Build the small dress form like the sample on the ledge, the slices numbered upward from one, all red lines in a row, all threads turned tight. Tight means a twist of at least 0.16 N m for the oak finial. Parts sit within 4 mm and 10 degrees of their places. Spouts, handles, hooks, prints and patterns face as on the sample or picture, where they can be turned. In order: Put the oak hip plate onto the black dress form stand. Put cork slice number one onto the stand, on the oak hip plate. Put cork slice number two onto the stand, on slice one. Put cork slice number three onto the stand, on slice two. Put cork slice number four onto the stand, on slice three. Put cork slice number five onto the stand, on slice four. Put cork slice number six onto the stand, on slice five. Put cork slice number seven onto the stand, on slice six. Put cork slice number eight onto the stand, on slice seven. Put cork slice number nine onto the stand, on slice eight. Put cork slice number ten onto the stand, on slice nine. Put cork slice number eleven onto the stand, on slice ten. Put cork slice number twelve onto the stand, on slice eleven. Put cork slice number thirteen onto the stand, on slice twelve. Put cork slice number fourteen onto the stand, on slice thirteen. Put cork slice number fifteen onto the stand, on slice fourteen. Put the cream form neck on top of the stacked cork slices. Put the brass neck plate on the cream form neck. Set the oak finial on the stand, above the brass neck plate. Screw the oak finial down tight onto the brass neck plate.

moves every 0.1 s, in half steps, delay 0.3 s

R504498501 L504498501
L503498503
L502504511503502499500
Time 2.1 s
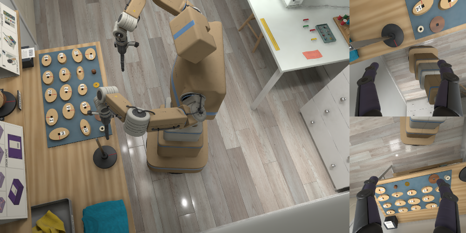C566 R460847490500600500498500400126t500426646i500574647e491760533 L446855393500600500502500600126t500575646i500426647e487767360

L498516527507504498500
L496530545512508496500e475540514
L497544561517510496500e470556517
L499556577522510493500e467572520
L503566589527510491500e467584526
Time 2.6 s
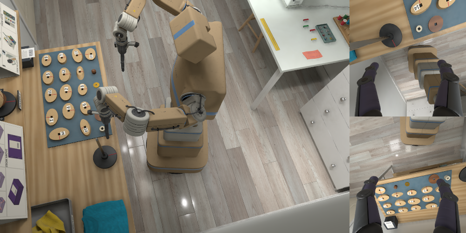C566 R460847490500600500498500400126t500426646i500574647e491759533 L446857396501600503504497600126t500575646i500426647e485771362

L509572597529508490500e469600525
L517580602534506489500e476610523
L526586603537502486500e486622527
L533590600539496482500e496626528
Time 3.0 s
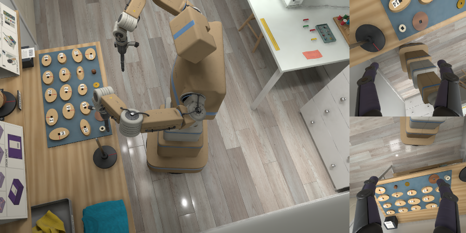C566 R460847490500600500498500400126t500426646i500574647e491759533 L445868411507598516510483598126t500575646i500426647e480782365

L540594594539490480500e509630529
L547596581537486480500e520628527
L551596568532482478500e535622526
L558596556527478478500e542616524
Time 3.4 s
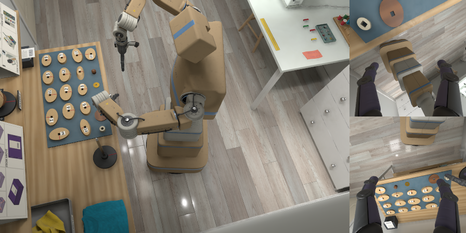C566 R460847490500600500498500400126t500426646i500574647e491760533 L451888435519588543507455589126t500575646i500426647e478812372

L565594543524476477500e552608521
L568588530519476477500e553592518
L565578520512478479500e551574517
L561566514510480480500e546558515
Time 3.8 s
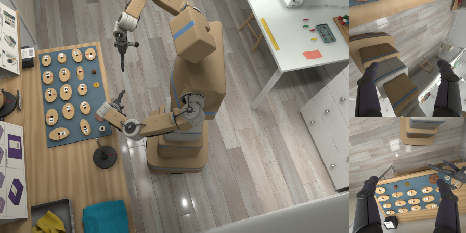C566 R460847490500600500498500400126t500426646i500574647e491760533 L460906448526575561490439579126t500575646i500426647e483831376

R502498501 L552554509506484483500e540542513
L541538505504488489500e528530510
L527520502502492494500e517516506
Le507506505
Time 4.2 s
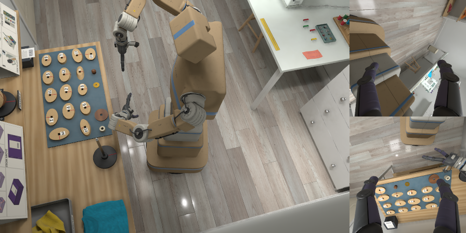C566 R460847490500600500498500400126t500426646i500574647e491760533 L473923453526564573468435569126t500575646i500426647e494848379

hold
L502496501500500500500
hold
hold
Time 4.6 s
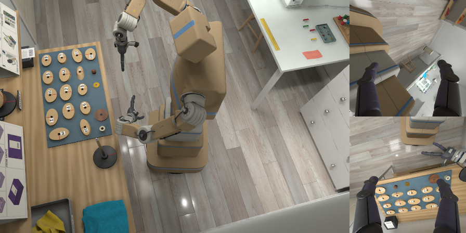C566 R460847490500600500498500400126t500426646i500574647e491759533 L479928454525561576460435565126t500575646i500426647e499852379

L501498503500496500500
L495508507501486496500
L486524510503468493500
L477542504503448486500
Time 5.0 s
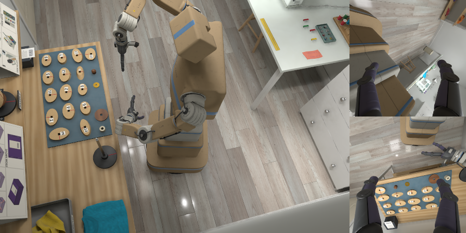C566 R460847490501600500498500400126t500426646i500574647e491759533 L479928454525560576460435565126t500575646i500426647e499853379

L471564487501430479500
L474590456495414473500e577552499
L490620417489400466500e598556496
L524652366480388456500e612554492
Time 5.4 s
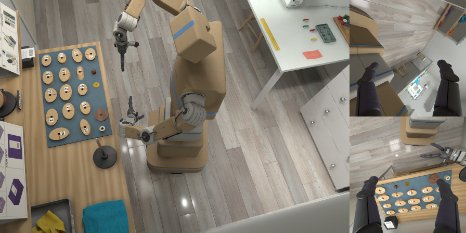C566 R460847490501600500498500400126t500426646i500574647e491759533 L474935455508558581439438550126t500575646i500426647e506859379

L573670316472382449500e621546490
L635670281465384444500e625534491
L697658262458388442500e625522491
L747630259452396440500e623512490
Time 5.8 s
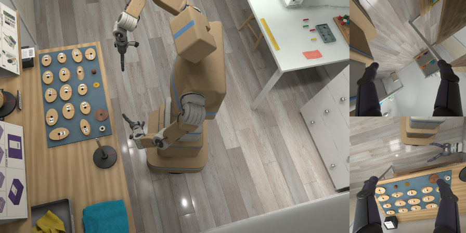C566 R460847490501600500498500400126t500426646i500574647e491760533 L473962434471568567407463497126t500575646i500426647e528869378

L768586278450408445500e612502492
L759544315454424453500e593494496
L729514355461440460500e573492497
L661498406472462472500
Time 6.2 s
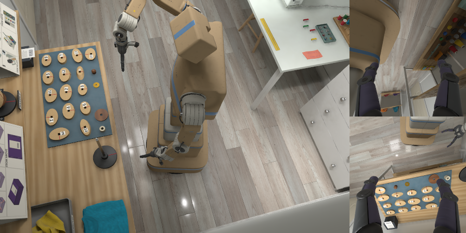C566 R460847490501600500498500400126t500426646i500574647e491760533 L508990392469592524419488442126t500575646i500426647e546872375

L589494450482480485500
L535494481
L508496496
hold
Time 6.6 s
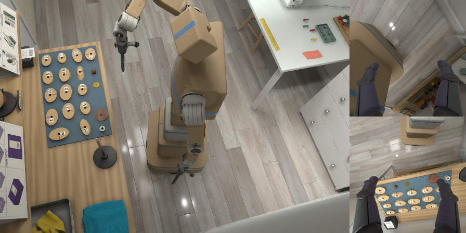C566 R460847490500600500498500400126t500426646i500574647e491760532 L553996360492599491447488416126t500575646i500426647e561870374

hold
hold
hold
hold
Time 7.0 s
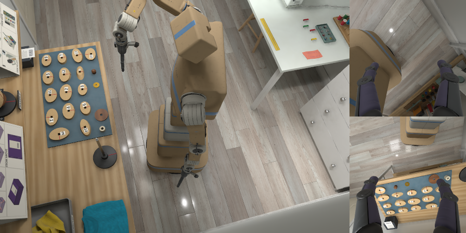C566 R460847490501600500498500400126t500426646i500574647e491760532 L557995357496599487450487414126t500575646i500426647e563870374

L501496503
hold
hold
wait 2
R506502496494500498500
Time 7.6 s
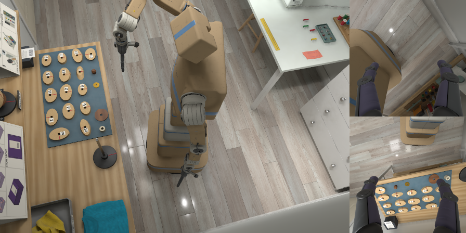C566 R460847490500600500498500400126t500426646i500574647e491760532 L557995358495599487450486415126t500575646i500426647e564870374

R510508485486500493500e487526523
R515514476474502488500e478550541
R515516471463504484500e476570559
R514516473456510481500e480590576
R506514485452516480500e489606588
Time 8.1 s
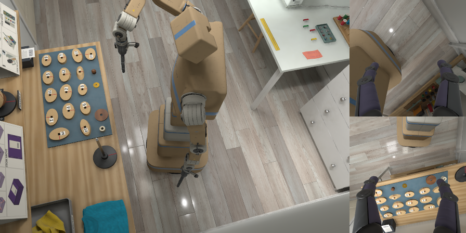C566 R461848487504600494497494400126t500426646i500574647e490762534 L557995358495599487450487415126t500575646i500426647e564870374

R497512503449522481500e504616593
R486512527452528484500e523610594
R479516550458534487500e538610593
R477520568467536490500e548598582 L500498500
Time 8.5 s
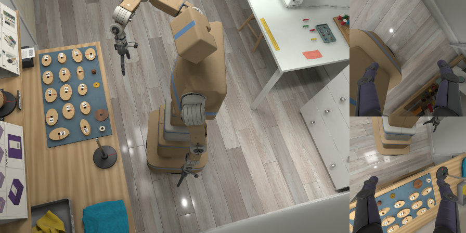C566 R462851482515590458484461409126t500426646i500574647e486785554 L557995358496599487450487415126t500575646i500426647e564870374

R480522576478534492500e554578567
R485522574483530494500e550560555
R492518561491522497500e541540539
R496510539496514499500
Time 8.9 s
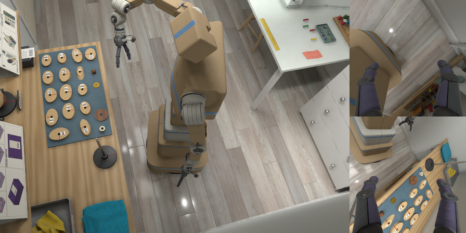C566 R458855492510577437463444426126t500426646i500574647e493801568 L557995358495599487450486415126t500575646i500426647e564870374

R498502516
hold
R501496496500500500500
R503498497
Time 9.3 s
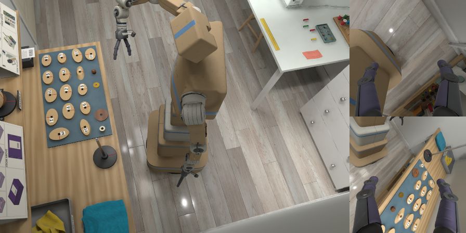C566 R456858503502572431451440436126t500426646i500574647e502810577 L557995358495599487450486415126t500575646i500426647e564870374

hold
R503498497
R499498491496502499500
R497498480491506497500e498522493
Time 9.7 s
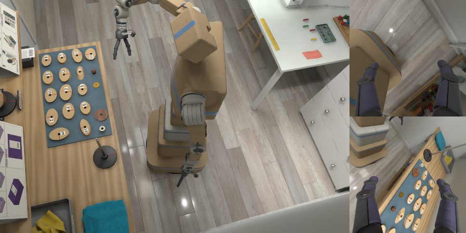C566 R456858503502572431451440436126t500426646i500574647e502810577 L557995358496599487450486415126t500575646i500426647e564870374

R496498471485510494500e499536491
R492502463479512492500e503550486
R489502460474518488500e506558485
R484504462471524485500e513570481
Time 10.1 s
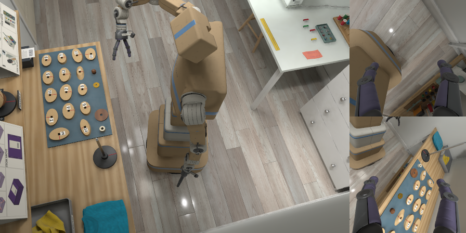C566 R455858501501569428448439440126t500426646i500574647e502812576 L557995358496599487450486415126t500575646i500426647e564870374

R482504468466528481500e522578481
R479510477462534477500e534588478
R475518493460542475500e546592479
R475526514462546471500e560590477
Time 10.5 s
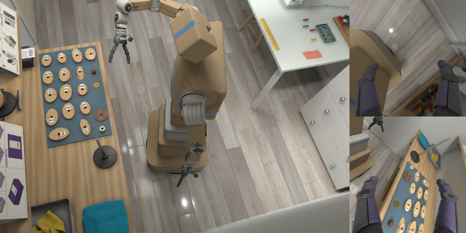C566 R451859492495552415433435464126t500426646i500574647e504828572 L557995358495599487450486415126t500575646i500426647e564870374

R476540536461550466500e570588477
R482554555465552463500e579580476
R490566573467554462500e586572476
R502576586472554462500e589560478
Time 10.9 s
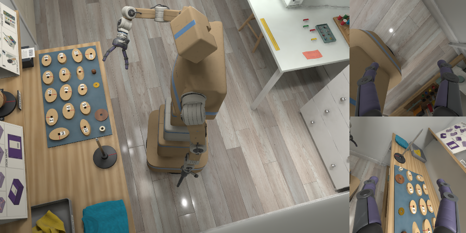C566 R446863492478533408417444500126t500426646i500574647e512842569 L557995358495599487450486415126t500575646i500426647e564870374

R515582593475552463500e591548478
R525582595479550464500e586536481
R531574588483544470500e576526484
R535566577488536474500e566520484
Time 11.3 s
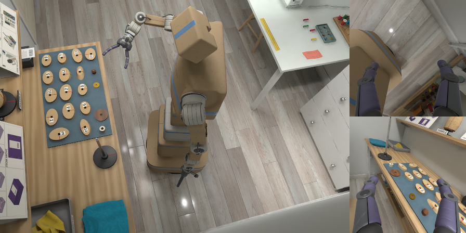C566 R444878509451522415414474543126t500426646i500574647e529856564 L557995358496599487450486415126t500575646i500426647e565870374

R532550559492526480500
R523532536496518488500
R513514518498510493500
hold
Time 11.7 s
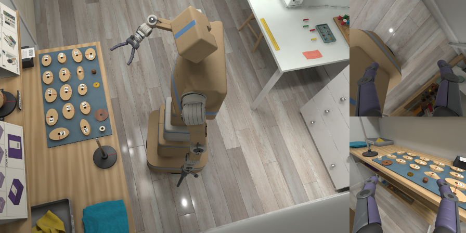C566 R450894528433526431428498569126t500426646i500574647e547863561 L557995358495599487450486415126t500575646i500426647e564870374

R500496500
hold
hold
hold
hold
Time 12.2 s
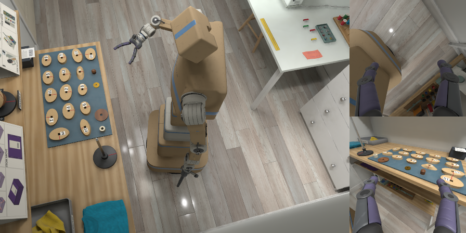C566 R452896531431528433431501572126t500426646i500574647e549863560 L557995358496599487450486415126t500575646i500426647e564870374

R503494497
hold
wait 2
B500501503
B502504513
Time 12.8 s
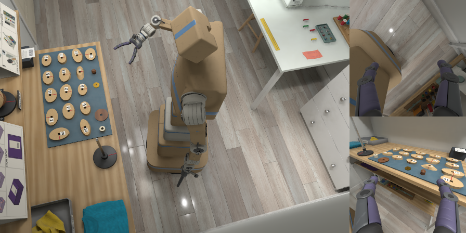C566 R452896530431528433431501572126t500426646i500574647e550863560 L557995358495599487450486415126t500575646i500426647e564870374

R501496498 B504509528
B505513543
B506517555
B508521566
B509523573
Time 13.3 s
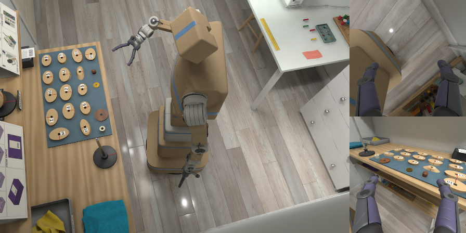C566 R449896525433527431428501570126t500426646i500574647e545863558 L560995357496599487453486413126t500575646i500426647e566870373

B509524575
B509524575
B508523572
B507521566
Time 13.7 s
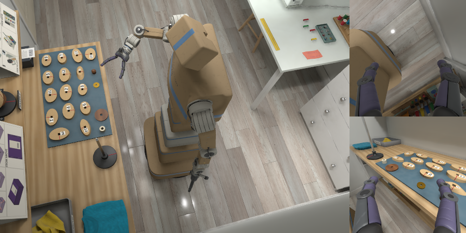C566 R433896491449528418415501553126t500426646i500574647e517863542 L577995350499599486472486405126t500575646i500426647e582870367

B507518556
B506514544
B504509531
B502505517
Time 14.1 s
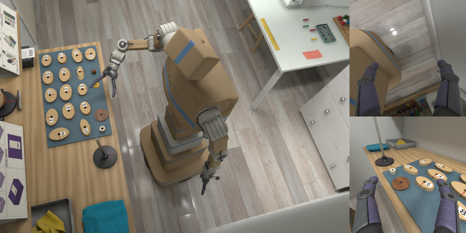C566 R425896460465528411407501537126t500426646i500574647e502863528 L593995347501599486490486401126t500575646i500426647e592870365

hold
hold
hold
hold
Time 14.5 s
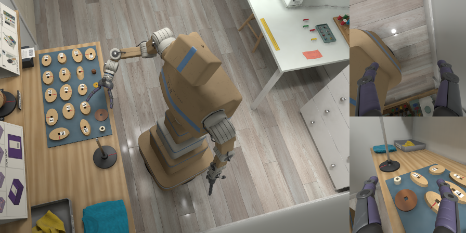C566 R423896443474528408404501528126t500426646i500574647e493863518 L601995347503599486500486401126t500575646i500426647e599870365

hold
R503512499t500508500i500492500
R503530499t500512500i500488500
R503546497t500511500i500489500
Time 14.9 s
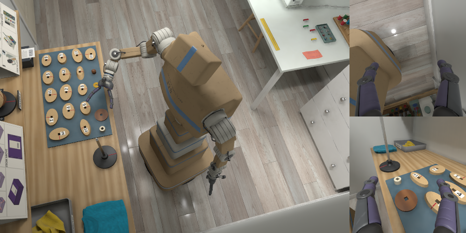C566 R423896443474528408404501528126t500426646i500574647e493863518 L601995347503599486500486401126t500575646i500426647e599870365

R504556495501500503500t500509499i500490499
R504556495t500506500i500496500
R503548497t500505500i500496500
R503534499t500498501i500494501
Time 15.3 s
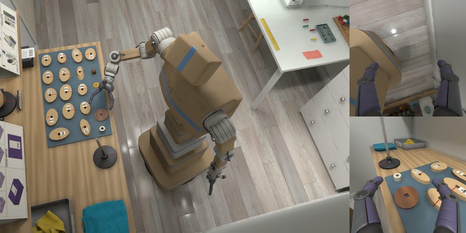C566 R424903443474527408404501528108t500438646i500562647e492863517 L601995347503599486500486401126t500575646i500426647e599870365

R503522499t500507502i500479501
R503510499500498500500t500502500i500499500
Rt500510500i500488500
Rt500498499i500509499
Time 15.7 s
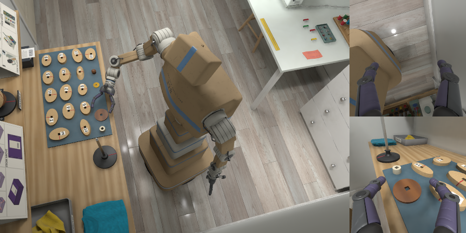C566 R424913442473528408404500528093t500442647i500552648e487863514 L601995347503599486500486401126t500575646i500426647e599870365

Rt500497499i500507499
hold
hold
R498508493
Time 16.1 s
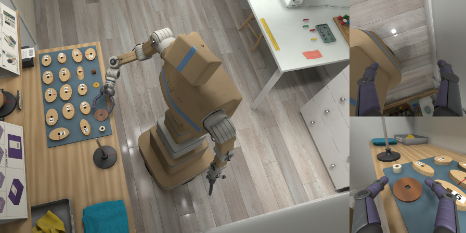C566 R424914442474527407404500527085t500447647i500548648e486863513 L601995347503599486500486401126t500575646i500426647e599870365

R496522483
R495534479
R496542483
R497538490
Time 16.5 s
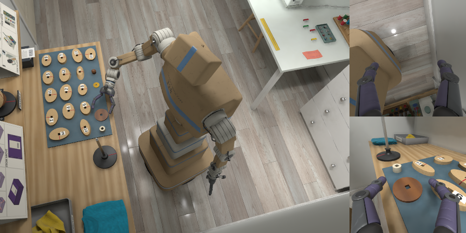C566 R423915441474527407404500527095t500444646i500555647e486863513 L601995347503599486500486401126t500575646i500426647e599870365

R499526497
R500514500
hold
hold
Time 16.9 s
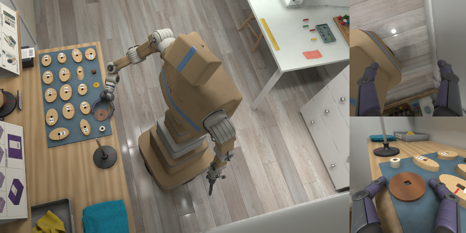C566 R422924438474527407404500527095t500444646i500555647e475860504 L601995347503599486500486401126t500575646i500426647e599870365

hold
Rt500512500i500491500
Rt500515500i500488500
hold
Rt500499500i500498500
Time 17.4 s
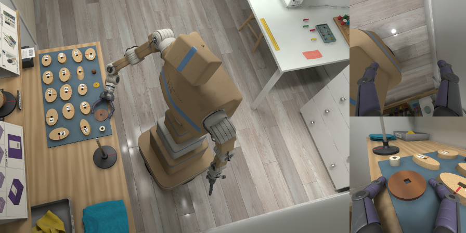C566 R422924438474527407404499527094t500444646i500555647e474859504 L601995347503599486500486401126t500575646i500426647e599870365

R501502503t500503500i500493500
hold
R502498501t500508500i500489500
R502492501t500510500i500487500
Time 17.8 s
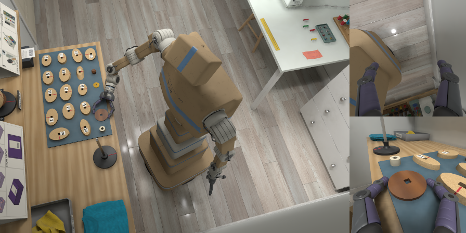C566 R423924438474527407404500527082t500450646i500549647e474859504 L601995347503599486500486401126t500575646i500426647e599870365

R504482501t500512500i500487500
R504476500t500512500i500485499
R503468499t500512500i500483499
R503454499t500513499i500481498
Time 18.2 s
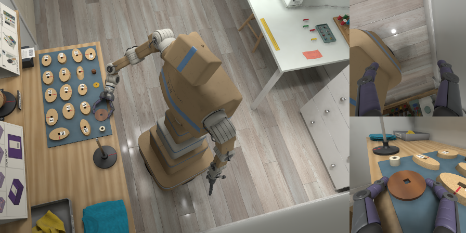C566 R422924438474528407404500527079t500450646i500546647e476860505 L601995347503599486500486401126t500575646i500426647e599870365

R504434495t500514499i500480498
R510418485t500515499i500478498
R514406469499498502500t500515499i500477497e552520498
R519402454t500516499i500475497
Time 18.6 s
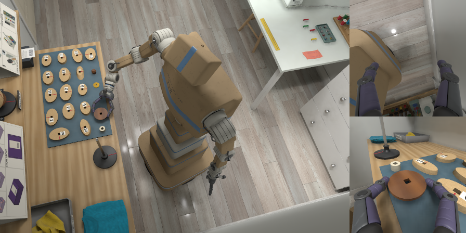C566 R422918438474528407404500527078t500451646i500546647e482863508 L601995347503599486500486401126t500575646i500426647e599870365

R523402444t500517499i500474497
R525406443
R524404441497498501500
R524406441
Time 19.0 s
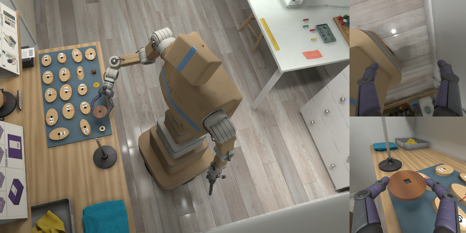C566 R425900432475528407404500526078t500452646i500546647e493867509 L601995347503599486500486401126t500575646i500426647e599870365

R523406443
R525404443500496500500
R526406441
R523408443e458490476
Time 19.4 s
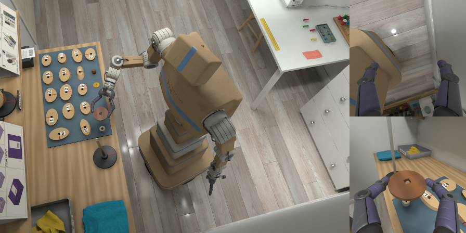C566 R430879419475528407403500526078t500452646i500546647e496869502 L601995347503599486500486401126t500575646i500426647e599870365

R523408444497498501500e450486479
R521416450e447482476
R520426456e445478482
R518438464e448476489
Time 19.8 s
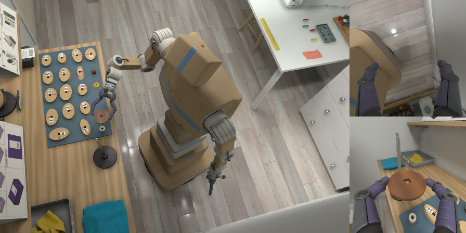C566 R434863408477529407403500524078t500452646i500546647e490868498 L601995347503599486500486401126t500575646i500426647e599870365

R514452473498498499500
R511464483
R506476489
hold
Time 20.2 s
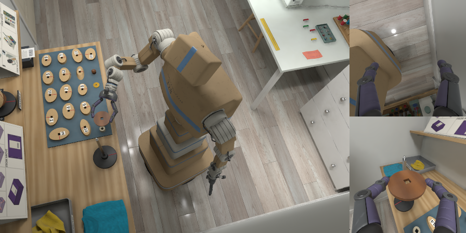C566 R438848399477528407403500524078t500452646i500546647e479864494 L601995347503599486500486401126t500575646i500426647e599870365

hold
hold
R502498501
hold
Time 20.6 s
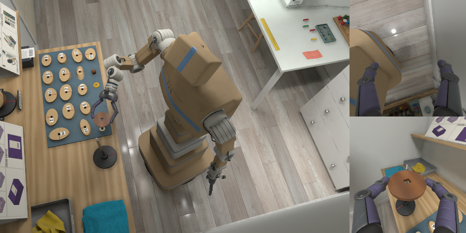C566 R439843396478528406403500523078t500452646i500546647e475862492 L601995347503599486500486401126t500575646i500426647e599870365

R499498485
R495498466500498500500
R489498443
R485498426500496500500
R487498427
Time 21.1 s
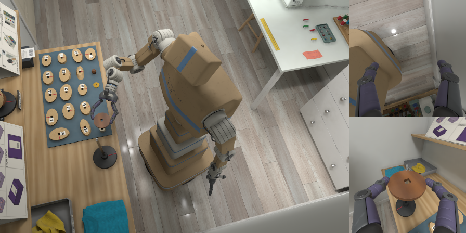C566 R439843394478527406403500523078t500452646i500546647e475862491 L601995347503599486500486401126t500575646i500426647e599870365

R490496436
R494498453499500502500
R495502468
R497500484500500500500
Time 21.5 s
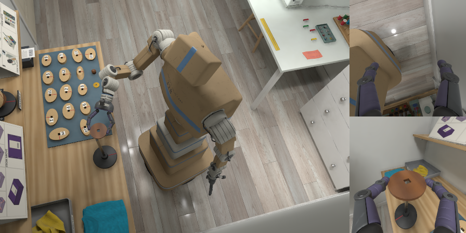C566 R435843378481528406402500520078t500452646i500546647e472859477 L601995347503599486500486401126t500575646i500426647e599870365

hold
hold
hold
hold
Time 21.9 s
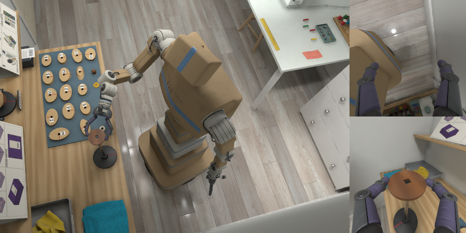C566 R435844373481528406402500520078t500452646i500546647e472859474 L601995347503599486500486401126t500575646i500426647e599870365

R501498503
R500498504
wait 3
R499498497500498500500
R499500491
R498510493
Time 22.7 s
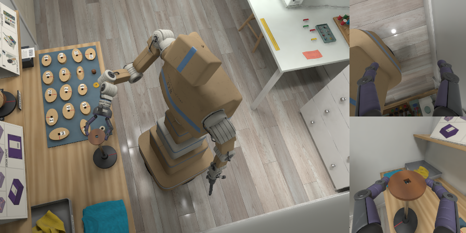C566 R435844373481528406402500520078t500452646i500546647e472859474 L601995347503599486500486401126t500575646i500426647e599870365

R501520498
R501528503
R501532503
R501542503
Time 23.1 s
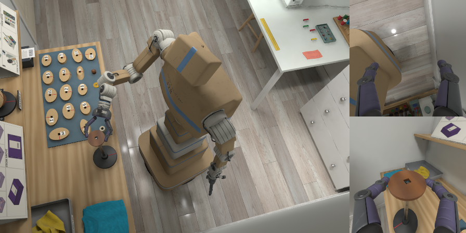C566 R434845371482528406402500519078t500452646i500546647e472858473 L601995347503599487500487401126t500575646i500426647e599870365

R501554503
R503566503
R503578503
R501584503
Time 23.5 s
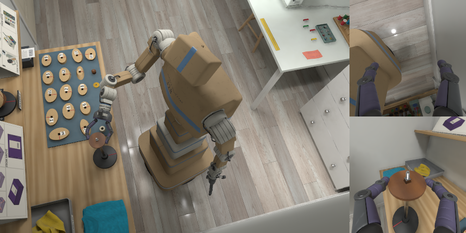C566 R434856372482528406402500519078t500452646i500546647e477862475 L601995347503599487500487401126t500575646i500426647e599870365

R501586503
R503584503
R503584503
R501584503
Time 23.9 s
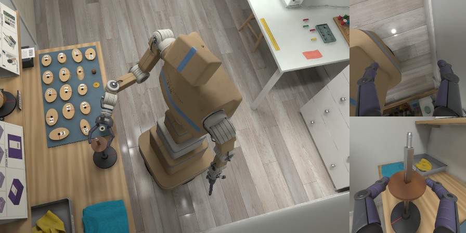C566 R434873372482528406402500519078t500452646i500546647e483865478 L601995347503599486500486401126t500575646i500426647e599870365

R501586503
R501584503
R501580503
R501578503
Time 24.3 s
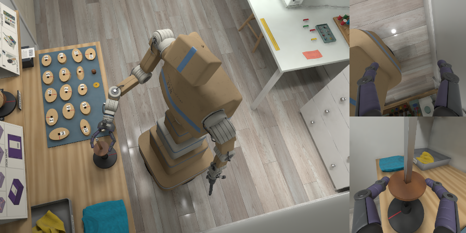C566 R434889372481527406402500519078t500452646i500546647e485866478 L601995347503599486500487401126t500575646i500426647e599870365

R501570503
R501556503
R503540503
R501528503
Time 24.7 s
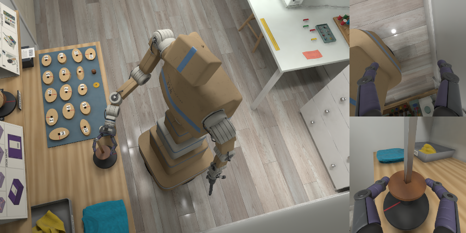C566 R434908372481527406402500519078t500452646i500546647e483864473 L601995347503599486500487401126t500575646i500426647e599870365

R501518503
R501508503
hold
hold
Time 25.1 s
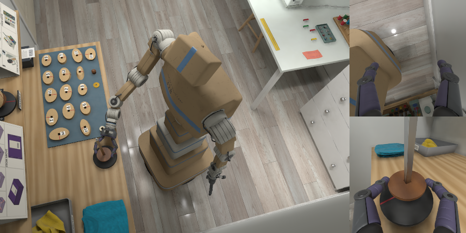C566 R434915372481527406402500520078t500452646i500546647e479862469 L601995347503599487500487401126t500575646i500426647e599870365

Rt500513499i500481498
R501496503t500504500i500493500
Rt500499500i500501500
R503492503t500497500i500503500
R504484506t500495500i500505500
R503476514t500494500i500507500
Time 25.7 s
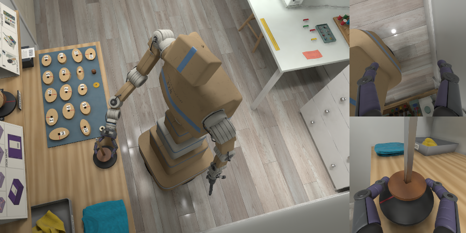C566 R434915372481528406402500520079t500451646i500546647e479861469 L601995347503599487500487401126t500575646i500426647e599870365

R507472539t500496500
R510472566t500499500i500503500
R508476593500510500500
R503480606502520501500
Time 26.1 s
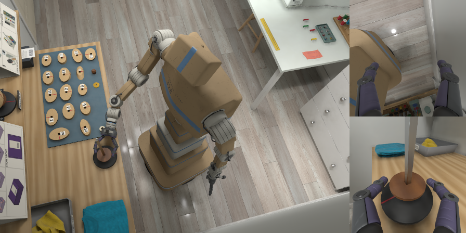C566 R434913373481528406402500520089t500446646i500551647e482864472 L601995347503599487500487401126t500575646i500426647e599870365

R496482609502530501500
R489482609503536499500
R484482605503540499500
R482482606503540497500
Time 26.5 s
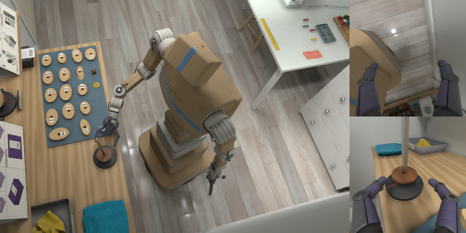C566 R435908393472530409404500529093t500445646i500554647e498871492 L601995347503599486500486401126t500575646i500426647e599870365

R482478604503540497500
R483476603505540498500
R484476601505540498500
R482474600503540497500
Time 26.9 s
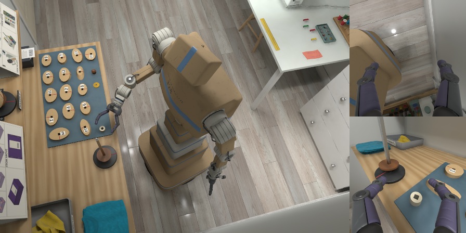C566 R431904415449533420416500554093t500445646i500554647e514871502 L601995347503599486500486401126t500575646i500426647e599870365

R482472600503542497500
R483472598503540497500e550488504
R483472598504540495500e543488499
R482472594502540494500e536492490
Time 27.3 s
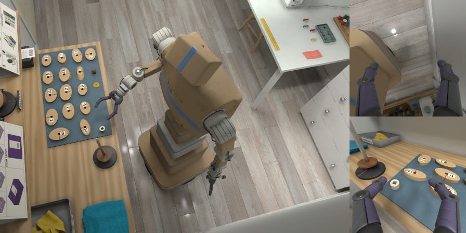C566 R428900434432536436431500572093t500445646i500554647e525869505 L601995347503599486500486401126t500575646i500426647e599870365

R481472591502540494500e530496481
R482470589502540494500e524498475
R482470587502540494500e516500470
R482470587502540494500
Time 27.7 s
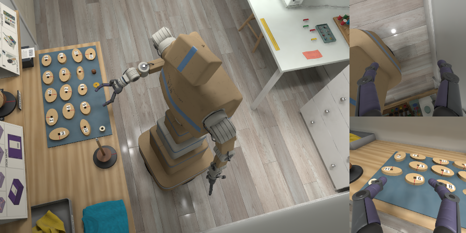C566 R424894455419540458454500589093t500445646i500554647e534867506 L601995347502599486500486401126t500575646i500426647e599870365

R482472587502540494500
R482472583502540494500
R483472581502542494500
R483472579500542494500
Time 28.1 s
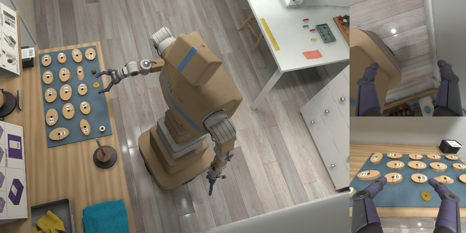C566 R420888476412545486484500599093t500445646i500554647e537867499 L601995347503599486500486401126t500575646i500426647e599870365

R485474575500540494500e452514440
R485476574500540494500e435514452
R484478573500540496500e420512447
R485480569498540495500e409506441
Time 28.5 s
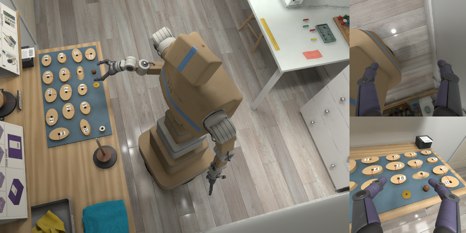C566 R416883494413549511512500599093t500445646i500554647e531870487 L601995347503599486500486401126t500575646i500426647e599870365

R488484566498540493500e399500443
R490486562498542493500e395490444
R490488560498542493500e399482439
R491490554498542493500e408474444
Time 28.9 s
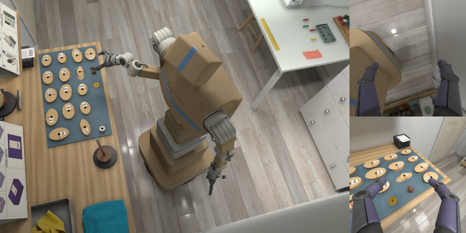C566 R414878509421552533539501592093t500445646i500554647e514872478 L601995347503599486500486401126t500575646i500426647e599870365

R494494551498542495500e414470451
R495496547498540495500e423466450
R498500544498540495500e430460448
R501504539498540495500e438460460
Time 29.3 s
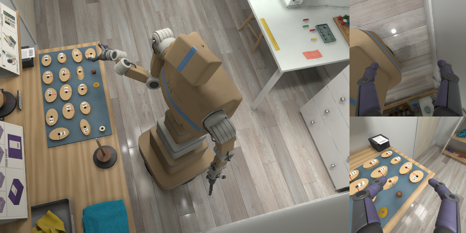C566 R413877522436556552564501577093t500445646i500554647e496867468 L601995347503599486500486401126t500575646i500426647e599870365

R503510533497542497500e444464473
R505516527497540497500e451464477
R509522522498540499500e456464480
R512528515498540499500e463470486
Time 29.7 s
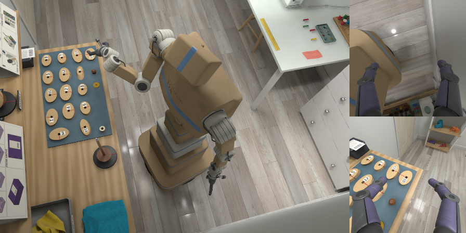C566 R413878530452559565581500559093t500445646i500554647e486861461 L601995347503599486500486401126t500575646i500426647e599870365

R516538508498540499500e463468486
R519544501496540499500e463468491
R522554491496540499500e467472498
R526562486498540499500e466474500
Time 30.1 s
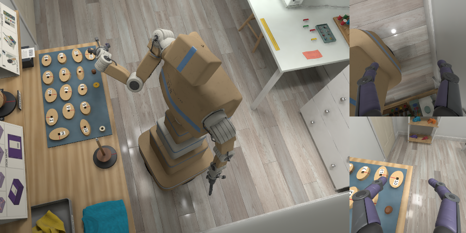C566 R415884535476561575595500530093t500445646i500554647e475853457 L601995347503599486500486401126t500575646i500426647e599870365

R529568479500536500500e467470496
R529570473497534501500e467466498
R526562469497528501500e467472507
R522550474498522499500
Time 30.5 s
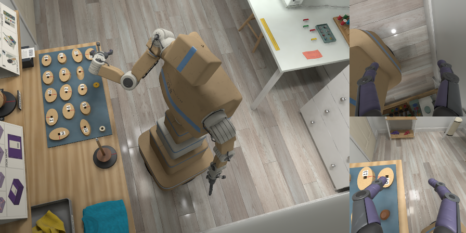C566 R420894534496562578600500505093t500445646i500554647e470849456 L601995347503599486500486401126t500575646i500426647e599870365

R518536481500514500500
R512524490500510500500
R507512494
hold
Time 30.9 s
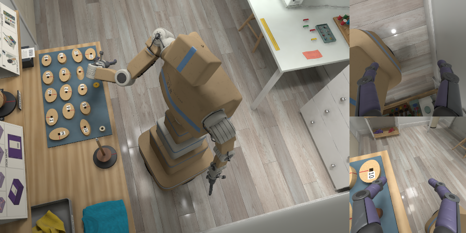C566 R425908528512563577599500485093t500445646i500554647e463844457 L601995347503599486500486401126t500575646i500426647e599870365

hold
hold
B502499504
B509498514
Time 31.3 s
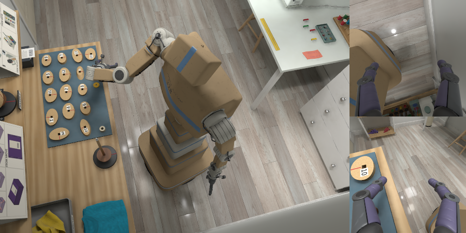C566 R426911526515562577598500480093t500445646i500554647e462843460 L601995347503599486500486401126t500575646i500426647e599870365

R502498501 B518495528
B528493541
B536491554
B544490565
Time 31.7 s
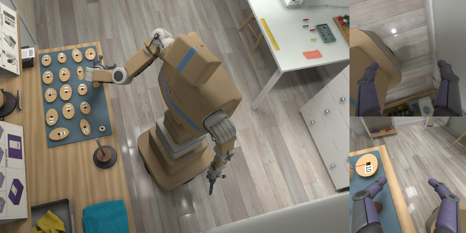C566 R422911522513563577599500483093t500445646i500554647e460843458 L601995348503599486502486401126t500575646i500426647e598870365

B547489571
B551489577
B551489577
B549489573
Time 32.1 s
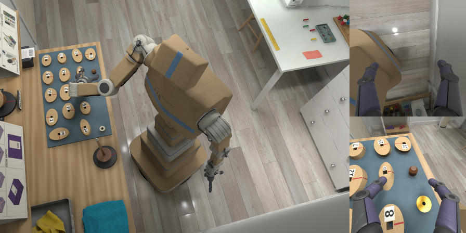C566 R389911491499563578600500502093t500445646i500554647e437843433 L598995353506599487521486403126t500575646i500426647e592870370

B544490566
B538491557
B530493545
B520495530
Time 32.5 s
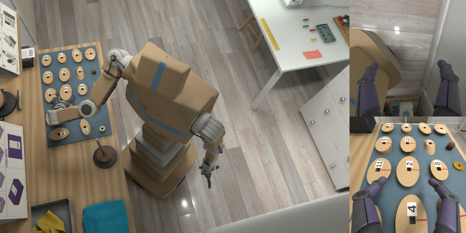C566 R363912453484563576598500520093t500445646i500554647e423843410 L594995357508599489538486409126t500575646i500426647e586870372

B511497516
hold
hold
hold
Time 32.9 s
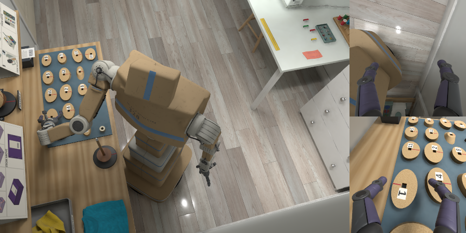C566 R350912428475562574595500532093t500445646i500554647e415843389 L591995360509599490549486414126t500575646i500426647e581870374

hold
R497514503t500504500i500498500 L500498500
R495530507500498500500t500506500i500496500
R497540509t500505500i500496500
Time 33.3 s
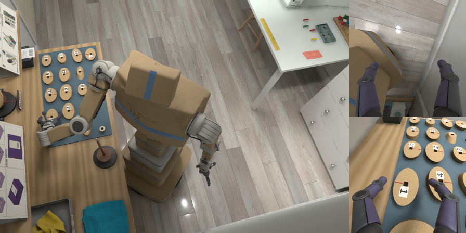C566 R350911428475563574595500532093t500445646i500554647e414843387 L591995360509599490549486414126t500575646i500426647e580870374

R497542507t500499500i500499500
R499536504t500502500i500493500
R499524502t500501500i500498500
R502510501t500504500i500492500
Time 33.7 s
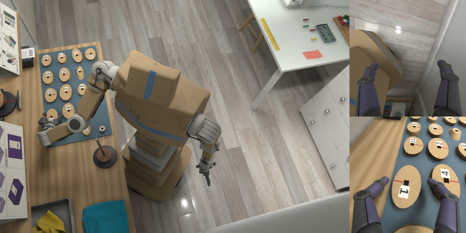C566 R349919429475562574594500533084t500450646i500551647e409844392 L591995360509599490549486414126t500575646i500426647e580870374

R502502501498500499500t500498500i500499500
R502498501t500499500i500501500
Rt500499500
Ri500503500
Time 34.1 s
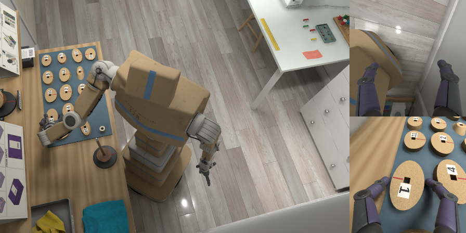C566 R349923429474562574594500533078t500452646i500546647e406844394 L591995360509599490549486414126t500575646i500426647e580870374

hold
R502498501
R503498499
hold
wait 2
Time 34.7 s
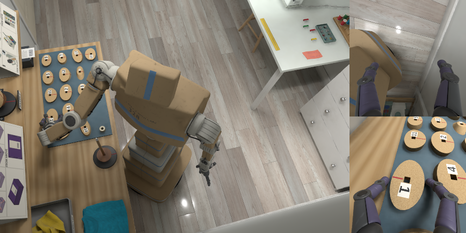C566 R349923429475563574594500533081t500450646i500548647e406844394 L591995360509599490549486414126t500575646i500426647e580870374

Rt500512500i500488500
hold
Rt500510500i500488500
Rt500499500i500499500
Rt500508499i500488499
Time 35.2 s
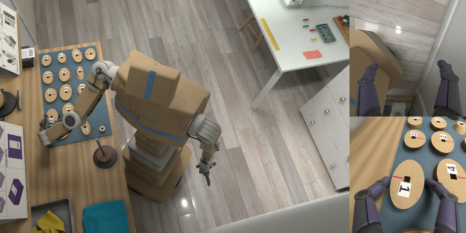C566 R349923429475563574594500533068t500458646i500543647e406844394 L591995360509599490549486414126t500575646i500426647e580870374

Rt500517497i500475495
Rt500524495i500466492
hold
Rt500526494i500466491
Re498504506
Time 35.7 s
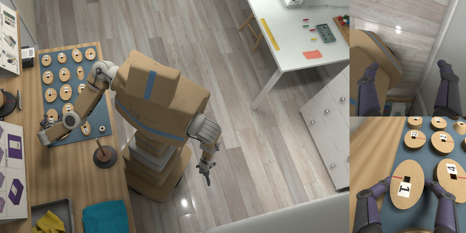C566 R349923429475563574594500533064t500459646i500540647e406844394 L591995360509599490549486414126t500575646i500426647e580870374

Re495504509
R503484503t500525495
R501466503
R497444509502496501500
R492430521504492501500e557510472
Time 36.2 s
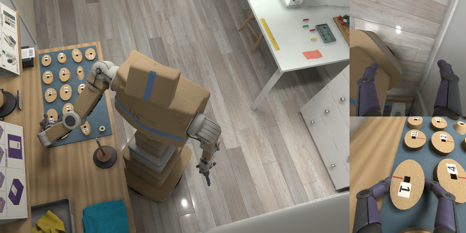C566 R349923429475563573594500533063t500460646i500540646e406845395 L591995360509599490549486414126t500575646i500426647e581870375

R483446541505484504500e557524491
R470476564509472505500
R466498568512466507500
R468498558512464507500e553560552
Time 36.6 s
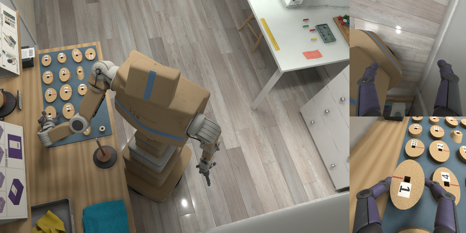C566 R348912431471562573593500537063t500460646i500540646e417848390 L591995360509599490549486414126t500575646i500426647e580870374

R474490542510462508500
R479484527508462507500
R485480518508462507500
R488476510505462508500
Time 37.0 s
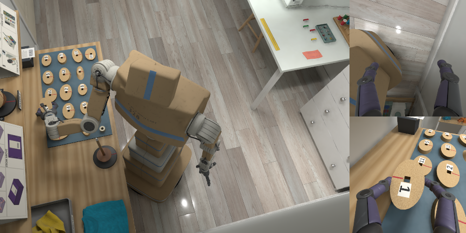C566 R341911443455556569584500555063t500460646i500540646e425857397 L591995360509599490549486414126t500575646i500426647e580870374

R488470504505462508500e556532561
R490468498505462508500e549532574
R493466491504462506500e547528581
R495464485502462505500e544520572
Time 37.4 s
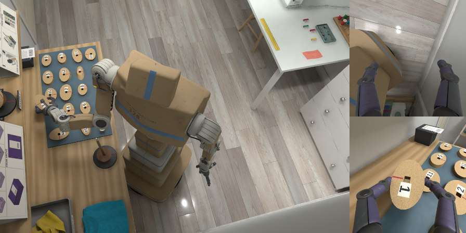C566 R337906446433550555563500577063t500460646i500540646e439866409 L591995360509599490549486414126t500575646i500426647e580870374

R496460482502462507500
R499460480502462507500
R499458474502460507500
R500456470502462507500
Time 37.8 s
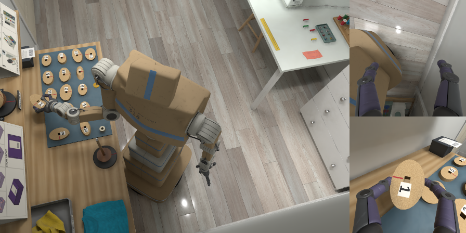C566 R335900444420546538543500590063t500460646i500540646e446870421 L591995360509599489549486414126t500575646i500426647e580870374

R501454468500462506500
R502452467500462506500
R502456465500462504500
R502458465499466504500
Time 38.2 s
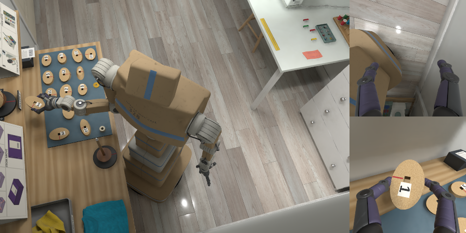C566 R334890436410541513514500599063t500460646i500540646e454872436 L591995360509599490549486414126t500575646i500426647e580870374

R503464469499470504500
R501470475499476502500
R501478481499482502500
R500484487499488502500
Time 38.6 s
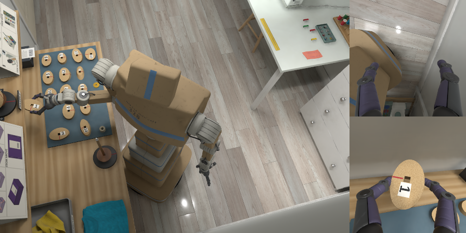C566 R335883429408539492492500600063t500460646i500540646e454871446 L591995360509599490549486414126t500575646i500426647e580870374

R501490492497492501500
R501494496
hold
hold
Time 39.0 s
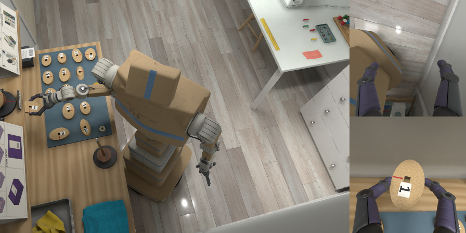C566 R335878424410538479477500597063t500460646i500540646e452870455 L591995360509599490549486414126t500575646i500426647e580870374

hold
hold
hold
R498498499
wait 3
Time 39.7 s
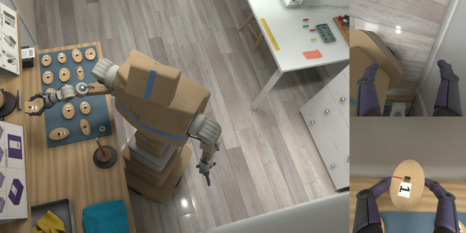C566 R335878424410538478477500597063t500460646i500540646e451870456 L591995360509599490549486414126t500575646i500426647e580870374

B499500501
B493499503
B484498507
R502496505 B473497512
B462496517
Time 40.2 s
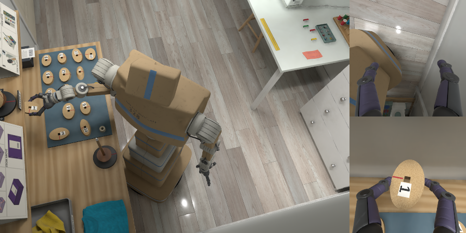C566 R335878424410538478476500597063t500460646i500540646e451870456 L591995360509599490549486414126t500575646i500426647e581870375

B453495521
B445494525
B438493528
B435492529
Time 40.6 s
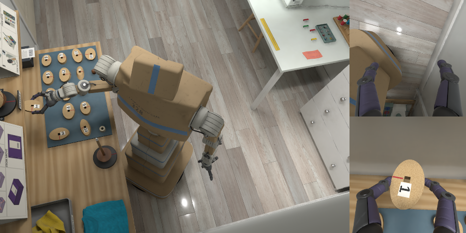C566 R339878427411538475473500596063t500460646i500540646e454870464 L597995372510599490552487416126t500575646i500426647e585870386

B430491531
B430491532
B429491532
B431492531
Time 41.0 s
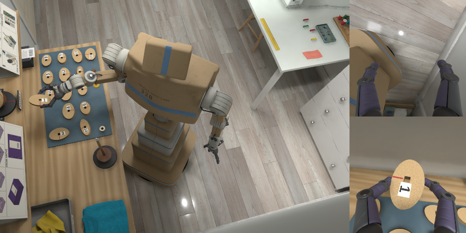C566 R348878437413538468466500594063t500460646i500540646e460870482 L609995402510599491558487420126t500575646i500426647e597870415

B436493529
B442493526
B449494522
B456495519
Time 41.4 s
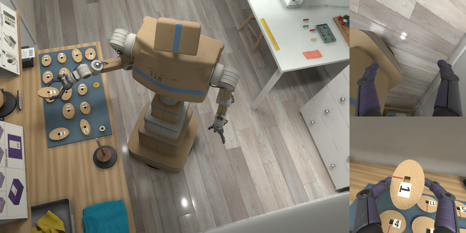C566 R357878450416537461458500591063t500460646i500540646e465870504 L621995438511599491565486425126t500575646i500426647e607870449

B467496515
B478497511
B488499506
hold
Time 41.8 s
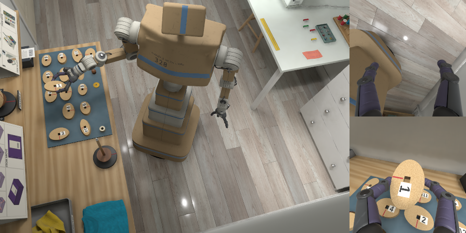C566 R364878461419537454451501587063t500460646i500540646e467870524 L628995469511599492571486430126t500575646i500426647e613870480

hold
hold
hold
hold
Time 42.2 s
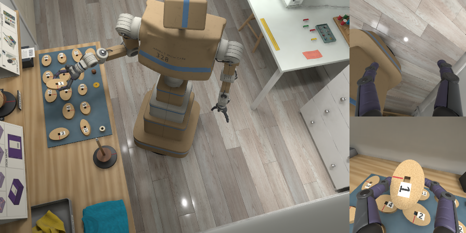C566 R365878462420538453450500586063t500460646i500540646e467870526 L629995474512599492572486432126t500575646i500426647e614870484

hold
hold
R505490493500494500500
R510480485499486502500
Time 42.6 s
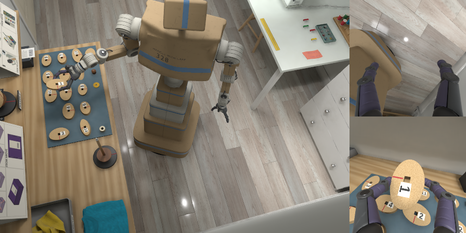C566 R365878463420538453450500586063t500460646i500540646e467870526 L629995474512599493572486432126t500575646i500426647e614870484

R517468477499478502500
R523458468499470502500
R525454460499466502500
R528450453499462502500
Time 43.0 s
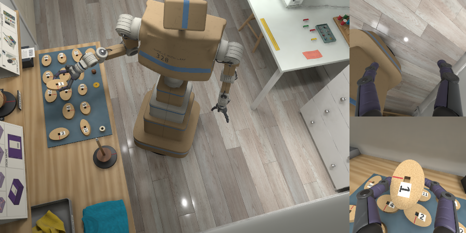C566 R367875460423537448444500583063t500460646i500540646e464868530 L629995474512599493572486431126t500575646i500426647e614870484

R530448447500460500500
R529448445500460500500
R530450443500460500500
R531448441498460499500
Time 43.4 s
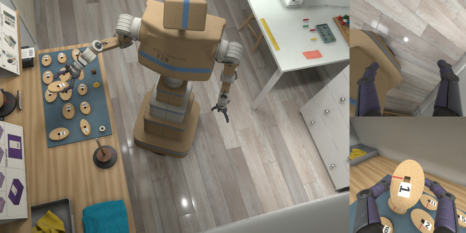C566 R372866451437536431426499567063t500460646i500540646e448862540 L629995474512599493572486432126t500575646i500426647e614870484

R532450442501460498500
R534450442501460498500
R538450439503460499500
R539450436503460499500
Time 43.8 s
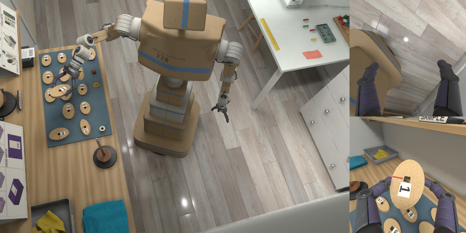C566 R378857440456536418412500547063t500460646i500540646e434855542 L629995474512599493572486432126t500575646i500426647e614870484

R541454436503460499500
R543454435503460499500
R545456438504462500500
R547458436506462502500
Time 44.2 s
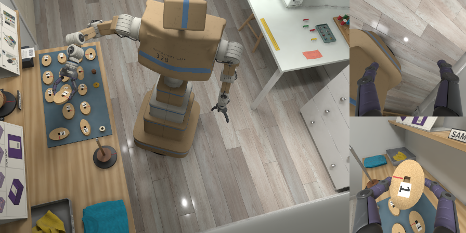C566 R386848428480538409402500521063t500460646i500540646e416845537 L629995474512599493572486432126t500575646i500426647e614870484

R552462436508462501500
R553468437508464501500
R550476446510468502500
R541486460509474503500e477444447
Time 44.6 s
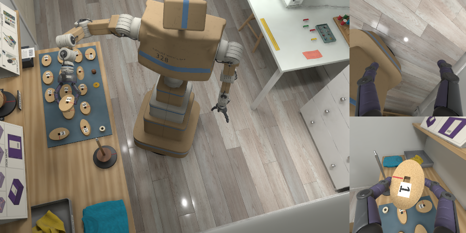C566 R397839412509541409400500490063t500460646i500540646e400827523 L629995474512599493572486431126t500575646i500426647e614870484

R539492465509478503500e492490435
R548500462511478504500
R557508461514476507500
R557512468516478508500
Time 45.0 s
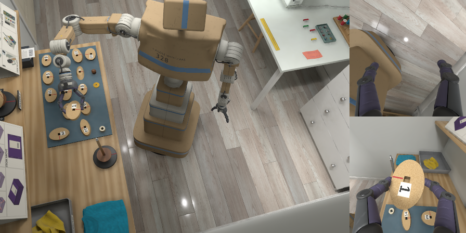C566 R405836403525548416404500471063t500460646i500540646e394815515 L629995474512599493572486431126t500575646i500426647e614870484

R548516480516486508500
R536516490512492507500
R522512498507494505500e503494475
R513506500503496503500e500492489
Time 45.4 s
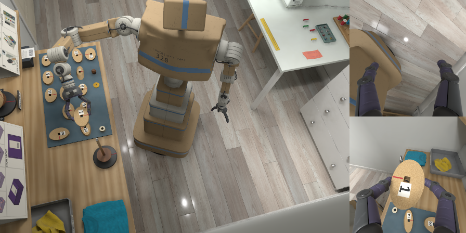C566 R417839395537558427410501455063t500460646i500540646e395817494 L629995474512599493572486431126t500575646i500426647e614870484

hold
hold
hold
hold
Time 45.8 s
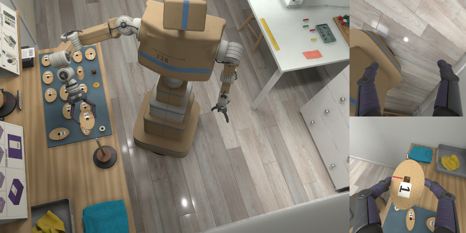C566 R420842394537563432412500452063t500460646i500540646e396816491 L629995474512599493572486431126t500575646i500426647e614870484

hold
R503496503
R505496504
hold
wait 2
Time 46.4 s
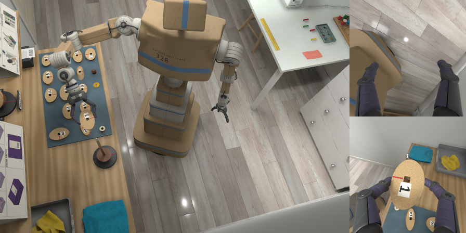C566 R421842394537563432412500452063t500460646i500540646e396816491 L629995474512599493572486431126t500575646i500426647e614870484

R511496489
R518496475500502500500
R525496456
R534498444
R536496439500502500500
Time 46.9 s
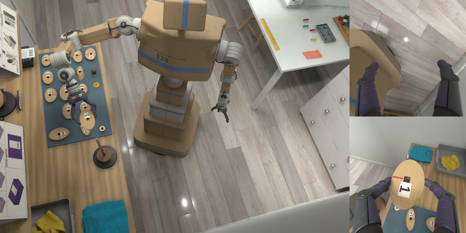C566 R422842393537563432412500452063t500460646i500540646e396817489 L629995474512599493572486432126t500575646i500426647e614870484

R535496440
R531496450
R526496458
R517496470499502502500
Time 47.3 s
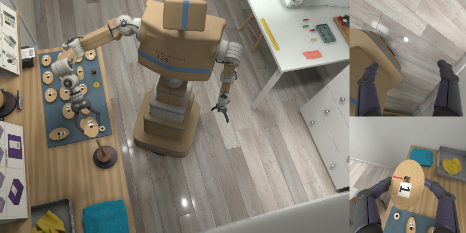C566 R427842382537563431412500453063t500460646i500540646e400817479 L629995474512599493572486431126t500575646i500426647e614870484

R511498481
R507506494
R504514500
R501518503
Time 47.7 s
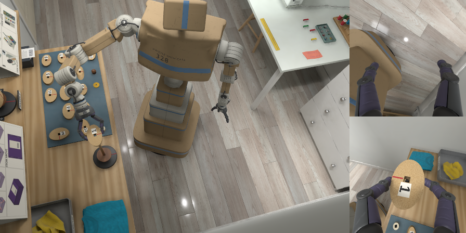C566 R432842372536563431411500454063t500460646i500540646e405817469 L629995474512599493572486431126t500575646i500426647e614870484

R501516503
R501508503
hold
hold
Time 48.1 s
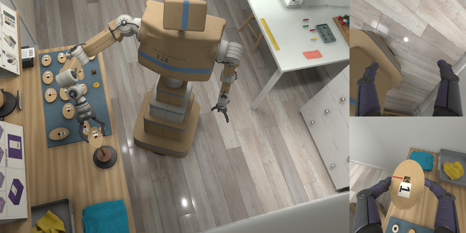C566 R433845372535563431411500454063t500460646i500540646e405818469 L629995474512599493572486431126t500575646i500426647e614870484

hold
R502498501
R503502499
R504512500
R504524501
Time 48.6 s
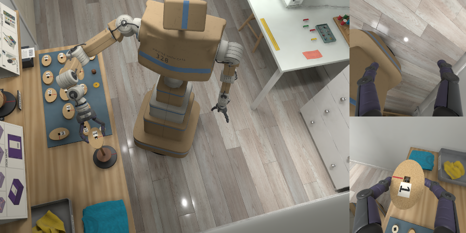C566 R433846372535563431411500454063t500460646i500540646e405819470 L629995474512599493572486431126t500575646i500426647e614870484

R501540503
R501554503
R501566503
R501576503
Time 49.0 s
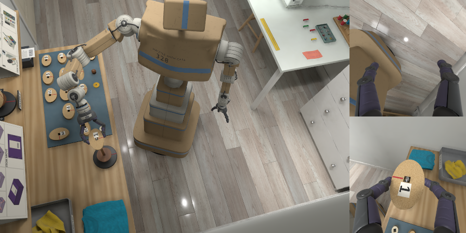C566 R433850371535563431411500454063t500460646i500540646e406821470 L629995474512599493572486431126t500575646i500426647e614870484

R501582503
R501578503
R503580503
R503578503
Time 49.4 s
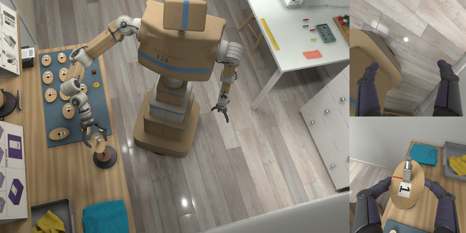C566 R433865371536563431411500454063t500460646i500540646e407827472 L629995474512599493572486431126t500575646i500426647e614870484

R501582503
R501580503
R501578503
R501578503
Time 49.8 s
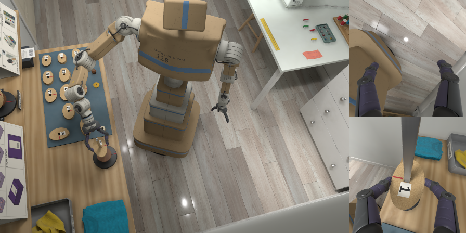C566 R433885371536563431411500454063t500460646i500540646e411836474 L629995474512599493572486431126t500575646i500426647e614870484

R501574503500500500500
R501566503
R503550503
R503538503
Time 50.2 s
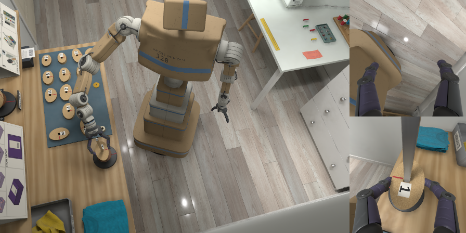C566 R433900371536563431411500454063t500460646i500540646e415840473 L629995474512599493572486431126t500575646i500426647e614870484

R501524503
R501518503
hold
hold
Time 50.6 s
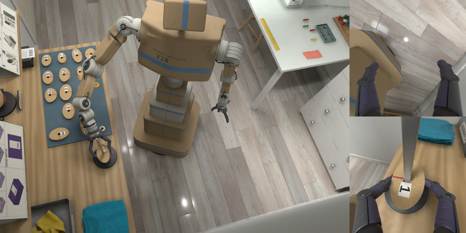C566 R433910371536563431411500454063t500460646i500540646e420843470 L629995474512599493572486431126t500575646i500426647e614870484

hold
Rt500512498i500482497
Rt500499500i500499500
R501494503t500498500i500502500
R501492503t500496500i500504500
R500484504t500491500i500509500
R495476513t500491500i500509500
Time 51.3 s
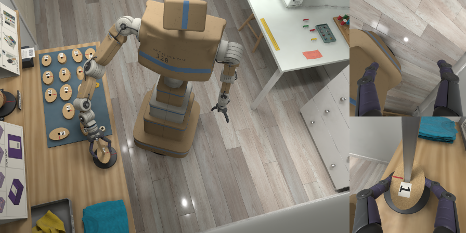C566 R433912371536563431411500454066t500459646i500542646e421843468 L629995474512599493572486431126t500575646i500426647e614870484

R485472535t500494500i500505500e462496544
R474474559498502499500
R469486584497508497500
R469500600493514495500
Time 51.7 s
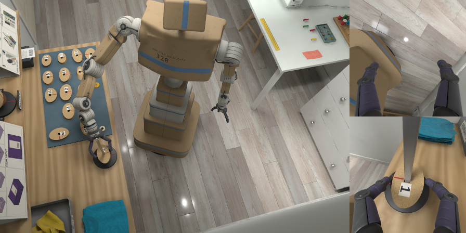C566 R432910372536563431411500454081t500451646i500549647e420843471 L629995474512599493572486431126t500575646i500426647e614870484

R477512602487520495500
R483518598485524494500
R489516581487522495500
R493514566489520496500
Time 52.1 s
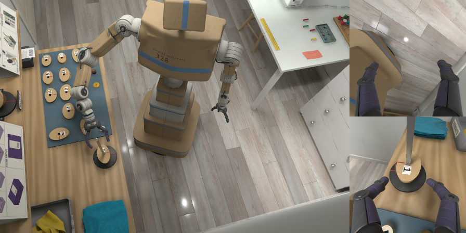C566 R426907388533561428409500459084t500449646i500550647e410845490 L629995474512599493572486431126t500575646i500426647e614870484

R494510545492514499500
R496506533494510500500
R498502516
hold
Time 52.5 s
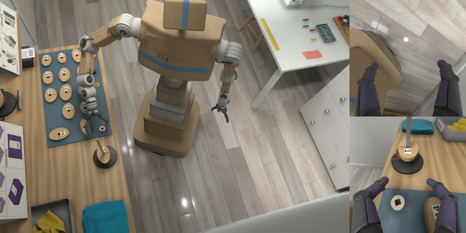C566 R423910405523554419404501473084t500449646i500550647e410847512 L629995474512599493572486432126t500575646i500426647e614870484

hold
hold
hold
hold
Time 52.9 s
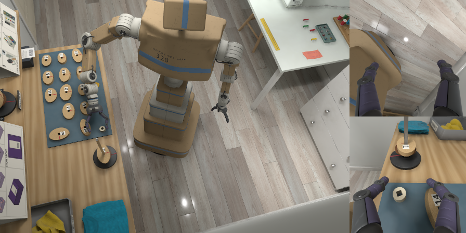C566 R422912409519552417403500478084t500449646i500550647e411848517 L629995474512599493572486431126t500575646i500426647e614870484

R502498501
hold
R502498501
R502498501
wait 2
B499498498
B496491493
B493481485
B489470477
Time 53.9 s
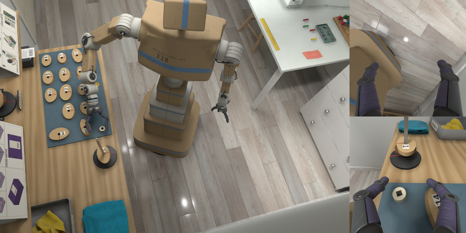C566 R422912409519552417403500478084t500449646i500550647e411848516 L629995474512599493572486431126t500575646i500426647e614870484

B485461471
B482455466
B481452463
B480449460
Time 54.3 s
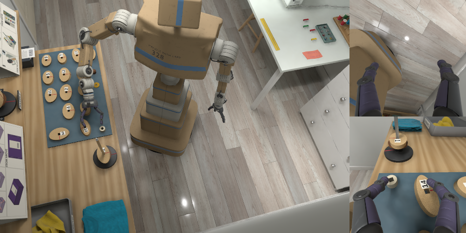C566 R411912420515552416402500483084t500449646i500550647e406848526 L620995475511599492568487428126t500575646i500426647e608870486

B479448459
B480451462
B482456466
B485463471
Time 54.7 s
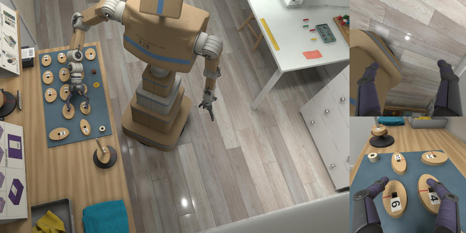C566 R383912451504552415400500495084t500449646i500550647e390848559 L597995480510599491559486420126t500575646i500426647e585870492

B489470477
B493480485
B497491494
hold
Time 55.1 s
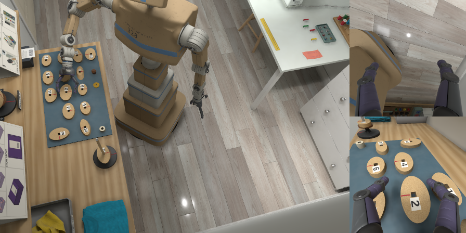C566 R367912473498552414400500503084t500449646i500550647e384848578 L583995485510599490552486416126t500575646i500426647e573870497

hold
hold
hold
R499498502
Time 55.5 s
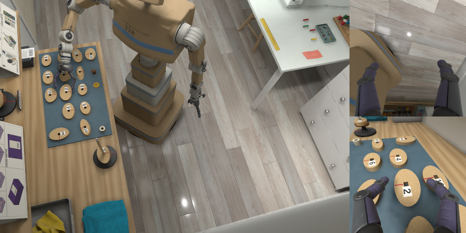C566 R364912478496552414400500504084t500449646i500550647e382848585 L580995485509599490551486415126t500575646i500426647e569870499

hold
hold
hold
R503512493
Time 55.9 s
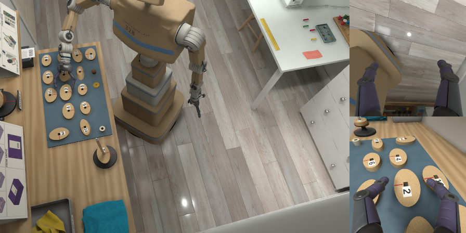C566 R364912478496552414400500505084t500449646i500550647e382848585 L580995486509599490551486415126t500575646i500426647e569870500

R505526487
R505538487
R503540491
R502534494
R503522499
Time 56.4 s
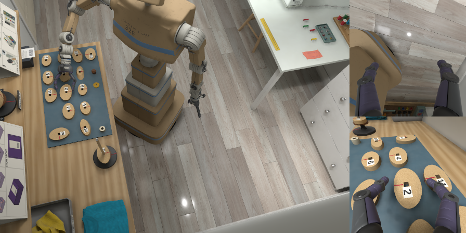C566 R364915476496552414400500504084t500449646i500550647e383850582 L580995486509599490551486415126t500575646i500426647e569870500

R502510501
hold
hold
hold
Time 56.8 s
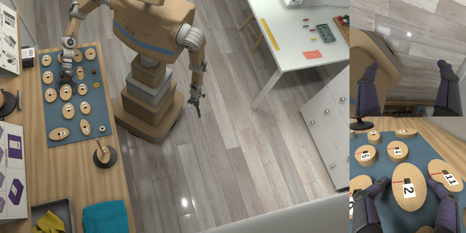C566 R364923475496551414400500504084t500449646i500550647e386854578 L580995486509599490551486415126t500575646i500426647e569870500

hold
hold
R499496502
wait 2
R502498501
hold
Rt500508500i500494500
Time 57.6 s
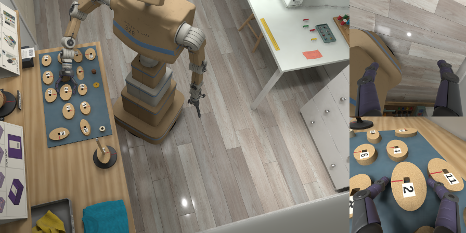C566 R364923475496552414400500505084t500449646i500550647e385854578 L580995486509599490551486415126t500575646i500426647e569870500

Rt500514500i500488500
Ri500488500
Rt500502500i500495500
Rt500502499i500487499
Rt500511498i500474496
R502494501t500520497i500466493
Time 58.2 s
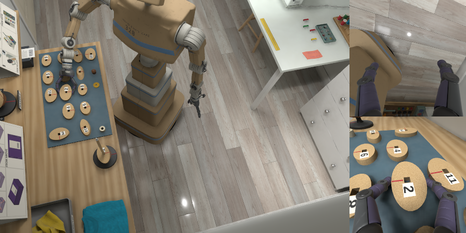C566 R364923475496552414400500505070t500458646i500545647e386854578 L580995486509599490551486415126t500575646i500426647e569870500

R502478501t500522497i500469494
R502460501t500527495i500466492
R504434500500502500500
R513416494500506500500
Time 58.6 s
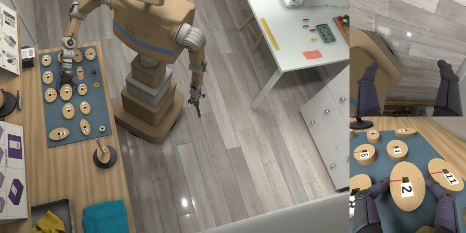C566 R364922475496552414400500505068t500456646i500540646e385854578 L580995486509599490551486415126t500575646i500426647e569870500

R533408480502516501500t500525495e492482527
R550408468504528500500e507502511
R559406462504536500500e521522491
R555404461503536499500
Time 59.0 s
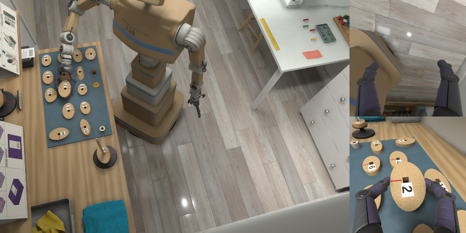C566 R365909474493552415400500508067t500457646i500541646e383850583 L580995486509599490551486415126t500575646i500426647e569870500

R544400461503536499500
R531396462502536501500
R518396464500530500500
R509392463500522500500
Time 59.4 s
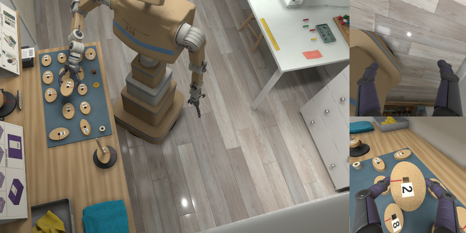C566 R376889466474555420405500532067t500457646i500541646e386853582 L580995486509599490551486415126t500575646i500426647e568870499

R503392463497512501500
R499392461497502503500
R501402462497494503500
R507414464497488501500
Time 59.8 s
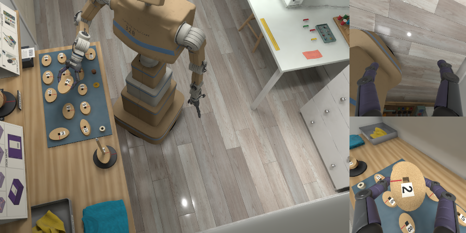C566 R379868458459555427413500549067t500457646i500541646e391860566 L580995486509599490551486415126t500575646i500426647e568870499

R509428469497486503500
R509444476497486503500
R504460482497490501500
R504474489500494500500
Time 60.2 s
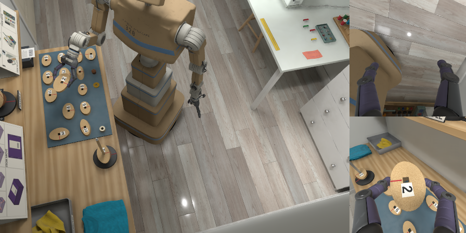C566 R380849450463553424410501544067t500457646i500541646e413867542 L580995486509599490551486415126t500575646i500426647e568870499

R501486496499498502500
hold
hold
hold
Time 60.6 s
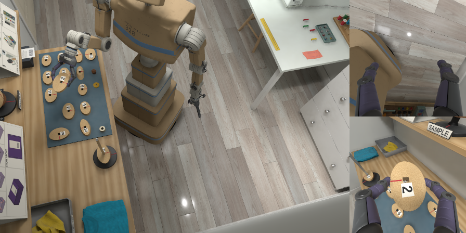C566 R382841446467552421407500538067t500457646i500541646e423864529 L580995486509599490551487415126t500575646i500426647e568870499

hold
hold
hold
R499498504
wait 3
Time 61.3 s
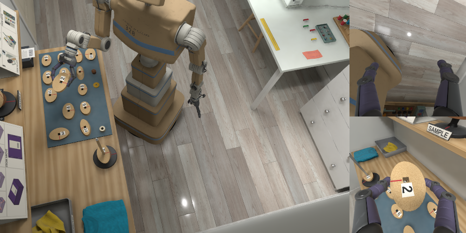C566 R381842446467551421408500538067t500457646i500541646e423864529 L580995486509599490551486415126t500575646i500426647e568870499

B500499503
R501496503500498500500 B501498513
B502497528
R499498502 B503496543
B503494555
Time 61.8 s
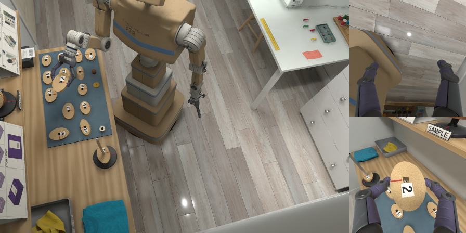C566 R382842446468551420407500537067t500457646i500541646e423864528 L580995486509599490551487415126t500575646i500426647e568870500

B504493566
B505492573
B505492575
B505491577
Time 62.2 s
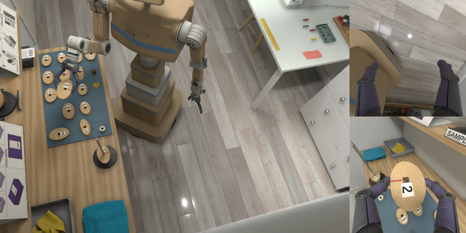C566 R390842434477551417404500526067t500457646i500541646e423864520 L582995496510599491560487421126t500575646i500426647e569870508

B505492573
B505493566
B504494557
B503495545
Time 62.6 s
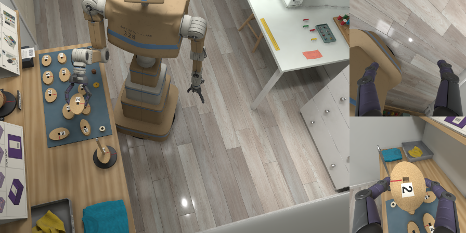C566 R411842411498551414400500503067t500457646i500541646e423864501 L584995518512599494577487438126t500575646i500426647e568870528

B502496532
B501498516
hold
hold
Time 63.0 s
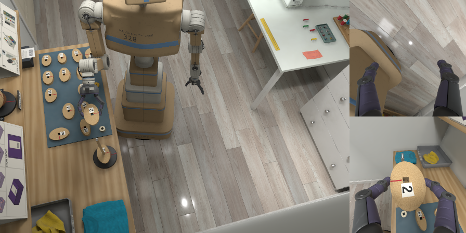C566 R428842400511551415401500487067t500457646i500541646e425864491 L582995531513599496586486451126t500575646i500426647e565870538

R501498485 B500500500
R501498468
R503496446
R505496434
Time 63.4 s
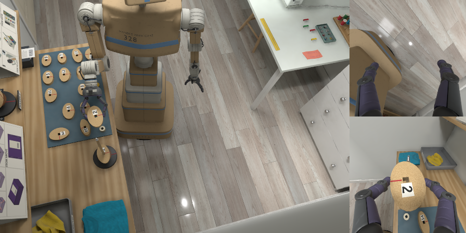C566 R430842399512551415401500485067t500457646i500541646e425864490 L582995533513599496587486452126t500575646i500426647e565870539

R506496426
R508496426
R506496438
R504496448
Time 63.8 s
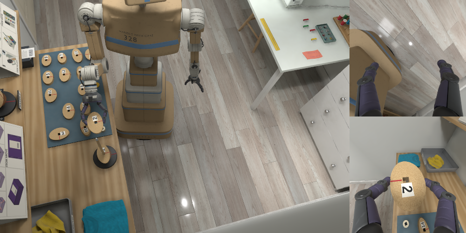C566 R431842388512552415401500485067t500457646i500541646e424861484 L582995533513599496587486452126t500575646i500426647e565870539

R502496465
R500498477
R499506491
R498516499
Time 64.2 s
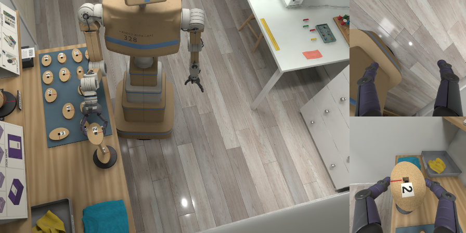C566 R433842373512552415401500485067t500457646i500541646e423854475 L582995533513599496587487452126t500575646i500426647e565870539

R499520504
R499516502
R499508502
hold
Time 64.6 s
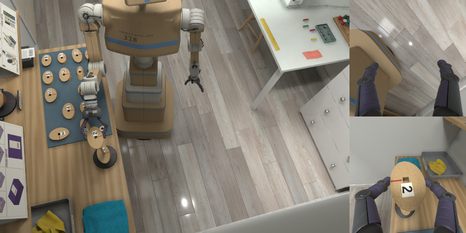C566 R433844371512551415401500485067t500457646i500541646e423854476 L582995533513599496587486452126t500575646i500426647e565870539

hold
hold
hold
R497500503501500498500
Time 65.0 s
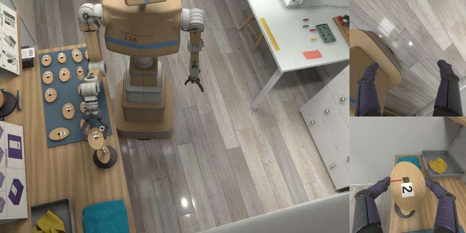C566 R433846371512551415401500485067t500457646i500541646e423855476 L582995533513599496587486452126t500575646i500426647e565870539

R497512503
R499528502
R499546502e489516519
R499562502e486520525
R499576504e491522529
R499582502
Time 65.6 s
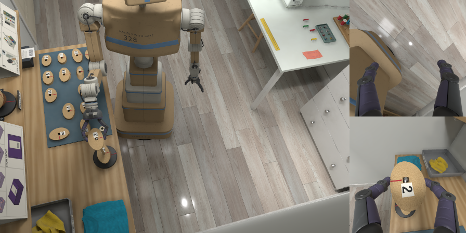C566 R433850371513552415401500485067t500457646i500541646e423857479 L582995533513599496587487452126t500575646i500426647e565870539

R499584502
R499584502
R499586504
R499584504
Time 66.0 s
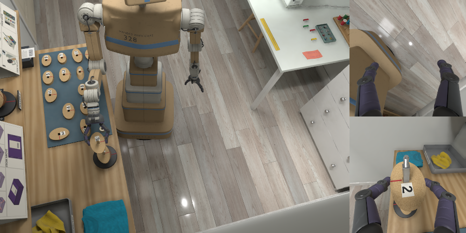C566 R433867371513552415401500485067t500457646i500541646e422861485 L582995533513599496587486452126t500575646i500426647e565870539

R499584502
R499584502
R499580504
R499574502
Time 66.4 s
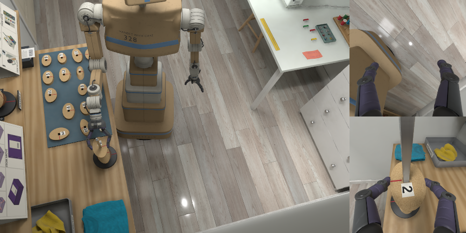C566 R433885371513552415401500485067t500457646i500541646e422863488 L582995533513599496587486452126t500575646i500426647e565870539

R499558502
R499542502
R499528504
R499516502
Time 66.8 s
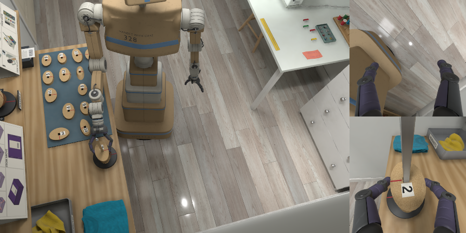C566 R433902371513551415401500485067t500457646i500541646e421863488 L582995533513599496587486452126t500575646i500426647e565870539

R499508502
hold
hold
R499496502t500518498i500473495
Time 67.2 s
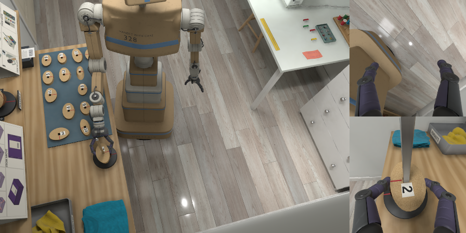C566 R433908371513551415401500485067t500457646i500541646e421863487 L582995533513599496587486452126t500575646i500426647e565870539

Rt500506499i500491499
R499494502t500499500i500501500
R499492502t500497500i500503500e493502502
R497484507t500496500i500505500e493506508
R496476518t500490500i500511500e497510520
R493470542500502500500e500522547
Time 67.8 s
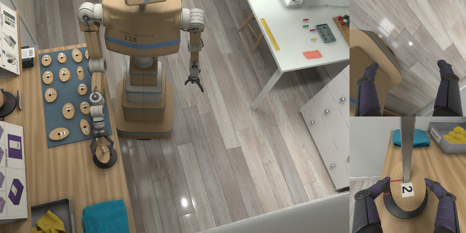C566 R433908371513552415401500485070t500456646i500542646e421863487 L582995533513599496587487452126t500575646i500426647e565870539

R484472565500504500500t500495500i500506500
R459476575500514500500
R434478567500526500500t500501500
R424482551500534500500
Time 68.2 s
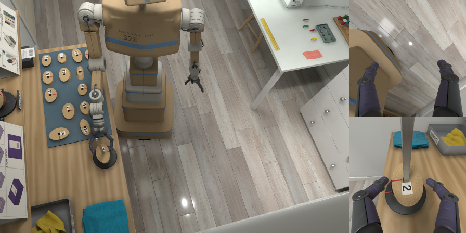C566 R432904375512552415401500486088t500447646i500551647e420865492 L582995533513599496587486452126t500575646i500426647e565870539

R418486538500540500500
R419492528500542500500
R420498526502542501500
R423504523502542501500
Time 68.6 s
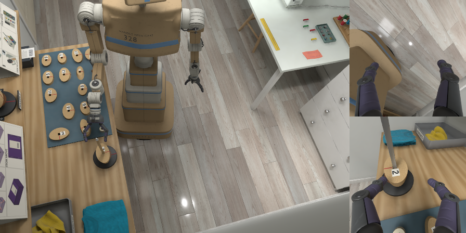C566 R419899389497552415400501504090t500446646i500553647e422870507 L582995533513599496587486452126t500575646i500426647e565870539

R426508522502542501500
R428514520502542501500
R428518520504544501500
R426522522502544501500e506490466
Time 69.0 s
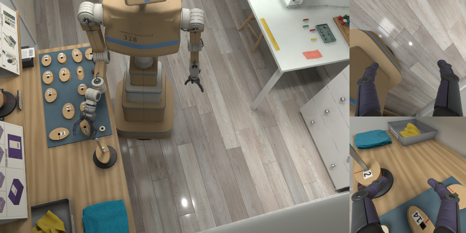C566 R402899394473553419405501532090t500447646i500553647e425870507 L582995533513599496587486452126t500575646i500426647e565870539

R426526526502542501500
R423528529500540500500
R429528529497536501500
R437526526499530504500
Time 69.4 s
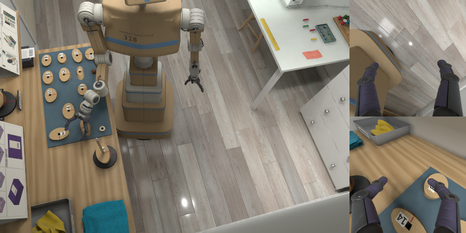C566 R389903398453554430417500556090t500447646i500553647e427868503 L582995533513599496587487452126t500575646i500426647e565870539

R449520524499524504500
R461514518499518502500
R475508514500512500500
R489502507
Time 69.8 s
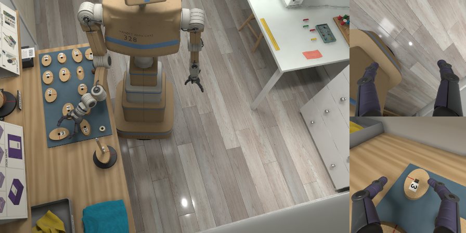C566 R374909403436553443434500575090t500447646i500553647e426867497 L582995533513599496587486452126t500575646i500426647e565870539

hold
R499498502
hold
R497500501
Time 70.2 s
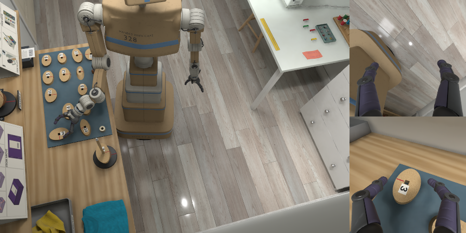C566 R368912406431552449441500581090t500447646i500553647e425866495 L582995533513599496587486452126t500575646i500426647e565870539

R491512497
R485526490
R485540490
R488542493497500501500
R492538499
R497524501500500500500
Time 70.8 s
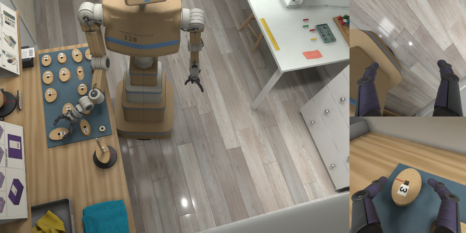C566 R366916405431552449441500581090t500447646i500553647e423865492 L582995533513599496587486452126t500575646i500426647e565870539

R499510502
hold
hold
hold
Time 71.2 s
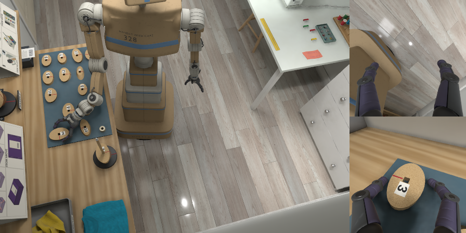C566 R365922404431551449441500581090t500447646i500553647e422864489 L582995533513599496587486452126t500575646i500426647e565870539

Rt500512500i500488500
hold
Ri500488500
Rt500495500i500499500
Rt500503500i500486499
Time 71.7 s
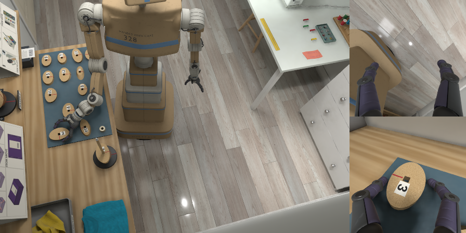C566 R365923404431551449441500581079t500452646i500548647e422864489 L582995533513599496587486452126t500575646i500426647e565870539

Rt500514499i500474496
Rt500523497i500467493
hold
R499488502t500526496i500465492
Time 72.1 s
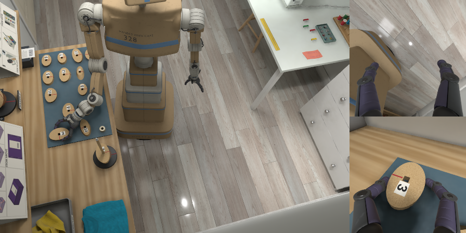C566 R365923404431551449441500581075t500452646i500543647e422864489 L582995533513599496587486452126t500575646i500426647e565870539

R499472502
R502450505500498500500
R507428511500494500500e504516540
R519428524498486499500e503526565
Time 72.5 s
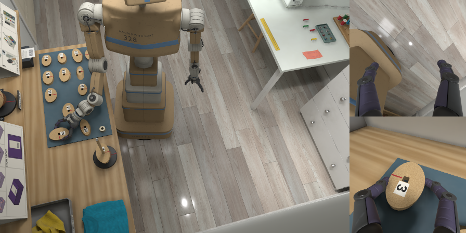C566 R364921404431551449441500581072t500454646i500542646e422864490 L582995533513599496587486452126t500575646i500426647e565870539

R533444542497474501500e501532596
R542460554497466503500e494532615
R541460551496462505500
R535456539494462504500
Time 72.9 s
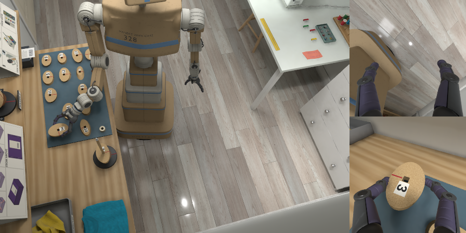C566 R367909407435552444435501576072t500454646i500542646e423867498 L582995533513599496587486452126t500575646i500426647e565870539

R532450529494462504500
R528442517492462504500
R526434510492460504500
R523428500490462503500
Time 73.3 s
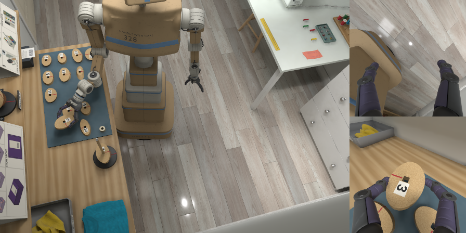C566 R377899416453548426416500554072t500454646i500542646e418872524 L582995533513599496587486452126t500575646i500426647e565870539

R522426493490462503500
R525424486492462504500e400480512
R525422479493460502500e385472494
R527424474494460500500e382466473
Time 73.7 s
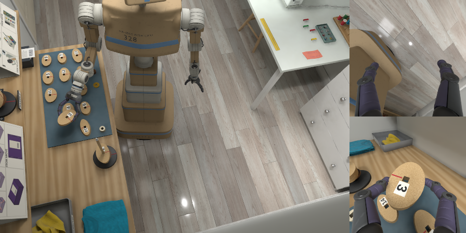C566 R383885417473543414404500530072t500454646i500542646e406871534 L582995533513599496587486452126t500575646i500426647e565870539

R529422468496460499500e379456453
R532424465498460499500
R535426464501460498500
R537434463504462500500
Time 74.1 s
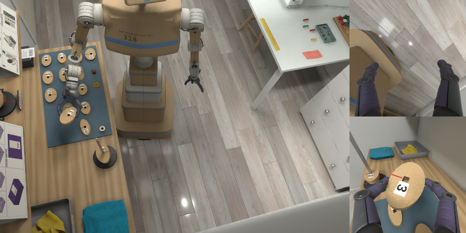C566 R390869411498539408400500502072t500454646i500542646e383865529 L581995533513599496587486452126t500575646i500426647e565870539

R540436461506462500500
R544438461506462500500
R546442462508462501500
R548448462510464502500
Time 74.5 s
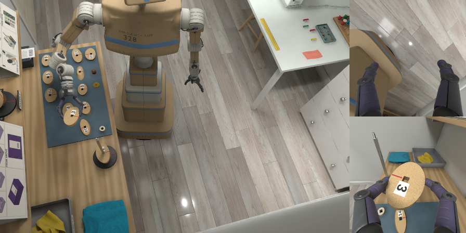C566 R399856404522541411403499475072t500454646i500542646e365852512 L581995533513599496587486452126t500575646i500426647e565870539

R548456469509466503500
R544462474509470503500
R537468480507476505500
R529474485505482504500
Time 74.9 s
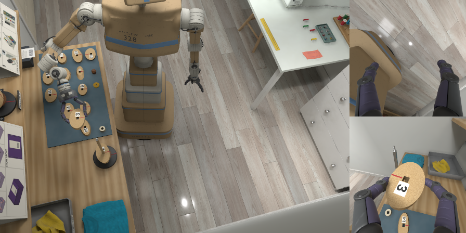C566 R407847397540546421411500454072t500454646i500542646e362843498 L581995533513599496587486452126t500575646i500426647e565870539

R521482491504488501500
R512488496502492501500
hold
R502496501
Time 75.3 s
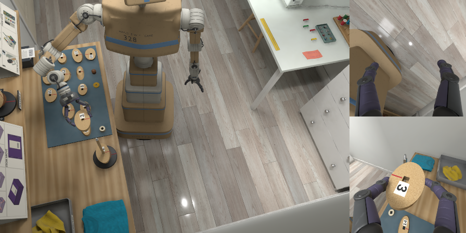C566 R415842393551551430419500441072t500454646i500542646e364835485 L581995533513599496587486452126t500575646i500426647e565870539

hold
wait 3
R503496503
hold
R504496501
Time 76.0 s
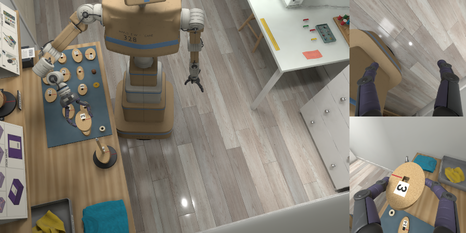C566 R416842392552551432421500439072t500454646i500543646e365833482 L581995533513599496587486452126t500575646i500426647e565870539

hold
hold
R510498491
R521496478
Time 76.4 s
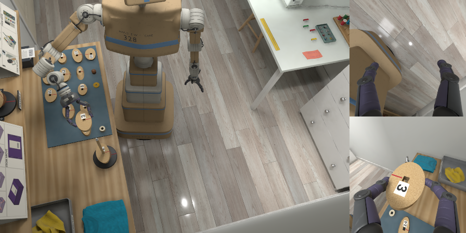C566 R416842392552551432421500439072t500454646i500543646e365833482 L581995533513599496587486452126t500575646i500426647e565870539

R534496459500502500500
R543496448
R547498443500502500500
R546498445
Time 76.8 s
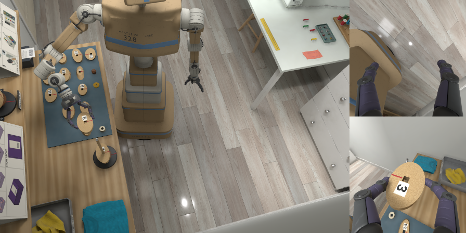C566 R419842389552551432421500439072t500454646i500543646e367833480 L581995533513599496587486452126t500575646i500426647e565870539

R542496451
R531496462499502502500
R522496474
R514498484
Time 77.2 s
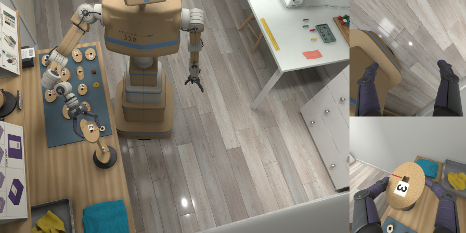C566 R428842377552552432420501440072t500454646i500543646e375831470 L581995533513599496587486452126t500575646i500426647e565870539

R509506493
R503516499
R499520502
R499516504
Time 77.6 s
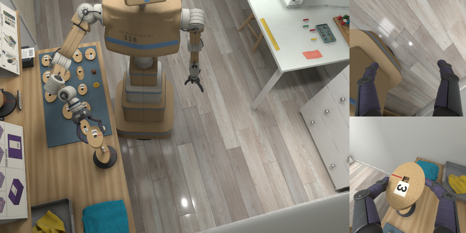C566 R432842371551552431420500440072t500454646i500543646e381829465 L581995533513599496587486452126t500575646i500426647e565870539

hold
hold
hold
R501498503
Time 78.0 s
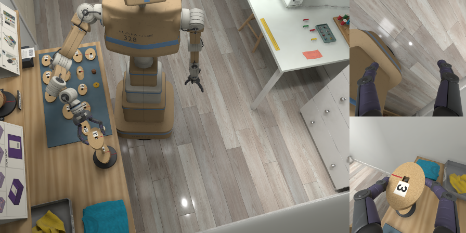C566 R432846371551552431420500440072t500454646i500543646e381831466 L581995533513599496587486452126t500575646i500426647e565870539

hold
R500498500
R500500500
R500510500
R501524503
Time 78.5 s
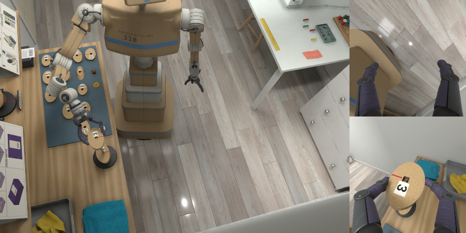C566 R432846371551552431420500440072t500454646i500543646e381831466 L581995533513599496587486452126t500575646i500426647e565870539

R501540503
R500556504
R499570502
R499580502500502500500
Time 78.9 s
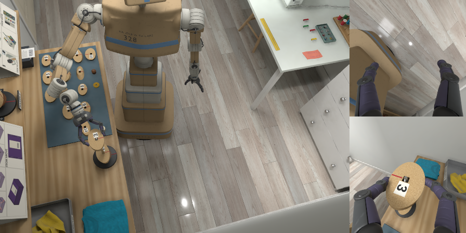C566 R432852371551552431420500440072t500454646i500543646e382834467 L581995533513599496587486452126t500575646i500426647e565870539

R501580503
R500582504
R501578503
R501582503
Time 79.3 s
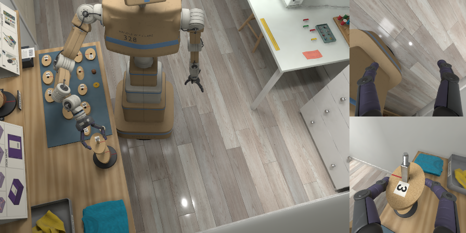C566 R432866371551552431420500441072t500454646i500543646e383839470 L581995533513599496587486452126t500575646i500426647e565870539

R501582503
R499580504
R500572504
R501564503
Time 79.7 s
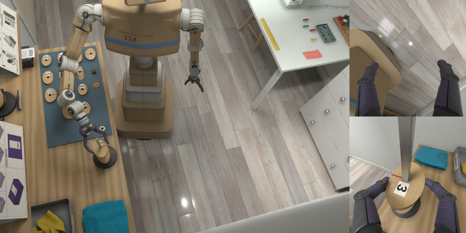C566 R432883371551552431419500441072t500454646i500543646e386844473 L581995533513599496587486452126t500575646i500426647e565870539

R501552503
R499538502500500500500
R499524502
R499516502
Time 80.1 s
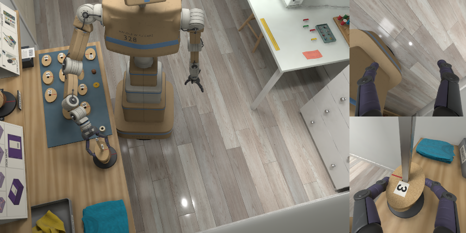C566 R432900371551552431419500441072t500454646i500543646e392847472 L581995533513599496587486452126t500575646i500426647e565870539

R501508503
R501500503
hold
hold
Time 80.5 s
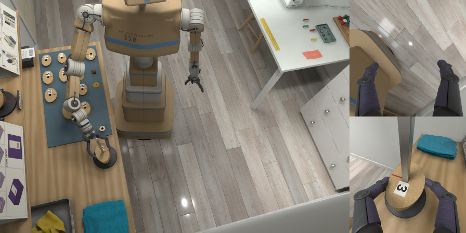C566 R432904371551551431419500441072t500454646i500543646e394846471 L581995533513599496587486452126t500575646i500426647e565870539

Rt500513499i500481498
R501496503t500501500i500500501
R501494503t500498500i500502500
R499492502t500496500i500503500
R498486506t500493500i500507499
R493476512t500494500
R480472531t500498500i500505500e454516536
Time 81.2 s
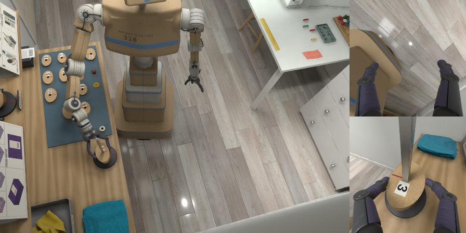C566 R432904371551552431419500441076t500452646i500545647e395846471 L581995533513599496587486452126t500575646i500426647e565870539

R462472552i500502500e438520558
R448484572500504500500e432526579
R437494583498510499500
R432506590499516497500
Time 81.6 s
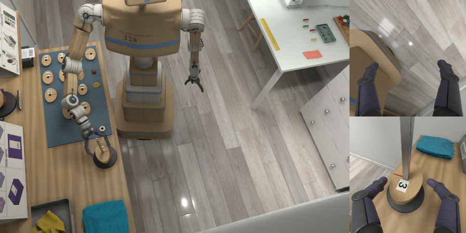C566 R428899377550552431419500441088t500447646i500552646e386850479 L582995533513599496587487452126t500575646i500426647e565870539

R432512590499518497500
R433516588500520500500
R433518588500522500500
R431518588498522499500
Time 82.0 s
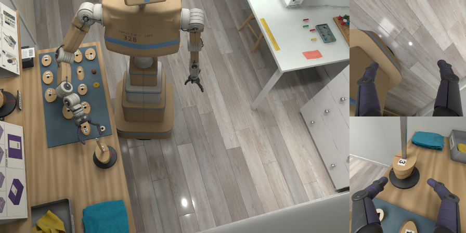C566 R414900394543552426414500449087t500448646i500552646e373855500 L581995533513599496587486452126t500575646i500426647e565870539

R430518589498522499500
R431516588500522500500e478480594
R433518588500522500500e481476591
R433518588499522502500
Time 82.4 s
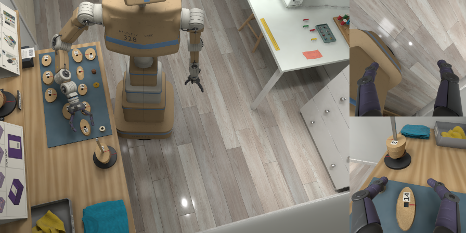C566 R399904412532552420407500463087t500448646i500552646e367855522 L581995533513599496587486452126t500575646i500426647e565870539

R434518586497522501500
R438516581498520499500
R442514575500518500500
R454512562500516500500
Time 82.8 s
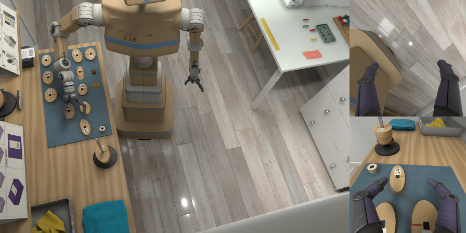C566 R385908430519552416402500478087t500448646i500552646e364849540 L581995533513599496587486452126t500575646i500426647e565870539

R462510550499514502500
R474506535499510502500
R483502522500506500500
R491502512
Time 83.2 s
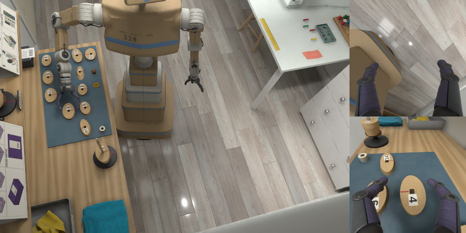C566 R375911443511551415401501488087t500448646i500552646e365846550 L581995533513599496587486452126t500575646i500426647e565870539

hold
hold
hold
hold
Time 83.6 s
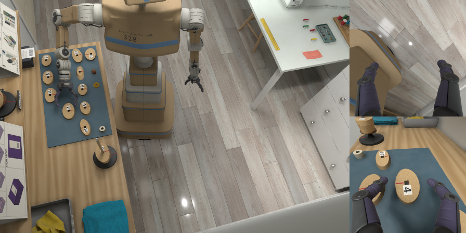C566 R372912447507551415400500492087t500448646i500552646e366844554 L581995533513599496587486452126t500575646i500426647e565870539

hold
R503498497
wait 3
R502512490t500504501i500495501
R503526482t500508501i500490501
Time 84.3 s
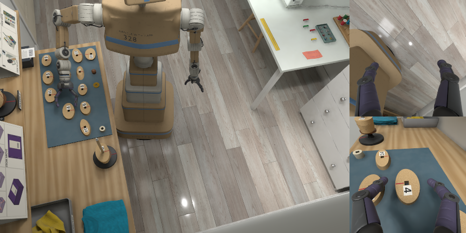C566 R372912446507551415400500492087t500448646i500552646e366845554 L581995533513599496587486452126t500575646i500426647e565870539

R503538480t500501500i500499500
R501540485
R503536493
R503524499
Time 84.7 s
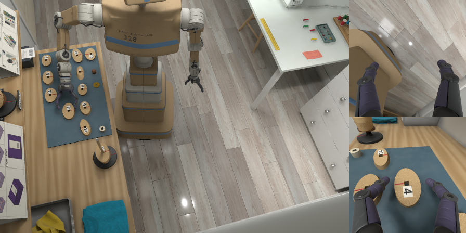C566 R372916444507551414400500492077t500453646i500546647e368847551 L581995533513599496587486452126t500575646i500426647e565870539

R502510501
hold
R500498500
hold
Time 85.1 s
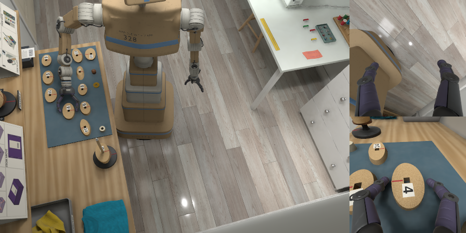C566 R372923443507551414400500492083t500450646i500550647e371852547 L581995533513599496587486452126t500575646i500426647e565870539

Rt500505500i500494500
Rt500511500i500488500
Ri500488500
Rt500508500i500495500
R502498501t500499500i500494499
Rt500508499i500480497
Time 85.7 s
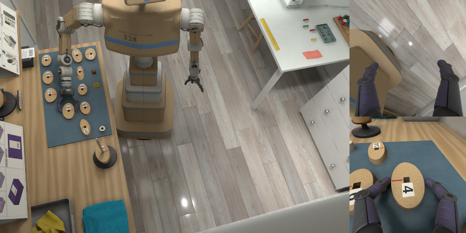C566 R372923443507551415400500492069t500457646i500543647e371852547 L581995533513599496587486452126t500575646i500426647e565870539

Rt500516498i500467493
Rt500521497i500468493
Rt500526495i500466491
Re511506504
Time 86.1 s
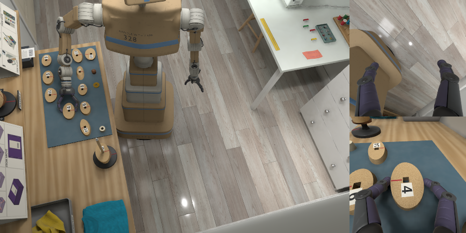C566 R372923443507551415400500492068t500456646i500540646e371852547 L581995533513599496587486452126t500575646i500426647e565870539

Re527516508
R500498500i500466491e537522509
R500492500e533520510
R500476500
R503456499
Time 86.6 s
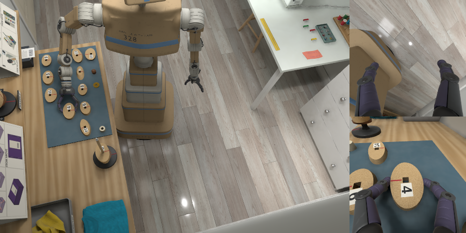C566 R372923443507551415400500492066t500457646i500539646e375855548 L581995533513599496587486452126t500575646i500426647e565870539

R508430495500502500500
R518416487499504502500
R536410471497508501500
R554414458498512499500
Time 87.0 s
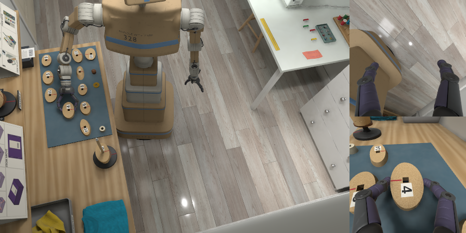C566 R372917443507552415400500492066t500457646i500539646e376854552 L581995533513599496587486452126t500575646i500426647e565870539

R562416448498514499500
R564420443497514501500
R565422439497512501500
R563424438498508499500
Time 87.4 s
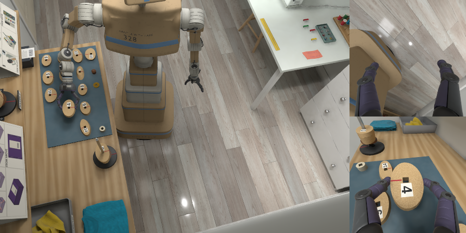C566 R379902437502551414400500497066t500457646i500539646e377854553 L581995533513599496587486452126t500575646i500426647e565870539

R559428439498506499500
R560428437500504500500
R559428439500504500500
R560424437e547520396
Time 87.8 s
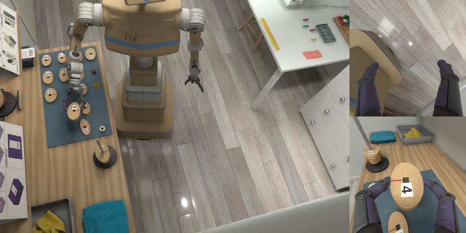C566 R391886425495550414400500506066t500457646i500539646e385863542 L581995533513599496587486452126t500575646i500426647e565870539

R562424438501498498500e527504388
R560426441502494501500e502488386
R561422446502490501500
R560424452502486501500
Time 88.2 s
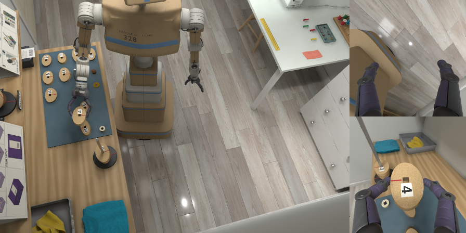C566 R404870412492550414400500509066t500457646i500539646e395870522 L581995533513599496587486452126t500575646i500426647e565870539

R560426465500482500500
R554432480500478500500
R545442493501478498500
R535456502501480498500
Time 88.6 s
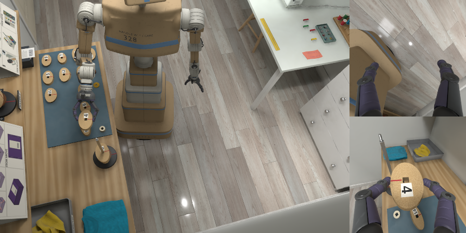C566 R418854399499551414400499501066t500457646i500539646e406867497 L581995533513599496587486452126t500575646i500426647e565870539

R521470506500486500500e547484481
R511482504499490502500e517490489
R503492503e504496495
hold
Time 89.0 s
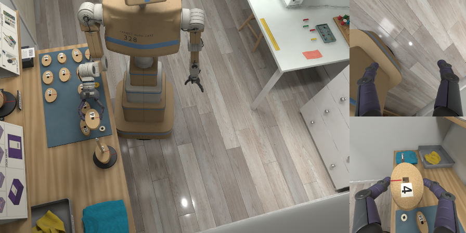C566 R427843397512552415401500486066t500457646i500539646e426864490 L582995533513599496587487452126t500575646i500426647e565870539

hold
hold
hold
hold
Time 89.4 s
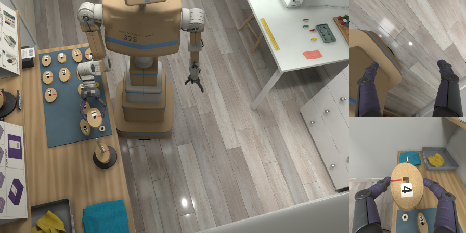C566 R429842397515552416402499483066t500457646i500539646e427863490 L582995533513599496587486452126t500575646i500426647e565870539

R497498503
R494496504
hold
hold
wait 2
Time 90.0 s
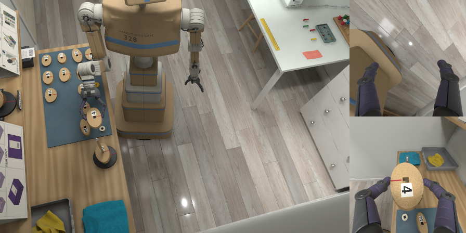C566 R428842398514552416402499483066t500457646i500539646e427863490 L582995533513599496587486452126t500575646i500426647e565870539

Re474502495
Re459502491
Re455498488
Re461496485
R499498502e461494483
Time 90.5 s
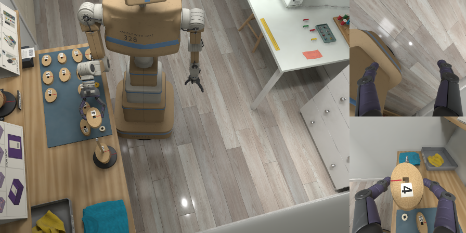C566 R428842398514552416401499483066t500457646i500539646e423863489 L582995533513599496587487452126t500575646i500426647e565870539

R502498494e483492483
R503496480
R506496460
R509496441
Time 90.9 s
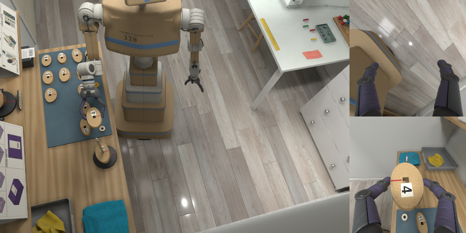C566 R428842397514552415401499483066t500457646i500539646e417863487 L582995533513599496587487452126t500575646i500426647e565870539

R509498446
R505498474500500500500
hold
hold
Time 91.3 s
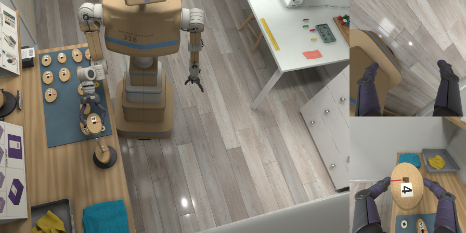C566 R430842387515552416402500483066t500457646i500539646e428857480 L582995533513599496587487452126t500575646i500426647e565870539

hold
hold
hold
hold
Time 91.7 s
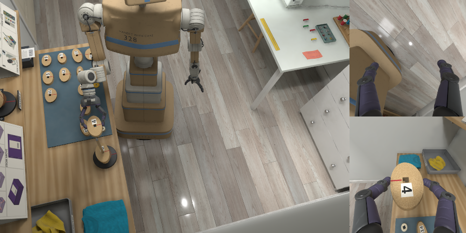C566 R430842386515552416402499483066t500457646i500539646e428857480 L582995533513599496587487452126t500575646i500426647e565870539

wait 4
R497496501
R497494497
R493490489500502500500
R492484480498504499500e502492490
R491480473498504499500e496492488
R492480469500504500500e491490484
R495480466e488486481
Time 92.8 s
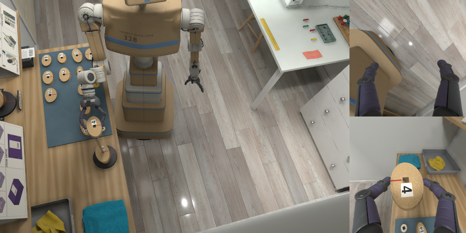C566 R429841385514552416401499483066t500457646i500539646e429856479 L582995533513599496587486452126t500575646i500426647e565870539

R501484468e488484481
R507488470e485486482
R508494478499498497500e483488483
R511500483499496497500e480490486
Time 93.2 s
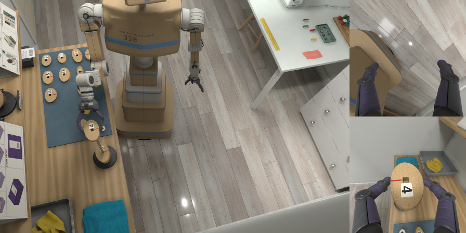C566 R428837377512552415401499486066t500457646i500539646e425853475 L582995533513599496587487452126t500575646i500426647e565870539

R512508490498494499500e476492489
R511510493498494499500e474494490
R509510499500494500500e477496494
R506508502e485496494
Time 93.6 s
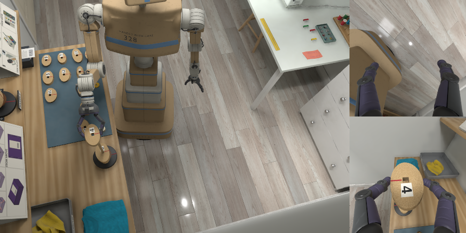C566 R430837372513552415401500485066t500457646i500539646e422851472 L582995533513599496587487452126t500575646i500426647e565870539

Re493496497
hold
hold
hold
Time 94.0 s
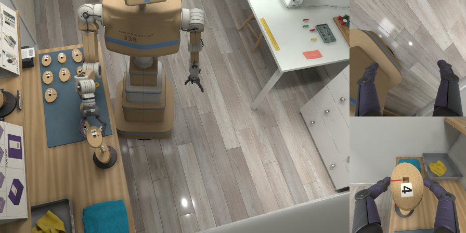C566 R432840371515552416402499482066t500457646i500539646e416851471 L582995533513599496587486452126t500575646i500426647e565870539

R499498502
hold
R499504502499498497500
R501512503
R501518503
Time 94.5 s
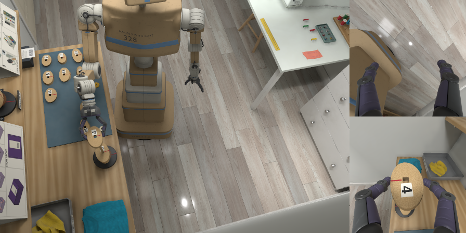C566 R432840371516552416402500482066t500457646i500539646e416850471 L582995533513599496587486452126t500575646i500426647e565870539

R499520502
R499518502
R499516502
R499508504
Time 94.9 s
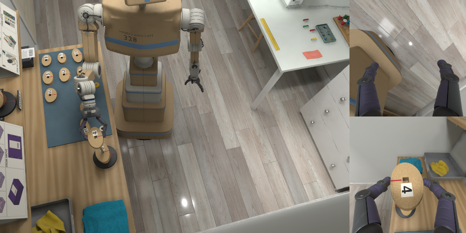C566 R433843371517551416402501481066t500457646i500539646e415852473 L582995533513599496587486452126t500575646i500426647e565870539

hold
hold
hold
R499498502
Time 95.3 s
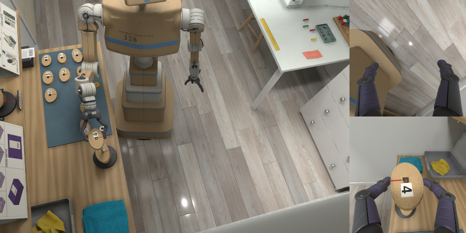C566 R433846371517551416402500481066t500457646i500539646e414853474 L582995533513599496587486452126t500575646i500426647e565870539

R499500502
R499510502
R499526502
R497546501e468514518
R499564502
R499576502
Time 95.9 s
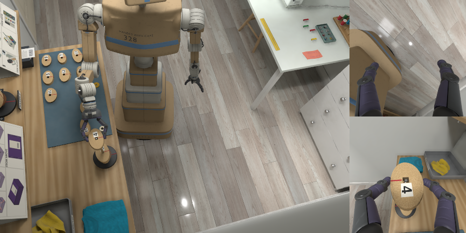C566 R433848371517551416402501481066t500457646i500539646e413854475 L582995533513599496587486452126t500575646i500426647e565870539

R499584502
R499586502
R499590502
R499586502e491510518
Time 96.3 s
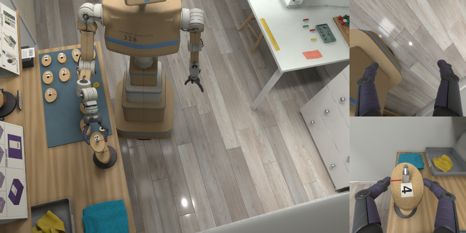C566 R433860371517551416402501481066t500457646i500539646e408857479 L581995533513599496587486452126t500575646i500426647e565870539

R502586501e495508513
R501584503e501506509
R501576503e506506507
R500560500500502500500e508502501
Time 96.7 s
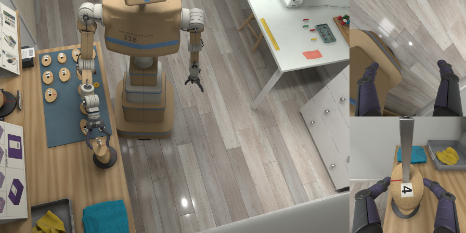C566 R432881371517551416402500481066t500457646i500539646e405861485 L582995533513599496587486452126t500575646i500426647e565870539

R501544503
R501530503
R500520500
R500508500
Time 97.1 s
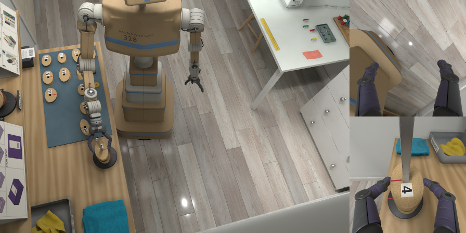C566 R433895371517551416402501481066t500457646i500539646e406862486 L582995533513599496587486452126t500575646i500426647e565870539

hold
hold
Rt500512499i500482498
R500496500t500499500i500499500
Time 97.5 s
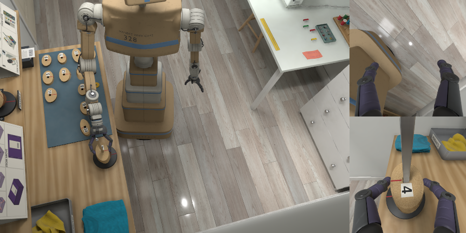C566 R433900371516551416402500481066t500457646i500539646e407862486 L582995533513599496587486452126t500575646i500426647e565870539

Rt500498500i500502500
R499492502t500496500i500504500
R498484506t500493500i500508500
R496476516t500494500i500508500
R492474540t500498500i500505500
R481472561500498500500t500501500
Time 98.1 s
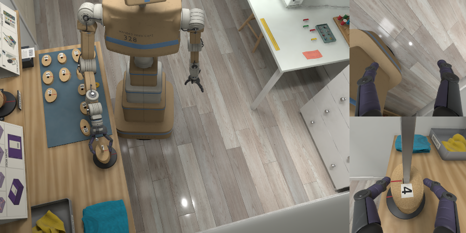C566 R433898371516551416402500481075t500452646i500544646e407862486 L582995533513599496587486452126t500575646i500426647e565870539

R459478575500494500500
R435484578500492500500e433512571
R413494572500488500500e418498561
R400502563502482501500
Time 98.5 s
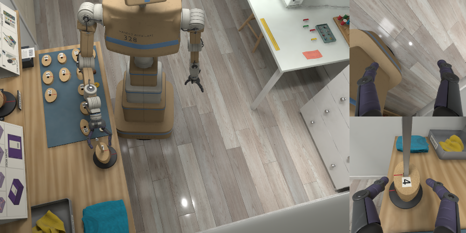C566 R429893382517551416402500480082t500450646i500549646e401866497 L582995533513599496587487452126t500575646i500426647e565870539

R396514555502480501500
R399526552504478501500
R402538551504476501500
R409546549502476501500
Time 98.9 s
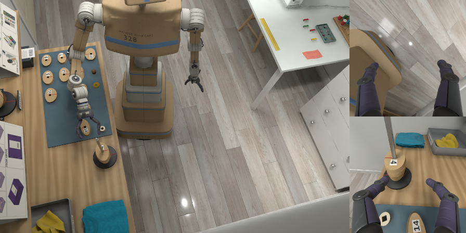C566 R413894394524552418404500471082t500450646i500549646e389865506 L581995533513599496587486452126t500575646i500426647e565870539

R418548548501478498500
R425546547499478497500
R440538540496482499500
R456530533496486499500
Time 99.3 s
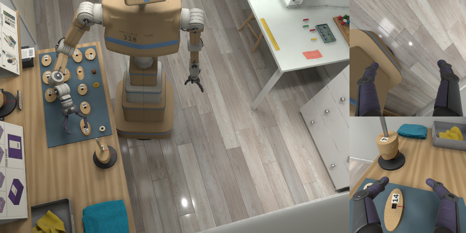C566 R393903404537553424410500456082t500450646i500549646e374859512 L581995533513599496587486452126t500575646i500426647e565870539

R470520523498490499500
R479512518500492500500
R490504509
hold
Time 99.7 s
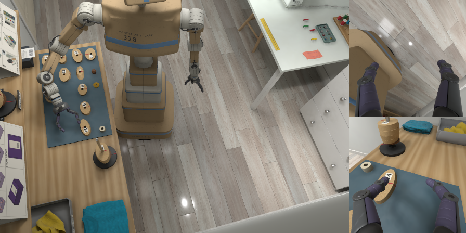C566 R382911412547551428416500446082t500450646i500549646e367853511 L581995533513599496587486452126t500575646i500426647e565870539

hold
hold
hold
hold
R506494500
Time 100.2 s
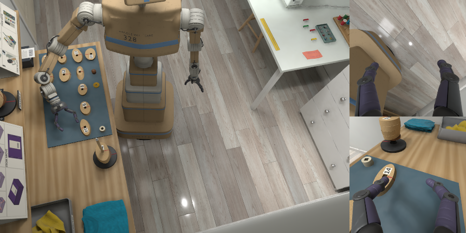C566 R380912414548551429417500444082t500450646i500549646e365851509 L581995533513599496587486452126t500575646i500426647e565870539

hold
R504496501
hold
hold
hold
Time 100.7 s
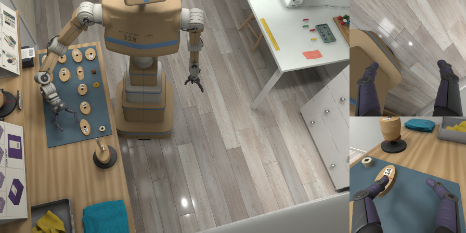C566 R380912413548551429417500444082t500450646i500549646e366851509 L581995533513599496587486452126t500575646i500426647e565870539

B498499493
B495498481
B491496466
B488495453
B485493441
B482492432
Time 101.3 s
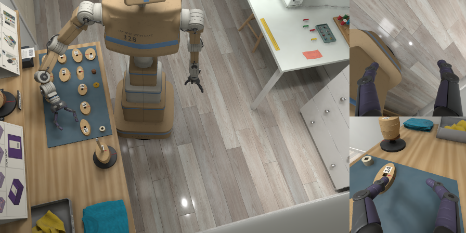C566 R376912418546551428415500447082t500450646i500549646e364851517 L581995531513599495585486449126t500575646i500426647e564870537

B480492425
B480492423
B481492425
B481492428
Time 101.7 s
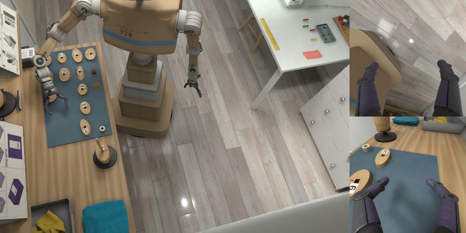C566 R355912446532551421407500462082t500450646i500549646e361851547 L577995521512599493575486435126t500575646i500426647e562870529

B483493436
B486494446
B489495458
B492497471
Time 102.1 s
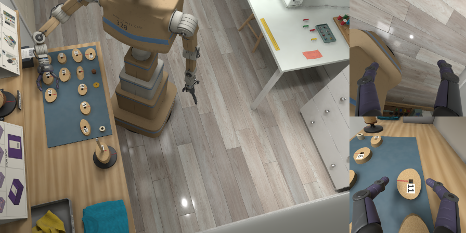C566 R339912479517551416402500480082t500450646i500549646e363851573 L571995510511599491561486422126t500575646i500426647e558870523

B496498486
hold
hold
hold
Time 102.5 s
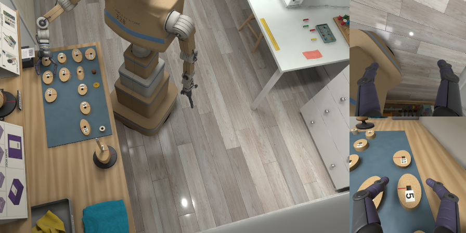C566 R332912504506551414400500494082t500450646i500549646e368852594 L566995504509599490550486415126t500575646i500426647e555870518

hold
hold
R500510494t500501500i500499500
R499526487
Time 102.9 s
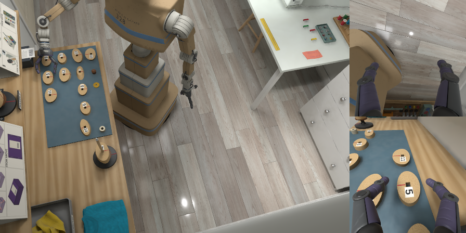C566 R332912504506551414400500494082t500450646i500549646e368851594 L566995504509599490550486415126t500575646i500426647e555870518

R499538487
R500542489
R502534494
R503522499
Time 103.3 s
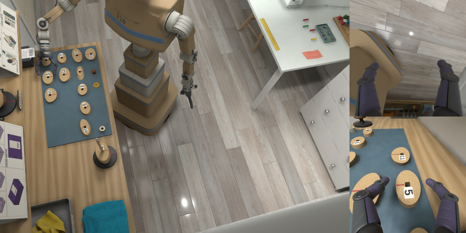C566 R332916502506551414400500494081t500451646i500548646e368852590 L566995504509599490550486415126t500575646i500426647e555870518

R502510501
hold
hold
hold
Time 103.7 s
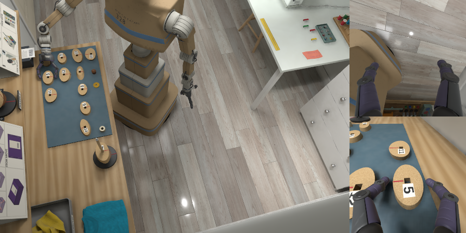C566 R331923501506551414400500494081t500451646i500548646e366851582 L566995504509599490550486415126t500575646i500426647e555870518

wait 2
R503496503
hold
R501498503
hold
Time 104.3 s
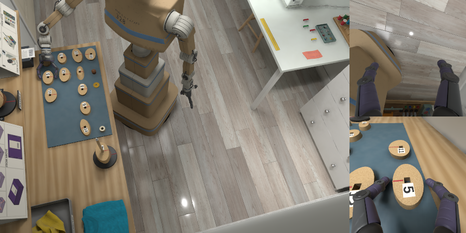C566 R331923501505551414400500494081t500451646i500548646e366851581 L566995504509599490550486415126t500575646i500426647e555870518

R502496501
Rt500505500i500494500
Rt500511500i500488500
Rt500511500i500488500
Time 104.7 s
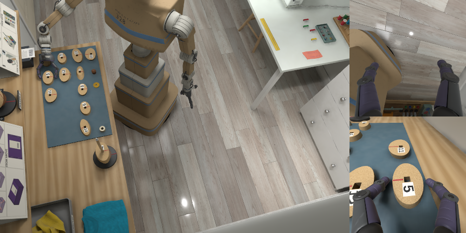C566 R331923502505551414400500494081t500451646i500548646e366851581 L566995504509599490550486415126t500575646i500426647e555870518

Rt500509500i500489500
Rt500502500i500495500
Rt500511498i500482497
Rt500520496i500470493
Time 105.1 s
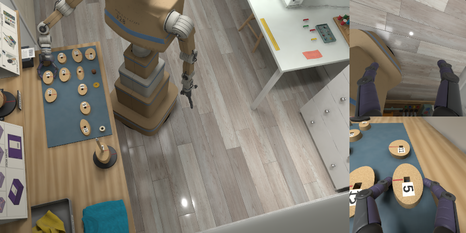C566 R331923502505551414400500494064t500459646i500540647e366851582 L566995504509599490550486415126t500575646i500426647e555870518

Rt500523495i500466491
R502494501t500525495i500465490
R502480501
R502462501
R503440499
R503424497
R505428491499498502500
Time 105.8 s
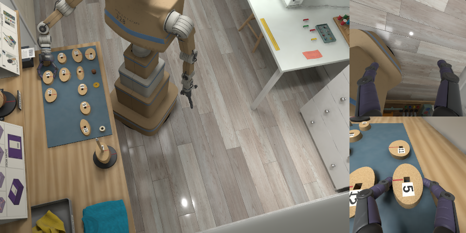C566 R331921502505551414400500494061t500461646i500538646e367852585 L566995504509599490550486415126t500575646i500426647e555870518

R507440486
R507454486500496500500
R505470491
R504482495500498500500
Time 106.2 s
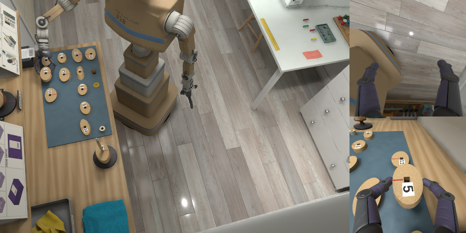C566 R332907500506552415400500493061t500461646i500538646e368851593 L566995504509599490550486415126t500575646i500426647e555870518

hold
hold
hold
B500502500
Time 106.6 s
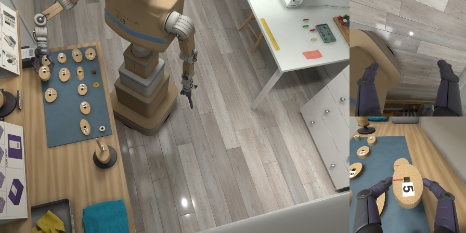C566 R332902498507552415400500492061t500461646i500538646e367851593 L566995504509599490550486415126t500575646i500426647e555870518

B501508500
R504496500 B503517500
B504526499
B506535499
B507543500
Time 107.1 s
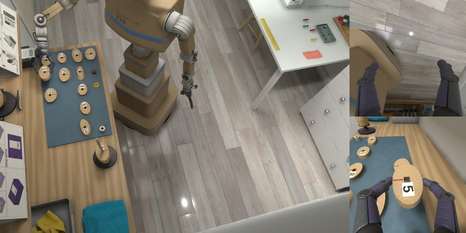C566 R334903497507552415400500492061t500461646i500538646e370851591 L567995503509599490550486415126t500575646i500426647e557870516

B508552500
B509558500
B510563499
B510566499
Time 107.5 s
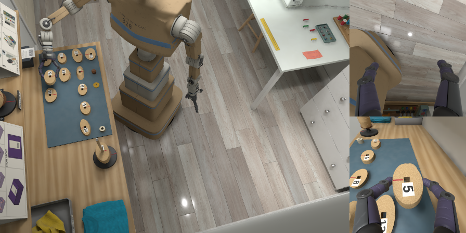C566 R346902487507552415400500492061t500461646i500538646e383851580 L580995493509599490550486415126t500575646i500426647e571870505

B511570500
B511572500
B511573500
B511572499
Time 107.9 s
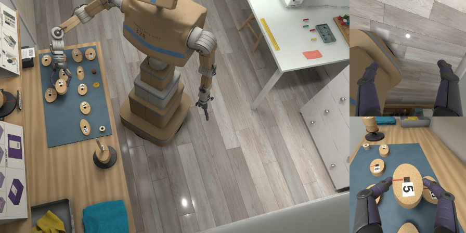C566 R367902471507552415400500492061t500461646i500538646e404851563 L600995476509599490550486414126t500575646i500426647e592870487

B511569499
B511567499
B510562500
B509557500
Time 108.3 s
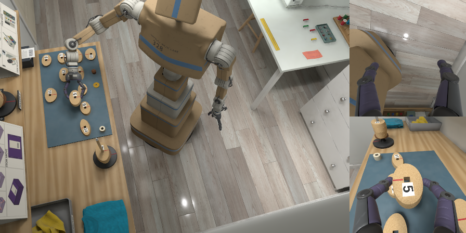C566 R387902454507552415400500492061t500461646i500538646e422851548 L621995459509599490550487414126t500575646i500426647e609870473

B508549500
B507543500
R499498502 B505535500
B504527500
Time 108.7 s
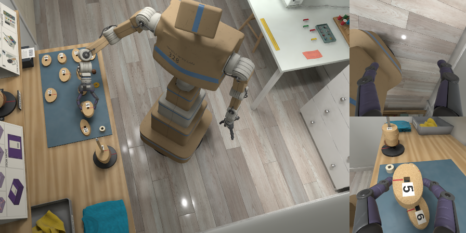C566 R408902437506552415400500492061t500461646i500538646e442851531 L641995442509599490550487414126t500575646i500426647e630870456

B503517500
B501507500
hold
hold
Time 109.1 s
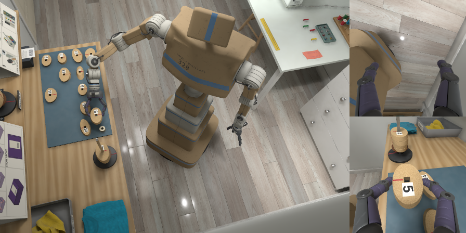C566 R420902427506552415400500492061t500461646i500538646e454851521 L653995432509599490550487414126t500575646i500426647e642870446

hold
hold
hold
hold
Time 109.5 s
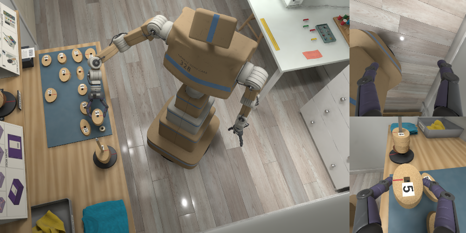C566 R421902426506552415400500492061t500461646i500538646e456851520 L654995431509599490550486414126t500575646i500426647e643870445

hold
R501480496500498500500
R500460489
R497434480502494501500
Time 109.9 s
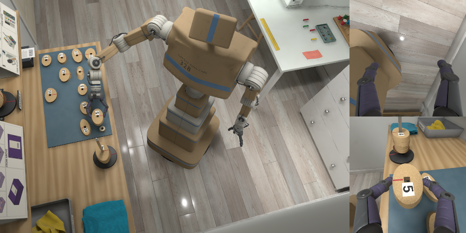C566 R421902426506552415400500492061t500461646i500538646e456851520 L654995431509599490550486414126t500575646i500426647e643870445

R499414474502492501500
R502400467502492501500
R508396460500490500500
R512396455500490500500
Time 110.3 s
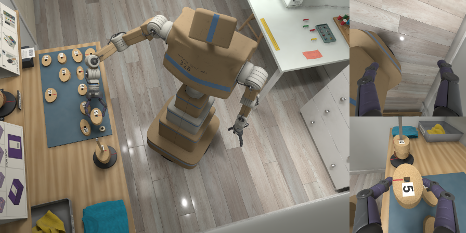C566 R420891422509553416401500489061t500461646i500538646e452847519 L654995431509599490550486414126t500575646i500426647e643870445

R516396452500492500500
R518396451500494500500
R519398454e472454462
R520404456498498499500e475456465
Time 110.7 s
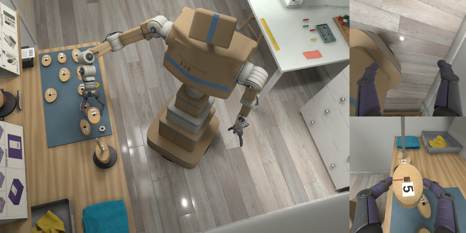C566 R422870413514553417401500483061t500461646i500538646e446840512 L654995431509599490550486414126t500575646i500426647e643870445

R519414460496500499500e479460471
R517428466496502499500e484466475
R514440473e489472479
R511456481497502501500
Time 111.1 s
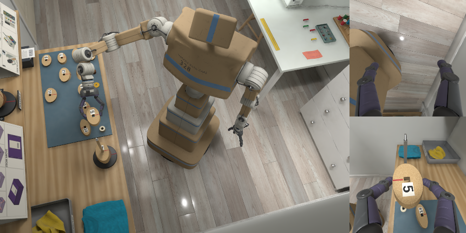C566 R425853405516553417402500482061t500461646i500538646e442833506 L654995431509599490550486414126t500575646i500426647e643870445

R509472488
R506484496
hold
hold
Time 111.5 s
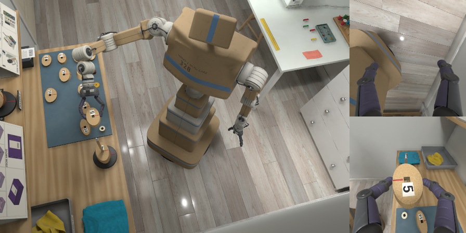C566 R427842399514552415401500483061t500461646i500538646e439828501 L654995431509599490550486414126t500575646i500426647e644870445

R502498501
R503498497
R506496485
R509496469
R515498448
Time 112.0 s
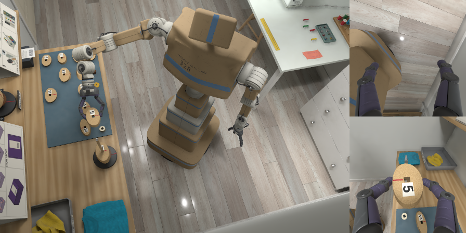C566 R427842399514551415401500483061t500461646i500538646e439827500 L654995431509599490550486414126t500575646i500426647e644870445

R519496432
R520496424500500500500
R518494428
R517496438
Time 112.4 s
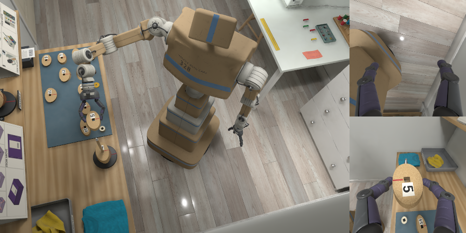C566 R428842393515551415401500483061t500461646i500538646e440827495 L654995431509599490550486414126t500575646i500426647e644870445

R514496450
R511496466
R506498477
R504504489
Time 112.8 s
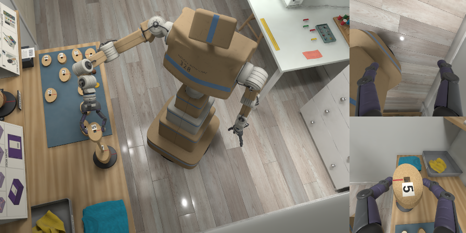C566 R432842378515551416402500483061t500461646i500538646e442824482 L654995431509599490550486414126t500575646i500426647e643870445

R503516497
R501524503
R501530503
R501538503
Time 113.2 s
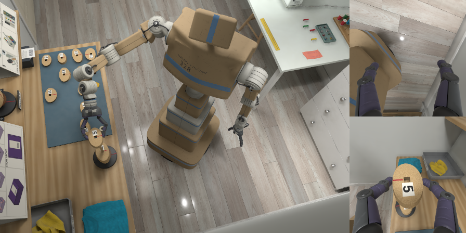C566 R433843371515551416401500483061t500461646i500538646e444823477 L654995431509599490550486414126t500575646i500426647e644870445

R503548503
R503562503
R502576501
R502588501
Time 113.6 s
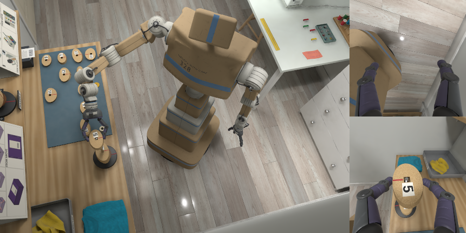C566 R433849372515551416401500483061t500461646i500538646e445826478 L654995431509599490550486414126t500575646i500426647e644870445

R501588503500500500500
R503586503
R504588501
R503584503
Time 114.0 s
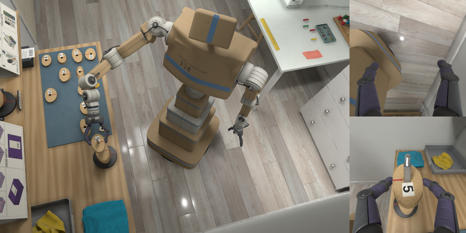C566 R433865371515551416402500483061t500461646i500538646e448832478 L654995431509599490550486414126t500575646i500426647e644870445

R501574503
R501560503
R502546501
R502530501
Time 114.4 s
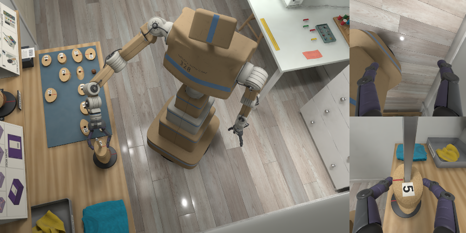C566 R433883372515551416402500482061t500461646i500538646e452837476 L654995431509599490550486414126t500575646i500426647e644870445

R502520501
hold
R501498503
hold
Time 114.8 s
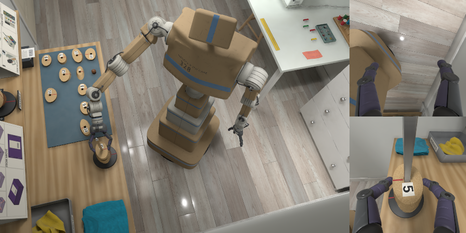C566 R433895372515551415402500483061t500461646i500538646e456834468 L654995431509599490550486414126t500575646i500426647e644870445

hold
Rt500518497i500473494
R503496503t500506499i500491499
Rt500499500i500501500
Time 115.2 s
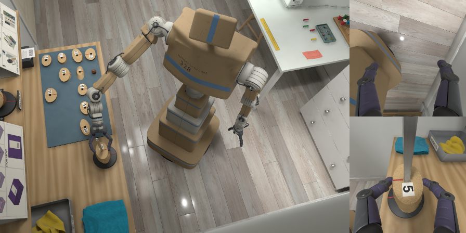C566 R433896372515551415401500483061t500461646i500538646e456834468 L654995431509599490550486414126t500575646i500426647e644870445

R503492503t500497500i500503500
R502486505t500495500i500504500
R501478513t500493500i500507500
R496472535t500495500i500506500
R493472559t500498500i500503500
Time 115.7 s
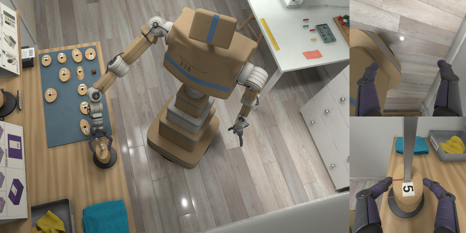C566 R433895372515552416401500483066t500458646i500541647e455835470 L654995431509599490550486414126t500575646i500426647e644870445

R494486585500496500500
R500508603500492500500
R510528604498490499500
R520542601498488499500
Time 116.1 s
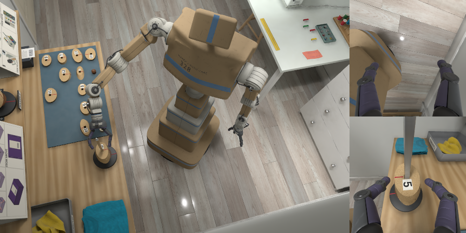C566 R432891378514552416401500483077t500453646i500546647e452841481 L654995431509599490550486414126t500575646i500426647e644870445

R525548595498486499500
R523548592498486499500
R523546587500488500500
R523542581500488500500
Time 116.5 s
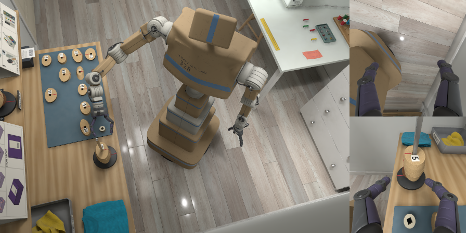C566 R434898401520552417403500476077t500453646i500546647e452848504 L654995431509599490550486414126t500575646i500426647e644870445

R522536568500490500500
R518526554500492500500
R514518537500494500500
R510510525
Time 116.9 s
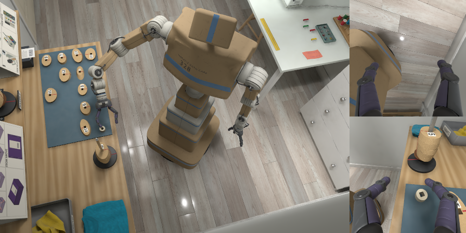C566 R438907417527552419405500469077t500453646i500546647e453849512 L654995431509599490550486414126t500575646i500426647e643870445

R506504513
hold
hold
hold
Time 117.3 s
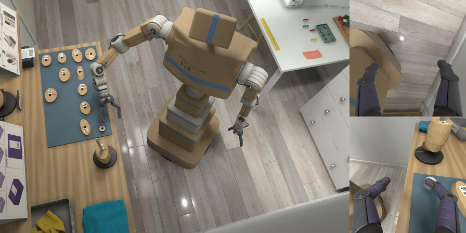C566 R441911426530551420406500465077t500453646i500546647e454849517 L654995431509599490550486414126t500575646i500426647e643870445

hold
hold
R503498499
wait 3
B500497500
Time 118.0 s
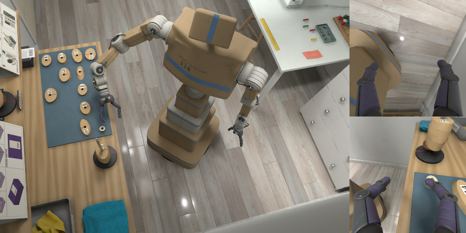C566 R441912426530551420406500465077t500453646i500546647e454849517 L654995431509599490550486414126t500575646i500426647e643870445

B500488500
B501474500
B501461500
B501450499
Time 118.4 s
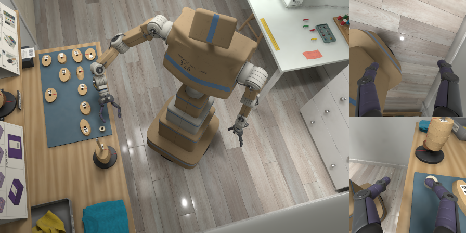C566 R440912426530552420406500465077t500453646i500546647e453849517 L654995431509599490550487414126t500575646i500426647e643870446

B501443499
B502438499
B502439499
B501441499
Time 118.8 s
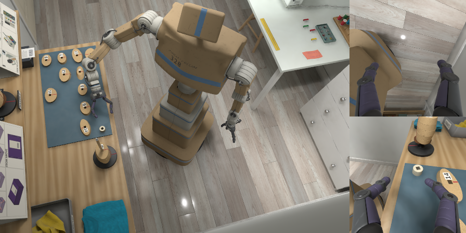C566 R422912437530552420406500465077t500453646i500546647e435849528 L636995441509599490550487414126t500575646i500426647e625870456

B501449500
B501460500
B501473499
B500486499
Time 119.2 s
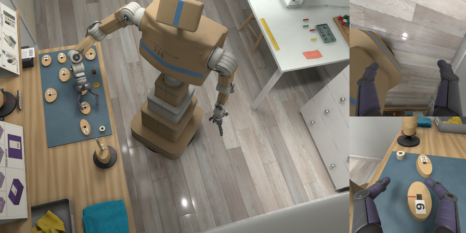C566 R401912449530551420406500465077t500453646i500546647e415849540 L615995453509599489549486414126t500575646i500426647e604870467

hold
hold
hold
hold
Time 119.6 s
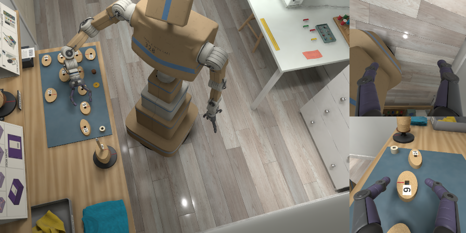C566 R395912452530551420406500465077t500453646i500546647e408850544 L608995456509599490549486414126t500575646i500426647e598870470

R500512494t500502500i500499500 L499498502
R504526484500498500500t500504500i500495500
R506540483t500501500i500499500
R505544487500498500500
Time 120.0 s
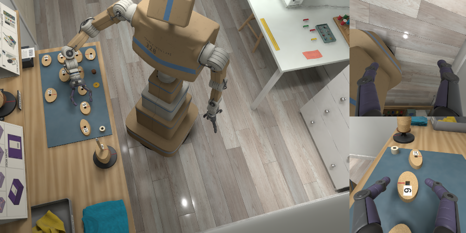C566 R395913452530551420406500465076t500453646i500546647e408850543 L608995456509599490549486414126t500575646i500426647e598870471

R504536495i500501500
R501522498
R502510501
hold
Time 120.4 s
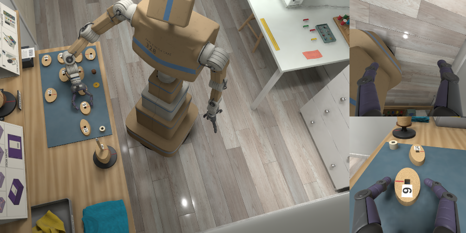C566 R396921449531551420407500464073t500455646i500545647e408850532 L609995456509599490549486414126t500575646i500426647e598870471

hold
hold
hold
R501496503
hold
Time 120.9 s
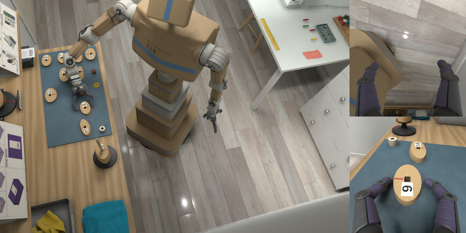C566 R396923449531551420407500464074t500454646i500545647e409850530 L609995456509599490549486414126t500575646i500426647e598870471

R499496502
hold
hold
hold
Rt500512500i500488500
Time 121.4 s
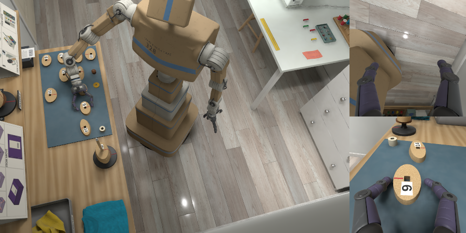C566 R396923449531551420407500464074t500454646i500545647e408850530 L609995456509599490549486414126t500575646i500426647e598870471

hold
Rt500512500i500488500
Rt500503499i500494499
Rt500511498i500481496
Rt500519495i500469491
R504488501t500522494i500467490
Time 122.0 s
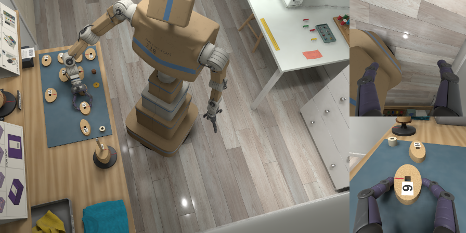C566 R395923449531551420407500464058t500463646i500538647e408850530 L609995456509599490549486414126t500575646i500426647e598870471

R504470501t500525494i500466490
R503446497
R507422492t500524494
R514408480
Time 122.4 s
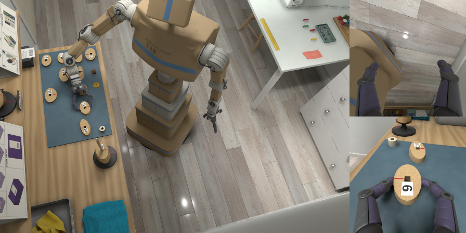C566 R396921449531551420407500464056t500464646i500536646e408850533 L609995456509599490549486414126t500575646i500426647e598870471

R525404460500502500500
R536408443
R539410436498502499500
R540412434498502499500
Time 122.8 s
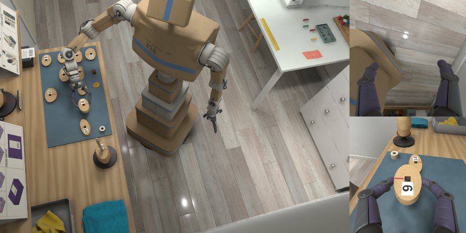C566 R398904445530552420406500465055t500464646i500536646e409850541 L609995456509599490549486414126t500575646i500426647e598870471

R539414436
R541410434498502499500
R541412434
R541412434500502500500
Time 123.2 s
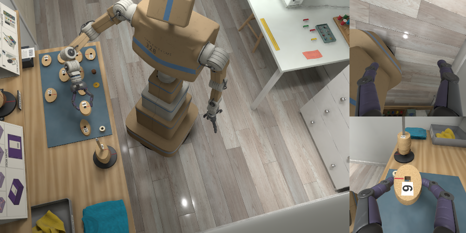C566 R406886431529552420406500466055t500464646i500536646e408850536 L609995456509599490549486414126t500575646i500426647e598870471

R539412436
R539412436500502500500
R539414436498502499500
R538416437498502499500
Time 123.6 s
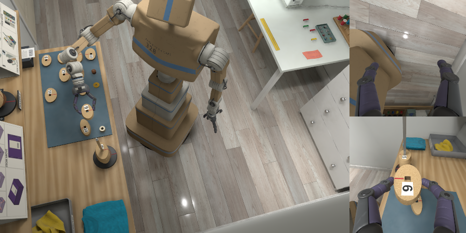C566 R413871419528552419405500468055t500464646i500536646e407849527 L609995456509599490549486414126t500575646i500426647e598870471

R537420441500502500500
R531430450
R528442459499502502500
R521456472
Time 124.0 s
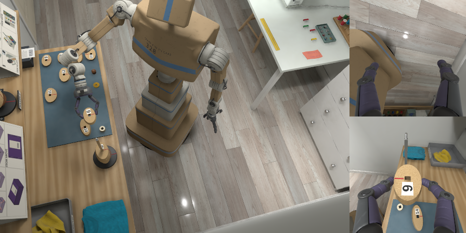C566 R420854405527551418405500469055t500464646i500536646e407843511 L609995456509599490549486414126t500575646i500426647e598870471

R513470481
R508480490
R503490497
hold
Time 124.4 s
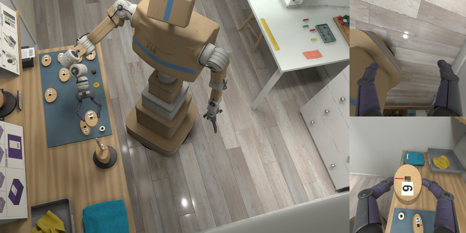C566 R425843397525552418405500470055t500464646i500536646e408836499 L609995456509599490549486414126t500575646i500426647e598870471

hold
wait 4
R504498489
R510498474
R517496455
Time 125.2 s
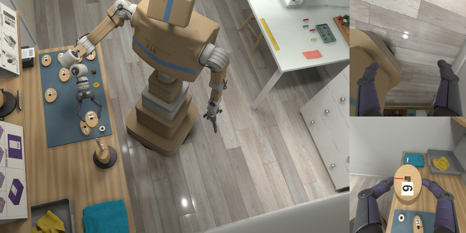C566 R426842396525551418405500470055t500464646i500536646e408834497 L609995456509599490549486414126t500575646i500426647e598870471

R520496441500502500500
R523496434
R522496436
R519496449
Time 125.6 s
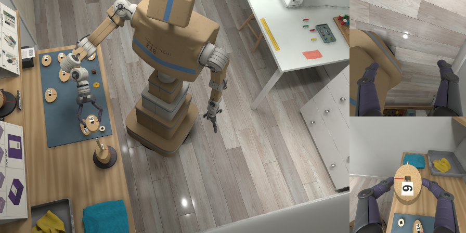C566 R428842387526552418405500470055t500464646i500536646e411832491 L609995456509599490549486414126t500575646i500426647e598870471

R515496461
R509494469
R507498481
R505504493
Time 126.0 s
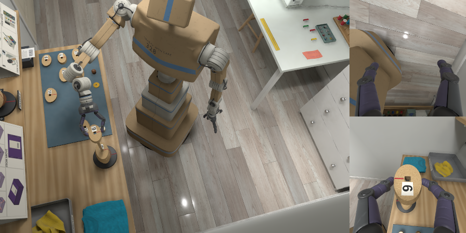C566 R432842375525552418404500471055t500464646i500536646e417826482 L609995456509599490549486414126t500575646i500426647e598870471

R500514500
R499524502
R499530502
R501534503
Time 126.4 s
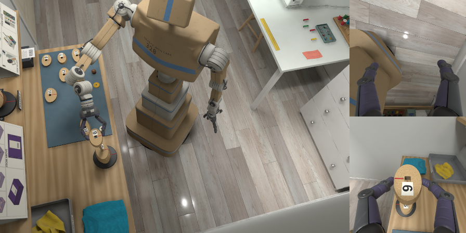C566 R433843372525552418404500471055t500464646i500536646e418826481 L609995456509599490549487414126t500575646i500426647e598870471

R500540504
R500554504
R500572504
R500580504
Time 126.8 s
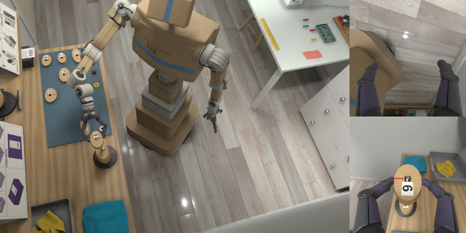C566 R433850372525552418404500471055t500464646i500536646e419829482 L609995456509599490549487414126t500575646i500426647e598870471

R500584504
R500584504
R500582504
R500578504
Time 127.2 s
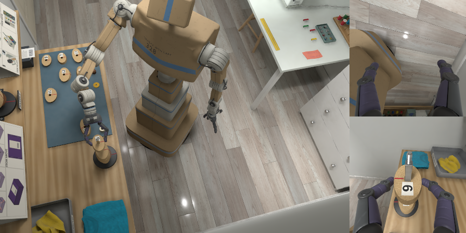C566 R433868372525552418404500471055t500464646i500536646e422836484 L609995456509599490549487414126t500575646i500426647e598870471

R499570504
R500556504
R500540504
R500528504
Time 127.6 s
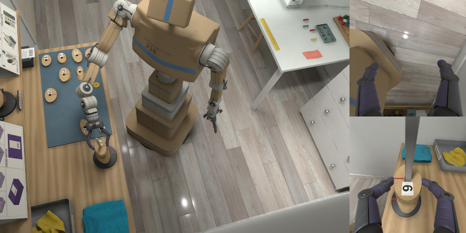C566 R433883372525551418404500471055t500464646i500536646e425839484 L609995456509599490549487414126t500575646i500426647e598870471

R499518504
hold
hold
R500498504
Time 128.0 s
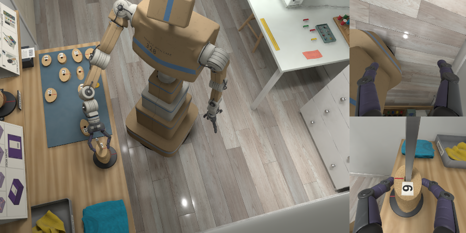C566 R433891372525551418404500471055t500464646i500536646e429839482 L609995456509599490549487414126t500575646i500426647e598870471

hold
Rt500518496i500473493
Rt500506499i500491499
R500496504t500499500i500501500
Rt500497500i500503500
R500492504t500495500i500505500
R499484508t500493500i500506500
R496474516t500495500
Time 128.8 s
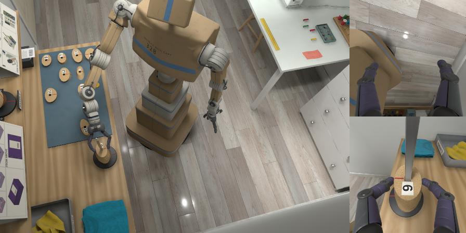C566 R433892372525551418404500471059t500462646i500538647e429839481 L609995456509599490549487414126t500575646i500426647e598870471

R488472538i500502500e463524548
R481474563e453534570
R471488590501498498500
R462502603501494498500
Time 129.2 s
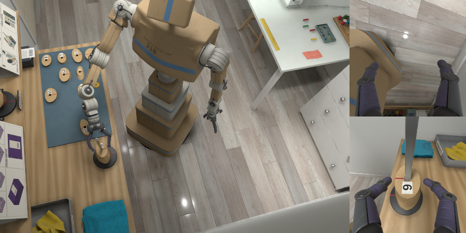C566 R432889374525552418404500471071t500456646i500543647e427841484 L609995456509599490549487414126t500575646i500426647e598870471

R457516605498492499500
R455524603498492499500
R455528605498490499500
R455528603500490500500
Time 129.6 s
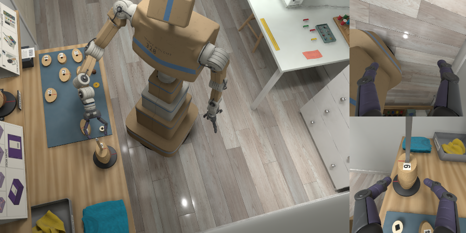C566 R426888392526552419405500469071t500456646i500544647e418848501 L609995456509599490549486414126t500575646i500426647e598870471

R456528601500490500500
R455528598500490500500
R454528600501490498500
R455528603501490498500
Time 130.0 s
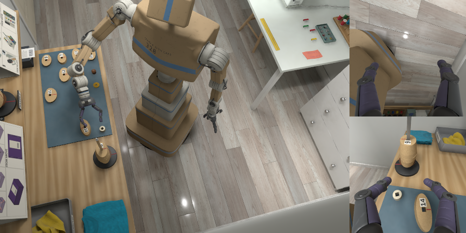C566 R415895417532552421407500463071t500456646i500544647e410851524 L609995456509599490549486414126t500575646i500426647e598870471

R455528603500490500500
R456528601500488500500
R456528601500488500500
R459528600500490500500
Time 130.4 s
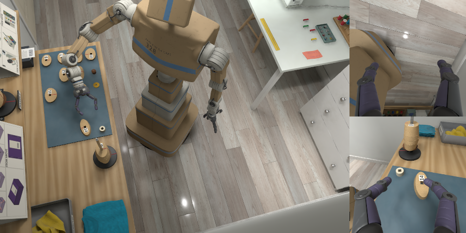C566 R406901437537552423410500457071t500456646i500544647e406847537 L609995456509599490549486414126t500575646i500426647e598870471

R460526596500492500500
R464522585500494500500
R468518574500494500500
R478516560500494500500
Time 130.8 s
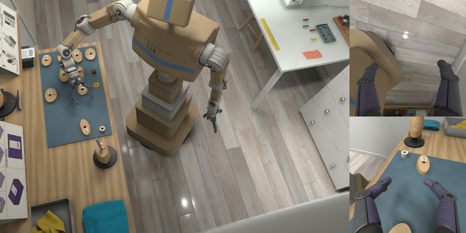C566 R397908458543551426413500450071t500456646i500544647e402842543 L609995456509599490549486414126t500575646i500426647e598870471

R484510543
R492506527502498501500
R498500512502498501500
hold
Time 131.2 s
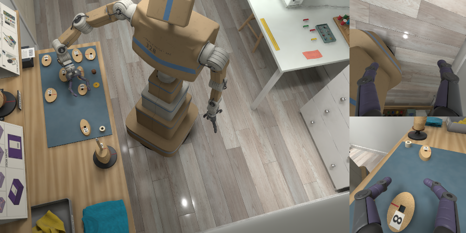C566 R391911471545551427415500448071t500456646i500544647e399838540 L609995456509599490549486414126t500575646i500426647e598870471

hold
hold
hold
hold
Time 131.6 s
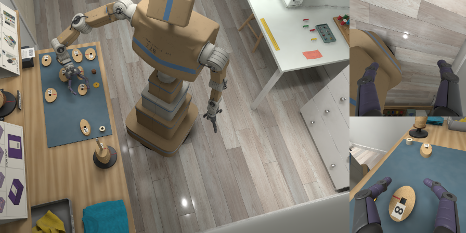C566 R390912473546551427415500447071t500456646i500544647e399838539 L609995456509599490549486414126t500575646i500426647e598870470

R504496500
hold
R504496500
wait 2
B500499499
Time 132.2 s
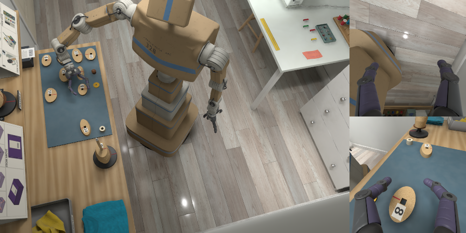C566 R391912472546552428415500447071t500456646i500544647e399838540 L609995456509599490549486414126t500575646i500426647e598870471

B500493496
B499483489
B497470481
B496459473
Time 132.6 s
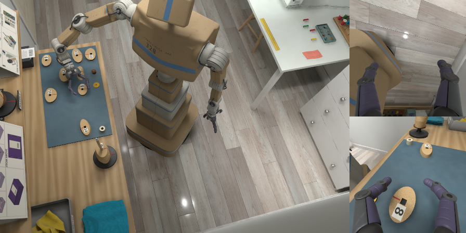C566 R391912473546552427415500447071t500456646i500544647e398838541 L608995456509599490549486414126t500575646i500426647e597870471

B496451468
B495444463
B494440461
B494440460
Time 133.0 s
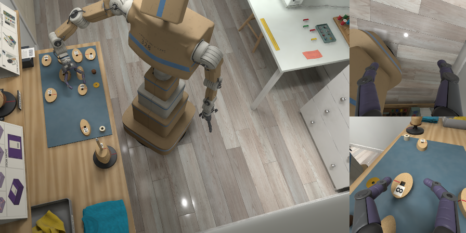C566 R378912489541552425412500452071t500456646i500544647e389838559 L595995459508599489544487411126t500575646i500426647e582870475

L502498501 B495444463
B495450467
B496459473
B497469479
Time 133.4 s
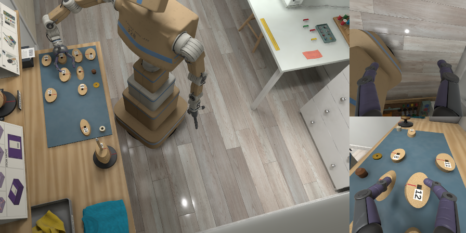C566 R360912516534552421408500461071t500456646i500544647e379838581 L573995465507599488535486407126t500575646i500426647e565870481

B499481487
hold
hold
hold
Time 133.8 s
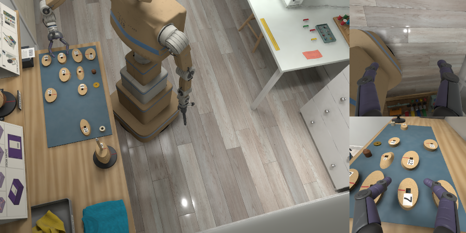C566 R347912542527551419405500469071t500456646i500544647e372838606 L555995473507599488527486405126t500575646i500426647e547870489

hold
hold
hold
hold
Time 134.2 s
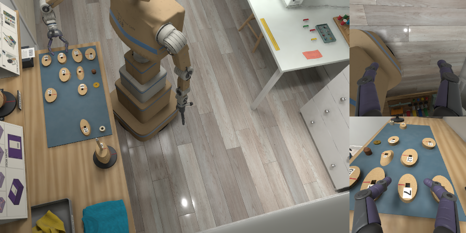C566 R347912542526552419405500469071t500456646i500544647e372838606 L554995472506599488526487405126t500575646i500426647e547870489

hold
hold
hold
R504512495500502500500t500503500i500497500
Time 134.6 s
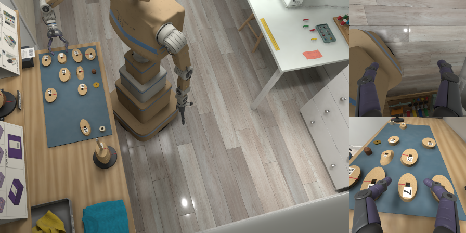C566 R347912542526552418405500469071t500456646i500544647e371838606 L554995473506599488526486405126t500575646i500426647e547870489

R506528489500504500500t500506500i500491499
R505540487t500503500i500496500
R503540491499502502500t500499500i500501500
R502534494
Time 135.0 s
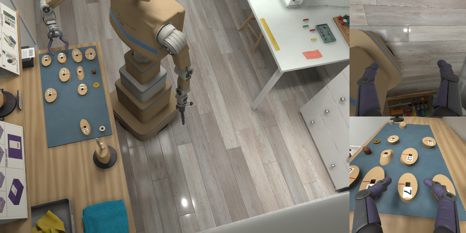C566 R347914542526551418405501470069t500457646i500542647e372838605 L554995473506599488526486405126t500575646i500426647e547870489

R503524499
Ri500502500
hold
hold
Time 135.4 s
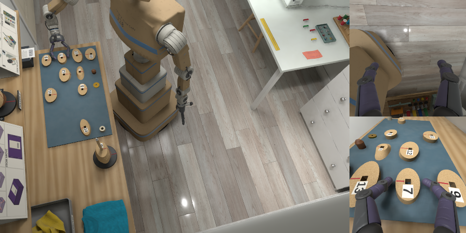C566 R347922540525551418404500471066t500458646i500541646e372842596 L554995473506599488526486405126t500575646i500426647e547870489

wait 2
Rt500506500i500494500
Rt500512500i500488500
Rt500512500i500488500
Rt500501500i500498500
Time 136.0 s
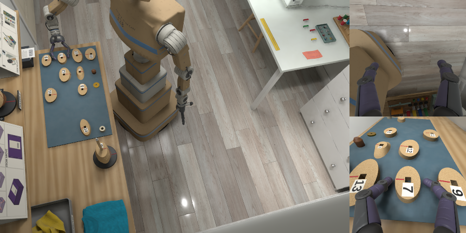C566 R347923540525551418404500471068t500458646i500542646e372843595 L554995473506599488527486405126t500575646i500426647e547870489

Rt500507499i500487498
Rt500516496i500474493
Rt500523494i500467490
R503484499i500469490
R503468499t500524493i500467489
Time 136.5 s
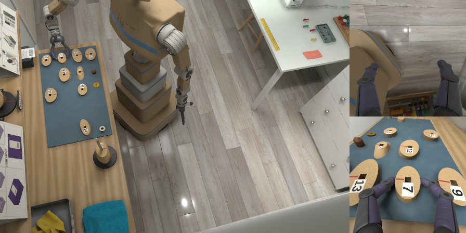C566 R347923540524551418404500471052t500465646i500534647e372843595 L554995473506599488527486405126t500575646i500426647e547870489

R502448501500502500500
R498434506
R483430511496506499500
R472436513493512497500
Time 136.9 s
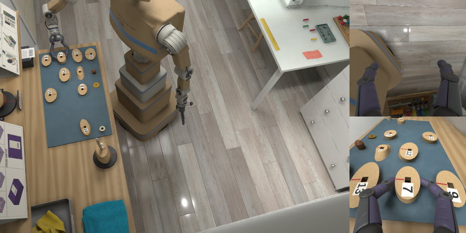C566 R347919540524551418404500472050t500466646i500533646e372842598 L554995473506599488526486405126t500575646i500426647e547870489

R467452513490514498500
R469468514490512498500
R477478511492510499500
R485484507494508500500
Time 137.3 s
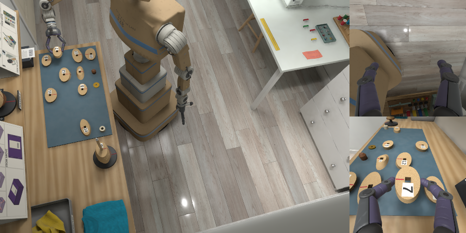C566 R343906542519549415402500478050t500467646i500533646e373839609 L554995473506599488527486405126t500575646i500426647e547870489

R494492504
hold
hold
hold
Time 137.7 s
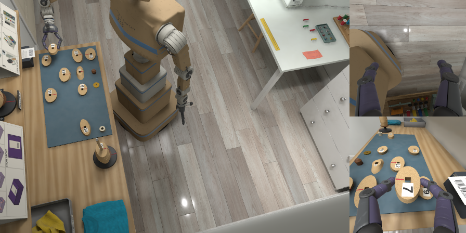C566 R338903544514544412401500484050t500467646i500533646e373838610 L554995473506599488527486405126t500575646i500426647e547870489

B500500502
B499501508
B497503518
B495504528
B493505538
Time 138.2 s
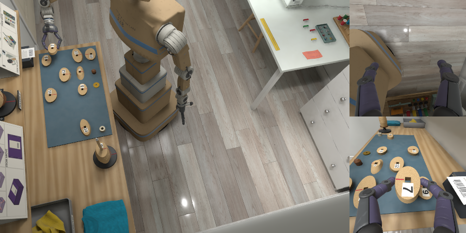C566 R337903543515544412401500483050t500467646i500533646e372838609 L555995473507599488527486405126t500575646i500426647e548870490

B492506546
B491508553
B489509562
B488509568
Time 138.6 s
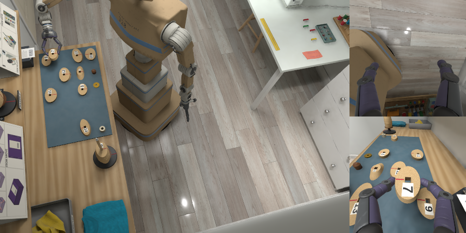C566 R340903531522544413403500475050t500467646i500533646e370838602 L563995480508599488535486407126t500575646i500426647e553870495

B487510574
B486510577
B485511581
B485511583
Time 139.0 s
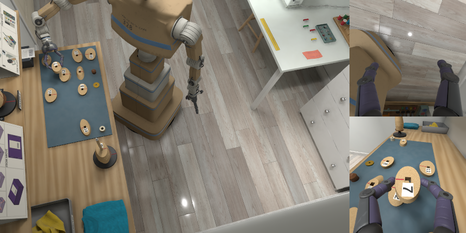C566 R350903506538544419409500458050t500467646i500533646e367838582 L578995496509599490552486415126t500575646i500426647e565870508

B485511584
B485511586
B485511583
B485512583
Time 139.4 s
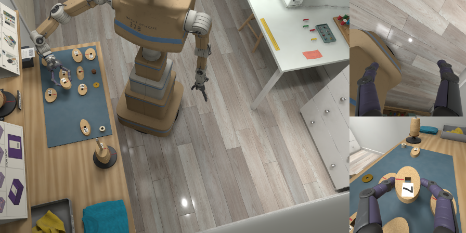C566 R369903477556544430422500438050t500467646i500533646e367838555 L593995521512599492570486430126t500575646i500426647e577870529

B486511578
B487510574
B488509567
B489508562
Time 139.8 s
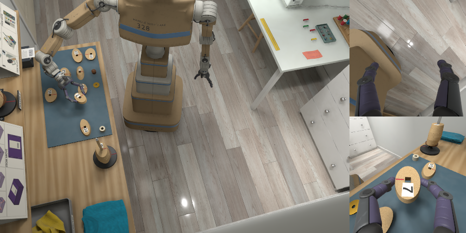C566 R398903451572544447441500419050t500467646i500533646e377838522 L602995552513599496586486451126t500575646i500426647e585870560

B491507553
B492506545
B494505535
B495504527
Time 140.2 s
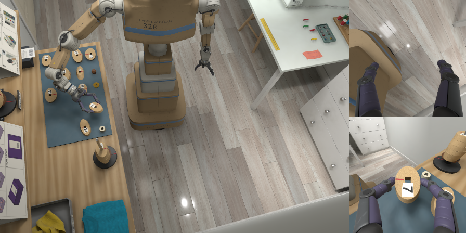C566 R421903438581544461457500410050t500467646i500533646e387838504 L603995574514599498593486467126t500575646i500426647e585870578

B497503517
hold
hold
hold
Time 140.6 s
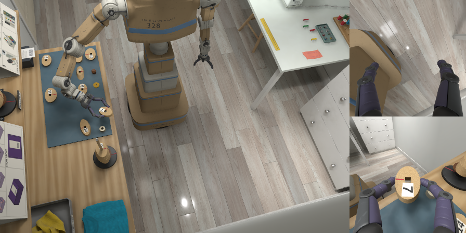C566 R432903433584544468464500407050t500467646i500533646e393838497 L602995585514599499596486475126t500575646i500426647e584870587

R495486490500506500500 B500500500
R492474476499512497500
R486458458497522497500
R480446444498528495500
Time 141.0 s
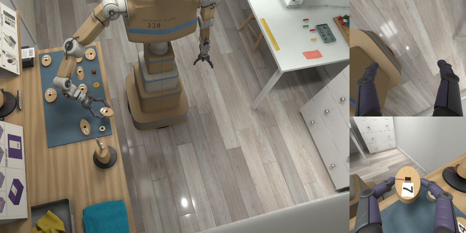C566 R432903433584544468464500407050t500467646i500533646e393838497 L602995585514599499596486475126t500575646i500426647e584870587

R478434432499534497500
R483428425499536497500
R487422427500538500500
R490416428499540502500
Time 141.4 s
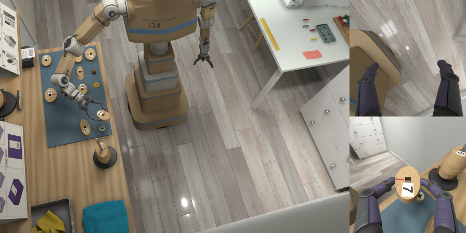C566 R428894423578542454449500414050t500467646i500533646e392839500 L602995585514599499596486475126t500575646i500426647e584870587

R493410433499540502500
R497408439501540503500
R502404448503538503500
R506398455505538504500
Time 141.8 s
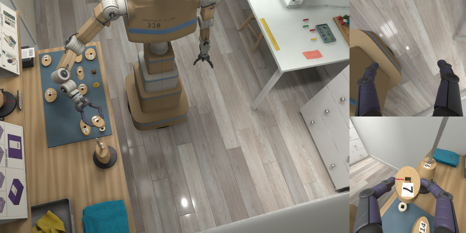C566 R425878406563543435428500431050t500467646i500533646e392842505 L602995585514599499596486475126t500575646i500426647e585870587

R507400469507534503500
R510410485507528503500
R508420495505524504500
R506434500505518504500
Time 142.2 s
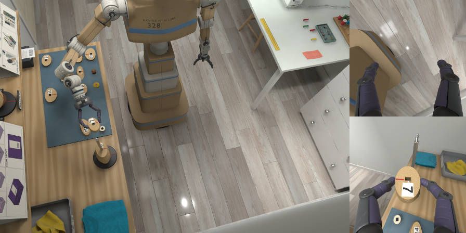C566 R425857395540547421411500455050t500467646i500533646e394842500 L602995585514599499596486475126t500575646i500426647e584870587

R506452500504512501500
R506466502502508501500
R503482503502504501500
R501492503
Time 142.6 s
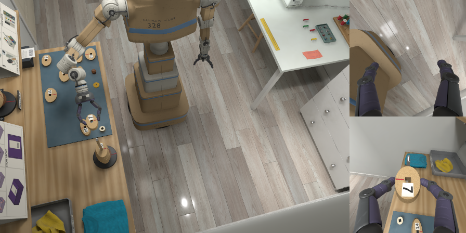C566 R426844393529550419406500467050t500467646i500533646e394837495 L602995585514599499596486475126t500575646i500426647e584870587

hold
hold
hold
hold
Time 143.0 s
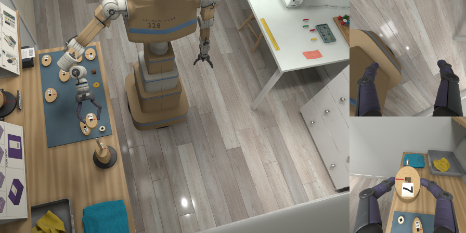C566 R426841393526551418405500469050t500467646i500533646e394835493 L602995585514599499596486475126t500575646i500426647e584870587

R507496486
R515496465
R523496443
R528496431
R526494431
R522494442
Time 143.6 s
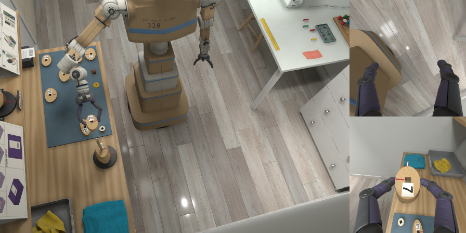C566 R428842388527552419405500469050t500467646i500533646e398834487 L602995585514599499596486475126t500575646i500426647e584870587

R515494459
R512496474
R507502488
R504514500500502500500
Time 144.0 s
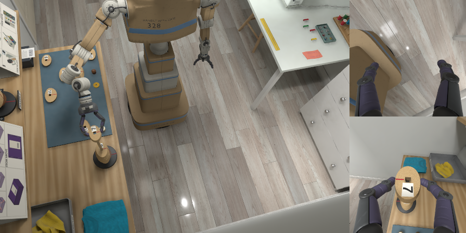C566 R432842375527552419405500469050t500467646i500533646e405830480 L602995585514599499596486475126t500575646i500426647e584870587

R501520503
R501526503
R501530503
R500536504
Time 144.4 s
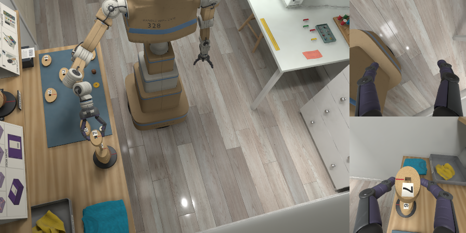C566 R434844372526552419405500470050t500467646i500533646e407831478 L602995585514599499596486475126t500575646i500426647e584870587

R501548503
R501562503e498522516
R501572503
R500578504
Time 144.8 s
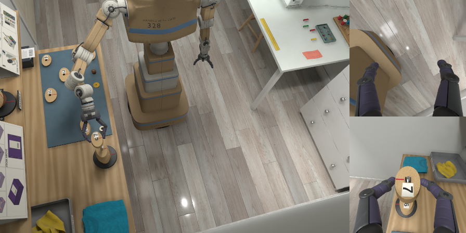C566 R434850372526552418405500470050t500467646i500533646e407833480 L602995585514599499596486475126t500575646i500426647e584870587

R503580503
R503576503
R501572503
R501562503
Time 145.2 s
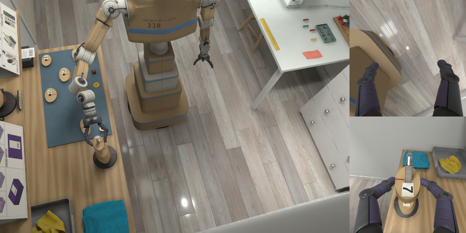C566 R433867372526552419405500470050t500467646i500533646e409840484 L602995585514599499596486475126t500575646i500426647e584870587

R501550503
R501534503
R501522503
R501516503
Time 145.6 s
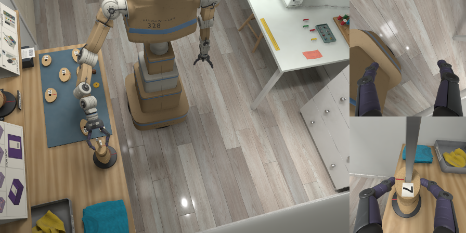C566 R433881372526552418405500470050t500467646i500533646e411843485 L602995585514599499596486475126t500575646i500426647e584870587

R501506503
hold
hold
Rt500512497i500482496
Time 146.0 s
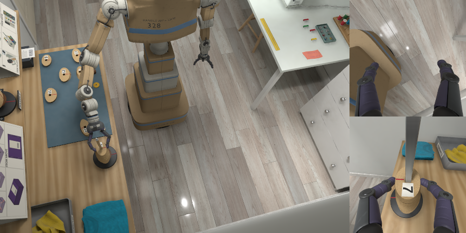C566 R433888371526551418405500470050t500467646i500533646e413845485 L602995585514599499596486475126t500575646i500426647e584870587

R501496503t500499500i500499500
R501494503t500498500i500502500
R501492503t500496500i500504500
R500484506t500492500i500508500
R497476514t500492500i500508500
R491472535t500495500i500505500
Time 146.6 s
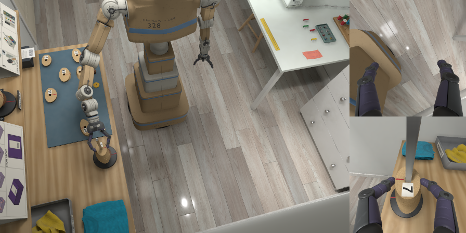C566 R434888372526552418405500470054t500464646i500535647e413845485 L602995585514599499596486475126t500575646i500426647e584870587

R483472558t500499500
R472482581502502501500e439516571
R464492597504506501500e434512586
R461506605506510502500e440510593
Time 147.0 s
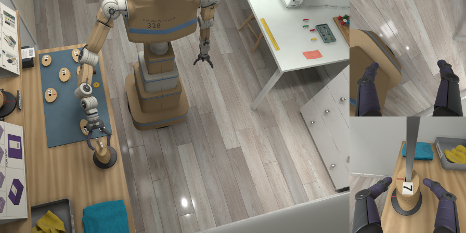C566 R433884375526552418405500470069t500457646i500542647e410846488 L602995585514599499596486475126t500575646i500426647e584870587

R462512603506514500500e451504593
R459514604506514500500
R455508603506514500500
R455506603506512502500
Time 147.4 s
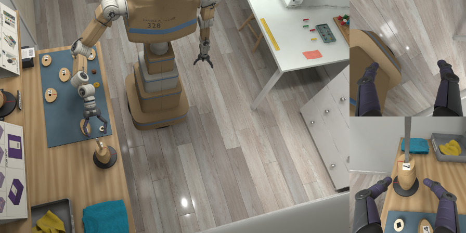C566 R426883393522554419403500474069t500457646i500543647e398849505 L602995585514599499596486475126t500575646i500426647e584870588

R452502606504512501500
R452500601502512501500
R450500601502512501500
R449500603502510501500
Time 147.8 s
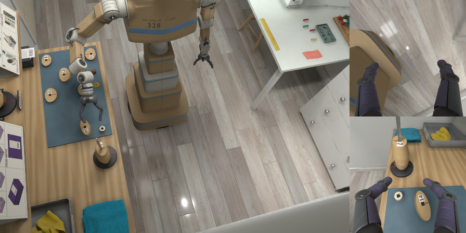C566 R417886415514558420401500483069t500457646i500543647e389847525 L602995585514599499596486475126t500575646i500426647e585870587

R451500603502508501500e505472608
R451506603502508501500
R452512600500508500500e546496607
R457522599500508500500e576518601
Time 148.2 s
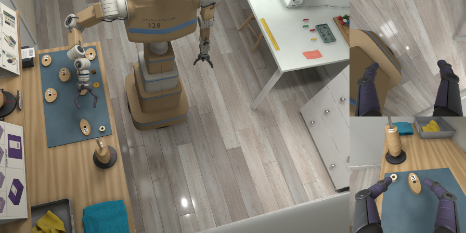C566 R405886438507559420400500491069t500457646i500543647e387842552 L602995585514599499596486475126t500575646i500426647e584870587

R463532599500508500500e586522590
R469546595502508501500e584516574
R475556589504508501500
R482562577504508500500
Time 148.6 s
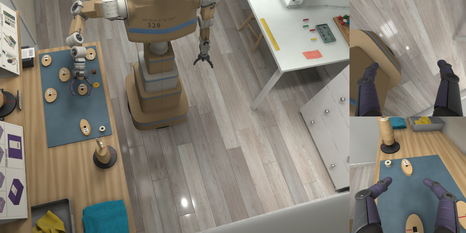C566 R397889457504559420400500496069t500457646i500543647e395842568 L602995585514599499596486475126t500575646i500426647e584870587

R488564566504508500500
R493558553504506500500
R497548542504504501500
R498532527
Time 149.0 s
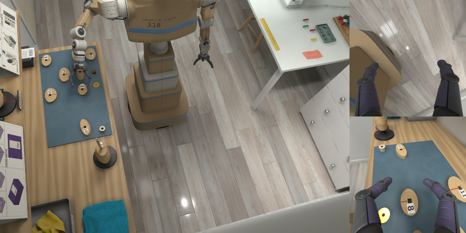C566 R390901477499561421400500502069t500457646i500543647e412843583 L602995585514599499596486475126t500575646i500426647e585870587

R498520516502502501500
R499510508
hold
hold
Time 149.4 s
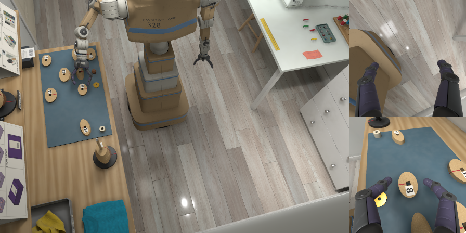C566 R390910484496562422400500504069t500457646i500543647e416844584 L602995585514599499596486475126t500575646i500426647e585870587

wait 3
R500498496
R500498494
hold
hold
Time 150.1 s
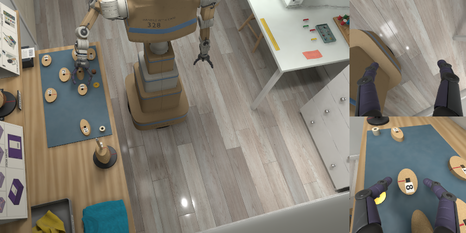C566 R389912486496563422400500505069t500457646i500543647e416844585 L602995585514599499596486475126t500575646i500426647e585870587

hold
R500512489
R499528480
R499540480
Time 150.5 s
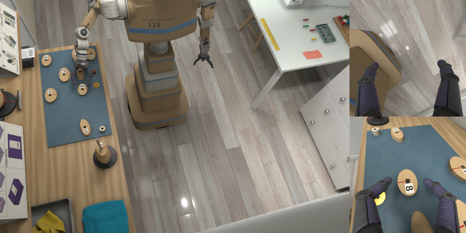C566 R389912485496563422400500505069t500457646i500543647e416845584 L602995585514599499596486475126t500575646i500426647e585870587

R500542487
R501536492
R501524496
R500512500503500499500
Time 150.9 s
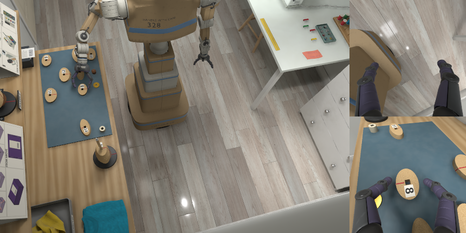C566 R389918482496562422400500505069t500457646i500543647e416848581 L602995585514599499596486475126t500575646i500426647e585870587

hold
hold
hold
Rt500512500i500488500
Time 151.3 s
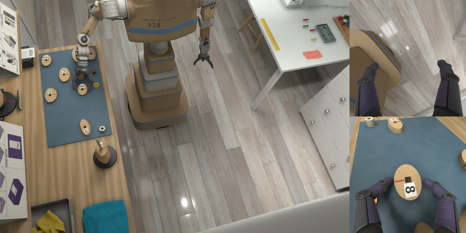C566 R389923481496563422400500505069t500457646i500543647e416851578 L602995585514599499596486475126t500575646i500426647e585870587

hold
Rt500512500i500488500
Rt500502499i500495499
R503498499t500510498i500482496
Rt500519495i500470491
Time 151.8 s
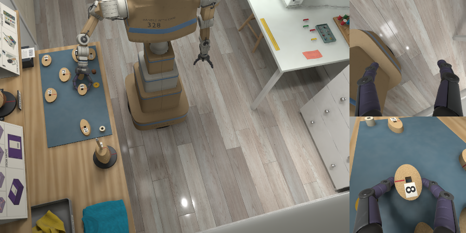C566 R389923481496563423400500505054t500465646i500536647e416851577 L602995585514599499596486475126t500575646i500426647e585870587

R501488498t500522494i500468490
R500472500t500525493i500467490
R503448497
R510426491
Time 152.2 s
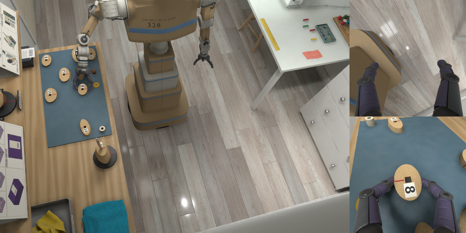C566 R389922481496563423400500505051t500466646i500534646e416851578 L602995585514599499596486475126t500575646i500426647e585870587

R525420473500502500500
R544426450500504500500
R557436434498506499500
R561442422497508501500
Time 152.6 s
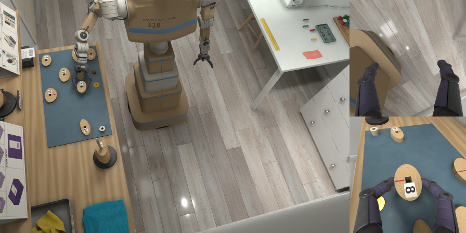C566 R391909479496564423400500506051t500466646i500534646e415847581 L602995585514599499596486475126t500575646i500426647e585870587

R559448415496510500500
R556454412496508500500
R551458408494508500500
R546460406491508501500
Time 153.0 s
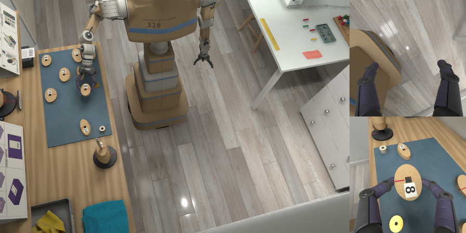C566 R401898466492563423401500510051t500466646i500534646e416851577 L602995585514599499596486475126t500575646i500426647e585870587

R542462405491508501500
R541462402491508501500
R537462401490506503500e557538399
R532458401490504503500
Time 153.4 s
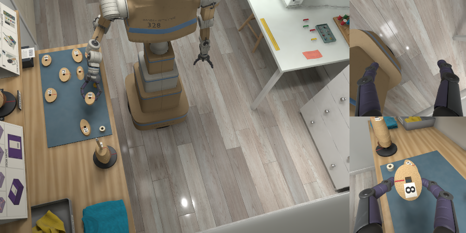C566 R412889444486558420401501517051t500466646i500534646e424866557 L602995585514599499596486475126t500575646i500426647e585870587

R530454402493502502500
R529448404493500502500
R527442410495496502500
R525434415497492501500
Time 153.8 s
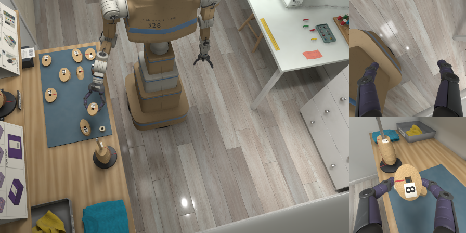C566 R419881423483553417402501520051t500466646i500534646e434872535 L602995585514599499596486475126t500575646i500426647e584870587

R522424425503486499500
R524414434505482498500
R523408449509480499500
R522408463511478500500
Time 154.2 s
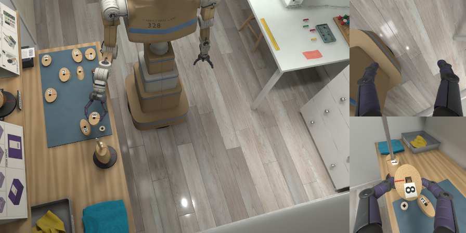C566 R425867405488552416401500515051t500466646i500534646e437869513 L602995585514599499596486475126t500575646i500426647e584870587

R519416477513476500500
R518428485513480500500
R512442492509486499500
R506460496506490500500
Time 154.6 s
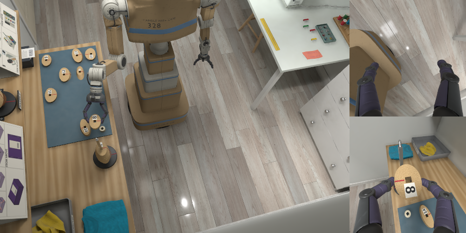C566 R430850396501559419400500499051t500466646i500534646e452858490 L603995585514599499596486475126t500575646i500426647e584870587

R505474498
R502488501502498501500
hold
hold
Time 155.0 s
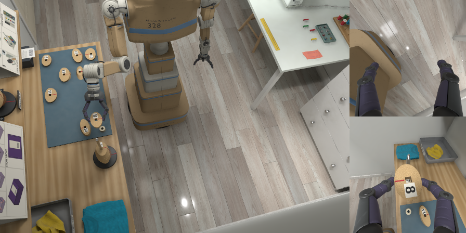C566 R432842394507563422400500491051t500466646i500534646e455850482 L602995585514599499596486475126t500575646i500426647e584870587

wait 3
R498496506
hold
hold
R499498502
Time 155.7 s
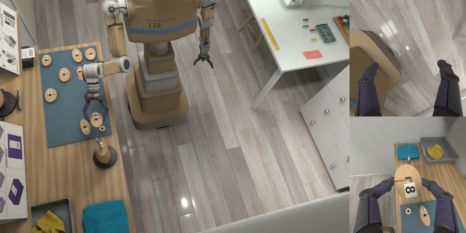C566 R432841394507563423400500491051t500466646i500534646e455849481 L602995585514599499596486475126t500575646i500426647e584870587

hold
R498498499
R500498483
R503496463
R506498438500498500500
R504498425
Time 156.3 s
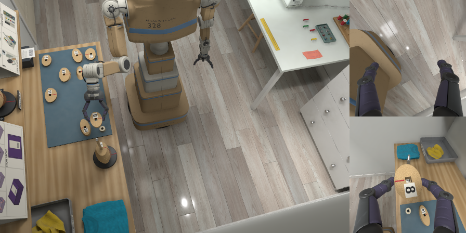C566 R432842394507563423400500491051t500466646i500534646e455849481 L602995585514599499596486475126t500575646i500426647e584870587

R504498425498496499500
R505496436
R504496455
R502496471
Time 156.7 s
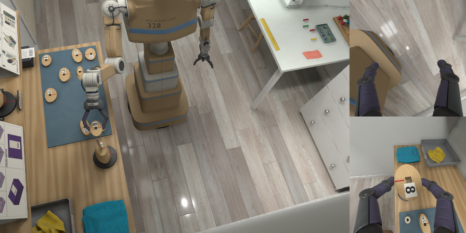C566 R433842379508563423401500489051t500466646i500534646e446844475 L602995585514599499596486475126t500575646i500426647e584870587

R502504488
R501514498
R499524502
R499528502
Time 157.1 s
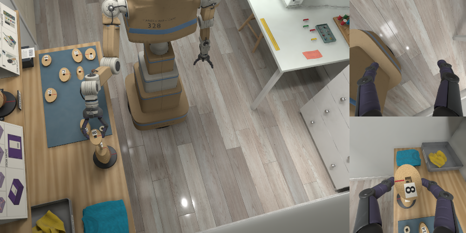C566 R434842371509563423401500488051t500466646i500534646e443840473 L602995585514599499596486475126t500575646i500426647e584870587

R501534503
R501542503
R499562504
R499574502
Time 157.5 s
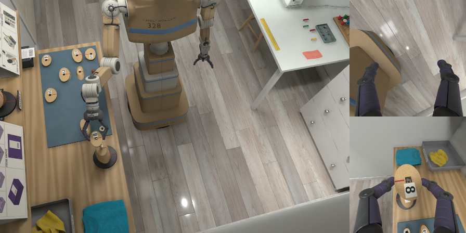C566 R433848371509563423401500488051t500466646i500534646e443842474 L602995585514599499596486475126t500575646i500426647e584870588

R499580502e487526523
R499584502
R499580502
R499574502
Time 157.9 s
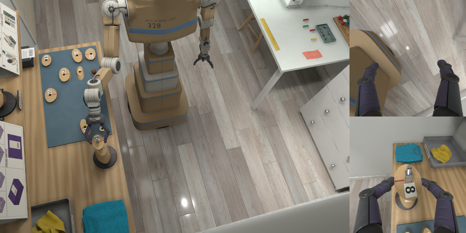C566 R434864371509563423401500488051t500466646i500534646e442848479 L602995585514599499596486475126t500575646i500426647e584870587

R499558502
R499544502
R499526502
R499520504
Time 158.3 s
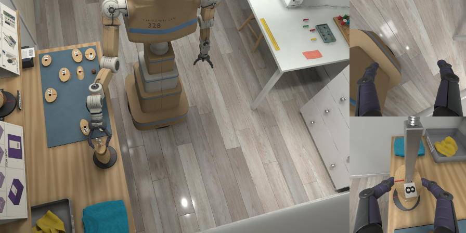C566 R434879371509563423401500488051t500466646i500534646e440851482 L602995585514599499596486475126t500575646i500426647e585870587

hold
R499502502
hold
hold
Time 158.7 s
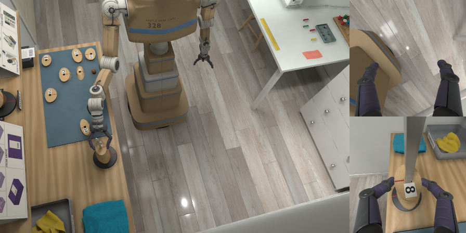C566 R434884371509562422401500488051t500466646i500534646e440852483 L602995585514599499596486475126t500575646i500426647e584870587

R499498502t500518495i500474493
Rt500506499i500491499
R499496502t500499500i500501500
R499494502t500497500i500503500
R500488504t500496500i500505500
R498482510t500483500i500517500
R496474528t500476500i500522500
R495472547t500482500i500518500
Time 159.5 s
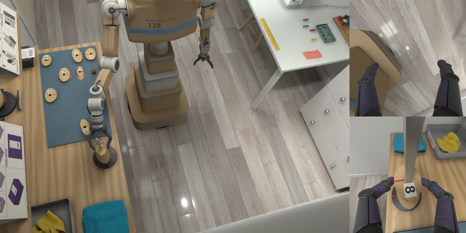C566 R434884371509563423401500488056t500464646i500536646e440852483 L602995585514599499596486475126t500575646i500426647e584870587

R494484573498504499500t500492500
R493504589496510500500i500503500
R495534594492522499500
R500558581489530500500e503556612
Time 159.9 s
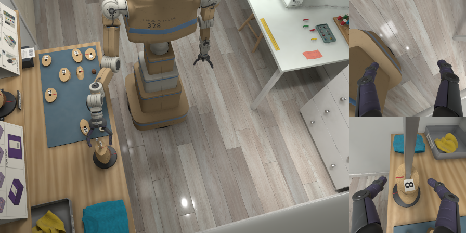C566 R433879378509562422401500489099t500441646i500556647e443858489 L602995585514599499596486475126t500575646i500426647e584870587

R505578566489534500500
R505584549491536501500
R506582530493534502500
R507576515493530502500
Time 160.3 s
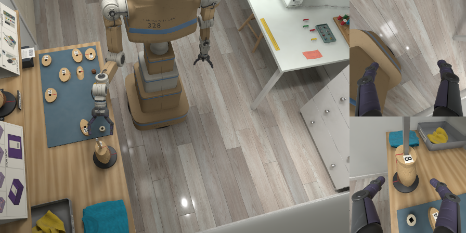C566 R432885393499559419400500502100t500441646i500558647e445867506 L602995585514599499596486475126t500575646i500426647e584870587

R504564508495524502500
R503550503495520502500
R503536503497516503500
R503522503497510501500
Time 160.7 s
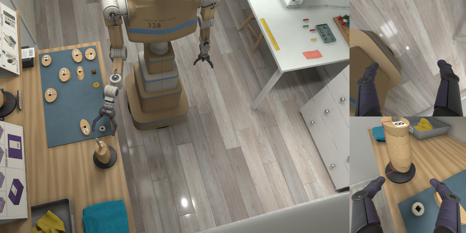C566 R433904401478554419404501527100t500441646i500558647e451870515 L603995585514599499596486475126t500575646i500426647e584870587

hold
R499502502500502500500
R500498500
hold
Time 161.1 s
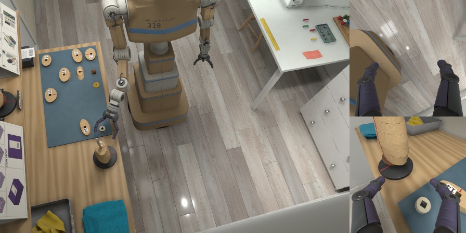C566 R433911401469551420407500536100t500441646i500558647e455869513 L603995585514599499596486475126t500575646i500426647e584870587

hold
B500500496
B501500487
B502499477
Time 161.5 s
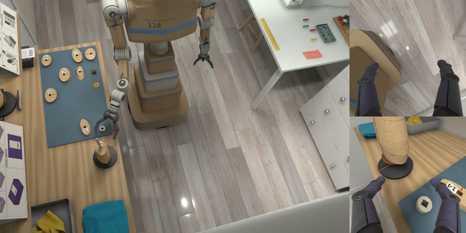C566 R433912401469551420407500536100t500441646i500558647e455868513 L603995585514599499596486475126t500575646i500426647e584870587

B504499467
R497498501 B504499459
B505499450
B505499442
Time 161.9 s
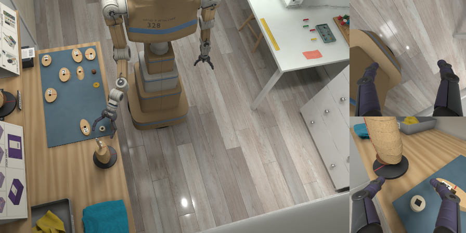C566 R426912404465551422409500541100t500441646i500558647e453868515 L604995580514599499595487471126t500575646i500426647e586870582

B506498435
B507498428
B508498423
B508498421
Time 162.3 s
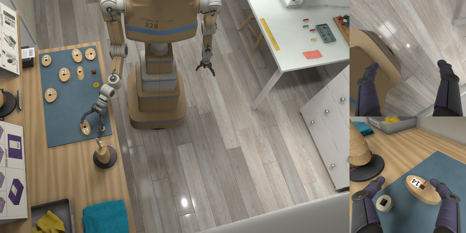C566 R408912414455551427414500552100t500441646i500558647e448869520 L606995566513599497590486459126t500575646i500426647e589870572

B508498417
B508498417
B508498416
B508497413
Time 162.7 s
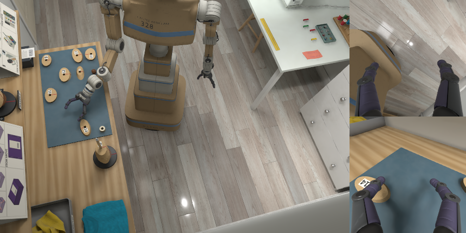C566 R375912440439551440430500571100t500441646i500558647e440869535 L605995538512599494577487438126t500575646i500426647e589870545

B508497416
B507498421
B507498425
B507498429
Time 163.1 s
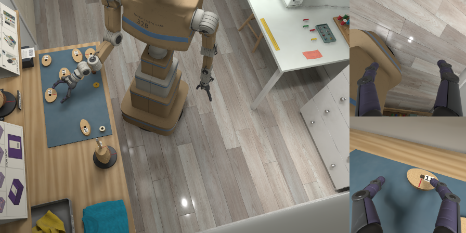C566 R353912469427551455447500585100t500441646i500558647e437869546 L599995515511599491562487423126t500575646i500426647e586870528

B506498434
B505499441
B505499449
B505499457
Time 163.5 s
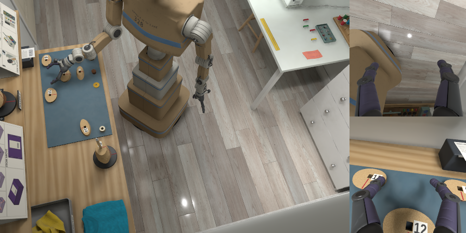C566 R338912502419551471467500594100t500441646i500558647e437869559 L588995494508599489544487411126t500575646i500426647e577870509

B503499468
B502500477
B501500487
hold
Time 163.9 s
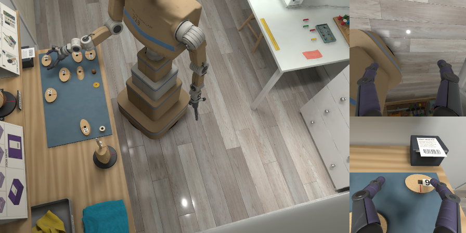C566 R331912526416551484481500598100t500441646i500558647e438869567 L577995481507599488530487406126t500575646i500426647e569870497

hold
hold
R490510498
R479526494500498500500
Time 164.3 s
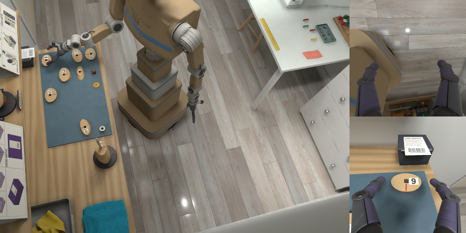C566 R330912534415551488486500599100t500441646i500558647e438869570 L574995477506599488525487404126t500575646i500426647e567870494

R474538495
R480544497
R492536499498498499500
R500524500
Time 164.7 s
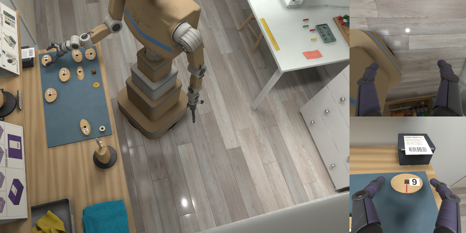C566 R327916533415551487485500599100t500441646i500558647e433867569 L574995477506599488526487404126t500575646i500426647e567870494

R502510501
hold
hold
hold
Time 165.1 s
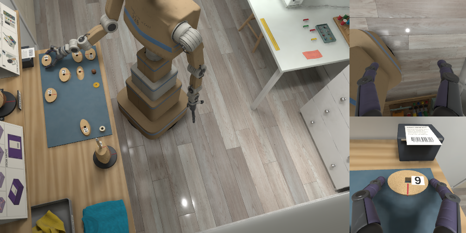C566 R325923533415551486484500599100t500441646i500558647e430866568 L574995477506599488526486404126t500575646i500426647e567870494

hold
R501498503
R500498504
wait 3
Rt500513500i500489500
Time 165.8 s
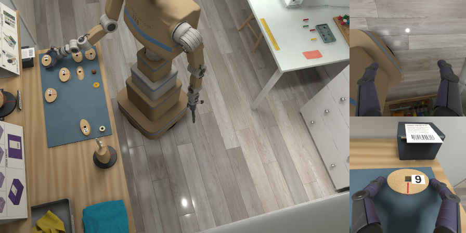C566 R325923533415552486484500599100t500441646i500558647e430866568 L574995477506599488526486404126t500575646i500426647e567870494

hold
Rt500511500i500489500
Rt500495500i500499500
Rt500503500i500486500
Rt500513500i500473498
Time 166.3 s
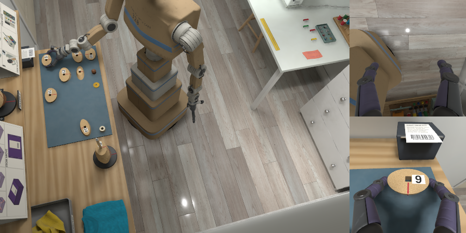C566 R325923533415552486484500599085t500450646i500552647e430866568 L574995477506599488526486404126t500575646i500426647e567870494

Rt500523498i500467495
Ri500470496
R499488502t500528497i500466494
R501470503
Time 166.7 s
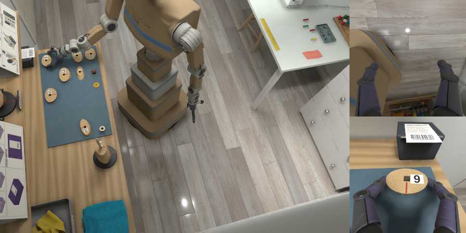C566 R325923533415552486484500599082t500448646i500547647e430866568 L574995477506599488526486404126t500575646i500426647e567870494

R502448501i500465494
R503424497500498500500
R509408493501490498500
R516394485502478494500e517510523
R523394479503472493500e505508525
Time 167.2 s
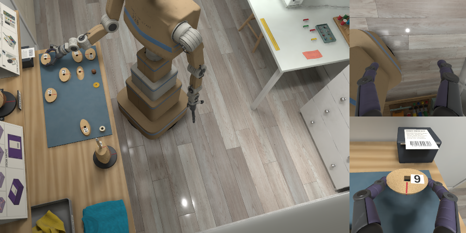C566 R325916533415552486484500599081t500450646i500547647e433867569 L574995477506599488526486404126t500575646i500426647e567870494

R524390475503468493500
R524396470503470491500
R523394466505474487500
R522392457506482485500
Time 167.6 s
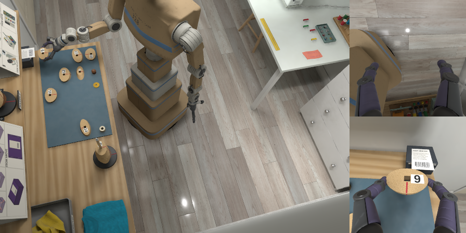C566 R329895529421555474469500595081t500450646i500547647e435869573 L574995477506599488526486404126t500575646i500426647e567870494

R523396451508490484500
R523404444507498486500
R523420444504506489500
R521436450502512494500
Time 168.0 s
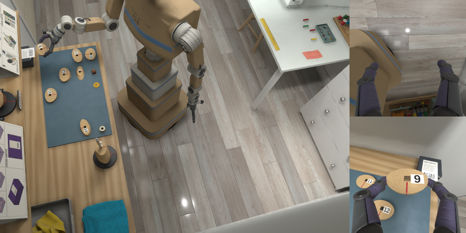C566 R333877522430562465455500589081t500450646i500547647e429867571 L574995477506599488526486404126t500575646i500426647e567870494

R519448456501512498500
R514462467500510500500
R511472476498508499500
R507482488500506500500
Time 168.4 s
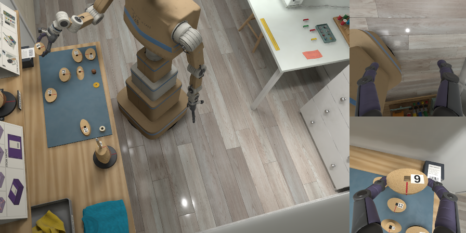C566 R339859509433568470458500591081t500450646i500547647e403852574 L574995477506599488526486404126t500575646i500426647e567870494

R504490495500502500500
hold
hold
hold
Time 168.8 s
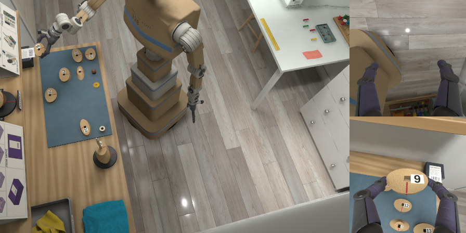C566 R341855505432568473463500593081t500450646i500547647e398847573 L574995477506599488526486404126t500575646i500426647e567870494

B500502500
B500506500
B500513500
B500521500
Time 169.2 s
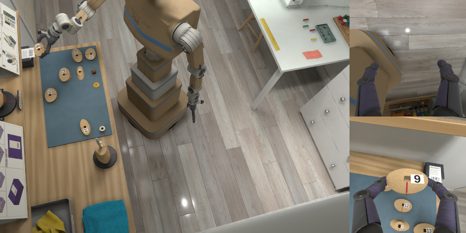C566 R341855505432568473463500593081t500450646i500547647e398847573 L574995477506599488526486404126t500575646i500426647e567870494

B500529500
B501537500
B501542501
B501549501
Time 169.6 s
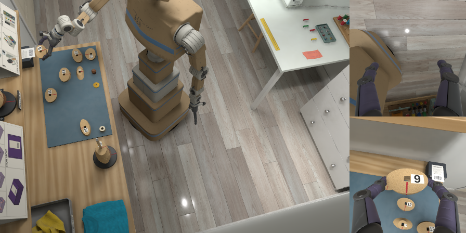C566 R346855499432568473463500593081t500450646i500547647e404847566 L579995471506599487526486404126t500575646i500426647e573870488

B500553501
B500559501
B501563501
B501568501
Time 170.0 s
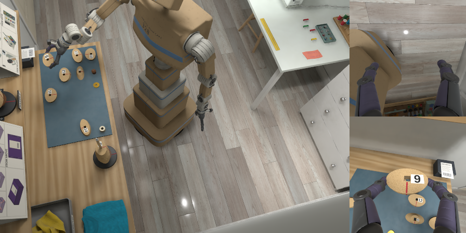C566 R360855484432568473463500593081t500450646i500547647e417847552 L593995457506599488526486404126t500575646i500426647e586870474

B501572501
B501573501
B501575501
B501576501
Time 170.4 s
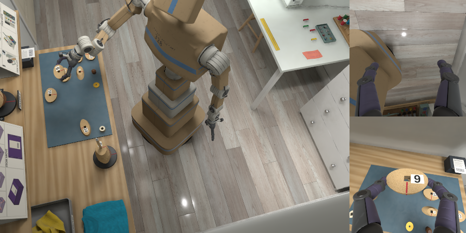C566 R379855464432568473462500593081t500450646i500547647e436847532 L612995437506599488526486404126t500575646i500426647e605870454

B500577501
B500575501
B501575502
B501570502
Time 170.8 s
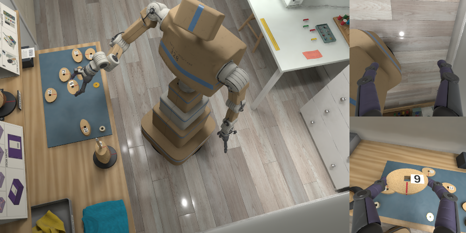C566 R401855440432568472462500593081t500450646i500547647e458847509 L634995415506599488526487404126t500575646i500426647e627870432

B501568501
R499498504 B501565500
B501561501
B500556501
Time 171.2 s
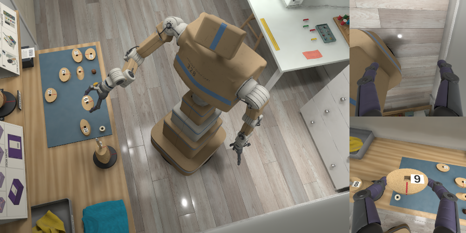C566 R420855420432568472462499592081t500450646i500547647e474847492 L653995396506599488527487405126t500575646i500426647e643870415

B500550501
B500545501
B501537501
B501531500
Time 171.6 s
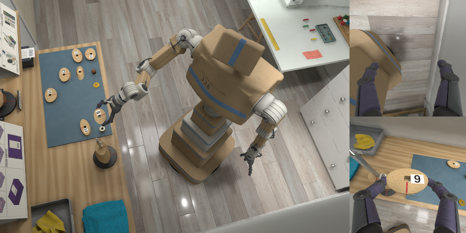C566 R439855401432568472461500592081t500450646i500547647e495847470 L672995376506599488527487405126t500575646i500426647e665870393

B500524500
B500517500
B500509500
hold
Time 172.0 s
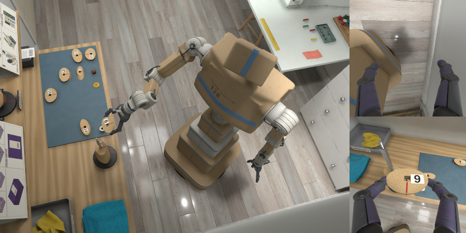C566 R447855392432568472461500592081t500450646i500547647e503847461 L680995368506599488527487405126t500575646i500426647e673870386

hold
hold
hold
hold
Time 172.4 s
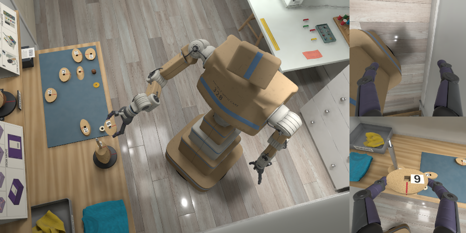C566 R449855389432568472461500592081t500450646i500547647e506847458 L683995365506599488527487405126t500575646i500426647e676870382

R503486491499504504500
R505472481497506509500
R510458467494508515500
R517454459491510518500
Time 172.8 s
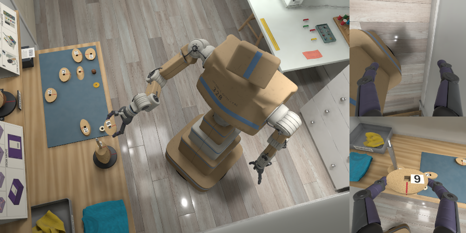C566 R449854389432568472462500593081t500450646i500547647e505846458 L683995365506599488527486405126t500575646i500426647e676870382

R520456458491508518500
R521462465494504517500
R518472475496502511500
R512482485497502507500
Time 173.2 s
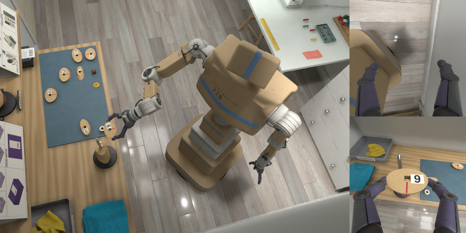C566 R452846381422557474468500595081t500450646i500547647e499836455 L683995365506599488527486405126t500575646i500426647e676870382

R507490492499500504500
hold
hold
R503498503
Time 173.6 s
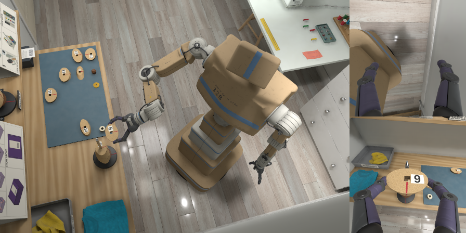C566 R454842377418551474470500595081t500450646i500547647e497830452 L683995365506599488527486405126t500575646i500426647e676870382

R499498502
R486498497
R471498491
R454496487
R440498484
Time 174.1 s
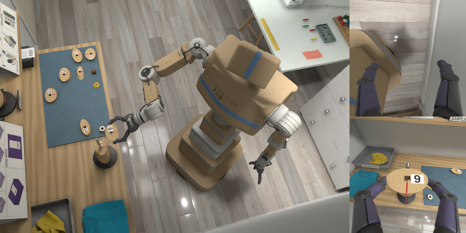C566 R453842376418552474469500595081t500450646i500547647e497831452 L683995365506599488527486405126t500575646i500426647e676870382

R440498484
R450498486499498502500
R463498491
R476498495
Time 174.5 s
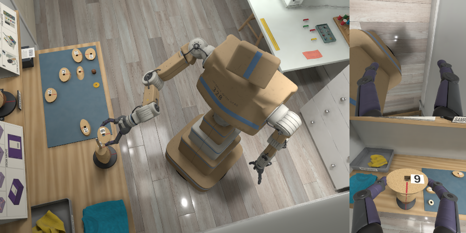C566 R442842373419552474470500595081t500450646i500547647e503836446 L683995365506599488527486405126t500575646i500426647e676870382

R490504498
R497512501
R501520503
R501528503
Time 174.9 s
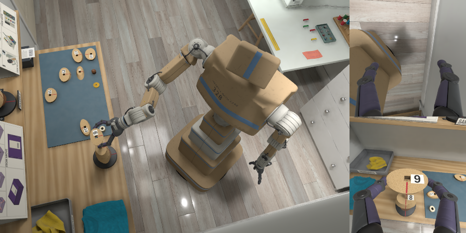C566 R436842371419552474469500595081t500450646i500547647e505837443 L683995365506599488527486405126t500575646i500426647e676870382

R502532501
R502536501
R503550503
R501564503
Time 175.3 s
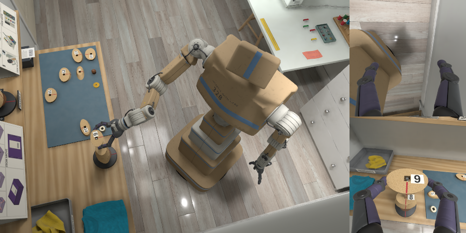C566 R436848371419551473469500595081t500450646i500547647e507840444 L683995365506599488527486405126t500575646i500426647e676870382

R501576503e519526507
R504578501
R501572503
R501566503
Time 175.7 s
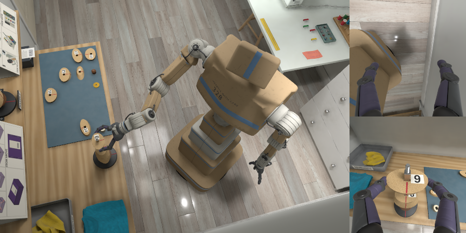C566 R436862371419552473469500595081t500450646i500547647e510845445 L683995365506599488527486405126t500575646i500426647e676870382

R503550503
R503536503
R501524503
R501518503
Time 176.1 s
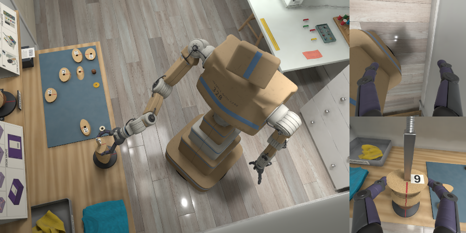C566 R436876371418551473469500595081t500450646i500547647e514848445 L683995365506599488527486405126t500575646i500426647e676870382

hold
hold
hold
Rt500520498i500473496
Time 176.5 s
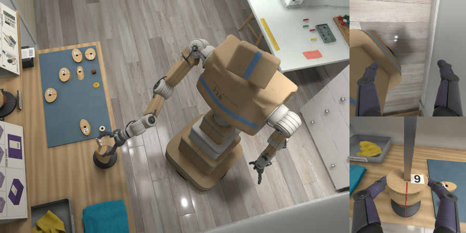C566 R436880371418551473469500595081t500450646i500547647e516849444 L683995365506599488527486405126t500575646i500426647e676870382

R501496503t500507500i500491500
R501494503t500499500i500501500
R503492503t500497500i500503500
R507484503t500495500i500504500
R515474506t500487500i500513500
R539470515t500490500e493508525
R563472526500498500500t500495500i500508500
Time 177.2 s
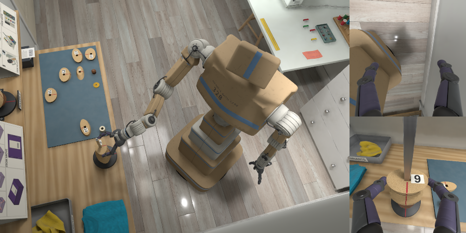C566 R436880371419552473469500595086t500448646i500550647e515849445 L683995365506599488527486405126t500575646i500426647e676870382

R578486537500486500500
R581500545500474500500
R572510552500466500500e511542609
R561514553499462502500e526540619
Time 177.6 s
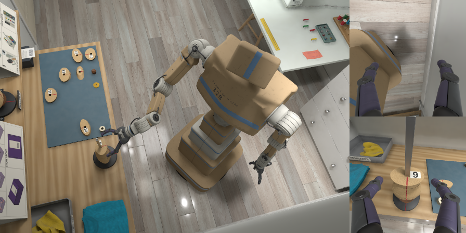C566 R445874374419551471467500594107t500437646i500561647e514853454 L683995365506599488527486405126t500575646i500426647e676870382

R551516551499462502500e542536616
R549518552499460502500e548528612
R546520555499460502500e540512611
R544524559497458501500e523492611
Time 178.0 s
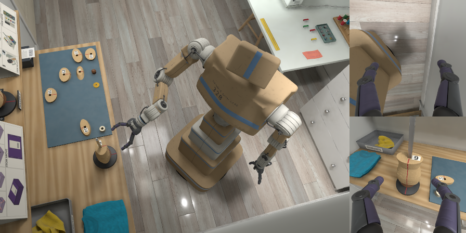C566 R458876383427551455448500585107t500438646i500561647e517859471 L683995366506599488527486405126t500575646i500426647e676870382

R542528558498458499500e503472606
R542532558500458500500e493456600
R540532558501458498500
R539530557499458497500
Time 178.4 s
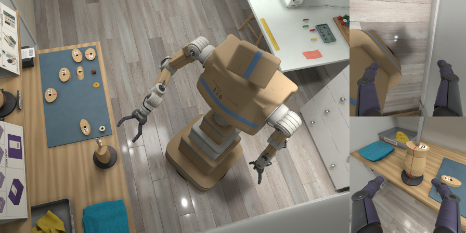C566 R469881394443550434424499565107t500438646i500561647e524861499 L683995365506599488527486405126t500575646i500426647e676870382

R538530559499458497500
R536530558500458500500
R534532557500460500500
R532532557500460500500
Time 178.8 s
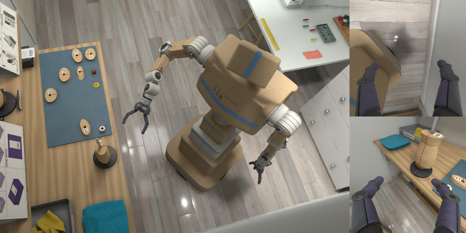C566 R478888406465550421408500540107t500438646i500561647e522849516 L683995365506599488527486405126t500575646i500426647e675870382

R530530556500460500500
R532530559500458500500
R532528557500458500500
R533528555500458500500
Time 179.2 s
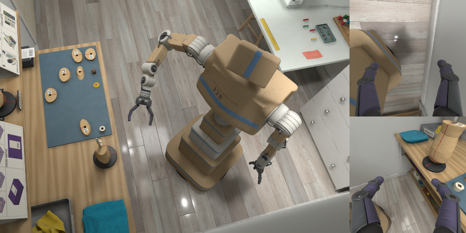C566 R486895418489550414401500512107t500438646i500561647e520840524 L683995366506599488527486405126t500575646i500426647e675870382

R532524552500460500500
R532522552500460500500
R533522555500460500500
R532522552502460501500
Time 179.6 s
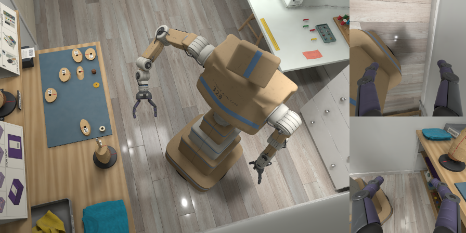C566 R493902430515550415402500483107t500438646i500561647e515835524 L683995366506599488527486405126t500575646i500426647e675870382

R535518549502460501500
R535516549502458501500
R535514549503458499500
R536512547503458499500
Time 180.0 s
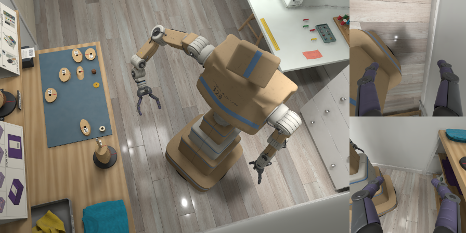C566 R499906440535550421409499459107t500438646i500561647e510833520 L683995366506599488527486405126t500575646i500426647e675870382

R535510543502462501500
R535506539502464501500
R531504531502468501500
R524502526502474501500
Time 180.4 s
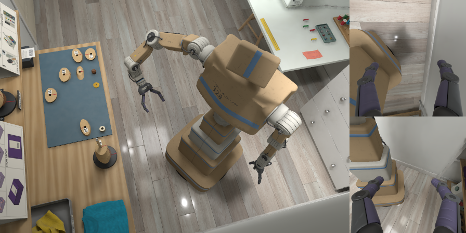C566 R506910451556550434424500435107t500438646i500561647e502832511 L683995366506599488527486405126t500575646i500426647e675870382

R519500518502482501500e487492482
R515500512502486501500e491488490
Re496494494
R506498502
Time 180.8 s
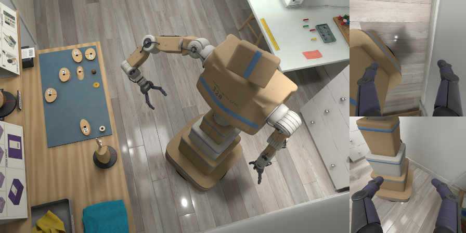C566 R512912459569551449441500419107t500438646i500561647e498831503 L683995365506599488527486405126t500575646i500426647e675870382

hold
hold
hold
R503496499
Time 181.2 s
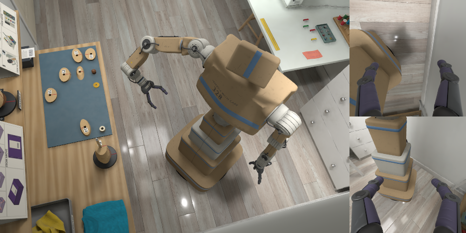C566 R513912460571551452445500417107t500438646i500561647e497830502 L683995366506599488527486405126t500575646i500426647e676870382

hold
B498497502
B496494504
B495490506
R501498503 B493487508
B491483510
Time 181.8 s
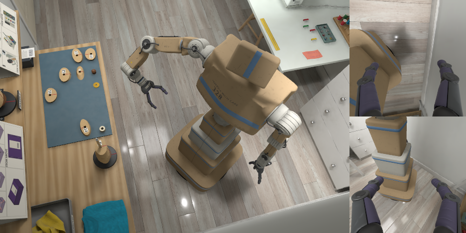C566 R513912461572551453445500416107t500438646i500561647e496830503 L683995367506599488528487405126t500575646i500426647e676870384

B490480511
B488477513
B486474516
B485471518
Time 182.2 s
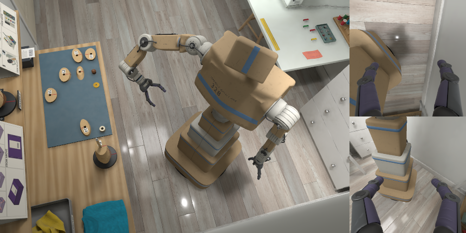C566 R510912465573551455447500415107t500438646i500561647e492830507 L682995376507599488530486406126t500575646i500426647e675870393

B483468519
B481465520
B480462522
B480460524
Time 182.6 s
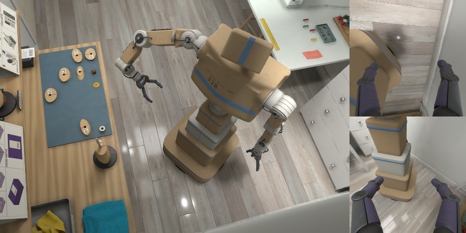C566 R505912472575551458451500413107t500438646i500561647e487830512 L681995390507599488534486407126t500575646i500426647e673870404

B478456526
B477455527
B476453528
B475450529
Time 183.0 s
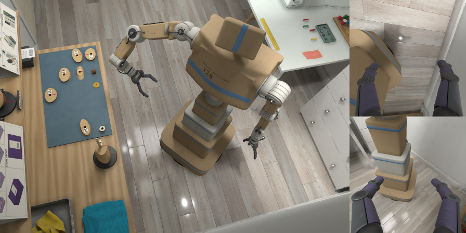C566 R496912483578551464458500409107t500438646i500561647e473830522 L677995415508599489541486410126t500575646i500426647e668870430

B474449529
B473448530
B473447531
B473446532
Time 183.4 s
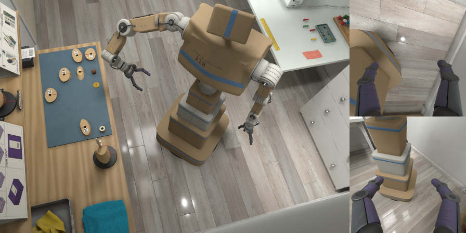C566 R486912494580551469464500407107t500438646i500561647e463830530 L672995438509599489547486413126t500575646i500426647e663870450

B472444533
B472444533
B471442534
B471444533
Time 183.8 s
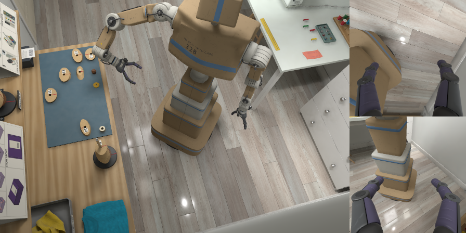C566 R471912507583551478474500403107t500438646i500561647e442830541 L661995471510599490556486418126t500575646i500426647e650870485

B471443533
B471442534
B471442534
B471443534
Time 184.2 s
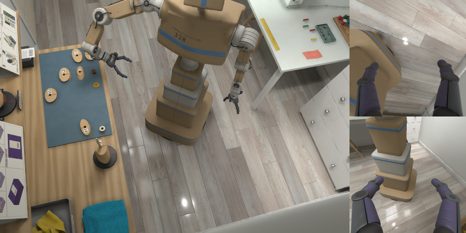C566 R455912518585551486484500401107t500438646i500561647e423830550 L649995501511599491564486424126t500575646i500426647e635870514

B472445532
B473446531
B473446532
B474449530
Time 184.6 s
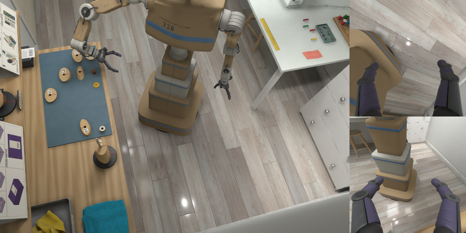C566 R441912527586551493492500400107t500438646i500561647e408830555 L635995526512599492570486430126t500575646i500426647e623870534

B474449530
B475452528
B476454528
B478457526
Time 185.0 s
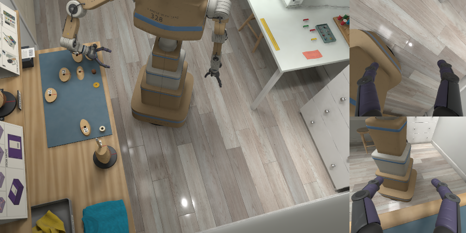C566 R423912535586551502502500400107t500438646i500561647e385830560 L616995554512599493577486437126t500575646i500426647e601870564

B479458524
B479459523
B480463522
B482466521
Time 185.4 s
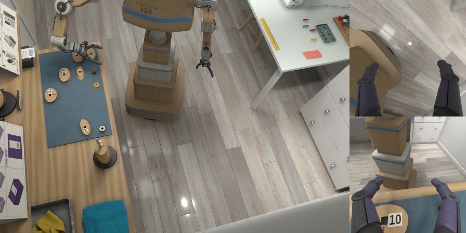C566 R409912540585551508510500400107t500438646i500561647e370830562 L600995574513599494581486443126t500575646i500426647e584870582

L502500501 B484469519
B485471517
B487474515
B489478513
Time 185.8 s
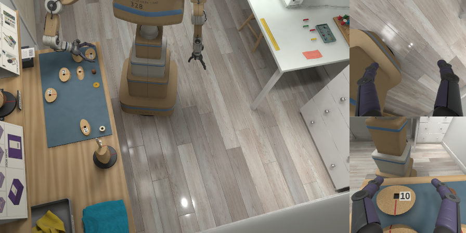C566 R399912543585551513515500401107t500438646i500561647e360830563 L588995587513599495584486448126t500575646i500426647e573870593

B490481511
B491484509
B493488507
B496492505
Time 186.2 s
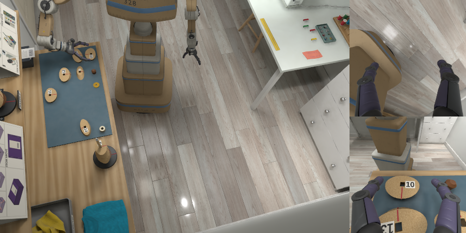C566 R391912545584551517519500402107t500438646i500561647e350830563 L577995597513599496586486451126t500575646i500426647e562870603

B497495504
hold
hold
hold
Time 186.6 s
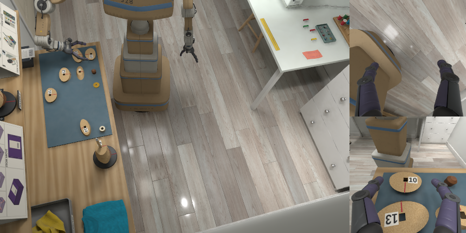C566 R387912546584551518521500402107t500438646i500561647e345830563 L573995602513599496587486453126t500575646i500426647e556870608

hold
R503500503
R514510509500502500500
R525522514500504500500
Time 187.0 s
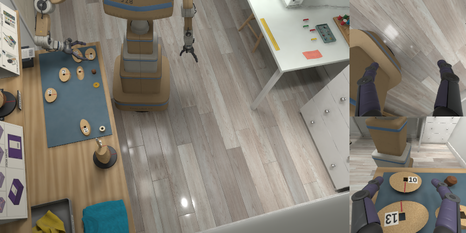C566 R387912546584551518521500402107t500438646i500561647e345830563 L573995602513599496587486453126t500575646i500426647e556870608

R527534514
R523542513499504502500
R516538508
R507526505
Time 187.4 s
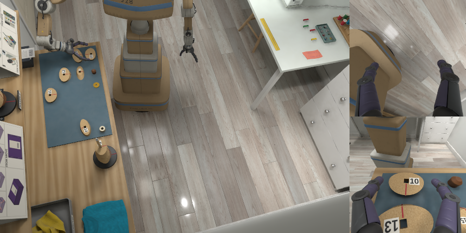C566 R390915547584551517520500402107t500438646i500561647e345832565 L573995602513599496587486453126t500575646i500426647e556870608

R502512501
R500502500
hold
hold
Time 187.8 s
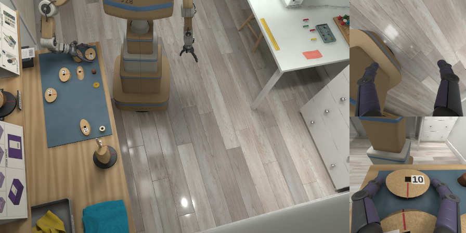C566 R392923549584552516518500402107t500438646i500561647e349837565 L573995602513599496587486453126t500575646i500426647e556870608

hold
hold
R504498501
R506498502
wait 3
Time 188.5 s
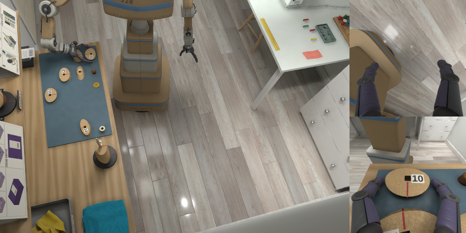C566 R393923548584552516518500402107t500438646i500561647e349838565 L573995602513599496587486453126t500575646i500426647e556870608

R500496500t500513500i500489500
R498496499
Ri500489500
R499494502t500498500i500499500
R501480503t500503501i500486501
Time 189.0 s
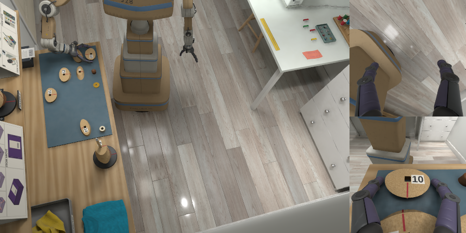C566 R393923548584552516518500402096t500444646i500557647e349838564 L573995602513599496587486453126t500575646i500426647e556870608

R502460501t500513501i500473499
R505436493498504499500t500522500i500465497
R508424479498510499500t500523499i500469497
R516434451500522500500t500528498i500465495
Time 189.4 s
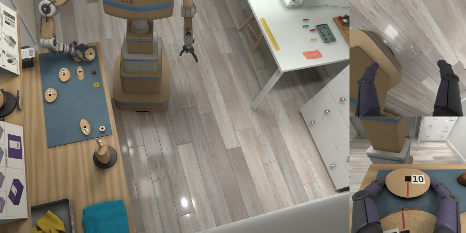C566 R392922548584552516518500402092t500445646i500554647e348837565 L573995602513599496587486453126t500575646i500426647e556870608

R527454422501532498500
R533468410501538498500t500526498
R534472408498540499500
R533474412498542499500
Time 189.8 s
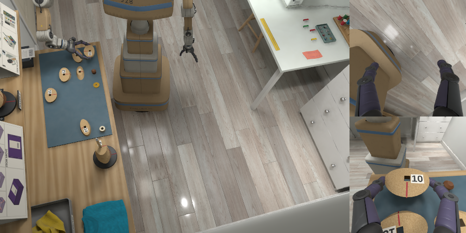C566 R394909543585552509511500401088t500446647i500551647e341828573 L573995602513599496587486453126t500575646i500426647e556870608

R534474414498540499500
R538470416500542500500
R539470418500542500500e504512512
R537468422500540500500e507514505
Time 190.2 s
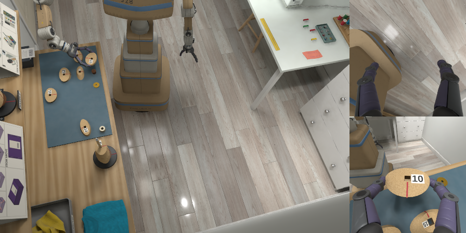C566 R401902521584552483480500402088t500447646i500552647e341830578 L573995602513599496587486453126t500575646i500426647e556870608

R539466423498540499500e511520500
R540466427497540501500
R538464431499540502500
R542462432500540500500
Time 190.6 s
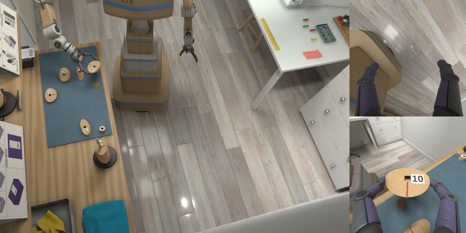C566 R407897506577552464457501410088t500447646i500552647e341832579 L573995602513599496587486453126t500575646i500426647e556870608

R543458435500542500500
R542456439499540502500
R541454441499540502500
R542452445500540500500
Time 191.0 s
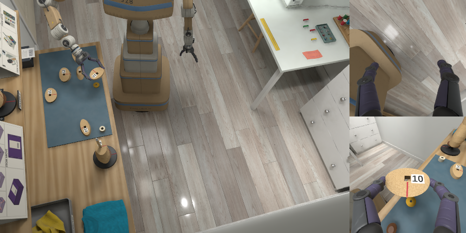C566 R416889488562552442431501428088t500447646i500552647e347840576 L573995602513599496587486453126t500575646i500426647e556870608

R543448448500540500500
R542444450499538502500
R544440450499540502500
R543436454500540500500
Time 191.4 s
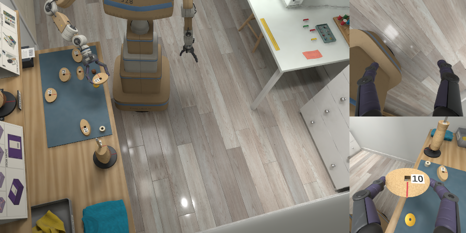C566 R424880475543553427413501450088t500447646i500552647e357849567 L573995602513599496587486453126t500575646i500426647e556870608

R543432458500540500500e591518434
R542428462499540502500e577490420
R540424466499540502500
R536420471497538501500
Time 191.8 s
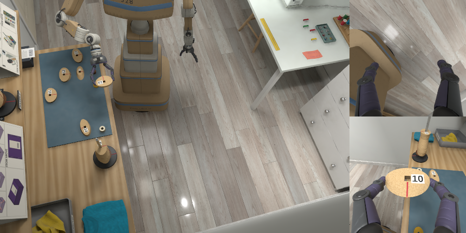C566 R433868464521553418403501476088t500447646i500552647e375855554 L573995602513599496587486453126t500575646i500426647e556870608

R532426476498532499500
R528432483498528499500
R524442488499524502500
R514456492499516502500
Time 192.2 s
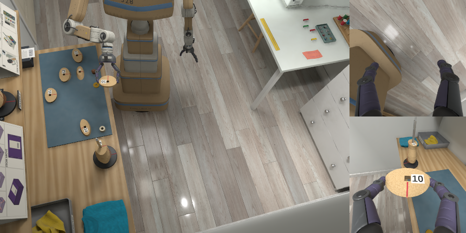C566 R440853457498552415400500503088t500447646i500552647e387844535 L573995602513599496587487453126t500575646i500426647e556870608

R508470496498510499500
R503484499
hold
R499498502500500500500
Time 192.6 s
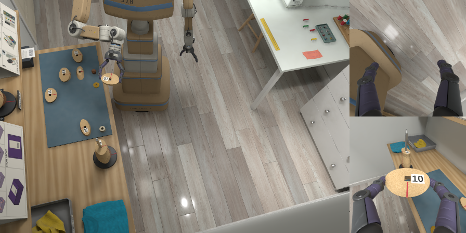C566 R444843454485552416401500517088t500447646i500552647e395838528 L573995602513599496587487453126t500575646i500426647e556870608

hold
hold
B501502498
B503506495
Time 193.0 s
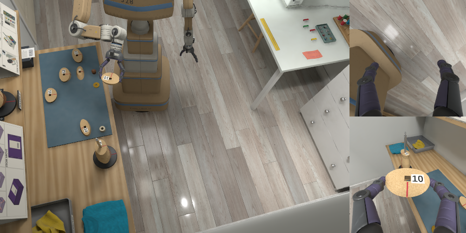C566 R445841454484551416402500519088t500447646i500552647e396837527 L573995602513599496587487453126t500575646i500426647e556870608

B506512491
B508517487
B511522484
R501496503 B513527480
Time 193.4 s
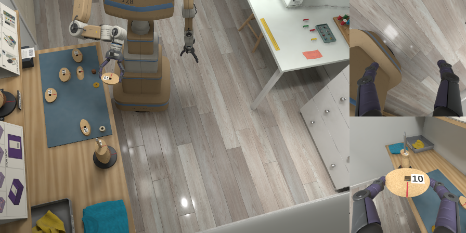C566 R445841454483551416402501520088t500447646i500552647e398837527 L575995599513599496587486452126t500575646i500426647e558870606

B515531476
B518535473
B520540470
B522543467
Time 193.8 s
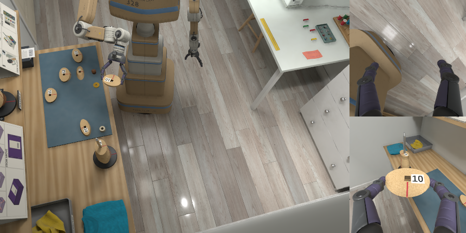C566 R448841450478551417403500526088t500447646i500552647e405837527 L586995589513599495584486447126t500575646i500426647e570870597

B524548463
B526550462
B528554459
B530557456
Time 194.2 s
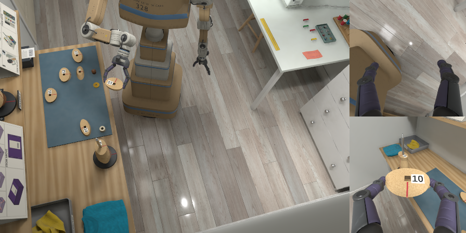C566 R451841445472551419406500533088t500447646i500552647e413837525 L600995572512599494579486441126t500575646i500426647e582870584

B531560454
B533562452
B534563451
B534565450
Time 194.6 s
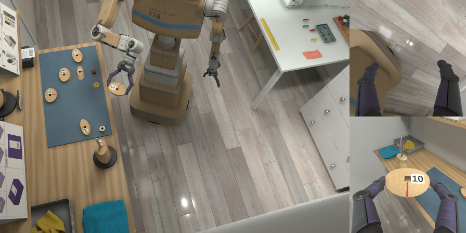C566 R457841436461551424411500546088t500447646i500552647e431837520 L622995541512599492570486430126t500575646i500426647e607870552

B535567449
B536568448
B537569447
B536568447
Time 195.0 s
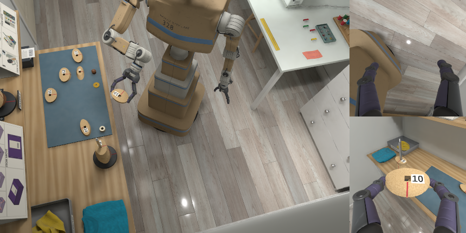C566 R460841427451551429418500557088t500447646i500552647e443837515 L637995511510599491561487422126t500575646i500426647e622870528

B536569447
B537569447
B536567448
B536567448
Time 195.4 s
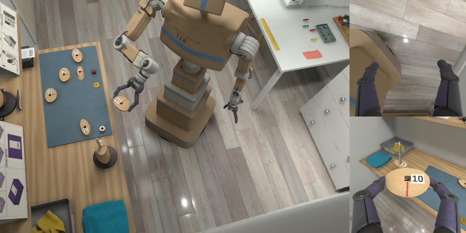C566 R463841416441551438428500569088t500447646i500552647e459837506 L650995471509599490548487413126t500575646i500426647e638870491

B534566450
B533563452
B532560454
B531559455
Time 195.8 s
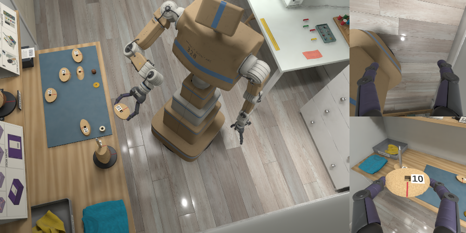C566 R464841404431551449440500580088t500447646i500552647e477837491 L658995426507599488533487407126t500575646i500426647e650870443

B529555457
B527552460
B526551461
B524547464
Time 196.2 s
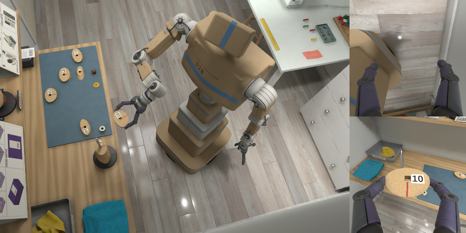C566 R463841394425551458451500587088t500447646i500552647e488837479 L659995391505599488521487403126t500575646i500426647e653870409

B522542468
B519537472
B517534474
B514529478
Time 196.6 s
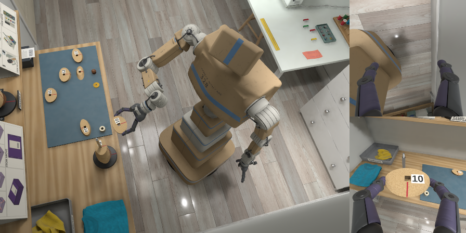C566 R462841387422551465460500591088t500447646i500552647e494837470 L656995366504599487511487402126t500575646i500426647e652870387

B512524482
B510520485
B508516488
B505510492
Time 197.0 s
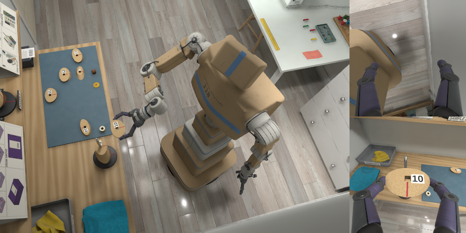C566 R460841381419551471467500594088t500447646i500552647e499837461 L653995345503599487504487401126t500575646i500426647e650870364

hold
hold
hold
hold
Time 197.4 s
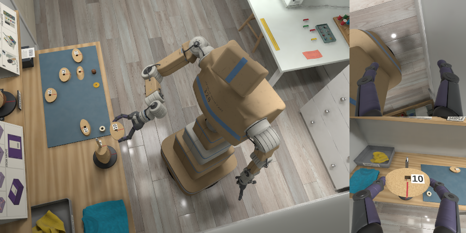C566 R460841379418551473469500595088t500447646i500552647e500837458 L651995339503599487501487401126t500575646i500426647e648870357

hold
hold
hold
hold
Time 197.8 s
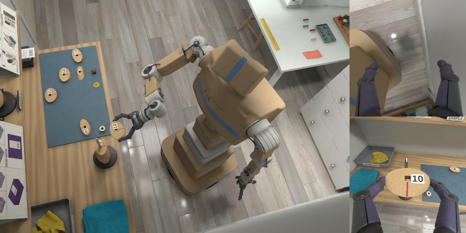C566 R460841380418551473469500595088t500447646i500552647e500837458 L651995339503599487501487401126t500575646i500426647e648870357

R488498498
R471498491499500497500
R454496485500500496500
R441496480500500496500
R436496478499498497500
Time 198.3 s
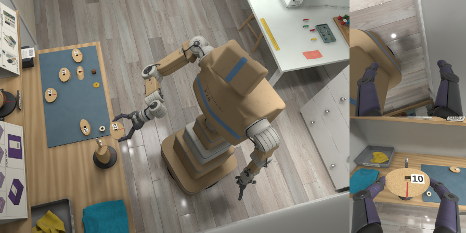C566 R459841379418551473469500595088t500447646i500552647e500836458 L651995339503599487501486401126t500575646i500426647e648870357

R437496479499498497500
R445494482499498497500
R458494487499500497500
R469494491
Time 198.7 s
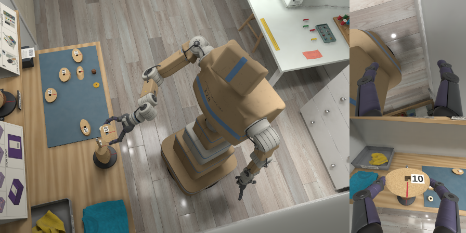C566 R446841374420554473469501595088t500447646i500552647e501834452 L651995339503599487501487401126t500575646i500426647e648870357

R481498495498500499500
R490506498
R497514501
R501518503
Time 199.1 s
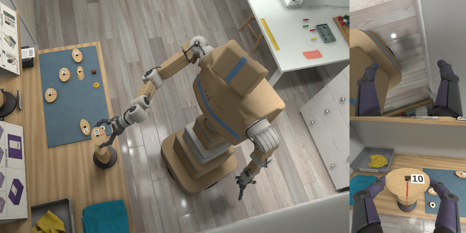C566 R438841371421556473469502595088t500447646i500552647e501832449 L651995339503599487501487401126t500575646i500426647e648870357

R501516503
R501510503
hold
hold
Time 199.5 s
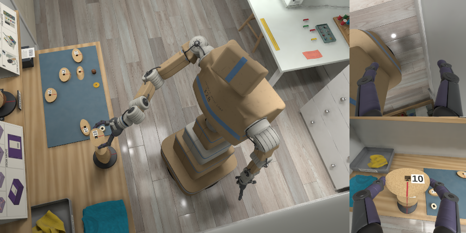C566 R436844371422556473469503595088t500447646i500552647e502832449 L651995339503599487501487401126t500575646i500426647e648870357

hold
hold
hold
R500496506
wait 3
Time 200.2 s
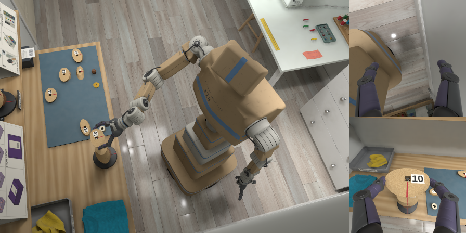C566 R436846371422556473469503595088t500447646i500552647e502833449 L651995339503599487501487401126t500575646i500426647e648870357

R502498501
R503502499
R503510499
R502522501
R501534503
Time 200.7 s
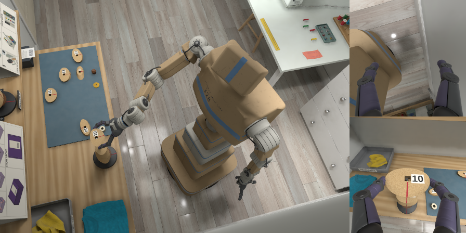C566 R436846371422556473469503595088t500447646i500552647e502833449 L651995339503599487501487401126t500575646i500426647e648870357

R500544504
R500548504
R503548503
R504548501
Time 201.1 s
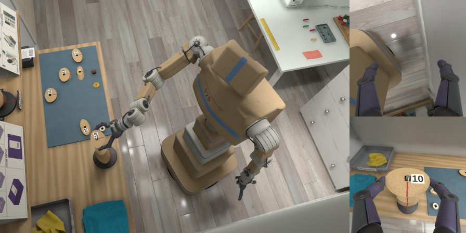C566 R436850371421556473469503595088t500447646i500552647e502834450 L651995339503599487501487401126t500575646i500426647e648870357

R501550503
R501548503
R504546501e517520496
R504542501e517518494
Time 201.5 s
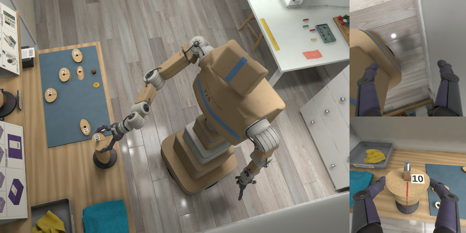C566 R436861371421556473469503595088t500447646i500552647e503837451 L651995339503599487501487401126t500575646i500426647e648870357

R501536503
R501524503
R503516503
R503508503
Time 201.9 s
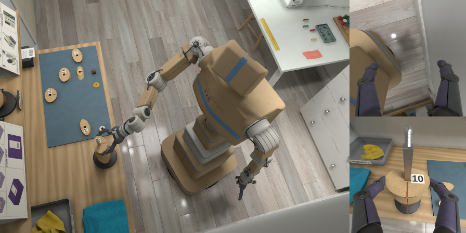C566 R436872371422556473469503595088t500447646i500552647e507841450 L651995339503599487501487401126t500575646i500426647e649870357

hold
hold
hold
R501496503t500513500i500481499
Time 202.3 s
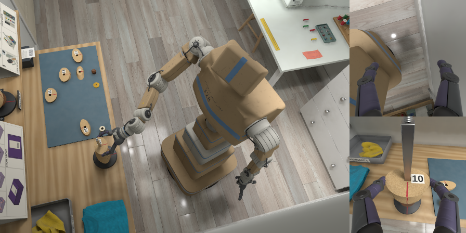C566 R436876371421555473469503595088t500447646i500552647e507842450 L651995339503599487501487401126t500575646i500426647e649870357

R501494503t500501500i500500501
Rt500498500i500502500
R503492503t500496500i500504500
R505488504t500493500i500506500
R509482505t500494500i500507500
R522474508t500497500i500504500
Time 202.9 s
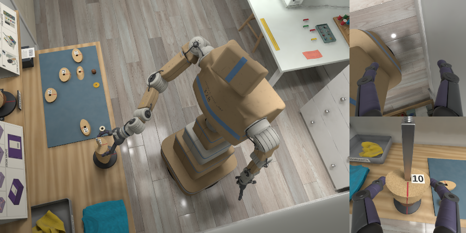C566 R436875371422556473469503595093t500445646i500554647e507842450 L651995339503599487501487401126t500575646i500426647e649870357

R539472517
R548478520
R547486517
R539492515
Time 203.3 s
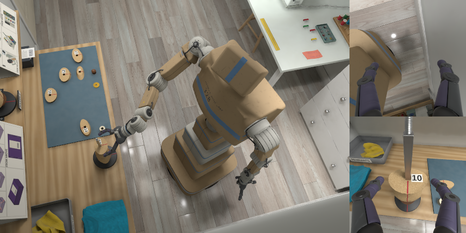C566 R439872372422556473469503595105t500439646i500560647e507842452 L651995339503599487501487401126t500575646i500426647e649870357

R528494510
R515496506501500498500
hold
hold
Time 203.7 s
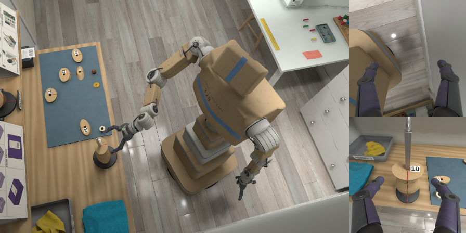C566 R449869375422556472469503595105t500439646i500560647e506844457 L651995339503599487501487401126t500575646i500426647e649870357

hold
hold
hold
R499496502
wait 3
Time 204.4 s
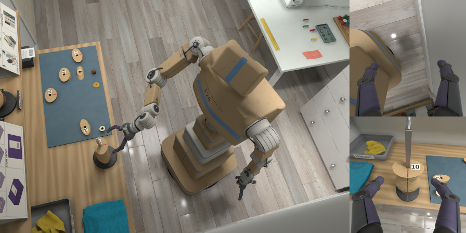C566 R449869375422556473469503595105t500439646i500560647e506844457 L651995339503599487501487401126t500575646i500426647e649870357

R510502514499494502500t500511500i500490500
R519508530499488504500
R529514549499480504500t500504500i500501500
R538522563499472504500t500504500i500493500e503528606
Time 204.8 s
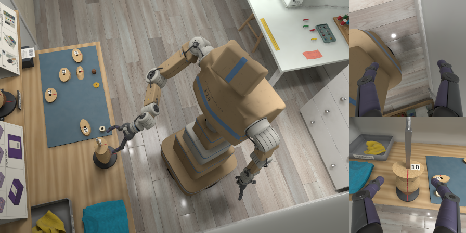C566 R449869375422556472468503595104t500439646i500560647e506844457 L651995339503599487501487401126t500575646i500426647e649870357

R537532573499468504500t500497500i500497500e517528621
R532542580499464504500t500500499i500497499e528526630
R524548579499464504500t500500499e532512627
R519556580499462502500t500509500i500487499e525490622
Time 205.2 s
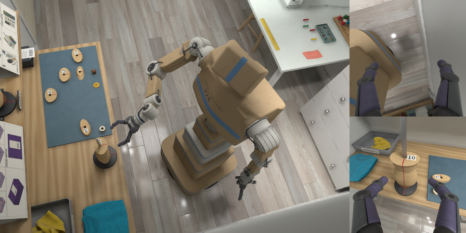C566 R457874387427554457451502587086t500449646i500551647e507850479 L651995339503599487501486401126t500575646i500426647e648870357

R511562581499462502500t500503500i500499500e516470611
R502566580500462500500t500507500i500489500
R496568580502462501500t500497500i500505500
R494568579500462500500
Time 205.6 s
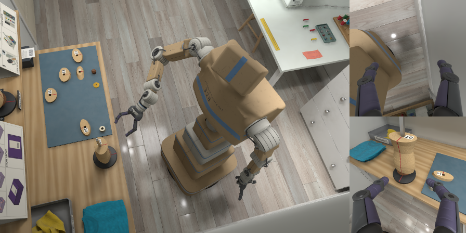C566 R461884401438552441432502573077t500452646i500546647e511851499 L651995339503599486501486401126t500575646i500426647e649870357

R490564578500464500500
R487560576500464500500t500499500
R486548567500466500500
R484540565499468502500
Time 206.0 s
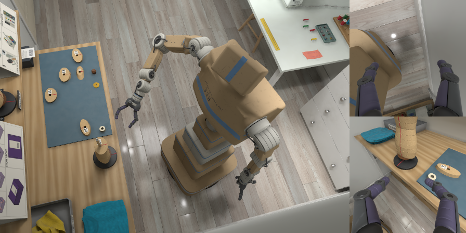C566 R460899417455552427415501553080t500451646i500547647e513843515 L651995339503599486501486401126t500575646i500426647e648870357

R488526551499474502500
R489518541499478502500
R494510528500484500500
R497504518500490500500
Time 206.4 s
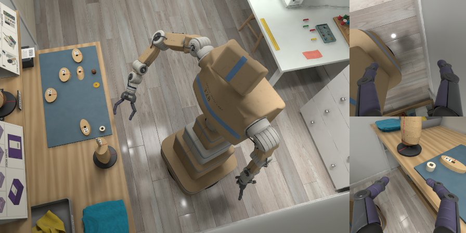C566 R457909432473552419405500532082t500450646i500549647e512840518 L651995339503599486501486401126t500575646i500426647e648870357

R499500508
hold
hold
hold
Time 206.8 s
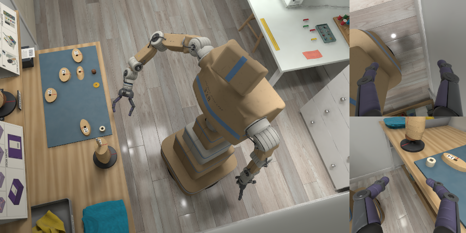C566 R455912437481551416403500522082t500450646i500549647e510839516 L651995339503599486501486401126t500575646i500426647e648870357

hold
hold
R503496497
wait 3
B501498500
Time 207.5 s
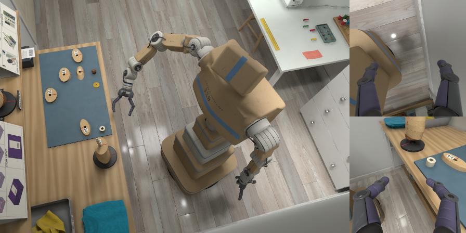C566 R455912437481552416403500522082t500450646i500549647e510839515 L651995339503599486501486401126t500575646i500426647e648870357

B503493502
R502498501 B505486504
B508478507
B511471508
B515464510
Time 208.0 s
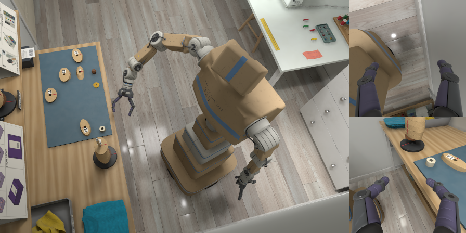C566 R454911437481552416402500522082t500450646i500549647e507839517 L650995340503599487502487401126t500575646i500426647e646870359

B518456512
B519451514
B521446515
B523441517
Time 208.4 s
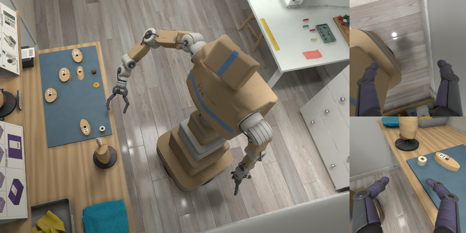C566 R445911441483552416402500520082t500450646i500549647e497839522 L642995349503599487504487401126t500575646i500426647e639870367

B525437518
B526434519
B527433519
B528430520
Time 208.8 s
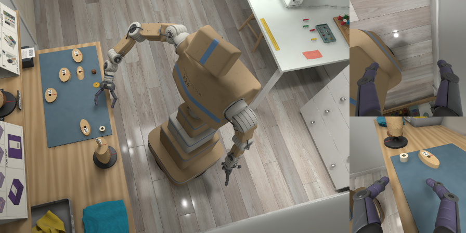C566 R422912451487552415401500515082t500450646i500549647e467839535 L624995368504599487509486401126t500575646i500426647e618870388

B528430520
B527432519
B527433519
B526436518
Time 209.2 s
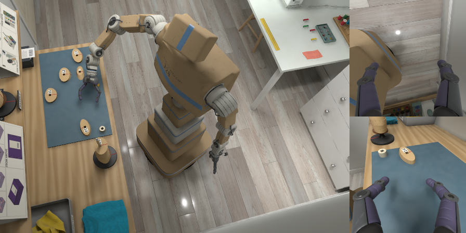C566 R397912459492552415400500509082t500450646i500549647e436839546 L603995388505599487514486402126t500575646i500426647e596870408

B525438518
B523443516
B521447515
B519453513
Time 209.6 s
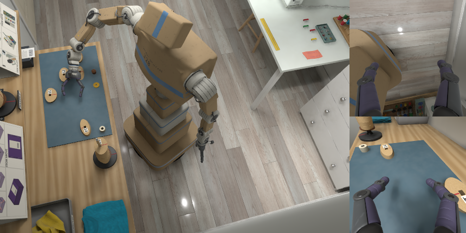C566 R374912466496552414400500505082t500450646i500549647e414839553 L584995405505599487519486403126t500575646i500426647e578870422

B516460511
B513466510
B510473508
B508480506
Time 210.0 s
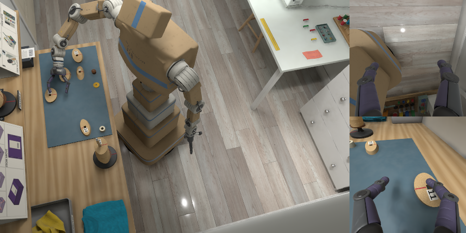C566 R353912471500552414400500500082t500450646i500549647e389839559 L566995419506599487523486404126t500575646i500426647e560870435

B505488503
hold
hold
hold
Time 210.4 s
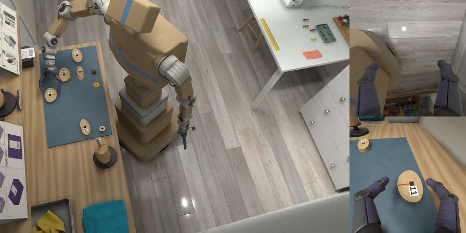C566 R342912473502552414400500498082t500450646i500549647e376839563 L556995426506599487526486404126t500575646i500426647e549870442

hold
hold
R501512492
R500526483
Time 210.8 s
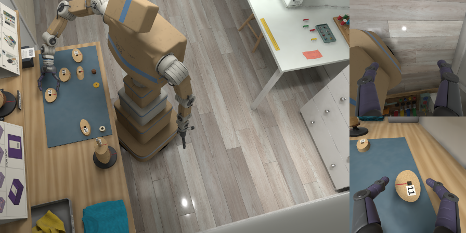C566 R342912473502552414400500498082t500450646i500549647e375839563 L555995426506599488526486404126t500575646i500426647e548870443

R501538481
R500544487500498500500
R502536494
R503524499
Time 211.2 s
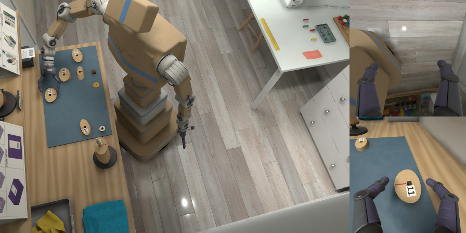C566 R341915471502551414400500498082t500450646i500549647e375841559 L555995427506599488526486404126t500575646i500426647e548870443

hold
R502500501
hold
hold
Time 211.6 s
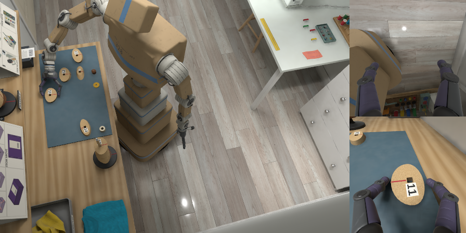C566 R341923470503551414400501496082t500450646i500549647e376846551 L555995426506599488526486404126t500575646i500426647e548870443

hold
Rt500507500i500494500
Rt500513500i500488500
Ri500488500
Rt500508500i500495500
Rt500506499i500488499
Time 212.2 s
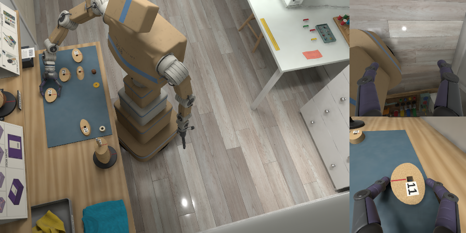C566 R341923470503551414400500497071t500456646i500544647e376846551 L555995426506599488526486404126t500575646i500426647e548870443

Rt500514498i500475496
R503494499t500522495i500464491
R503480499
R503460499t500525495i500464491
R503436497
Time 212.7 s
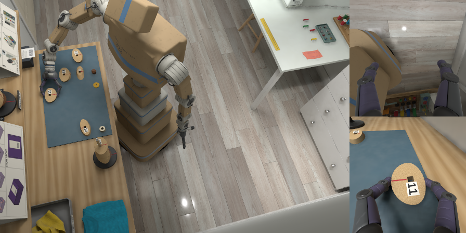C566 R341923470503551414400500497066t500459646i500541647e376846551 L555995426506599488526486404126t500575646i500426647e548870443

R507418488t500524495
R514408469500498500500
R521406450
R528406436500496500500e479468499
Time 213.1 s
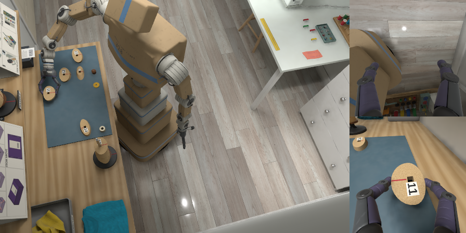C566 R342911468503552414400500497065t500459646i500541646e374840559 L555995427506599488526486404126t500575646i500426647e548870443

R530410432500494500500
R527414433
R527412433498496499500
R527420440498496499500
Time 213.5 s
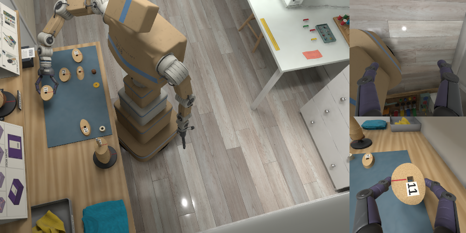C566 R346895458504552415400500495065t500459646i500541646e372835561 L555995426506599488526486404126t500575646i500426647e548870443

R526424441499496502500
R522438453500496500500
R518450464
R512462474500498500500
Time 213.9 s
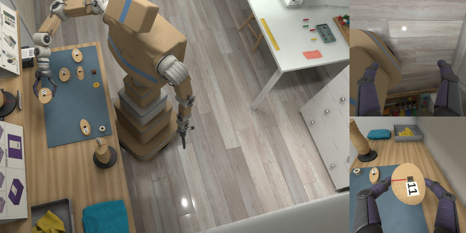C566 R351878445507551414400500493065t500459646i500541646e368831556 L555995426506599488526486404126t500575646i500426647e548870444

R509474482
R505486491
hold
R502496501
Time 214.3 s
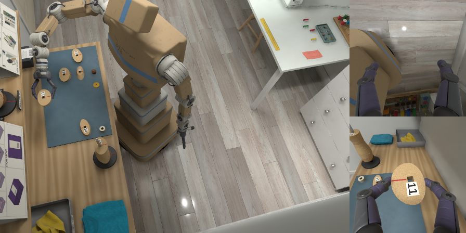C566 R354869437508552415400500491065t500459646i500541646e366829550 L555995426506599488526486404126t500575646i500426647e548870444

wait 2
B497504500
B492512500
B487521500
B482530500
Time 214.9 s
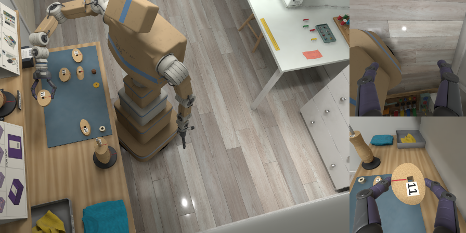C566 R354869437508551415400500491065t500459646i500541646e366829549 L555995426506599488526486404126t500575646i500426647e549870443

B477538501
L503500499 B473544501
B470548501
B469550501
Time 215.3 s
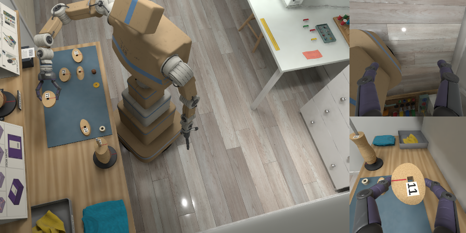C566 R362869435508551415400500491065t500459646i500541646e374829547 L563995424506599487526486404126t500575646i500426647e557870441

B468551501
B468551500
B469550500
B471546501
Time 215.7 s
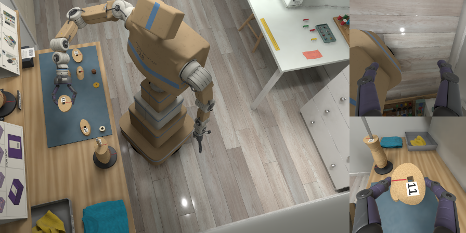C566 R389868428508551415400500490065t500459646i500541646e402829539 L589995418506599488526486404126t500575646i500426647e586870435

B475541501
B478536501
B484526500
B488518500
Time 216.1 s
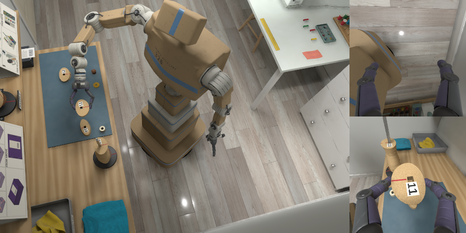C566 R412868422508552415400500490065t500459646i500541646e425829533 L612995413506599488526487404126t500575646i500426647e608870429

B494509500
hold
hold
hold
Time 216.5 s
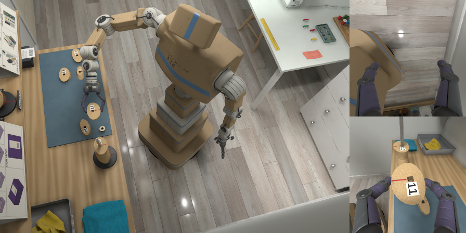C566 R423868419508552415400500490065t500459646i500541646e434829531 L624995410506599488526487404126t500575646i500426647e618870427

hold
hold
hold
hold
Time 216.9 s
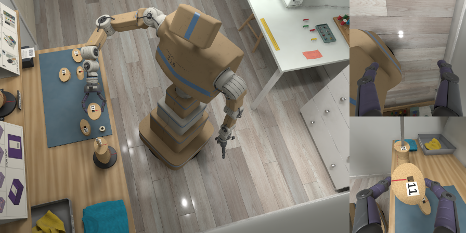C566 R423869419509552415400500490065t500459646i500541646e434829531 L624995410506599488526486404126t500575646i500426647e618870427

R506482489
R513464477500498500500
R520442458
R524428447500496500500
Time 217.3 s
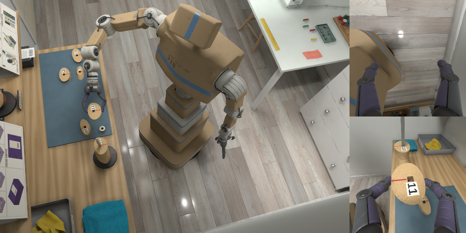C566 R423868419509552415400500490065t500459646i500541646e434829531 L624995410506599488526486404126t500575646i500426647e618870427

R526422441
R525422443500496500500
R525430450
R518446462500498500500
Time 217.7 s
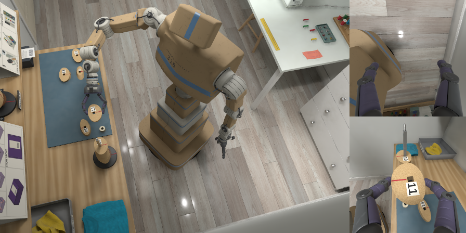C566 R426858411510551415401500488065t500459646i500541646e432826524 L624995410506599488526486404126t500575646i500426647e618870427

R514460473500498500500
R511472483
R505486493
R503492499499500502500
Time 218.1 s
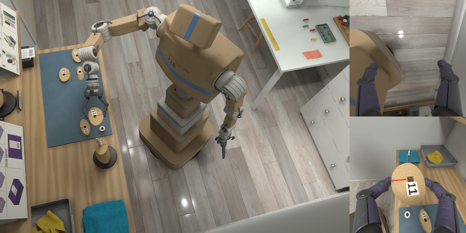C566 R431844400512551415401500486065t500459646i500541646e431820511 L624995410506599488526486404126t500575646i500426647e618870427

hold
hold
hold
hold
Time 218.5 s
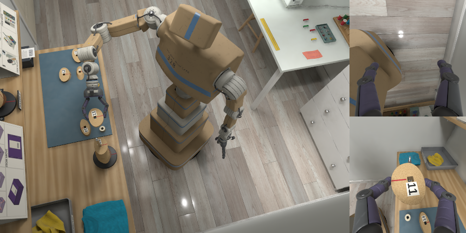C566 R432842398512552415401500486065t500459646i500541646e431819509 L624995410506599488526486404126t500575646i500426647e618870427

hold
R501498503
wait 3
R505498487
R507498470
R510496450
R511496436
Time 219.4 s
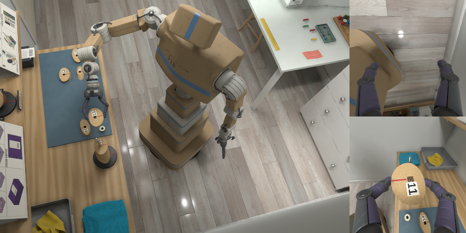C566 R431842398512551415401500486065t500459646i500541646e431819509 L624995410506599488526486404126t500575646i500426647e618870427

R511496430500500500500
R512496432
R511494442500500500500
R509496452
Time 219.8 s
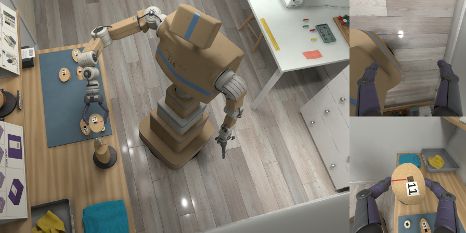C566 R433842388512551415401500486065t500459646i500541646e433818500 L624995410506599488526486404126t500575646i500426647e618870427

R507498469
R505498481
R501504492
R501512498e501500496
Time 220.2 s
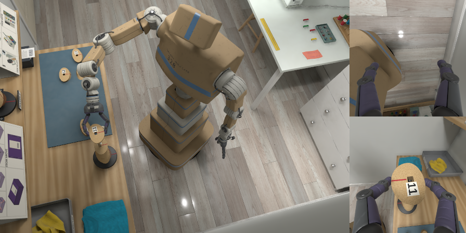C566 R435842375513552415401500485065t500459646i500541646e438814486 L624995410506599488526486404126t500575646i500426647e618870427

R501522503
R501528503
R501532503
R501538503
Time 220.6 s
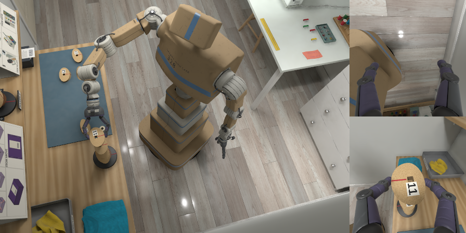C566 R435843372513552415401500485065t500459646i500541646e439814485 L624995410506599488526486404126t500575646i500426647e618870427

R501550503
R503566503
R501570503
R501566503
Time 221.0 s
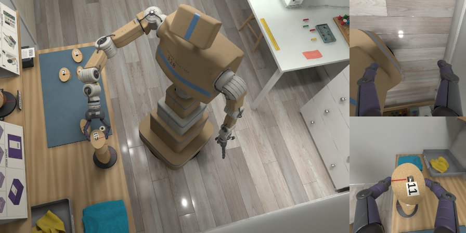C566 R435850372513552415401500485065t500459646i500541646e440817485 L624995410506599488526486404126t500575646i500426647e618870427

R501552503
R502540505
R502526505
R501516503
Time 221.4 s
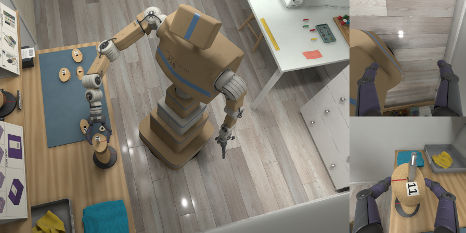C566 R435866372513552415401500485065t500459646i500541646e443825484 L624995410506599488526486404126t500575646i500426647e618870427

R501508503
hold
hold
hold
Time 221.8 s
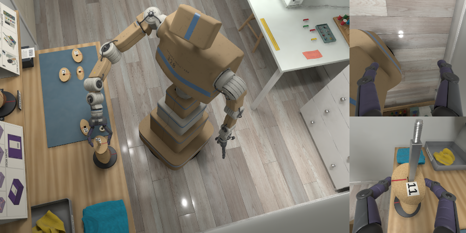C566 R435872372513552415401500485065t500459646i500541646e445827484 L624995410506599488526486404126t500575646i500426647e618870427

Rt500518497i500473495
R501494503t500506499i500490499
Rt500499500i500501500
R503492503t500497500i500503500
R501482509t500495500i500505500
R499474519t500483500i500516500
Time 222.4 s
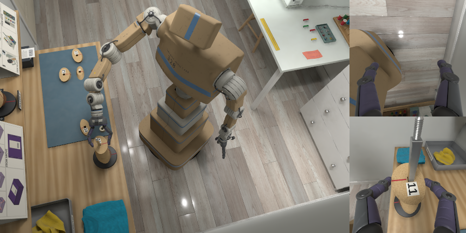C566 R435872372513552415401500485067t500458646i500542646e445827484 L624995410506599488526486404126t500575646i500426647e618870427

R493470542t500475500i500527499e472496547
R487474570500502500500t500482500i500520500e464502574
R476486593500508500500t500491499i500509499e466516598
R465496606498518499500t500498500e472524611
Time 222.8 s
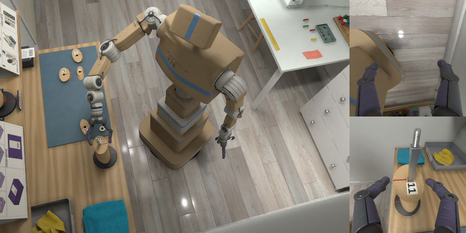C566 R435868375513552415401500485089t500447646i500552647e443827486 L624995410506599488526487404126t500575646i500426647e618870427

R457506605498526499500t500499500i500499500
R449510603500530500500
R445516601500534500500
R446518599500536500500
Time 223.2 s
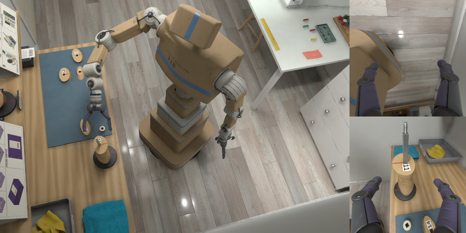C566 R428867396502551414400500497117t500433646i500566646e435831511 L624995410506599488526486404126t500575646i500426647e618870427

R447520596500536500500
R445524595501536498500e509494580
R445528597503536499500
R445530597502536501500
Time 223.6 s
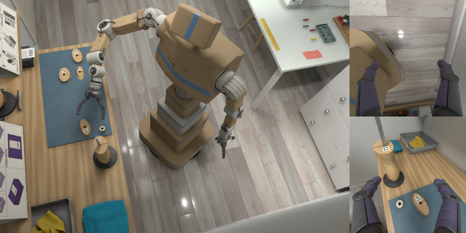C566 R416871417481552417403500522118t500433646i500567646e436834531 L624995410506599488526486404126t500575646i500426647e618870427

R444532594502538501500
R444534592502538501500
R445536591502538501500
R446536589500536500500
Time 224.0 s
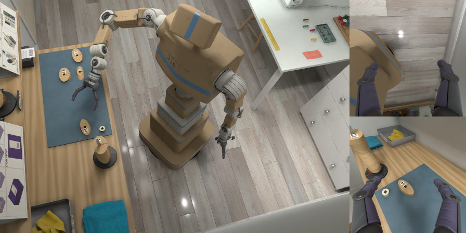C566 R403878437461553425412500547118t500433646i500567646e439832546 L624995410506599488526486404126t500575646i500426647e618870427

R448538589500536500500e511494528
R448540587502536501500
R448542589502536501500
R450542588500534500500
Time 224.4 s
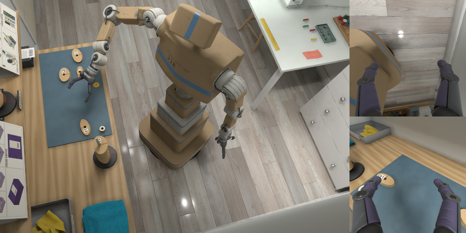C566 R392885454445553436425501566118t500433646i500567646e442831552 L624995410506599488526486404126t500575646i500426647e618870427

R449542590500534500500e519520511
R449544590499534502500e528536510
R452544589499534502500e534546506
R451544591501534503500e539552499
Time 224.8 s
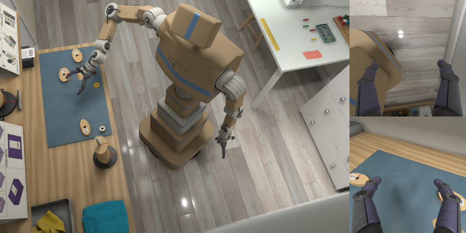C566 R380894473431554452443501582118t500433646i500567646e444831556 L624995410506599488526486404126t500575646i500426647e618870427

R455542588501530503500e541554494
R461540582501528503500e541554487
R469532567499522504500e536548484
R475524555499518504500e530540481
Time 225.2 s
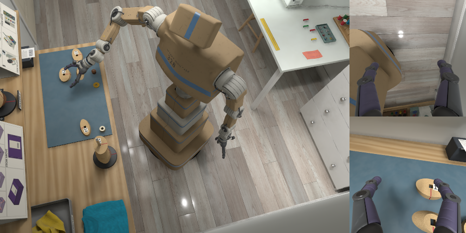C566 R368905494421553471466500594118t500433646i500567646e453842558 L624995410506599488526486404126t500575646i500426647e618870427

R484516537501512503500e519528484
R491510524501510503500e511518487
R496502511e505510493
Re501504496
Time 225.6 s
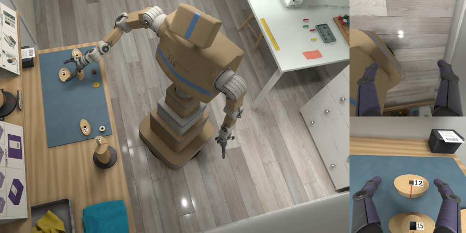C566 R363911506417552480477501597118t500433646i500567646e458849555 L624995410506599488526486404126t500575646i500426647e617870427

R503496499500500500500
hold
R501498498
R494510493
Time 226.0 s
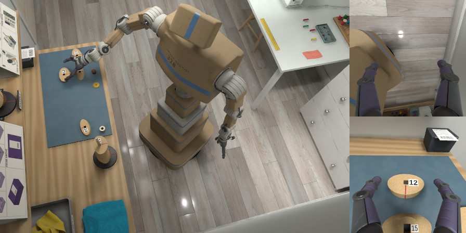C566 R361912508416551483481500598118t500433646i500567646e460851554 L624995410506599488526486404126t500575646i500426647e618870427

R488524491
R486536493
R491542495
R497534497
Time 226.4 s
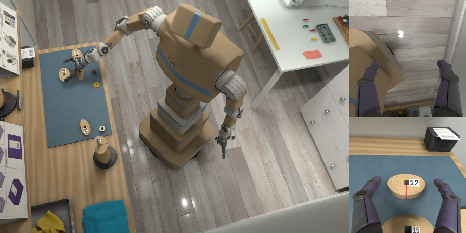C566 R360914507416551483481500598118t500433646i500567646e459852552 L624995410506599488526486404126t500575646i500426647e617870427

R501522498
R503508499
hold
hold
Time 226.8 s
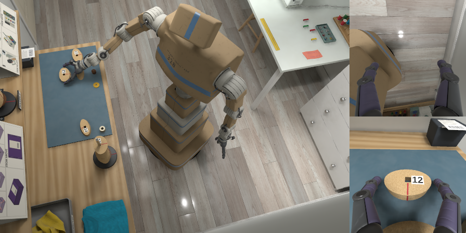C566 R358922506416551483480500598118t500433646i500567646e458855544 L624995410506599488526486404126t500575646i500426647e617870427

hold
hold
hold
R502494501
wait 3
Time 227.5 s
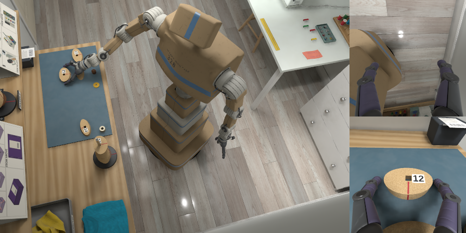C566 R358923506416552483481500598118t500433646i500567646e458856542 L624995410506599488526486404126t500575646i500426647e618870427

Rt500512500i500488500
hold
Rt500510500i500488500
Rt500501501i500495501
Rt500507502i500481502
Rt500518502i500467500
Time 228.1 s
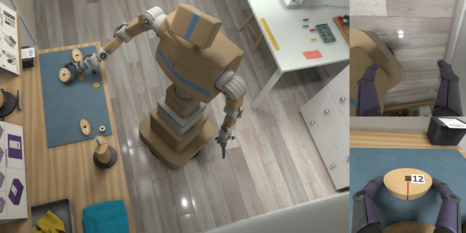C566 R358923506416552483481500598102t500441646i500560646e458856542 L624995410506599488526486404126t500575646i500426647e617870427

R502486501t500523501i500464499
R502470501t500525501i500464497
R503448499t500528500
R505426493500498500500
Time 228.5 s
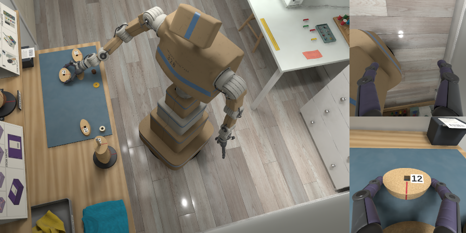C566 R358923506416552483481500598100t500439647i500556647e458856543 L624995410506599488526486404126t500575646i500426647e617870427

R514416475501496498500i500464497
R524420447501494498500
R532428425501492498500
R536432415501490498500
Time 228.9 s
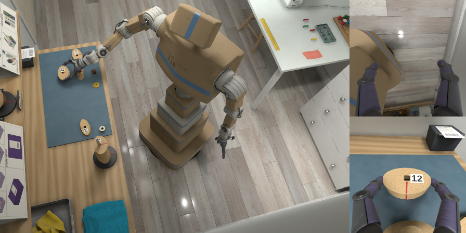C566 R359911505416552483480500598099t500441647i500556647e458852552 L624995410506599488526486404126t500575646i500426647e617870427

R537434413499490497500
R538438416498490499500
R540436415500492500500
R542438415
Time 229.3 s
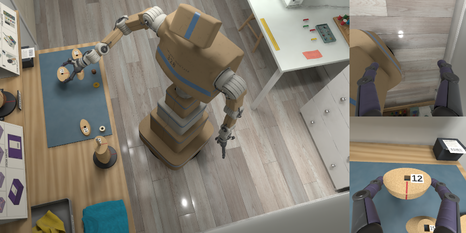C566 R365897490418553478474500597099t500441647i500556647e457851551 L624995410506599488526486404126t500575646i500426647e617870427

R542438415500498500500e483504455
R542438415e478500451
R540440421499498502500e474494450
R541444425e472490449
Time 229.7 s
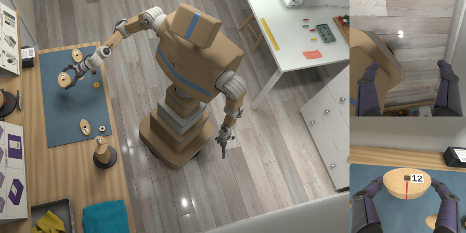C566 R372886474419554475470500595099t500441647i500556647e456853546 L624995410506599488526486404126t500575646i500426647e617870427

R536452437e472484453
R528460448500498500500e476484461
R521468461
R516476474
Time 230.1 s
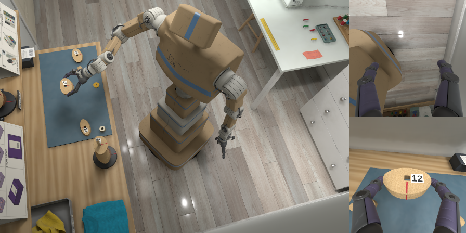C566 R380874457419553474469500595099t500441647i500556647e451852535 L624995410506599488526486404126t500575646i500426647e618870427

R510486485
hold
hold
hold
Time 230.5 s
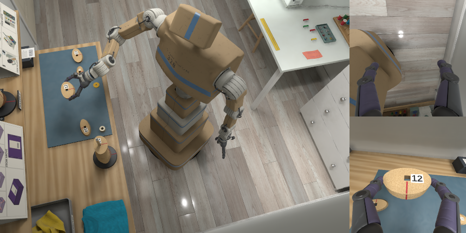C566 R385868449420553474469499595099t500441647i500556647e446848529 L624995410506599488526486404126t500575646i500426647e618870427

hold
hold
B498506500
B496516500
B493528500
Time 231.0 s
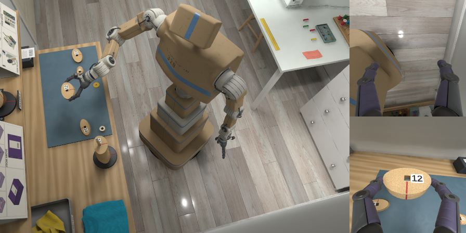C566 R385868448420553473468500595099t500441647i500556647e446848528 L624995410506599488526486404126t500575646i500426647e618870427

R510492497499500502500 B491538500
B488546500
B487554500
B486558500
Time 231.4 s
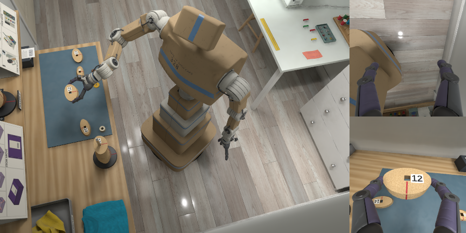C566 R394868442420553473468500595099t500441647i500556647e455848522 L633995404506599488526486404126t500575646i500426647e627870421

B485559500
B485560500
B486556500
B487552500
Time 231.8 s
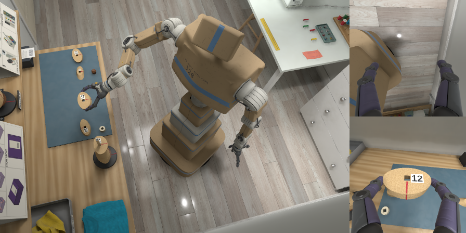C566 R412868431420553473468500595099t500441647i500556647e469848513 L651995393506599488526486404126t500575646i500426647e641870412

B489545500
R499498502 B491535500
B494523500
B497512500
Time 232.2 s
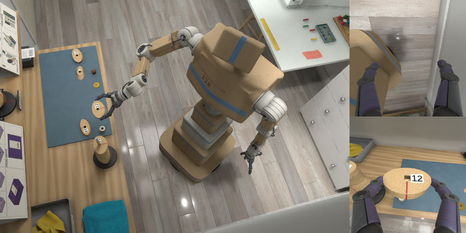C566 R432867419419553473468500595099t500441647i500556647e490848501 L671995381506599488526487404126t500575646i500426647e662870400

hold
hold
hold
hold
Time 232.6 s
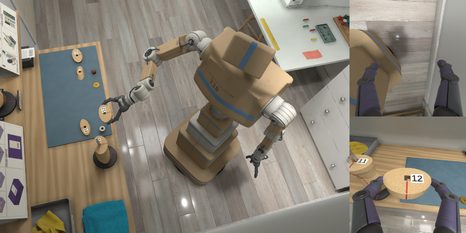C566 R439867414419553473469500595099t500441647i500556647e500848495 L678995376506599488526487404126t500575646i500426647e672870394

R511486489
R515478476
R522466459
R528456447
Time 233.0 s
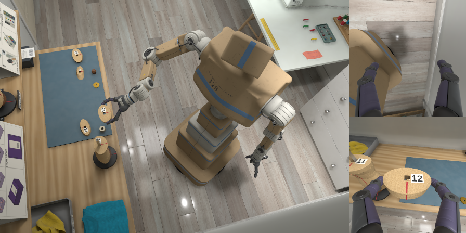C566 R439868415419553473469500595099t500441647i500556647e500848495 L678995377506599488526486404126t500575646i500426647e672870394

R535448434499502502500
R541442425
R541442425
R542442426500500500500
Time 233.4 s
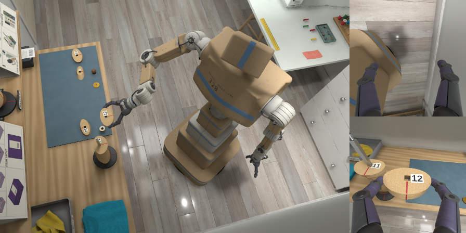C566 R445859403419552474469500595099t500441647i500556647e495842484 L678995377506599488526486404126t500575646i500426647e671870394

R540448432
R534454442
R528462453500500500500
R522470463
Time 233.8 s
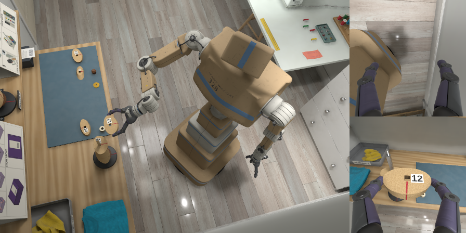C566 R453848388418552474470500595099t500441647i500556647e494835467 L678995377506599488526486404126t500575646i500426647e671870394

R516478474
R513482483499500502500
R507490494
hold
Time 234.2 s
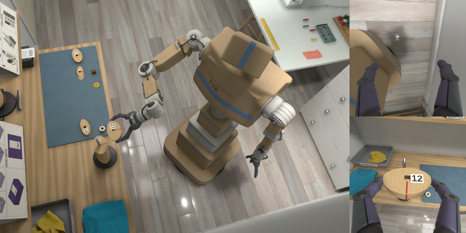C566 R457842379418552475470500595099t500441647i500556647e496831458 L678995377506599488526486404126t500575646i500426647e671870394

hold
R501498503
hold
hold
R501498503
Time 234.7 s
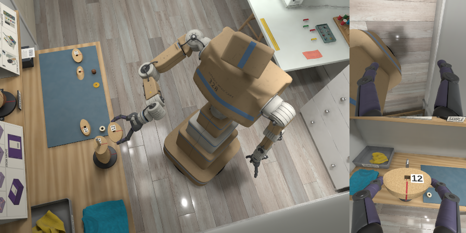C566 R458841378418551474470500595099t500441647i500556647e496830456 L678995377506599488526486404126t500575646i500426647e671870394

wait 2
R484500498
R462500492
R440498484
R429496478
R430498481
R440500484498498499500
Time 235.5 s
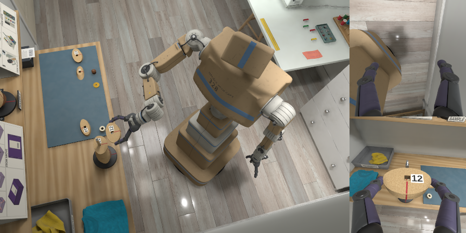C566 R454842377418551475470499595099t500441647i500556647e497830456 L678995377506599488526486404126t500575646i500426647e672870394

R457498488
R472498494
R486504497
R496514500
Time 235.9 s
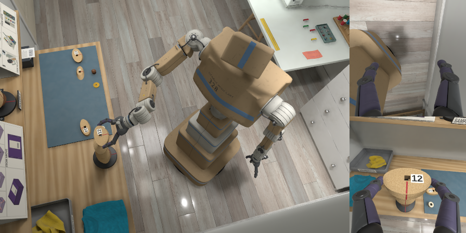C566 R439842372419552474470500595099t500441647i500556647e500830450 L678995377506599488526486404126t500575646i500426647e672870394

R501518503
R501516503
R501510503
hold
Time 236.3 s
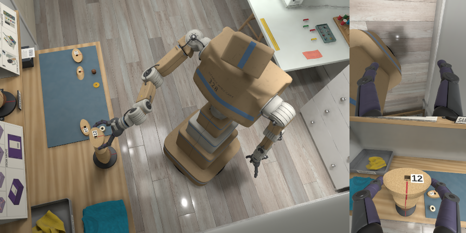C566 R436844371419552474470500595099t500441647i500556647e501830450 L678995377506599488526486404126t500575646i500426647e671870394

hold
hold
hold
R499500502
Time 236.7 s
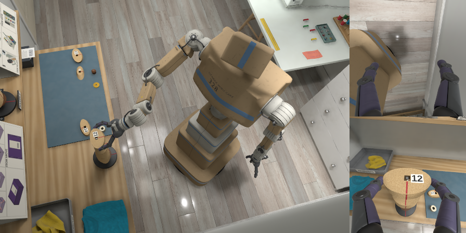C566 R436846371418552474470500595099t500441647i500556647e501831450 L678995377506599488526486404126t500575646i500426647e671870394

R499512502
R501526503
R501540503e502510505
R501548503
R501554503
R501550503t500525500i500463497
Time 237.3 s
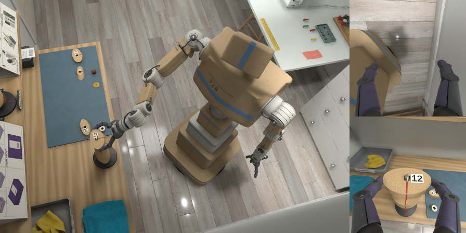C566 R436852371418552474470500595099t500441647i500556647e502833451 L678995377506599488526487404126t500575646i500426647e671870394

R501544503
R501538503
R501528503
R501520503
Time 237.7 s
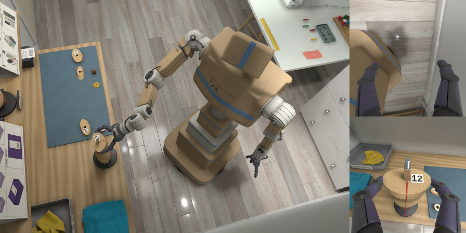C566 R436862371418552474470500595099t500441647i500556647e503835451 L678995377506599488526486404126t500575646i500426647e671870394

R501508503
hold
hold
Rt500520501i500472499
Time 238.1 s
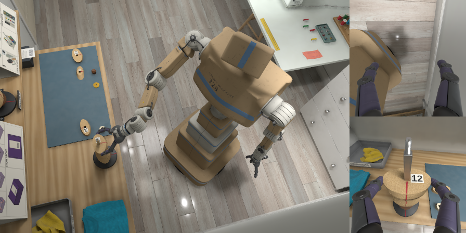C566 R436868371418552474470500595099t500441647i500556647e505837451 L678995377506599488526486404126t500575646i500426647e671870394

R501496503t500507501i500490501
R501494503t500499500i500501500
R503492503t500497500i500503500
R505488504t500495500i500504500
R509484505t500494500i500507500
R524474509t500496500
R539470515t500499500i500504500
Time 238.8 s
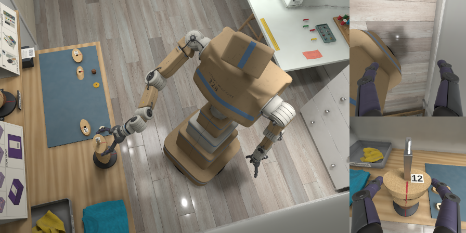C566 R436867371419552474470500595105t500438647i500559647e505837451 L678995377506599488526486404126t500575646i500426647e671870394

R547476517
R549484518
R539492515
R526496510
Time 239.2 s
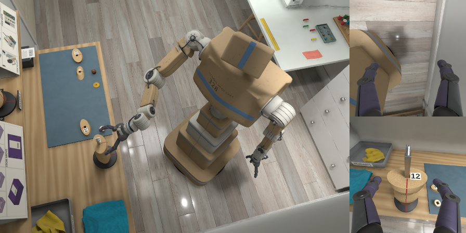C566 R442862373419552474469500595115t500433646i500565647e503838453 L678995377506599488526486404126t500575646i500426647e671870394

R512496507
R505496504t500501500
hold
hold
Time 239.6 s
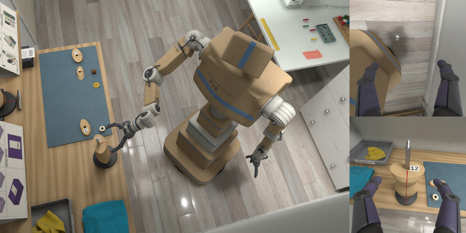C566 R449861375419552474469500595115t500434646i500565647e502839457 L678995377506599488526487404126t500575646i500426647e671870394

R507502509500494500500t500511500i500489500
R514508520500486500500
R524516534498478499500t500510499i500489499
R531522543498472499500t500505499i500489499e495542588
R534530551498466499500t500504500i500496500e508552603
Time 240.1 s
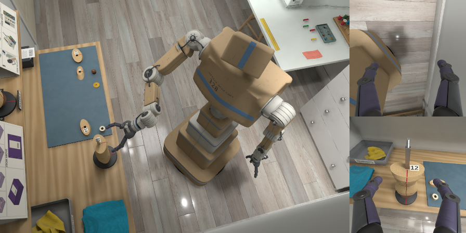C566 R450861376419552473468500595110t500437647i500563647e501839458 L678995377506599488526487404126t500575646i500426647e671870394

R532536557499462497500t500504500i500494500e532562610
R526540561499462497500t500506500i500496500
R522544566498462499500t500500501i500490500
R520548567496462499500t500501500i500498500e542530605
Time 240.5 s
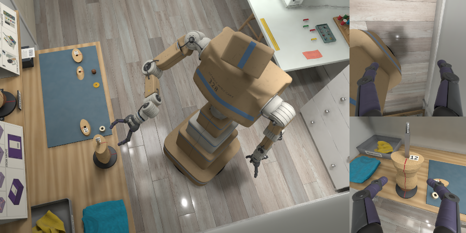C566 R456867383426552457450501587086t500447646i500550646e501847475 L678995377506599488526486404126t500575646i500426647e672870394

R518550566499462497500t500502500
R517554568499460497500t500501499i500501500
R515554568499460497500t500506500i500489500
R513552569500460496500t500502500i500501500
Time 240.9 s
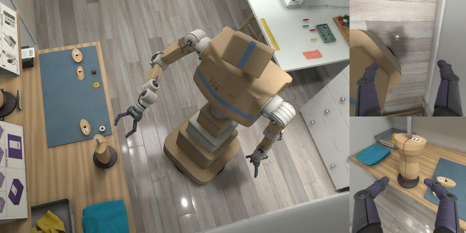C566 R461876395441552438429503570077t500450647i500543646e511858497 L678995377506599488526486404126t500575646i500426647e671870394

R511550568501460496500t500501500
R512548566501460496500
R512546564501462496500
R513542562501462496500
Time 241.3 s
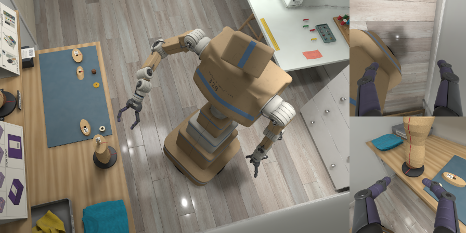C566 R465888411464553423411505545069t500455646i500541647e511850519 L678995377506599488526486404126t500575646i500426647e671870394

R513540562501460498500
R513536562501460498500
R514534561501460496500
R516530555503462497500
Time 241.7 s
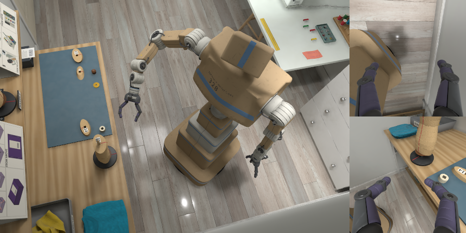C566 R467897423485554417403506522075t500454646i500545646e509844525 L678995377506599488526486404126t500575646i500426647e671870394

R517526553503462499500
R518520549503464499500
R517516545504468500500
R516512538504472500500
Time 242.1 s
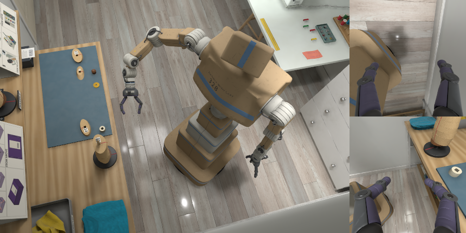C566 R471906437512555417401508491075t500454646i500545646e502838522 L678995377506599488526486404126t500575646i500426647e671870394

R513508528503478499500
R510502519503484499500
R508502514503488499500
hold
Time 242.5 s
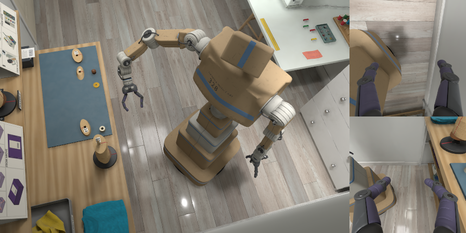C566 R474910446529556423405509470075t500454646i500545646e496835515 L678995377506599488526486404126t500575646i500426647e671870394

hold
hold
hold
hold
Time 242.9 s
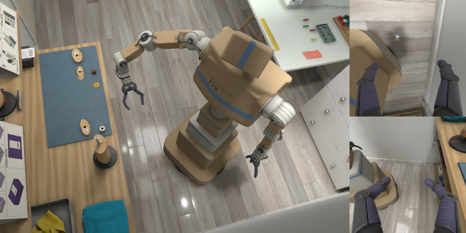C566 R475911449535557426407510464075t500454646i500545646e494834511 L678995377506599488526486404126t500575646i500426647e671870394

R503496497
hold
R505496498
hold
hold
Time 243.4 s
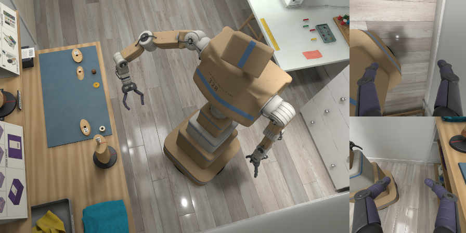C566 R475911448535557426407510464075t500454646i500545646e494834511 L678995377506599488526486404126t500575646i500426647e671870394

R502496501
B500499500
B500494500
B500487500
B501479500
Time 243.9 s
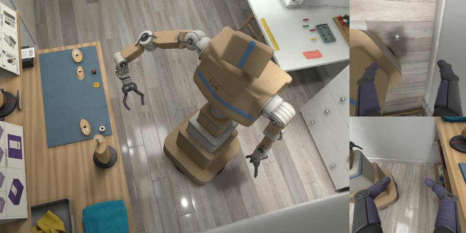C566 R475911448535557426407510464075t500454646i500545646e494834512 L678995377506599488526486404126t500575646i500426647e671870394

B501472500
B501466500
B501460500
B501453500
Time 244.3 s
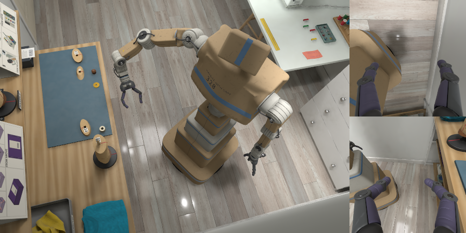C566 R470911453535557426407510464075t500454646i500545646e488834517 L672995382506599488526487404126t500575646i500426647e666870399

B502448500
B502443501
B502439501
B502436500
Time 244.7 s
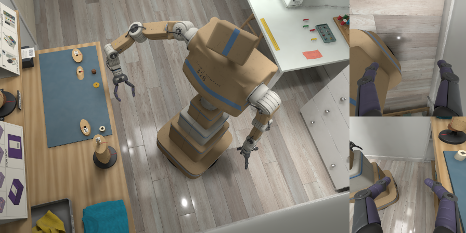C566 R459910464535557426407510464075t500454646i500545646e479834526 L661995393506599488526487404126t500575646i500426647e656870409

B502433500
B502431500
B502427500
B502426500
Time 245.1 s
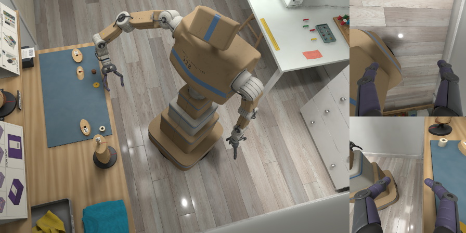C566 R440911482535557426407510464075t500454646i500545646e460834544 L642995411506599488526486405126t500575646i500426647e638870426

B502426500
B502428500
B502431501
B502432501
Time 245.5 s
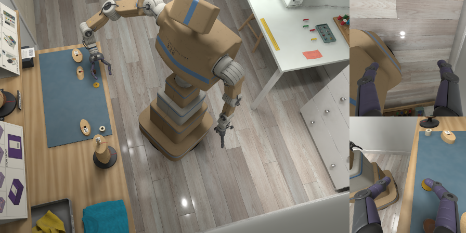C566 R415911506535557426407510464075t500454646i500545646e433834569 L618995435506599488526486405126t500575646i500426647e611870452

B502435500
B502438500
B502444500
B501449500
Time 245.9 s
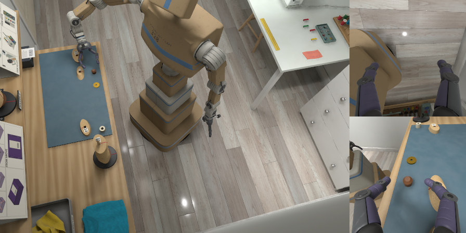C566 R395911525535557426407510464075t500454646i500545646e413834589 L597995454506599488527486405126t500575646i500426647e591870472

B501453500
B501458500
B501465500
B501471500
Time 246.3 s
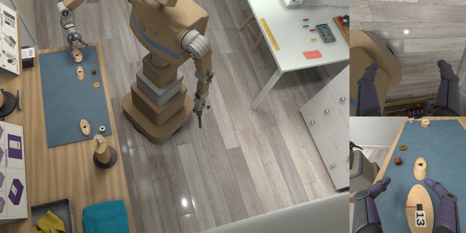C566 R380911539535557426407510464075t500454646i500545646e400834601 L583995468506599488527486405126t500575646i500426647e578870483

B501478500
B500486500
B500493500
hold
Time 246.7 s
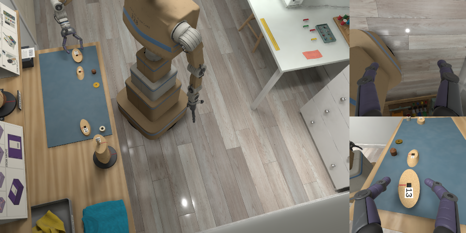C566 R370911549535557426407510464075t500454646i500545646e389834612 L573995478506599488527486405126t500575646i500426647e567870494

hold
hold
hold
R509512493
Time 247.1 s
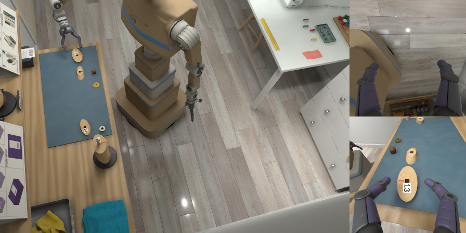C566 R368911550535557426407510464075t500454646i500545646e386834615 L571995480506599488527486405126t500575646i500426647e564870497

R517526483
R520538480
R517544483
R511540489
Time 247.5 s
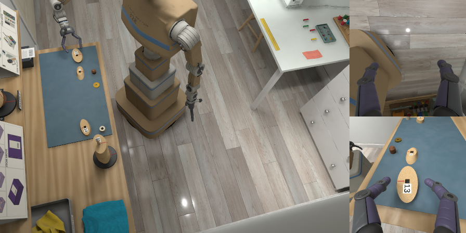C566 R369913549535557426407510464075t500454646i500545646e387835614 L571995480506599488527486405126t500575646i500426647e564870497

R504526495
R502512501
hold
hold
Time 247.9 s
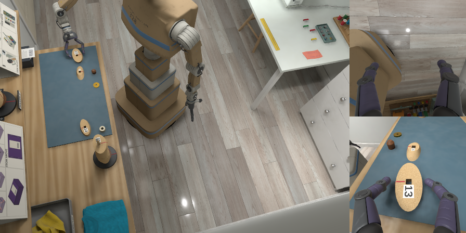C566 R372921546535557426407510464075t500454646i500545646e388840607 L571995480506599488527486405126t500575646i500426647e564870497

hold
Rt500512500i500488500
hold
Rt500512500i500488500
Rt500502500i500496500
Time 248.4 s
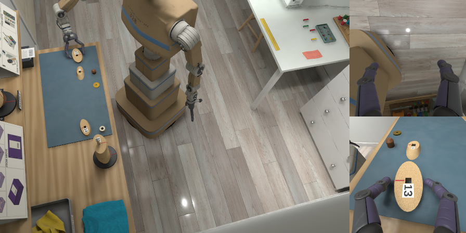C566 R372922546535557426407509463072t500456646i500544646e388840605 L571995480506599488527486405126t500575646i500426647e564870497

Rt500509498i500484497
Rt500517496i500472493
Rt500522494i500466490
hold
R502488501t500524494i500465490
R502470501t500523494
R504444495
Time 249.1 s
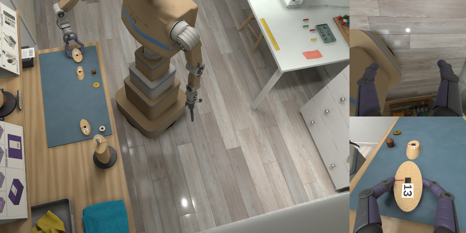C566 R372922546535557426407510464056t500464646i500537646e388840605 L571995480506599488527486405126t500575646i500426647e564870497

R504418489
R507406470
R511404447
R514408428498502499500
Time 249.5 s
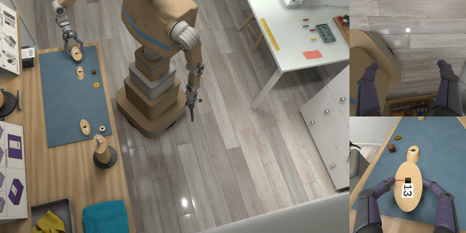C566 R372913545535557426407510464055t500465646i500537646e388837615 L571995480506599488527486405126t500575646i500426647e565870497

R514412422
R515412420498502499500
R515412418
R517412419500502500500
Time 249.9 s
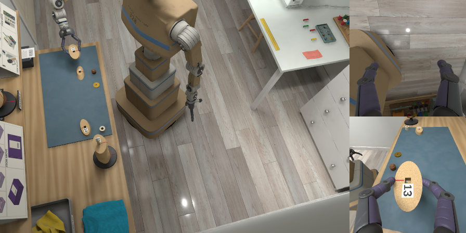C566 R374894532534557426407510465055t500465646i500537646e388834619 L571995480506599488527486405126t500575646i500426647e564870497

R516412416
R515412418498502499500
R517416421e477484442
R516416423
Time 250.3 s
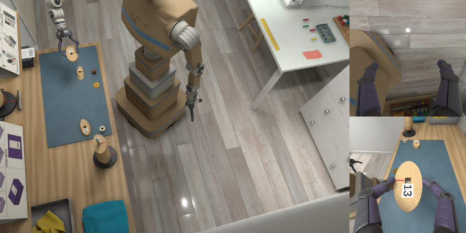C566 R376879517533558425407510466055t500465646i500537646e386834614 L571995480506599488527486405126t500575646i500426647e564870497

R515412420499502502500
R516416423e481464431
R515420426500502500500e483456432
R511430436e487458438
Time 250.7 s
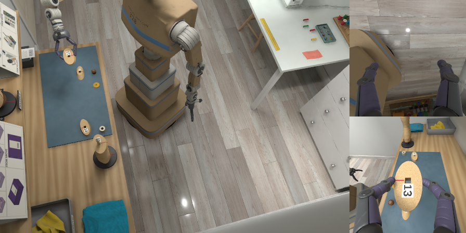C566 R379859499533557425406510467055t500465646i500537646e380829597 L571995480506599488527486405126t500575646i500426647e565870497

R511444448500502500500
R509456463
R507468475
R506480485e499484487
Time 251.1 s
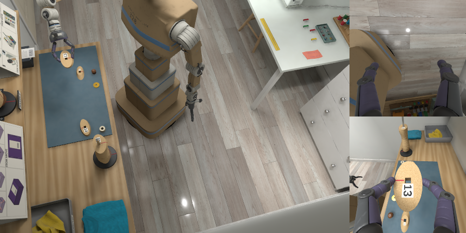C566 R381847486532557425406510468055t500465646i500537646e378823587 L571995480506599488527486405126t500575646i500426647e564870497

hold
hold
hold
hold
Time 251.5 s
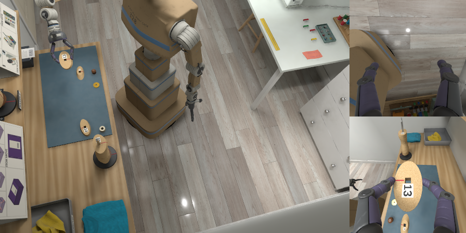C566 R382841481531557424406510468055t500465646i500537646e377818581 L571995480506599488527486405126t500575646i500426647e564870497

hold
R500498504
hold
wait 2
B501502500
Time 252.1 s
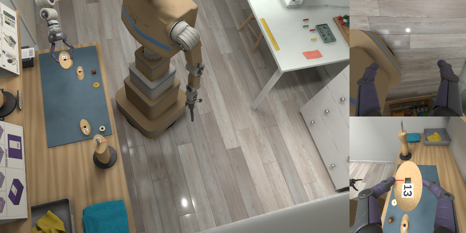C566 R382841481531557424406510468055t500465646i500537646e377818581 L571995480506599488527486405126t500575646i500426647e564870497

B503509500
B505519500
B508529499
B512538499
B515547500
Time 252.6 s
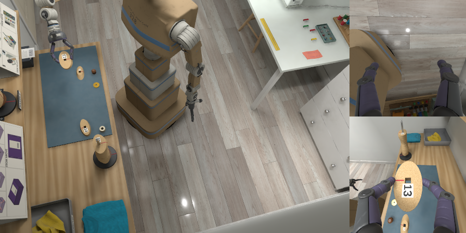C566 R382841480531557424406510468055t500465646i500537646e379818578 L572995478507599487527486405126t500575646i500426647e566870493

B516554500
B518560499
B520565499
B520567499
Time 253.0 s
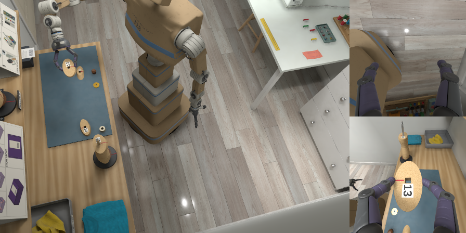C566 R391841463531557424406510468055t500465646i500537646e388818561 L580995462506599488526486405126t500575646i500426647e575870476

B520568499
B521569499
B520565500
B518560500
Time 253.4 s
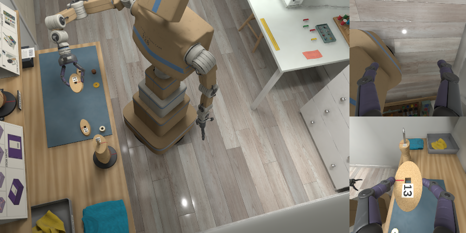C566 R404841439531557424406510469055t500465646i500537646e401818536 L593995437506599488526486404126t500575646i500426647e588870451

B517556499
B514548499
B512541500
B509531500
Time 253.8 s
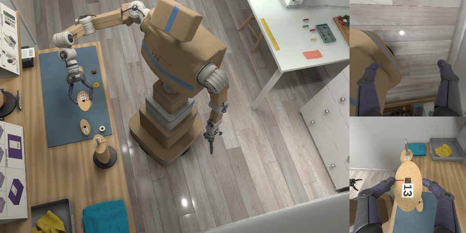C566 R415841417531557424405510469055t500465646i500537646e411818517 L604995415506599488526487404126t500575646i500426647e598870432

B507522500
R498498506 B504511500
hold
hold
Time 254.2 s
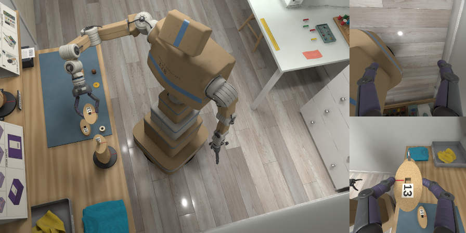C566 R424841401531557424405510469055t500465646i500537646e419818502 L613995399506599488526487404126t500575646i500426647e606870416

hold
hold
hold
hold
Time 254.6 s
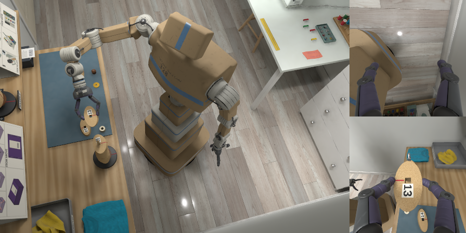C566 R424841399531557424405510469055t500465646i500537646e421818499 L614995396506599488526486404126t500575646i500426647e607870413

hold
R503496499
R507496486
R514498469
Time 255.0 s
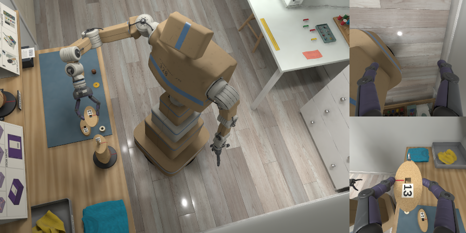C566 R425841399531557424405510469055t500465646i500537646e421818499 L614995396506599488526486404126t500575646i500426647e607870413

R521496448
R524496434
R525496426
R527496427
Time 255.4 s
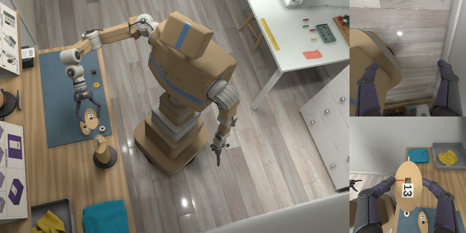C566 R426841394531557424405510469055t500465646i500537646e421818496 L614995396506599488526486404126t500575646i500426647e607870413

R523494438
R521496450
R513496466
R509498476
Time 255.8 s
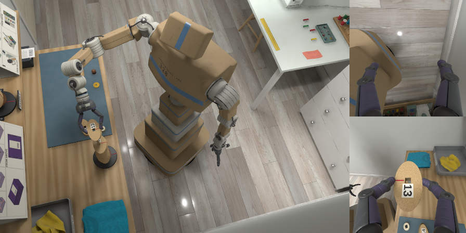C566 R431841379531557424406510469055t500465646i500537646e424815482 L614995396506599488526486404126t500575646i500426647e607870413

R506504489
R504514500
R500522504
R499528504
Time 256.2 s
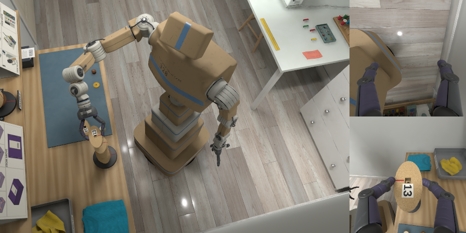C566 R433841371531557424406510469055t500465646i500537646e428813474 L614995396506599488526486404126t500575646i500426647e607870413

R501534503
R501540503
R502548501
R501556503
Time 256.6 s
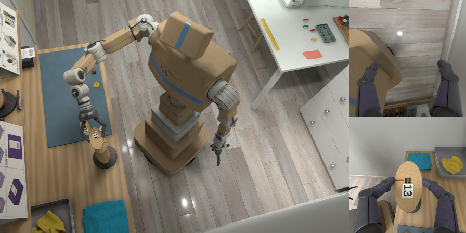C566 R433848372531557424405510469055t500465646i500537646e428816475 L614995396506599488526486404126t500575646i500426647e607870413

R501548503
R501540503
R501526503
R501516503
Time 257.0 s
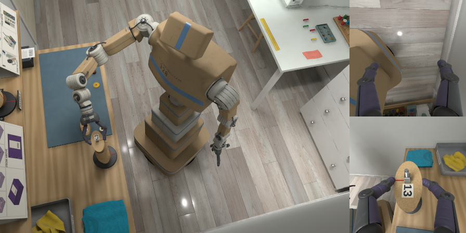C566 R433857371531557424406510469055t500465646i500536646e429821475 L614995396506599488526486404126t500575646i500426647e607870413

R501508503
hold
hold
hold
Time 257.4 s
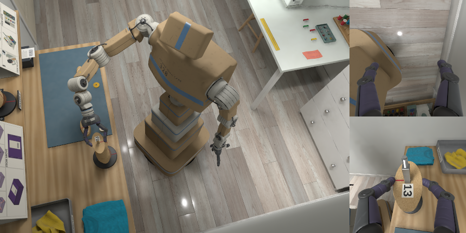C566 R433863371531557424405510469055t500465646i500536646e430824476 L614995396506599488526486404126t500575646i500426647e607870413

R501496503t500512498i500482497
R501494503t500499500i500499500
Rt500498500i500502500
R501492503t500496500i500504500
R499484508t500490500i500510500
R498474516t500477500i500522500
R489472541t500470500i500529500
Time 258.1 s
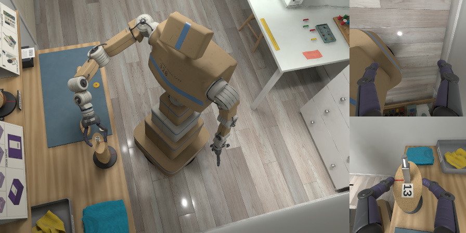C566 R433863371531557424405510469059t500462646i500538646e430824476 L614995396506599488526486404126t500575646i500426647e607870413

R483478564500502500500t500479501e474504563
R481502587502510501500t500490500
R483528598504520501500t500495499
R486552600504528501500
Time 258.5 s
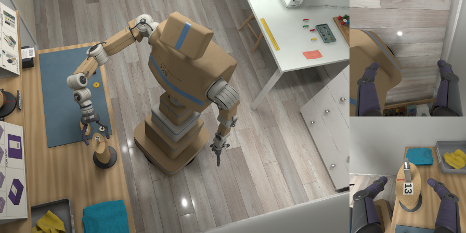C566 R432859375531557424405510469100t500441647i500558647e428824479 L614995396506599488526487404126t500575646i500426647e607870413

R487562593506534502500t500498499
R485562582505536504500
R477556575505538504500t500501500
R468550569506538502500
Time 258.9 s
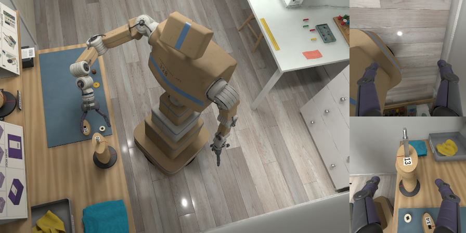C566 R428866396517560422402509485125t500428646i500570647e426834506 L614995396506599488526486404126t500575646i500426647e608870413

R464546563504540501500
R458540555504540501500
R457536548504540501500
R453532540504538501500
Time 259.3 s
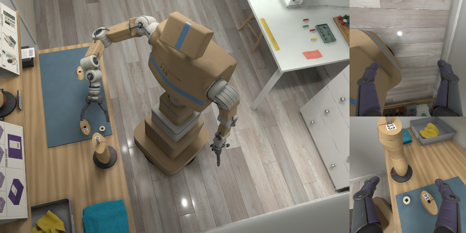C566 R421878411495563423401507513124t500429646i500570647e431840522 L614995396506599488526486404126t500575646i500426647e607870413

R451530535504540501500e512508513
R452526525506540502500e511516498
R454524519506540500500e521534484
R457526512507540498500e532548471
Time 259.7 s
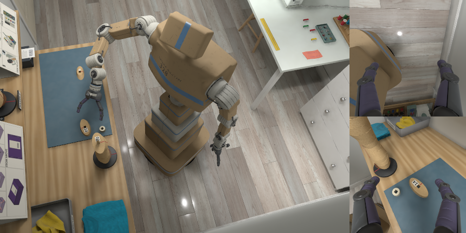C566 R412885420476565428407506537124t500429646i500570647e434842527 L614995396506599488526486404126t500575646i500426647e607870413

R459526506507538498500e537550458
R467528498510538495500e538550444
R474530490511538493500e538548431
R485534482512538490500e537540422
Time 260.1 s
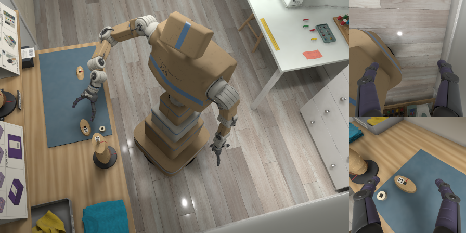C566 R402891425457568440421505562124t500429646i500570647e438847525 L614995396506599488526486404126t500575646i500426647e607870413

R498536476513534488500e533528418
R511538470514530486500e529518417
R523542468514526484500e526510418
R526536469512522485500e520502429
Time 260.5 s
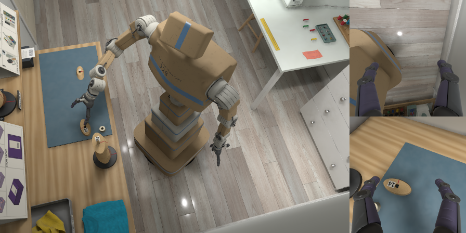C566 R395900423447575461443503582124t500429646i500570646e447858508 L614995396506599488526486404126t500575646i500426647e607870413

R524530475509516486500e513496443
R519520484506510489500e508496460
R512512490503506493500e508496473
R508504496e507498486
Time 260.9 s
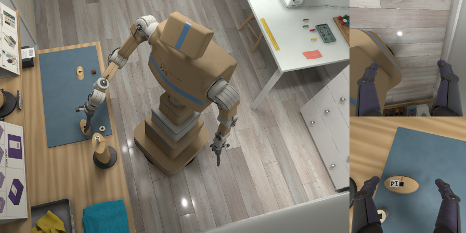C566 R398908418450583476457501590124t500429646i500570646e451860496 L614995396506599488526486404126t500575646i500426647e607870413

R503500499500502500500e502498494
hold
hold
R500512500
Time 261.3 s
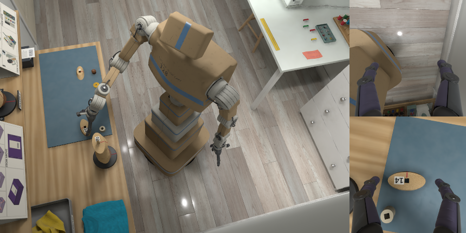C566 R401911416454587481462500593124t500429646i500570646e453859490 L614995396506599488526486404126t500575646i500426647e607870413

R500530500
R500540500500498500500
R500540500
R502534501
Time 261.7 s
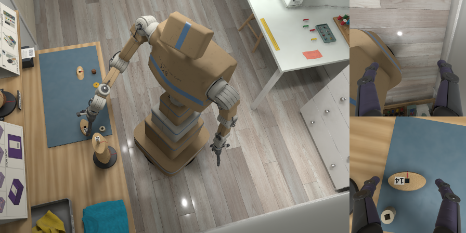C566 R401913415453587482463500593124t500429646i500570646e453859490 L614995396506599488526486404126t500575646i500426647e607870413

R501522503
R501510503
R501502503
hold
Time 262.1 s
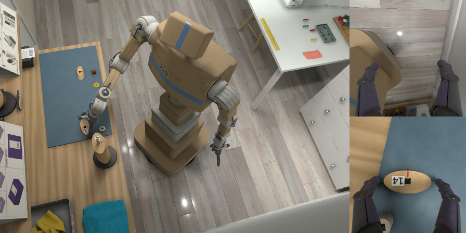C566 R401921415454587481462500593124t500429646i500570646e453859488 L614995396506599488526486404126t500575646i500426647e607870413

hold
Rt500513500i500488500
hold
Rt500511500i500488500
Rt500501501i500496501
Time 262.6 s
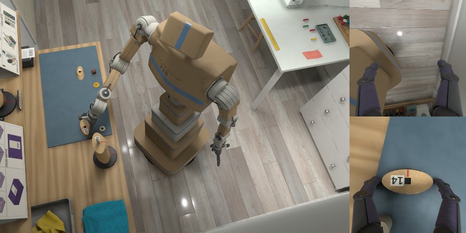C566 R401923415454587481462500593119t500432646i500568647e453859488 L614995396506599488526486404126t500575646i500426647e607870413

Rt500505503i500483503
Rt500514503i500472503
R502488501t500518503i500470502
R502472501t500522502i500470500
R502450505499498502500i500471500
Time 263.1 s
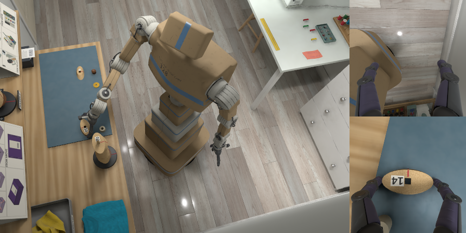C566 R401923415454587481462500593109t500436646i500561647e453859488 L614995396506599488526486404126t500575646i500426647e607870413

R506432513498494506500
R509438527495488509500
R517472540493478514500e495514583
R524496550491470518500
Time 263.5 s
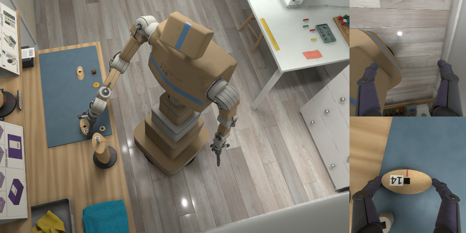C566 R401918415453586481462500592107t500436647i500560647e453859490 L614995396506599488526487404126t500575646i500426647e607870413

R528506551490466515500
R528504547489466513500
R525500541491466512500
R524498539493464508500e492478580
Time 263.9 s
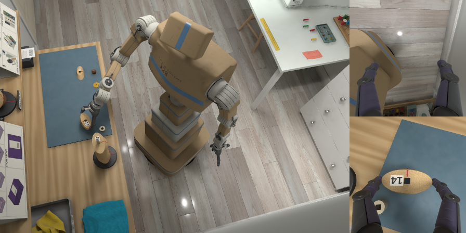C566 R404910422449581470449500586107t500436647i500560647e452862505 L614995396506599488526487404126t500575646i500426647e608870413

R524496534493462506500
R522496532494462504500
R520494531495462502500
R517492530497462501500
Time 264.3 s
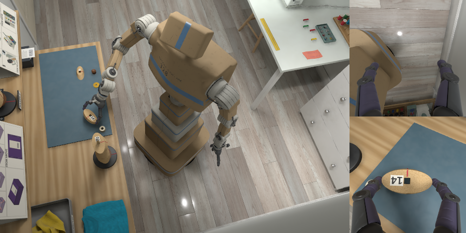C566 R410911431452574452429500571107t500436647i500560647e452860524 L614995396506599488526486404126t500575646i500426647e607870413

R516490527500462500500
R514492525503462499500
R512490526503462499500
R510492525503462499500
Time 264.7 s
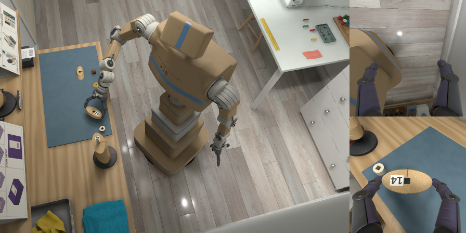C566 R415910437468571438411500545107t500436647i500560647e448851538 L614995396506599488526486404126t500575646i500426647e607870413

R508492524505462498500
R506492524505460498500
R502492524506462500500
R497492525506462500500
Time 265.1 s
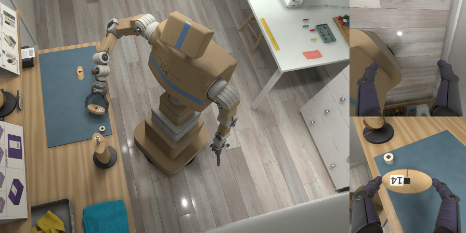C566 R417909442484572433403499523107t500436647i500560647e444845541 L614995396506599488526486404126t500575646i500426647e607870413

R495494524509462499500
R492496527511462500500
R490498528510464502500
R484500530509464503500
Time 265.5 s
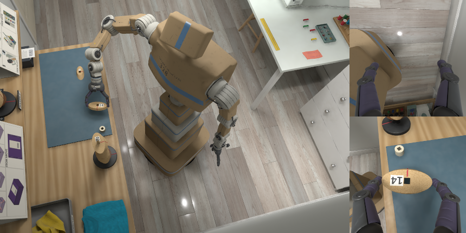C566 R418908447502575434400499496107t500436647i500560647e438839541 L614995396506599488526486404126t500575646i500426647e607870413

R480502531511464504500
R475504533513466505500
R470508534511468504500
R471508532511472506500
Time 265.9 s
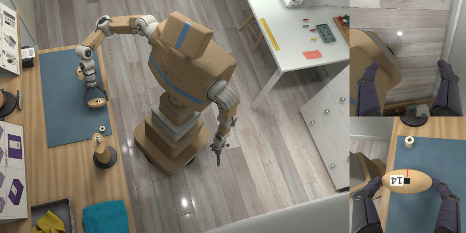C566 R416908453518579442405500469107t500436647i500560647e433835535 L614995396506599488526486404126t500575646i500426647e607870413

R475508527509476505500
R479506522507482505500e482480463
R486502516505488504500e482480474
R489500511
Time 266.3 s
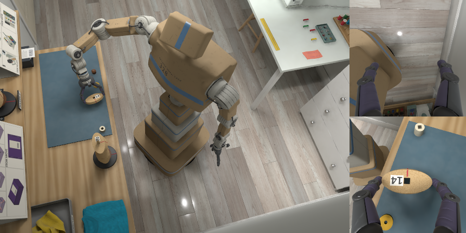C566 R410910460528584453414500449107t500436647i500560647e427832526 L614995396506599488526486404126t500575646i500426647e607870413

R498498506502498501500
hold
R503496499502500501500
hold
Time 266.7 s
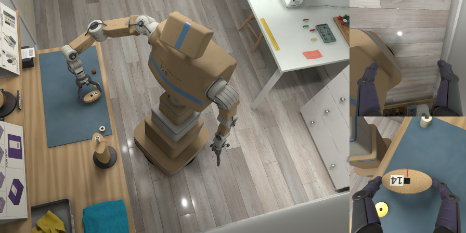C566 R406912464530586459419500441107t500436647i500560647e425829521 L614995396506599488526486404126t500575646i500426647e607870413

hold
R503514499500498500500
R501532498
R501540496499498502500
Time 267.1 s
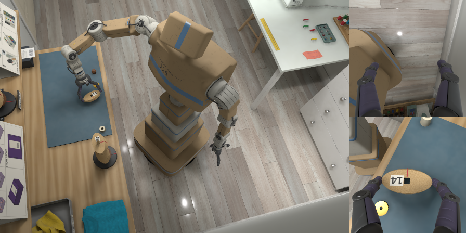C566 R406912464530587460420500441107t500436647i500560647e424828520 L614995396506599488526486404126t500575646i500426647e607870413

R501538498
R502530501
R502518501
R503508499
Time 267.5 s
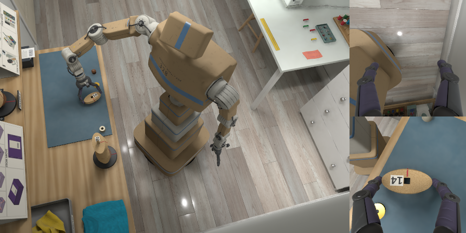C566 R406917463530586460420500440107t500436647i500560647e425831515 L614995396506599488526486404126t500575646i500426647e607870413

hold
hold
R502496501t500516501i500477501
R502496501500500500500t500505501i500492501
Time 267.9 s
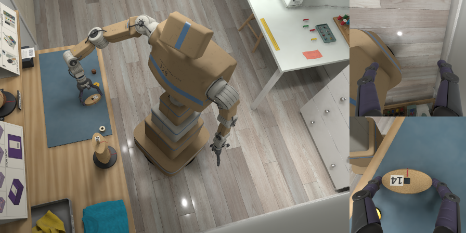C566 R406922463530586460420500439107t500436647i500560647e425833511 L614995396506599488526486404126t500575646i500426647e607870413

R502494501t500499500i500501500
R503492499t500497500i500503500
R504484500t500495500i500505500
R504472501t500493500i500509500
R502450501500502500500t500496500i500507500
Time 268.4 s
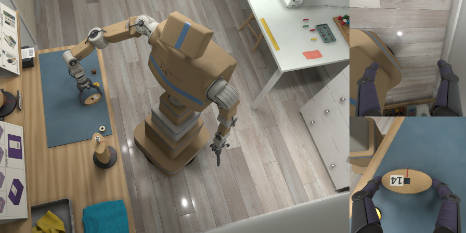C566 R406922464530586460420500439110t500435646i500561647e425832511 L614995396506599488526486404126t500575646i500426647e607870413

R501434498500506500500
R499448491498518499500t500501500
R496476483496530499500
R494492481495538496500
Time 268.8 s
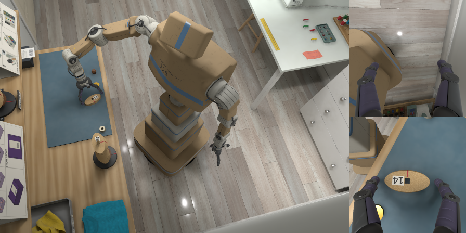C566 R406917463530587460420500440125t500428646i500570647e425831516 L614995396506599488526486404126t500575646i500426647e607870413

R494496481494540498500
R494496481494538498500
R494496481494538498500
R494498481496540500500
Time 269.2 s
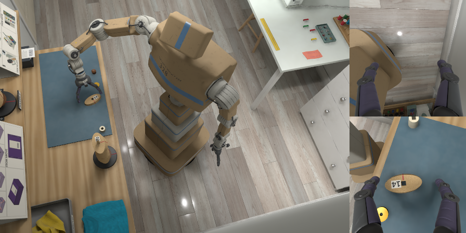C566 R404910460521585453409500459125t500429646i500571647e427831527 L614995396506599488526486404126t500575646i500426647e607870413

R496498483496538500500
R496498483496538500500
R496498483496538500500
R496498483496540500500
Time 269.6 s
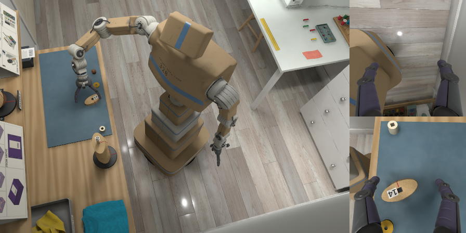C566 R402910456510584447402500482125t500429646i500571647e430834531 L614995396506599488526486404126t500575646i500426647e607870413

R496496483495540502500
R496498483495540502500
R496498483495540502500e512514507
R495498485495540502500
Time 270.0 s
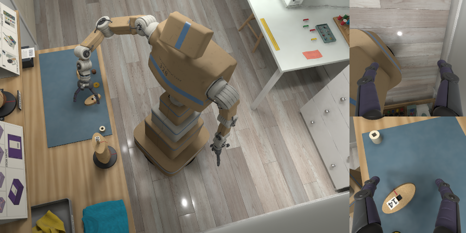C566 R400911453495582444400500510125t500429646i500571647e433837535 L614995396506599488526486404126t500575646i500426647e607870413

R497498486495538502500
R499498487497538503500
R497498486497538503500
R497498486497538503500e526538482
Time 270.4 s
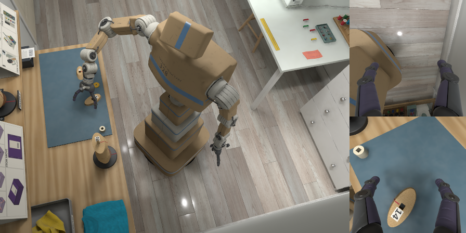C566 R398911449476580446409500541125t500429646i500571647e437841537 L614995396506599488526486404126t500575646i500426647e608870413

R496498488497538503500e538550478
R498498489497540503500e547556472
R498498489497540503500e550558468
R495496490499538504500e547550464
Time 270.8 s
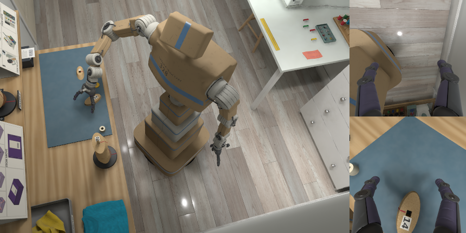C566 R396911446461579452423500564125t500429646i500571647e442849533 L614995396506599488526486404126t500575646i500426647e607870413

R495498490498538506500e540540461
R495498492498540506500e525526462
R498500493499540504500e501510462
R496498494500538504500
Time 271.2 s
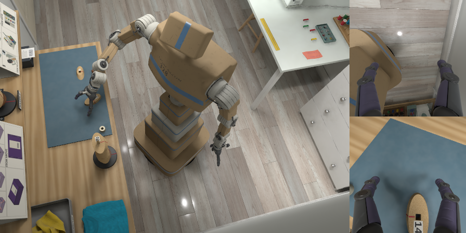C566 R395911444447577464444501583125t500429646i500571647e452859526 L614995396506599488526486404126t500575646i500426647e607870413

R494496493500540506500
R493496495500540506500
R493498497498538506500e480492444
R494498500499538504500e490496436
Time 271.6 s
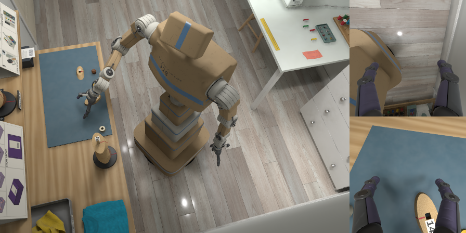C566 R394911443439576477466500594125t500429646i500571647e452860520 L614995396506599488526486404126t500575646i500426647e607870413

R495498502500540504500
R494496504500540504500
R491496507500538504500e498490435
R494498511501536503500
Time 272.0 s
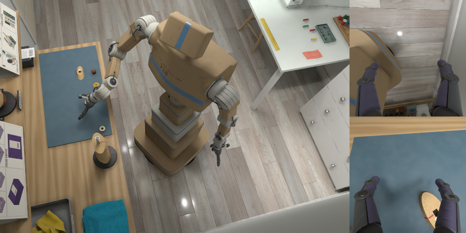C566 R392912443432574498497501600125t500429646i500571647e447858506 L614995396506599488526486404126t500575646i500426647e607870413

R495498513501534503500
R494498515501528503500e505494457
R496498516501522503500e508496467
R499498515502516501500
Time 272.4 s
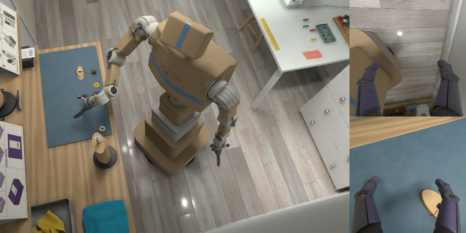C566 R390912445432572514521500598125t500429646i500571647e447857497 L614995396506599488526486404126t500575646i500426647e607870413

R498496510500512500500
hold
R501498503
hold
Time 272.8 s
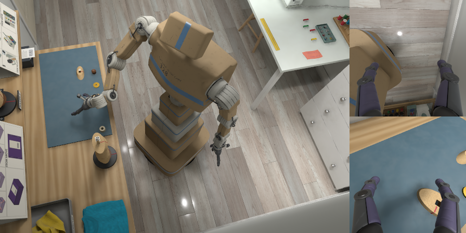C566 R389912448434571526537500593125t500429646i500571647e448855490 L614995396506599488526486404126t500575646i500426647e607870413

hold
B501503497
B504510489
B510521476
B515533463
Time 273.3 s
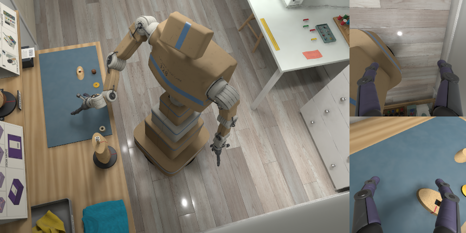C566 R389912448435571528539500592125t500429646i500571647e448855489 L614995396506599488526486404126t500575646i500426647e607870413

B520543451
B524551442
B528556435
B529559433
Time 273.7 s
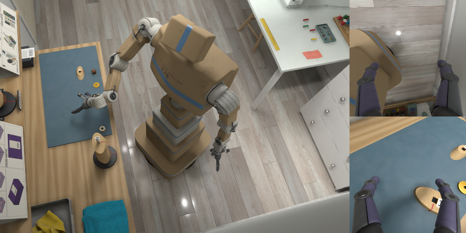C566 R392912451438571532546500589125t500429646i500571647e455855485 L612995381505599487518486403126t500575646i500426647e606870394

B530561430
B529559432
B528556436
B525551443
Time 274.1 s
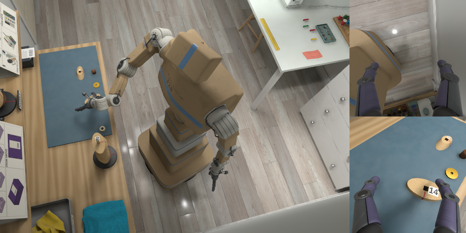C566 R400912454445571544562500578125t500429646i500571647e469855476 L603995344503599486500486401126t500575646i500426647e599870357

B521543450
B515533462
B510522475
B505511488
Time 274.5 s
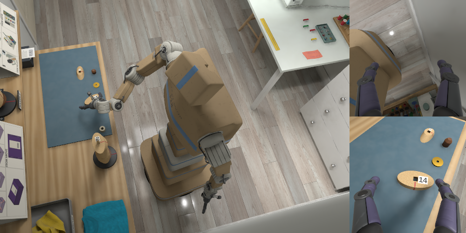C566 R407912455452571552574500567125t500429646i500571647e477855468 L589995314501599486484487402126t500575646i500426647e590870332

hold
hold
hold
hold
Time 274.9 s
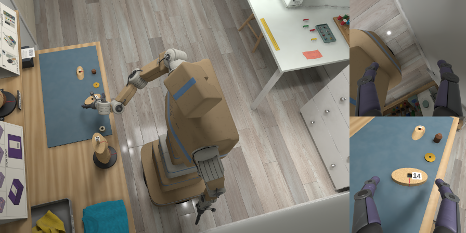C566 R410912456457571556579500561125t500429646i500571647e482855463 L581995300499599486476487404126t500575646i500426647e583870319

hold
hold
hold
R498506510
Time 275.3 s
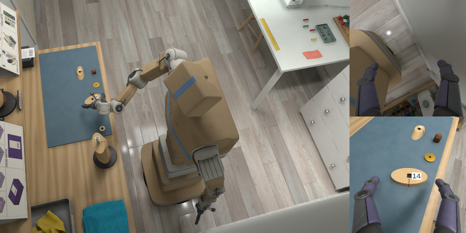C566 R410912456457571556579500561125t500429646i500571647e481855463 L581995300499599486476486404126t500575646i500426647e583870318

R493514519500502500500
R488524527
R487530529
R492534522499502502500e512510474
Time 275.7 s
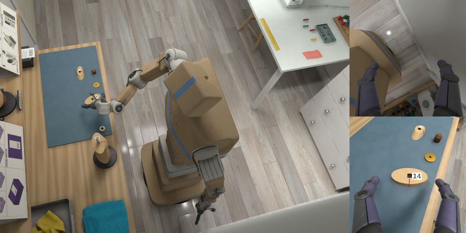C566 R410913457457571556579500561125t500429646i500571647e482856462 L581995300499599486476486404126t500575646i500426647e583870318

R497532514
R500524504500500500500
R502516501
R502508501
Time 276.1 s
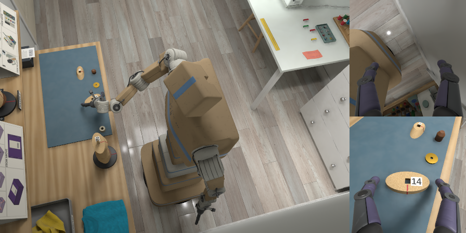C566 R407919462458571556580500560125t500429646i500571647e484857460 L581995300499599486476486404126t500575646i500426647e583870318

hold
hold
Rt500506500i500495500
Rt500512500i500488500
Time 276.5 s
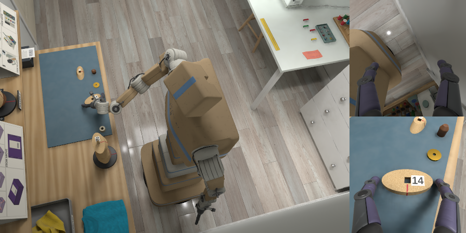C566 R407923462458571557580500560125t500429646i500571647e485858456 L581995300499599486476486404126t500575646i500426647e583870318

Rt500512500
R502498501t500510500i500489500
Rt500500501i500495501
Rt500507503i500484503
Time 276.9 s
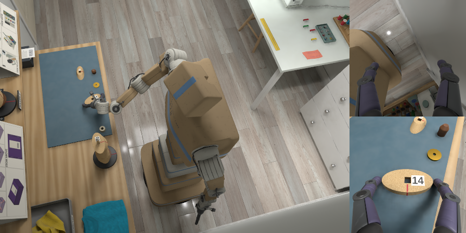C566 R407923462458571556580500560112t500436646i500564647e485858457 L581995300499599486476486404126t500575646i500426647e583870318

Rt500515504i500472503
Rt500518503i500470502
R501496503t500520502i500469501
R499482502t500521501
R499464502
R498440499500498500500
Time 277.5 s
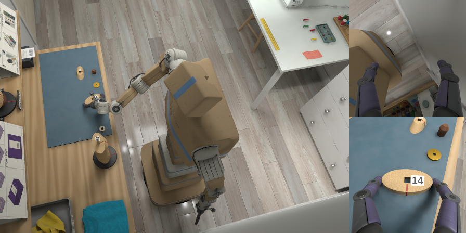C566 R407923462458571556580500560108t500436647i500561647e485858457 L581995300499599486476486404126t500575646i500426647e583870318

R497422497500496500500
R490410488500488500500
R481404478499478497500
R474400471499470497500
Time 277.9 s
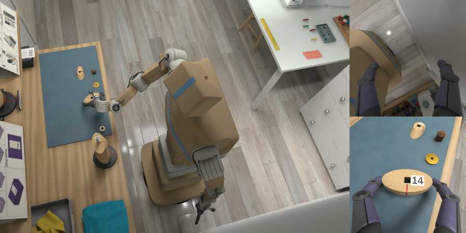C566 R407916462457571556580500560107t500437647i500561647e484857460 L581995300499599486476486404126t500575646i500426647e583870318

R473402471499468497500
R470400472498466499500
R469404474500466500500
R471412474500470500500
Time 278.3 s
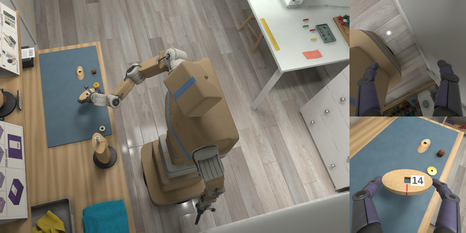C566 R403898458451572549570500571107t500437646i500561647e478851469 L581995300499599486476486404126t500575646i500426647e583870318

R476422474499476502500
R479436475501480503500
R486450480501484503500
R490462486500488500500
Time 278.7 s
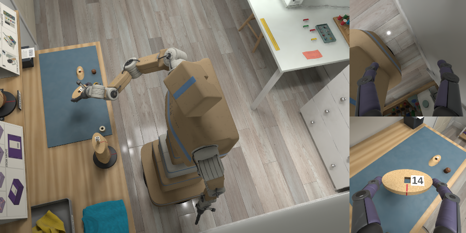C566 R395876451440573534550500587107t500437646i500561647e473845474 L581995300499599486476486404126t500575646i500426647e583870318

R495474490500492500500
R498486495
hold
hold
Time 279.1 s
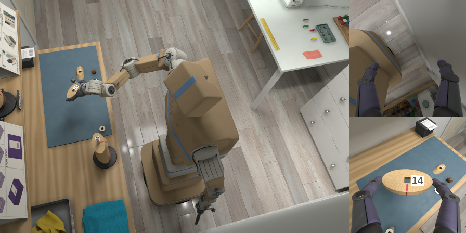C566 R392868447437572528541500591107t500437646i500561647e472844473 L581995300499599486476486404126t500575646i500426647e583870318

hold
B497499503
B490497511
B478494522
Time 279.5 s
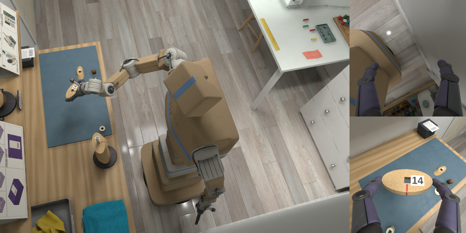C566 R392866446436572528539500592107t500437646i500561647e471844472 L581995300499599486476486404126t500575646i500426647e583870318

B466491534
B455488546
B448485554
B441483561
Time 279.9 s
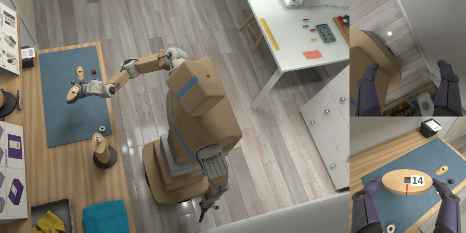C566 R396867441435572524534499594107t500437646i500561647e474843473 L593995307501599486482487403126t500575646i500426647e595870325

B436480567
R503496503 B436480567
B435480567
B437481565
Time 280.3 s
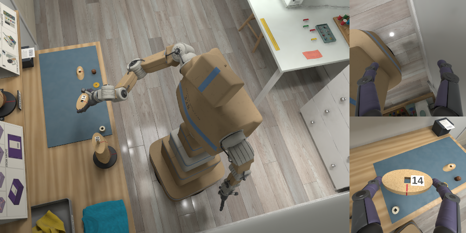C566 R411866427432572512518500598107t500437646i500561647e482843471 L628995329502599486499487401126t500575646i500426647e626870347

B443483559
B449485552
B458488543
B470491531
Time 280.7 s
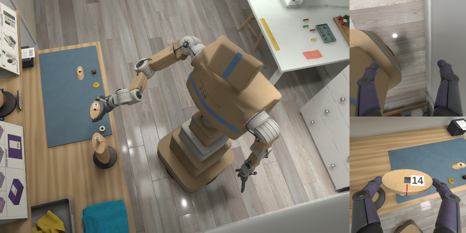C566 R430866416430572500499500600107t500437646i500561647e491844472 L661995359505599487517486402126t500575646i500426647e655870376

B482495519
hold
hold
hold
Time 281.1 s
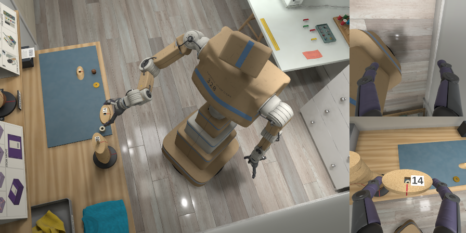C566 R440866412431572493489500599107t500437646i500561647e496844473 L676995377506599487526486405126t500575646i500426647e669870394

hold
hold
hold
hold
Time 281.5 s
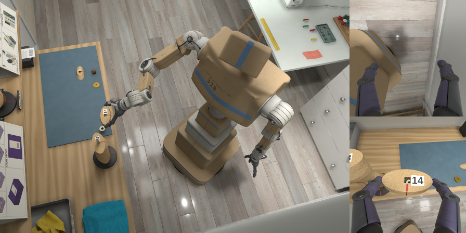C566 R439867411431572493489500599107t500437646i500561647e496844473 L676995377506599488526487405126t500575646i500426647e669870394

hold
R504484489500496500500
R510468474499492502500
R515452454499488502500
R523442438499484502500
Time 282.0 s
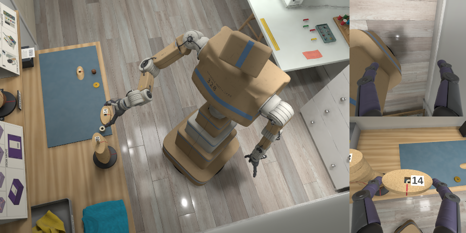C566 R440866411431572493489500599107t500437646i500561647e496843472 L676995377506599488526486405126t500575646i500426647e669870394

R528434425499484502500
R535434417499484502500
R537442418500488500500
R536452426498490499500
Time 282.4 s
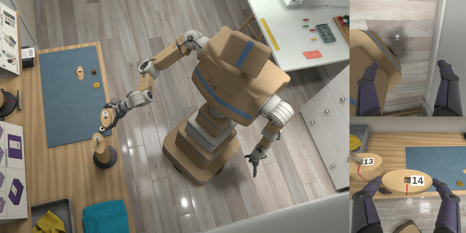C566 R442858402431571487481500598107t500437646i500561647e496840467 L676995377506599488526486405126t500575646i500426647e669870394

R533460435497492501500
R528468448
R521478465500496500500
R514484480
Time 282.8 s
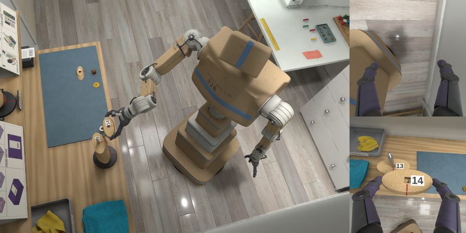C566 R450846383432571480472500596107t500437646i500561647e499832450 L676995377506599488526486405126t500575646i500426647e669870394

R507490492
hold
hold
hold
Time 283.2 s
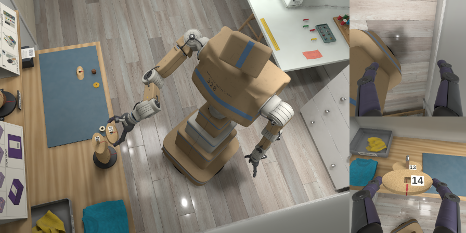C566 R453842376433571479470500595107t500437646i500561647e502829446 L676995377506599488526487405126t500575646i500426647e669870394

hold
R484498498
R466496494
R447496489
R437496485
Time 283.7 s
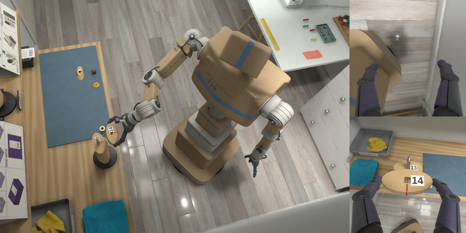C566 R453842376433571479470500595107t500437646i500561647e502829445 L676995377506599488526487405126t500575646i500426647e669870394

R439498486
R448496489
R464496493
R476496495497498501500
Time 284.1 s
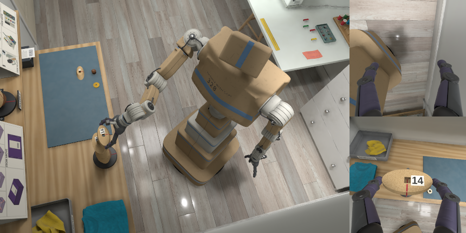C566 R442842373433571479470500595107t500437646i500561647e505827441 L676995377506599488526486405126t500575646i500426647e669870394

R487506500
R495514502
R500520504499500502500
R501516503
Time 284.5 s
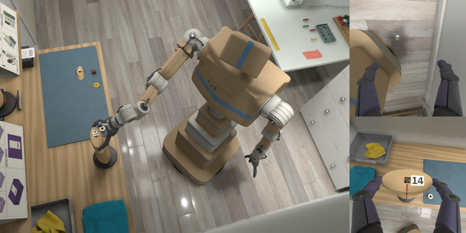C566 R435842371433571478469500595107t500437646i500561647e506822437 L676995377506599488526486405126t500575646i500426647e669870394

R501508503
hold
hold
hold
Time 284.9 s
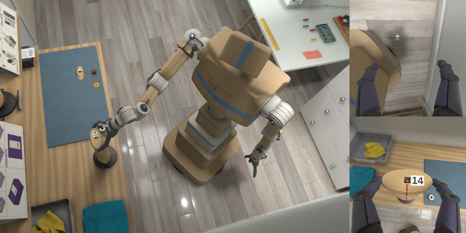C566 R434846371433571478469500595107t500437646i500561647e507824438 L676995377506599488526487405126t500575646i500426647e669870394

hold
hold
R500496504
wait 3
R502498505
R503500503
R503508503
R503516503
R503520503
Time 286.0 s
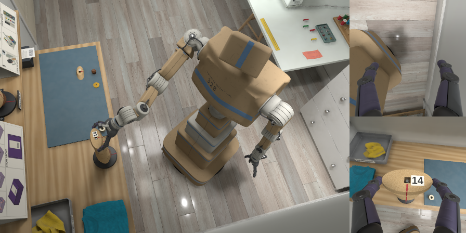C566 R435846371433570478469500595107t500437646i500561647e507825438 L676995377506599488526487405126t500575646i500426647e669870394

R501520503
R501520503
R501520503
R500520504
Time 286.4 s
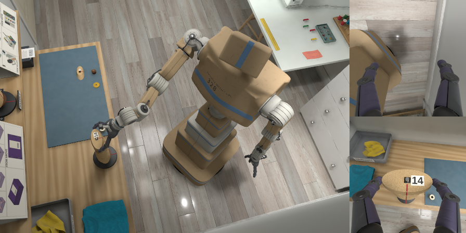C566 R435850371433570478469500595107t500437646i500561647e508827438 L676995377506599488526487405126t500575646i500426647e669870394

R500520504
R501520503
R501520503
R501518503
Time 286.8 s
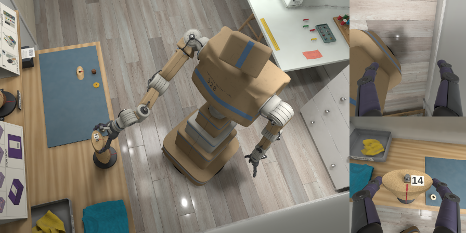C566 R435855371433571478469500595107t500437646i500561647e508829439 L676995377506599488526487405126t500575646i500426647e669870394

R500514504
R502506505
R501500503500500500500
R501498503
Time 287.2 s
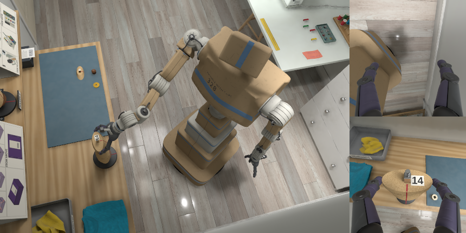C566 R435859371433570478469500595107t500437646i500561647e509830439 L676995377506599488526487405126t500575646i500426647e669870394

hold
Rt500518502i500475501
Rt500514503i500476502
Rt500504503i500489504
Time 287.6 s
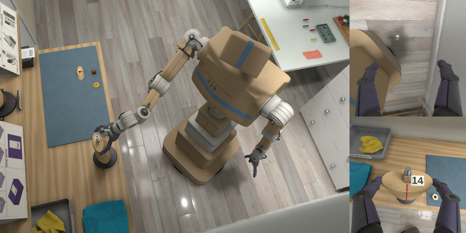C566 R435860371433571478469500595107t500437646i500561647e509830439 L676995377506599488526487405126t500575646i500426647e669870394

Rt500498502i500502502
Rt500494500i500509500
Rt500491498i500509499
Rt500492498i500510498
Rt500496499
Rt500498500
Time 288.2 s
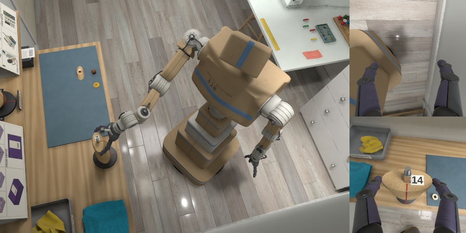C566 R435860371433571478469500595117t500432648i500566648e510830439 L676995377506599488526487405126t500575646i500426647e669870394

R500494504
R507484505
R514472507
R529468513
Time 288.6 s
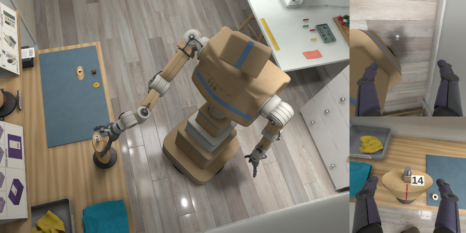C566 R435860371433571478469500595126t500426646i500573647e510830439 L676995377506599488526486405126t500575646i500426647e669870394

R544472519
R549482518
R543490516
R533494514
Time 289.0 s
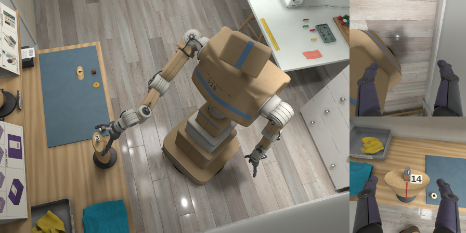C566 R438856372433570478469500595126t500425646i500574647e509831440 L676995377506599488526487405126t500575646i500426647e669870394

R522496510
R512496507
R505498504
hold
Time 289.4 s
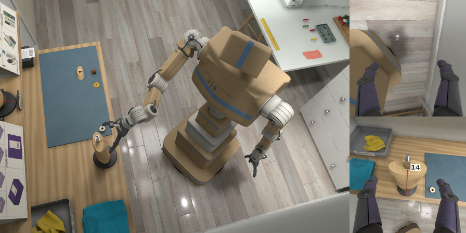C566 R446853375433570478469500595126t500425646i500574647e507835444 L676995377506599488526487405126t500575646i500426647e669870394

hold
R501496503
R501488503e500492500 L499490502e501492496
R501476503e503478497 L499478502e504480495
R501462503e507464492 L502464501e505466491
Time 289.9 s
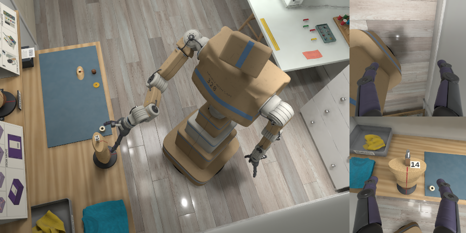C566 R448853375433571478469500595126t500425646i500574647e507835444 L676995377506599488526487405126t500575646i500426647e669870394

R501452503e508454490 L502452501e517454500
R501442503e507446488 L500440500e535444509
R500446504e506448489 L500444500e526448503
R500452504e507452492 L501452503e508454495
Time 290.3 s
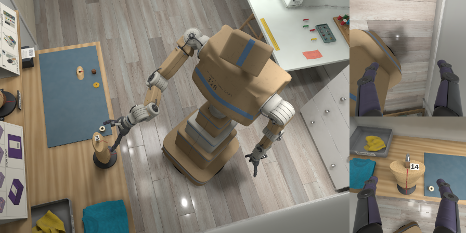C566 R448848375433571478469500595126t500425646i500574647e507828444 L676990377506599488526486405126t500575646i500426647e671863394

R501458503e507456492 L500456500e499458491
R501454503e507454492 L499454502e506456496
R501454503e507454492 L499456502e500458494
R500454504e508454490 L501456503e502458494
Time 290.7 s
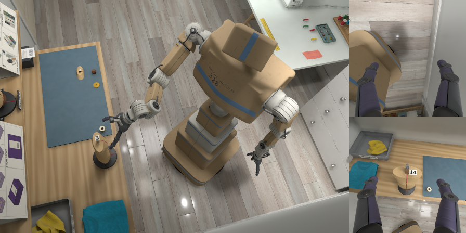C566 R448838375433571478469500595126t500425646i500574647e508818442 L676980377506599488526486405126t500575646i500426647e675853394

R500456504e510456491 L500456500e498458493
R501456503e510454491 L501454503e503456493
R501456503e511454489 L501454503e501456492
R501456503e514452486 L501456503e493458491
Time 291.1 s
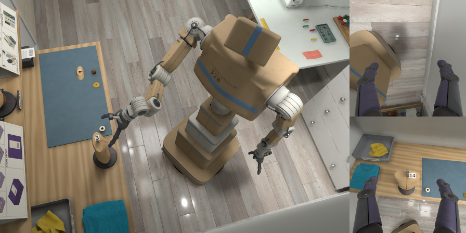C566 R448829375433571478469500595126t500425646i500574647e510809441 L676971377506599488526486405126t500575646i500426647e675844393

R500464504e520456486 L500466500e465466485
R501480503e521472484 L500480500e469482486
R500492504e515488488 L499492502e486494491
hold
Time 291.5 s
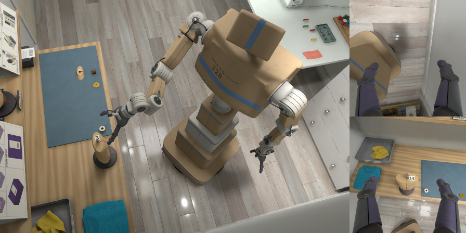C566 R448821375433571478469500595126t500425646i500574647e511802439 L676963377506599488526486405126t500575646i500426647e675837392

hold
hold
hold
R502516505501494498500t500512500i500488500
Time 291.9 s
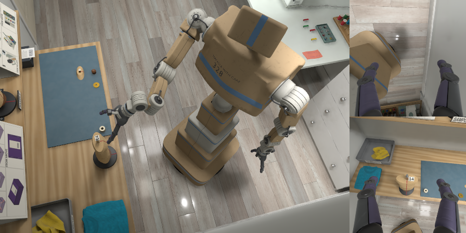C566 R448819375433571478469500595126t500425646i500574647e514798437 L676961377506599488526486405126t500575646i500426647e671835390

R504538508501488498500
R508566514501482496500t500510499i500489499
R511584517501476496500t500507499i500490499
R519600524502470494500t500506500i500489500
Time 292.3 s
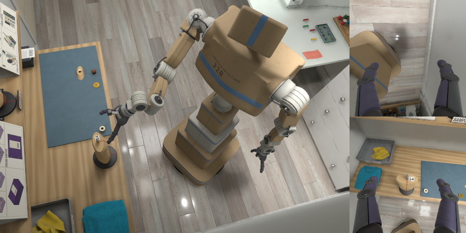C566 R448822375434571477466500594119t500432647i500567647e515801439 L676961377506599488526487405126t500575646i500426647e671835390

R525604531502466494500t500506500i500488500
R530602539501464496500t500506500i500487499
R536600546501464496500t500507500i500488495
R540594553501464496500t500508500i500488490e567556550
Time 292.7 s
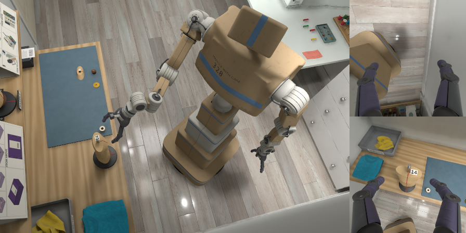C566 R451837377440574468453500588098t500441646i500556646e520813445 L676961377506599488526487405126t500575646i500426647e671835390

R543590557504462495500t500508500i500494494e560546552
R545584562504462495500t500508497i500496493e555536548
R549580563503460497500t500508494i500496494e545528545
R554578567503460497500t500508491e539520538
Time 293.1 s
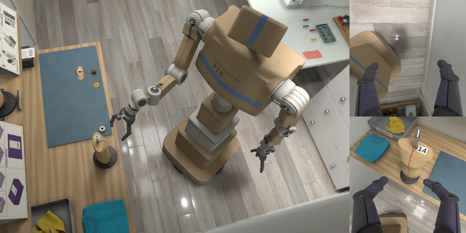C566 R458858386452576456432500573074t500449646i500540642e534827456 L676961377506599488526486405126t500575646i500426647e671835390

R554574567503460497500t500506493e527514531
R555572570506460496500t500504495i500500499e515510529
R553568569506460496500t500503496e505508527
R555564571506460496500t500502496
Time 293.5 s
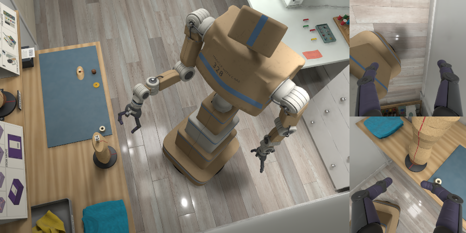C566 R470878400470579447413500549056t500461639i500533633e545834467 L676961377506599488526486405126t500575646i500426647e671835390

R556564572508458496500t500502499i500498499
R556562574507458498500t500502502i500494498
R553558571507460498500t500501499i500501500
R548554567509462499500i500502501
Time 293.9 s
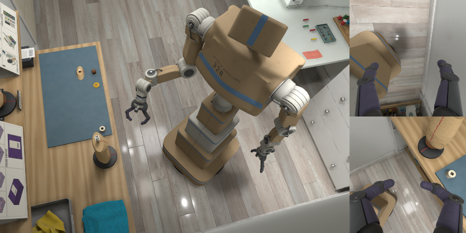C566 R480891413484582444404500527052t500465634i500533633e547835472 L676961377506599488526486405126t500575646i500426647e671835390

R542548560509466499500t500500497i500503501
R532538550507472498500
R526530539507478498500
R519520529504484500500
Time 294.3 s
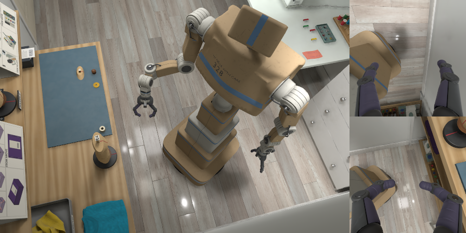C566 R492905429502585448400499496050t500466633i500533633e544837483 L676961377506599488526486405126t500575646i500426647e671835390

R512512519504488501500
R507506509502494501500
hold
hold
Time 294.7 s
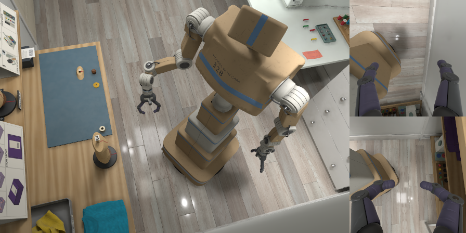C566 R498911437509587452402500481050t500466632i500533633e543837487 L676961377506599488526486405126t500575646i500426647e671835390

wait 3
R500498500
R499498497
hold
hold
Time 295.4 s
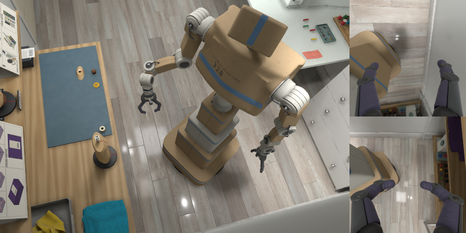C566 R498912437510588453402500479050t500466632i500533633e542837487 L676961377506599488526486405126t500575646i500426647e671835390

hold
B500498500
B501493500
R501498503 B503486500
B506478500
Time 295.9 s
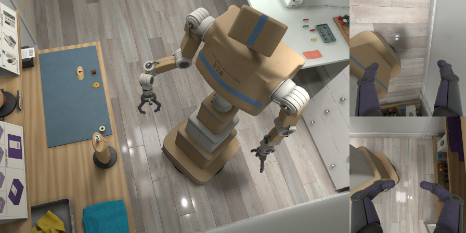C566 R498912437510588453402500480050t500466632i500533633e542837487 L676961377506599488526486405126t500575646i500426647e671835390

B508470500
B509463500
B510456500
B511450500
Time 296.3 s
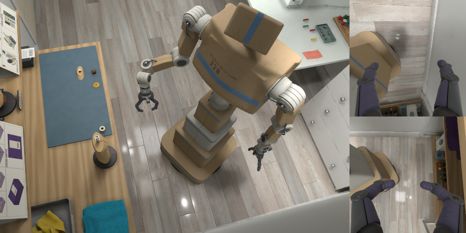C566 R491912442510588453402500480050t500466632i500533633e535837492 L669961382506599488526487405126t500575646i500426647e664835394

B513443500
B515439500
B516435501
B516432501
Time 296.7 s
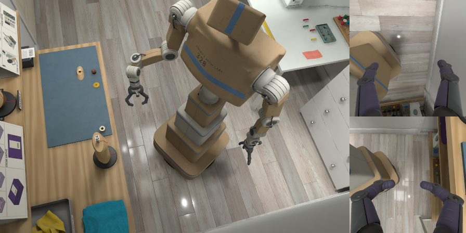C566 R476912451510588453402500480050t500466632i500533633e523837500 L654961391506599488526487405126t500575646i500426647e651835402

B517428500
B517427500
B517427500
B517428500
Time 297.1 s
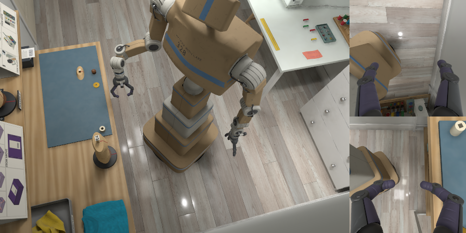C566 R452912466510588453402500479050t500466632i500533633e500837514 L630961406506599488527487405126t500575646i500426647e628835417

B517428500
B517430500
B516434500
B515436500
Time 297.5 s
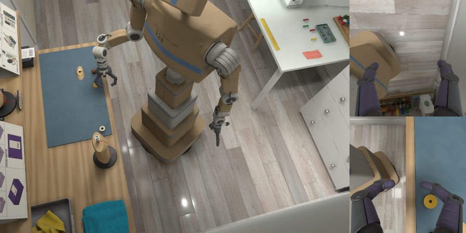C566 R425912483510588453402500479050t500466632i500533633e473837531 L603961423506599488527486405126t500575646i500426647e602835433

B514440500
B512447500
B511452500
B510459500
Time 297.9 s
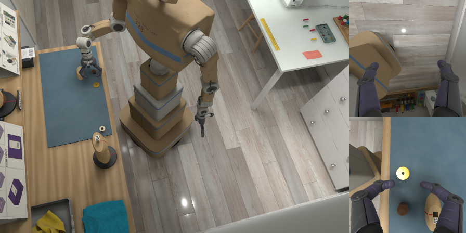C566 R399912499510587453402500479050t500466632i500533633e443837549 L577960440507599488527486405126t500575646i500426647e572835452

B508466500
B507472501
B505480501
B503488500
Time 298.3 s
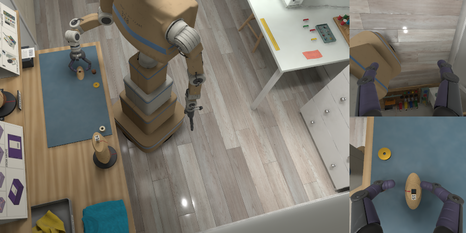C566 R383912509510587453402500479050t500466632i500533633e428837559 L561960449506599488527486405126t500575646i500426647e557835462

hold
hold
hold
hold
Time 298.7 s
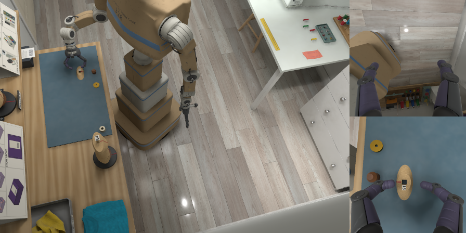C566 R378912512510587453402500479050t500466632i500533633e423837562 L556960453507599488527486405126t500575646i500426647e552835465

hold
R504512501
R506526500500498500500
R511540500
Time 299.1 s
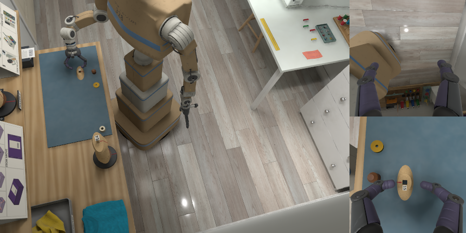C566 R378912512510588453402500479050t500466632i500533633e423837562 L557961452506599488527486405126t500575646i500426647e552835465

R509546499500498500500
R509544499500498500500
R504534501499498502500
R501524503
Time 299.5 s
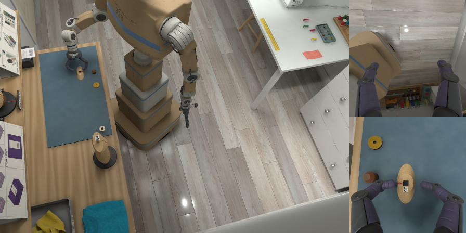C566 R380919511511587453402501478050t500466632i500533633e422837563 L557961452506599488527486405126t500575646i500426647e552835465

R501518503
R502508501
hold
Rt500500501i500501501
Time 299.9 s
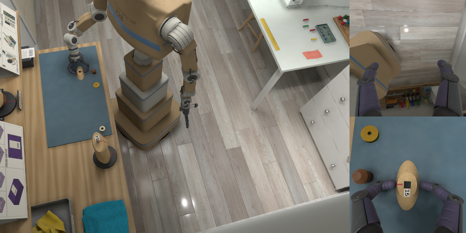C566 R380926511511587452403500477050t500466632i500533632e419836563 L557961452506599488527486405126t500575646i500426647e552835465

hold
Rt500505499i500495499
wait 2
Ri500495500
Rt500504500i500499500
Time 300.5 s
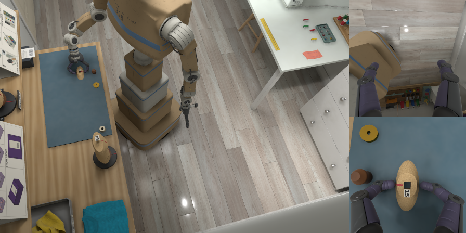C566 R380926511511587453403500477050t500467631i500533632e418836563 L557961452506599488527486405126t500575646i500426647e552835465

Rt500506499i500496499
Ri500494499
hold
hold
hold
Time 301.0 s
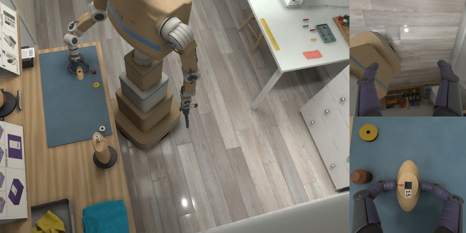C566 R380926511511587453403499477044t500471630i500531630e418836563 L557961452506599488527486405126t500575646i500426647e552835465

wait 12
R502492501
R502482501
R500474500
R500468500
R499452497
R493436491502504501500
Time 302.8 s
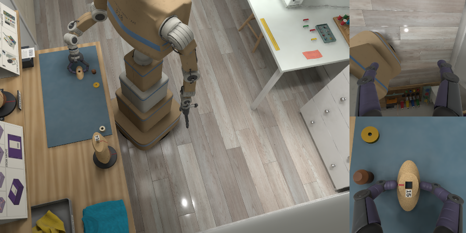C566 R381924511511588453403500477043t500471630i500531631e420837563 L556961452506599488527486405126t500575646i500426647e552835465

R473434469506516500500
R453440442513526500500
R440442426515532501500
R439440428516536502500
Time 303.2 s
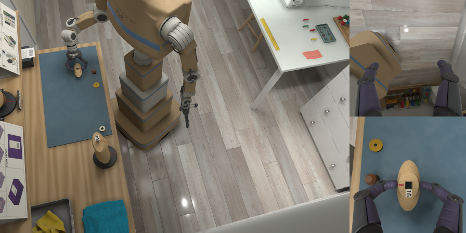C566 R378912509508588454402500482043t500471630i500531631e424837560 L557961453506599488527486405126t500575646i500426647e552835465

R441426440515536501500
R445412452511536500500
R454406470507532498500
R459406483504526500500
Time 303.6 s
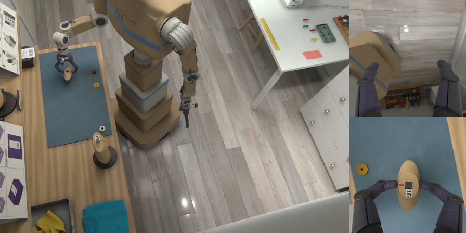C566 R367902496499593462400500503043t500471630i500531631e421836552 L557961452506599488527486405126t500575646i500426647e552835465

R469420493502518501500
R475434499502514501500
R482452502500510500500
R489468500500506500500
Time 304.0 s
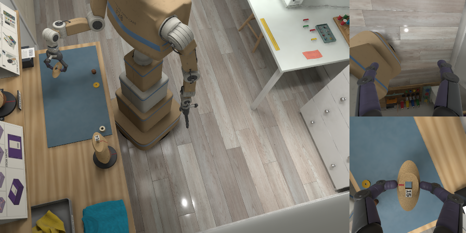C566 R356881490492594468403500525043t500471630i500531631e418832540 L557961452506599488527486405126t500575646i500426647e552835465

R496484500
hold
hold
hold
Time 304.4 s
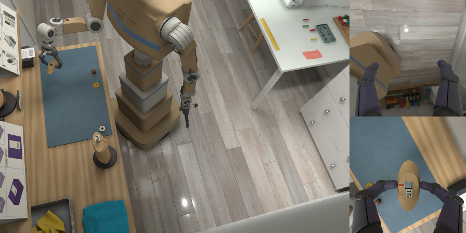C566 R353875489490594468405500530043t500471630i500531631e417830537 L557961452506599488527486405126t500575646i500426647e552835465

R501498503
R500498504
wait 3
B500500503
B498502510
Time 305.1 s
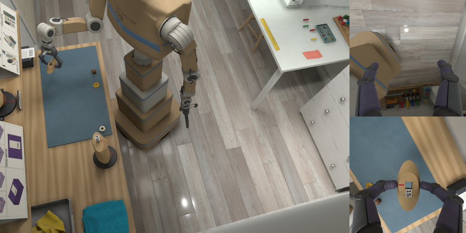C566 R353875490490594468405500530043t500471630i500531631e417830537 L557961452506599488527486405126t500575646i500426647e552835465

B496505522
B494509534
B493511545
B491513555
B489515564
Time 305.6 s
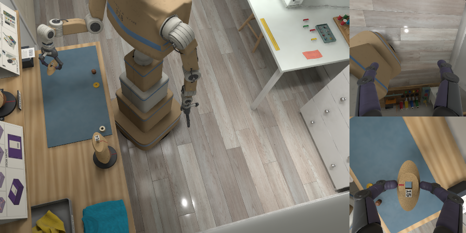C566 R356875484492594468403501526043t500471630i500531631e418830532 L561960455507599488531486406126t500575646i500426647e557835468

B487516571
B486517575
B486519580
Ri500492497 B486520583
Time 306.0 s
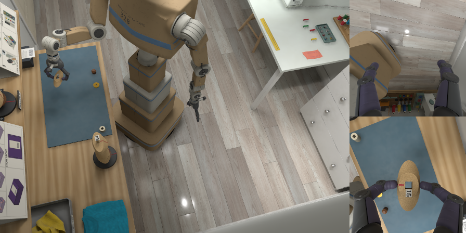C566 R368875465496594467401500512043t500471630i500531631e422830523 L575961466509599489544486411126t500575646i500426647e568835477

B485519583
B486518579
B486518577
B488516570
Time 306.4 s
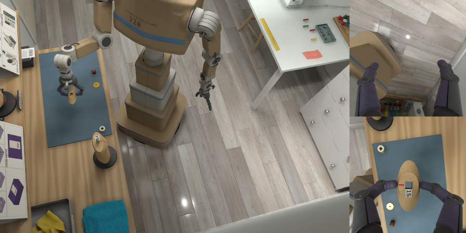C566 R393875439504594467401500490043t500471630i500531631e432830507 L594961486511599491563486423126t500575646i500426647e585835496

B489514562
B491513555
B492511545
B494508534
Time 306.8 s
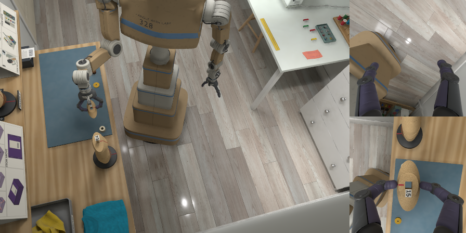C566 R425874418511594469406500466043t500471631i500531631e448830493 L609961513512599494579487441126t500575646i500426647e598835522

B496505522
B499502509
hold
hold
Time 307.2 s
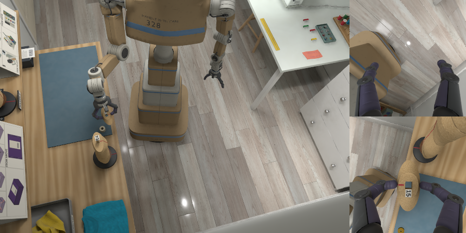C566 R443874411515594471411500455043t500471631i500531631e455830489 L614961527513599496586487451126t500575646i500426647e601835533

hold
hold
hold
hold
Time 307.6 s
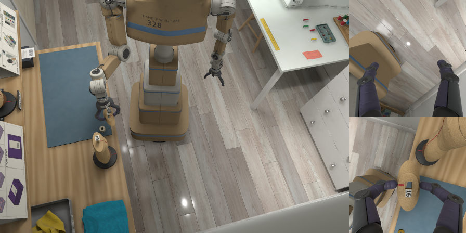C566 R443875410515594471411500454043t500471631i500531631e455830488 L614961528513599496586486451126t500575646i500426647e602835533

hold
R495482496498502499500
R490466488496506499500
R482446479494510498500
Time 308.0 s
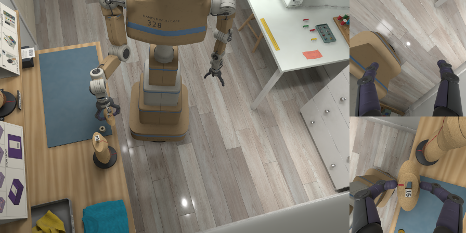C566 R443875411515594471411500454043t500471631i500531631e455830488 L614961528513599496586486451126t500575646i500426647e602835533

R475432469494512498500
R469420458493512497500
R462420452489510496500
R461430451489510496500
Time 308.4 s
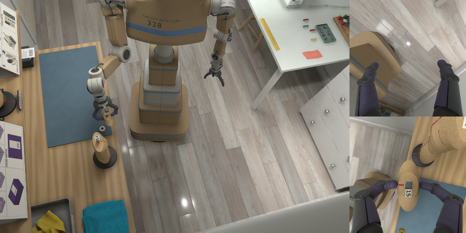C566 R441867407515593467409500459043t500471631i500531631e456829486 L614961528513599496586486451126t500575646i500426647e601835533

R461440449489510496500
R468454454491508497500
R475466463492504499500
R482474474492504499500
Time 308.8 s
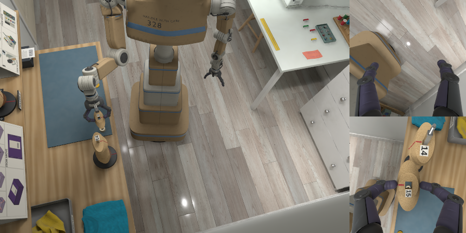C566 R433852396515590460406500466043t500471631i500531631e454822475 L614961528513599496586486451126t500575646i500426647e601835533

R488482485
R494490493
hold
hold
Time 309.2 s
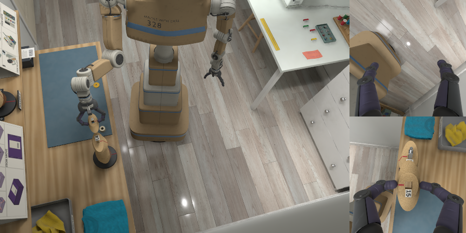C566 R429845389515588454405500469043t500471631i500531631e450818470 L614961528513599496586486451126t500575646i500426647e601835533

hold
hold
R501496503
R503496503
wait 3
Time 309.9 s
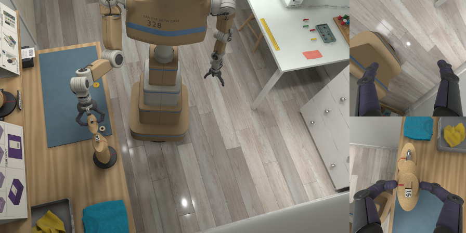C566 R428845388515588454405500469043t500471631i500531631e449817469 L614961528513599496586486451126t500575646i500426647e601835533

R505498487
R510498467
R515496448498502499500
R519496439
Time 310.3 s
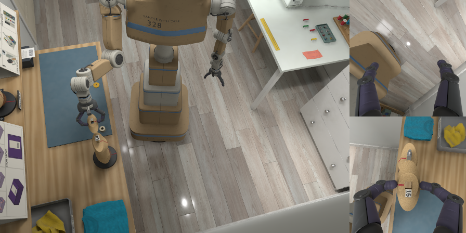C566 R429845387515588454405500469043t500471631i500531631e449817469 L614961528513599496586486451126t500575646i500426647e601835533

R518496440
R516496451500502500500
R511496464
R506496477
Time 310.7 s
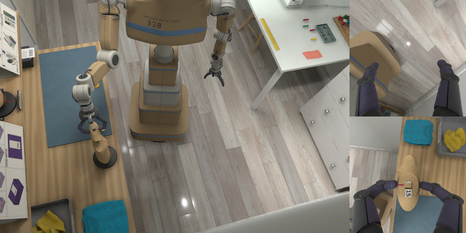C566 R433845375515588454405500470043t500471631i500531631e443811463 L614961528513599496586486451126t500575646i500426647e601835533

R504504489
R501512498
R499518504
R499520504498500499500
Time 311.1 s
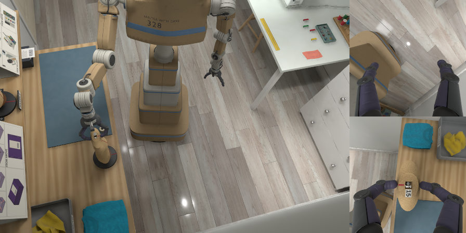C566 R434845369514588454404500471043t500471631i500531631e441807460 L614961528513599496586486451126t500575646i500426647e601835533

R501524503
R501524503
R499524504
R499522504
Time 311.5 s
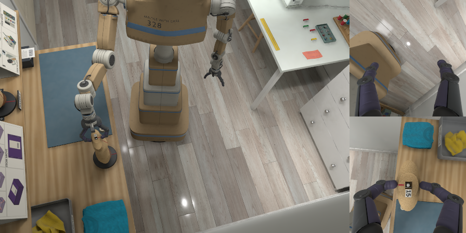C566 R434850369514587454404500471043t500471631i500531631e440808461 L614961528513599496586486451126t500575646i500426647e601835533

R501522503t500503500i500498500
R501520503t500501501i500497502
R500516504t500502501
R499498502500500500500t500502502i500497502
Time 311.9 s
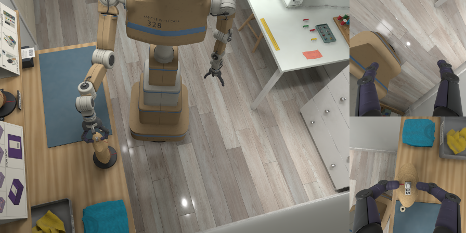C566 R434856369514587453404500471031t500476629i500524629e439809462 L614961528513599496586486451126t500575646i500426647e601835533

Ri500497502
Rt500502502i500497502
Rt500503501i500496501
Ri500496501
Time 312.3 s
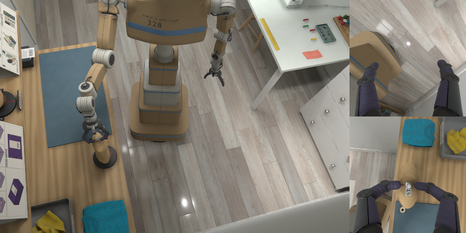C566 R434855369514587453404500471025t500479629i500521630e439809462 L614961528513599496586486451126t500575646i500426647e601835533

Rt500500501i500499501
R500494504t500483501i500518501
R500486504t500477504i500525504
R501480503t500477504
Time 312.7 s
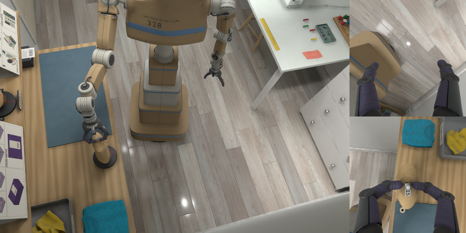C566 R434855368514587453404500471017t500482630i500516630e439809462 L614961528513599496586486451126t500575646i500426647e601835533

R499480502t500493502i500508502
R499484502t500503500i500499500
Ri500496500
Rt500504500
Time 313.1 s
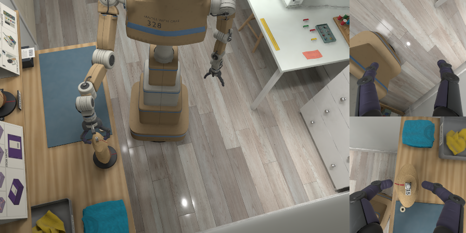C566 R434853368514587453404500471062t500459634i500538634e440809462 L614961528513599496586486451126t500575646i500426647e602835533

hold
hold
R495494519
R490490539
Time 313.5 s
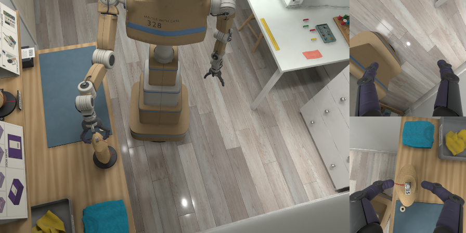C566 R434852368514587453404500471054t500465633i500535634e440808461 L614961528513599496586486451126t500575646i500426647e601835533

R483488564
R476490581500502500500
R473498597502504501500
R472510605504506501500
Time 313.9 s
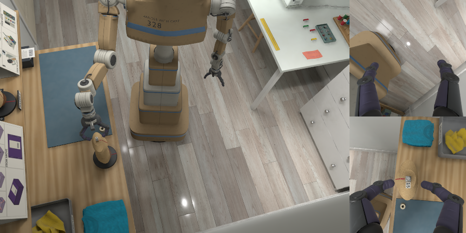C566 R433851373514587453404500471053t500465634i500535634e441811464 L614961528513599496586486451126t500575646i500426647e602835533

R472528603504508500500
R472546598504508500500
R471564583504506501500
R470580568502506501500
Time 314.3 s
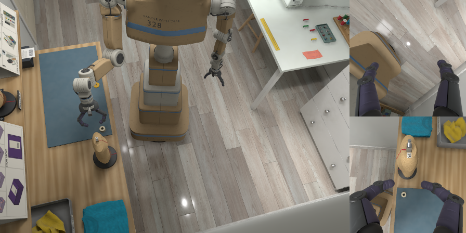C566 R427853395512587453403500475053t500465634i500535634e452823476 L614961528513599496586486451126t500575646i500426647e601835533

R472590553500506500500
R472596547498506499500
R472598541e482524549
R475596538496504500500e476520547
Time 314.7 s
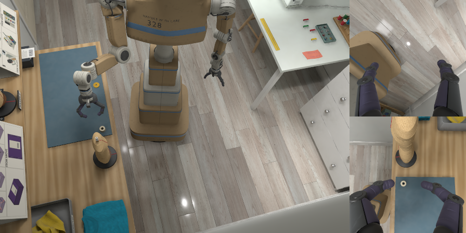C566 R421869410510588453402500479053t500465634i500535634e456830487 L614961528513599496586486451126t500575646i500426647e601835533

R475598538494506500500e476518547
R476596540492506499500
R480588544492506499500
R485574546492508499500
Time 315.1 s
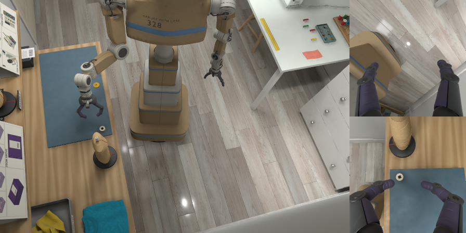C566 R416887417509587451402500482053t500465634i500535634e453833495 L614961528513599496586486451126t500575646i500426647e601835533

R488558543492508499500
R492544540492506499500
R493528530494506500500
R494520521
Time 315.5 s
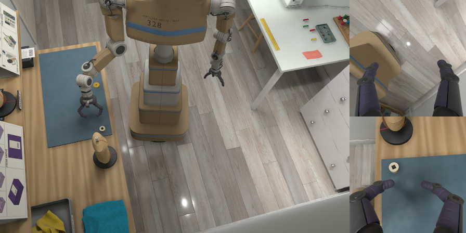C566 R412907426507584446401500487053t500465634i500535634e449836504 L614961528513599496586486451126t500575646i500426647e601835533

R498510512
hold
hold
hold
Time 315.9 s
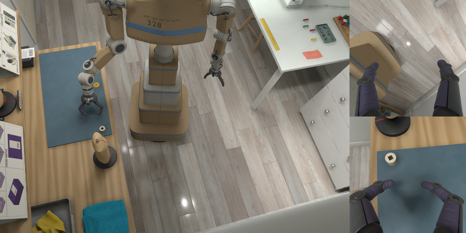C566 R411911430506582443401500490053t500465634i500535634e449837507 L614961528513599496586486451126t500575646i500426647e601835533

hold
hold
R501496498
hold
R500498500
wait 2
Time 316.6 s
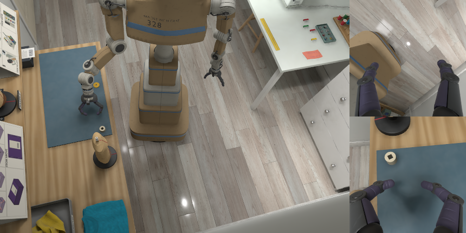C566 R411911430506582443401500490053t500465634i500535634e449836507 L614961528513599496586486451126t500575646i500426647e601835533

B501501500
B507506500
B519515499
B530525499
B538531499
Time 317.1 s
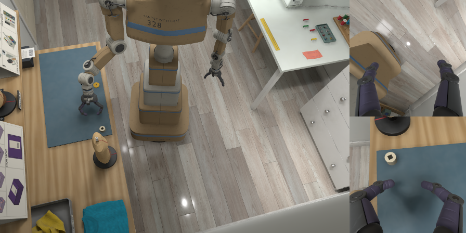C566 R411911430506582443401500490053t500465634i500535634e449836507 L614960527513599496586486451126t500575646i500426647e601835533

B538531499
B533526499
B520517499
R493498508498500499500
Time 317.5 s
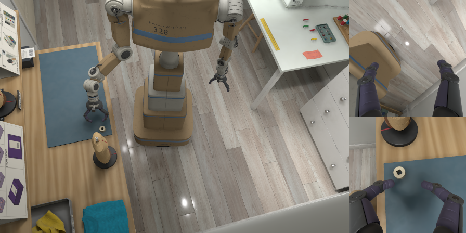C566 R421911417506582443400500490053t500465634i500535634e458836496 L624961514513599496586486451126t500575646i500426647e610835521

hold
hold
R501498498
hold
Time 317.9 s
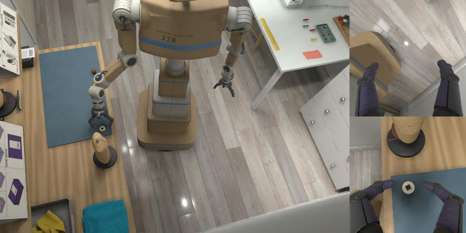C566 R427911410505582443400500491053t500465634i500535634e465837487 L630961507513599496586487451126t500575646i500426647e618835512

hold
hold
hold
R498516506t500501499i500497497 L499498502
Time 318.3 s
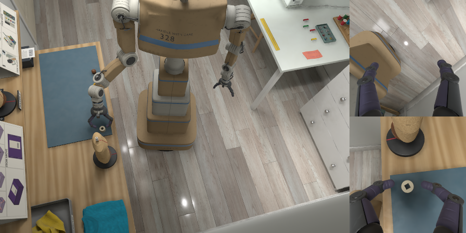C566 R427912410506582443400500490053t500465634i500535634e465836487 L630961507513599496586486451126t500575646i500426647e618835512

R498536506500498500500t500502499i500498500
R498550506t500503500i500494499
R499552504500498500500t500502497i500499498
R499542504t500501500i500498498
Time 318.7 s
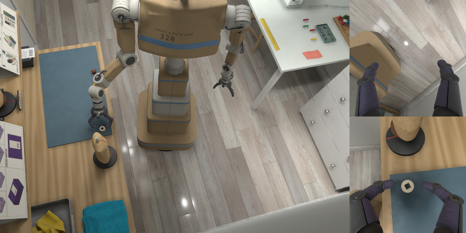C566 R426915411506582443401500490050t500466633i500533632e463836487 L630961507513599496586486451126t500575646i500426647e618835512

R499526502t500499499i500502498
R501514503t500500499
hold
Rt500500499
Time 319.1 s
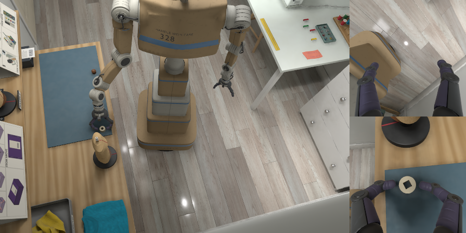C566 R426924411506582443401500489046t500468632i500530631e458836485 L630961507513599496586486451126t500575646i500426647e618835512

hold
Rt500505500i500494500
Rt500511500i500488500
Ri500488500
Rt500512500i500488500
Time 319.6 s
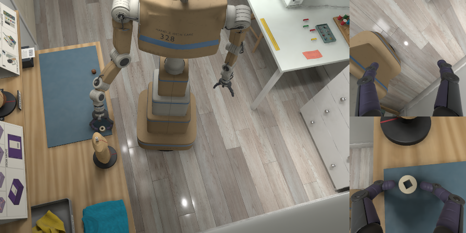C566 R426925411506582443401500489048t500467630i500532630e456836484 L630961507513599496586486451126t500575646i500426647e618835512

Rt500500499i500498499
Rt500503497i500493496
Rt500506495i500487492
Ri500487493
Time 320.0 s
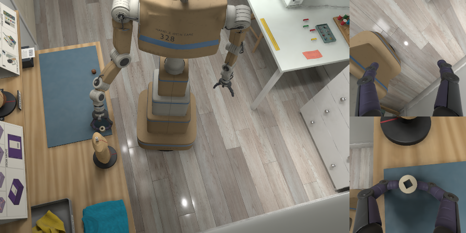C566 R426925411506582443401500489030t500477632i500524632e456836484 L630961507513599496586486451126t500575646i500426647e618835512

Rt500509496i500486494
Re489500507
R498496499e480500514
Re477500517
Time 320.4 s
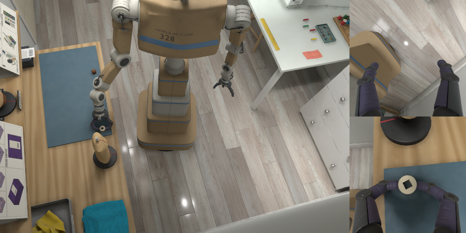C566 R426925411506582443401500489030t500476630i500522630e456836484 L630961507513599496586486451126t500575646i500426647e618835512

R499494502e480502518
R501480503e491502524
R502460501
R503436499
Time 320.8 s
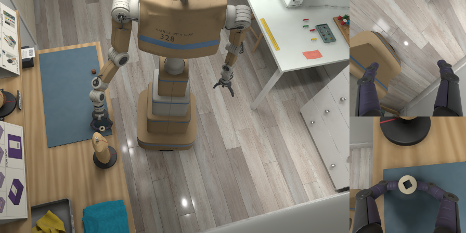C566 R426925411506582443401500489030t500476630i500522630e452836487 L630961507513599496586486451126t500575646i500426647e618835512

R504416495500504500500
R507402486502510501500
R511394476504516500500
R514392473504520500500
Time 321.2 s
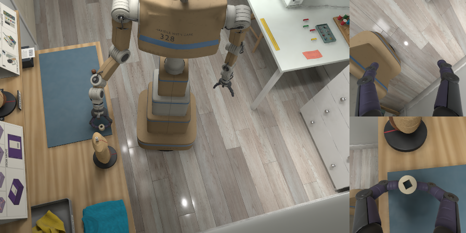C566 R426916411506582443401500489030t500476630i500522630e455837492 L630961507513599496586486451126t500575646i500426647e618835512

R516390474503524499500
R516390480502528501500
R516388485502530501500
R517386489500530500500
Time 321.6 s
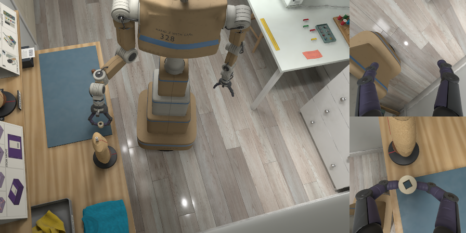C566 R429894406499584445400500502030t500476630i500522630e464837493 L630961507513599496586486451126t500575646i500426647e618835512

R518388487498530499500
R518390479497524501500
R518398468497516501500
R515412454497504501500
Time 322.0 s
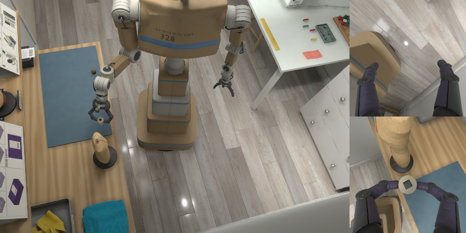C566 R432868403486584447403500525030t500476630i500522630e466837493 L630961507513599496586486451126t500575646i500426647e618835512

R513428443496492500500
R511448442498486499500
R509460452498486499500
R504472465498490499500
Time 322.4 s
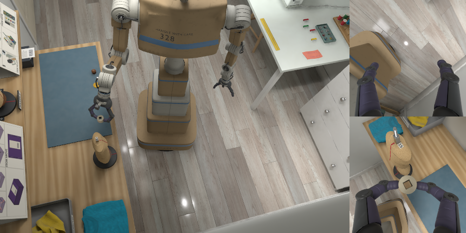C566 R436850394483582446405500530030t500476630i500522630e456835483 L630961507513599496586486451126t500575646i500426647e618835512

R502480477497492501500
hold
R501494498
hold
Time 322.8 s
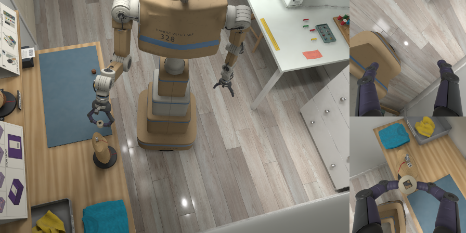C566 R437845386487582445403500523030t500476630i500522630e459833475 L630961507513599496586486451126t500575646i500426647e618835512

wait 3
R499498504
hold
R499498504
hold
hold
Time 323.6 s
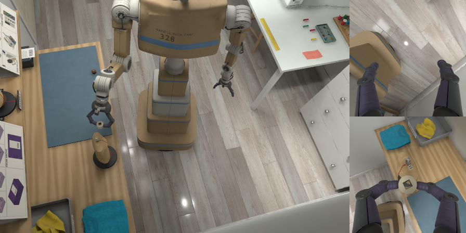C566 R437844385487582444402500522030t500476630i500522630e459832473 L630961507513599496586486451126t500575646i500426647e618835512

hold
R496498488
R493498472
R489498455
R488496446
R487496448
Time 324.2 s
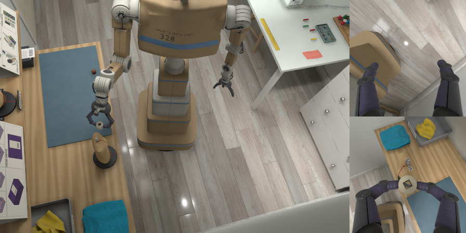C566 R437844383487582444402500522030t500476630i500522630e459832472 L630961507513599496586486451126t500575646i500426647e618835512

R490496458
R492496469
R494496481
R497504490
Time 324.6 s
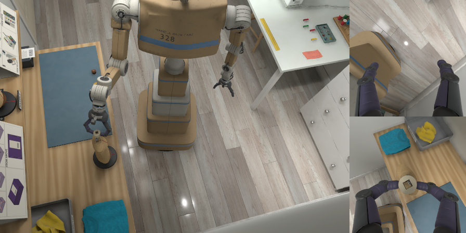C566 R434844372488582444402500522030t500476630i500522630e455827463 L630961507513599496586486451126t500575646i500426647e618835512

R501514498
R501524503
R501528503
R499528502
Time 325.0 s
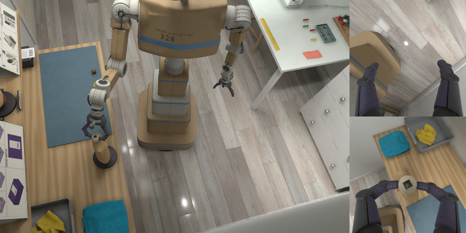C566 R433846368487582444402500522030t500476630i500522630e454826461 L630961507513599496586486451126t500575646i500426647e618835512

R499528504
R499522504
R499516502
R501508503
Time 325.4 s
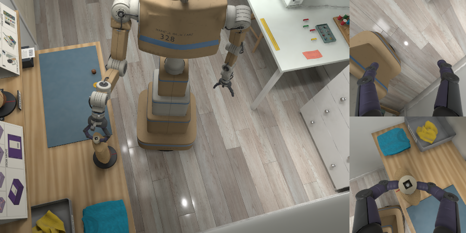C566 R433851368487582444402500522030t500476630i500522630e454827463 L630961507513599496586486451126t500575646i500426647e618835512

hold
hold
R499498502500498500500
Rt500507497i500489496
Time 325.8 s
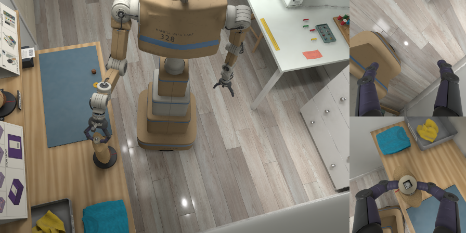C566 R433855369487582444402500522030t500476630i500523630e454828464 L630961507513599496586486451126t500575646i500426647e618835512

Rt500502499i500496499
R499496502t500499500i500501500
Rt500497500i500503500
R499492502t500495501i500505500
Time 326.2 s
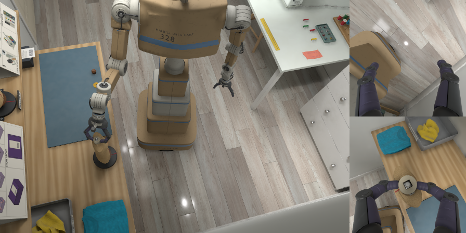C566 R433855369488582444402500521030t500476630i500523630e455828464 L630961507513599496586486451126t500575646i500426647e618835512

R502484507t500491500i500509500
R503476516t500493500i500507500
R508472541t500496500
R512474566503498499500
R510484589507490498500t500501500
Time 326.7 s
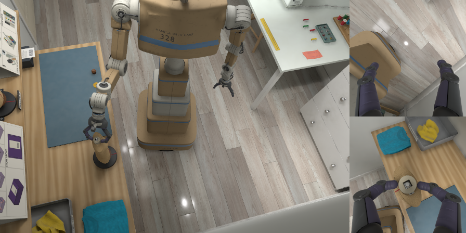C566 R433853369488582444402500521044t500469630i500529630e455828465 L630961507513599496586486451126t500575646i500426647e618835512

R502500597511480498500
R494524596515472499500
R488542585519468501500e566496499
R483558579522464499500e546494498
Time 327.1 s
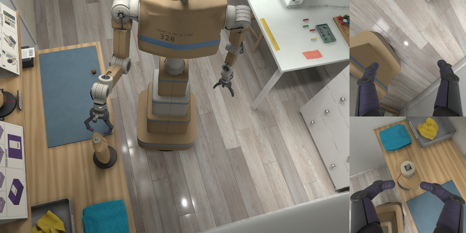C566 R435849381490583445402500518049t500467630i500532630e460831470 L630961507513599496586486451126t500575646i500426647e618835512

R480568576522464499500e518500509
R478574575520464503500e501508520
R478576575518464504500e497510520
R477576573518466504500e492510521
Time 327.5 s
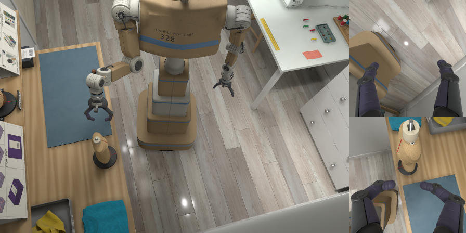C566 R434857399502589454400500497048t500468630i500532630e474831472 L630961507513599496586486451126t500575646i500426647e618835512

R478578571519466505500
R478578571519464507500
R477578573516464508500
R476576576515464510500
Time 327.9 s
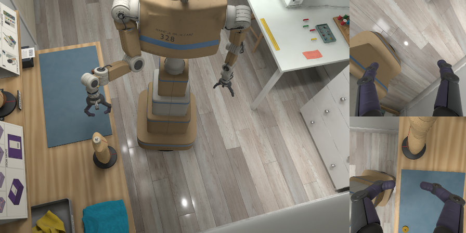C566 R430873414510594467404500471048t500468630i500532630e474833476 L630961507513599496586486451126t500575646i500426647e618835512

R478572575515466510500
R480570578514466509500
R480566578513466511500
R480560576510466512500
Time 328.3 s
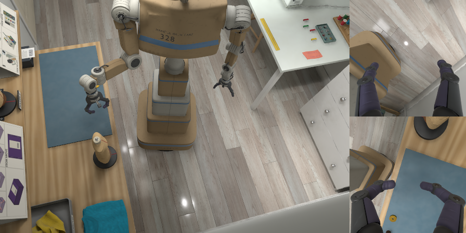C566 R424892432511598484417500444048t500468630i500532630e469836485 L630961507513599496586486451126t500575646i500426647e618835512

R482550572510470512500
R485540563509474510500
R489530553505480508500
R493520536502486505500
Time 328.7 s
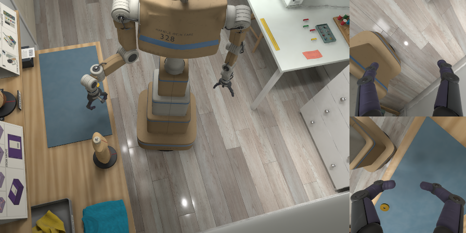C566 R421905446506600494431500428048t500468630i500532630e466838494 L630961507513599496586486451126t500575646i500426647e618835512

R495514524503490503500
R496506511
hold
hold
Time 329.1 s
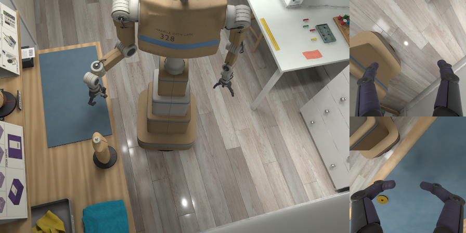C566 R418912457501600499443500418048t500468630i500532630e462838504 L630961507513599496586486451126t500575646i500426647e618835512

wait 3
R503498499
hold
R501498498
hold
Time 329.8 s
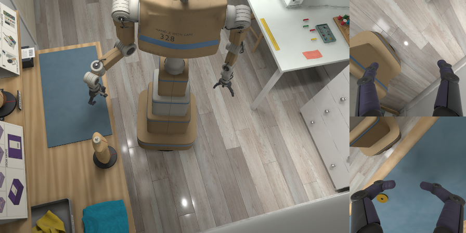C566 R417913458500600500444500417048t500468630i500532630e462838504 L630961507513599496586486451126t500575646i500426647e618835512

hold
B500500499
B500500490
B500500473
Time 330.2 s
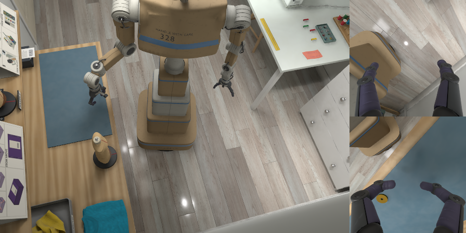C566 R418913458500600500444500417048t500468630i500532630e462838504 L630961507513599496586486451126t500575646i500426647e618835512

B500500455
B500500443
B500500438
B500499441
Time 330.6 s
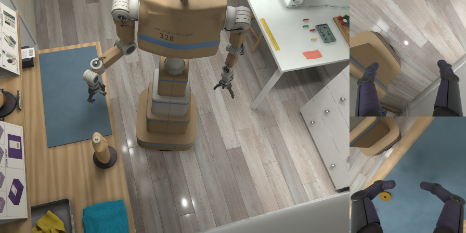C566 R415913464500600500440500420048t500468630i500532630e462838507 L630961502513599495583486447126t500575646i500426647e618835510

B500499453
B500500467
hold
hold
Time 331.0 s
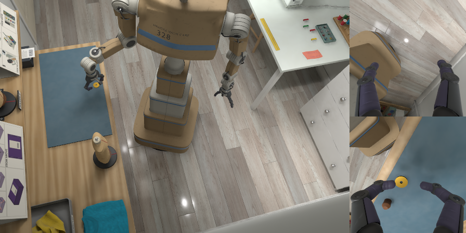C566 R410913486500600500427500432048t500468630i500532630e464838521 L628961484512599493572486432126t500575646i500426647e617835492

hold
hold
R499510504
R498524506
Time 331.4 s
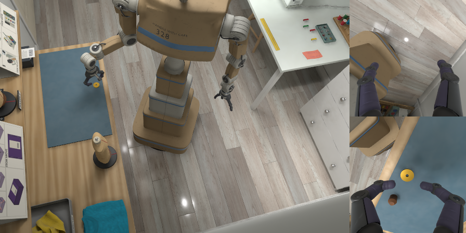C566 R410913489500600500425500434048t500468630i500532630e464838522 L628961482512599492571486431126t500575646i500426647e617835490

R498538506
R496546505
R498544506
R499536504
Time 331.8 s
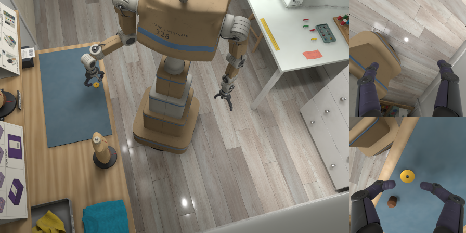C566 R409916489501600500425500434048t500468630i500532630e463838523 L628961482512599492571486431126t500575646i500426647e617835490

R499526502
R500516500
R502506501
Ri500500501
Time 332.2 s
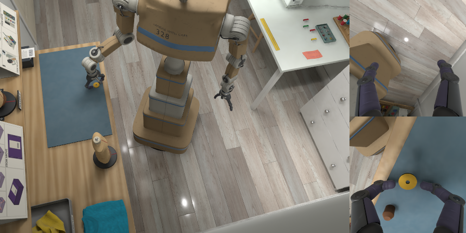C566 R409926490501600500425500434048t500468630i500532630e458837524 L627961482512599492571486431126t500575646i500426647e617835491

R502500501
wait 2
R502502501
Rt500499500
Ri500500502
hold
Ri500501502
Rt500500501
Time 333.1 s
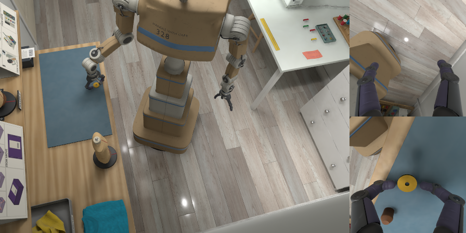C566 R408927490500600500425500434048t500467630i500531630e458837524 L628961482512599492571486431126t500575646i500426647e617835490

Rt500505501i500496502
Ri500495501
Rt500504500
Rt500506500i500495500
Ri500495500
hold
Rt500498500i500499500
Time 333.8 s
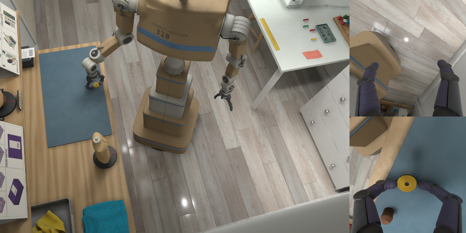C566 R409927490500600500425500434040t500471630i500528630e458837524 L628961482512599492571486431126t500575646i500426647e617835491

Rt500500499i500497499
Rt500501499i500495499
Rt500503499
hold
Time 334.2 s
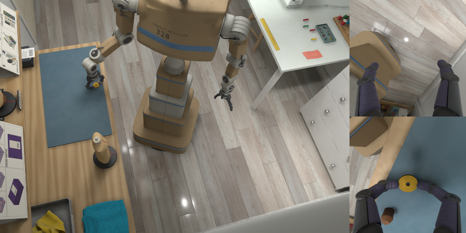C566 R409927490500600500425500434035t500475630i500526630e458837524 L628961482512599492571486431126t500575646i500426647e617835491

hold
R501492503
R501484503
R502478501
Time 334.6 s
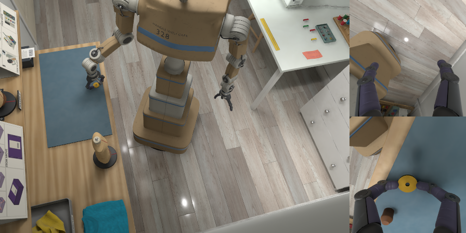C566 R409927490500600500425500434034t500474629i500524629e458837524 L628961482512599492571486431126t500575646i500426647e617835491

R501470498t500503500i500496499
R499454497
R498438493i500495498
R493426472t500503499
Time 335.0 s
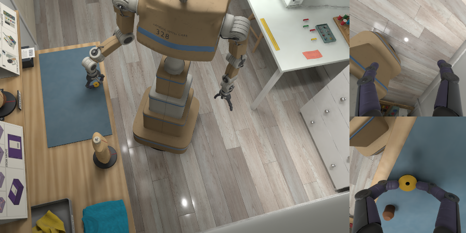C566 R409924490500600500425500434032t500475629i500523630e459837524 L627961482512599492571486431126t500575646i500426647e617835491

R488420446502500501500
R481426425t500504498
R474428414502500501500
R472432415
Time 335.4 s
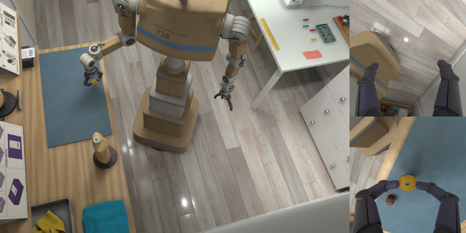C566 R408909484500600500425500434032t500475630i500523630e463838520 L628961482512599492571486431126t500575646i500426647e617835491

R469430416
R469430416
R469428418
R469426418498502499500
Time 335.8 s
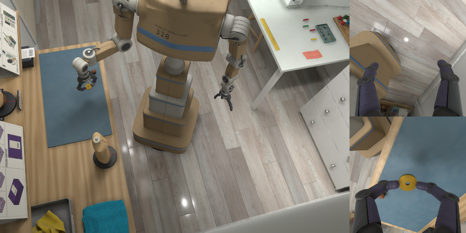C566 R403897469500600501425500434032t500475630i500524630e457837511 L627961482512599492571486431126t500575646i500426647e617835491

R471426419
R474426420498500499500
R477424419498498499500
R481424418498496499500
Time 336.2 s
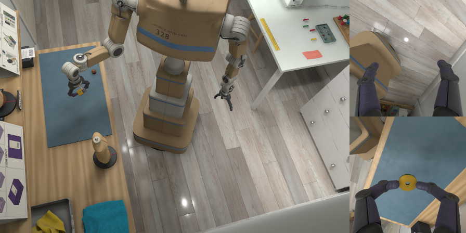C566 R395880449500600501424500435032t500475630i500524630e444831494 L627961482512599492571486431126t500575646i500426647e617835491

R486422418
R492422418497494501500
R498422418497492501500
R508430422500492500500
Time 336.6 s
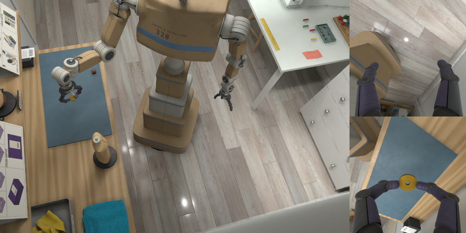C566 R391865432501600500426501433032t500475630i500524630e435820481 L627961482512599492571486431126t500575646i500426647e617835491

R514436428500492500500
R517446442497492501500
R517456455497492501500
R514468469500494500500
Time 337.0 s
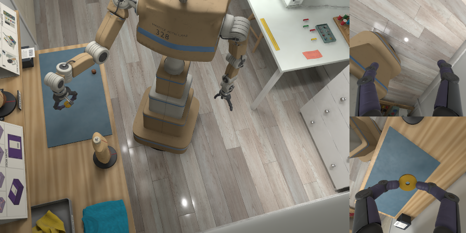C566 R391852417500600501429501430032t500475630i500524630e430810471 L627961482512599492571486431126t500575646i500426647e617835491

R510478480500496500500
R505488491
hold
hold
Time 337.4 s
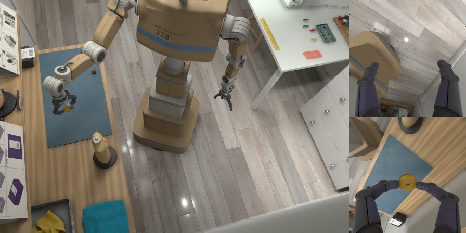C566 R394844407500600501433500426032t500475630i500524630e429799463 L627961482512599492571486431126t500575646i500426647e617835491

hold
hold
R503496503
R502496505
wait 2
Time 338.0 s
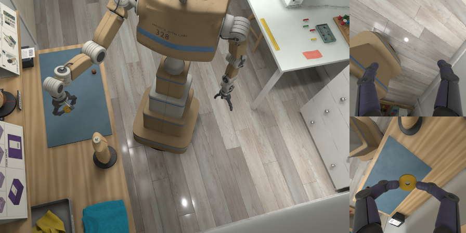C566 R394844407500600500433500426032t500475630i500524630e429799463 L627961482512599492571486431126t500575646i500426647e617835491

hold
B500500504
B500500517
B499500536
B499499552
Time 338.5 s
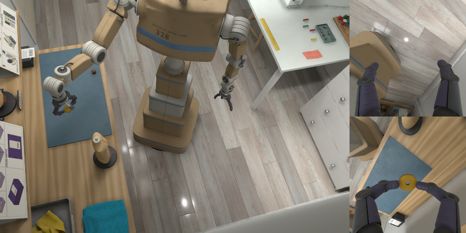C566 R394844407500600500433500426032t500475630i500524630e430799463 L627961482512599492571486431126t500575646i500426647e617835491

B499499561
B499499562
B499499556
B499500542
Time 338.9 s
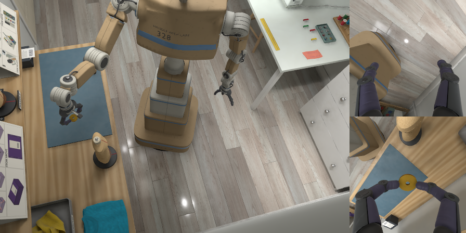C566 R406844393500600500442500419032t500475630i500524630e434799454 L629961493512599494578486439126t500575646i500426647e618835499

B499500524
hold
hold
hold
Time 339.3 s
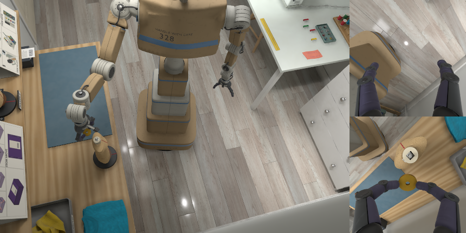C566 R423844376500600500454500411032t500475630i500524630e442799440 L630961508513599496586486451126t500575646i500426647e618835513

hold
hold
R517498494
R533500485
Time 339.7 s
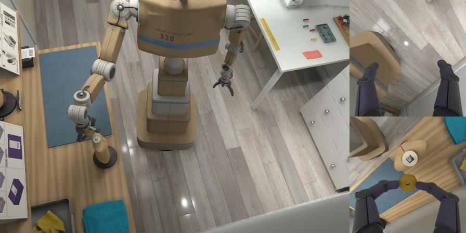C566 R424844376500600500454500411032t500475630i500524630e443799439 L629961508513599496586486451126t500575646i500426647e617835514

R544500478
R544500478
R532502484
R517506494
R507506498
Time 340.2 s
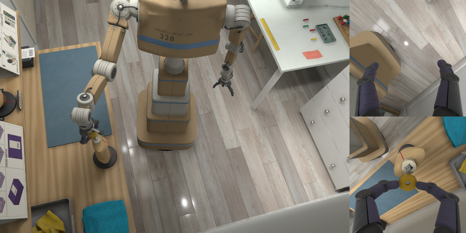C566 R429845373500600500454500411032t500475630i500524630e445797437 L630961508513599496586486451126t500575646i500426647e617835514

R503506503
hold
R501500503
hold
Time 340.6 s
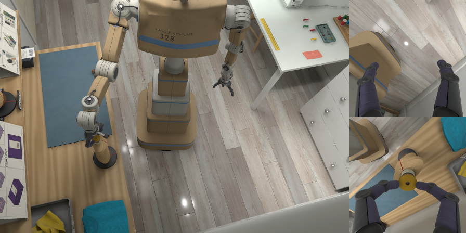C566 R434846370500600500454500411032t500475630i500524630e447795436 L630961508513599496586486451126t500575646i500426647e617835514

hold
R499496504
hold
R500500504
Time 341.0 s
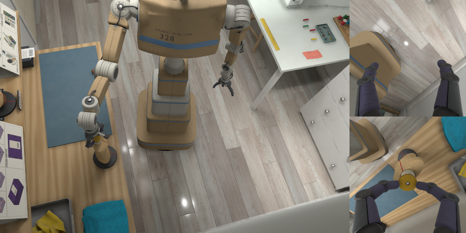C566 R434847370500600500454500411032t500475630i500524630e447795436 L630961508513599496586486451126t500575646i500426647e617835514

R501504503
R501508503
R499510504
R500508504
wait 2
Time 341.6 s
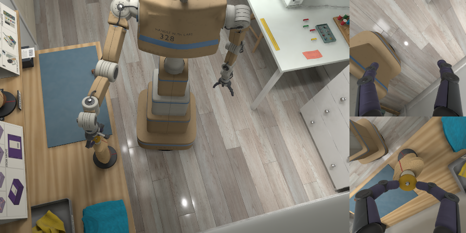C566 R434848370500600500454500411032t500475630i500524630e447796436 L630961508513599496586486451126t500575646i500426647e617835514

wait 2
Rt500503499i500495499
Rt500498504i500500505
Rt500482515i500517515
Rt500462517i500539517
Rt500460512i500546511
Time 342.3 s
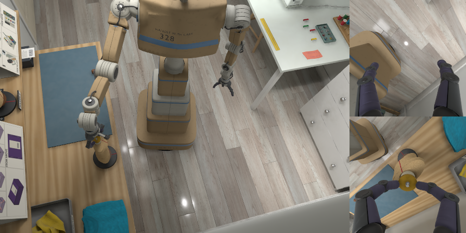C566 R434849370500600500454500411032t500475631i500523631e447796436 L630961508513599496586486451126t500575646i500426647e617835514

Rt500469502
Rt500484498
Rt500492498i500506499
hold
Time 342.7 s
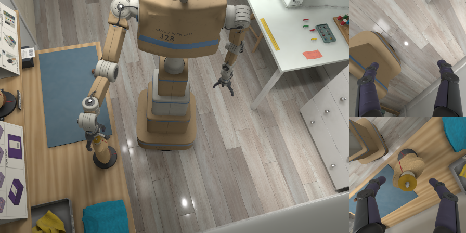C566 R434850370500600500454500411110t500437648i500563648e447796436 L630961508513599496586486451126t500575646i500426647e617835514

R499494504t500504500i500495500
R499480504t500515500i500488500
R498462506t500513500
R485448512501498503500t500510499i500490499
R467450520504496508500t500506500i500490500
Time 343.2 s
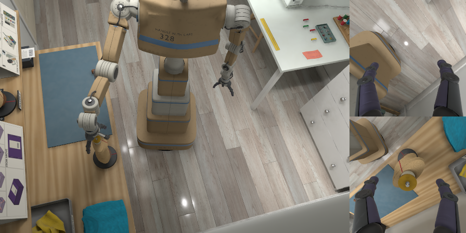C566 R433848370500600500454500411119t500432647i500567647e447796436 L630961508513599496586486451126t500575646i500426647e617835514

R443480534506490513500t500505500i500489500
R424518549508486514500t500505500i500489500
R426548562505484508500t500506500i500489500
R441562568501482503500t500507500i500489500
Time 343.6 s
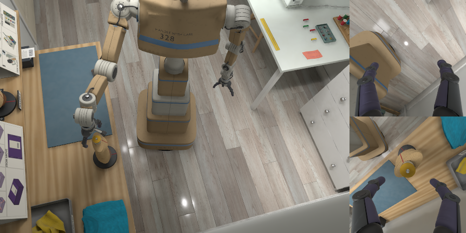C566 R429840372496600501456499410097t500442646i500556647e446795436 L630961508513599496586486451126t500575646i500426647e617835514

R462572573499484497500t500508500i500489500
R477574579498486493500t500508500i500488500
R490572584498490489500t500508500i500488500
R494570590498492489500t500507500i500494500
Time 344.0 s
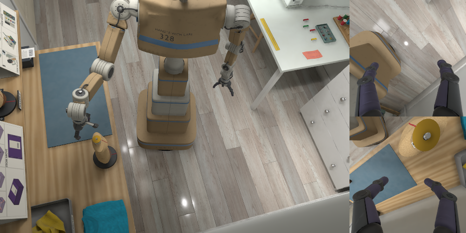C566 R414853386492600502469500405074t500451646i500542647e440810447 L629960508513599496586486451126t500575646i500426647e617835514

R496566590497496490500t500508500i500495500
R498562591497498490500t500511500i500496500
R501558596499500491500t500501500i500496499
R500554598499502491500t500504499i500490498
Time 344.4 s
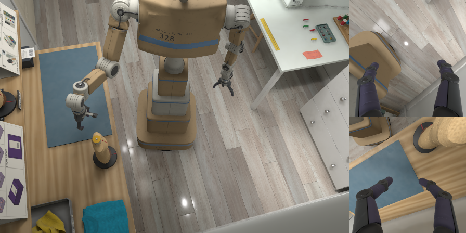C566 R412866402499600500474500403056t500459646i500532647e444821458 L630961508513599496586486451126t500575646i500426647e617835514

R497552599t500501500i500498500
R497550601500504496500t500506499i500495499
R496546603500504496500t500504501i500504501
R496542603501506496500t500503500
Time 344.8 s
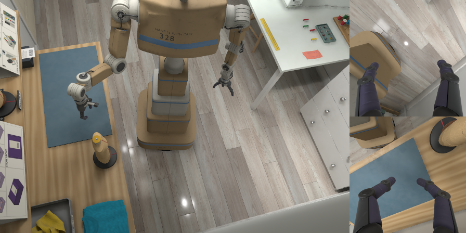C566 R412880424506600498474499404042t500466646i500525646e453832474 L630961508513599496586486451126t500575646i500426647e617835514

R494540602501506498500
R493538604500508500500t500501500
R491536605501508503500
R491534605501508503500
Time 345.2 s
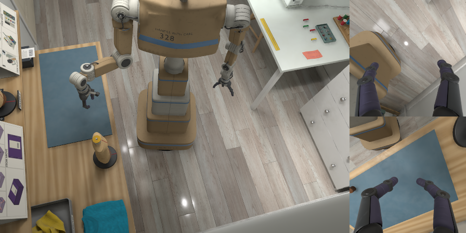C566 R411890445508600497470500405041t500470646i500528647e461836485 L630961508513599496586486451126t500575646i500426647e617835514

R490534607502510501500
R490532607502510501500
R486530606503510503500
R486530606502510505500
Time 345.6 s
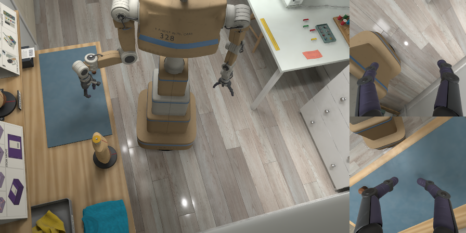C566 R409897464507600496465499406041t500471646i500528647e466837491 L630961508513599496586486451126t500575646i500426647e618835514

R486528608504510506500
R486526606504510506500
R485522599504510506500
R486520591502510505500
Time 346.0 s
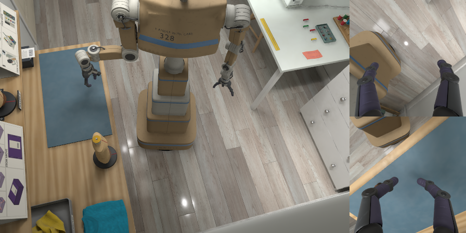C566 R407904487505600497458499409041t500471646i500528647e469837496 L630961508513599496586486451126t500575646i500426647e617835514

R487516574502508505500
R491512559503506503500e488500527
R495508543504506501500
R496504528
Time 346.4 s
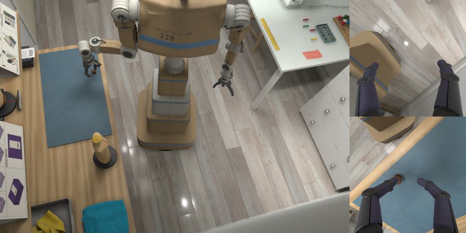C566 R404909507502600498452499412041t500471646i500528647e467838500 L630961508513599496586486451126t500575646i500426647e617835514

R499502515
hold
hold
R501498498499500502500
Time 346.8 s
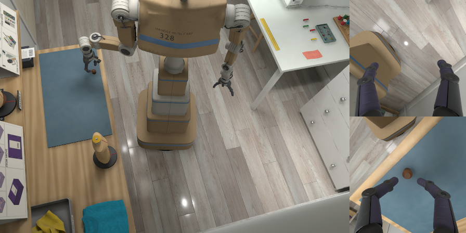C566 R402911515501600500449500414041t500471646i500528647e465838505 L630961508513599496586486451126t500575646i500426647e617835513

hold
hold
hold
hold
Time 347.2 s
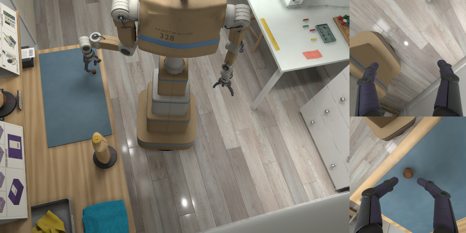C566 R402911515500600500449499414041t500471646i500528647e465838505 L630961508513599496586486451126t500575646i500426647e617835513

R501498498
R500498496
hold
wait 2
R502514501
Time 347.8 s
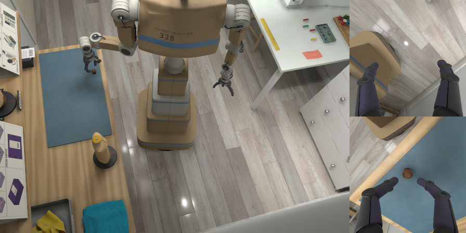C566 R402911514500600500449499414041t500471646i500528647e465838505 L630961508513599496586486451126t500575646i500426647e617835513

R502530501
R502540501
R502540501
R502532501500500500500
R500522500
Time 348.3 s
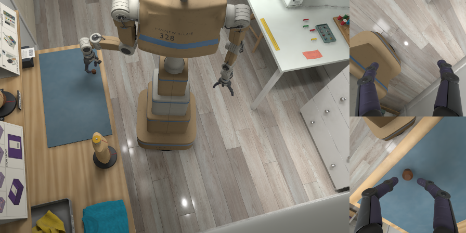C566 R402915514500600500449500414041t500471646i500528647e465837508 L630961508513599496586486451126t500575646i500426647e617835513

R498510499
hold
hold
hold
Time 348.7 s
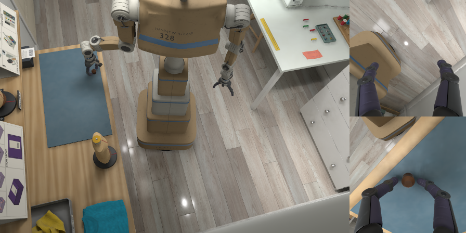C566 R403922515500600500449500414041t500471646i500528647e463837511 L630961508513599496586486451126t500575646i500426647e617835513

Rt500512500i500488500
hold
Rt500512500i500487500
Rt500502499i500496498
Rt500505497i500490496
Rt500510495i500484493
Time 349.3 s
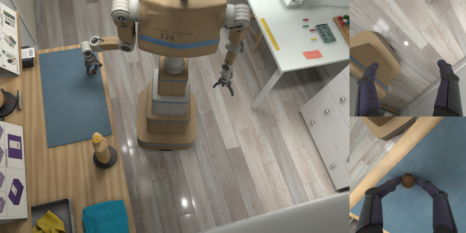C566 R402922515500600500449500414024t500480647i500521647e463837511 L630961508513599496586486451126t500575646i500426647e617835513

Rt500512495i500483493
R500500500t500512496i500483494
R500490500i500483494
R501472498
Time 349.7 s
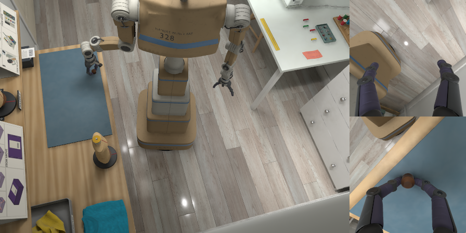C566 R403922515500600500449500414023t500480646i500520646e463837511 L630961508513599496586486451126t500575646i500426647e617835513

R502450494
R501428485
R506424462
R509436429501502498500
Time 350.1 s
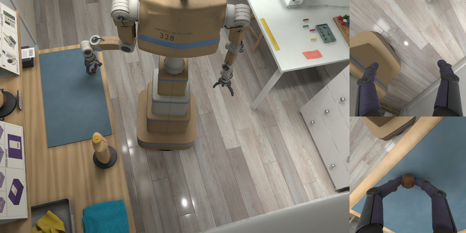C566 R403917514500600500449499414022t500481646i500519646e465837509 L630961508513599496586486451126t500575646i500426647e617835513

R510452405
R507458394501502498500
R503462394
R500462391
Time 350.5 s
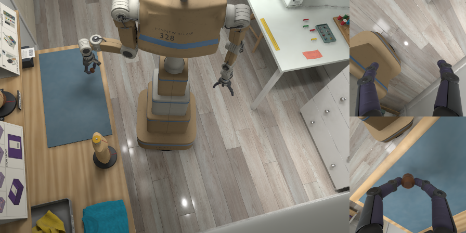C566 R404904501500600500448500414022t500481646i500519646e469837499 L630961508513599496586486451126t500575646i500426647e617835513

R495462392498502499500
R493462393497502497500
R492462395
R490460394
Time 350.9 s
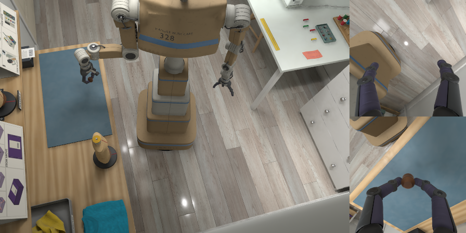C566 R404896479500600500447501415022t500481646i500519646e467837497 L630961508513599496586486451126t500575646i500426647e617835513

R490458394
R492458395
R493458397496498499500
R496454396
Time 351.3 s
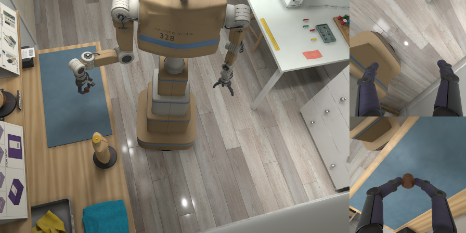C566 R403889459502600500447501415022t500481646i500519646e461837492 L630961508513599496586486451126t500575646i500426647e617835513

R498452397
R500450397
R503450401499498497500
R505448400
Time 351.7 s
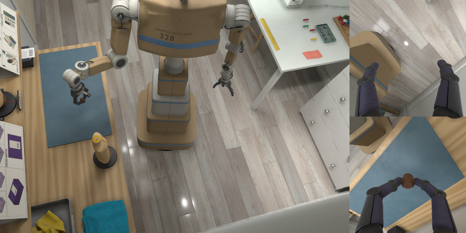C566 R401879435502600499448500415022t500481646i500519646e450833478 L630961508513599496586486451126t500575646i500426647e617835513

R511446402498498499500
R517444404497498501500
R523442408497496501500
R532438409
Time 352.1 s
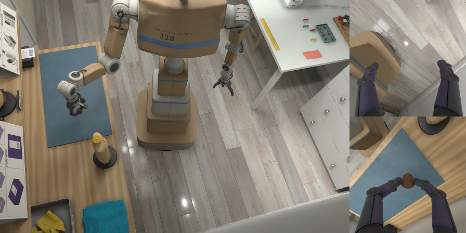C566 R402870416503600499448501414022t500481646i500519646e443827468 L630961508513599496586486451126t500575646i500426647e617835513

R538436414499496502500
R543434418
R549438426499496502500
R552442436
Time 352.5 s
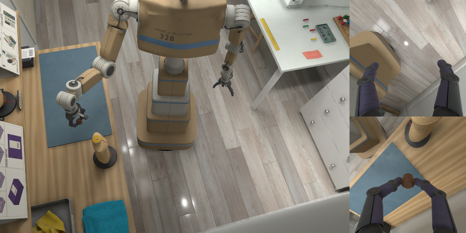C566 R408857394502600500451501413022t500481646i500519646e439814452 L630961508513599496586486451126t500575646i500426647e617835513

R550446446499496502500
R542456460
R535466470
R524476481500498500500
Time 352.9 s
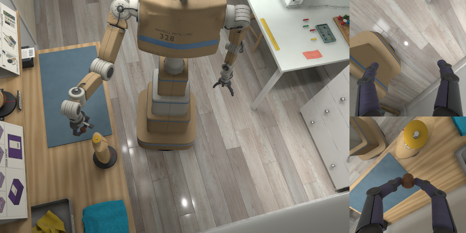C566 R418846380501600500453500412022t500481646i500519646e441802442 L630961508513599496586486451126t500575646i500426647e617835513

R512484490
R505492498
hold
hold
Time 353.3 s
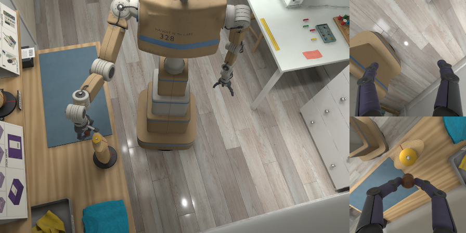C566 R423841375500600501454501411022t500481646i500519646e443796438 L630961508513599496586486451126t500575646i500426647e617835514

hold
hold
R502496505
R502496507
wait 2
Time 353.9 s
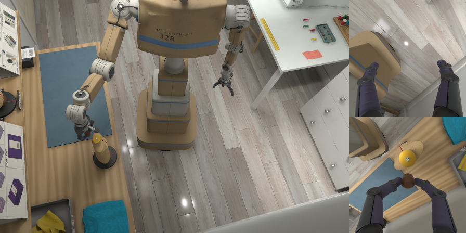C566 R423841374500600500454500411022t500481646i500519646e443796438 L630961508513599496586486451126t500575646i500426647e617835514

hold
R515498495
R530498488
R540498483
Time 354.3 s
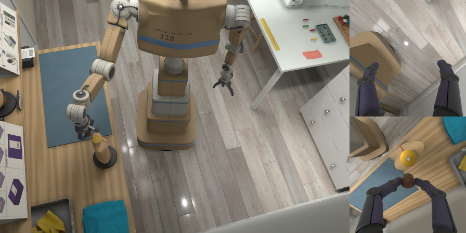C566 R424840375500600500454500411022t500481646i500519646e443797438 L630961508513599496586486451126t500575646i500426647e617835514

R542500484
R535498487
R522498493
R511498498
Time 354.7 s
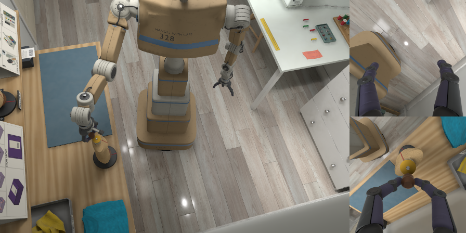C566 R431841371500600501454501411022t500481646i500519646e446795436 L630961508513599496586486451126t500575646i500426647e617835514

hold
hold
hold
hold
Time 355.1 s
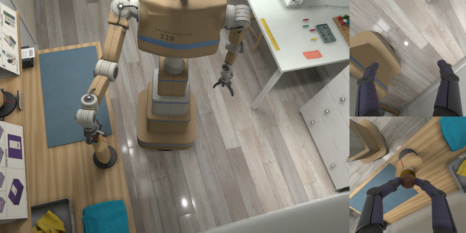C566 R434841370500600501454501411022t500481646i500519646e447794435 L630961508513599496586486451126t500575646i500426647e617835514

R499500504
R498504506
R500508504
R500508504
R501508503
hold
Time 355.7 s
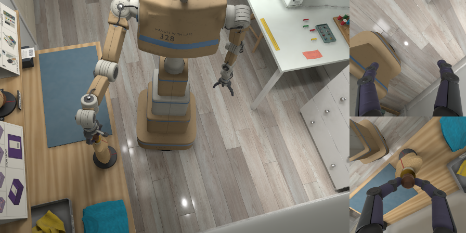C566 R433842370500600500454500411022t500481646i500519646e447794435 L630961508513599496586486451126t500575646i500426647e617835514

R500502504
hold
hold
R499500504500522500500t500514495i500480493
R500500504500548500500t500516494i500478491
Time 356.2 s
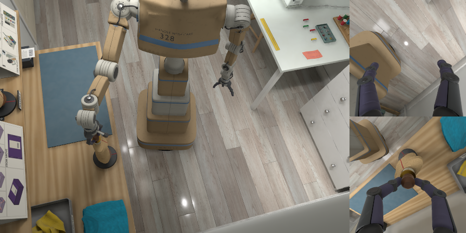C566 R434843370500600500454500411022t500481646i500519646e447795436 L630961508513599496586486451126t500575646i500426647e617835513

R500500504500576500500
R499500502500594500500i500477491
R499500502500602500500
R499500504499606502500
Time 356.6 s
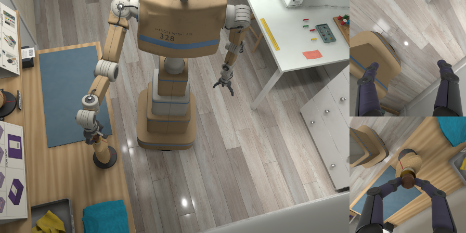C566 R434843370500600500441500419021t500481645i500519646e448795436 L630961508513599496586486451126t500575646i500426647e617835513

R499500504501606503500
R499500502502608501500
R499500504500606500500e507488494
R499500504499604502500
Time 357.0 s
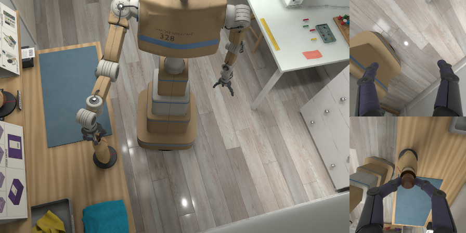C566 R434844370500600500401500485021t500481646i500519646e449795435 L630961508513599496586486451126t500575646i500426647e617835513

R499500504500606500500
R499500504500604500500
R499500504502606501500
R499500504502606501500e513468488
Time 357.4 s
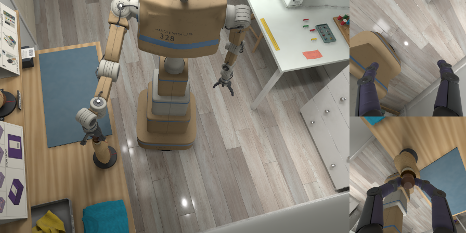C566 R434844370500600500417500556021t500481646i500519646e451791433 L630961508513599496586486451126t500575646i500426647e617835513

R499500504502604501500
R499500504500606500500
R500498506499606502500
R500498506501600503500
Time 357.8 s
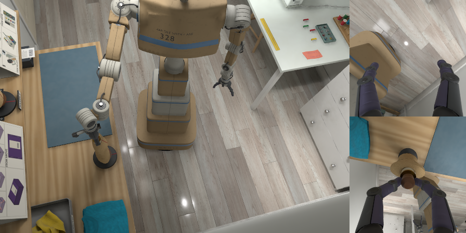C566 R434844370500600500469500595021t500481646i500519646e452786431 L630961508513599496586486451126t500575646i500426647e617835513

R500500504502582501500
R500498504500564500500
R500498506500538500500
hold
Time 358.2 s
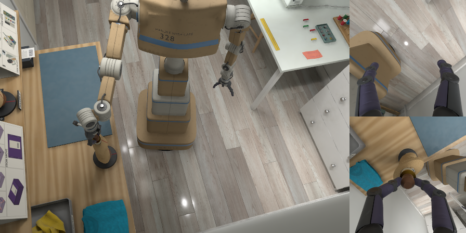C566 R434844370500600500542500591021t500481646i500519646e454780429 L630961508513599496586486451126t500575646i500426647e617835513

hold
hold
Rt500508497i500489496
Rt500501500i500499500
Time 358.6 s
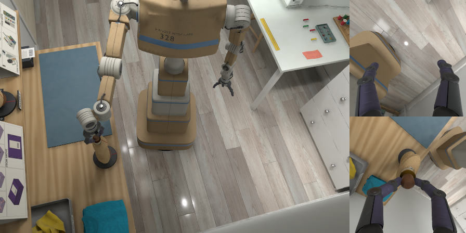C566 R434844370500600500567500574022t500480646i500519646e455778429 L630961508513599496586486451126t500575646i500426647e617835513

Rt500498500i500502500
Rt500496500i500504500
Ri500504500
hold
Rt500498500i500502500
Ri500502500
R499494502
R499488502
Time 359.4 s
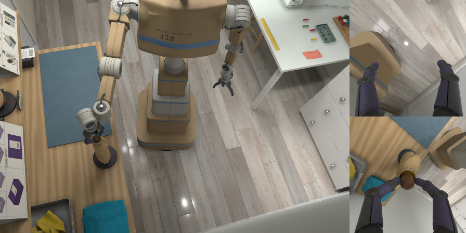C566 R434844370500600500567500575031t500476646i500524646e454778429 L630961508513599496586486451126t500575646i500426647e617835513

R501486503498488499500
R500492504500464500500
R500496504500434500500e497516503
R500496504500410500500
R500498504500394500500
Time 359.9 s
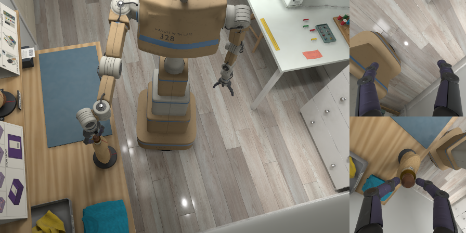C566 R433843370500600500564500576033t500475646i500525646e454777429 L630961508513599496586486451126t500575646i500426647e617835513

R499498504500388500500
R499498504498390499500e488538510
R500496504499386497500
R500496504501390498500
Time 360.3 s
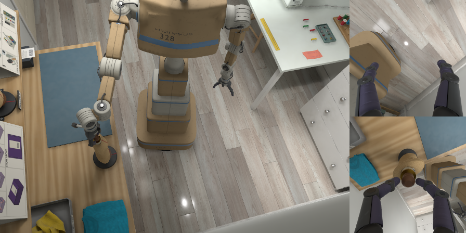C566 R434843370499600500501500600033t500475646i500525646e454782430 L630961508513599496586486451126t500575646i500426647e617835513

R499496504500388500500
R500498504498390499500
R500498504498388499500
R499498504500388500500
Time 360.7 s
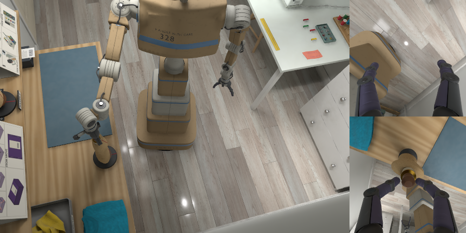C566 R434842370500600500435500576033t500475646i500525646e451788432 L630961508513599496586486451126t500575646i500426647e618835514

R499498504501390498500
R500498504501390498500
R501496503499390497500
R499496502498388499500
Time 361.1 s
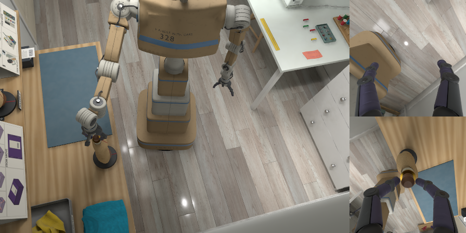C566 R434842370499600500400499497033t500475646i500525646e449794435 L630961508513599496586486451126t500575646i500426647e618835514

R499498502498388499500
R500498504500388500500
R500498504500390500500
R500496504500388500500
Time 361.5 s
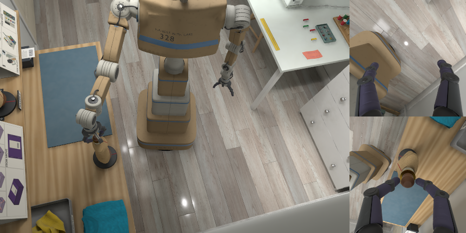C566 R434842370500600500425500434033t500475646i500525646e448795435 L630961508513599496586486451126t500575646i500426647e618835514

R501496503501390498500e486472493
R501496503501390498500
R499496502500390500500
R499496504500390500500
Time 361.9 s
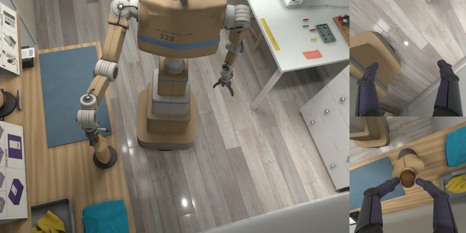C566 R434843370499600500497500400033t500475646i500525646e447794435 L630961508513599496586486451126t500575646i500426647e618835514

R500496504500388500500
R500496504501390498500
R500496504501388498500
R500496504500388500500
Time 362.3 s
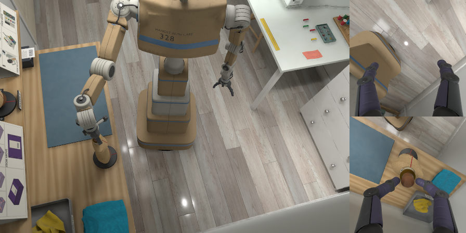C566 R434842370500600500576500435033t500475646i500525646e443787434 L630961508513599496586486451126t500575646i500426647e617835513

R500496504500388500500
R501496503500388500500
R501496503500390500500
R500496504500388500500
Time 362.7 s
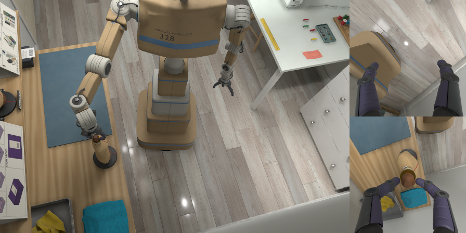C566 R433842370500600500600500499033t500475646i500525646e440781433 L630961508513599496586486451126t500575646i500426647e617835513

R500498504501388498500e500498500
R501496503499388497500e499508502
R503496503498388499500
R500496504499398502500
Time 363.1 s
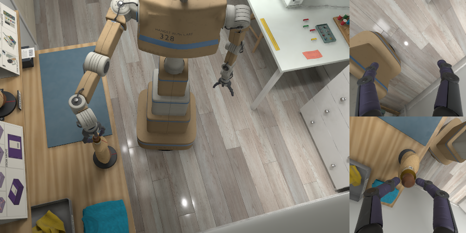C566 R433842370500600500562500578033t500475646i500525646e440776432 L630961508513599496586486451126t500575646i500426647e617835513

R500498504500416500500
R500496504500446500500
R500496504500474500500
hold
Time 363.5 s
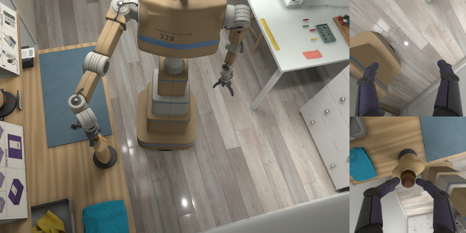C566 R433842370500600500492500600033t500475646i500525646e440776432 L630961508513599496586486451126t500575646i500426647e618835514

hold
hold
R502498505t500512500i500489500
R504498506
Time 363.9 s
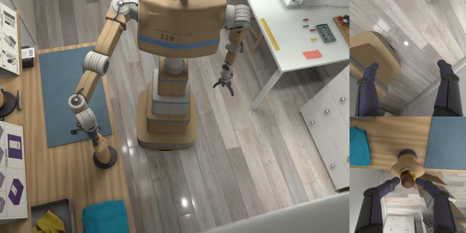C566 R433842370500600500475500597033t500475646i500525646e439775432 L630961508513599496586486451126t500575646i500426647e618835514

Rt500503500i500498500
Rt500503497i500493497
R502500507t500509495i500484493
R502500505500504500500t500515493i500477490
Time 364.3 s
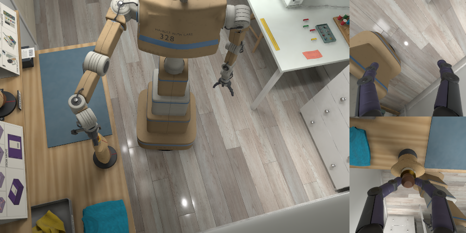C566 R434842370500600500475500597024t500480647i500521648e440775432 L630961508513599496586486451126t500575646i500426647e617835514

R500500504500526500500i500479491
R500498504500550500500t500516494i500478491
R502498505500578500500
R502498505500600500500e504516501
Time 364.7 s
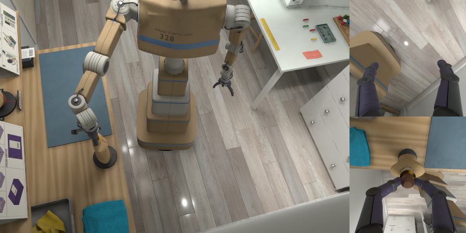C566 R434843370500600500482500598022t500480645i500519646e440776432 L630961508513599496586486451126t500575646i500426647e617835514

R500498504500608500500
R500498504499612502500
R502498505499614502500
R502498505500612500500
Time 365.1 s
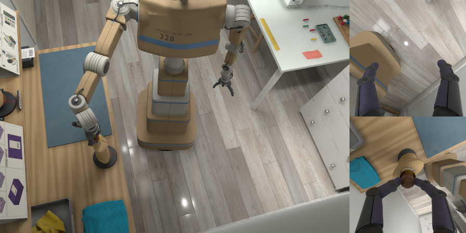C566 R434843370500600500544500590022t500480645i500519646e440778432 L630960508513599496586486451126t500575646i500426647e617835513

R500496504500612500500e511532504
R500498504500612500500
R502498505500610500500
R502496505500612500500
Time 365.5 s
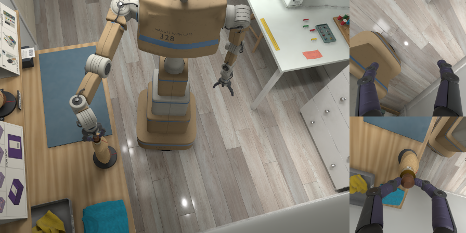C566 R434843370500600500592500539022t500480645i500519646e440781433 L629961508513599496586486451126t500575646i500426647e617835513

R501496503500612500500
R500498504499610502500
R502496505499610502500
R502496505500612500500
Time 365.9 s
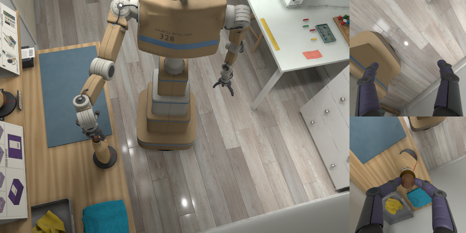C566 R434843370501600500588500452022t500480645i500519646e445790434 L630960508513599496586486451126t500575646i500426647e618835514

R500498504500612500500
R501496503500610500500
R503496503499610502500
R503496503501610503500
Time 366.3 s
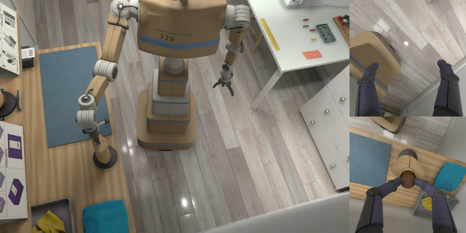C566 R434843370501600500536500407022t500481645i500519646e447794435 L630960508513599496586486451126t500575646i500426647e618835514

R501496503502610501500
R501496503500612500500
R500496504499612502500
R500496504499610502500
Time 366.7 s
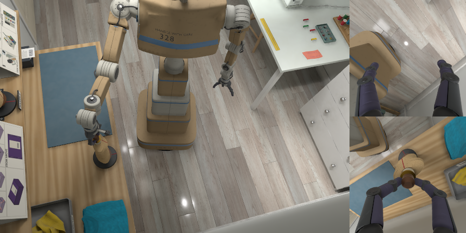C566 R434843370500600500451501413022t500481645i500520646e448795435 L629960508513599496586486451126t500575646i500426647e618835514

R501496503500610500500
R500496504500610500500
R500496504502610501500
R503496503502610501500
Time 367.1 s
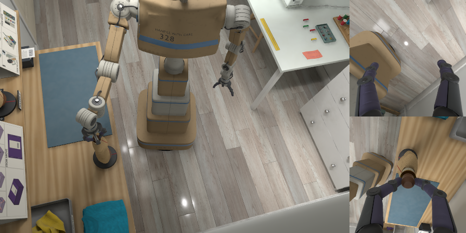C566 R434843370500600500403500476022t500481645i500520646e450794435 L630961508513599496586486451126t500575646i500426647e618835514

R502496505502610501500
R502496505499610502500
R502496505499612502500
R502496505502610501500
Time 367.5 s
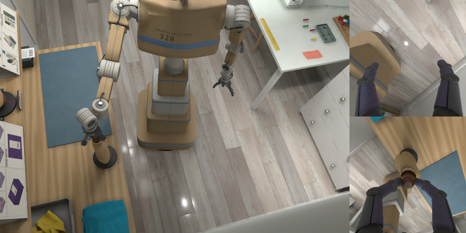C566 R434843370501600500415500552022t500481645i500520646e452788432 L630961508513599496586486451126t500575646i500426647e618835514

R502496505502612501500
R502496505500610500500
R502496505500608500500
R502496505500608500500
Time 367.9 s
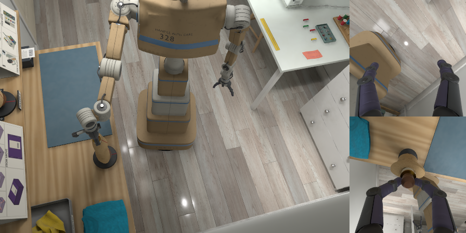C566 R434843370500600500469500595022t500481645i500519646e454782430 L630961508513599496586486451126t500575646i500426647e618835514

R502496505500590500500
R502496505500568500500
R503496503500538500500
hold
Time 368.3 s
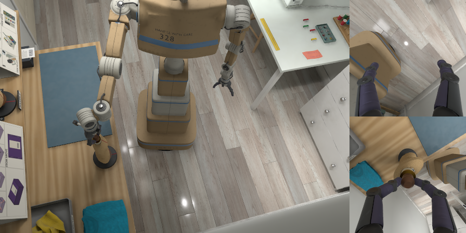C566 R433843370500600500544500590022t500481645i500519646e455777429 L630961508513599496586486451126t500575646i500426647e618835514

hold
R502496505500498500500
hold
hold
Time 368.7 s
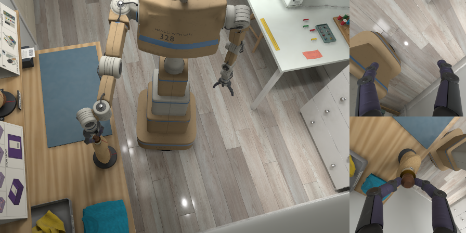C566 R433843370500600500564500577022t500481645i500519646e455776429 L630961508513599496586486451126t500575646i500426647e618835514

Rt500512496i500483494
Rt500504499i500494499
Rt500499500i500501500
R503496503t500497500i500503500
Rt500497500i500504500
hold
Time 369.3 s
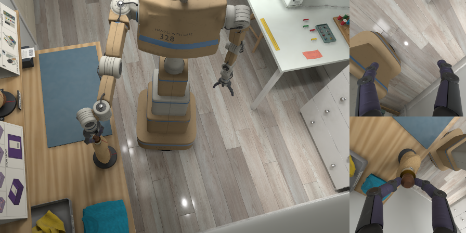C566 R433843370500600500564500577023t500480646i500519646e455776429 L630961508513599496586486451126t500575646i500426647e618835514

hold
Rt500499500
Rt500499500i500501500
R499496504t500499500
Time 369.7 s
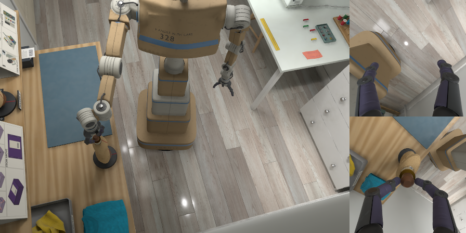C566 R434843370500600500564500577030t500476646i500523646e455776429 L630961508513599496586486451126t500575646i500426647e618835514

R499494504500496500500t500499500i500501500
R499496504500476500500
R499496504500450500500
R499496504500422500500e501510503
R500496504500402500500
R500498504500392500500
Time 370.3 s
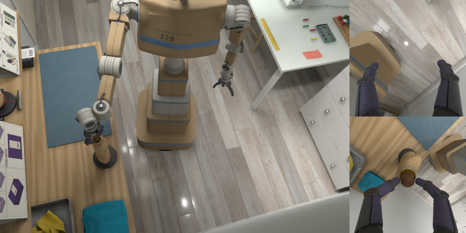C566 R434843370500600500554500584033t500475646i500524646e455775429 L630961508513599496586486451126t500575646i500426647e618835514

R500498504500390500500e496524505
R500498504500388500500
R498498506498388499500
R498498506499392497500
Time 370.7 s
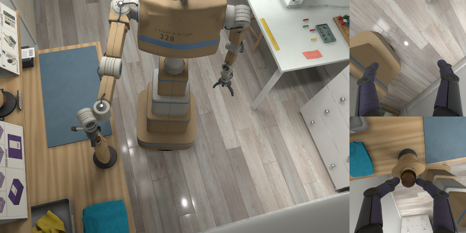C566 R434843370500600500488500599033t500475646i500525646e455778429 L630961508513599496586486451126t500575646i500426647e618835514

R500498504501390498500
R500496504500388500500
R500496504500388500500
R499498504500388500500
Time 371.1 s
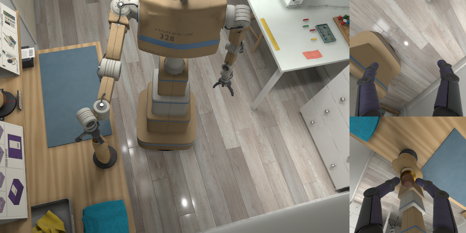C566 R434843370500600500421500561033t500475646i500525646e453784431 L630961508513599496586486451126t500575646i500426647e617835513

R500498504499390497500
R500496504499390497500
R499496504498388499500
R499498504500392500500
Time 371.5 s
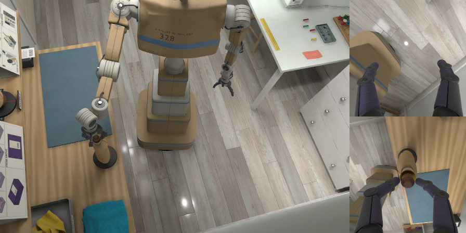C566 R434843370500600500403500476033t500475646i500525646e450792434 L630961508513599496586486451126t500575646i500426647e617835513

R499498502500390500500
R501498503501390498500
R501496503501390498500
R500496504500390500500
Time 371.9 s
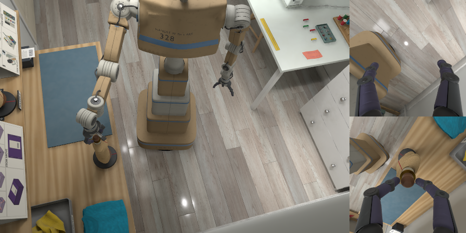C566 R433843370499600500449500414033t500475646i500525646e449795435 L630961508513599496586486451126t500575646i500426647e617835513

R500496504498390499500
R500498504499388497500
R499498502501390498500
R499496502500388500500
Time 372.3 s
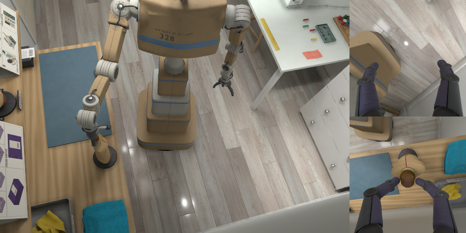C566 R434843370499600500515500401033t500475646i500525646e448795435 L630961508513599496586486451126t500575646i500426647e617835513

R501496503500388500500
R500496504500392500500
R500496504500390500500
R500498504501392498500
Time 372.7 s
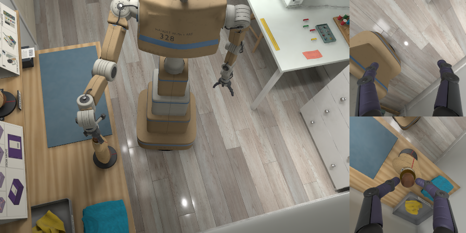C566 R434843370500600500587500450033t500475646i500525646e445791435 L630961508513599496586486451126t500575646i500426647e617835513

R501496503501390498500
R500496504500388500500
R500496504500392500500
R500496504500390500500
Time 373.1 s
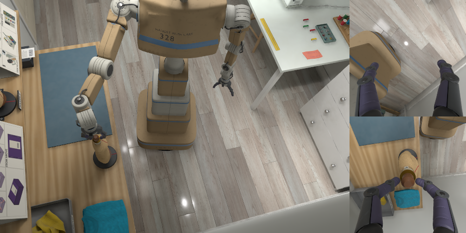C566 R434843370500600500598500518033t500475646i500525646e443786434 L630961508513599496586486451126t500575646i500426647e617835513

R500496504500390500500
R500496504500390500500
R501496503501392498500
R500496504501408498500
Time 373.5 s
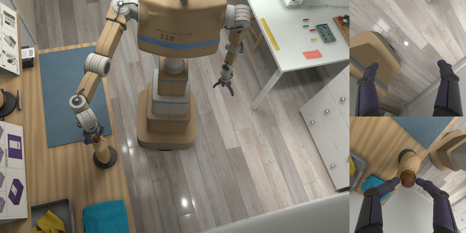C566 R434843370500600500557500582033t500475646i500525646e440779432 L630961508513599496586486451126t500575646i500426647e617835513

R500496504498430499500
R500496504498460499500
hold
R501496503
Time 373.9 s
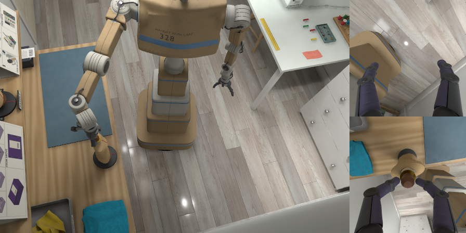C566 R434843370500600501490499600033t500475646i500525646e440775432 L630961508513599496586486451126t500575646i500426647e617835513

hold
hold
Rt500506500i500495500
R502498505t500512500i500489500
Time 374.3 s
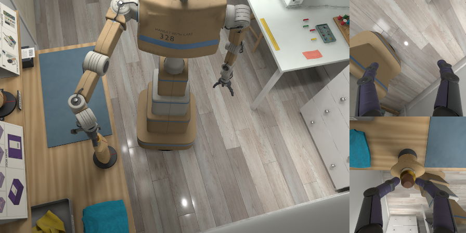C566 R433843370500600500479500598033t500475646i500525646e439775432 L630961508513599496586486451126t500575646i500426647e617835513

Rt500502500i500498500
Rt500505498i500491497
R502500505t500511494i500482492
R502500505500504500500t500516493i500477490
R502500505500524500500
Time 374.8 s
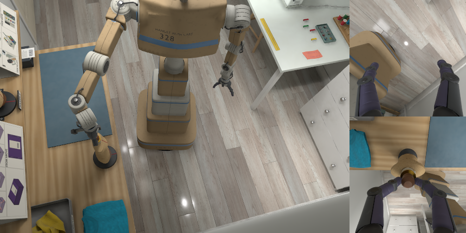C566 R434843370500600500479500598025t500480647i500521647e439775432 L630961508513599496586486451126t500575646i500426647e617835513

R500498504500550500500t500516494
R500498504499578502500e501514503
R502498505499598502500
R502498505500608500500
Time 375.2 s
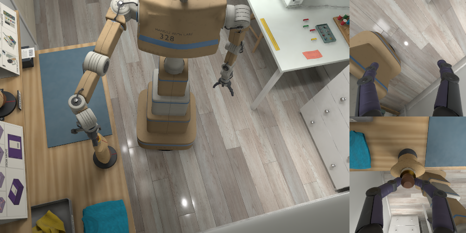C566 R434843370500600500485500599022t500480645i500519645e439775432 L630960508513599496586486451126t500575646i500426647e617835513

R500498504500612500500
R500498504500610500500e507526503
R502498505500612500500
R502498505500612500500
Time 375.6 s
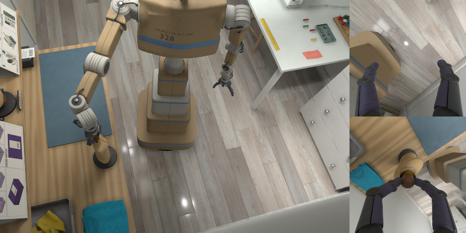C566 R434843370500600500548500588022t500481645i500519645e440778432 L630961508513599496586486451126t500575646i500426647e617835513

R501498503500610500500
R500498504500610500500
R502496505500610500500
R502498505500610500500
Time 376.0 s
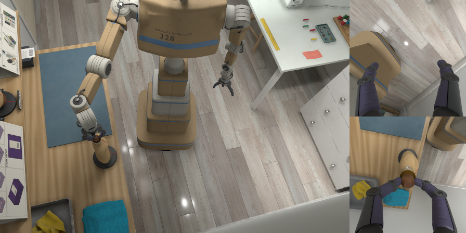C566 R434843370500600500599500517022t500481645i500519645e442785433 L630961508513599496586486451126t500575646i500426647e617835513

R500498504500608500500
R501496503499612502500
R501496503499610502500
R500498504500610500500
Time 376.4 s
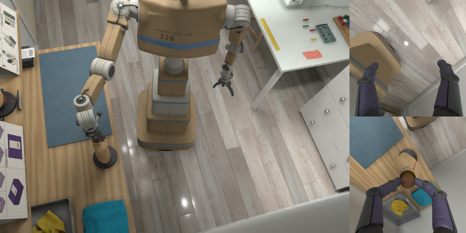C566 R434843370500600500587500451022t500481645i500519645e444790434 L630961508513599496586486451126t500575646i500426647e617835513

R500498504500612500500
R501496503500608500500
R501496503500608500500
R500496504500610500500
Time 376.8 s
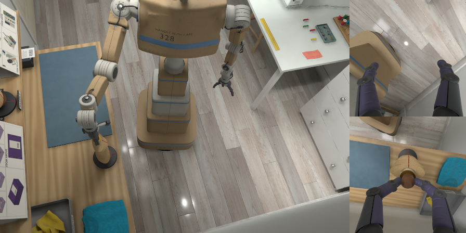C566 R434843370500600500515500401022t500481645i500519645e447795436 L630961508513599496586486451126t500575646i500426647e617835513

R500496504501610503500
R501496503501612503500
R501496503500610500500
R500496504500610500500
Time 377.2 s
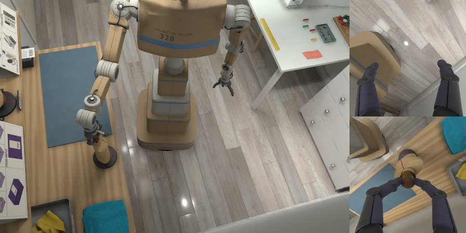C566 R434843370501600500441500419022t500481645i500520645e449795436 L630961508513599496586486451126t500575646i500426647e617835513

R500496504500610500500
R500496504499612502500
R502496505499608502500
R502496505500610500500
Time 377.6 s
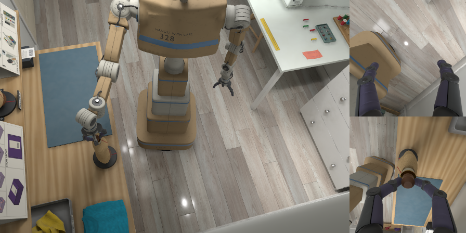C566 R434843370500600500403500475022t500481645i500520645e450793434 L630961508513599496586486451126t500575646i500426647e617835513

R502496505502610501500
R502496505502612501500
R502496505500612500500
R502496505500610500500
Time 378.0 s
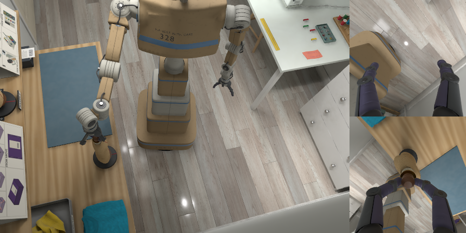C566 R434844370500600499415500552022t500481645i500520645e452789432 L630961508513599496586486451126t500575646i500426647e617835514

R502496505500610500500
R502496505500608500500
R502496505500604500500
R502496505500592500500
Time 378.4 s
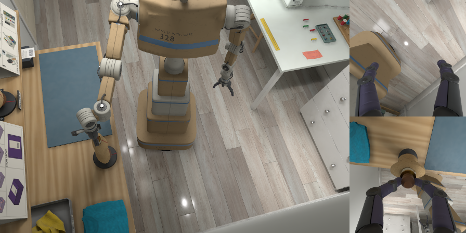C566 R433844370500600500478500598022t500481645i500519645e454780430 L630961508513599496586486451126t500575646i500426647e617835514

R503496503500570500500
R503496503500540500500
hold
hold
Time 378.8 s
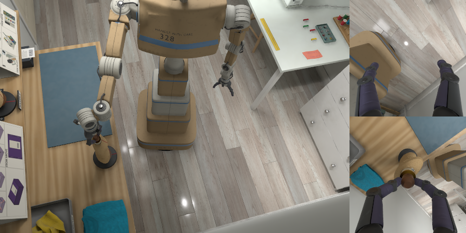C566 R433844370500600500549500587022t500481645i500519645e455776429 L630961508513599496586486451126t500575646i500426647e617835514

hold
Rt500508497i500488496
Rt500499500i500499500
Rt500498500i500502500
Rt500497500i500503500
hold
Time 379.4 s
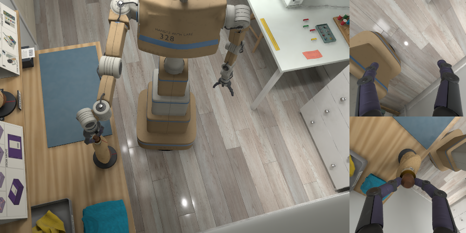C566 R433844370500600500564500577023t500480645i500520646e455776429 L630961508513599496586486451126t500575646i500426647e617835513

hold
Rt500499500i500501500
R499496504t500498500i500502500
R499494504500486500500i500502501
R499494504500462500500
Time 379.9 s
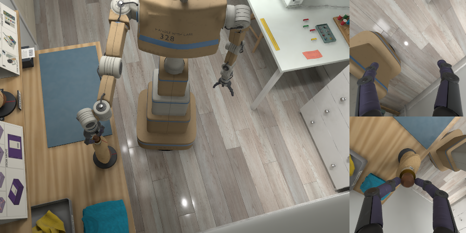C566 R434843370500600500563500577029t500477646i500523646e455776429 L630961508513599496586486451126t500575646i500426647e617835513

R500496504500432500500e499512502
R500498504500406500500
R500498504500394500500
R498498506500384500500
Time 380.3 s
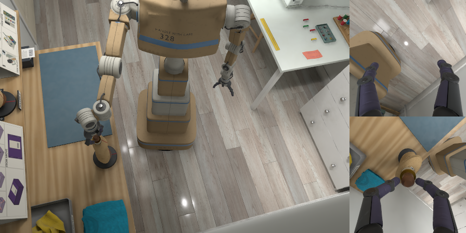C566 R434843370500600500541500591033t500475646i500525647e455776429 L630961508513599496586486451126t500575646i500426647e617835513

R498498506500386500500
R499496504498384499500e493532508
R500496504499384497500
R500498504500386500500
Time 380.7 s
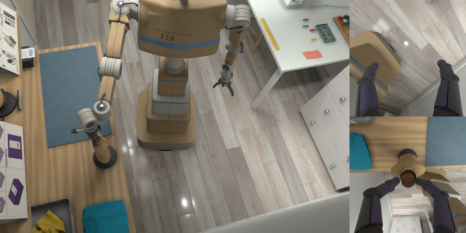C566 R434843370499600500464500593033t500475646i500525647e454780429 L630961508513599496586486451126t500575646i500426647e617835513

R500498504500386500500
R500498504500384500500
R499496504501386498500
R499496504499388497500
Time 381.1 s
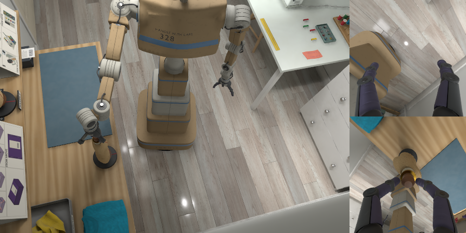C566 R434843370499600500407499536033t500475646i500525647e452788432 L630961508513599496586486451126t500575646i500426647e617835514

R499498504499386497500
R499498504498386499500
R500498504500384500500
R501496503500384500500
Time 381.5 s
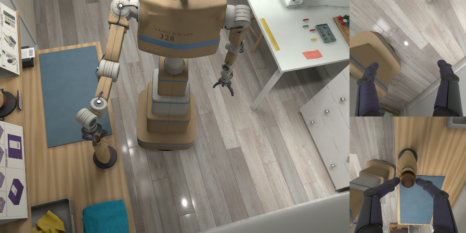C566 R434843370500600500406500466033t500475646i500525647e450792434 L630961508513599496586486451126t500575646i500426647e617835514

R501498503501386498500
R499496504499386497500
R499496504498388499500
R500498504500384500500
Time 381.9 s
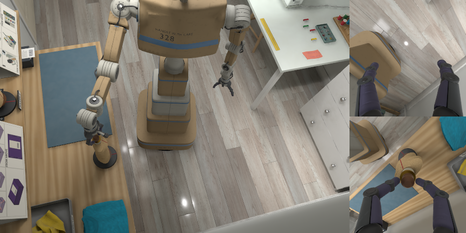C566 R434843370500600500472500404033t500475646i500525647e448795435 L630961508513599496586486451126t500575646i500426647e617835514

R501498503500384500500
R501496503500384500500
R501496503500386500500
R501496503501388498500
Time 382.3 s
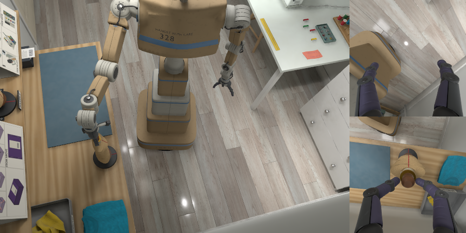C566 R434843370500600500542500409033t500475646i500525647e447795436 L630961508513599496586486451126t500575646i500426647e617835514

R499496504501386498500
R499496504500386500500
R500496504500386500500
R500496504500388500500
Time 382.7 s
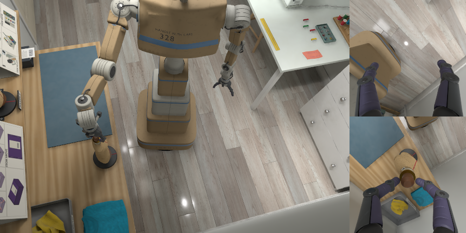C566 R434843370500600500598500480033t500475646i500525647e444789434 L630961508513599496586486451126t500575646i500426647e617835514

R500496504501388498500
R500496504501386498500
R501496503500396500500
R501496503498416499500
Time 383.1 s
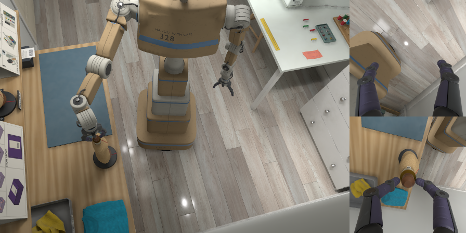C566 R433843370500600500581500558033t500475646i500525647e440781433 L630961508513599496586486451126t500575646i500426647e617835514

R500496504498446499500
R500496504500474500500
hold
hold
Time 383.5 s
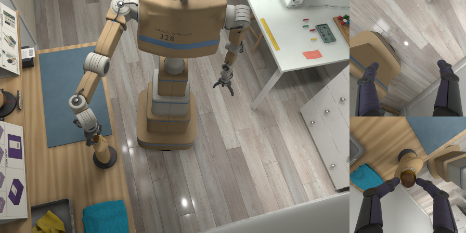C566 R433843370500600500534500594033t500475646i500525647e439777432 L630961508513599496586486451126t500575646i500426647e617835514

hold
Rt500511501i500488500
hold
Rt500505500i500495500
Rt500501497i500493496
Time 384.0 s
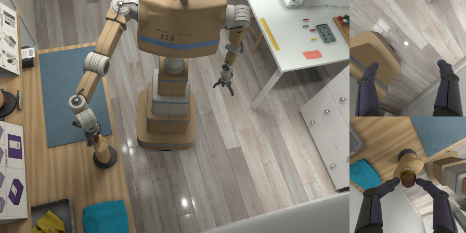C566 R433843370500600500530500595033t500475646i500525647e440777432 L630961508513599496586486451126t500575646i500426647e617835514

Rt500508495i500484492
Rt500514493i500476489
R501498503i500478491
R501498503t500515495i500477491
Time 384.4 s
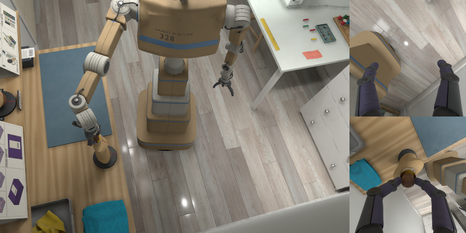C566 R434843370500600500531500595025t500479646i500520647e440777432 L630961508513599496586486451126t500575646i500426647e617835514

R500500504500514500500
R500500504500538500500
R500500504500566500500
R500500504500590500500e503520503
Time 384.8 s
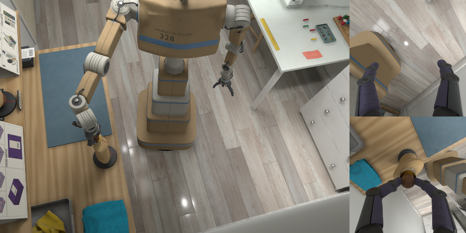C566 R434843370500600500531500595022t500481645i500520646e440777432 L630961508513599496586486451126t500575646i500426647e617835514

R500498504500606500500
R501500503499612502500
R501500503499614502500
R501498503500614500500
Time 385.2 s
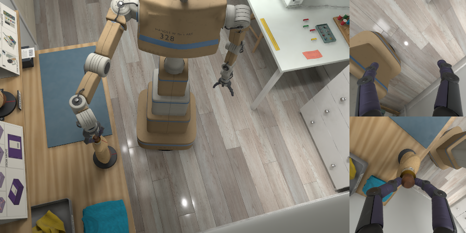C566 R433843370500600500574500568022t500481645i500520646e440779432 L630961508513599496586486451126t500575646i500426647e617835514

R501500503500612500500e519540507
R501500503500612500500
R501498503500616500500
R501498503500614500500
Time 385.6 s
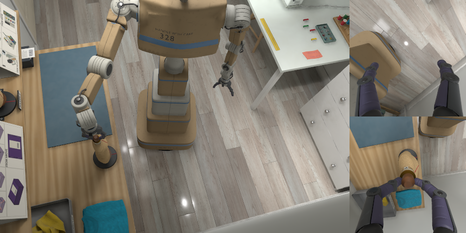C566 R433844370500600500599500484022t500481645i500520646e443787434 L630961508513599496586486451126t500575646i500426647e618835514

R501500503499614502500
R499500502499612502500
R499498502499614502500
R499498502500612500500
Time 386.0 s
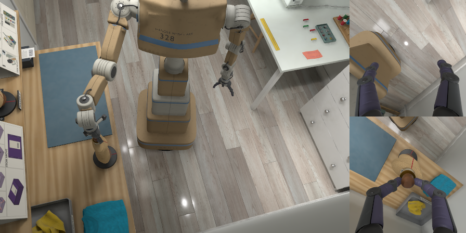C566 R434844370500600500556500417022t500480646i500519646e446793435 L630961508513599496586486451126t500575646i500426647e618835514

R499500504500612500500
R499498504500610500500
R500498504499612502500
R500498504499612502500
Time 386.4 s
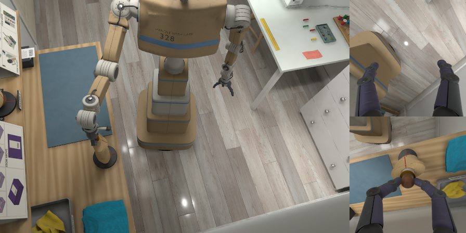C566 R434844370500600500489500401022t500480646i500519646e448795435 L630961508513599496586486451126t500575646i500426647e618835514

R500498504500614500500
R500498504500612500500
R500498504500612500500
R501498503502612501500
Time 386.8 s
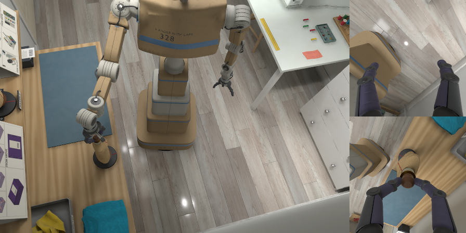C566 R434844370500600500415500448022t500481646i500519646e449794435 L630961508513599496586486451126t500575646i500426647e618835514

R501498503502610501500
R500498504500614500500
R500498504499610502500
R500498504501610503500
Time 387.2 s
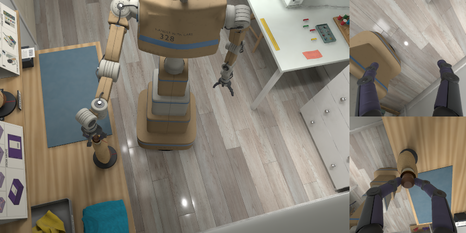C566 R434844370500600500403500526022t500480646i500519646e451789432 L630961508513599496586486451126t500575646i500426647e618835514

R501498503502612501500
R501498503500612500500
R500498504500610500500
R502498505500612500500
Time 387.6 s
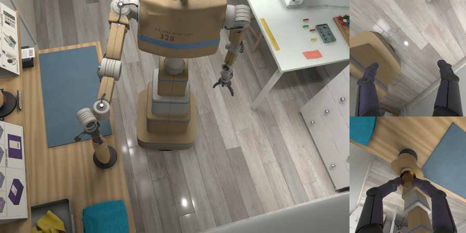C566 R433844370500600500443500582022t500481646i500519646e453783430 L630961508513599496586486451126t500575646i500426647e618835514

R503498503500600500500
R503498503500582500500
R501498503500554500500
R501498503500526500500
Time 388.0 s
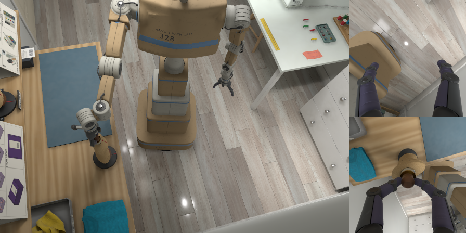C566 R433844370500600500518500598022t500481646i500519646e454777429 L630961508513599496586486451126t500575646i500426647e618835514

hold
hold
Rt500511496i500482494
Rt500504499i500494499
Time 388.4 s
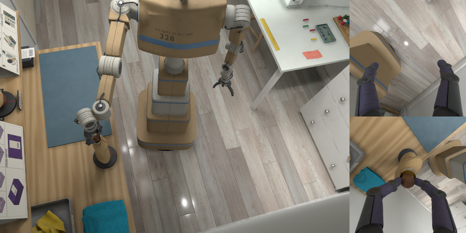C566 R433844370500600500549500587022t500481646i500519646e454776429 L630961508513599496586486451126t500575646i500426647e618835514

Rt500499500i500501500
Rt500497500i500503500
Rt500496500i500504500
hold
R500496504
Rt500499500
Rt500499500
R500496504t500499500
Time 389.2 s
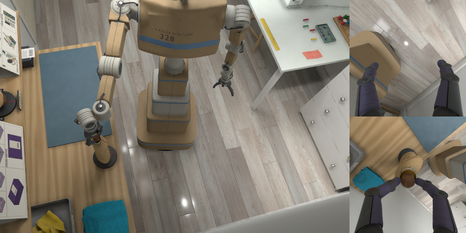C566 R434844370500600500549500587032t500476646i500524647e454776429 L630961508513599496586486451126t500575646i500426647e618835514

R500494504500496500500
R500494504500480500500
R499496504500458500500
R499498504500434500500e499516504
R500498504500416500500 Le499500497
R500498504500406500500
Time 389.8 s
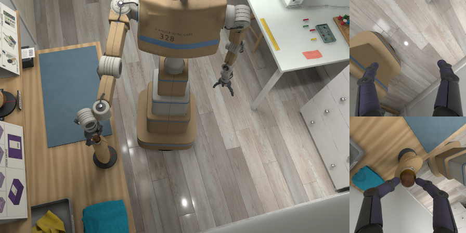C566 R434843370500600500540500591033t500475646i500524647e454776429 L630961508513599496586486451126t500575646i500426647e618835514

R500496506498404499500
R498496506498406499500
R500498504500404500500
R500498504500404500500
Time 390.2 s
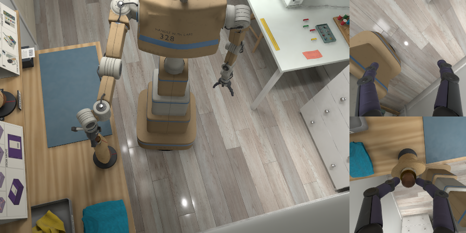C566 R434844370500600501482499598033t500475646i500524647e454780429 L630961508513599496586486451126t500575646i500426647e617835514

R500496504500406500500
R499496504500424500500
R500498504500444500500
R500498504498468499500
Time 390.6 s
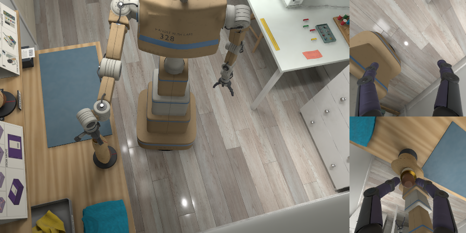C566 R434844370500600500424500565033t500475646i500524647e453785431 L630961508513599496586486451126t500575646i500426647e617835514

hold
R499496504
R499496504501500498500
hold
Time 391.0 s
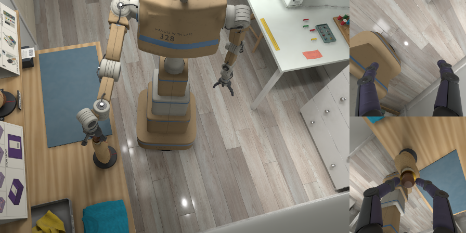C566 R434844370499600500406500535033t500475646i500524647e452788432 L630961508513599496586486451126t500575646i500426647e617835514

R501496503500500500500
Rt500506500i500494500
Rt500503500i500496499
R500498506t500511497i500483495
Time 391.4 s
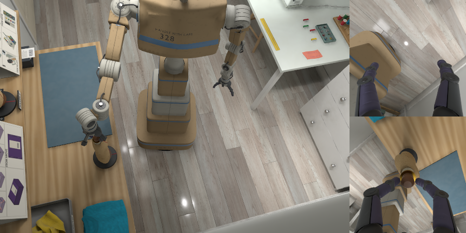C566 R433843370500600500406500534033t500475646i500524647e452787432 L630961508513599496586486451126t500575646i500426647e617835514

Rt500505500i500499500
Rt500505499i500493498
Rt500515494i500478491
Rt500524488i500464481
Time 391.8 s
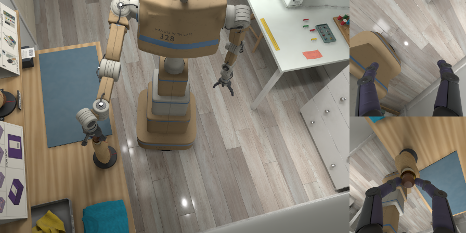C566 R434843370500600500406500534025t500479646i500521646e452788432 L630961508513599496586486451126t500575646i500426647e617835514

R500496504t500526487i500461479
Rt500526487
Ri500462479
hold
R500498504
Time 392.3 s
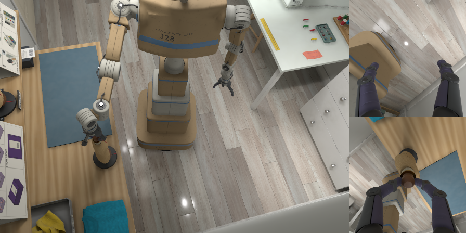C566 R434844370500600500406500534022t500481645i500519646e452788432 L630961508513599496586486451126t500575646i500426647e617835514

R500500504500504500500t500521491i500469485
R500500504500524500500t500514495i500477491
R500500504500548500500
R500500504500566500500t500517493i500474489
R500500504500576500500t500520491i500470486
R500500504500570500500t500523489i500467483
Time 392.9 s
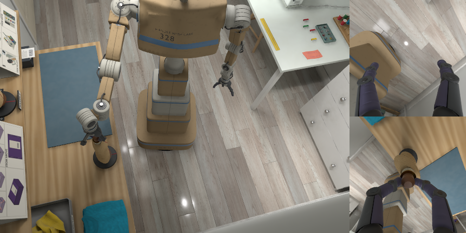C566 R434844370500600500410500545022t500481645i500520646e452787432 L630961508513599496586486451126t500575646i500426647e617835514

R500500504500558500500t500525488i500463480
R500500504500552500500t500526487i500462479
R500500504500546500500
R500500504500538500500
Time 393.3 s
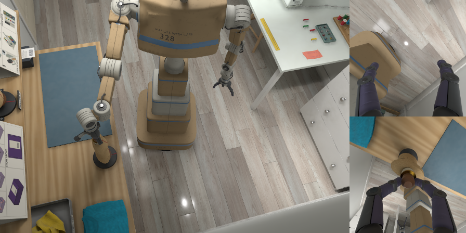C566 R434844370500600500442500581022t500481645i500519646e454782430 L630961508513599496586486451126t500575646i500426647e617835514

R500500504500532500500
R500500504500520500500
hold
hold
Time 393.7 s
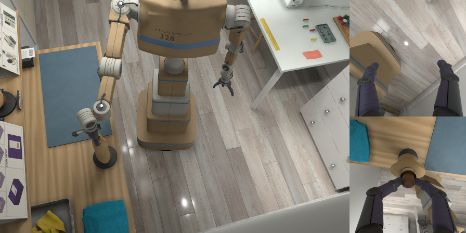C566 R434844370500600500471500596021t500482645i500519646e454779429 L630961508513599496586486451126t500575646i500426647e617835514

R500498506500514500500
R500498506500526500500
R500498504500522500500
hold
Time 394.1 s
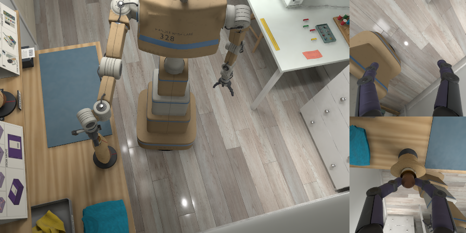C566 R434844370500600500475500597021t500482645i500519646e454779429 L630961508513599496586486451126t500575646i500426647e617835514

hold
hold
R500498506500516500500
R500498506500528500500
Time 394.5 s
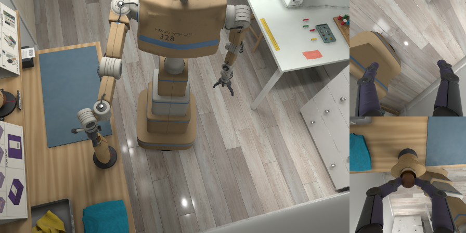C566 R434844370500600500486500599021t500482645i500519646e455778429 L630961508513599496586486451126t500575646i500426647e617835514

R500498506500522500500
R498498506
hold
R496498505500502500500
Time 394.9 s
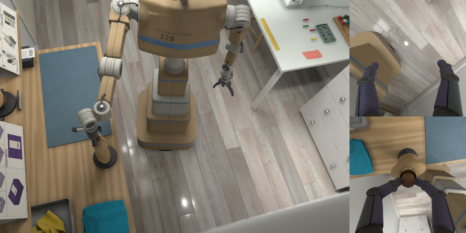C566 R434844370500600500497500600021t500482645i500519646e455778429 L630961508513599496586486451126t500575646i500426647e617835514

hold
hold
Rt500519492i500470486
Rt500507498i500489497
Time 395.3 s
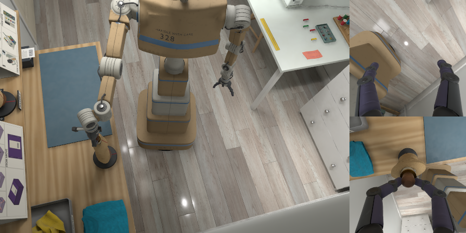C566 R434844370500600500498500600021t500482645i500519646e455778429 L630961508513599496586486451126t500575646i500426647e617835514

Rt500499500i500501500
Rt500497500i500503500
Rt500497500i500503500
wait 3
Rt500499500i500501500
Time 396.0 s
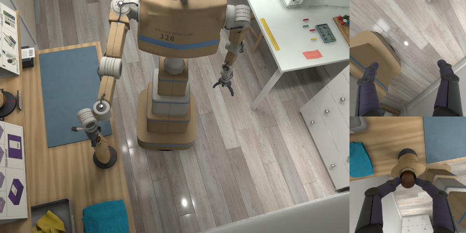C566 R434844370500600500499500600028t500478645i500523646e454778429 L630961508513599496586486451126t500575646i500426647e617835514

R500494504t500498500i500502500
R499492504500496500500
R499492504500480500500t500498501
R500494504500458500500
R500496504500432500500
R500498504500416500500e496524505
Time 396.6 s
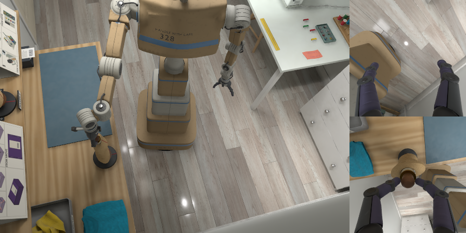C566 R433844370500600500496500600032t500476645i500524646e454778429 L630961508513599496586486451126t500575646i500426647e617835514

R500498504498408499500
R499496504498408499500
R499496504500422500500
R500498504500442500500
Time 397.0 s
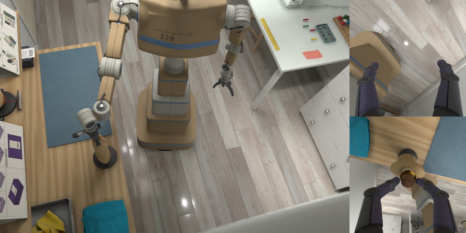C566 R434844370500600500442500581033t500475646i500525646e454782430 L630961508513599496586486451126t500575646i500426647e617835514

R500498504500468500500
R500496504500490500500
hold
hold
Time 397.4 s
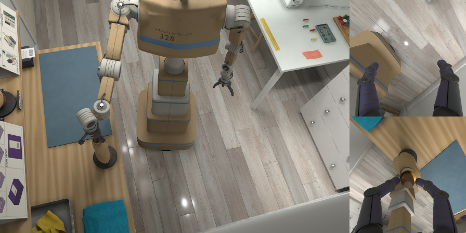C566 R434844370500600500414500550033t500475646i500525646e453785431 L630961508513599496586486451126t500575646i500426647e617835514

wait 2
R500498504t500512500i500489500
Rt500504499i500495499
Rt500513496i500482494
Rt500521490i500470485
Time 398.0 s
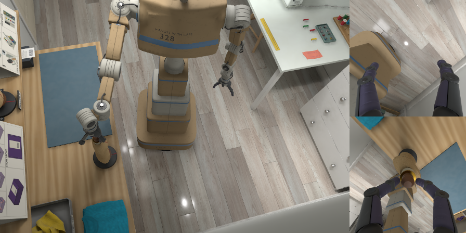C566 R433843370499600500413499549033t500475646i500525646e453785431 L630961508513599496586486451126t500575646i500426647e617835514

Rt500527486i500462479
Rt500526487i500464480
Rt500526487i500463480
hold
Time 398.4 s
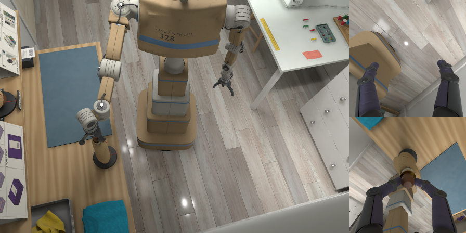C566 R434844370500600500413499549022t500481645i500519646e453785431 L630961508513599496586486451126t500575646i500426647e617835514

R500496506
R500498506
R500500504500510500500
R500500504501528498500
R500500506501532498500
R500500506500520500500
hold
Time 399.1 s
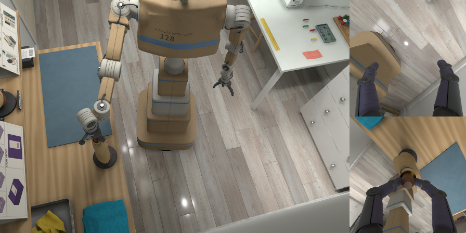C566 R434844370499600500414499551021t500481645i500519645e453785431 L630961508513599496586486451126t500575646i500426647e617835514

hold
Rt500520492i500471487
Rt500507498i500489497
Rt500499500i500501500
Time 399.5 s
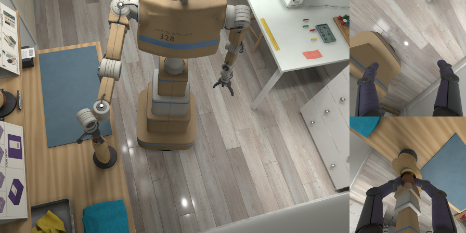C566 R433844370500600500422500563021t500481645i500519645e453784430 L630961508513599496586486451126t500575646i500426647e617835513

Rt500497500i500503500
Ri500503500
hold
hold
hold
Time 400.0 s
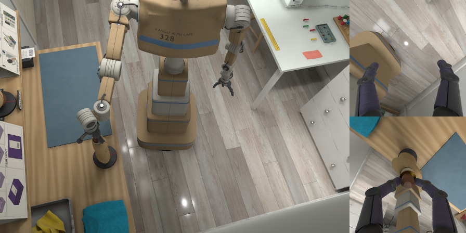C566 R433844370500600500422500563027t500478646i500521646e453784430 L630961508513599496586486451126t500575646i500426647e617835514

R501496503
R501494503
R499490502500496500500t500499500i500501500
R499492504500480500500t500498500
R499494504498458499500
R500498504498432499500i500501500
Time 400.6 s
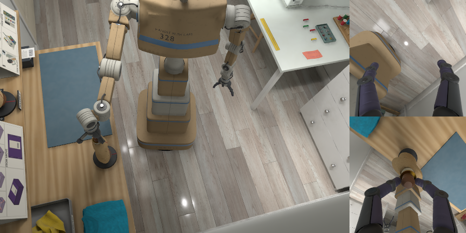C566 R434844370500600500422500563029t500477645i500523646e453783430 L630961508513599496586486451126t500575646i500426647e617835514

R500498504500416500500t500499500
R499496504500408500500i500501501
R499496504500408500500i500501501
R500498504500422500500
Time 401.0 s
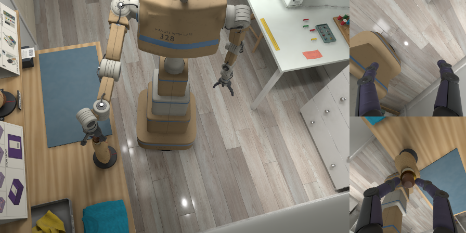C566 R434844370500600500403500524032t500476646i500524646e452787432 L630961508513599496586486451126t500575646i500426647e617835514

R500498504500442500500
R500498504499468497500
R499496504499488497500
R499496504500498500500
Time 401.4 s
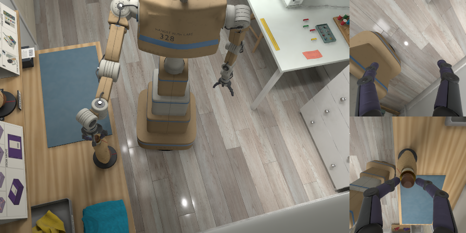C566 R434844370499600500405499470033t500475646i500525647e451792434 L630961508513599496586486451126t500575646i500426647e617835514

hold
hold
Rt500505501i500494500
Rt500511501i500488500
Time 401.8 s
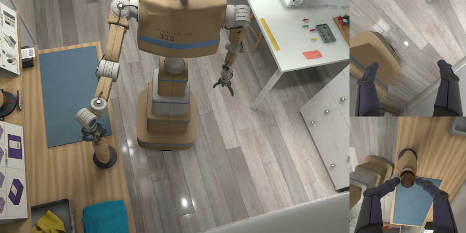C566 R433844370500600500407500464033t500475646i500525647e450792434 L630961508513599496586486451126t500575646i500426647e617835513

Rt500506500i500495499
Rt500507497i500488496
Rt500516492i500474487
Rt500525486i500462478
Rt500525487
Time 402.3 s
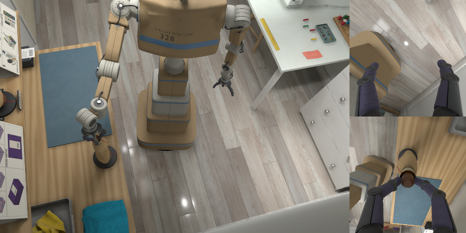C566 R434843370500600500407500464025t500479647i500521648e450792434 L630961508513599496586486451126t500575646i500426647e617835513

R501498503t500527487i500462479
R501500503498504499500
R500500504500520500500
R500500504500534500500
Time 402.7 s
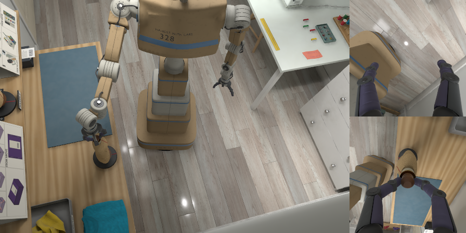C566 R433844370500600500407500464022t500480645i500519646e450792434 L630961508513599496586486451126t500575646i500426647e617835514

R501500503500528500500
hold
hold
R500498504500516500500
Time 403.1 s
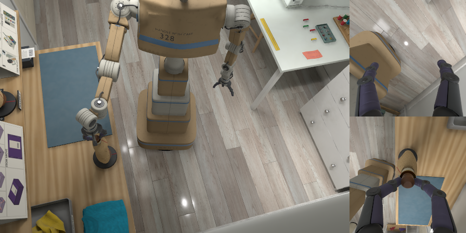C566 R433844370500600500403500476021t500481645i500519646e451791433 L630961508513599496586486451126t500575646i500426647e617835513

R500498504500526500500
R501498503500522500500
hold
R500498504
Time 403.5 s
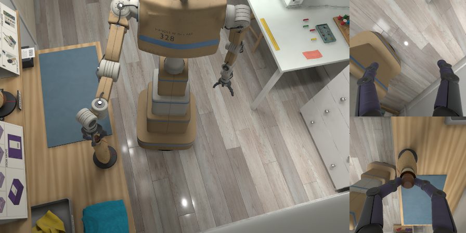C566 R434844370500600500401500484021t500481645i500519646e451791433 L630961508513599496586486451126t500575646i500426647e617835513

hold
hold
R500498504500516500500
R500498504500528500500
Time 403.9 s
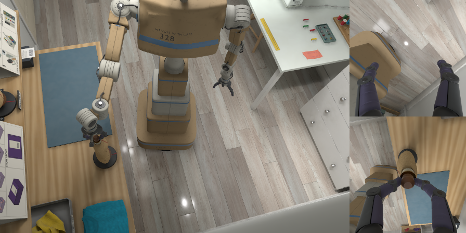C566 R434844370500600500400500492021t500481645i500519646e451790433 L630961508513599496586486451126t500575646i500426647e617835513

R500498504500522500500
hold
hold
Rt500519492i500470486
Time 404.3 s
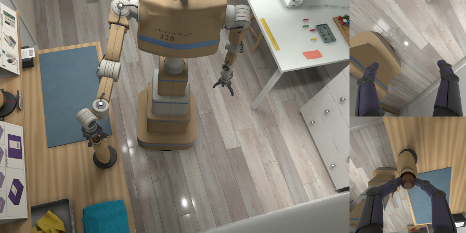C566 R433844370500600500400500503021t500481645i500519646e452790433 L630961508513599496586486451126t500575646i500426647e617835514

Rt500507498i500489497
Rt500499500i500501500
Rt500497500i500503500
Rt500495500i500504500
Rt500482500i500517500
Rt500478500i500525499
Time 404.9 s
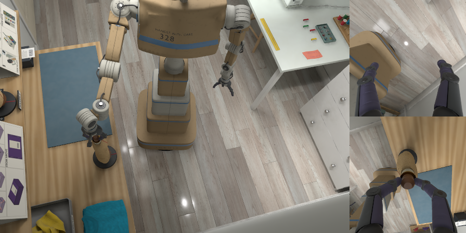C566 R433844370499600500400499505024t500480646i500521646e452789433 L630961508513599496586486451126t500575646i500426647e617835514

R499496502t500483500i500519500
Ri500509500
hold
hold
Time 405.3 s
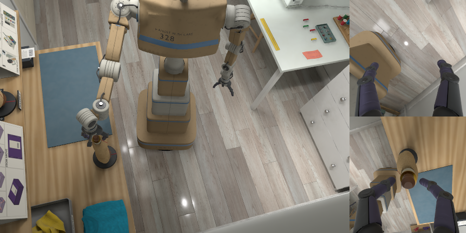C566 R434844370500600500400500506066t500459646i500541646e452789433 L630961508513599496586486451126t500575646i500426647e617835514

R500496504
R500494504
hold
R499492504
R500484504
R501472503
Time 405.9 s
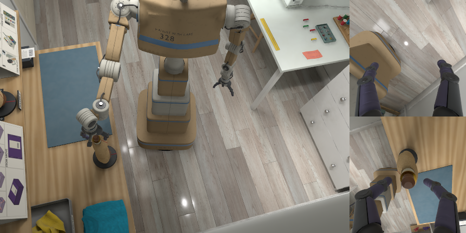C566 R434844370500600500400500505070t500457646i500543646e452789433 L630961508513599496586486451126t500575646i500426647e617835514

R505452504
R512436507
R529442513e500488496
R549458516501500498500e530458483
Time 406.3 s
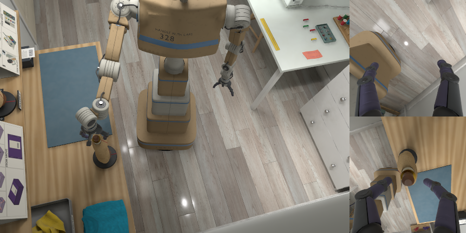C566 R434840370500600500400500506070t500457646i500543646e451789432 L630961508513599496586486451126t500575646i500426647e617835514

R558468517e557424474
R555470518e566416478
R549472518e557434489
R537480516e540458496
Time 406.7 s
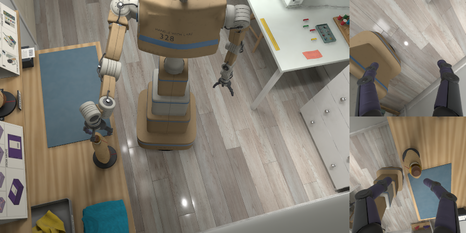C566 R441830371501600499400501505070t500457646i500543646e452785431 L629961508513599496586486451126t500575646i500426647e617835514

R521486512
R507492509
R500496506500500500500
hold
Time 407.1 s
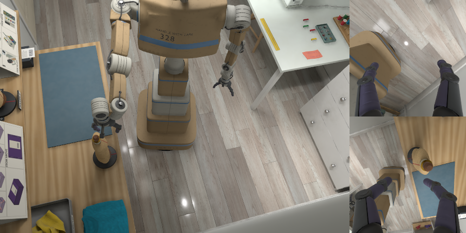C566 R450826374500600500400500505070t500457646i500543646e465770428 L630961508513599496586487451126t500575646i500426647e618835514

hold
hold
hold
hold
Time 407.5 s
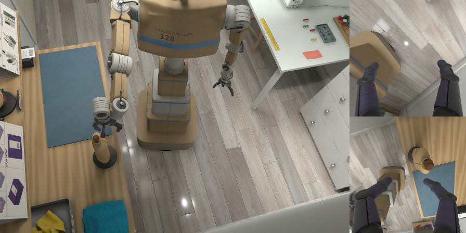C566 R450825374500600500400500505070t500457646i500543646e465770428 L630961508513599496586486451126t500575646i500426647e618835514

hold
hold
hold
hold
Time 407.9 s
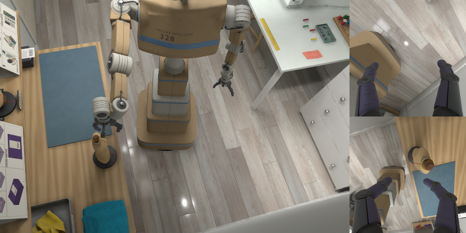C566 R450825374500600500400500505070t500457646i500543646e465770428 L630961508513599496586486451126t500575646i500426647e618835514

hold
hold
hold
hold
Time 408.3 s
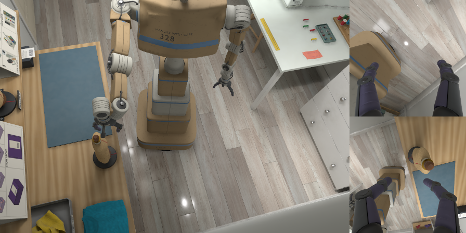C566 R450825374500600500400500505070t500457646i500543646e465770428 L630961508513599496586486451126t500575646i500426647e618835514

done
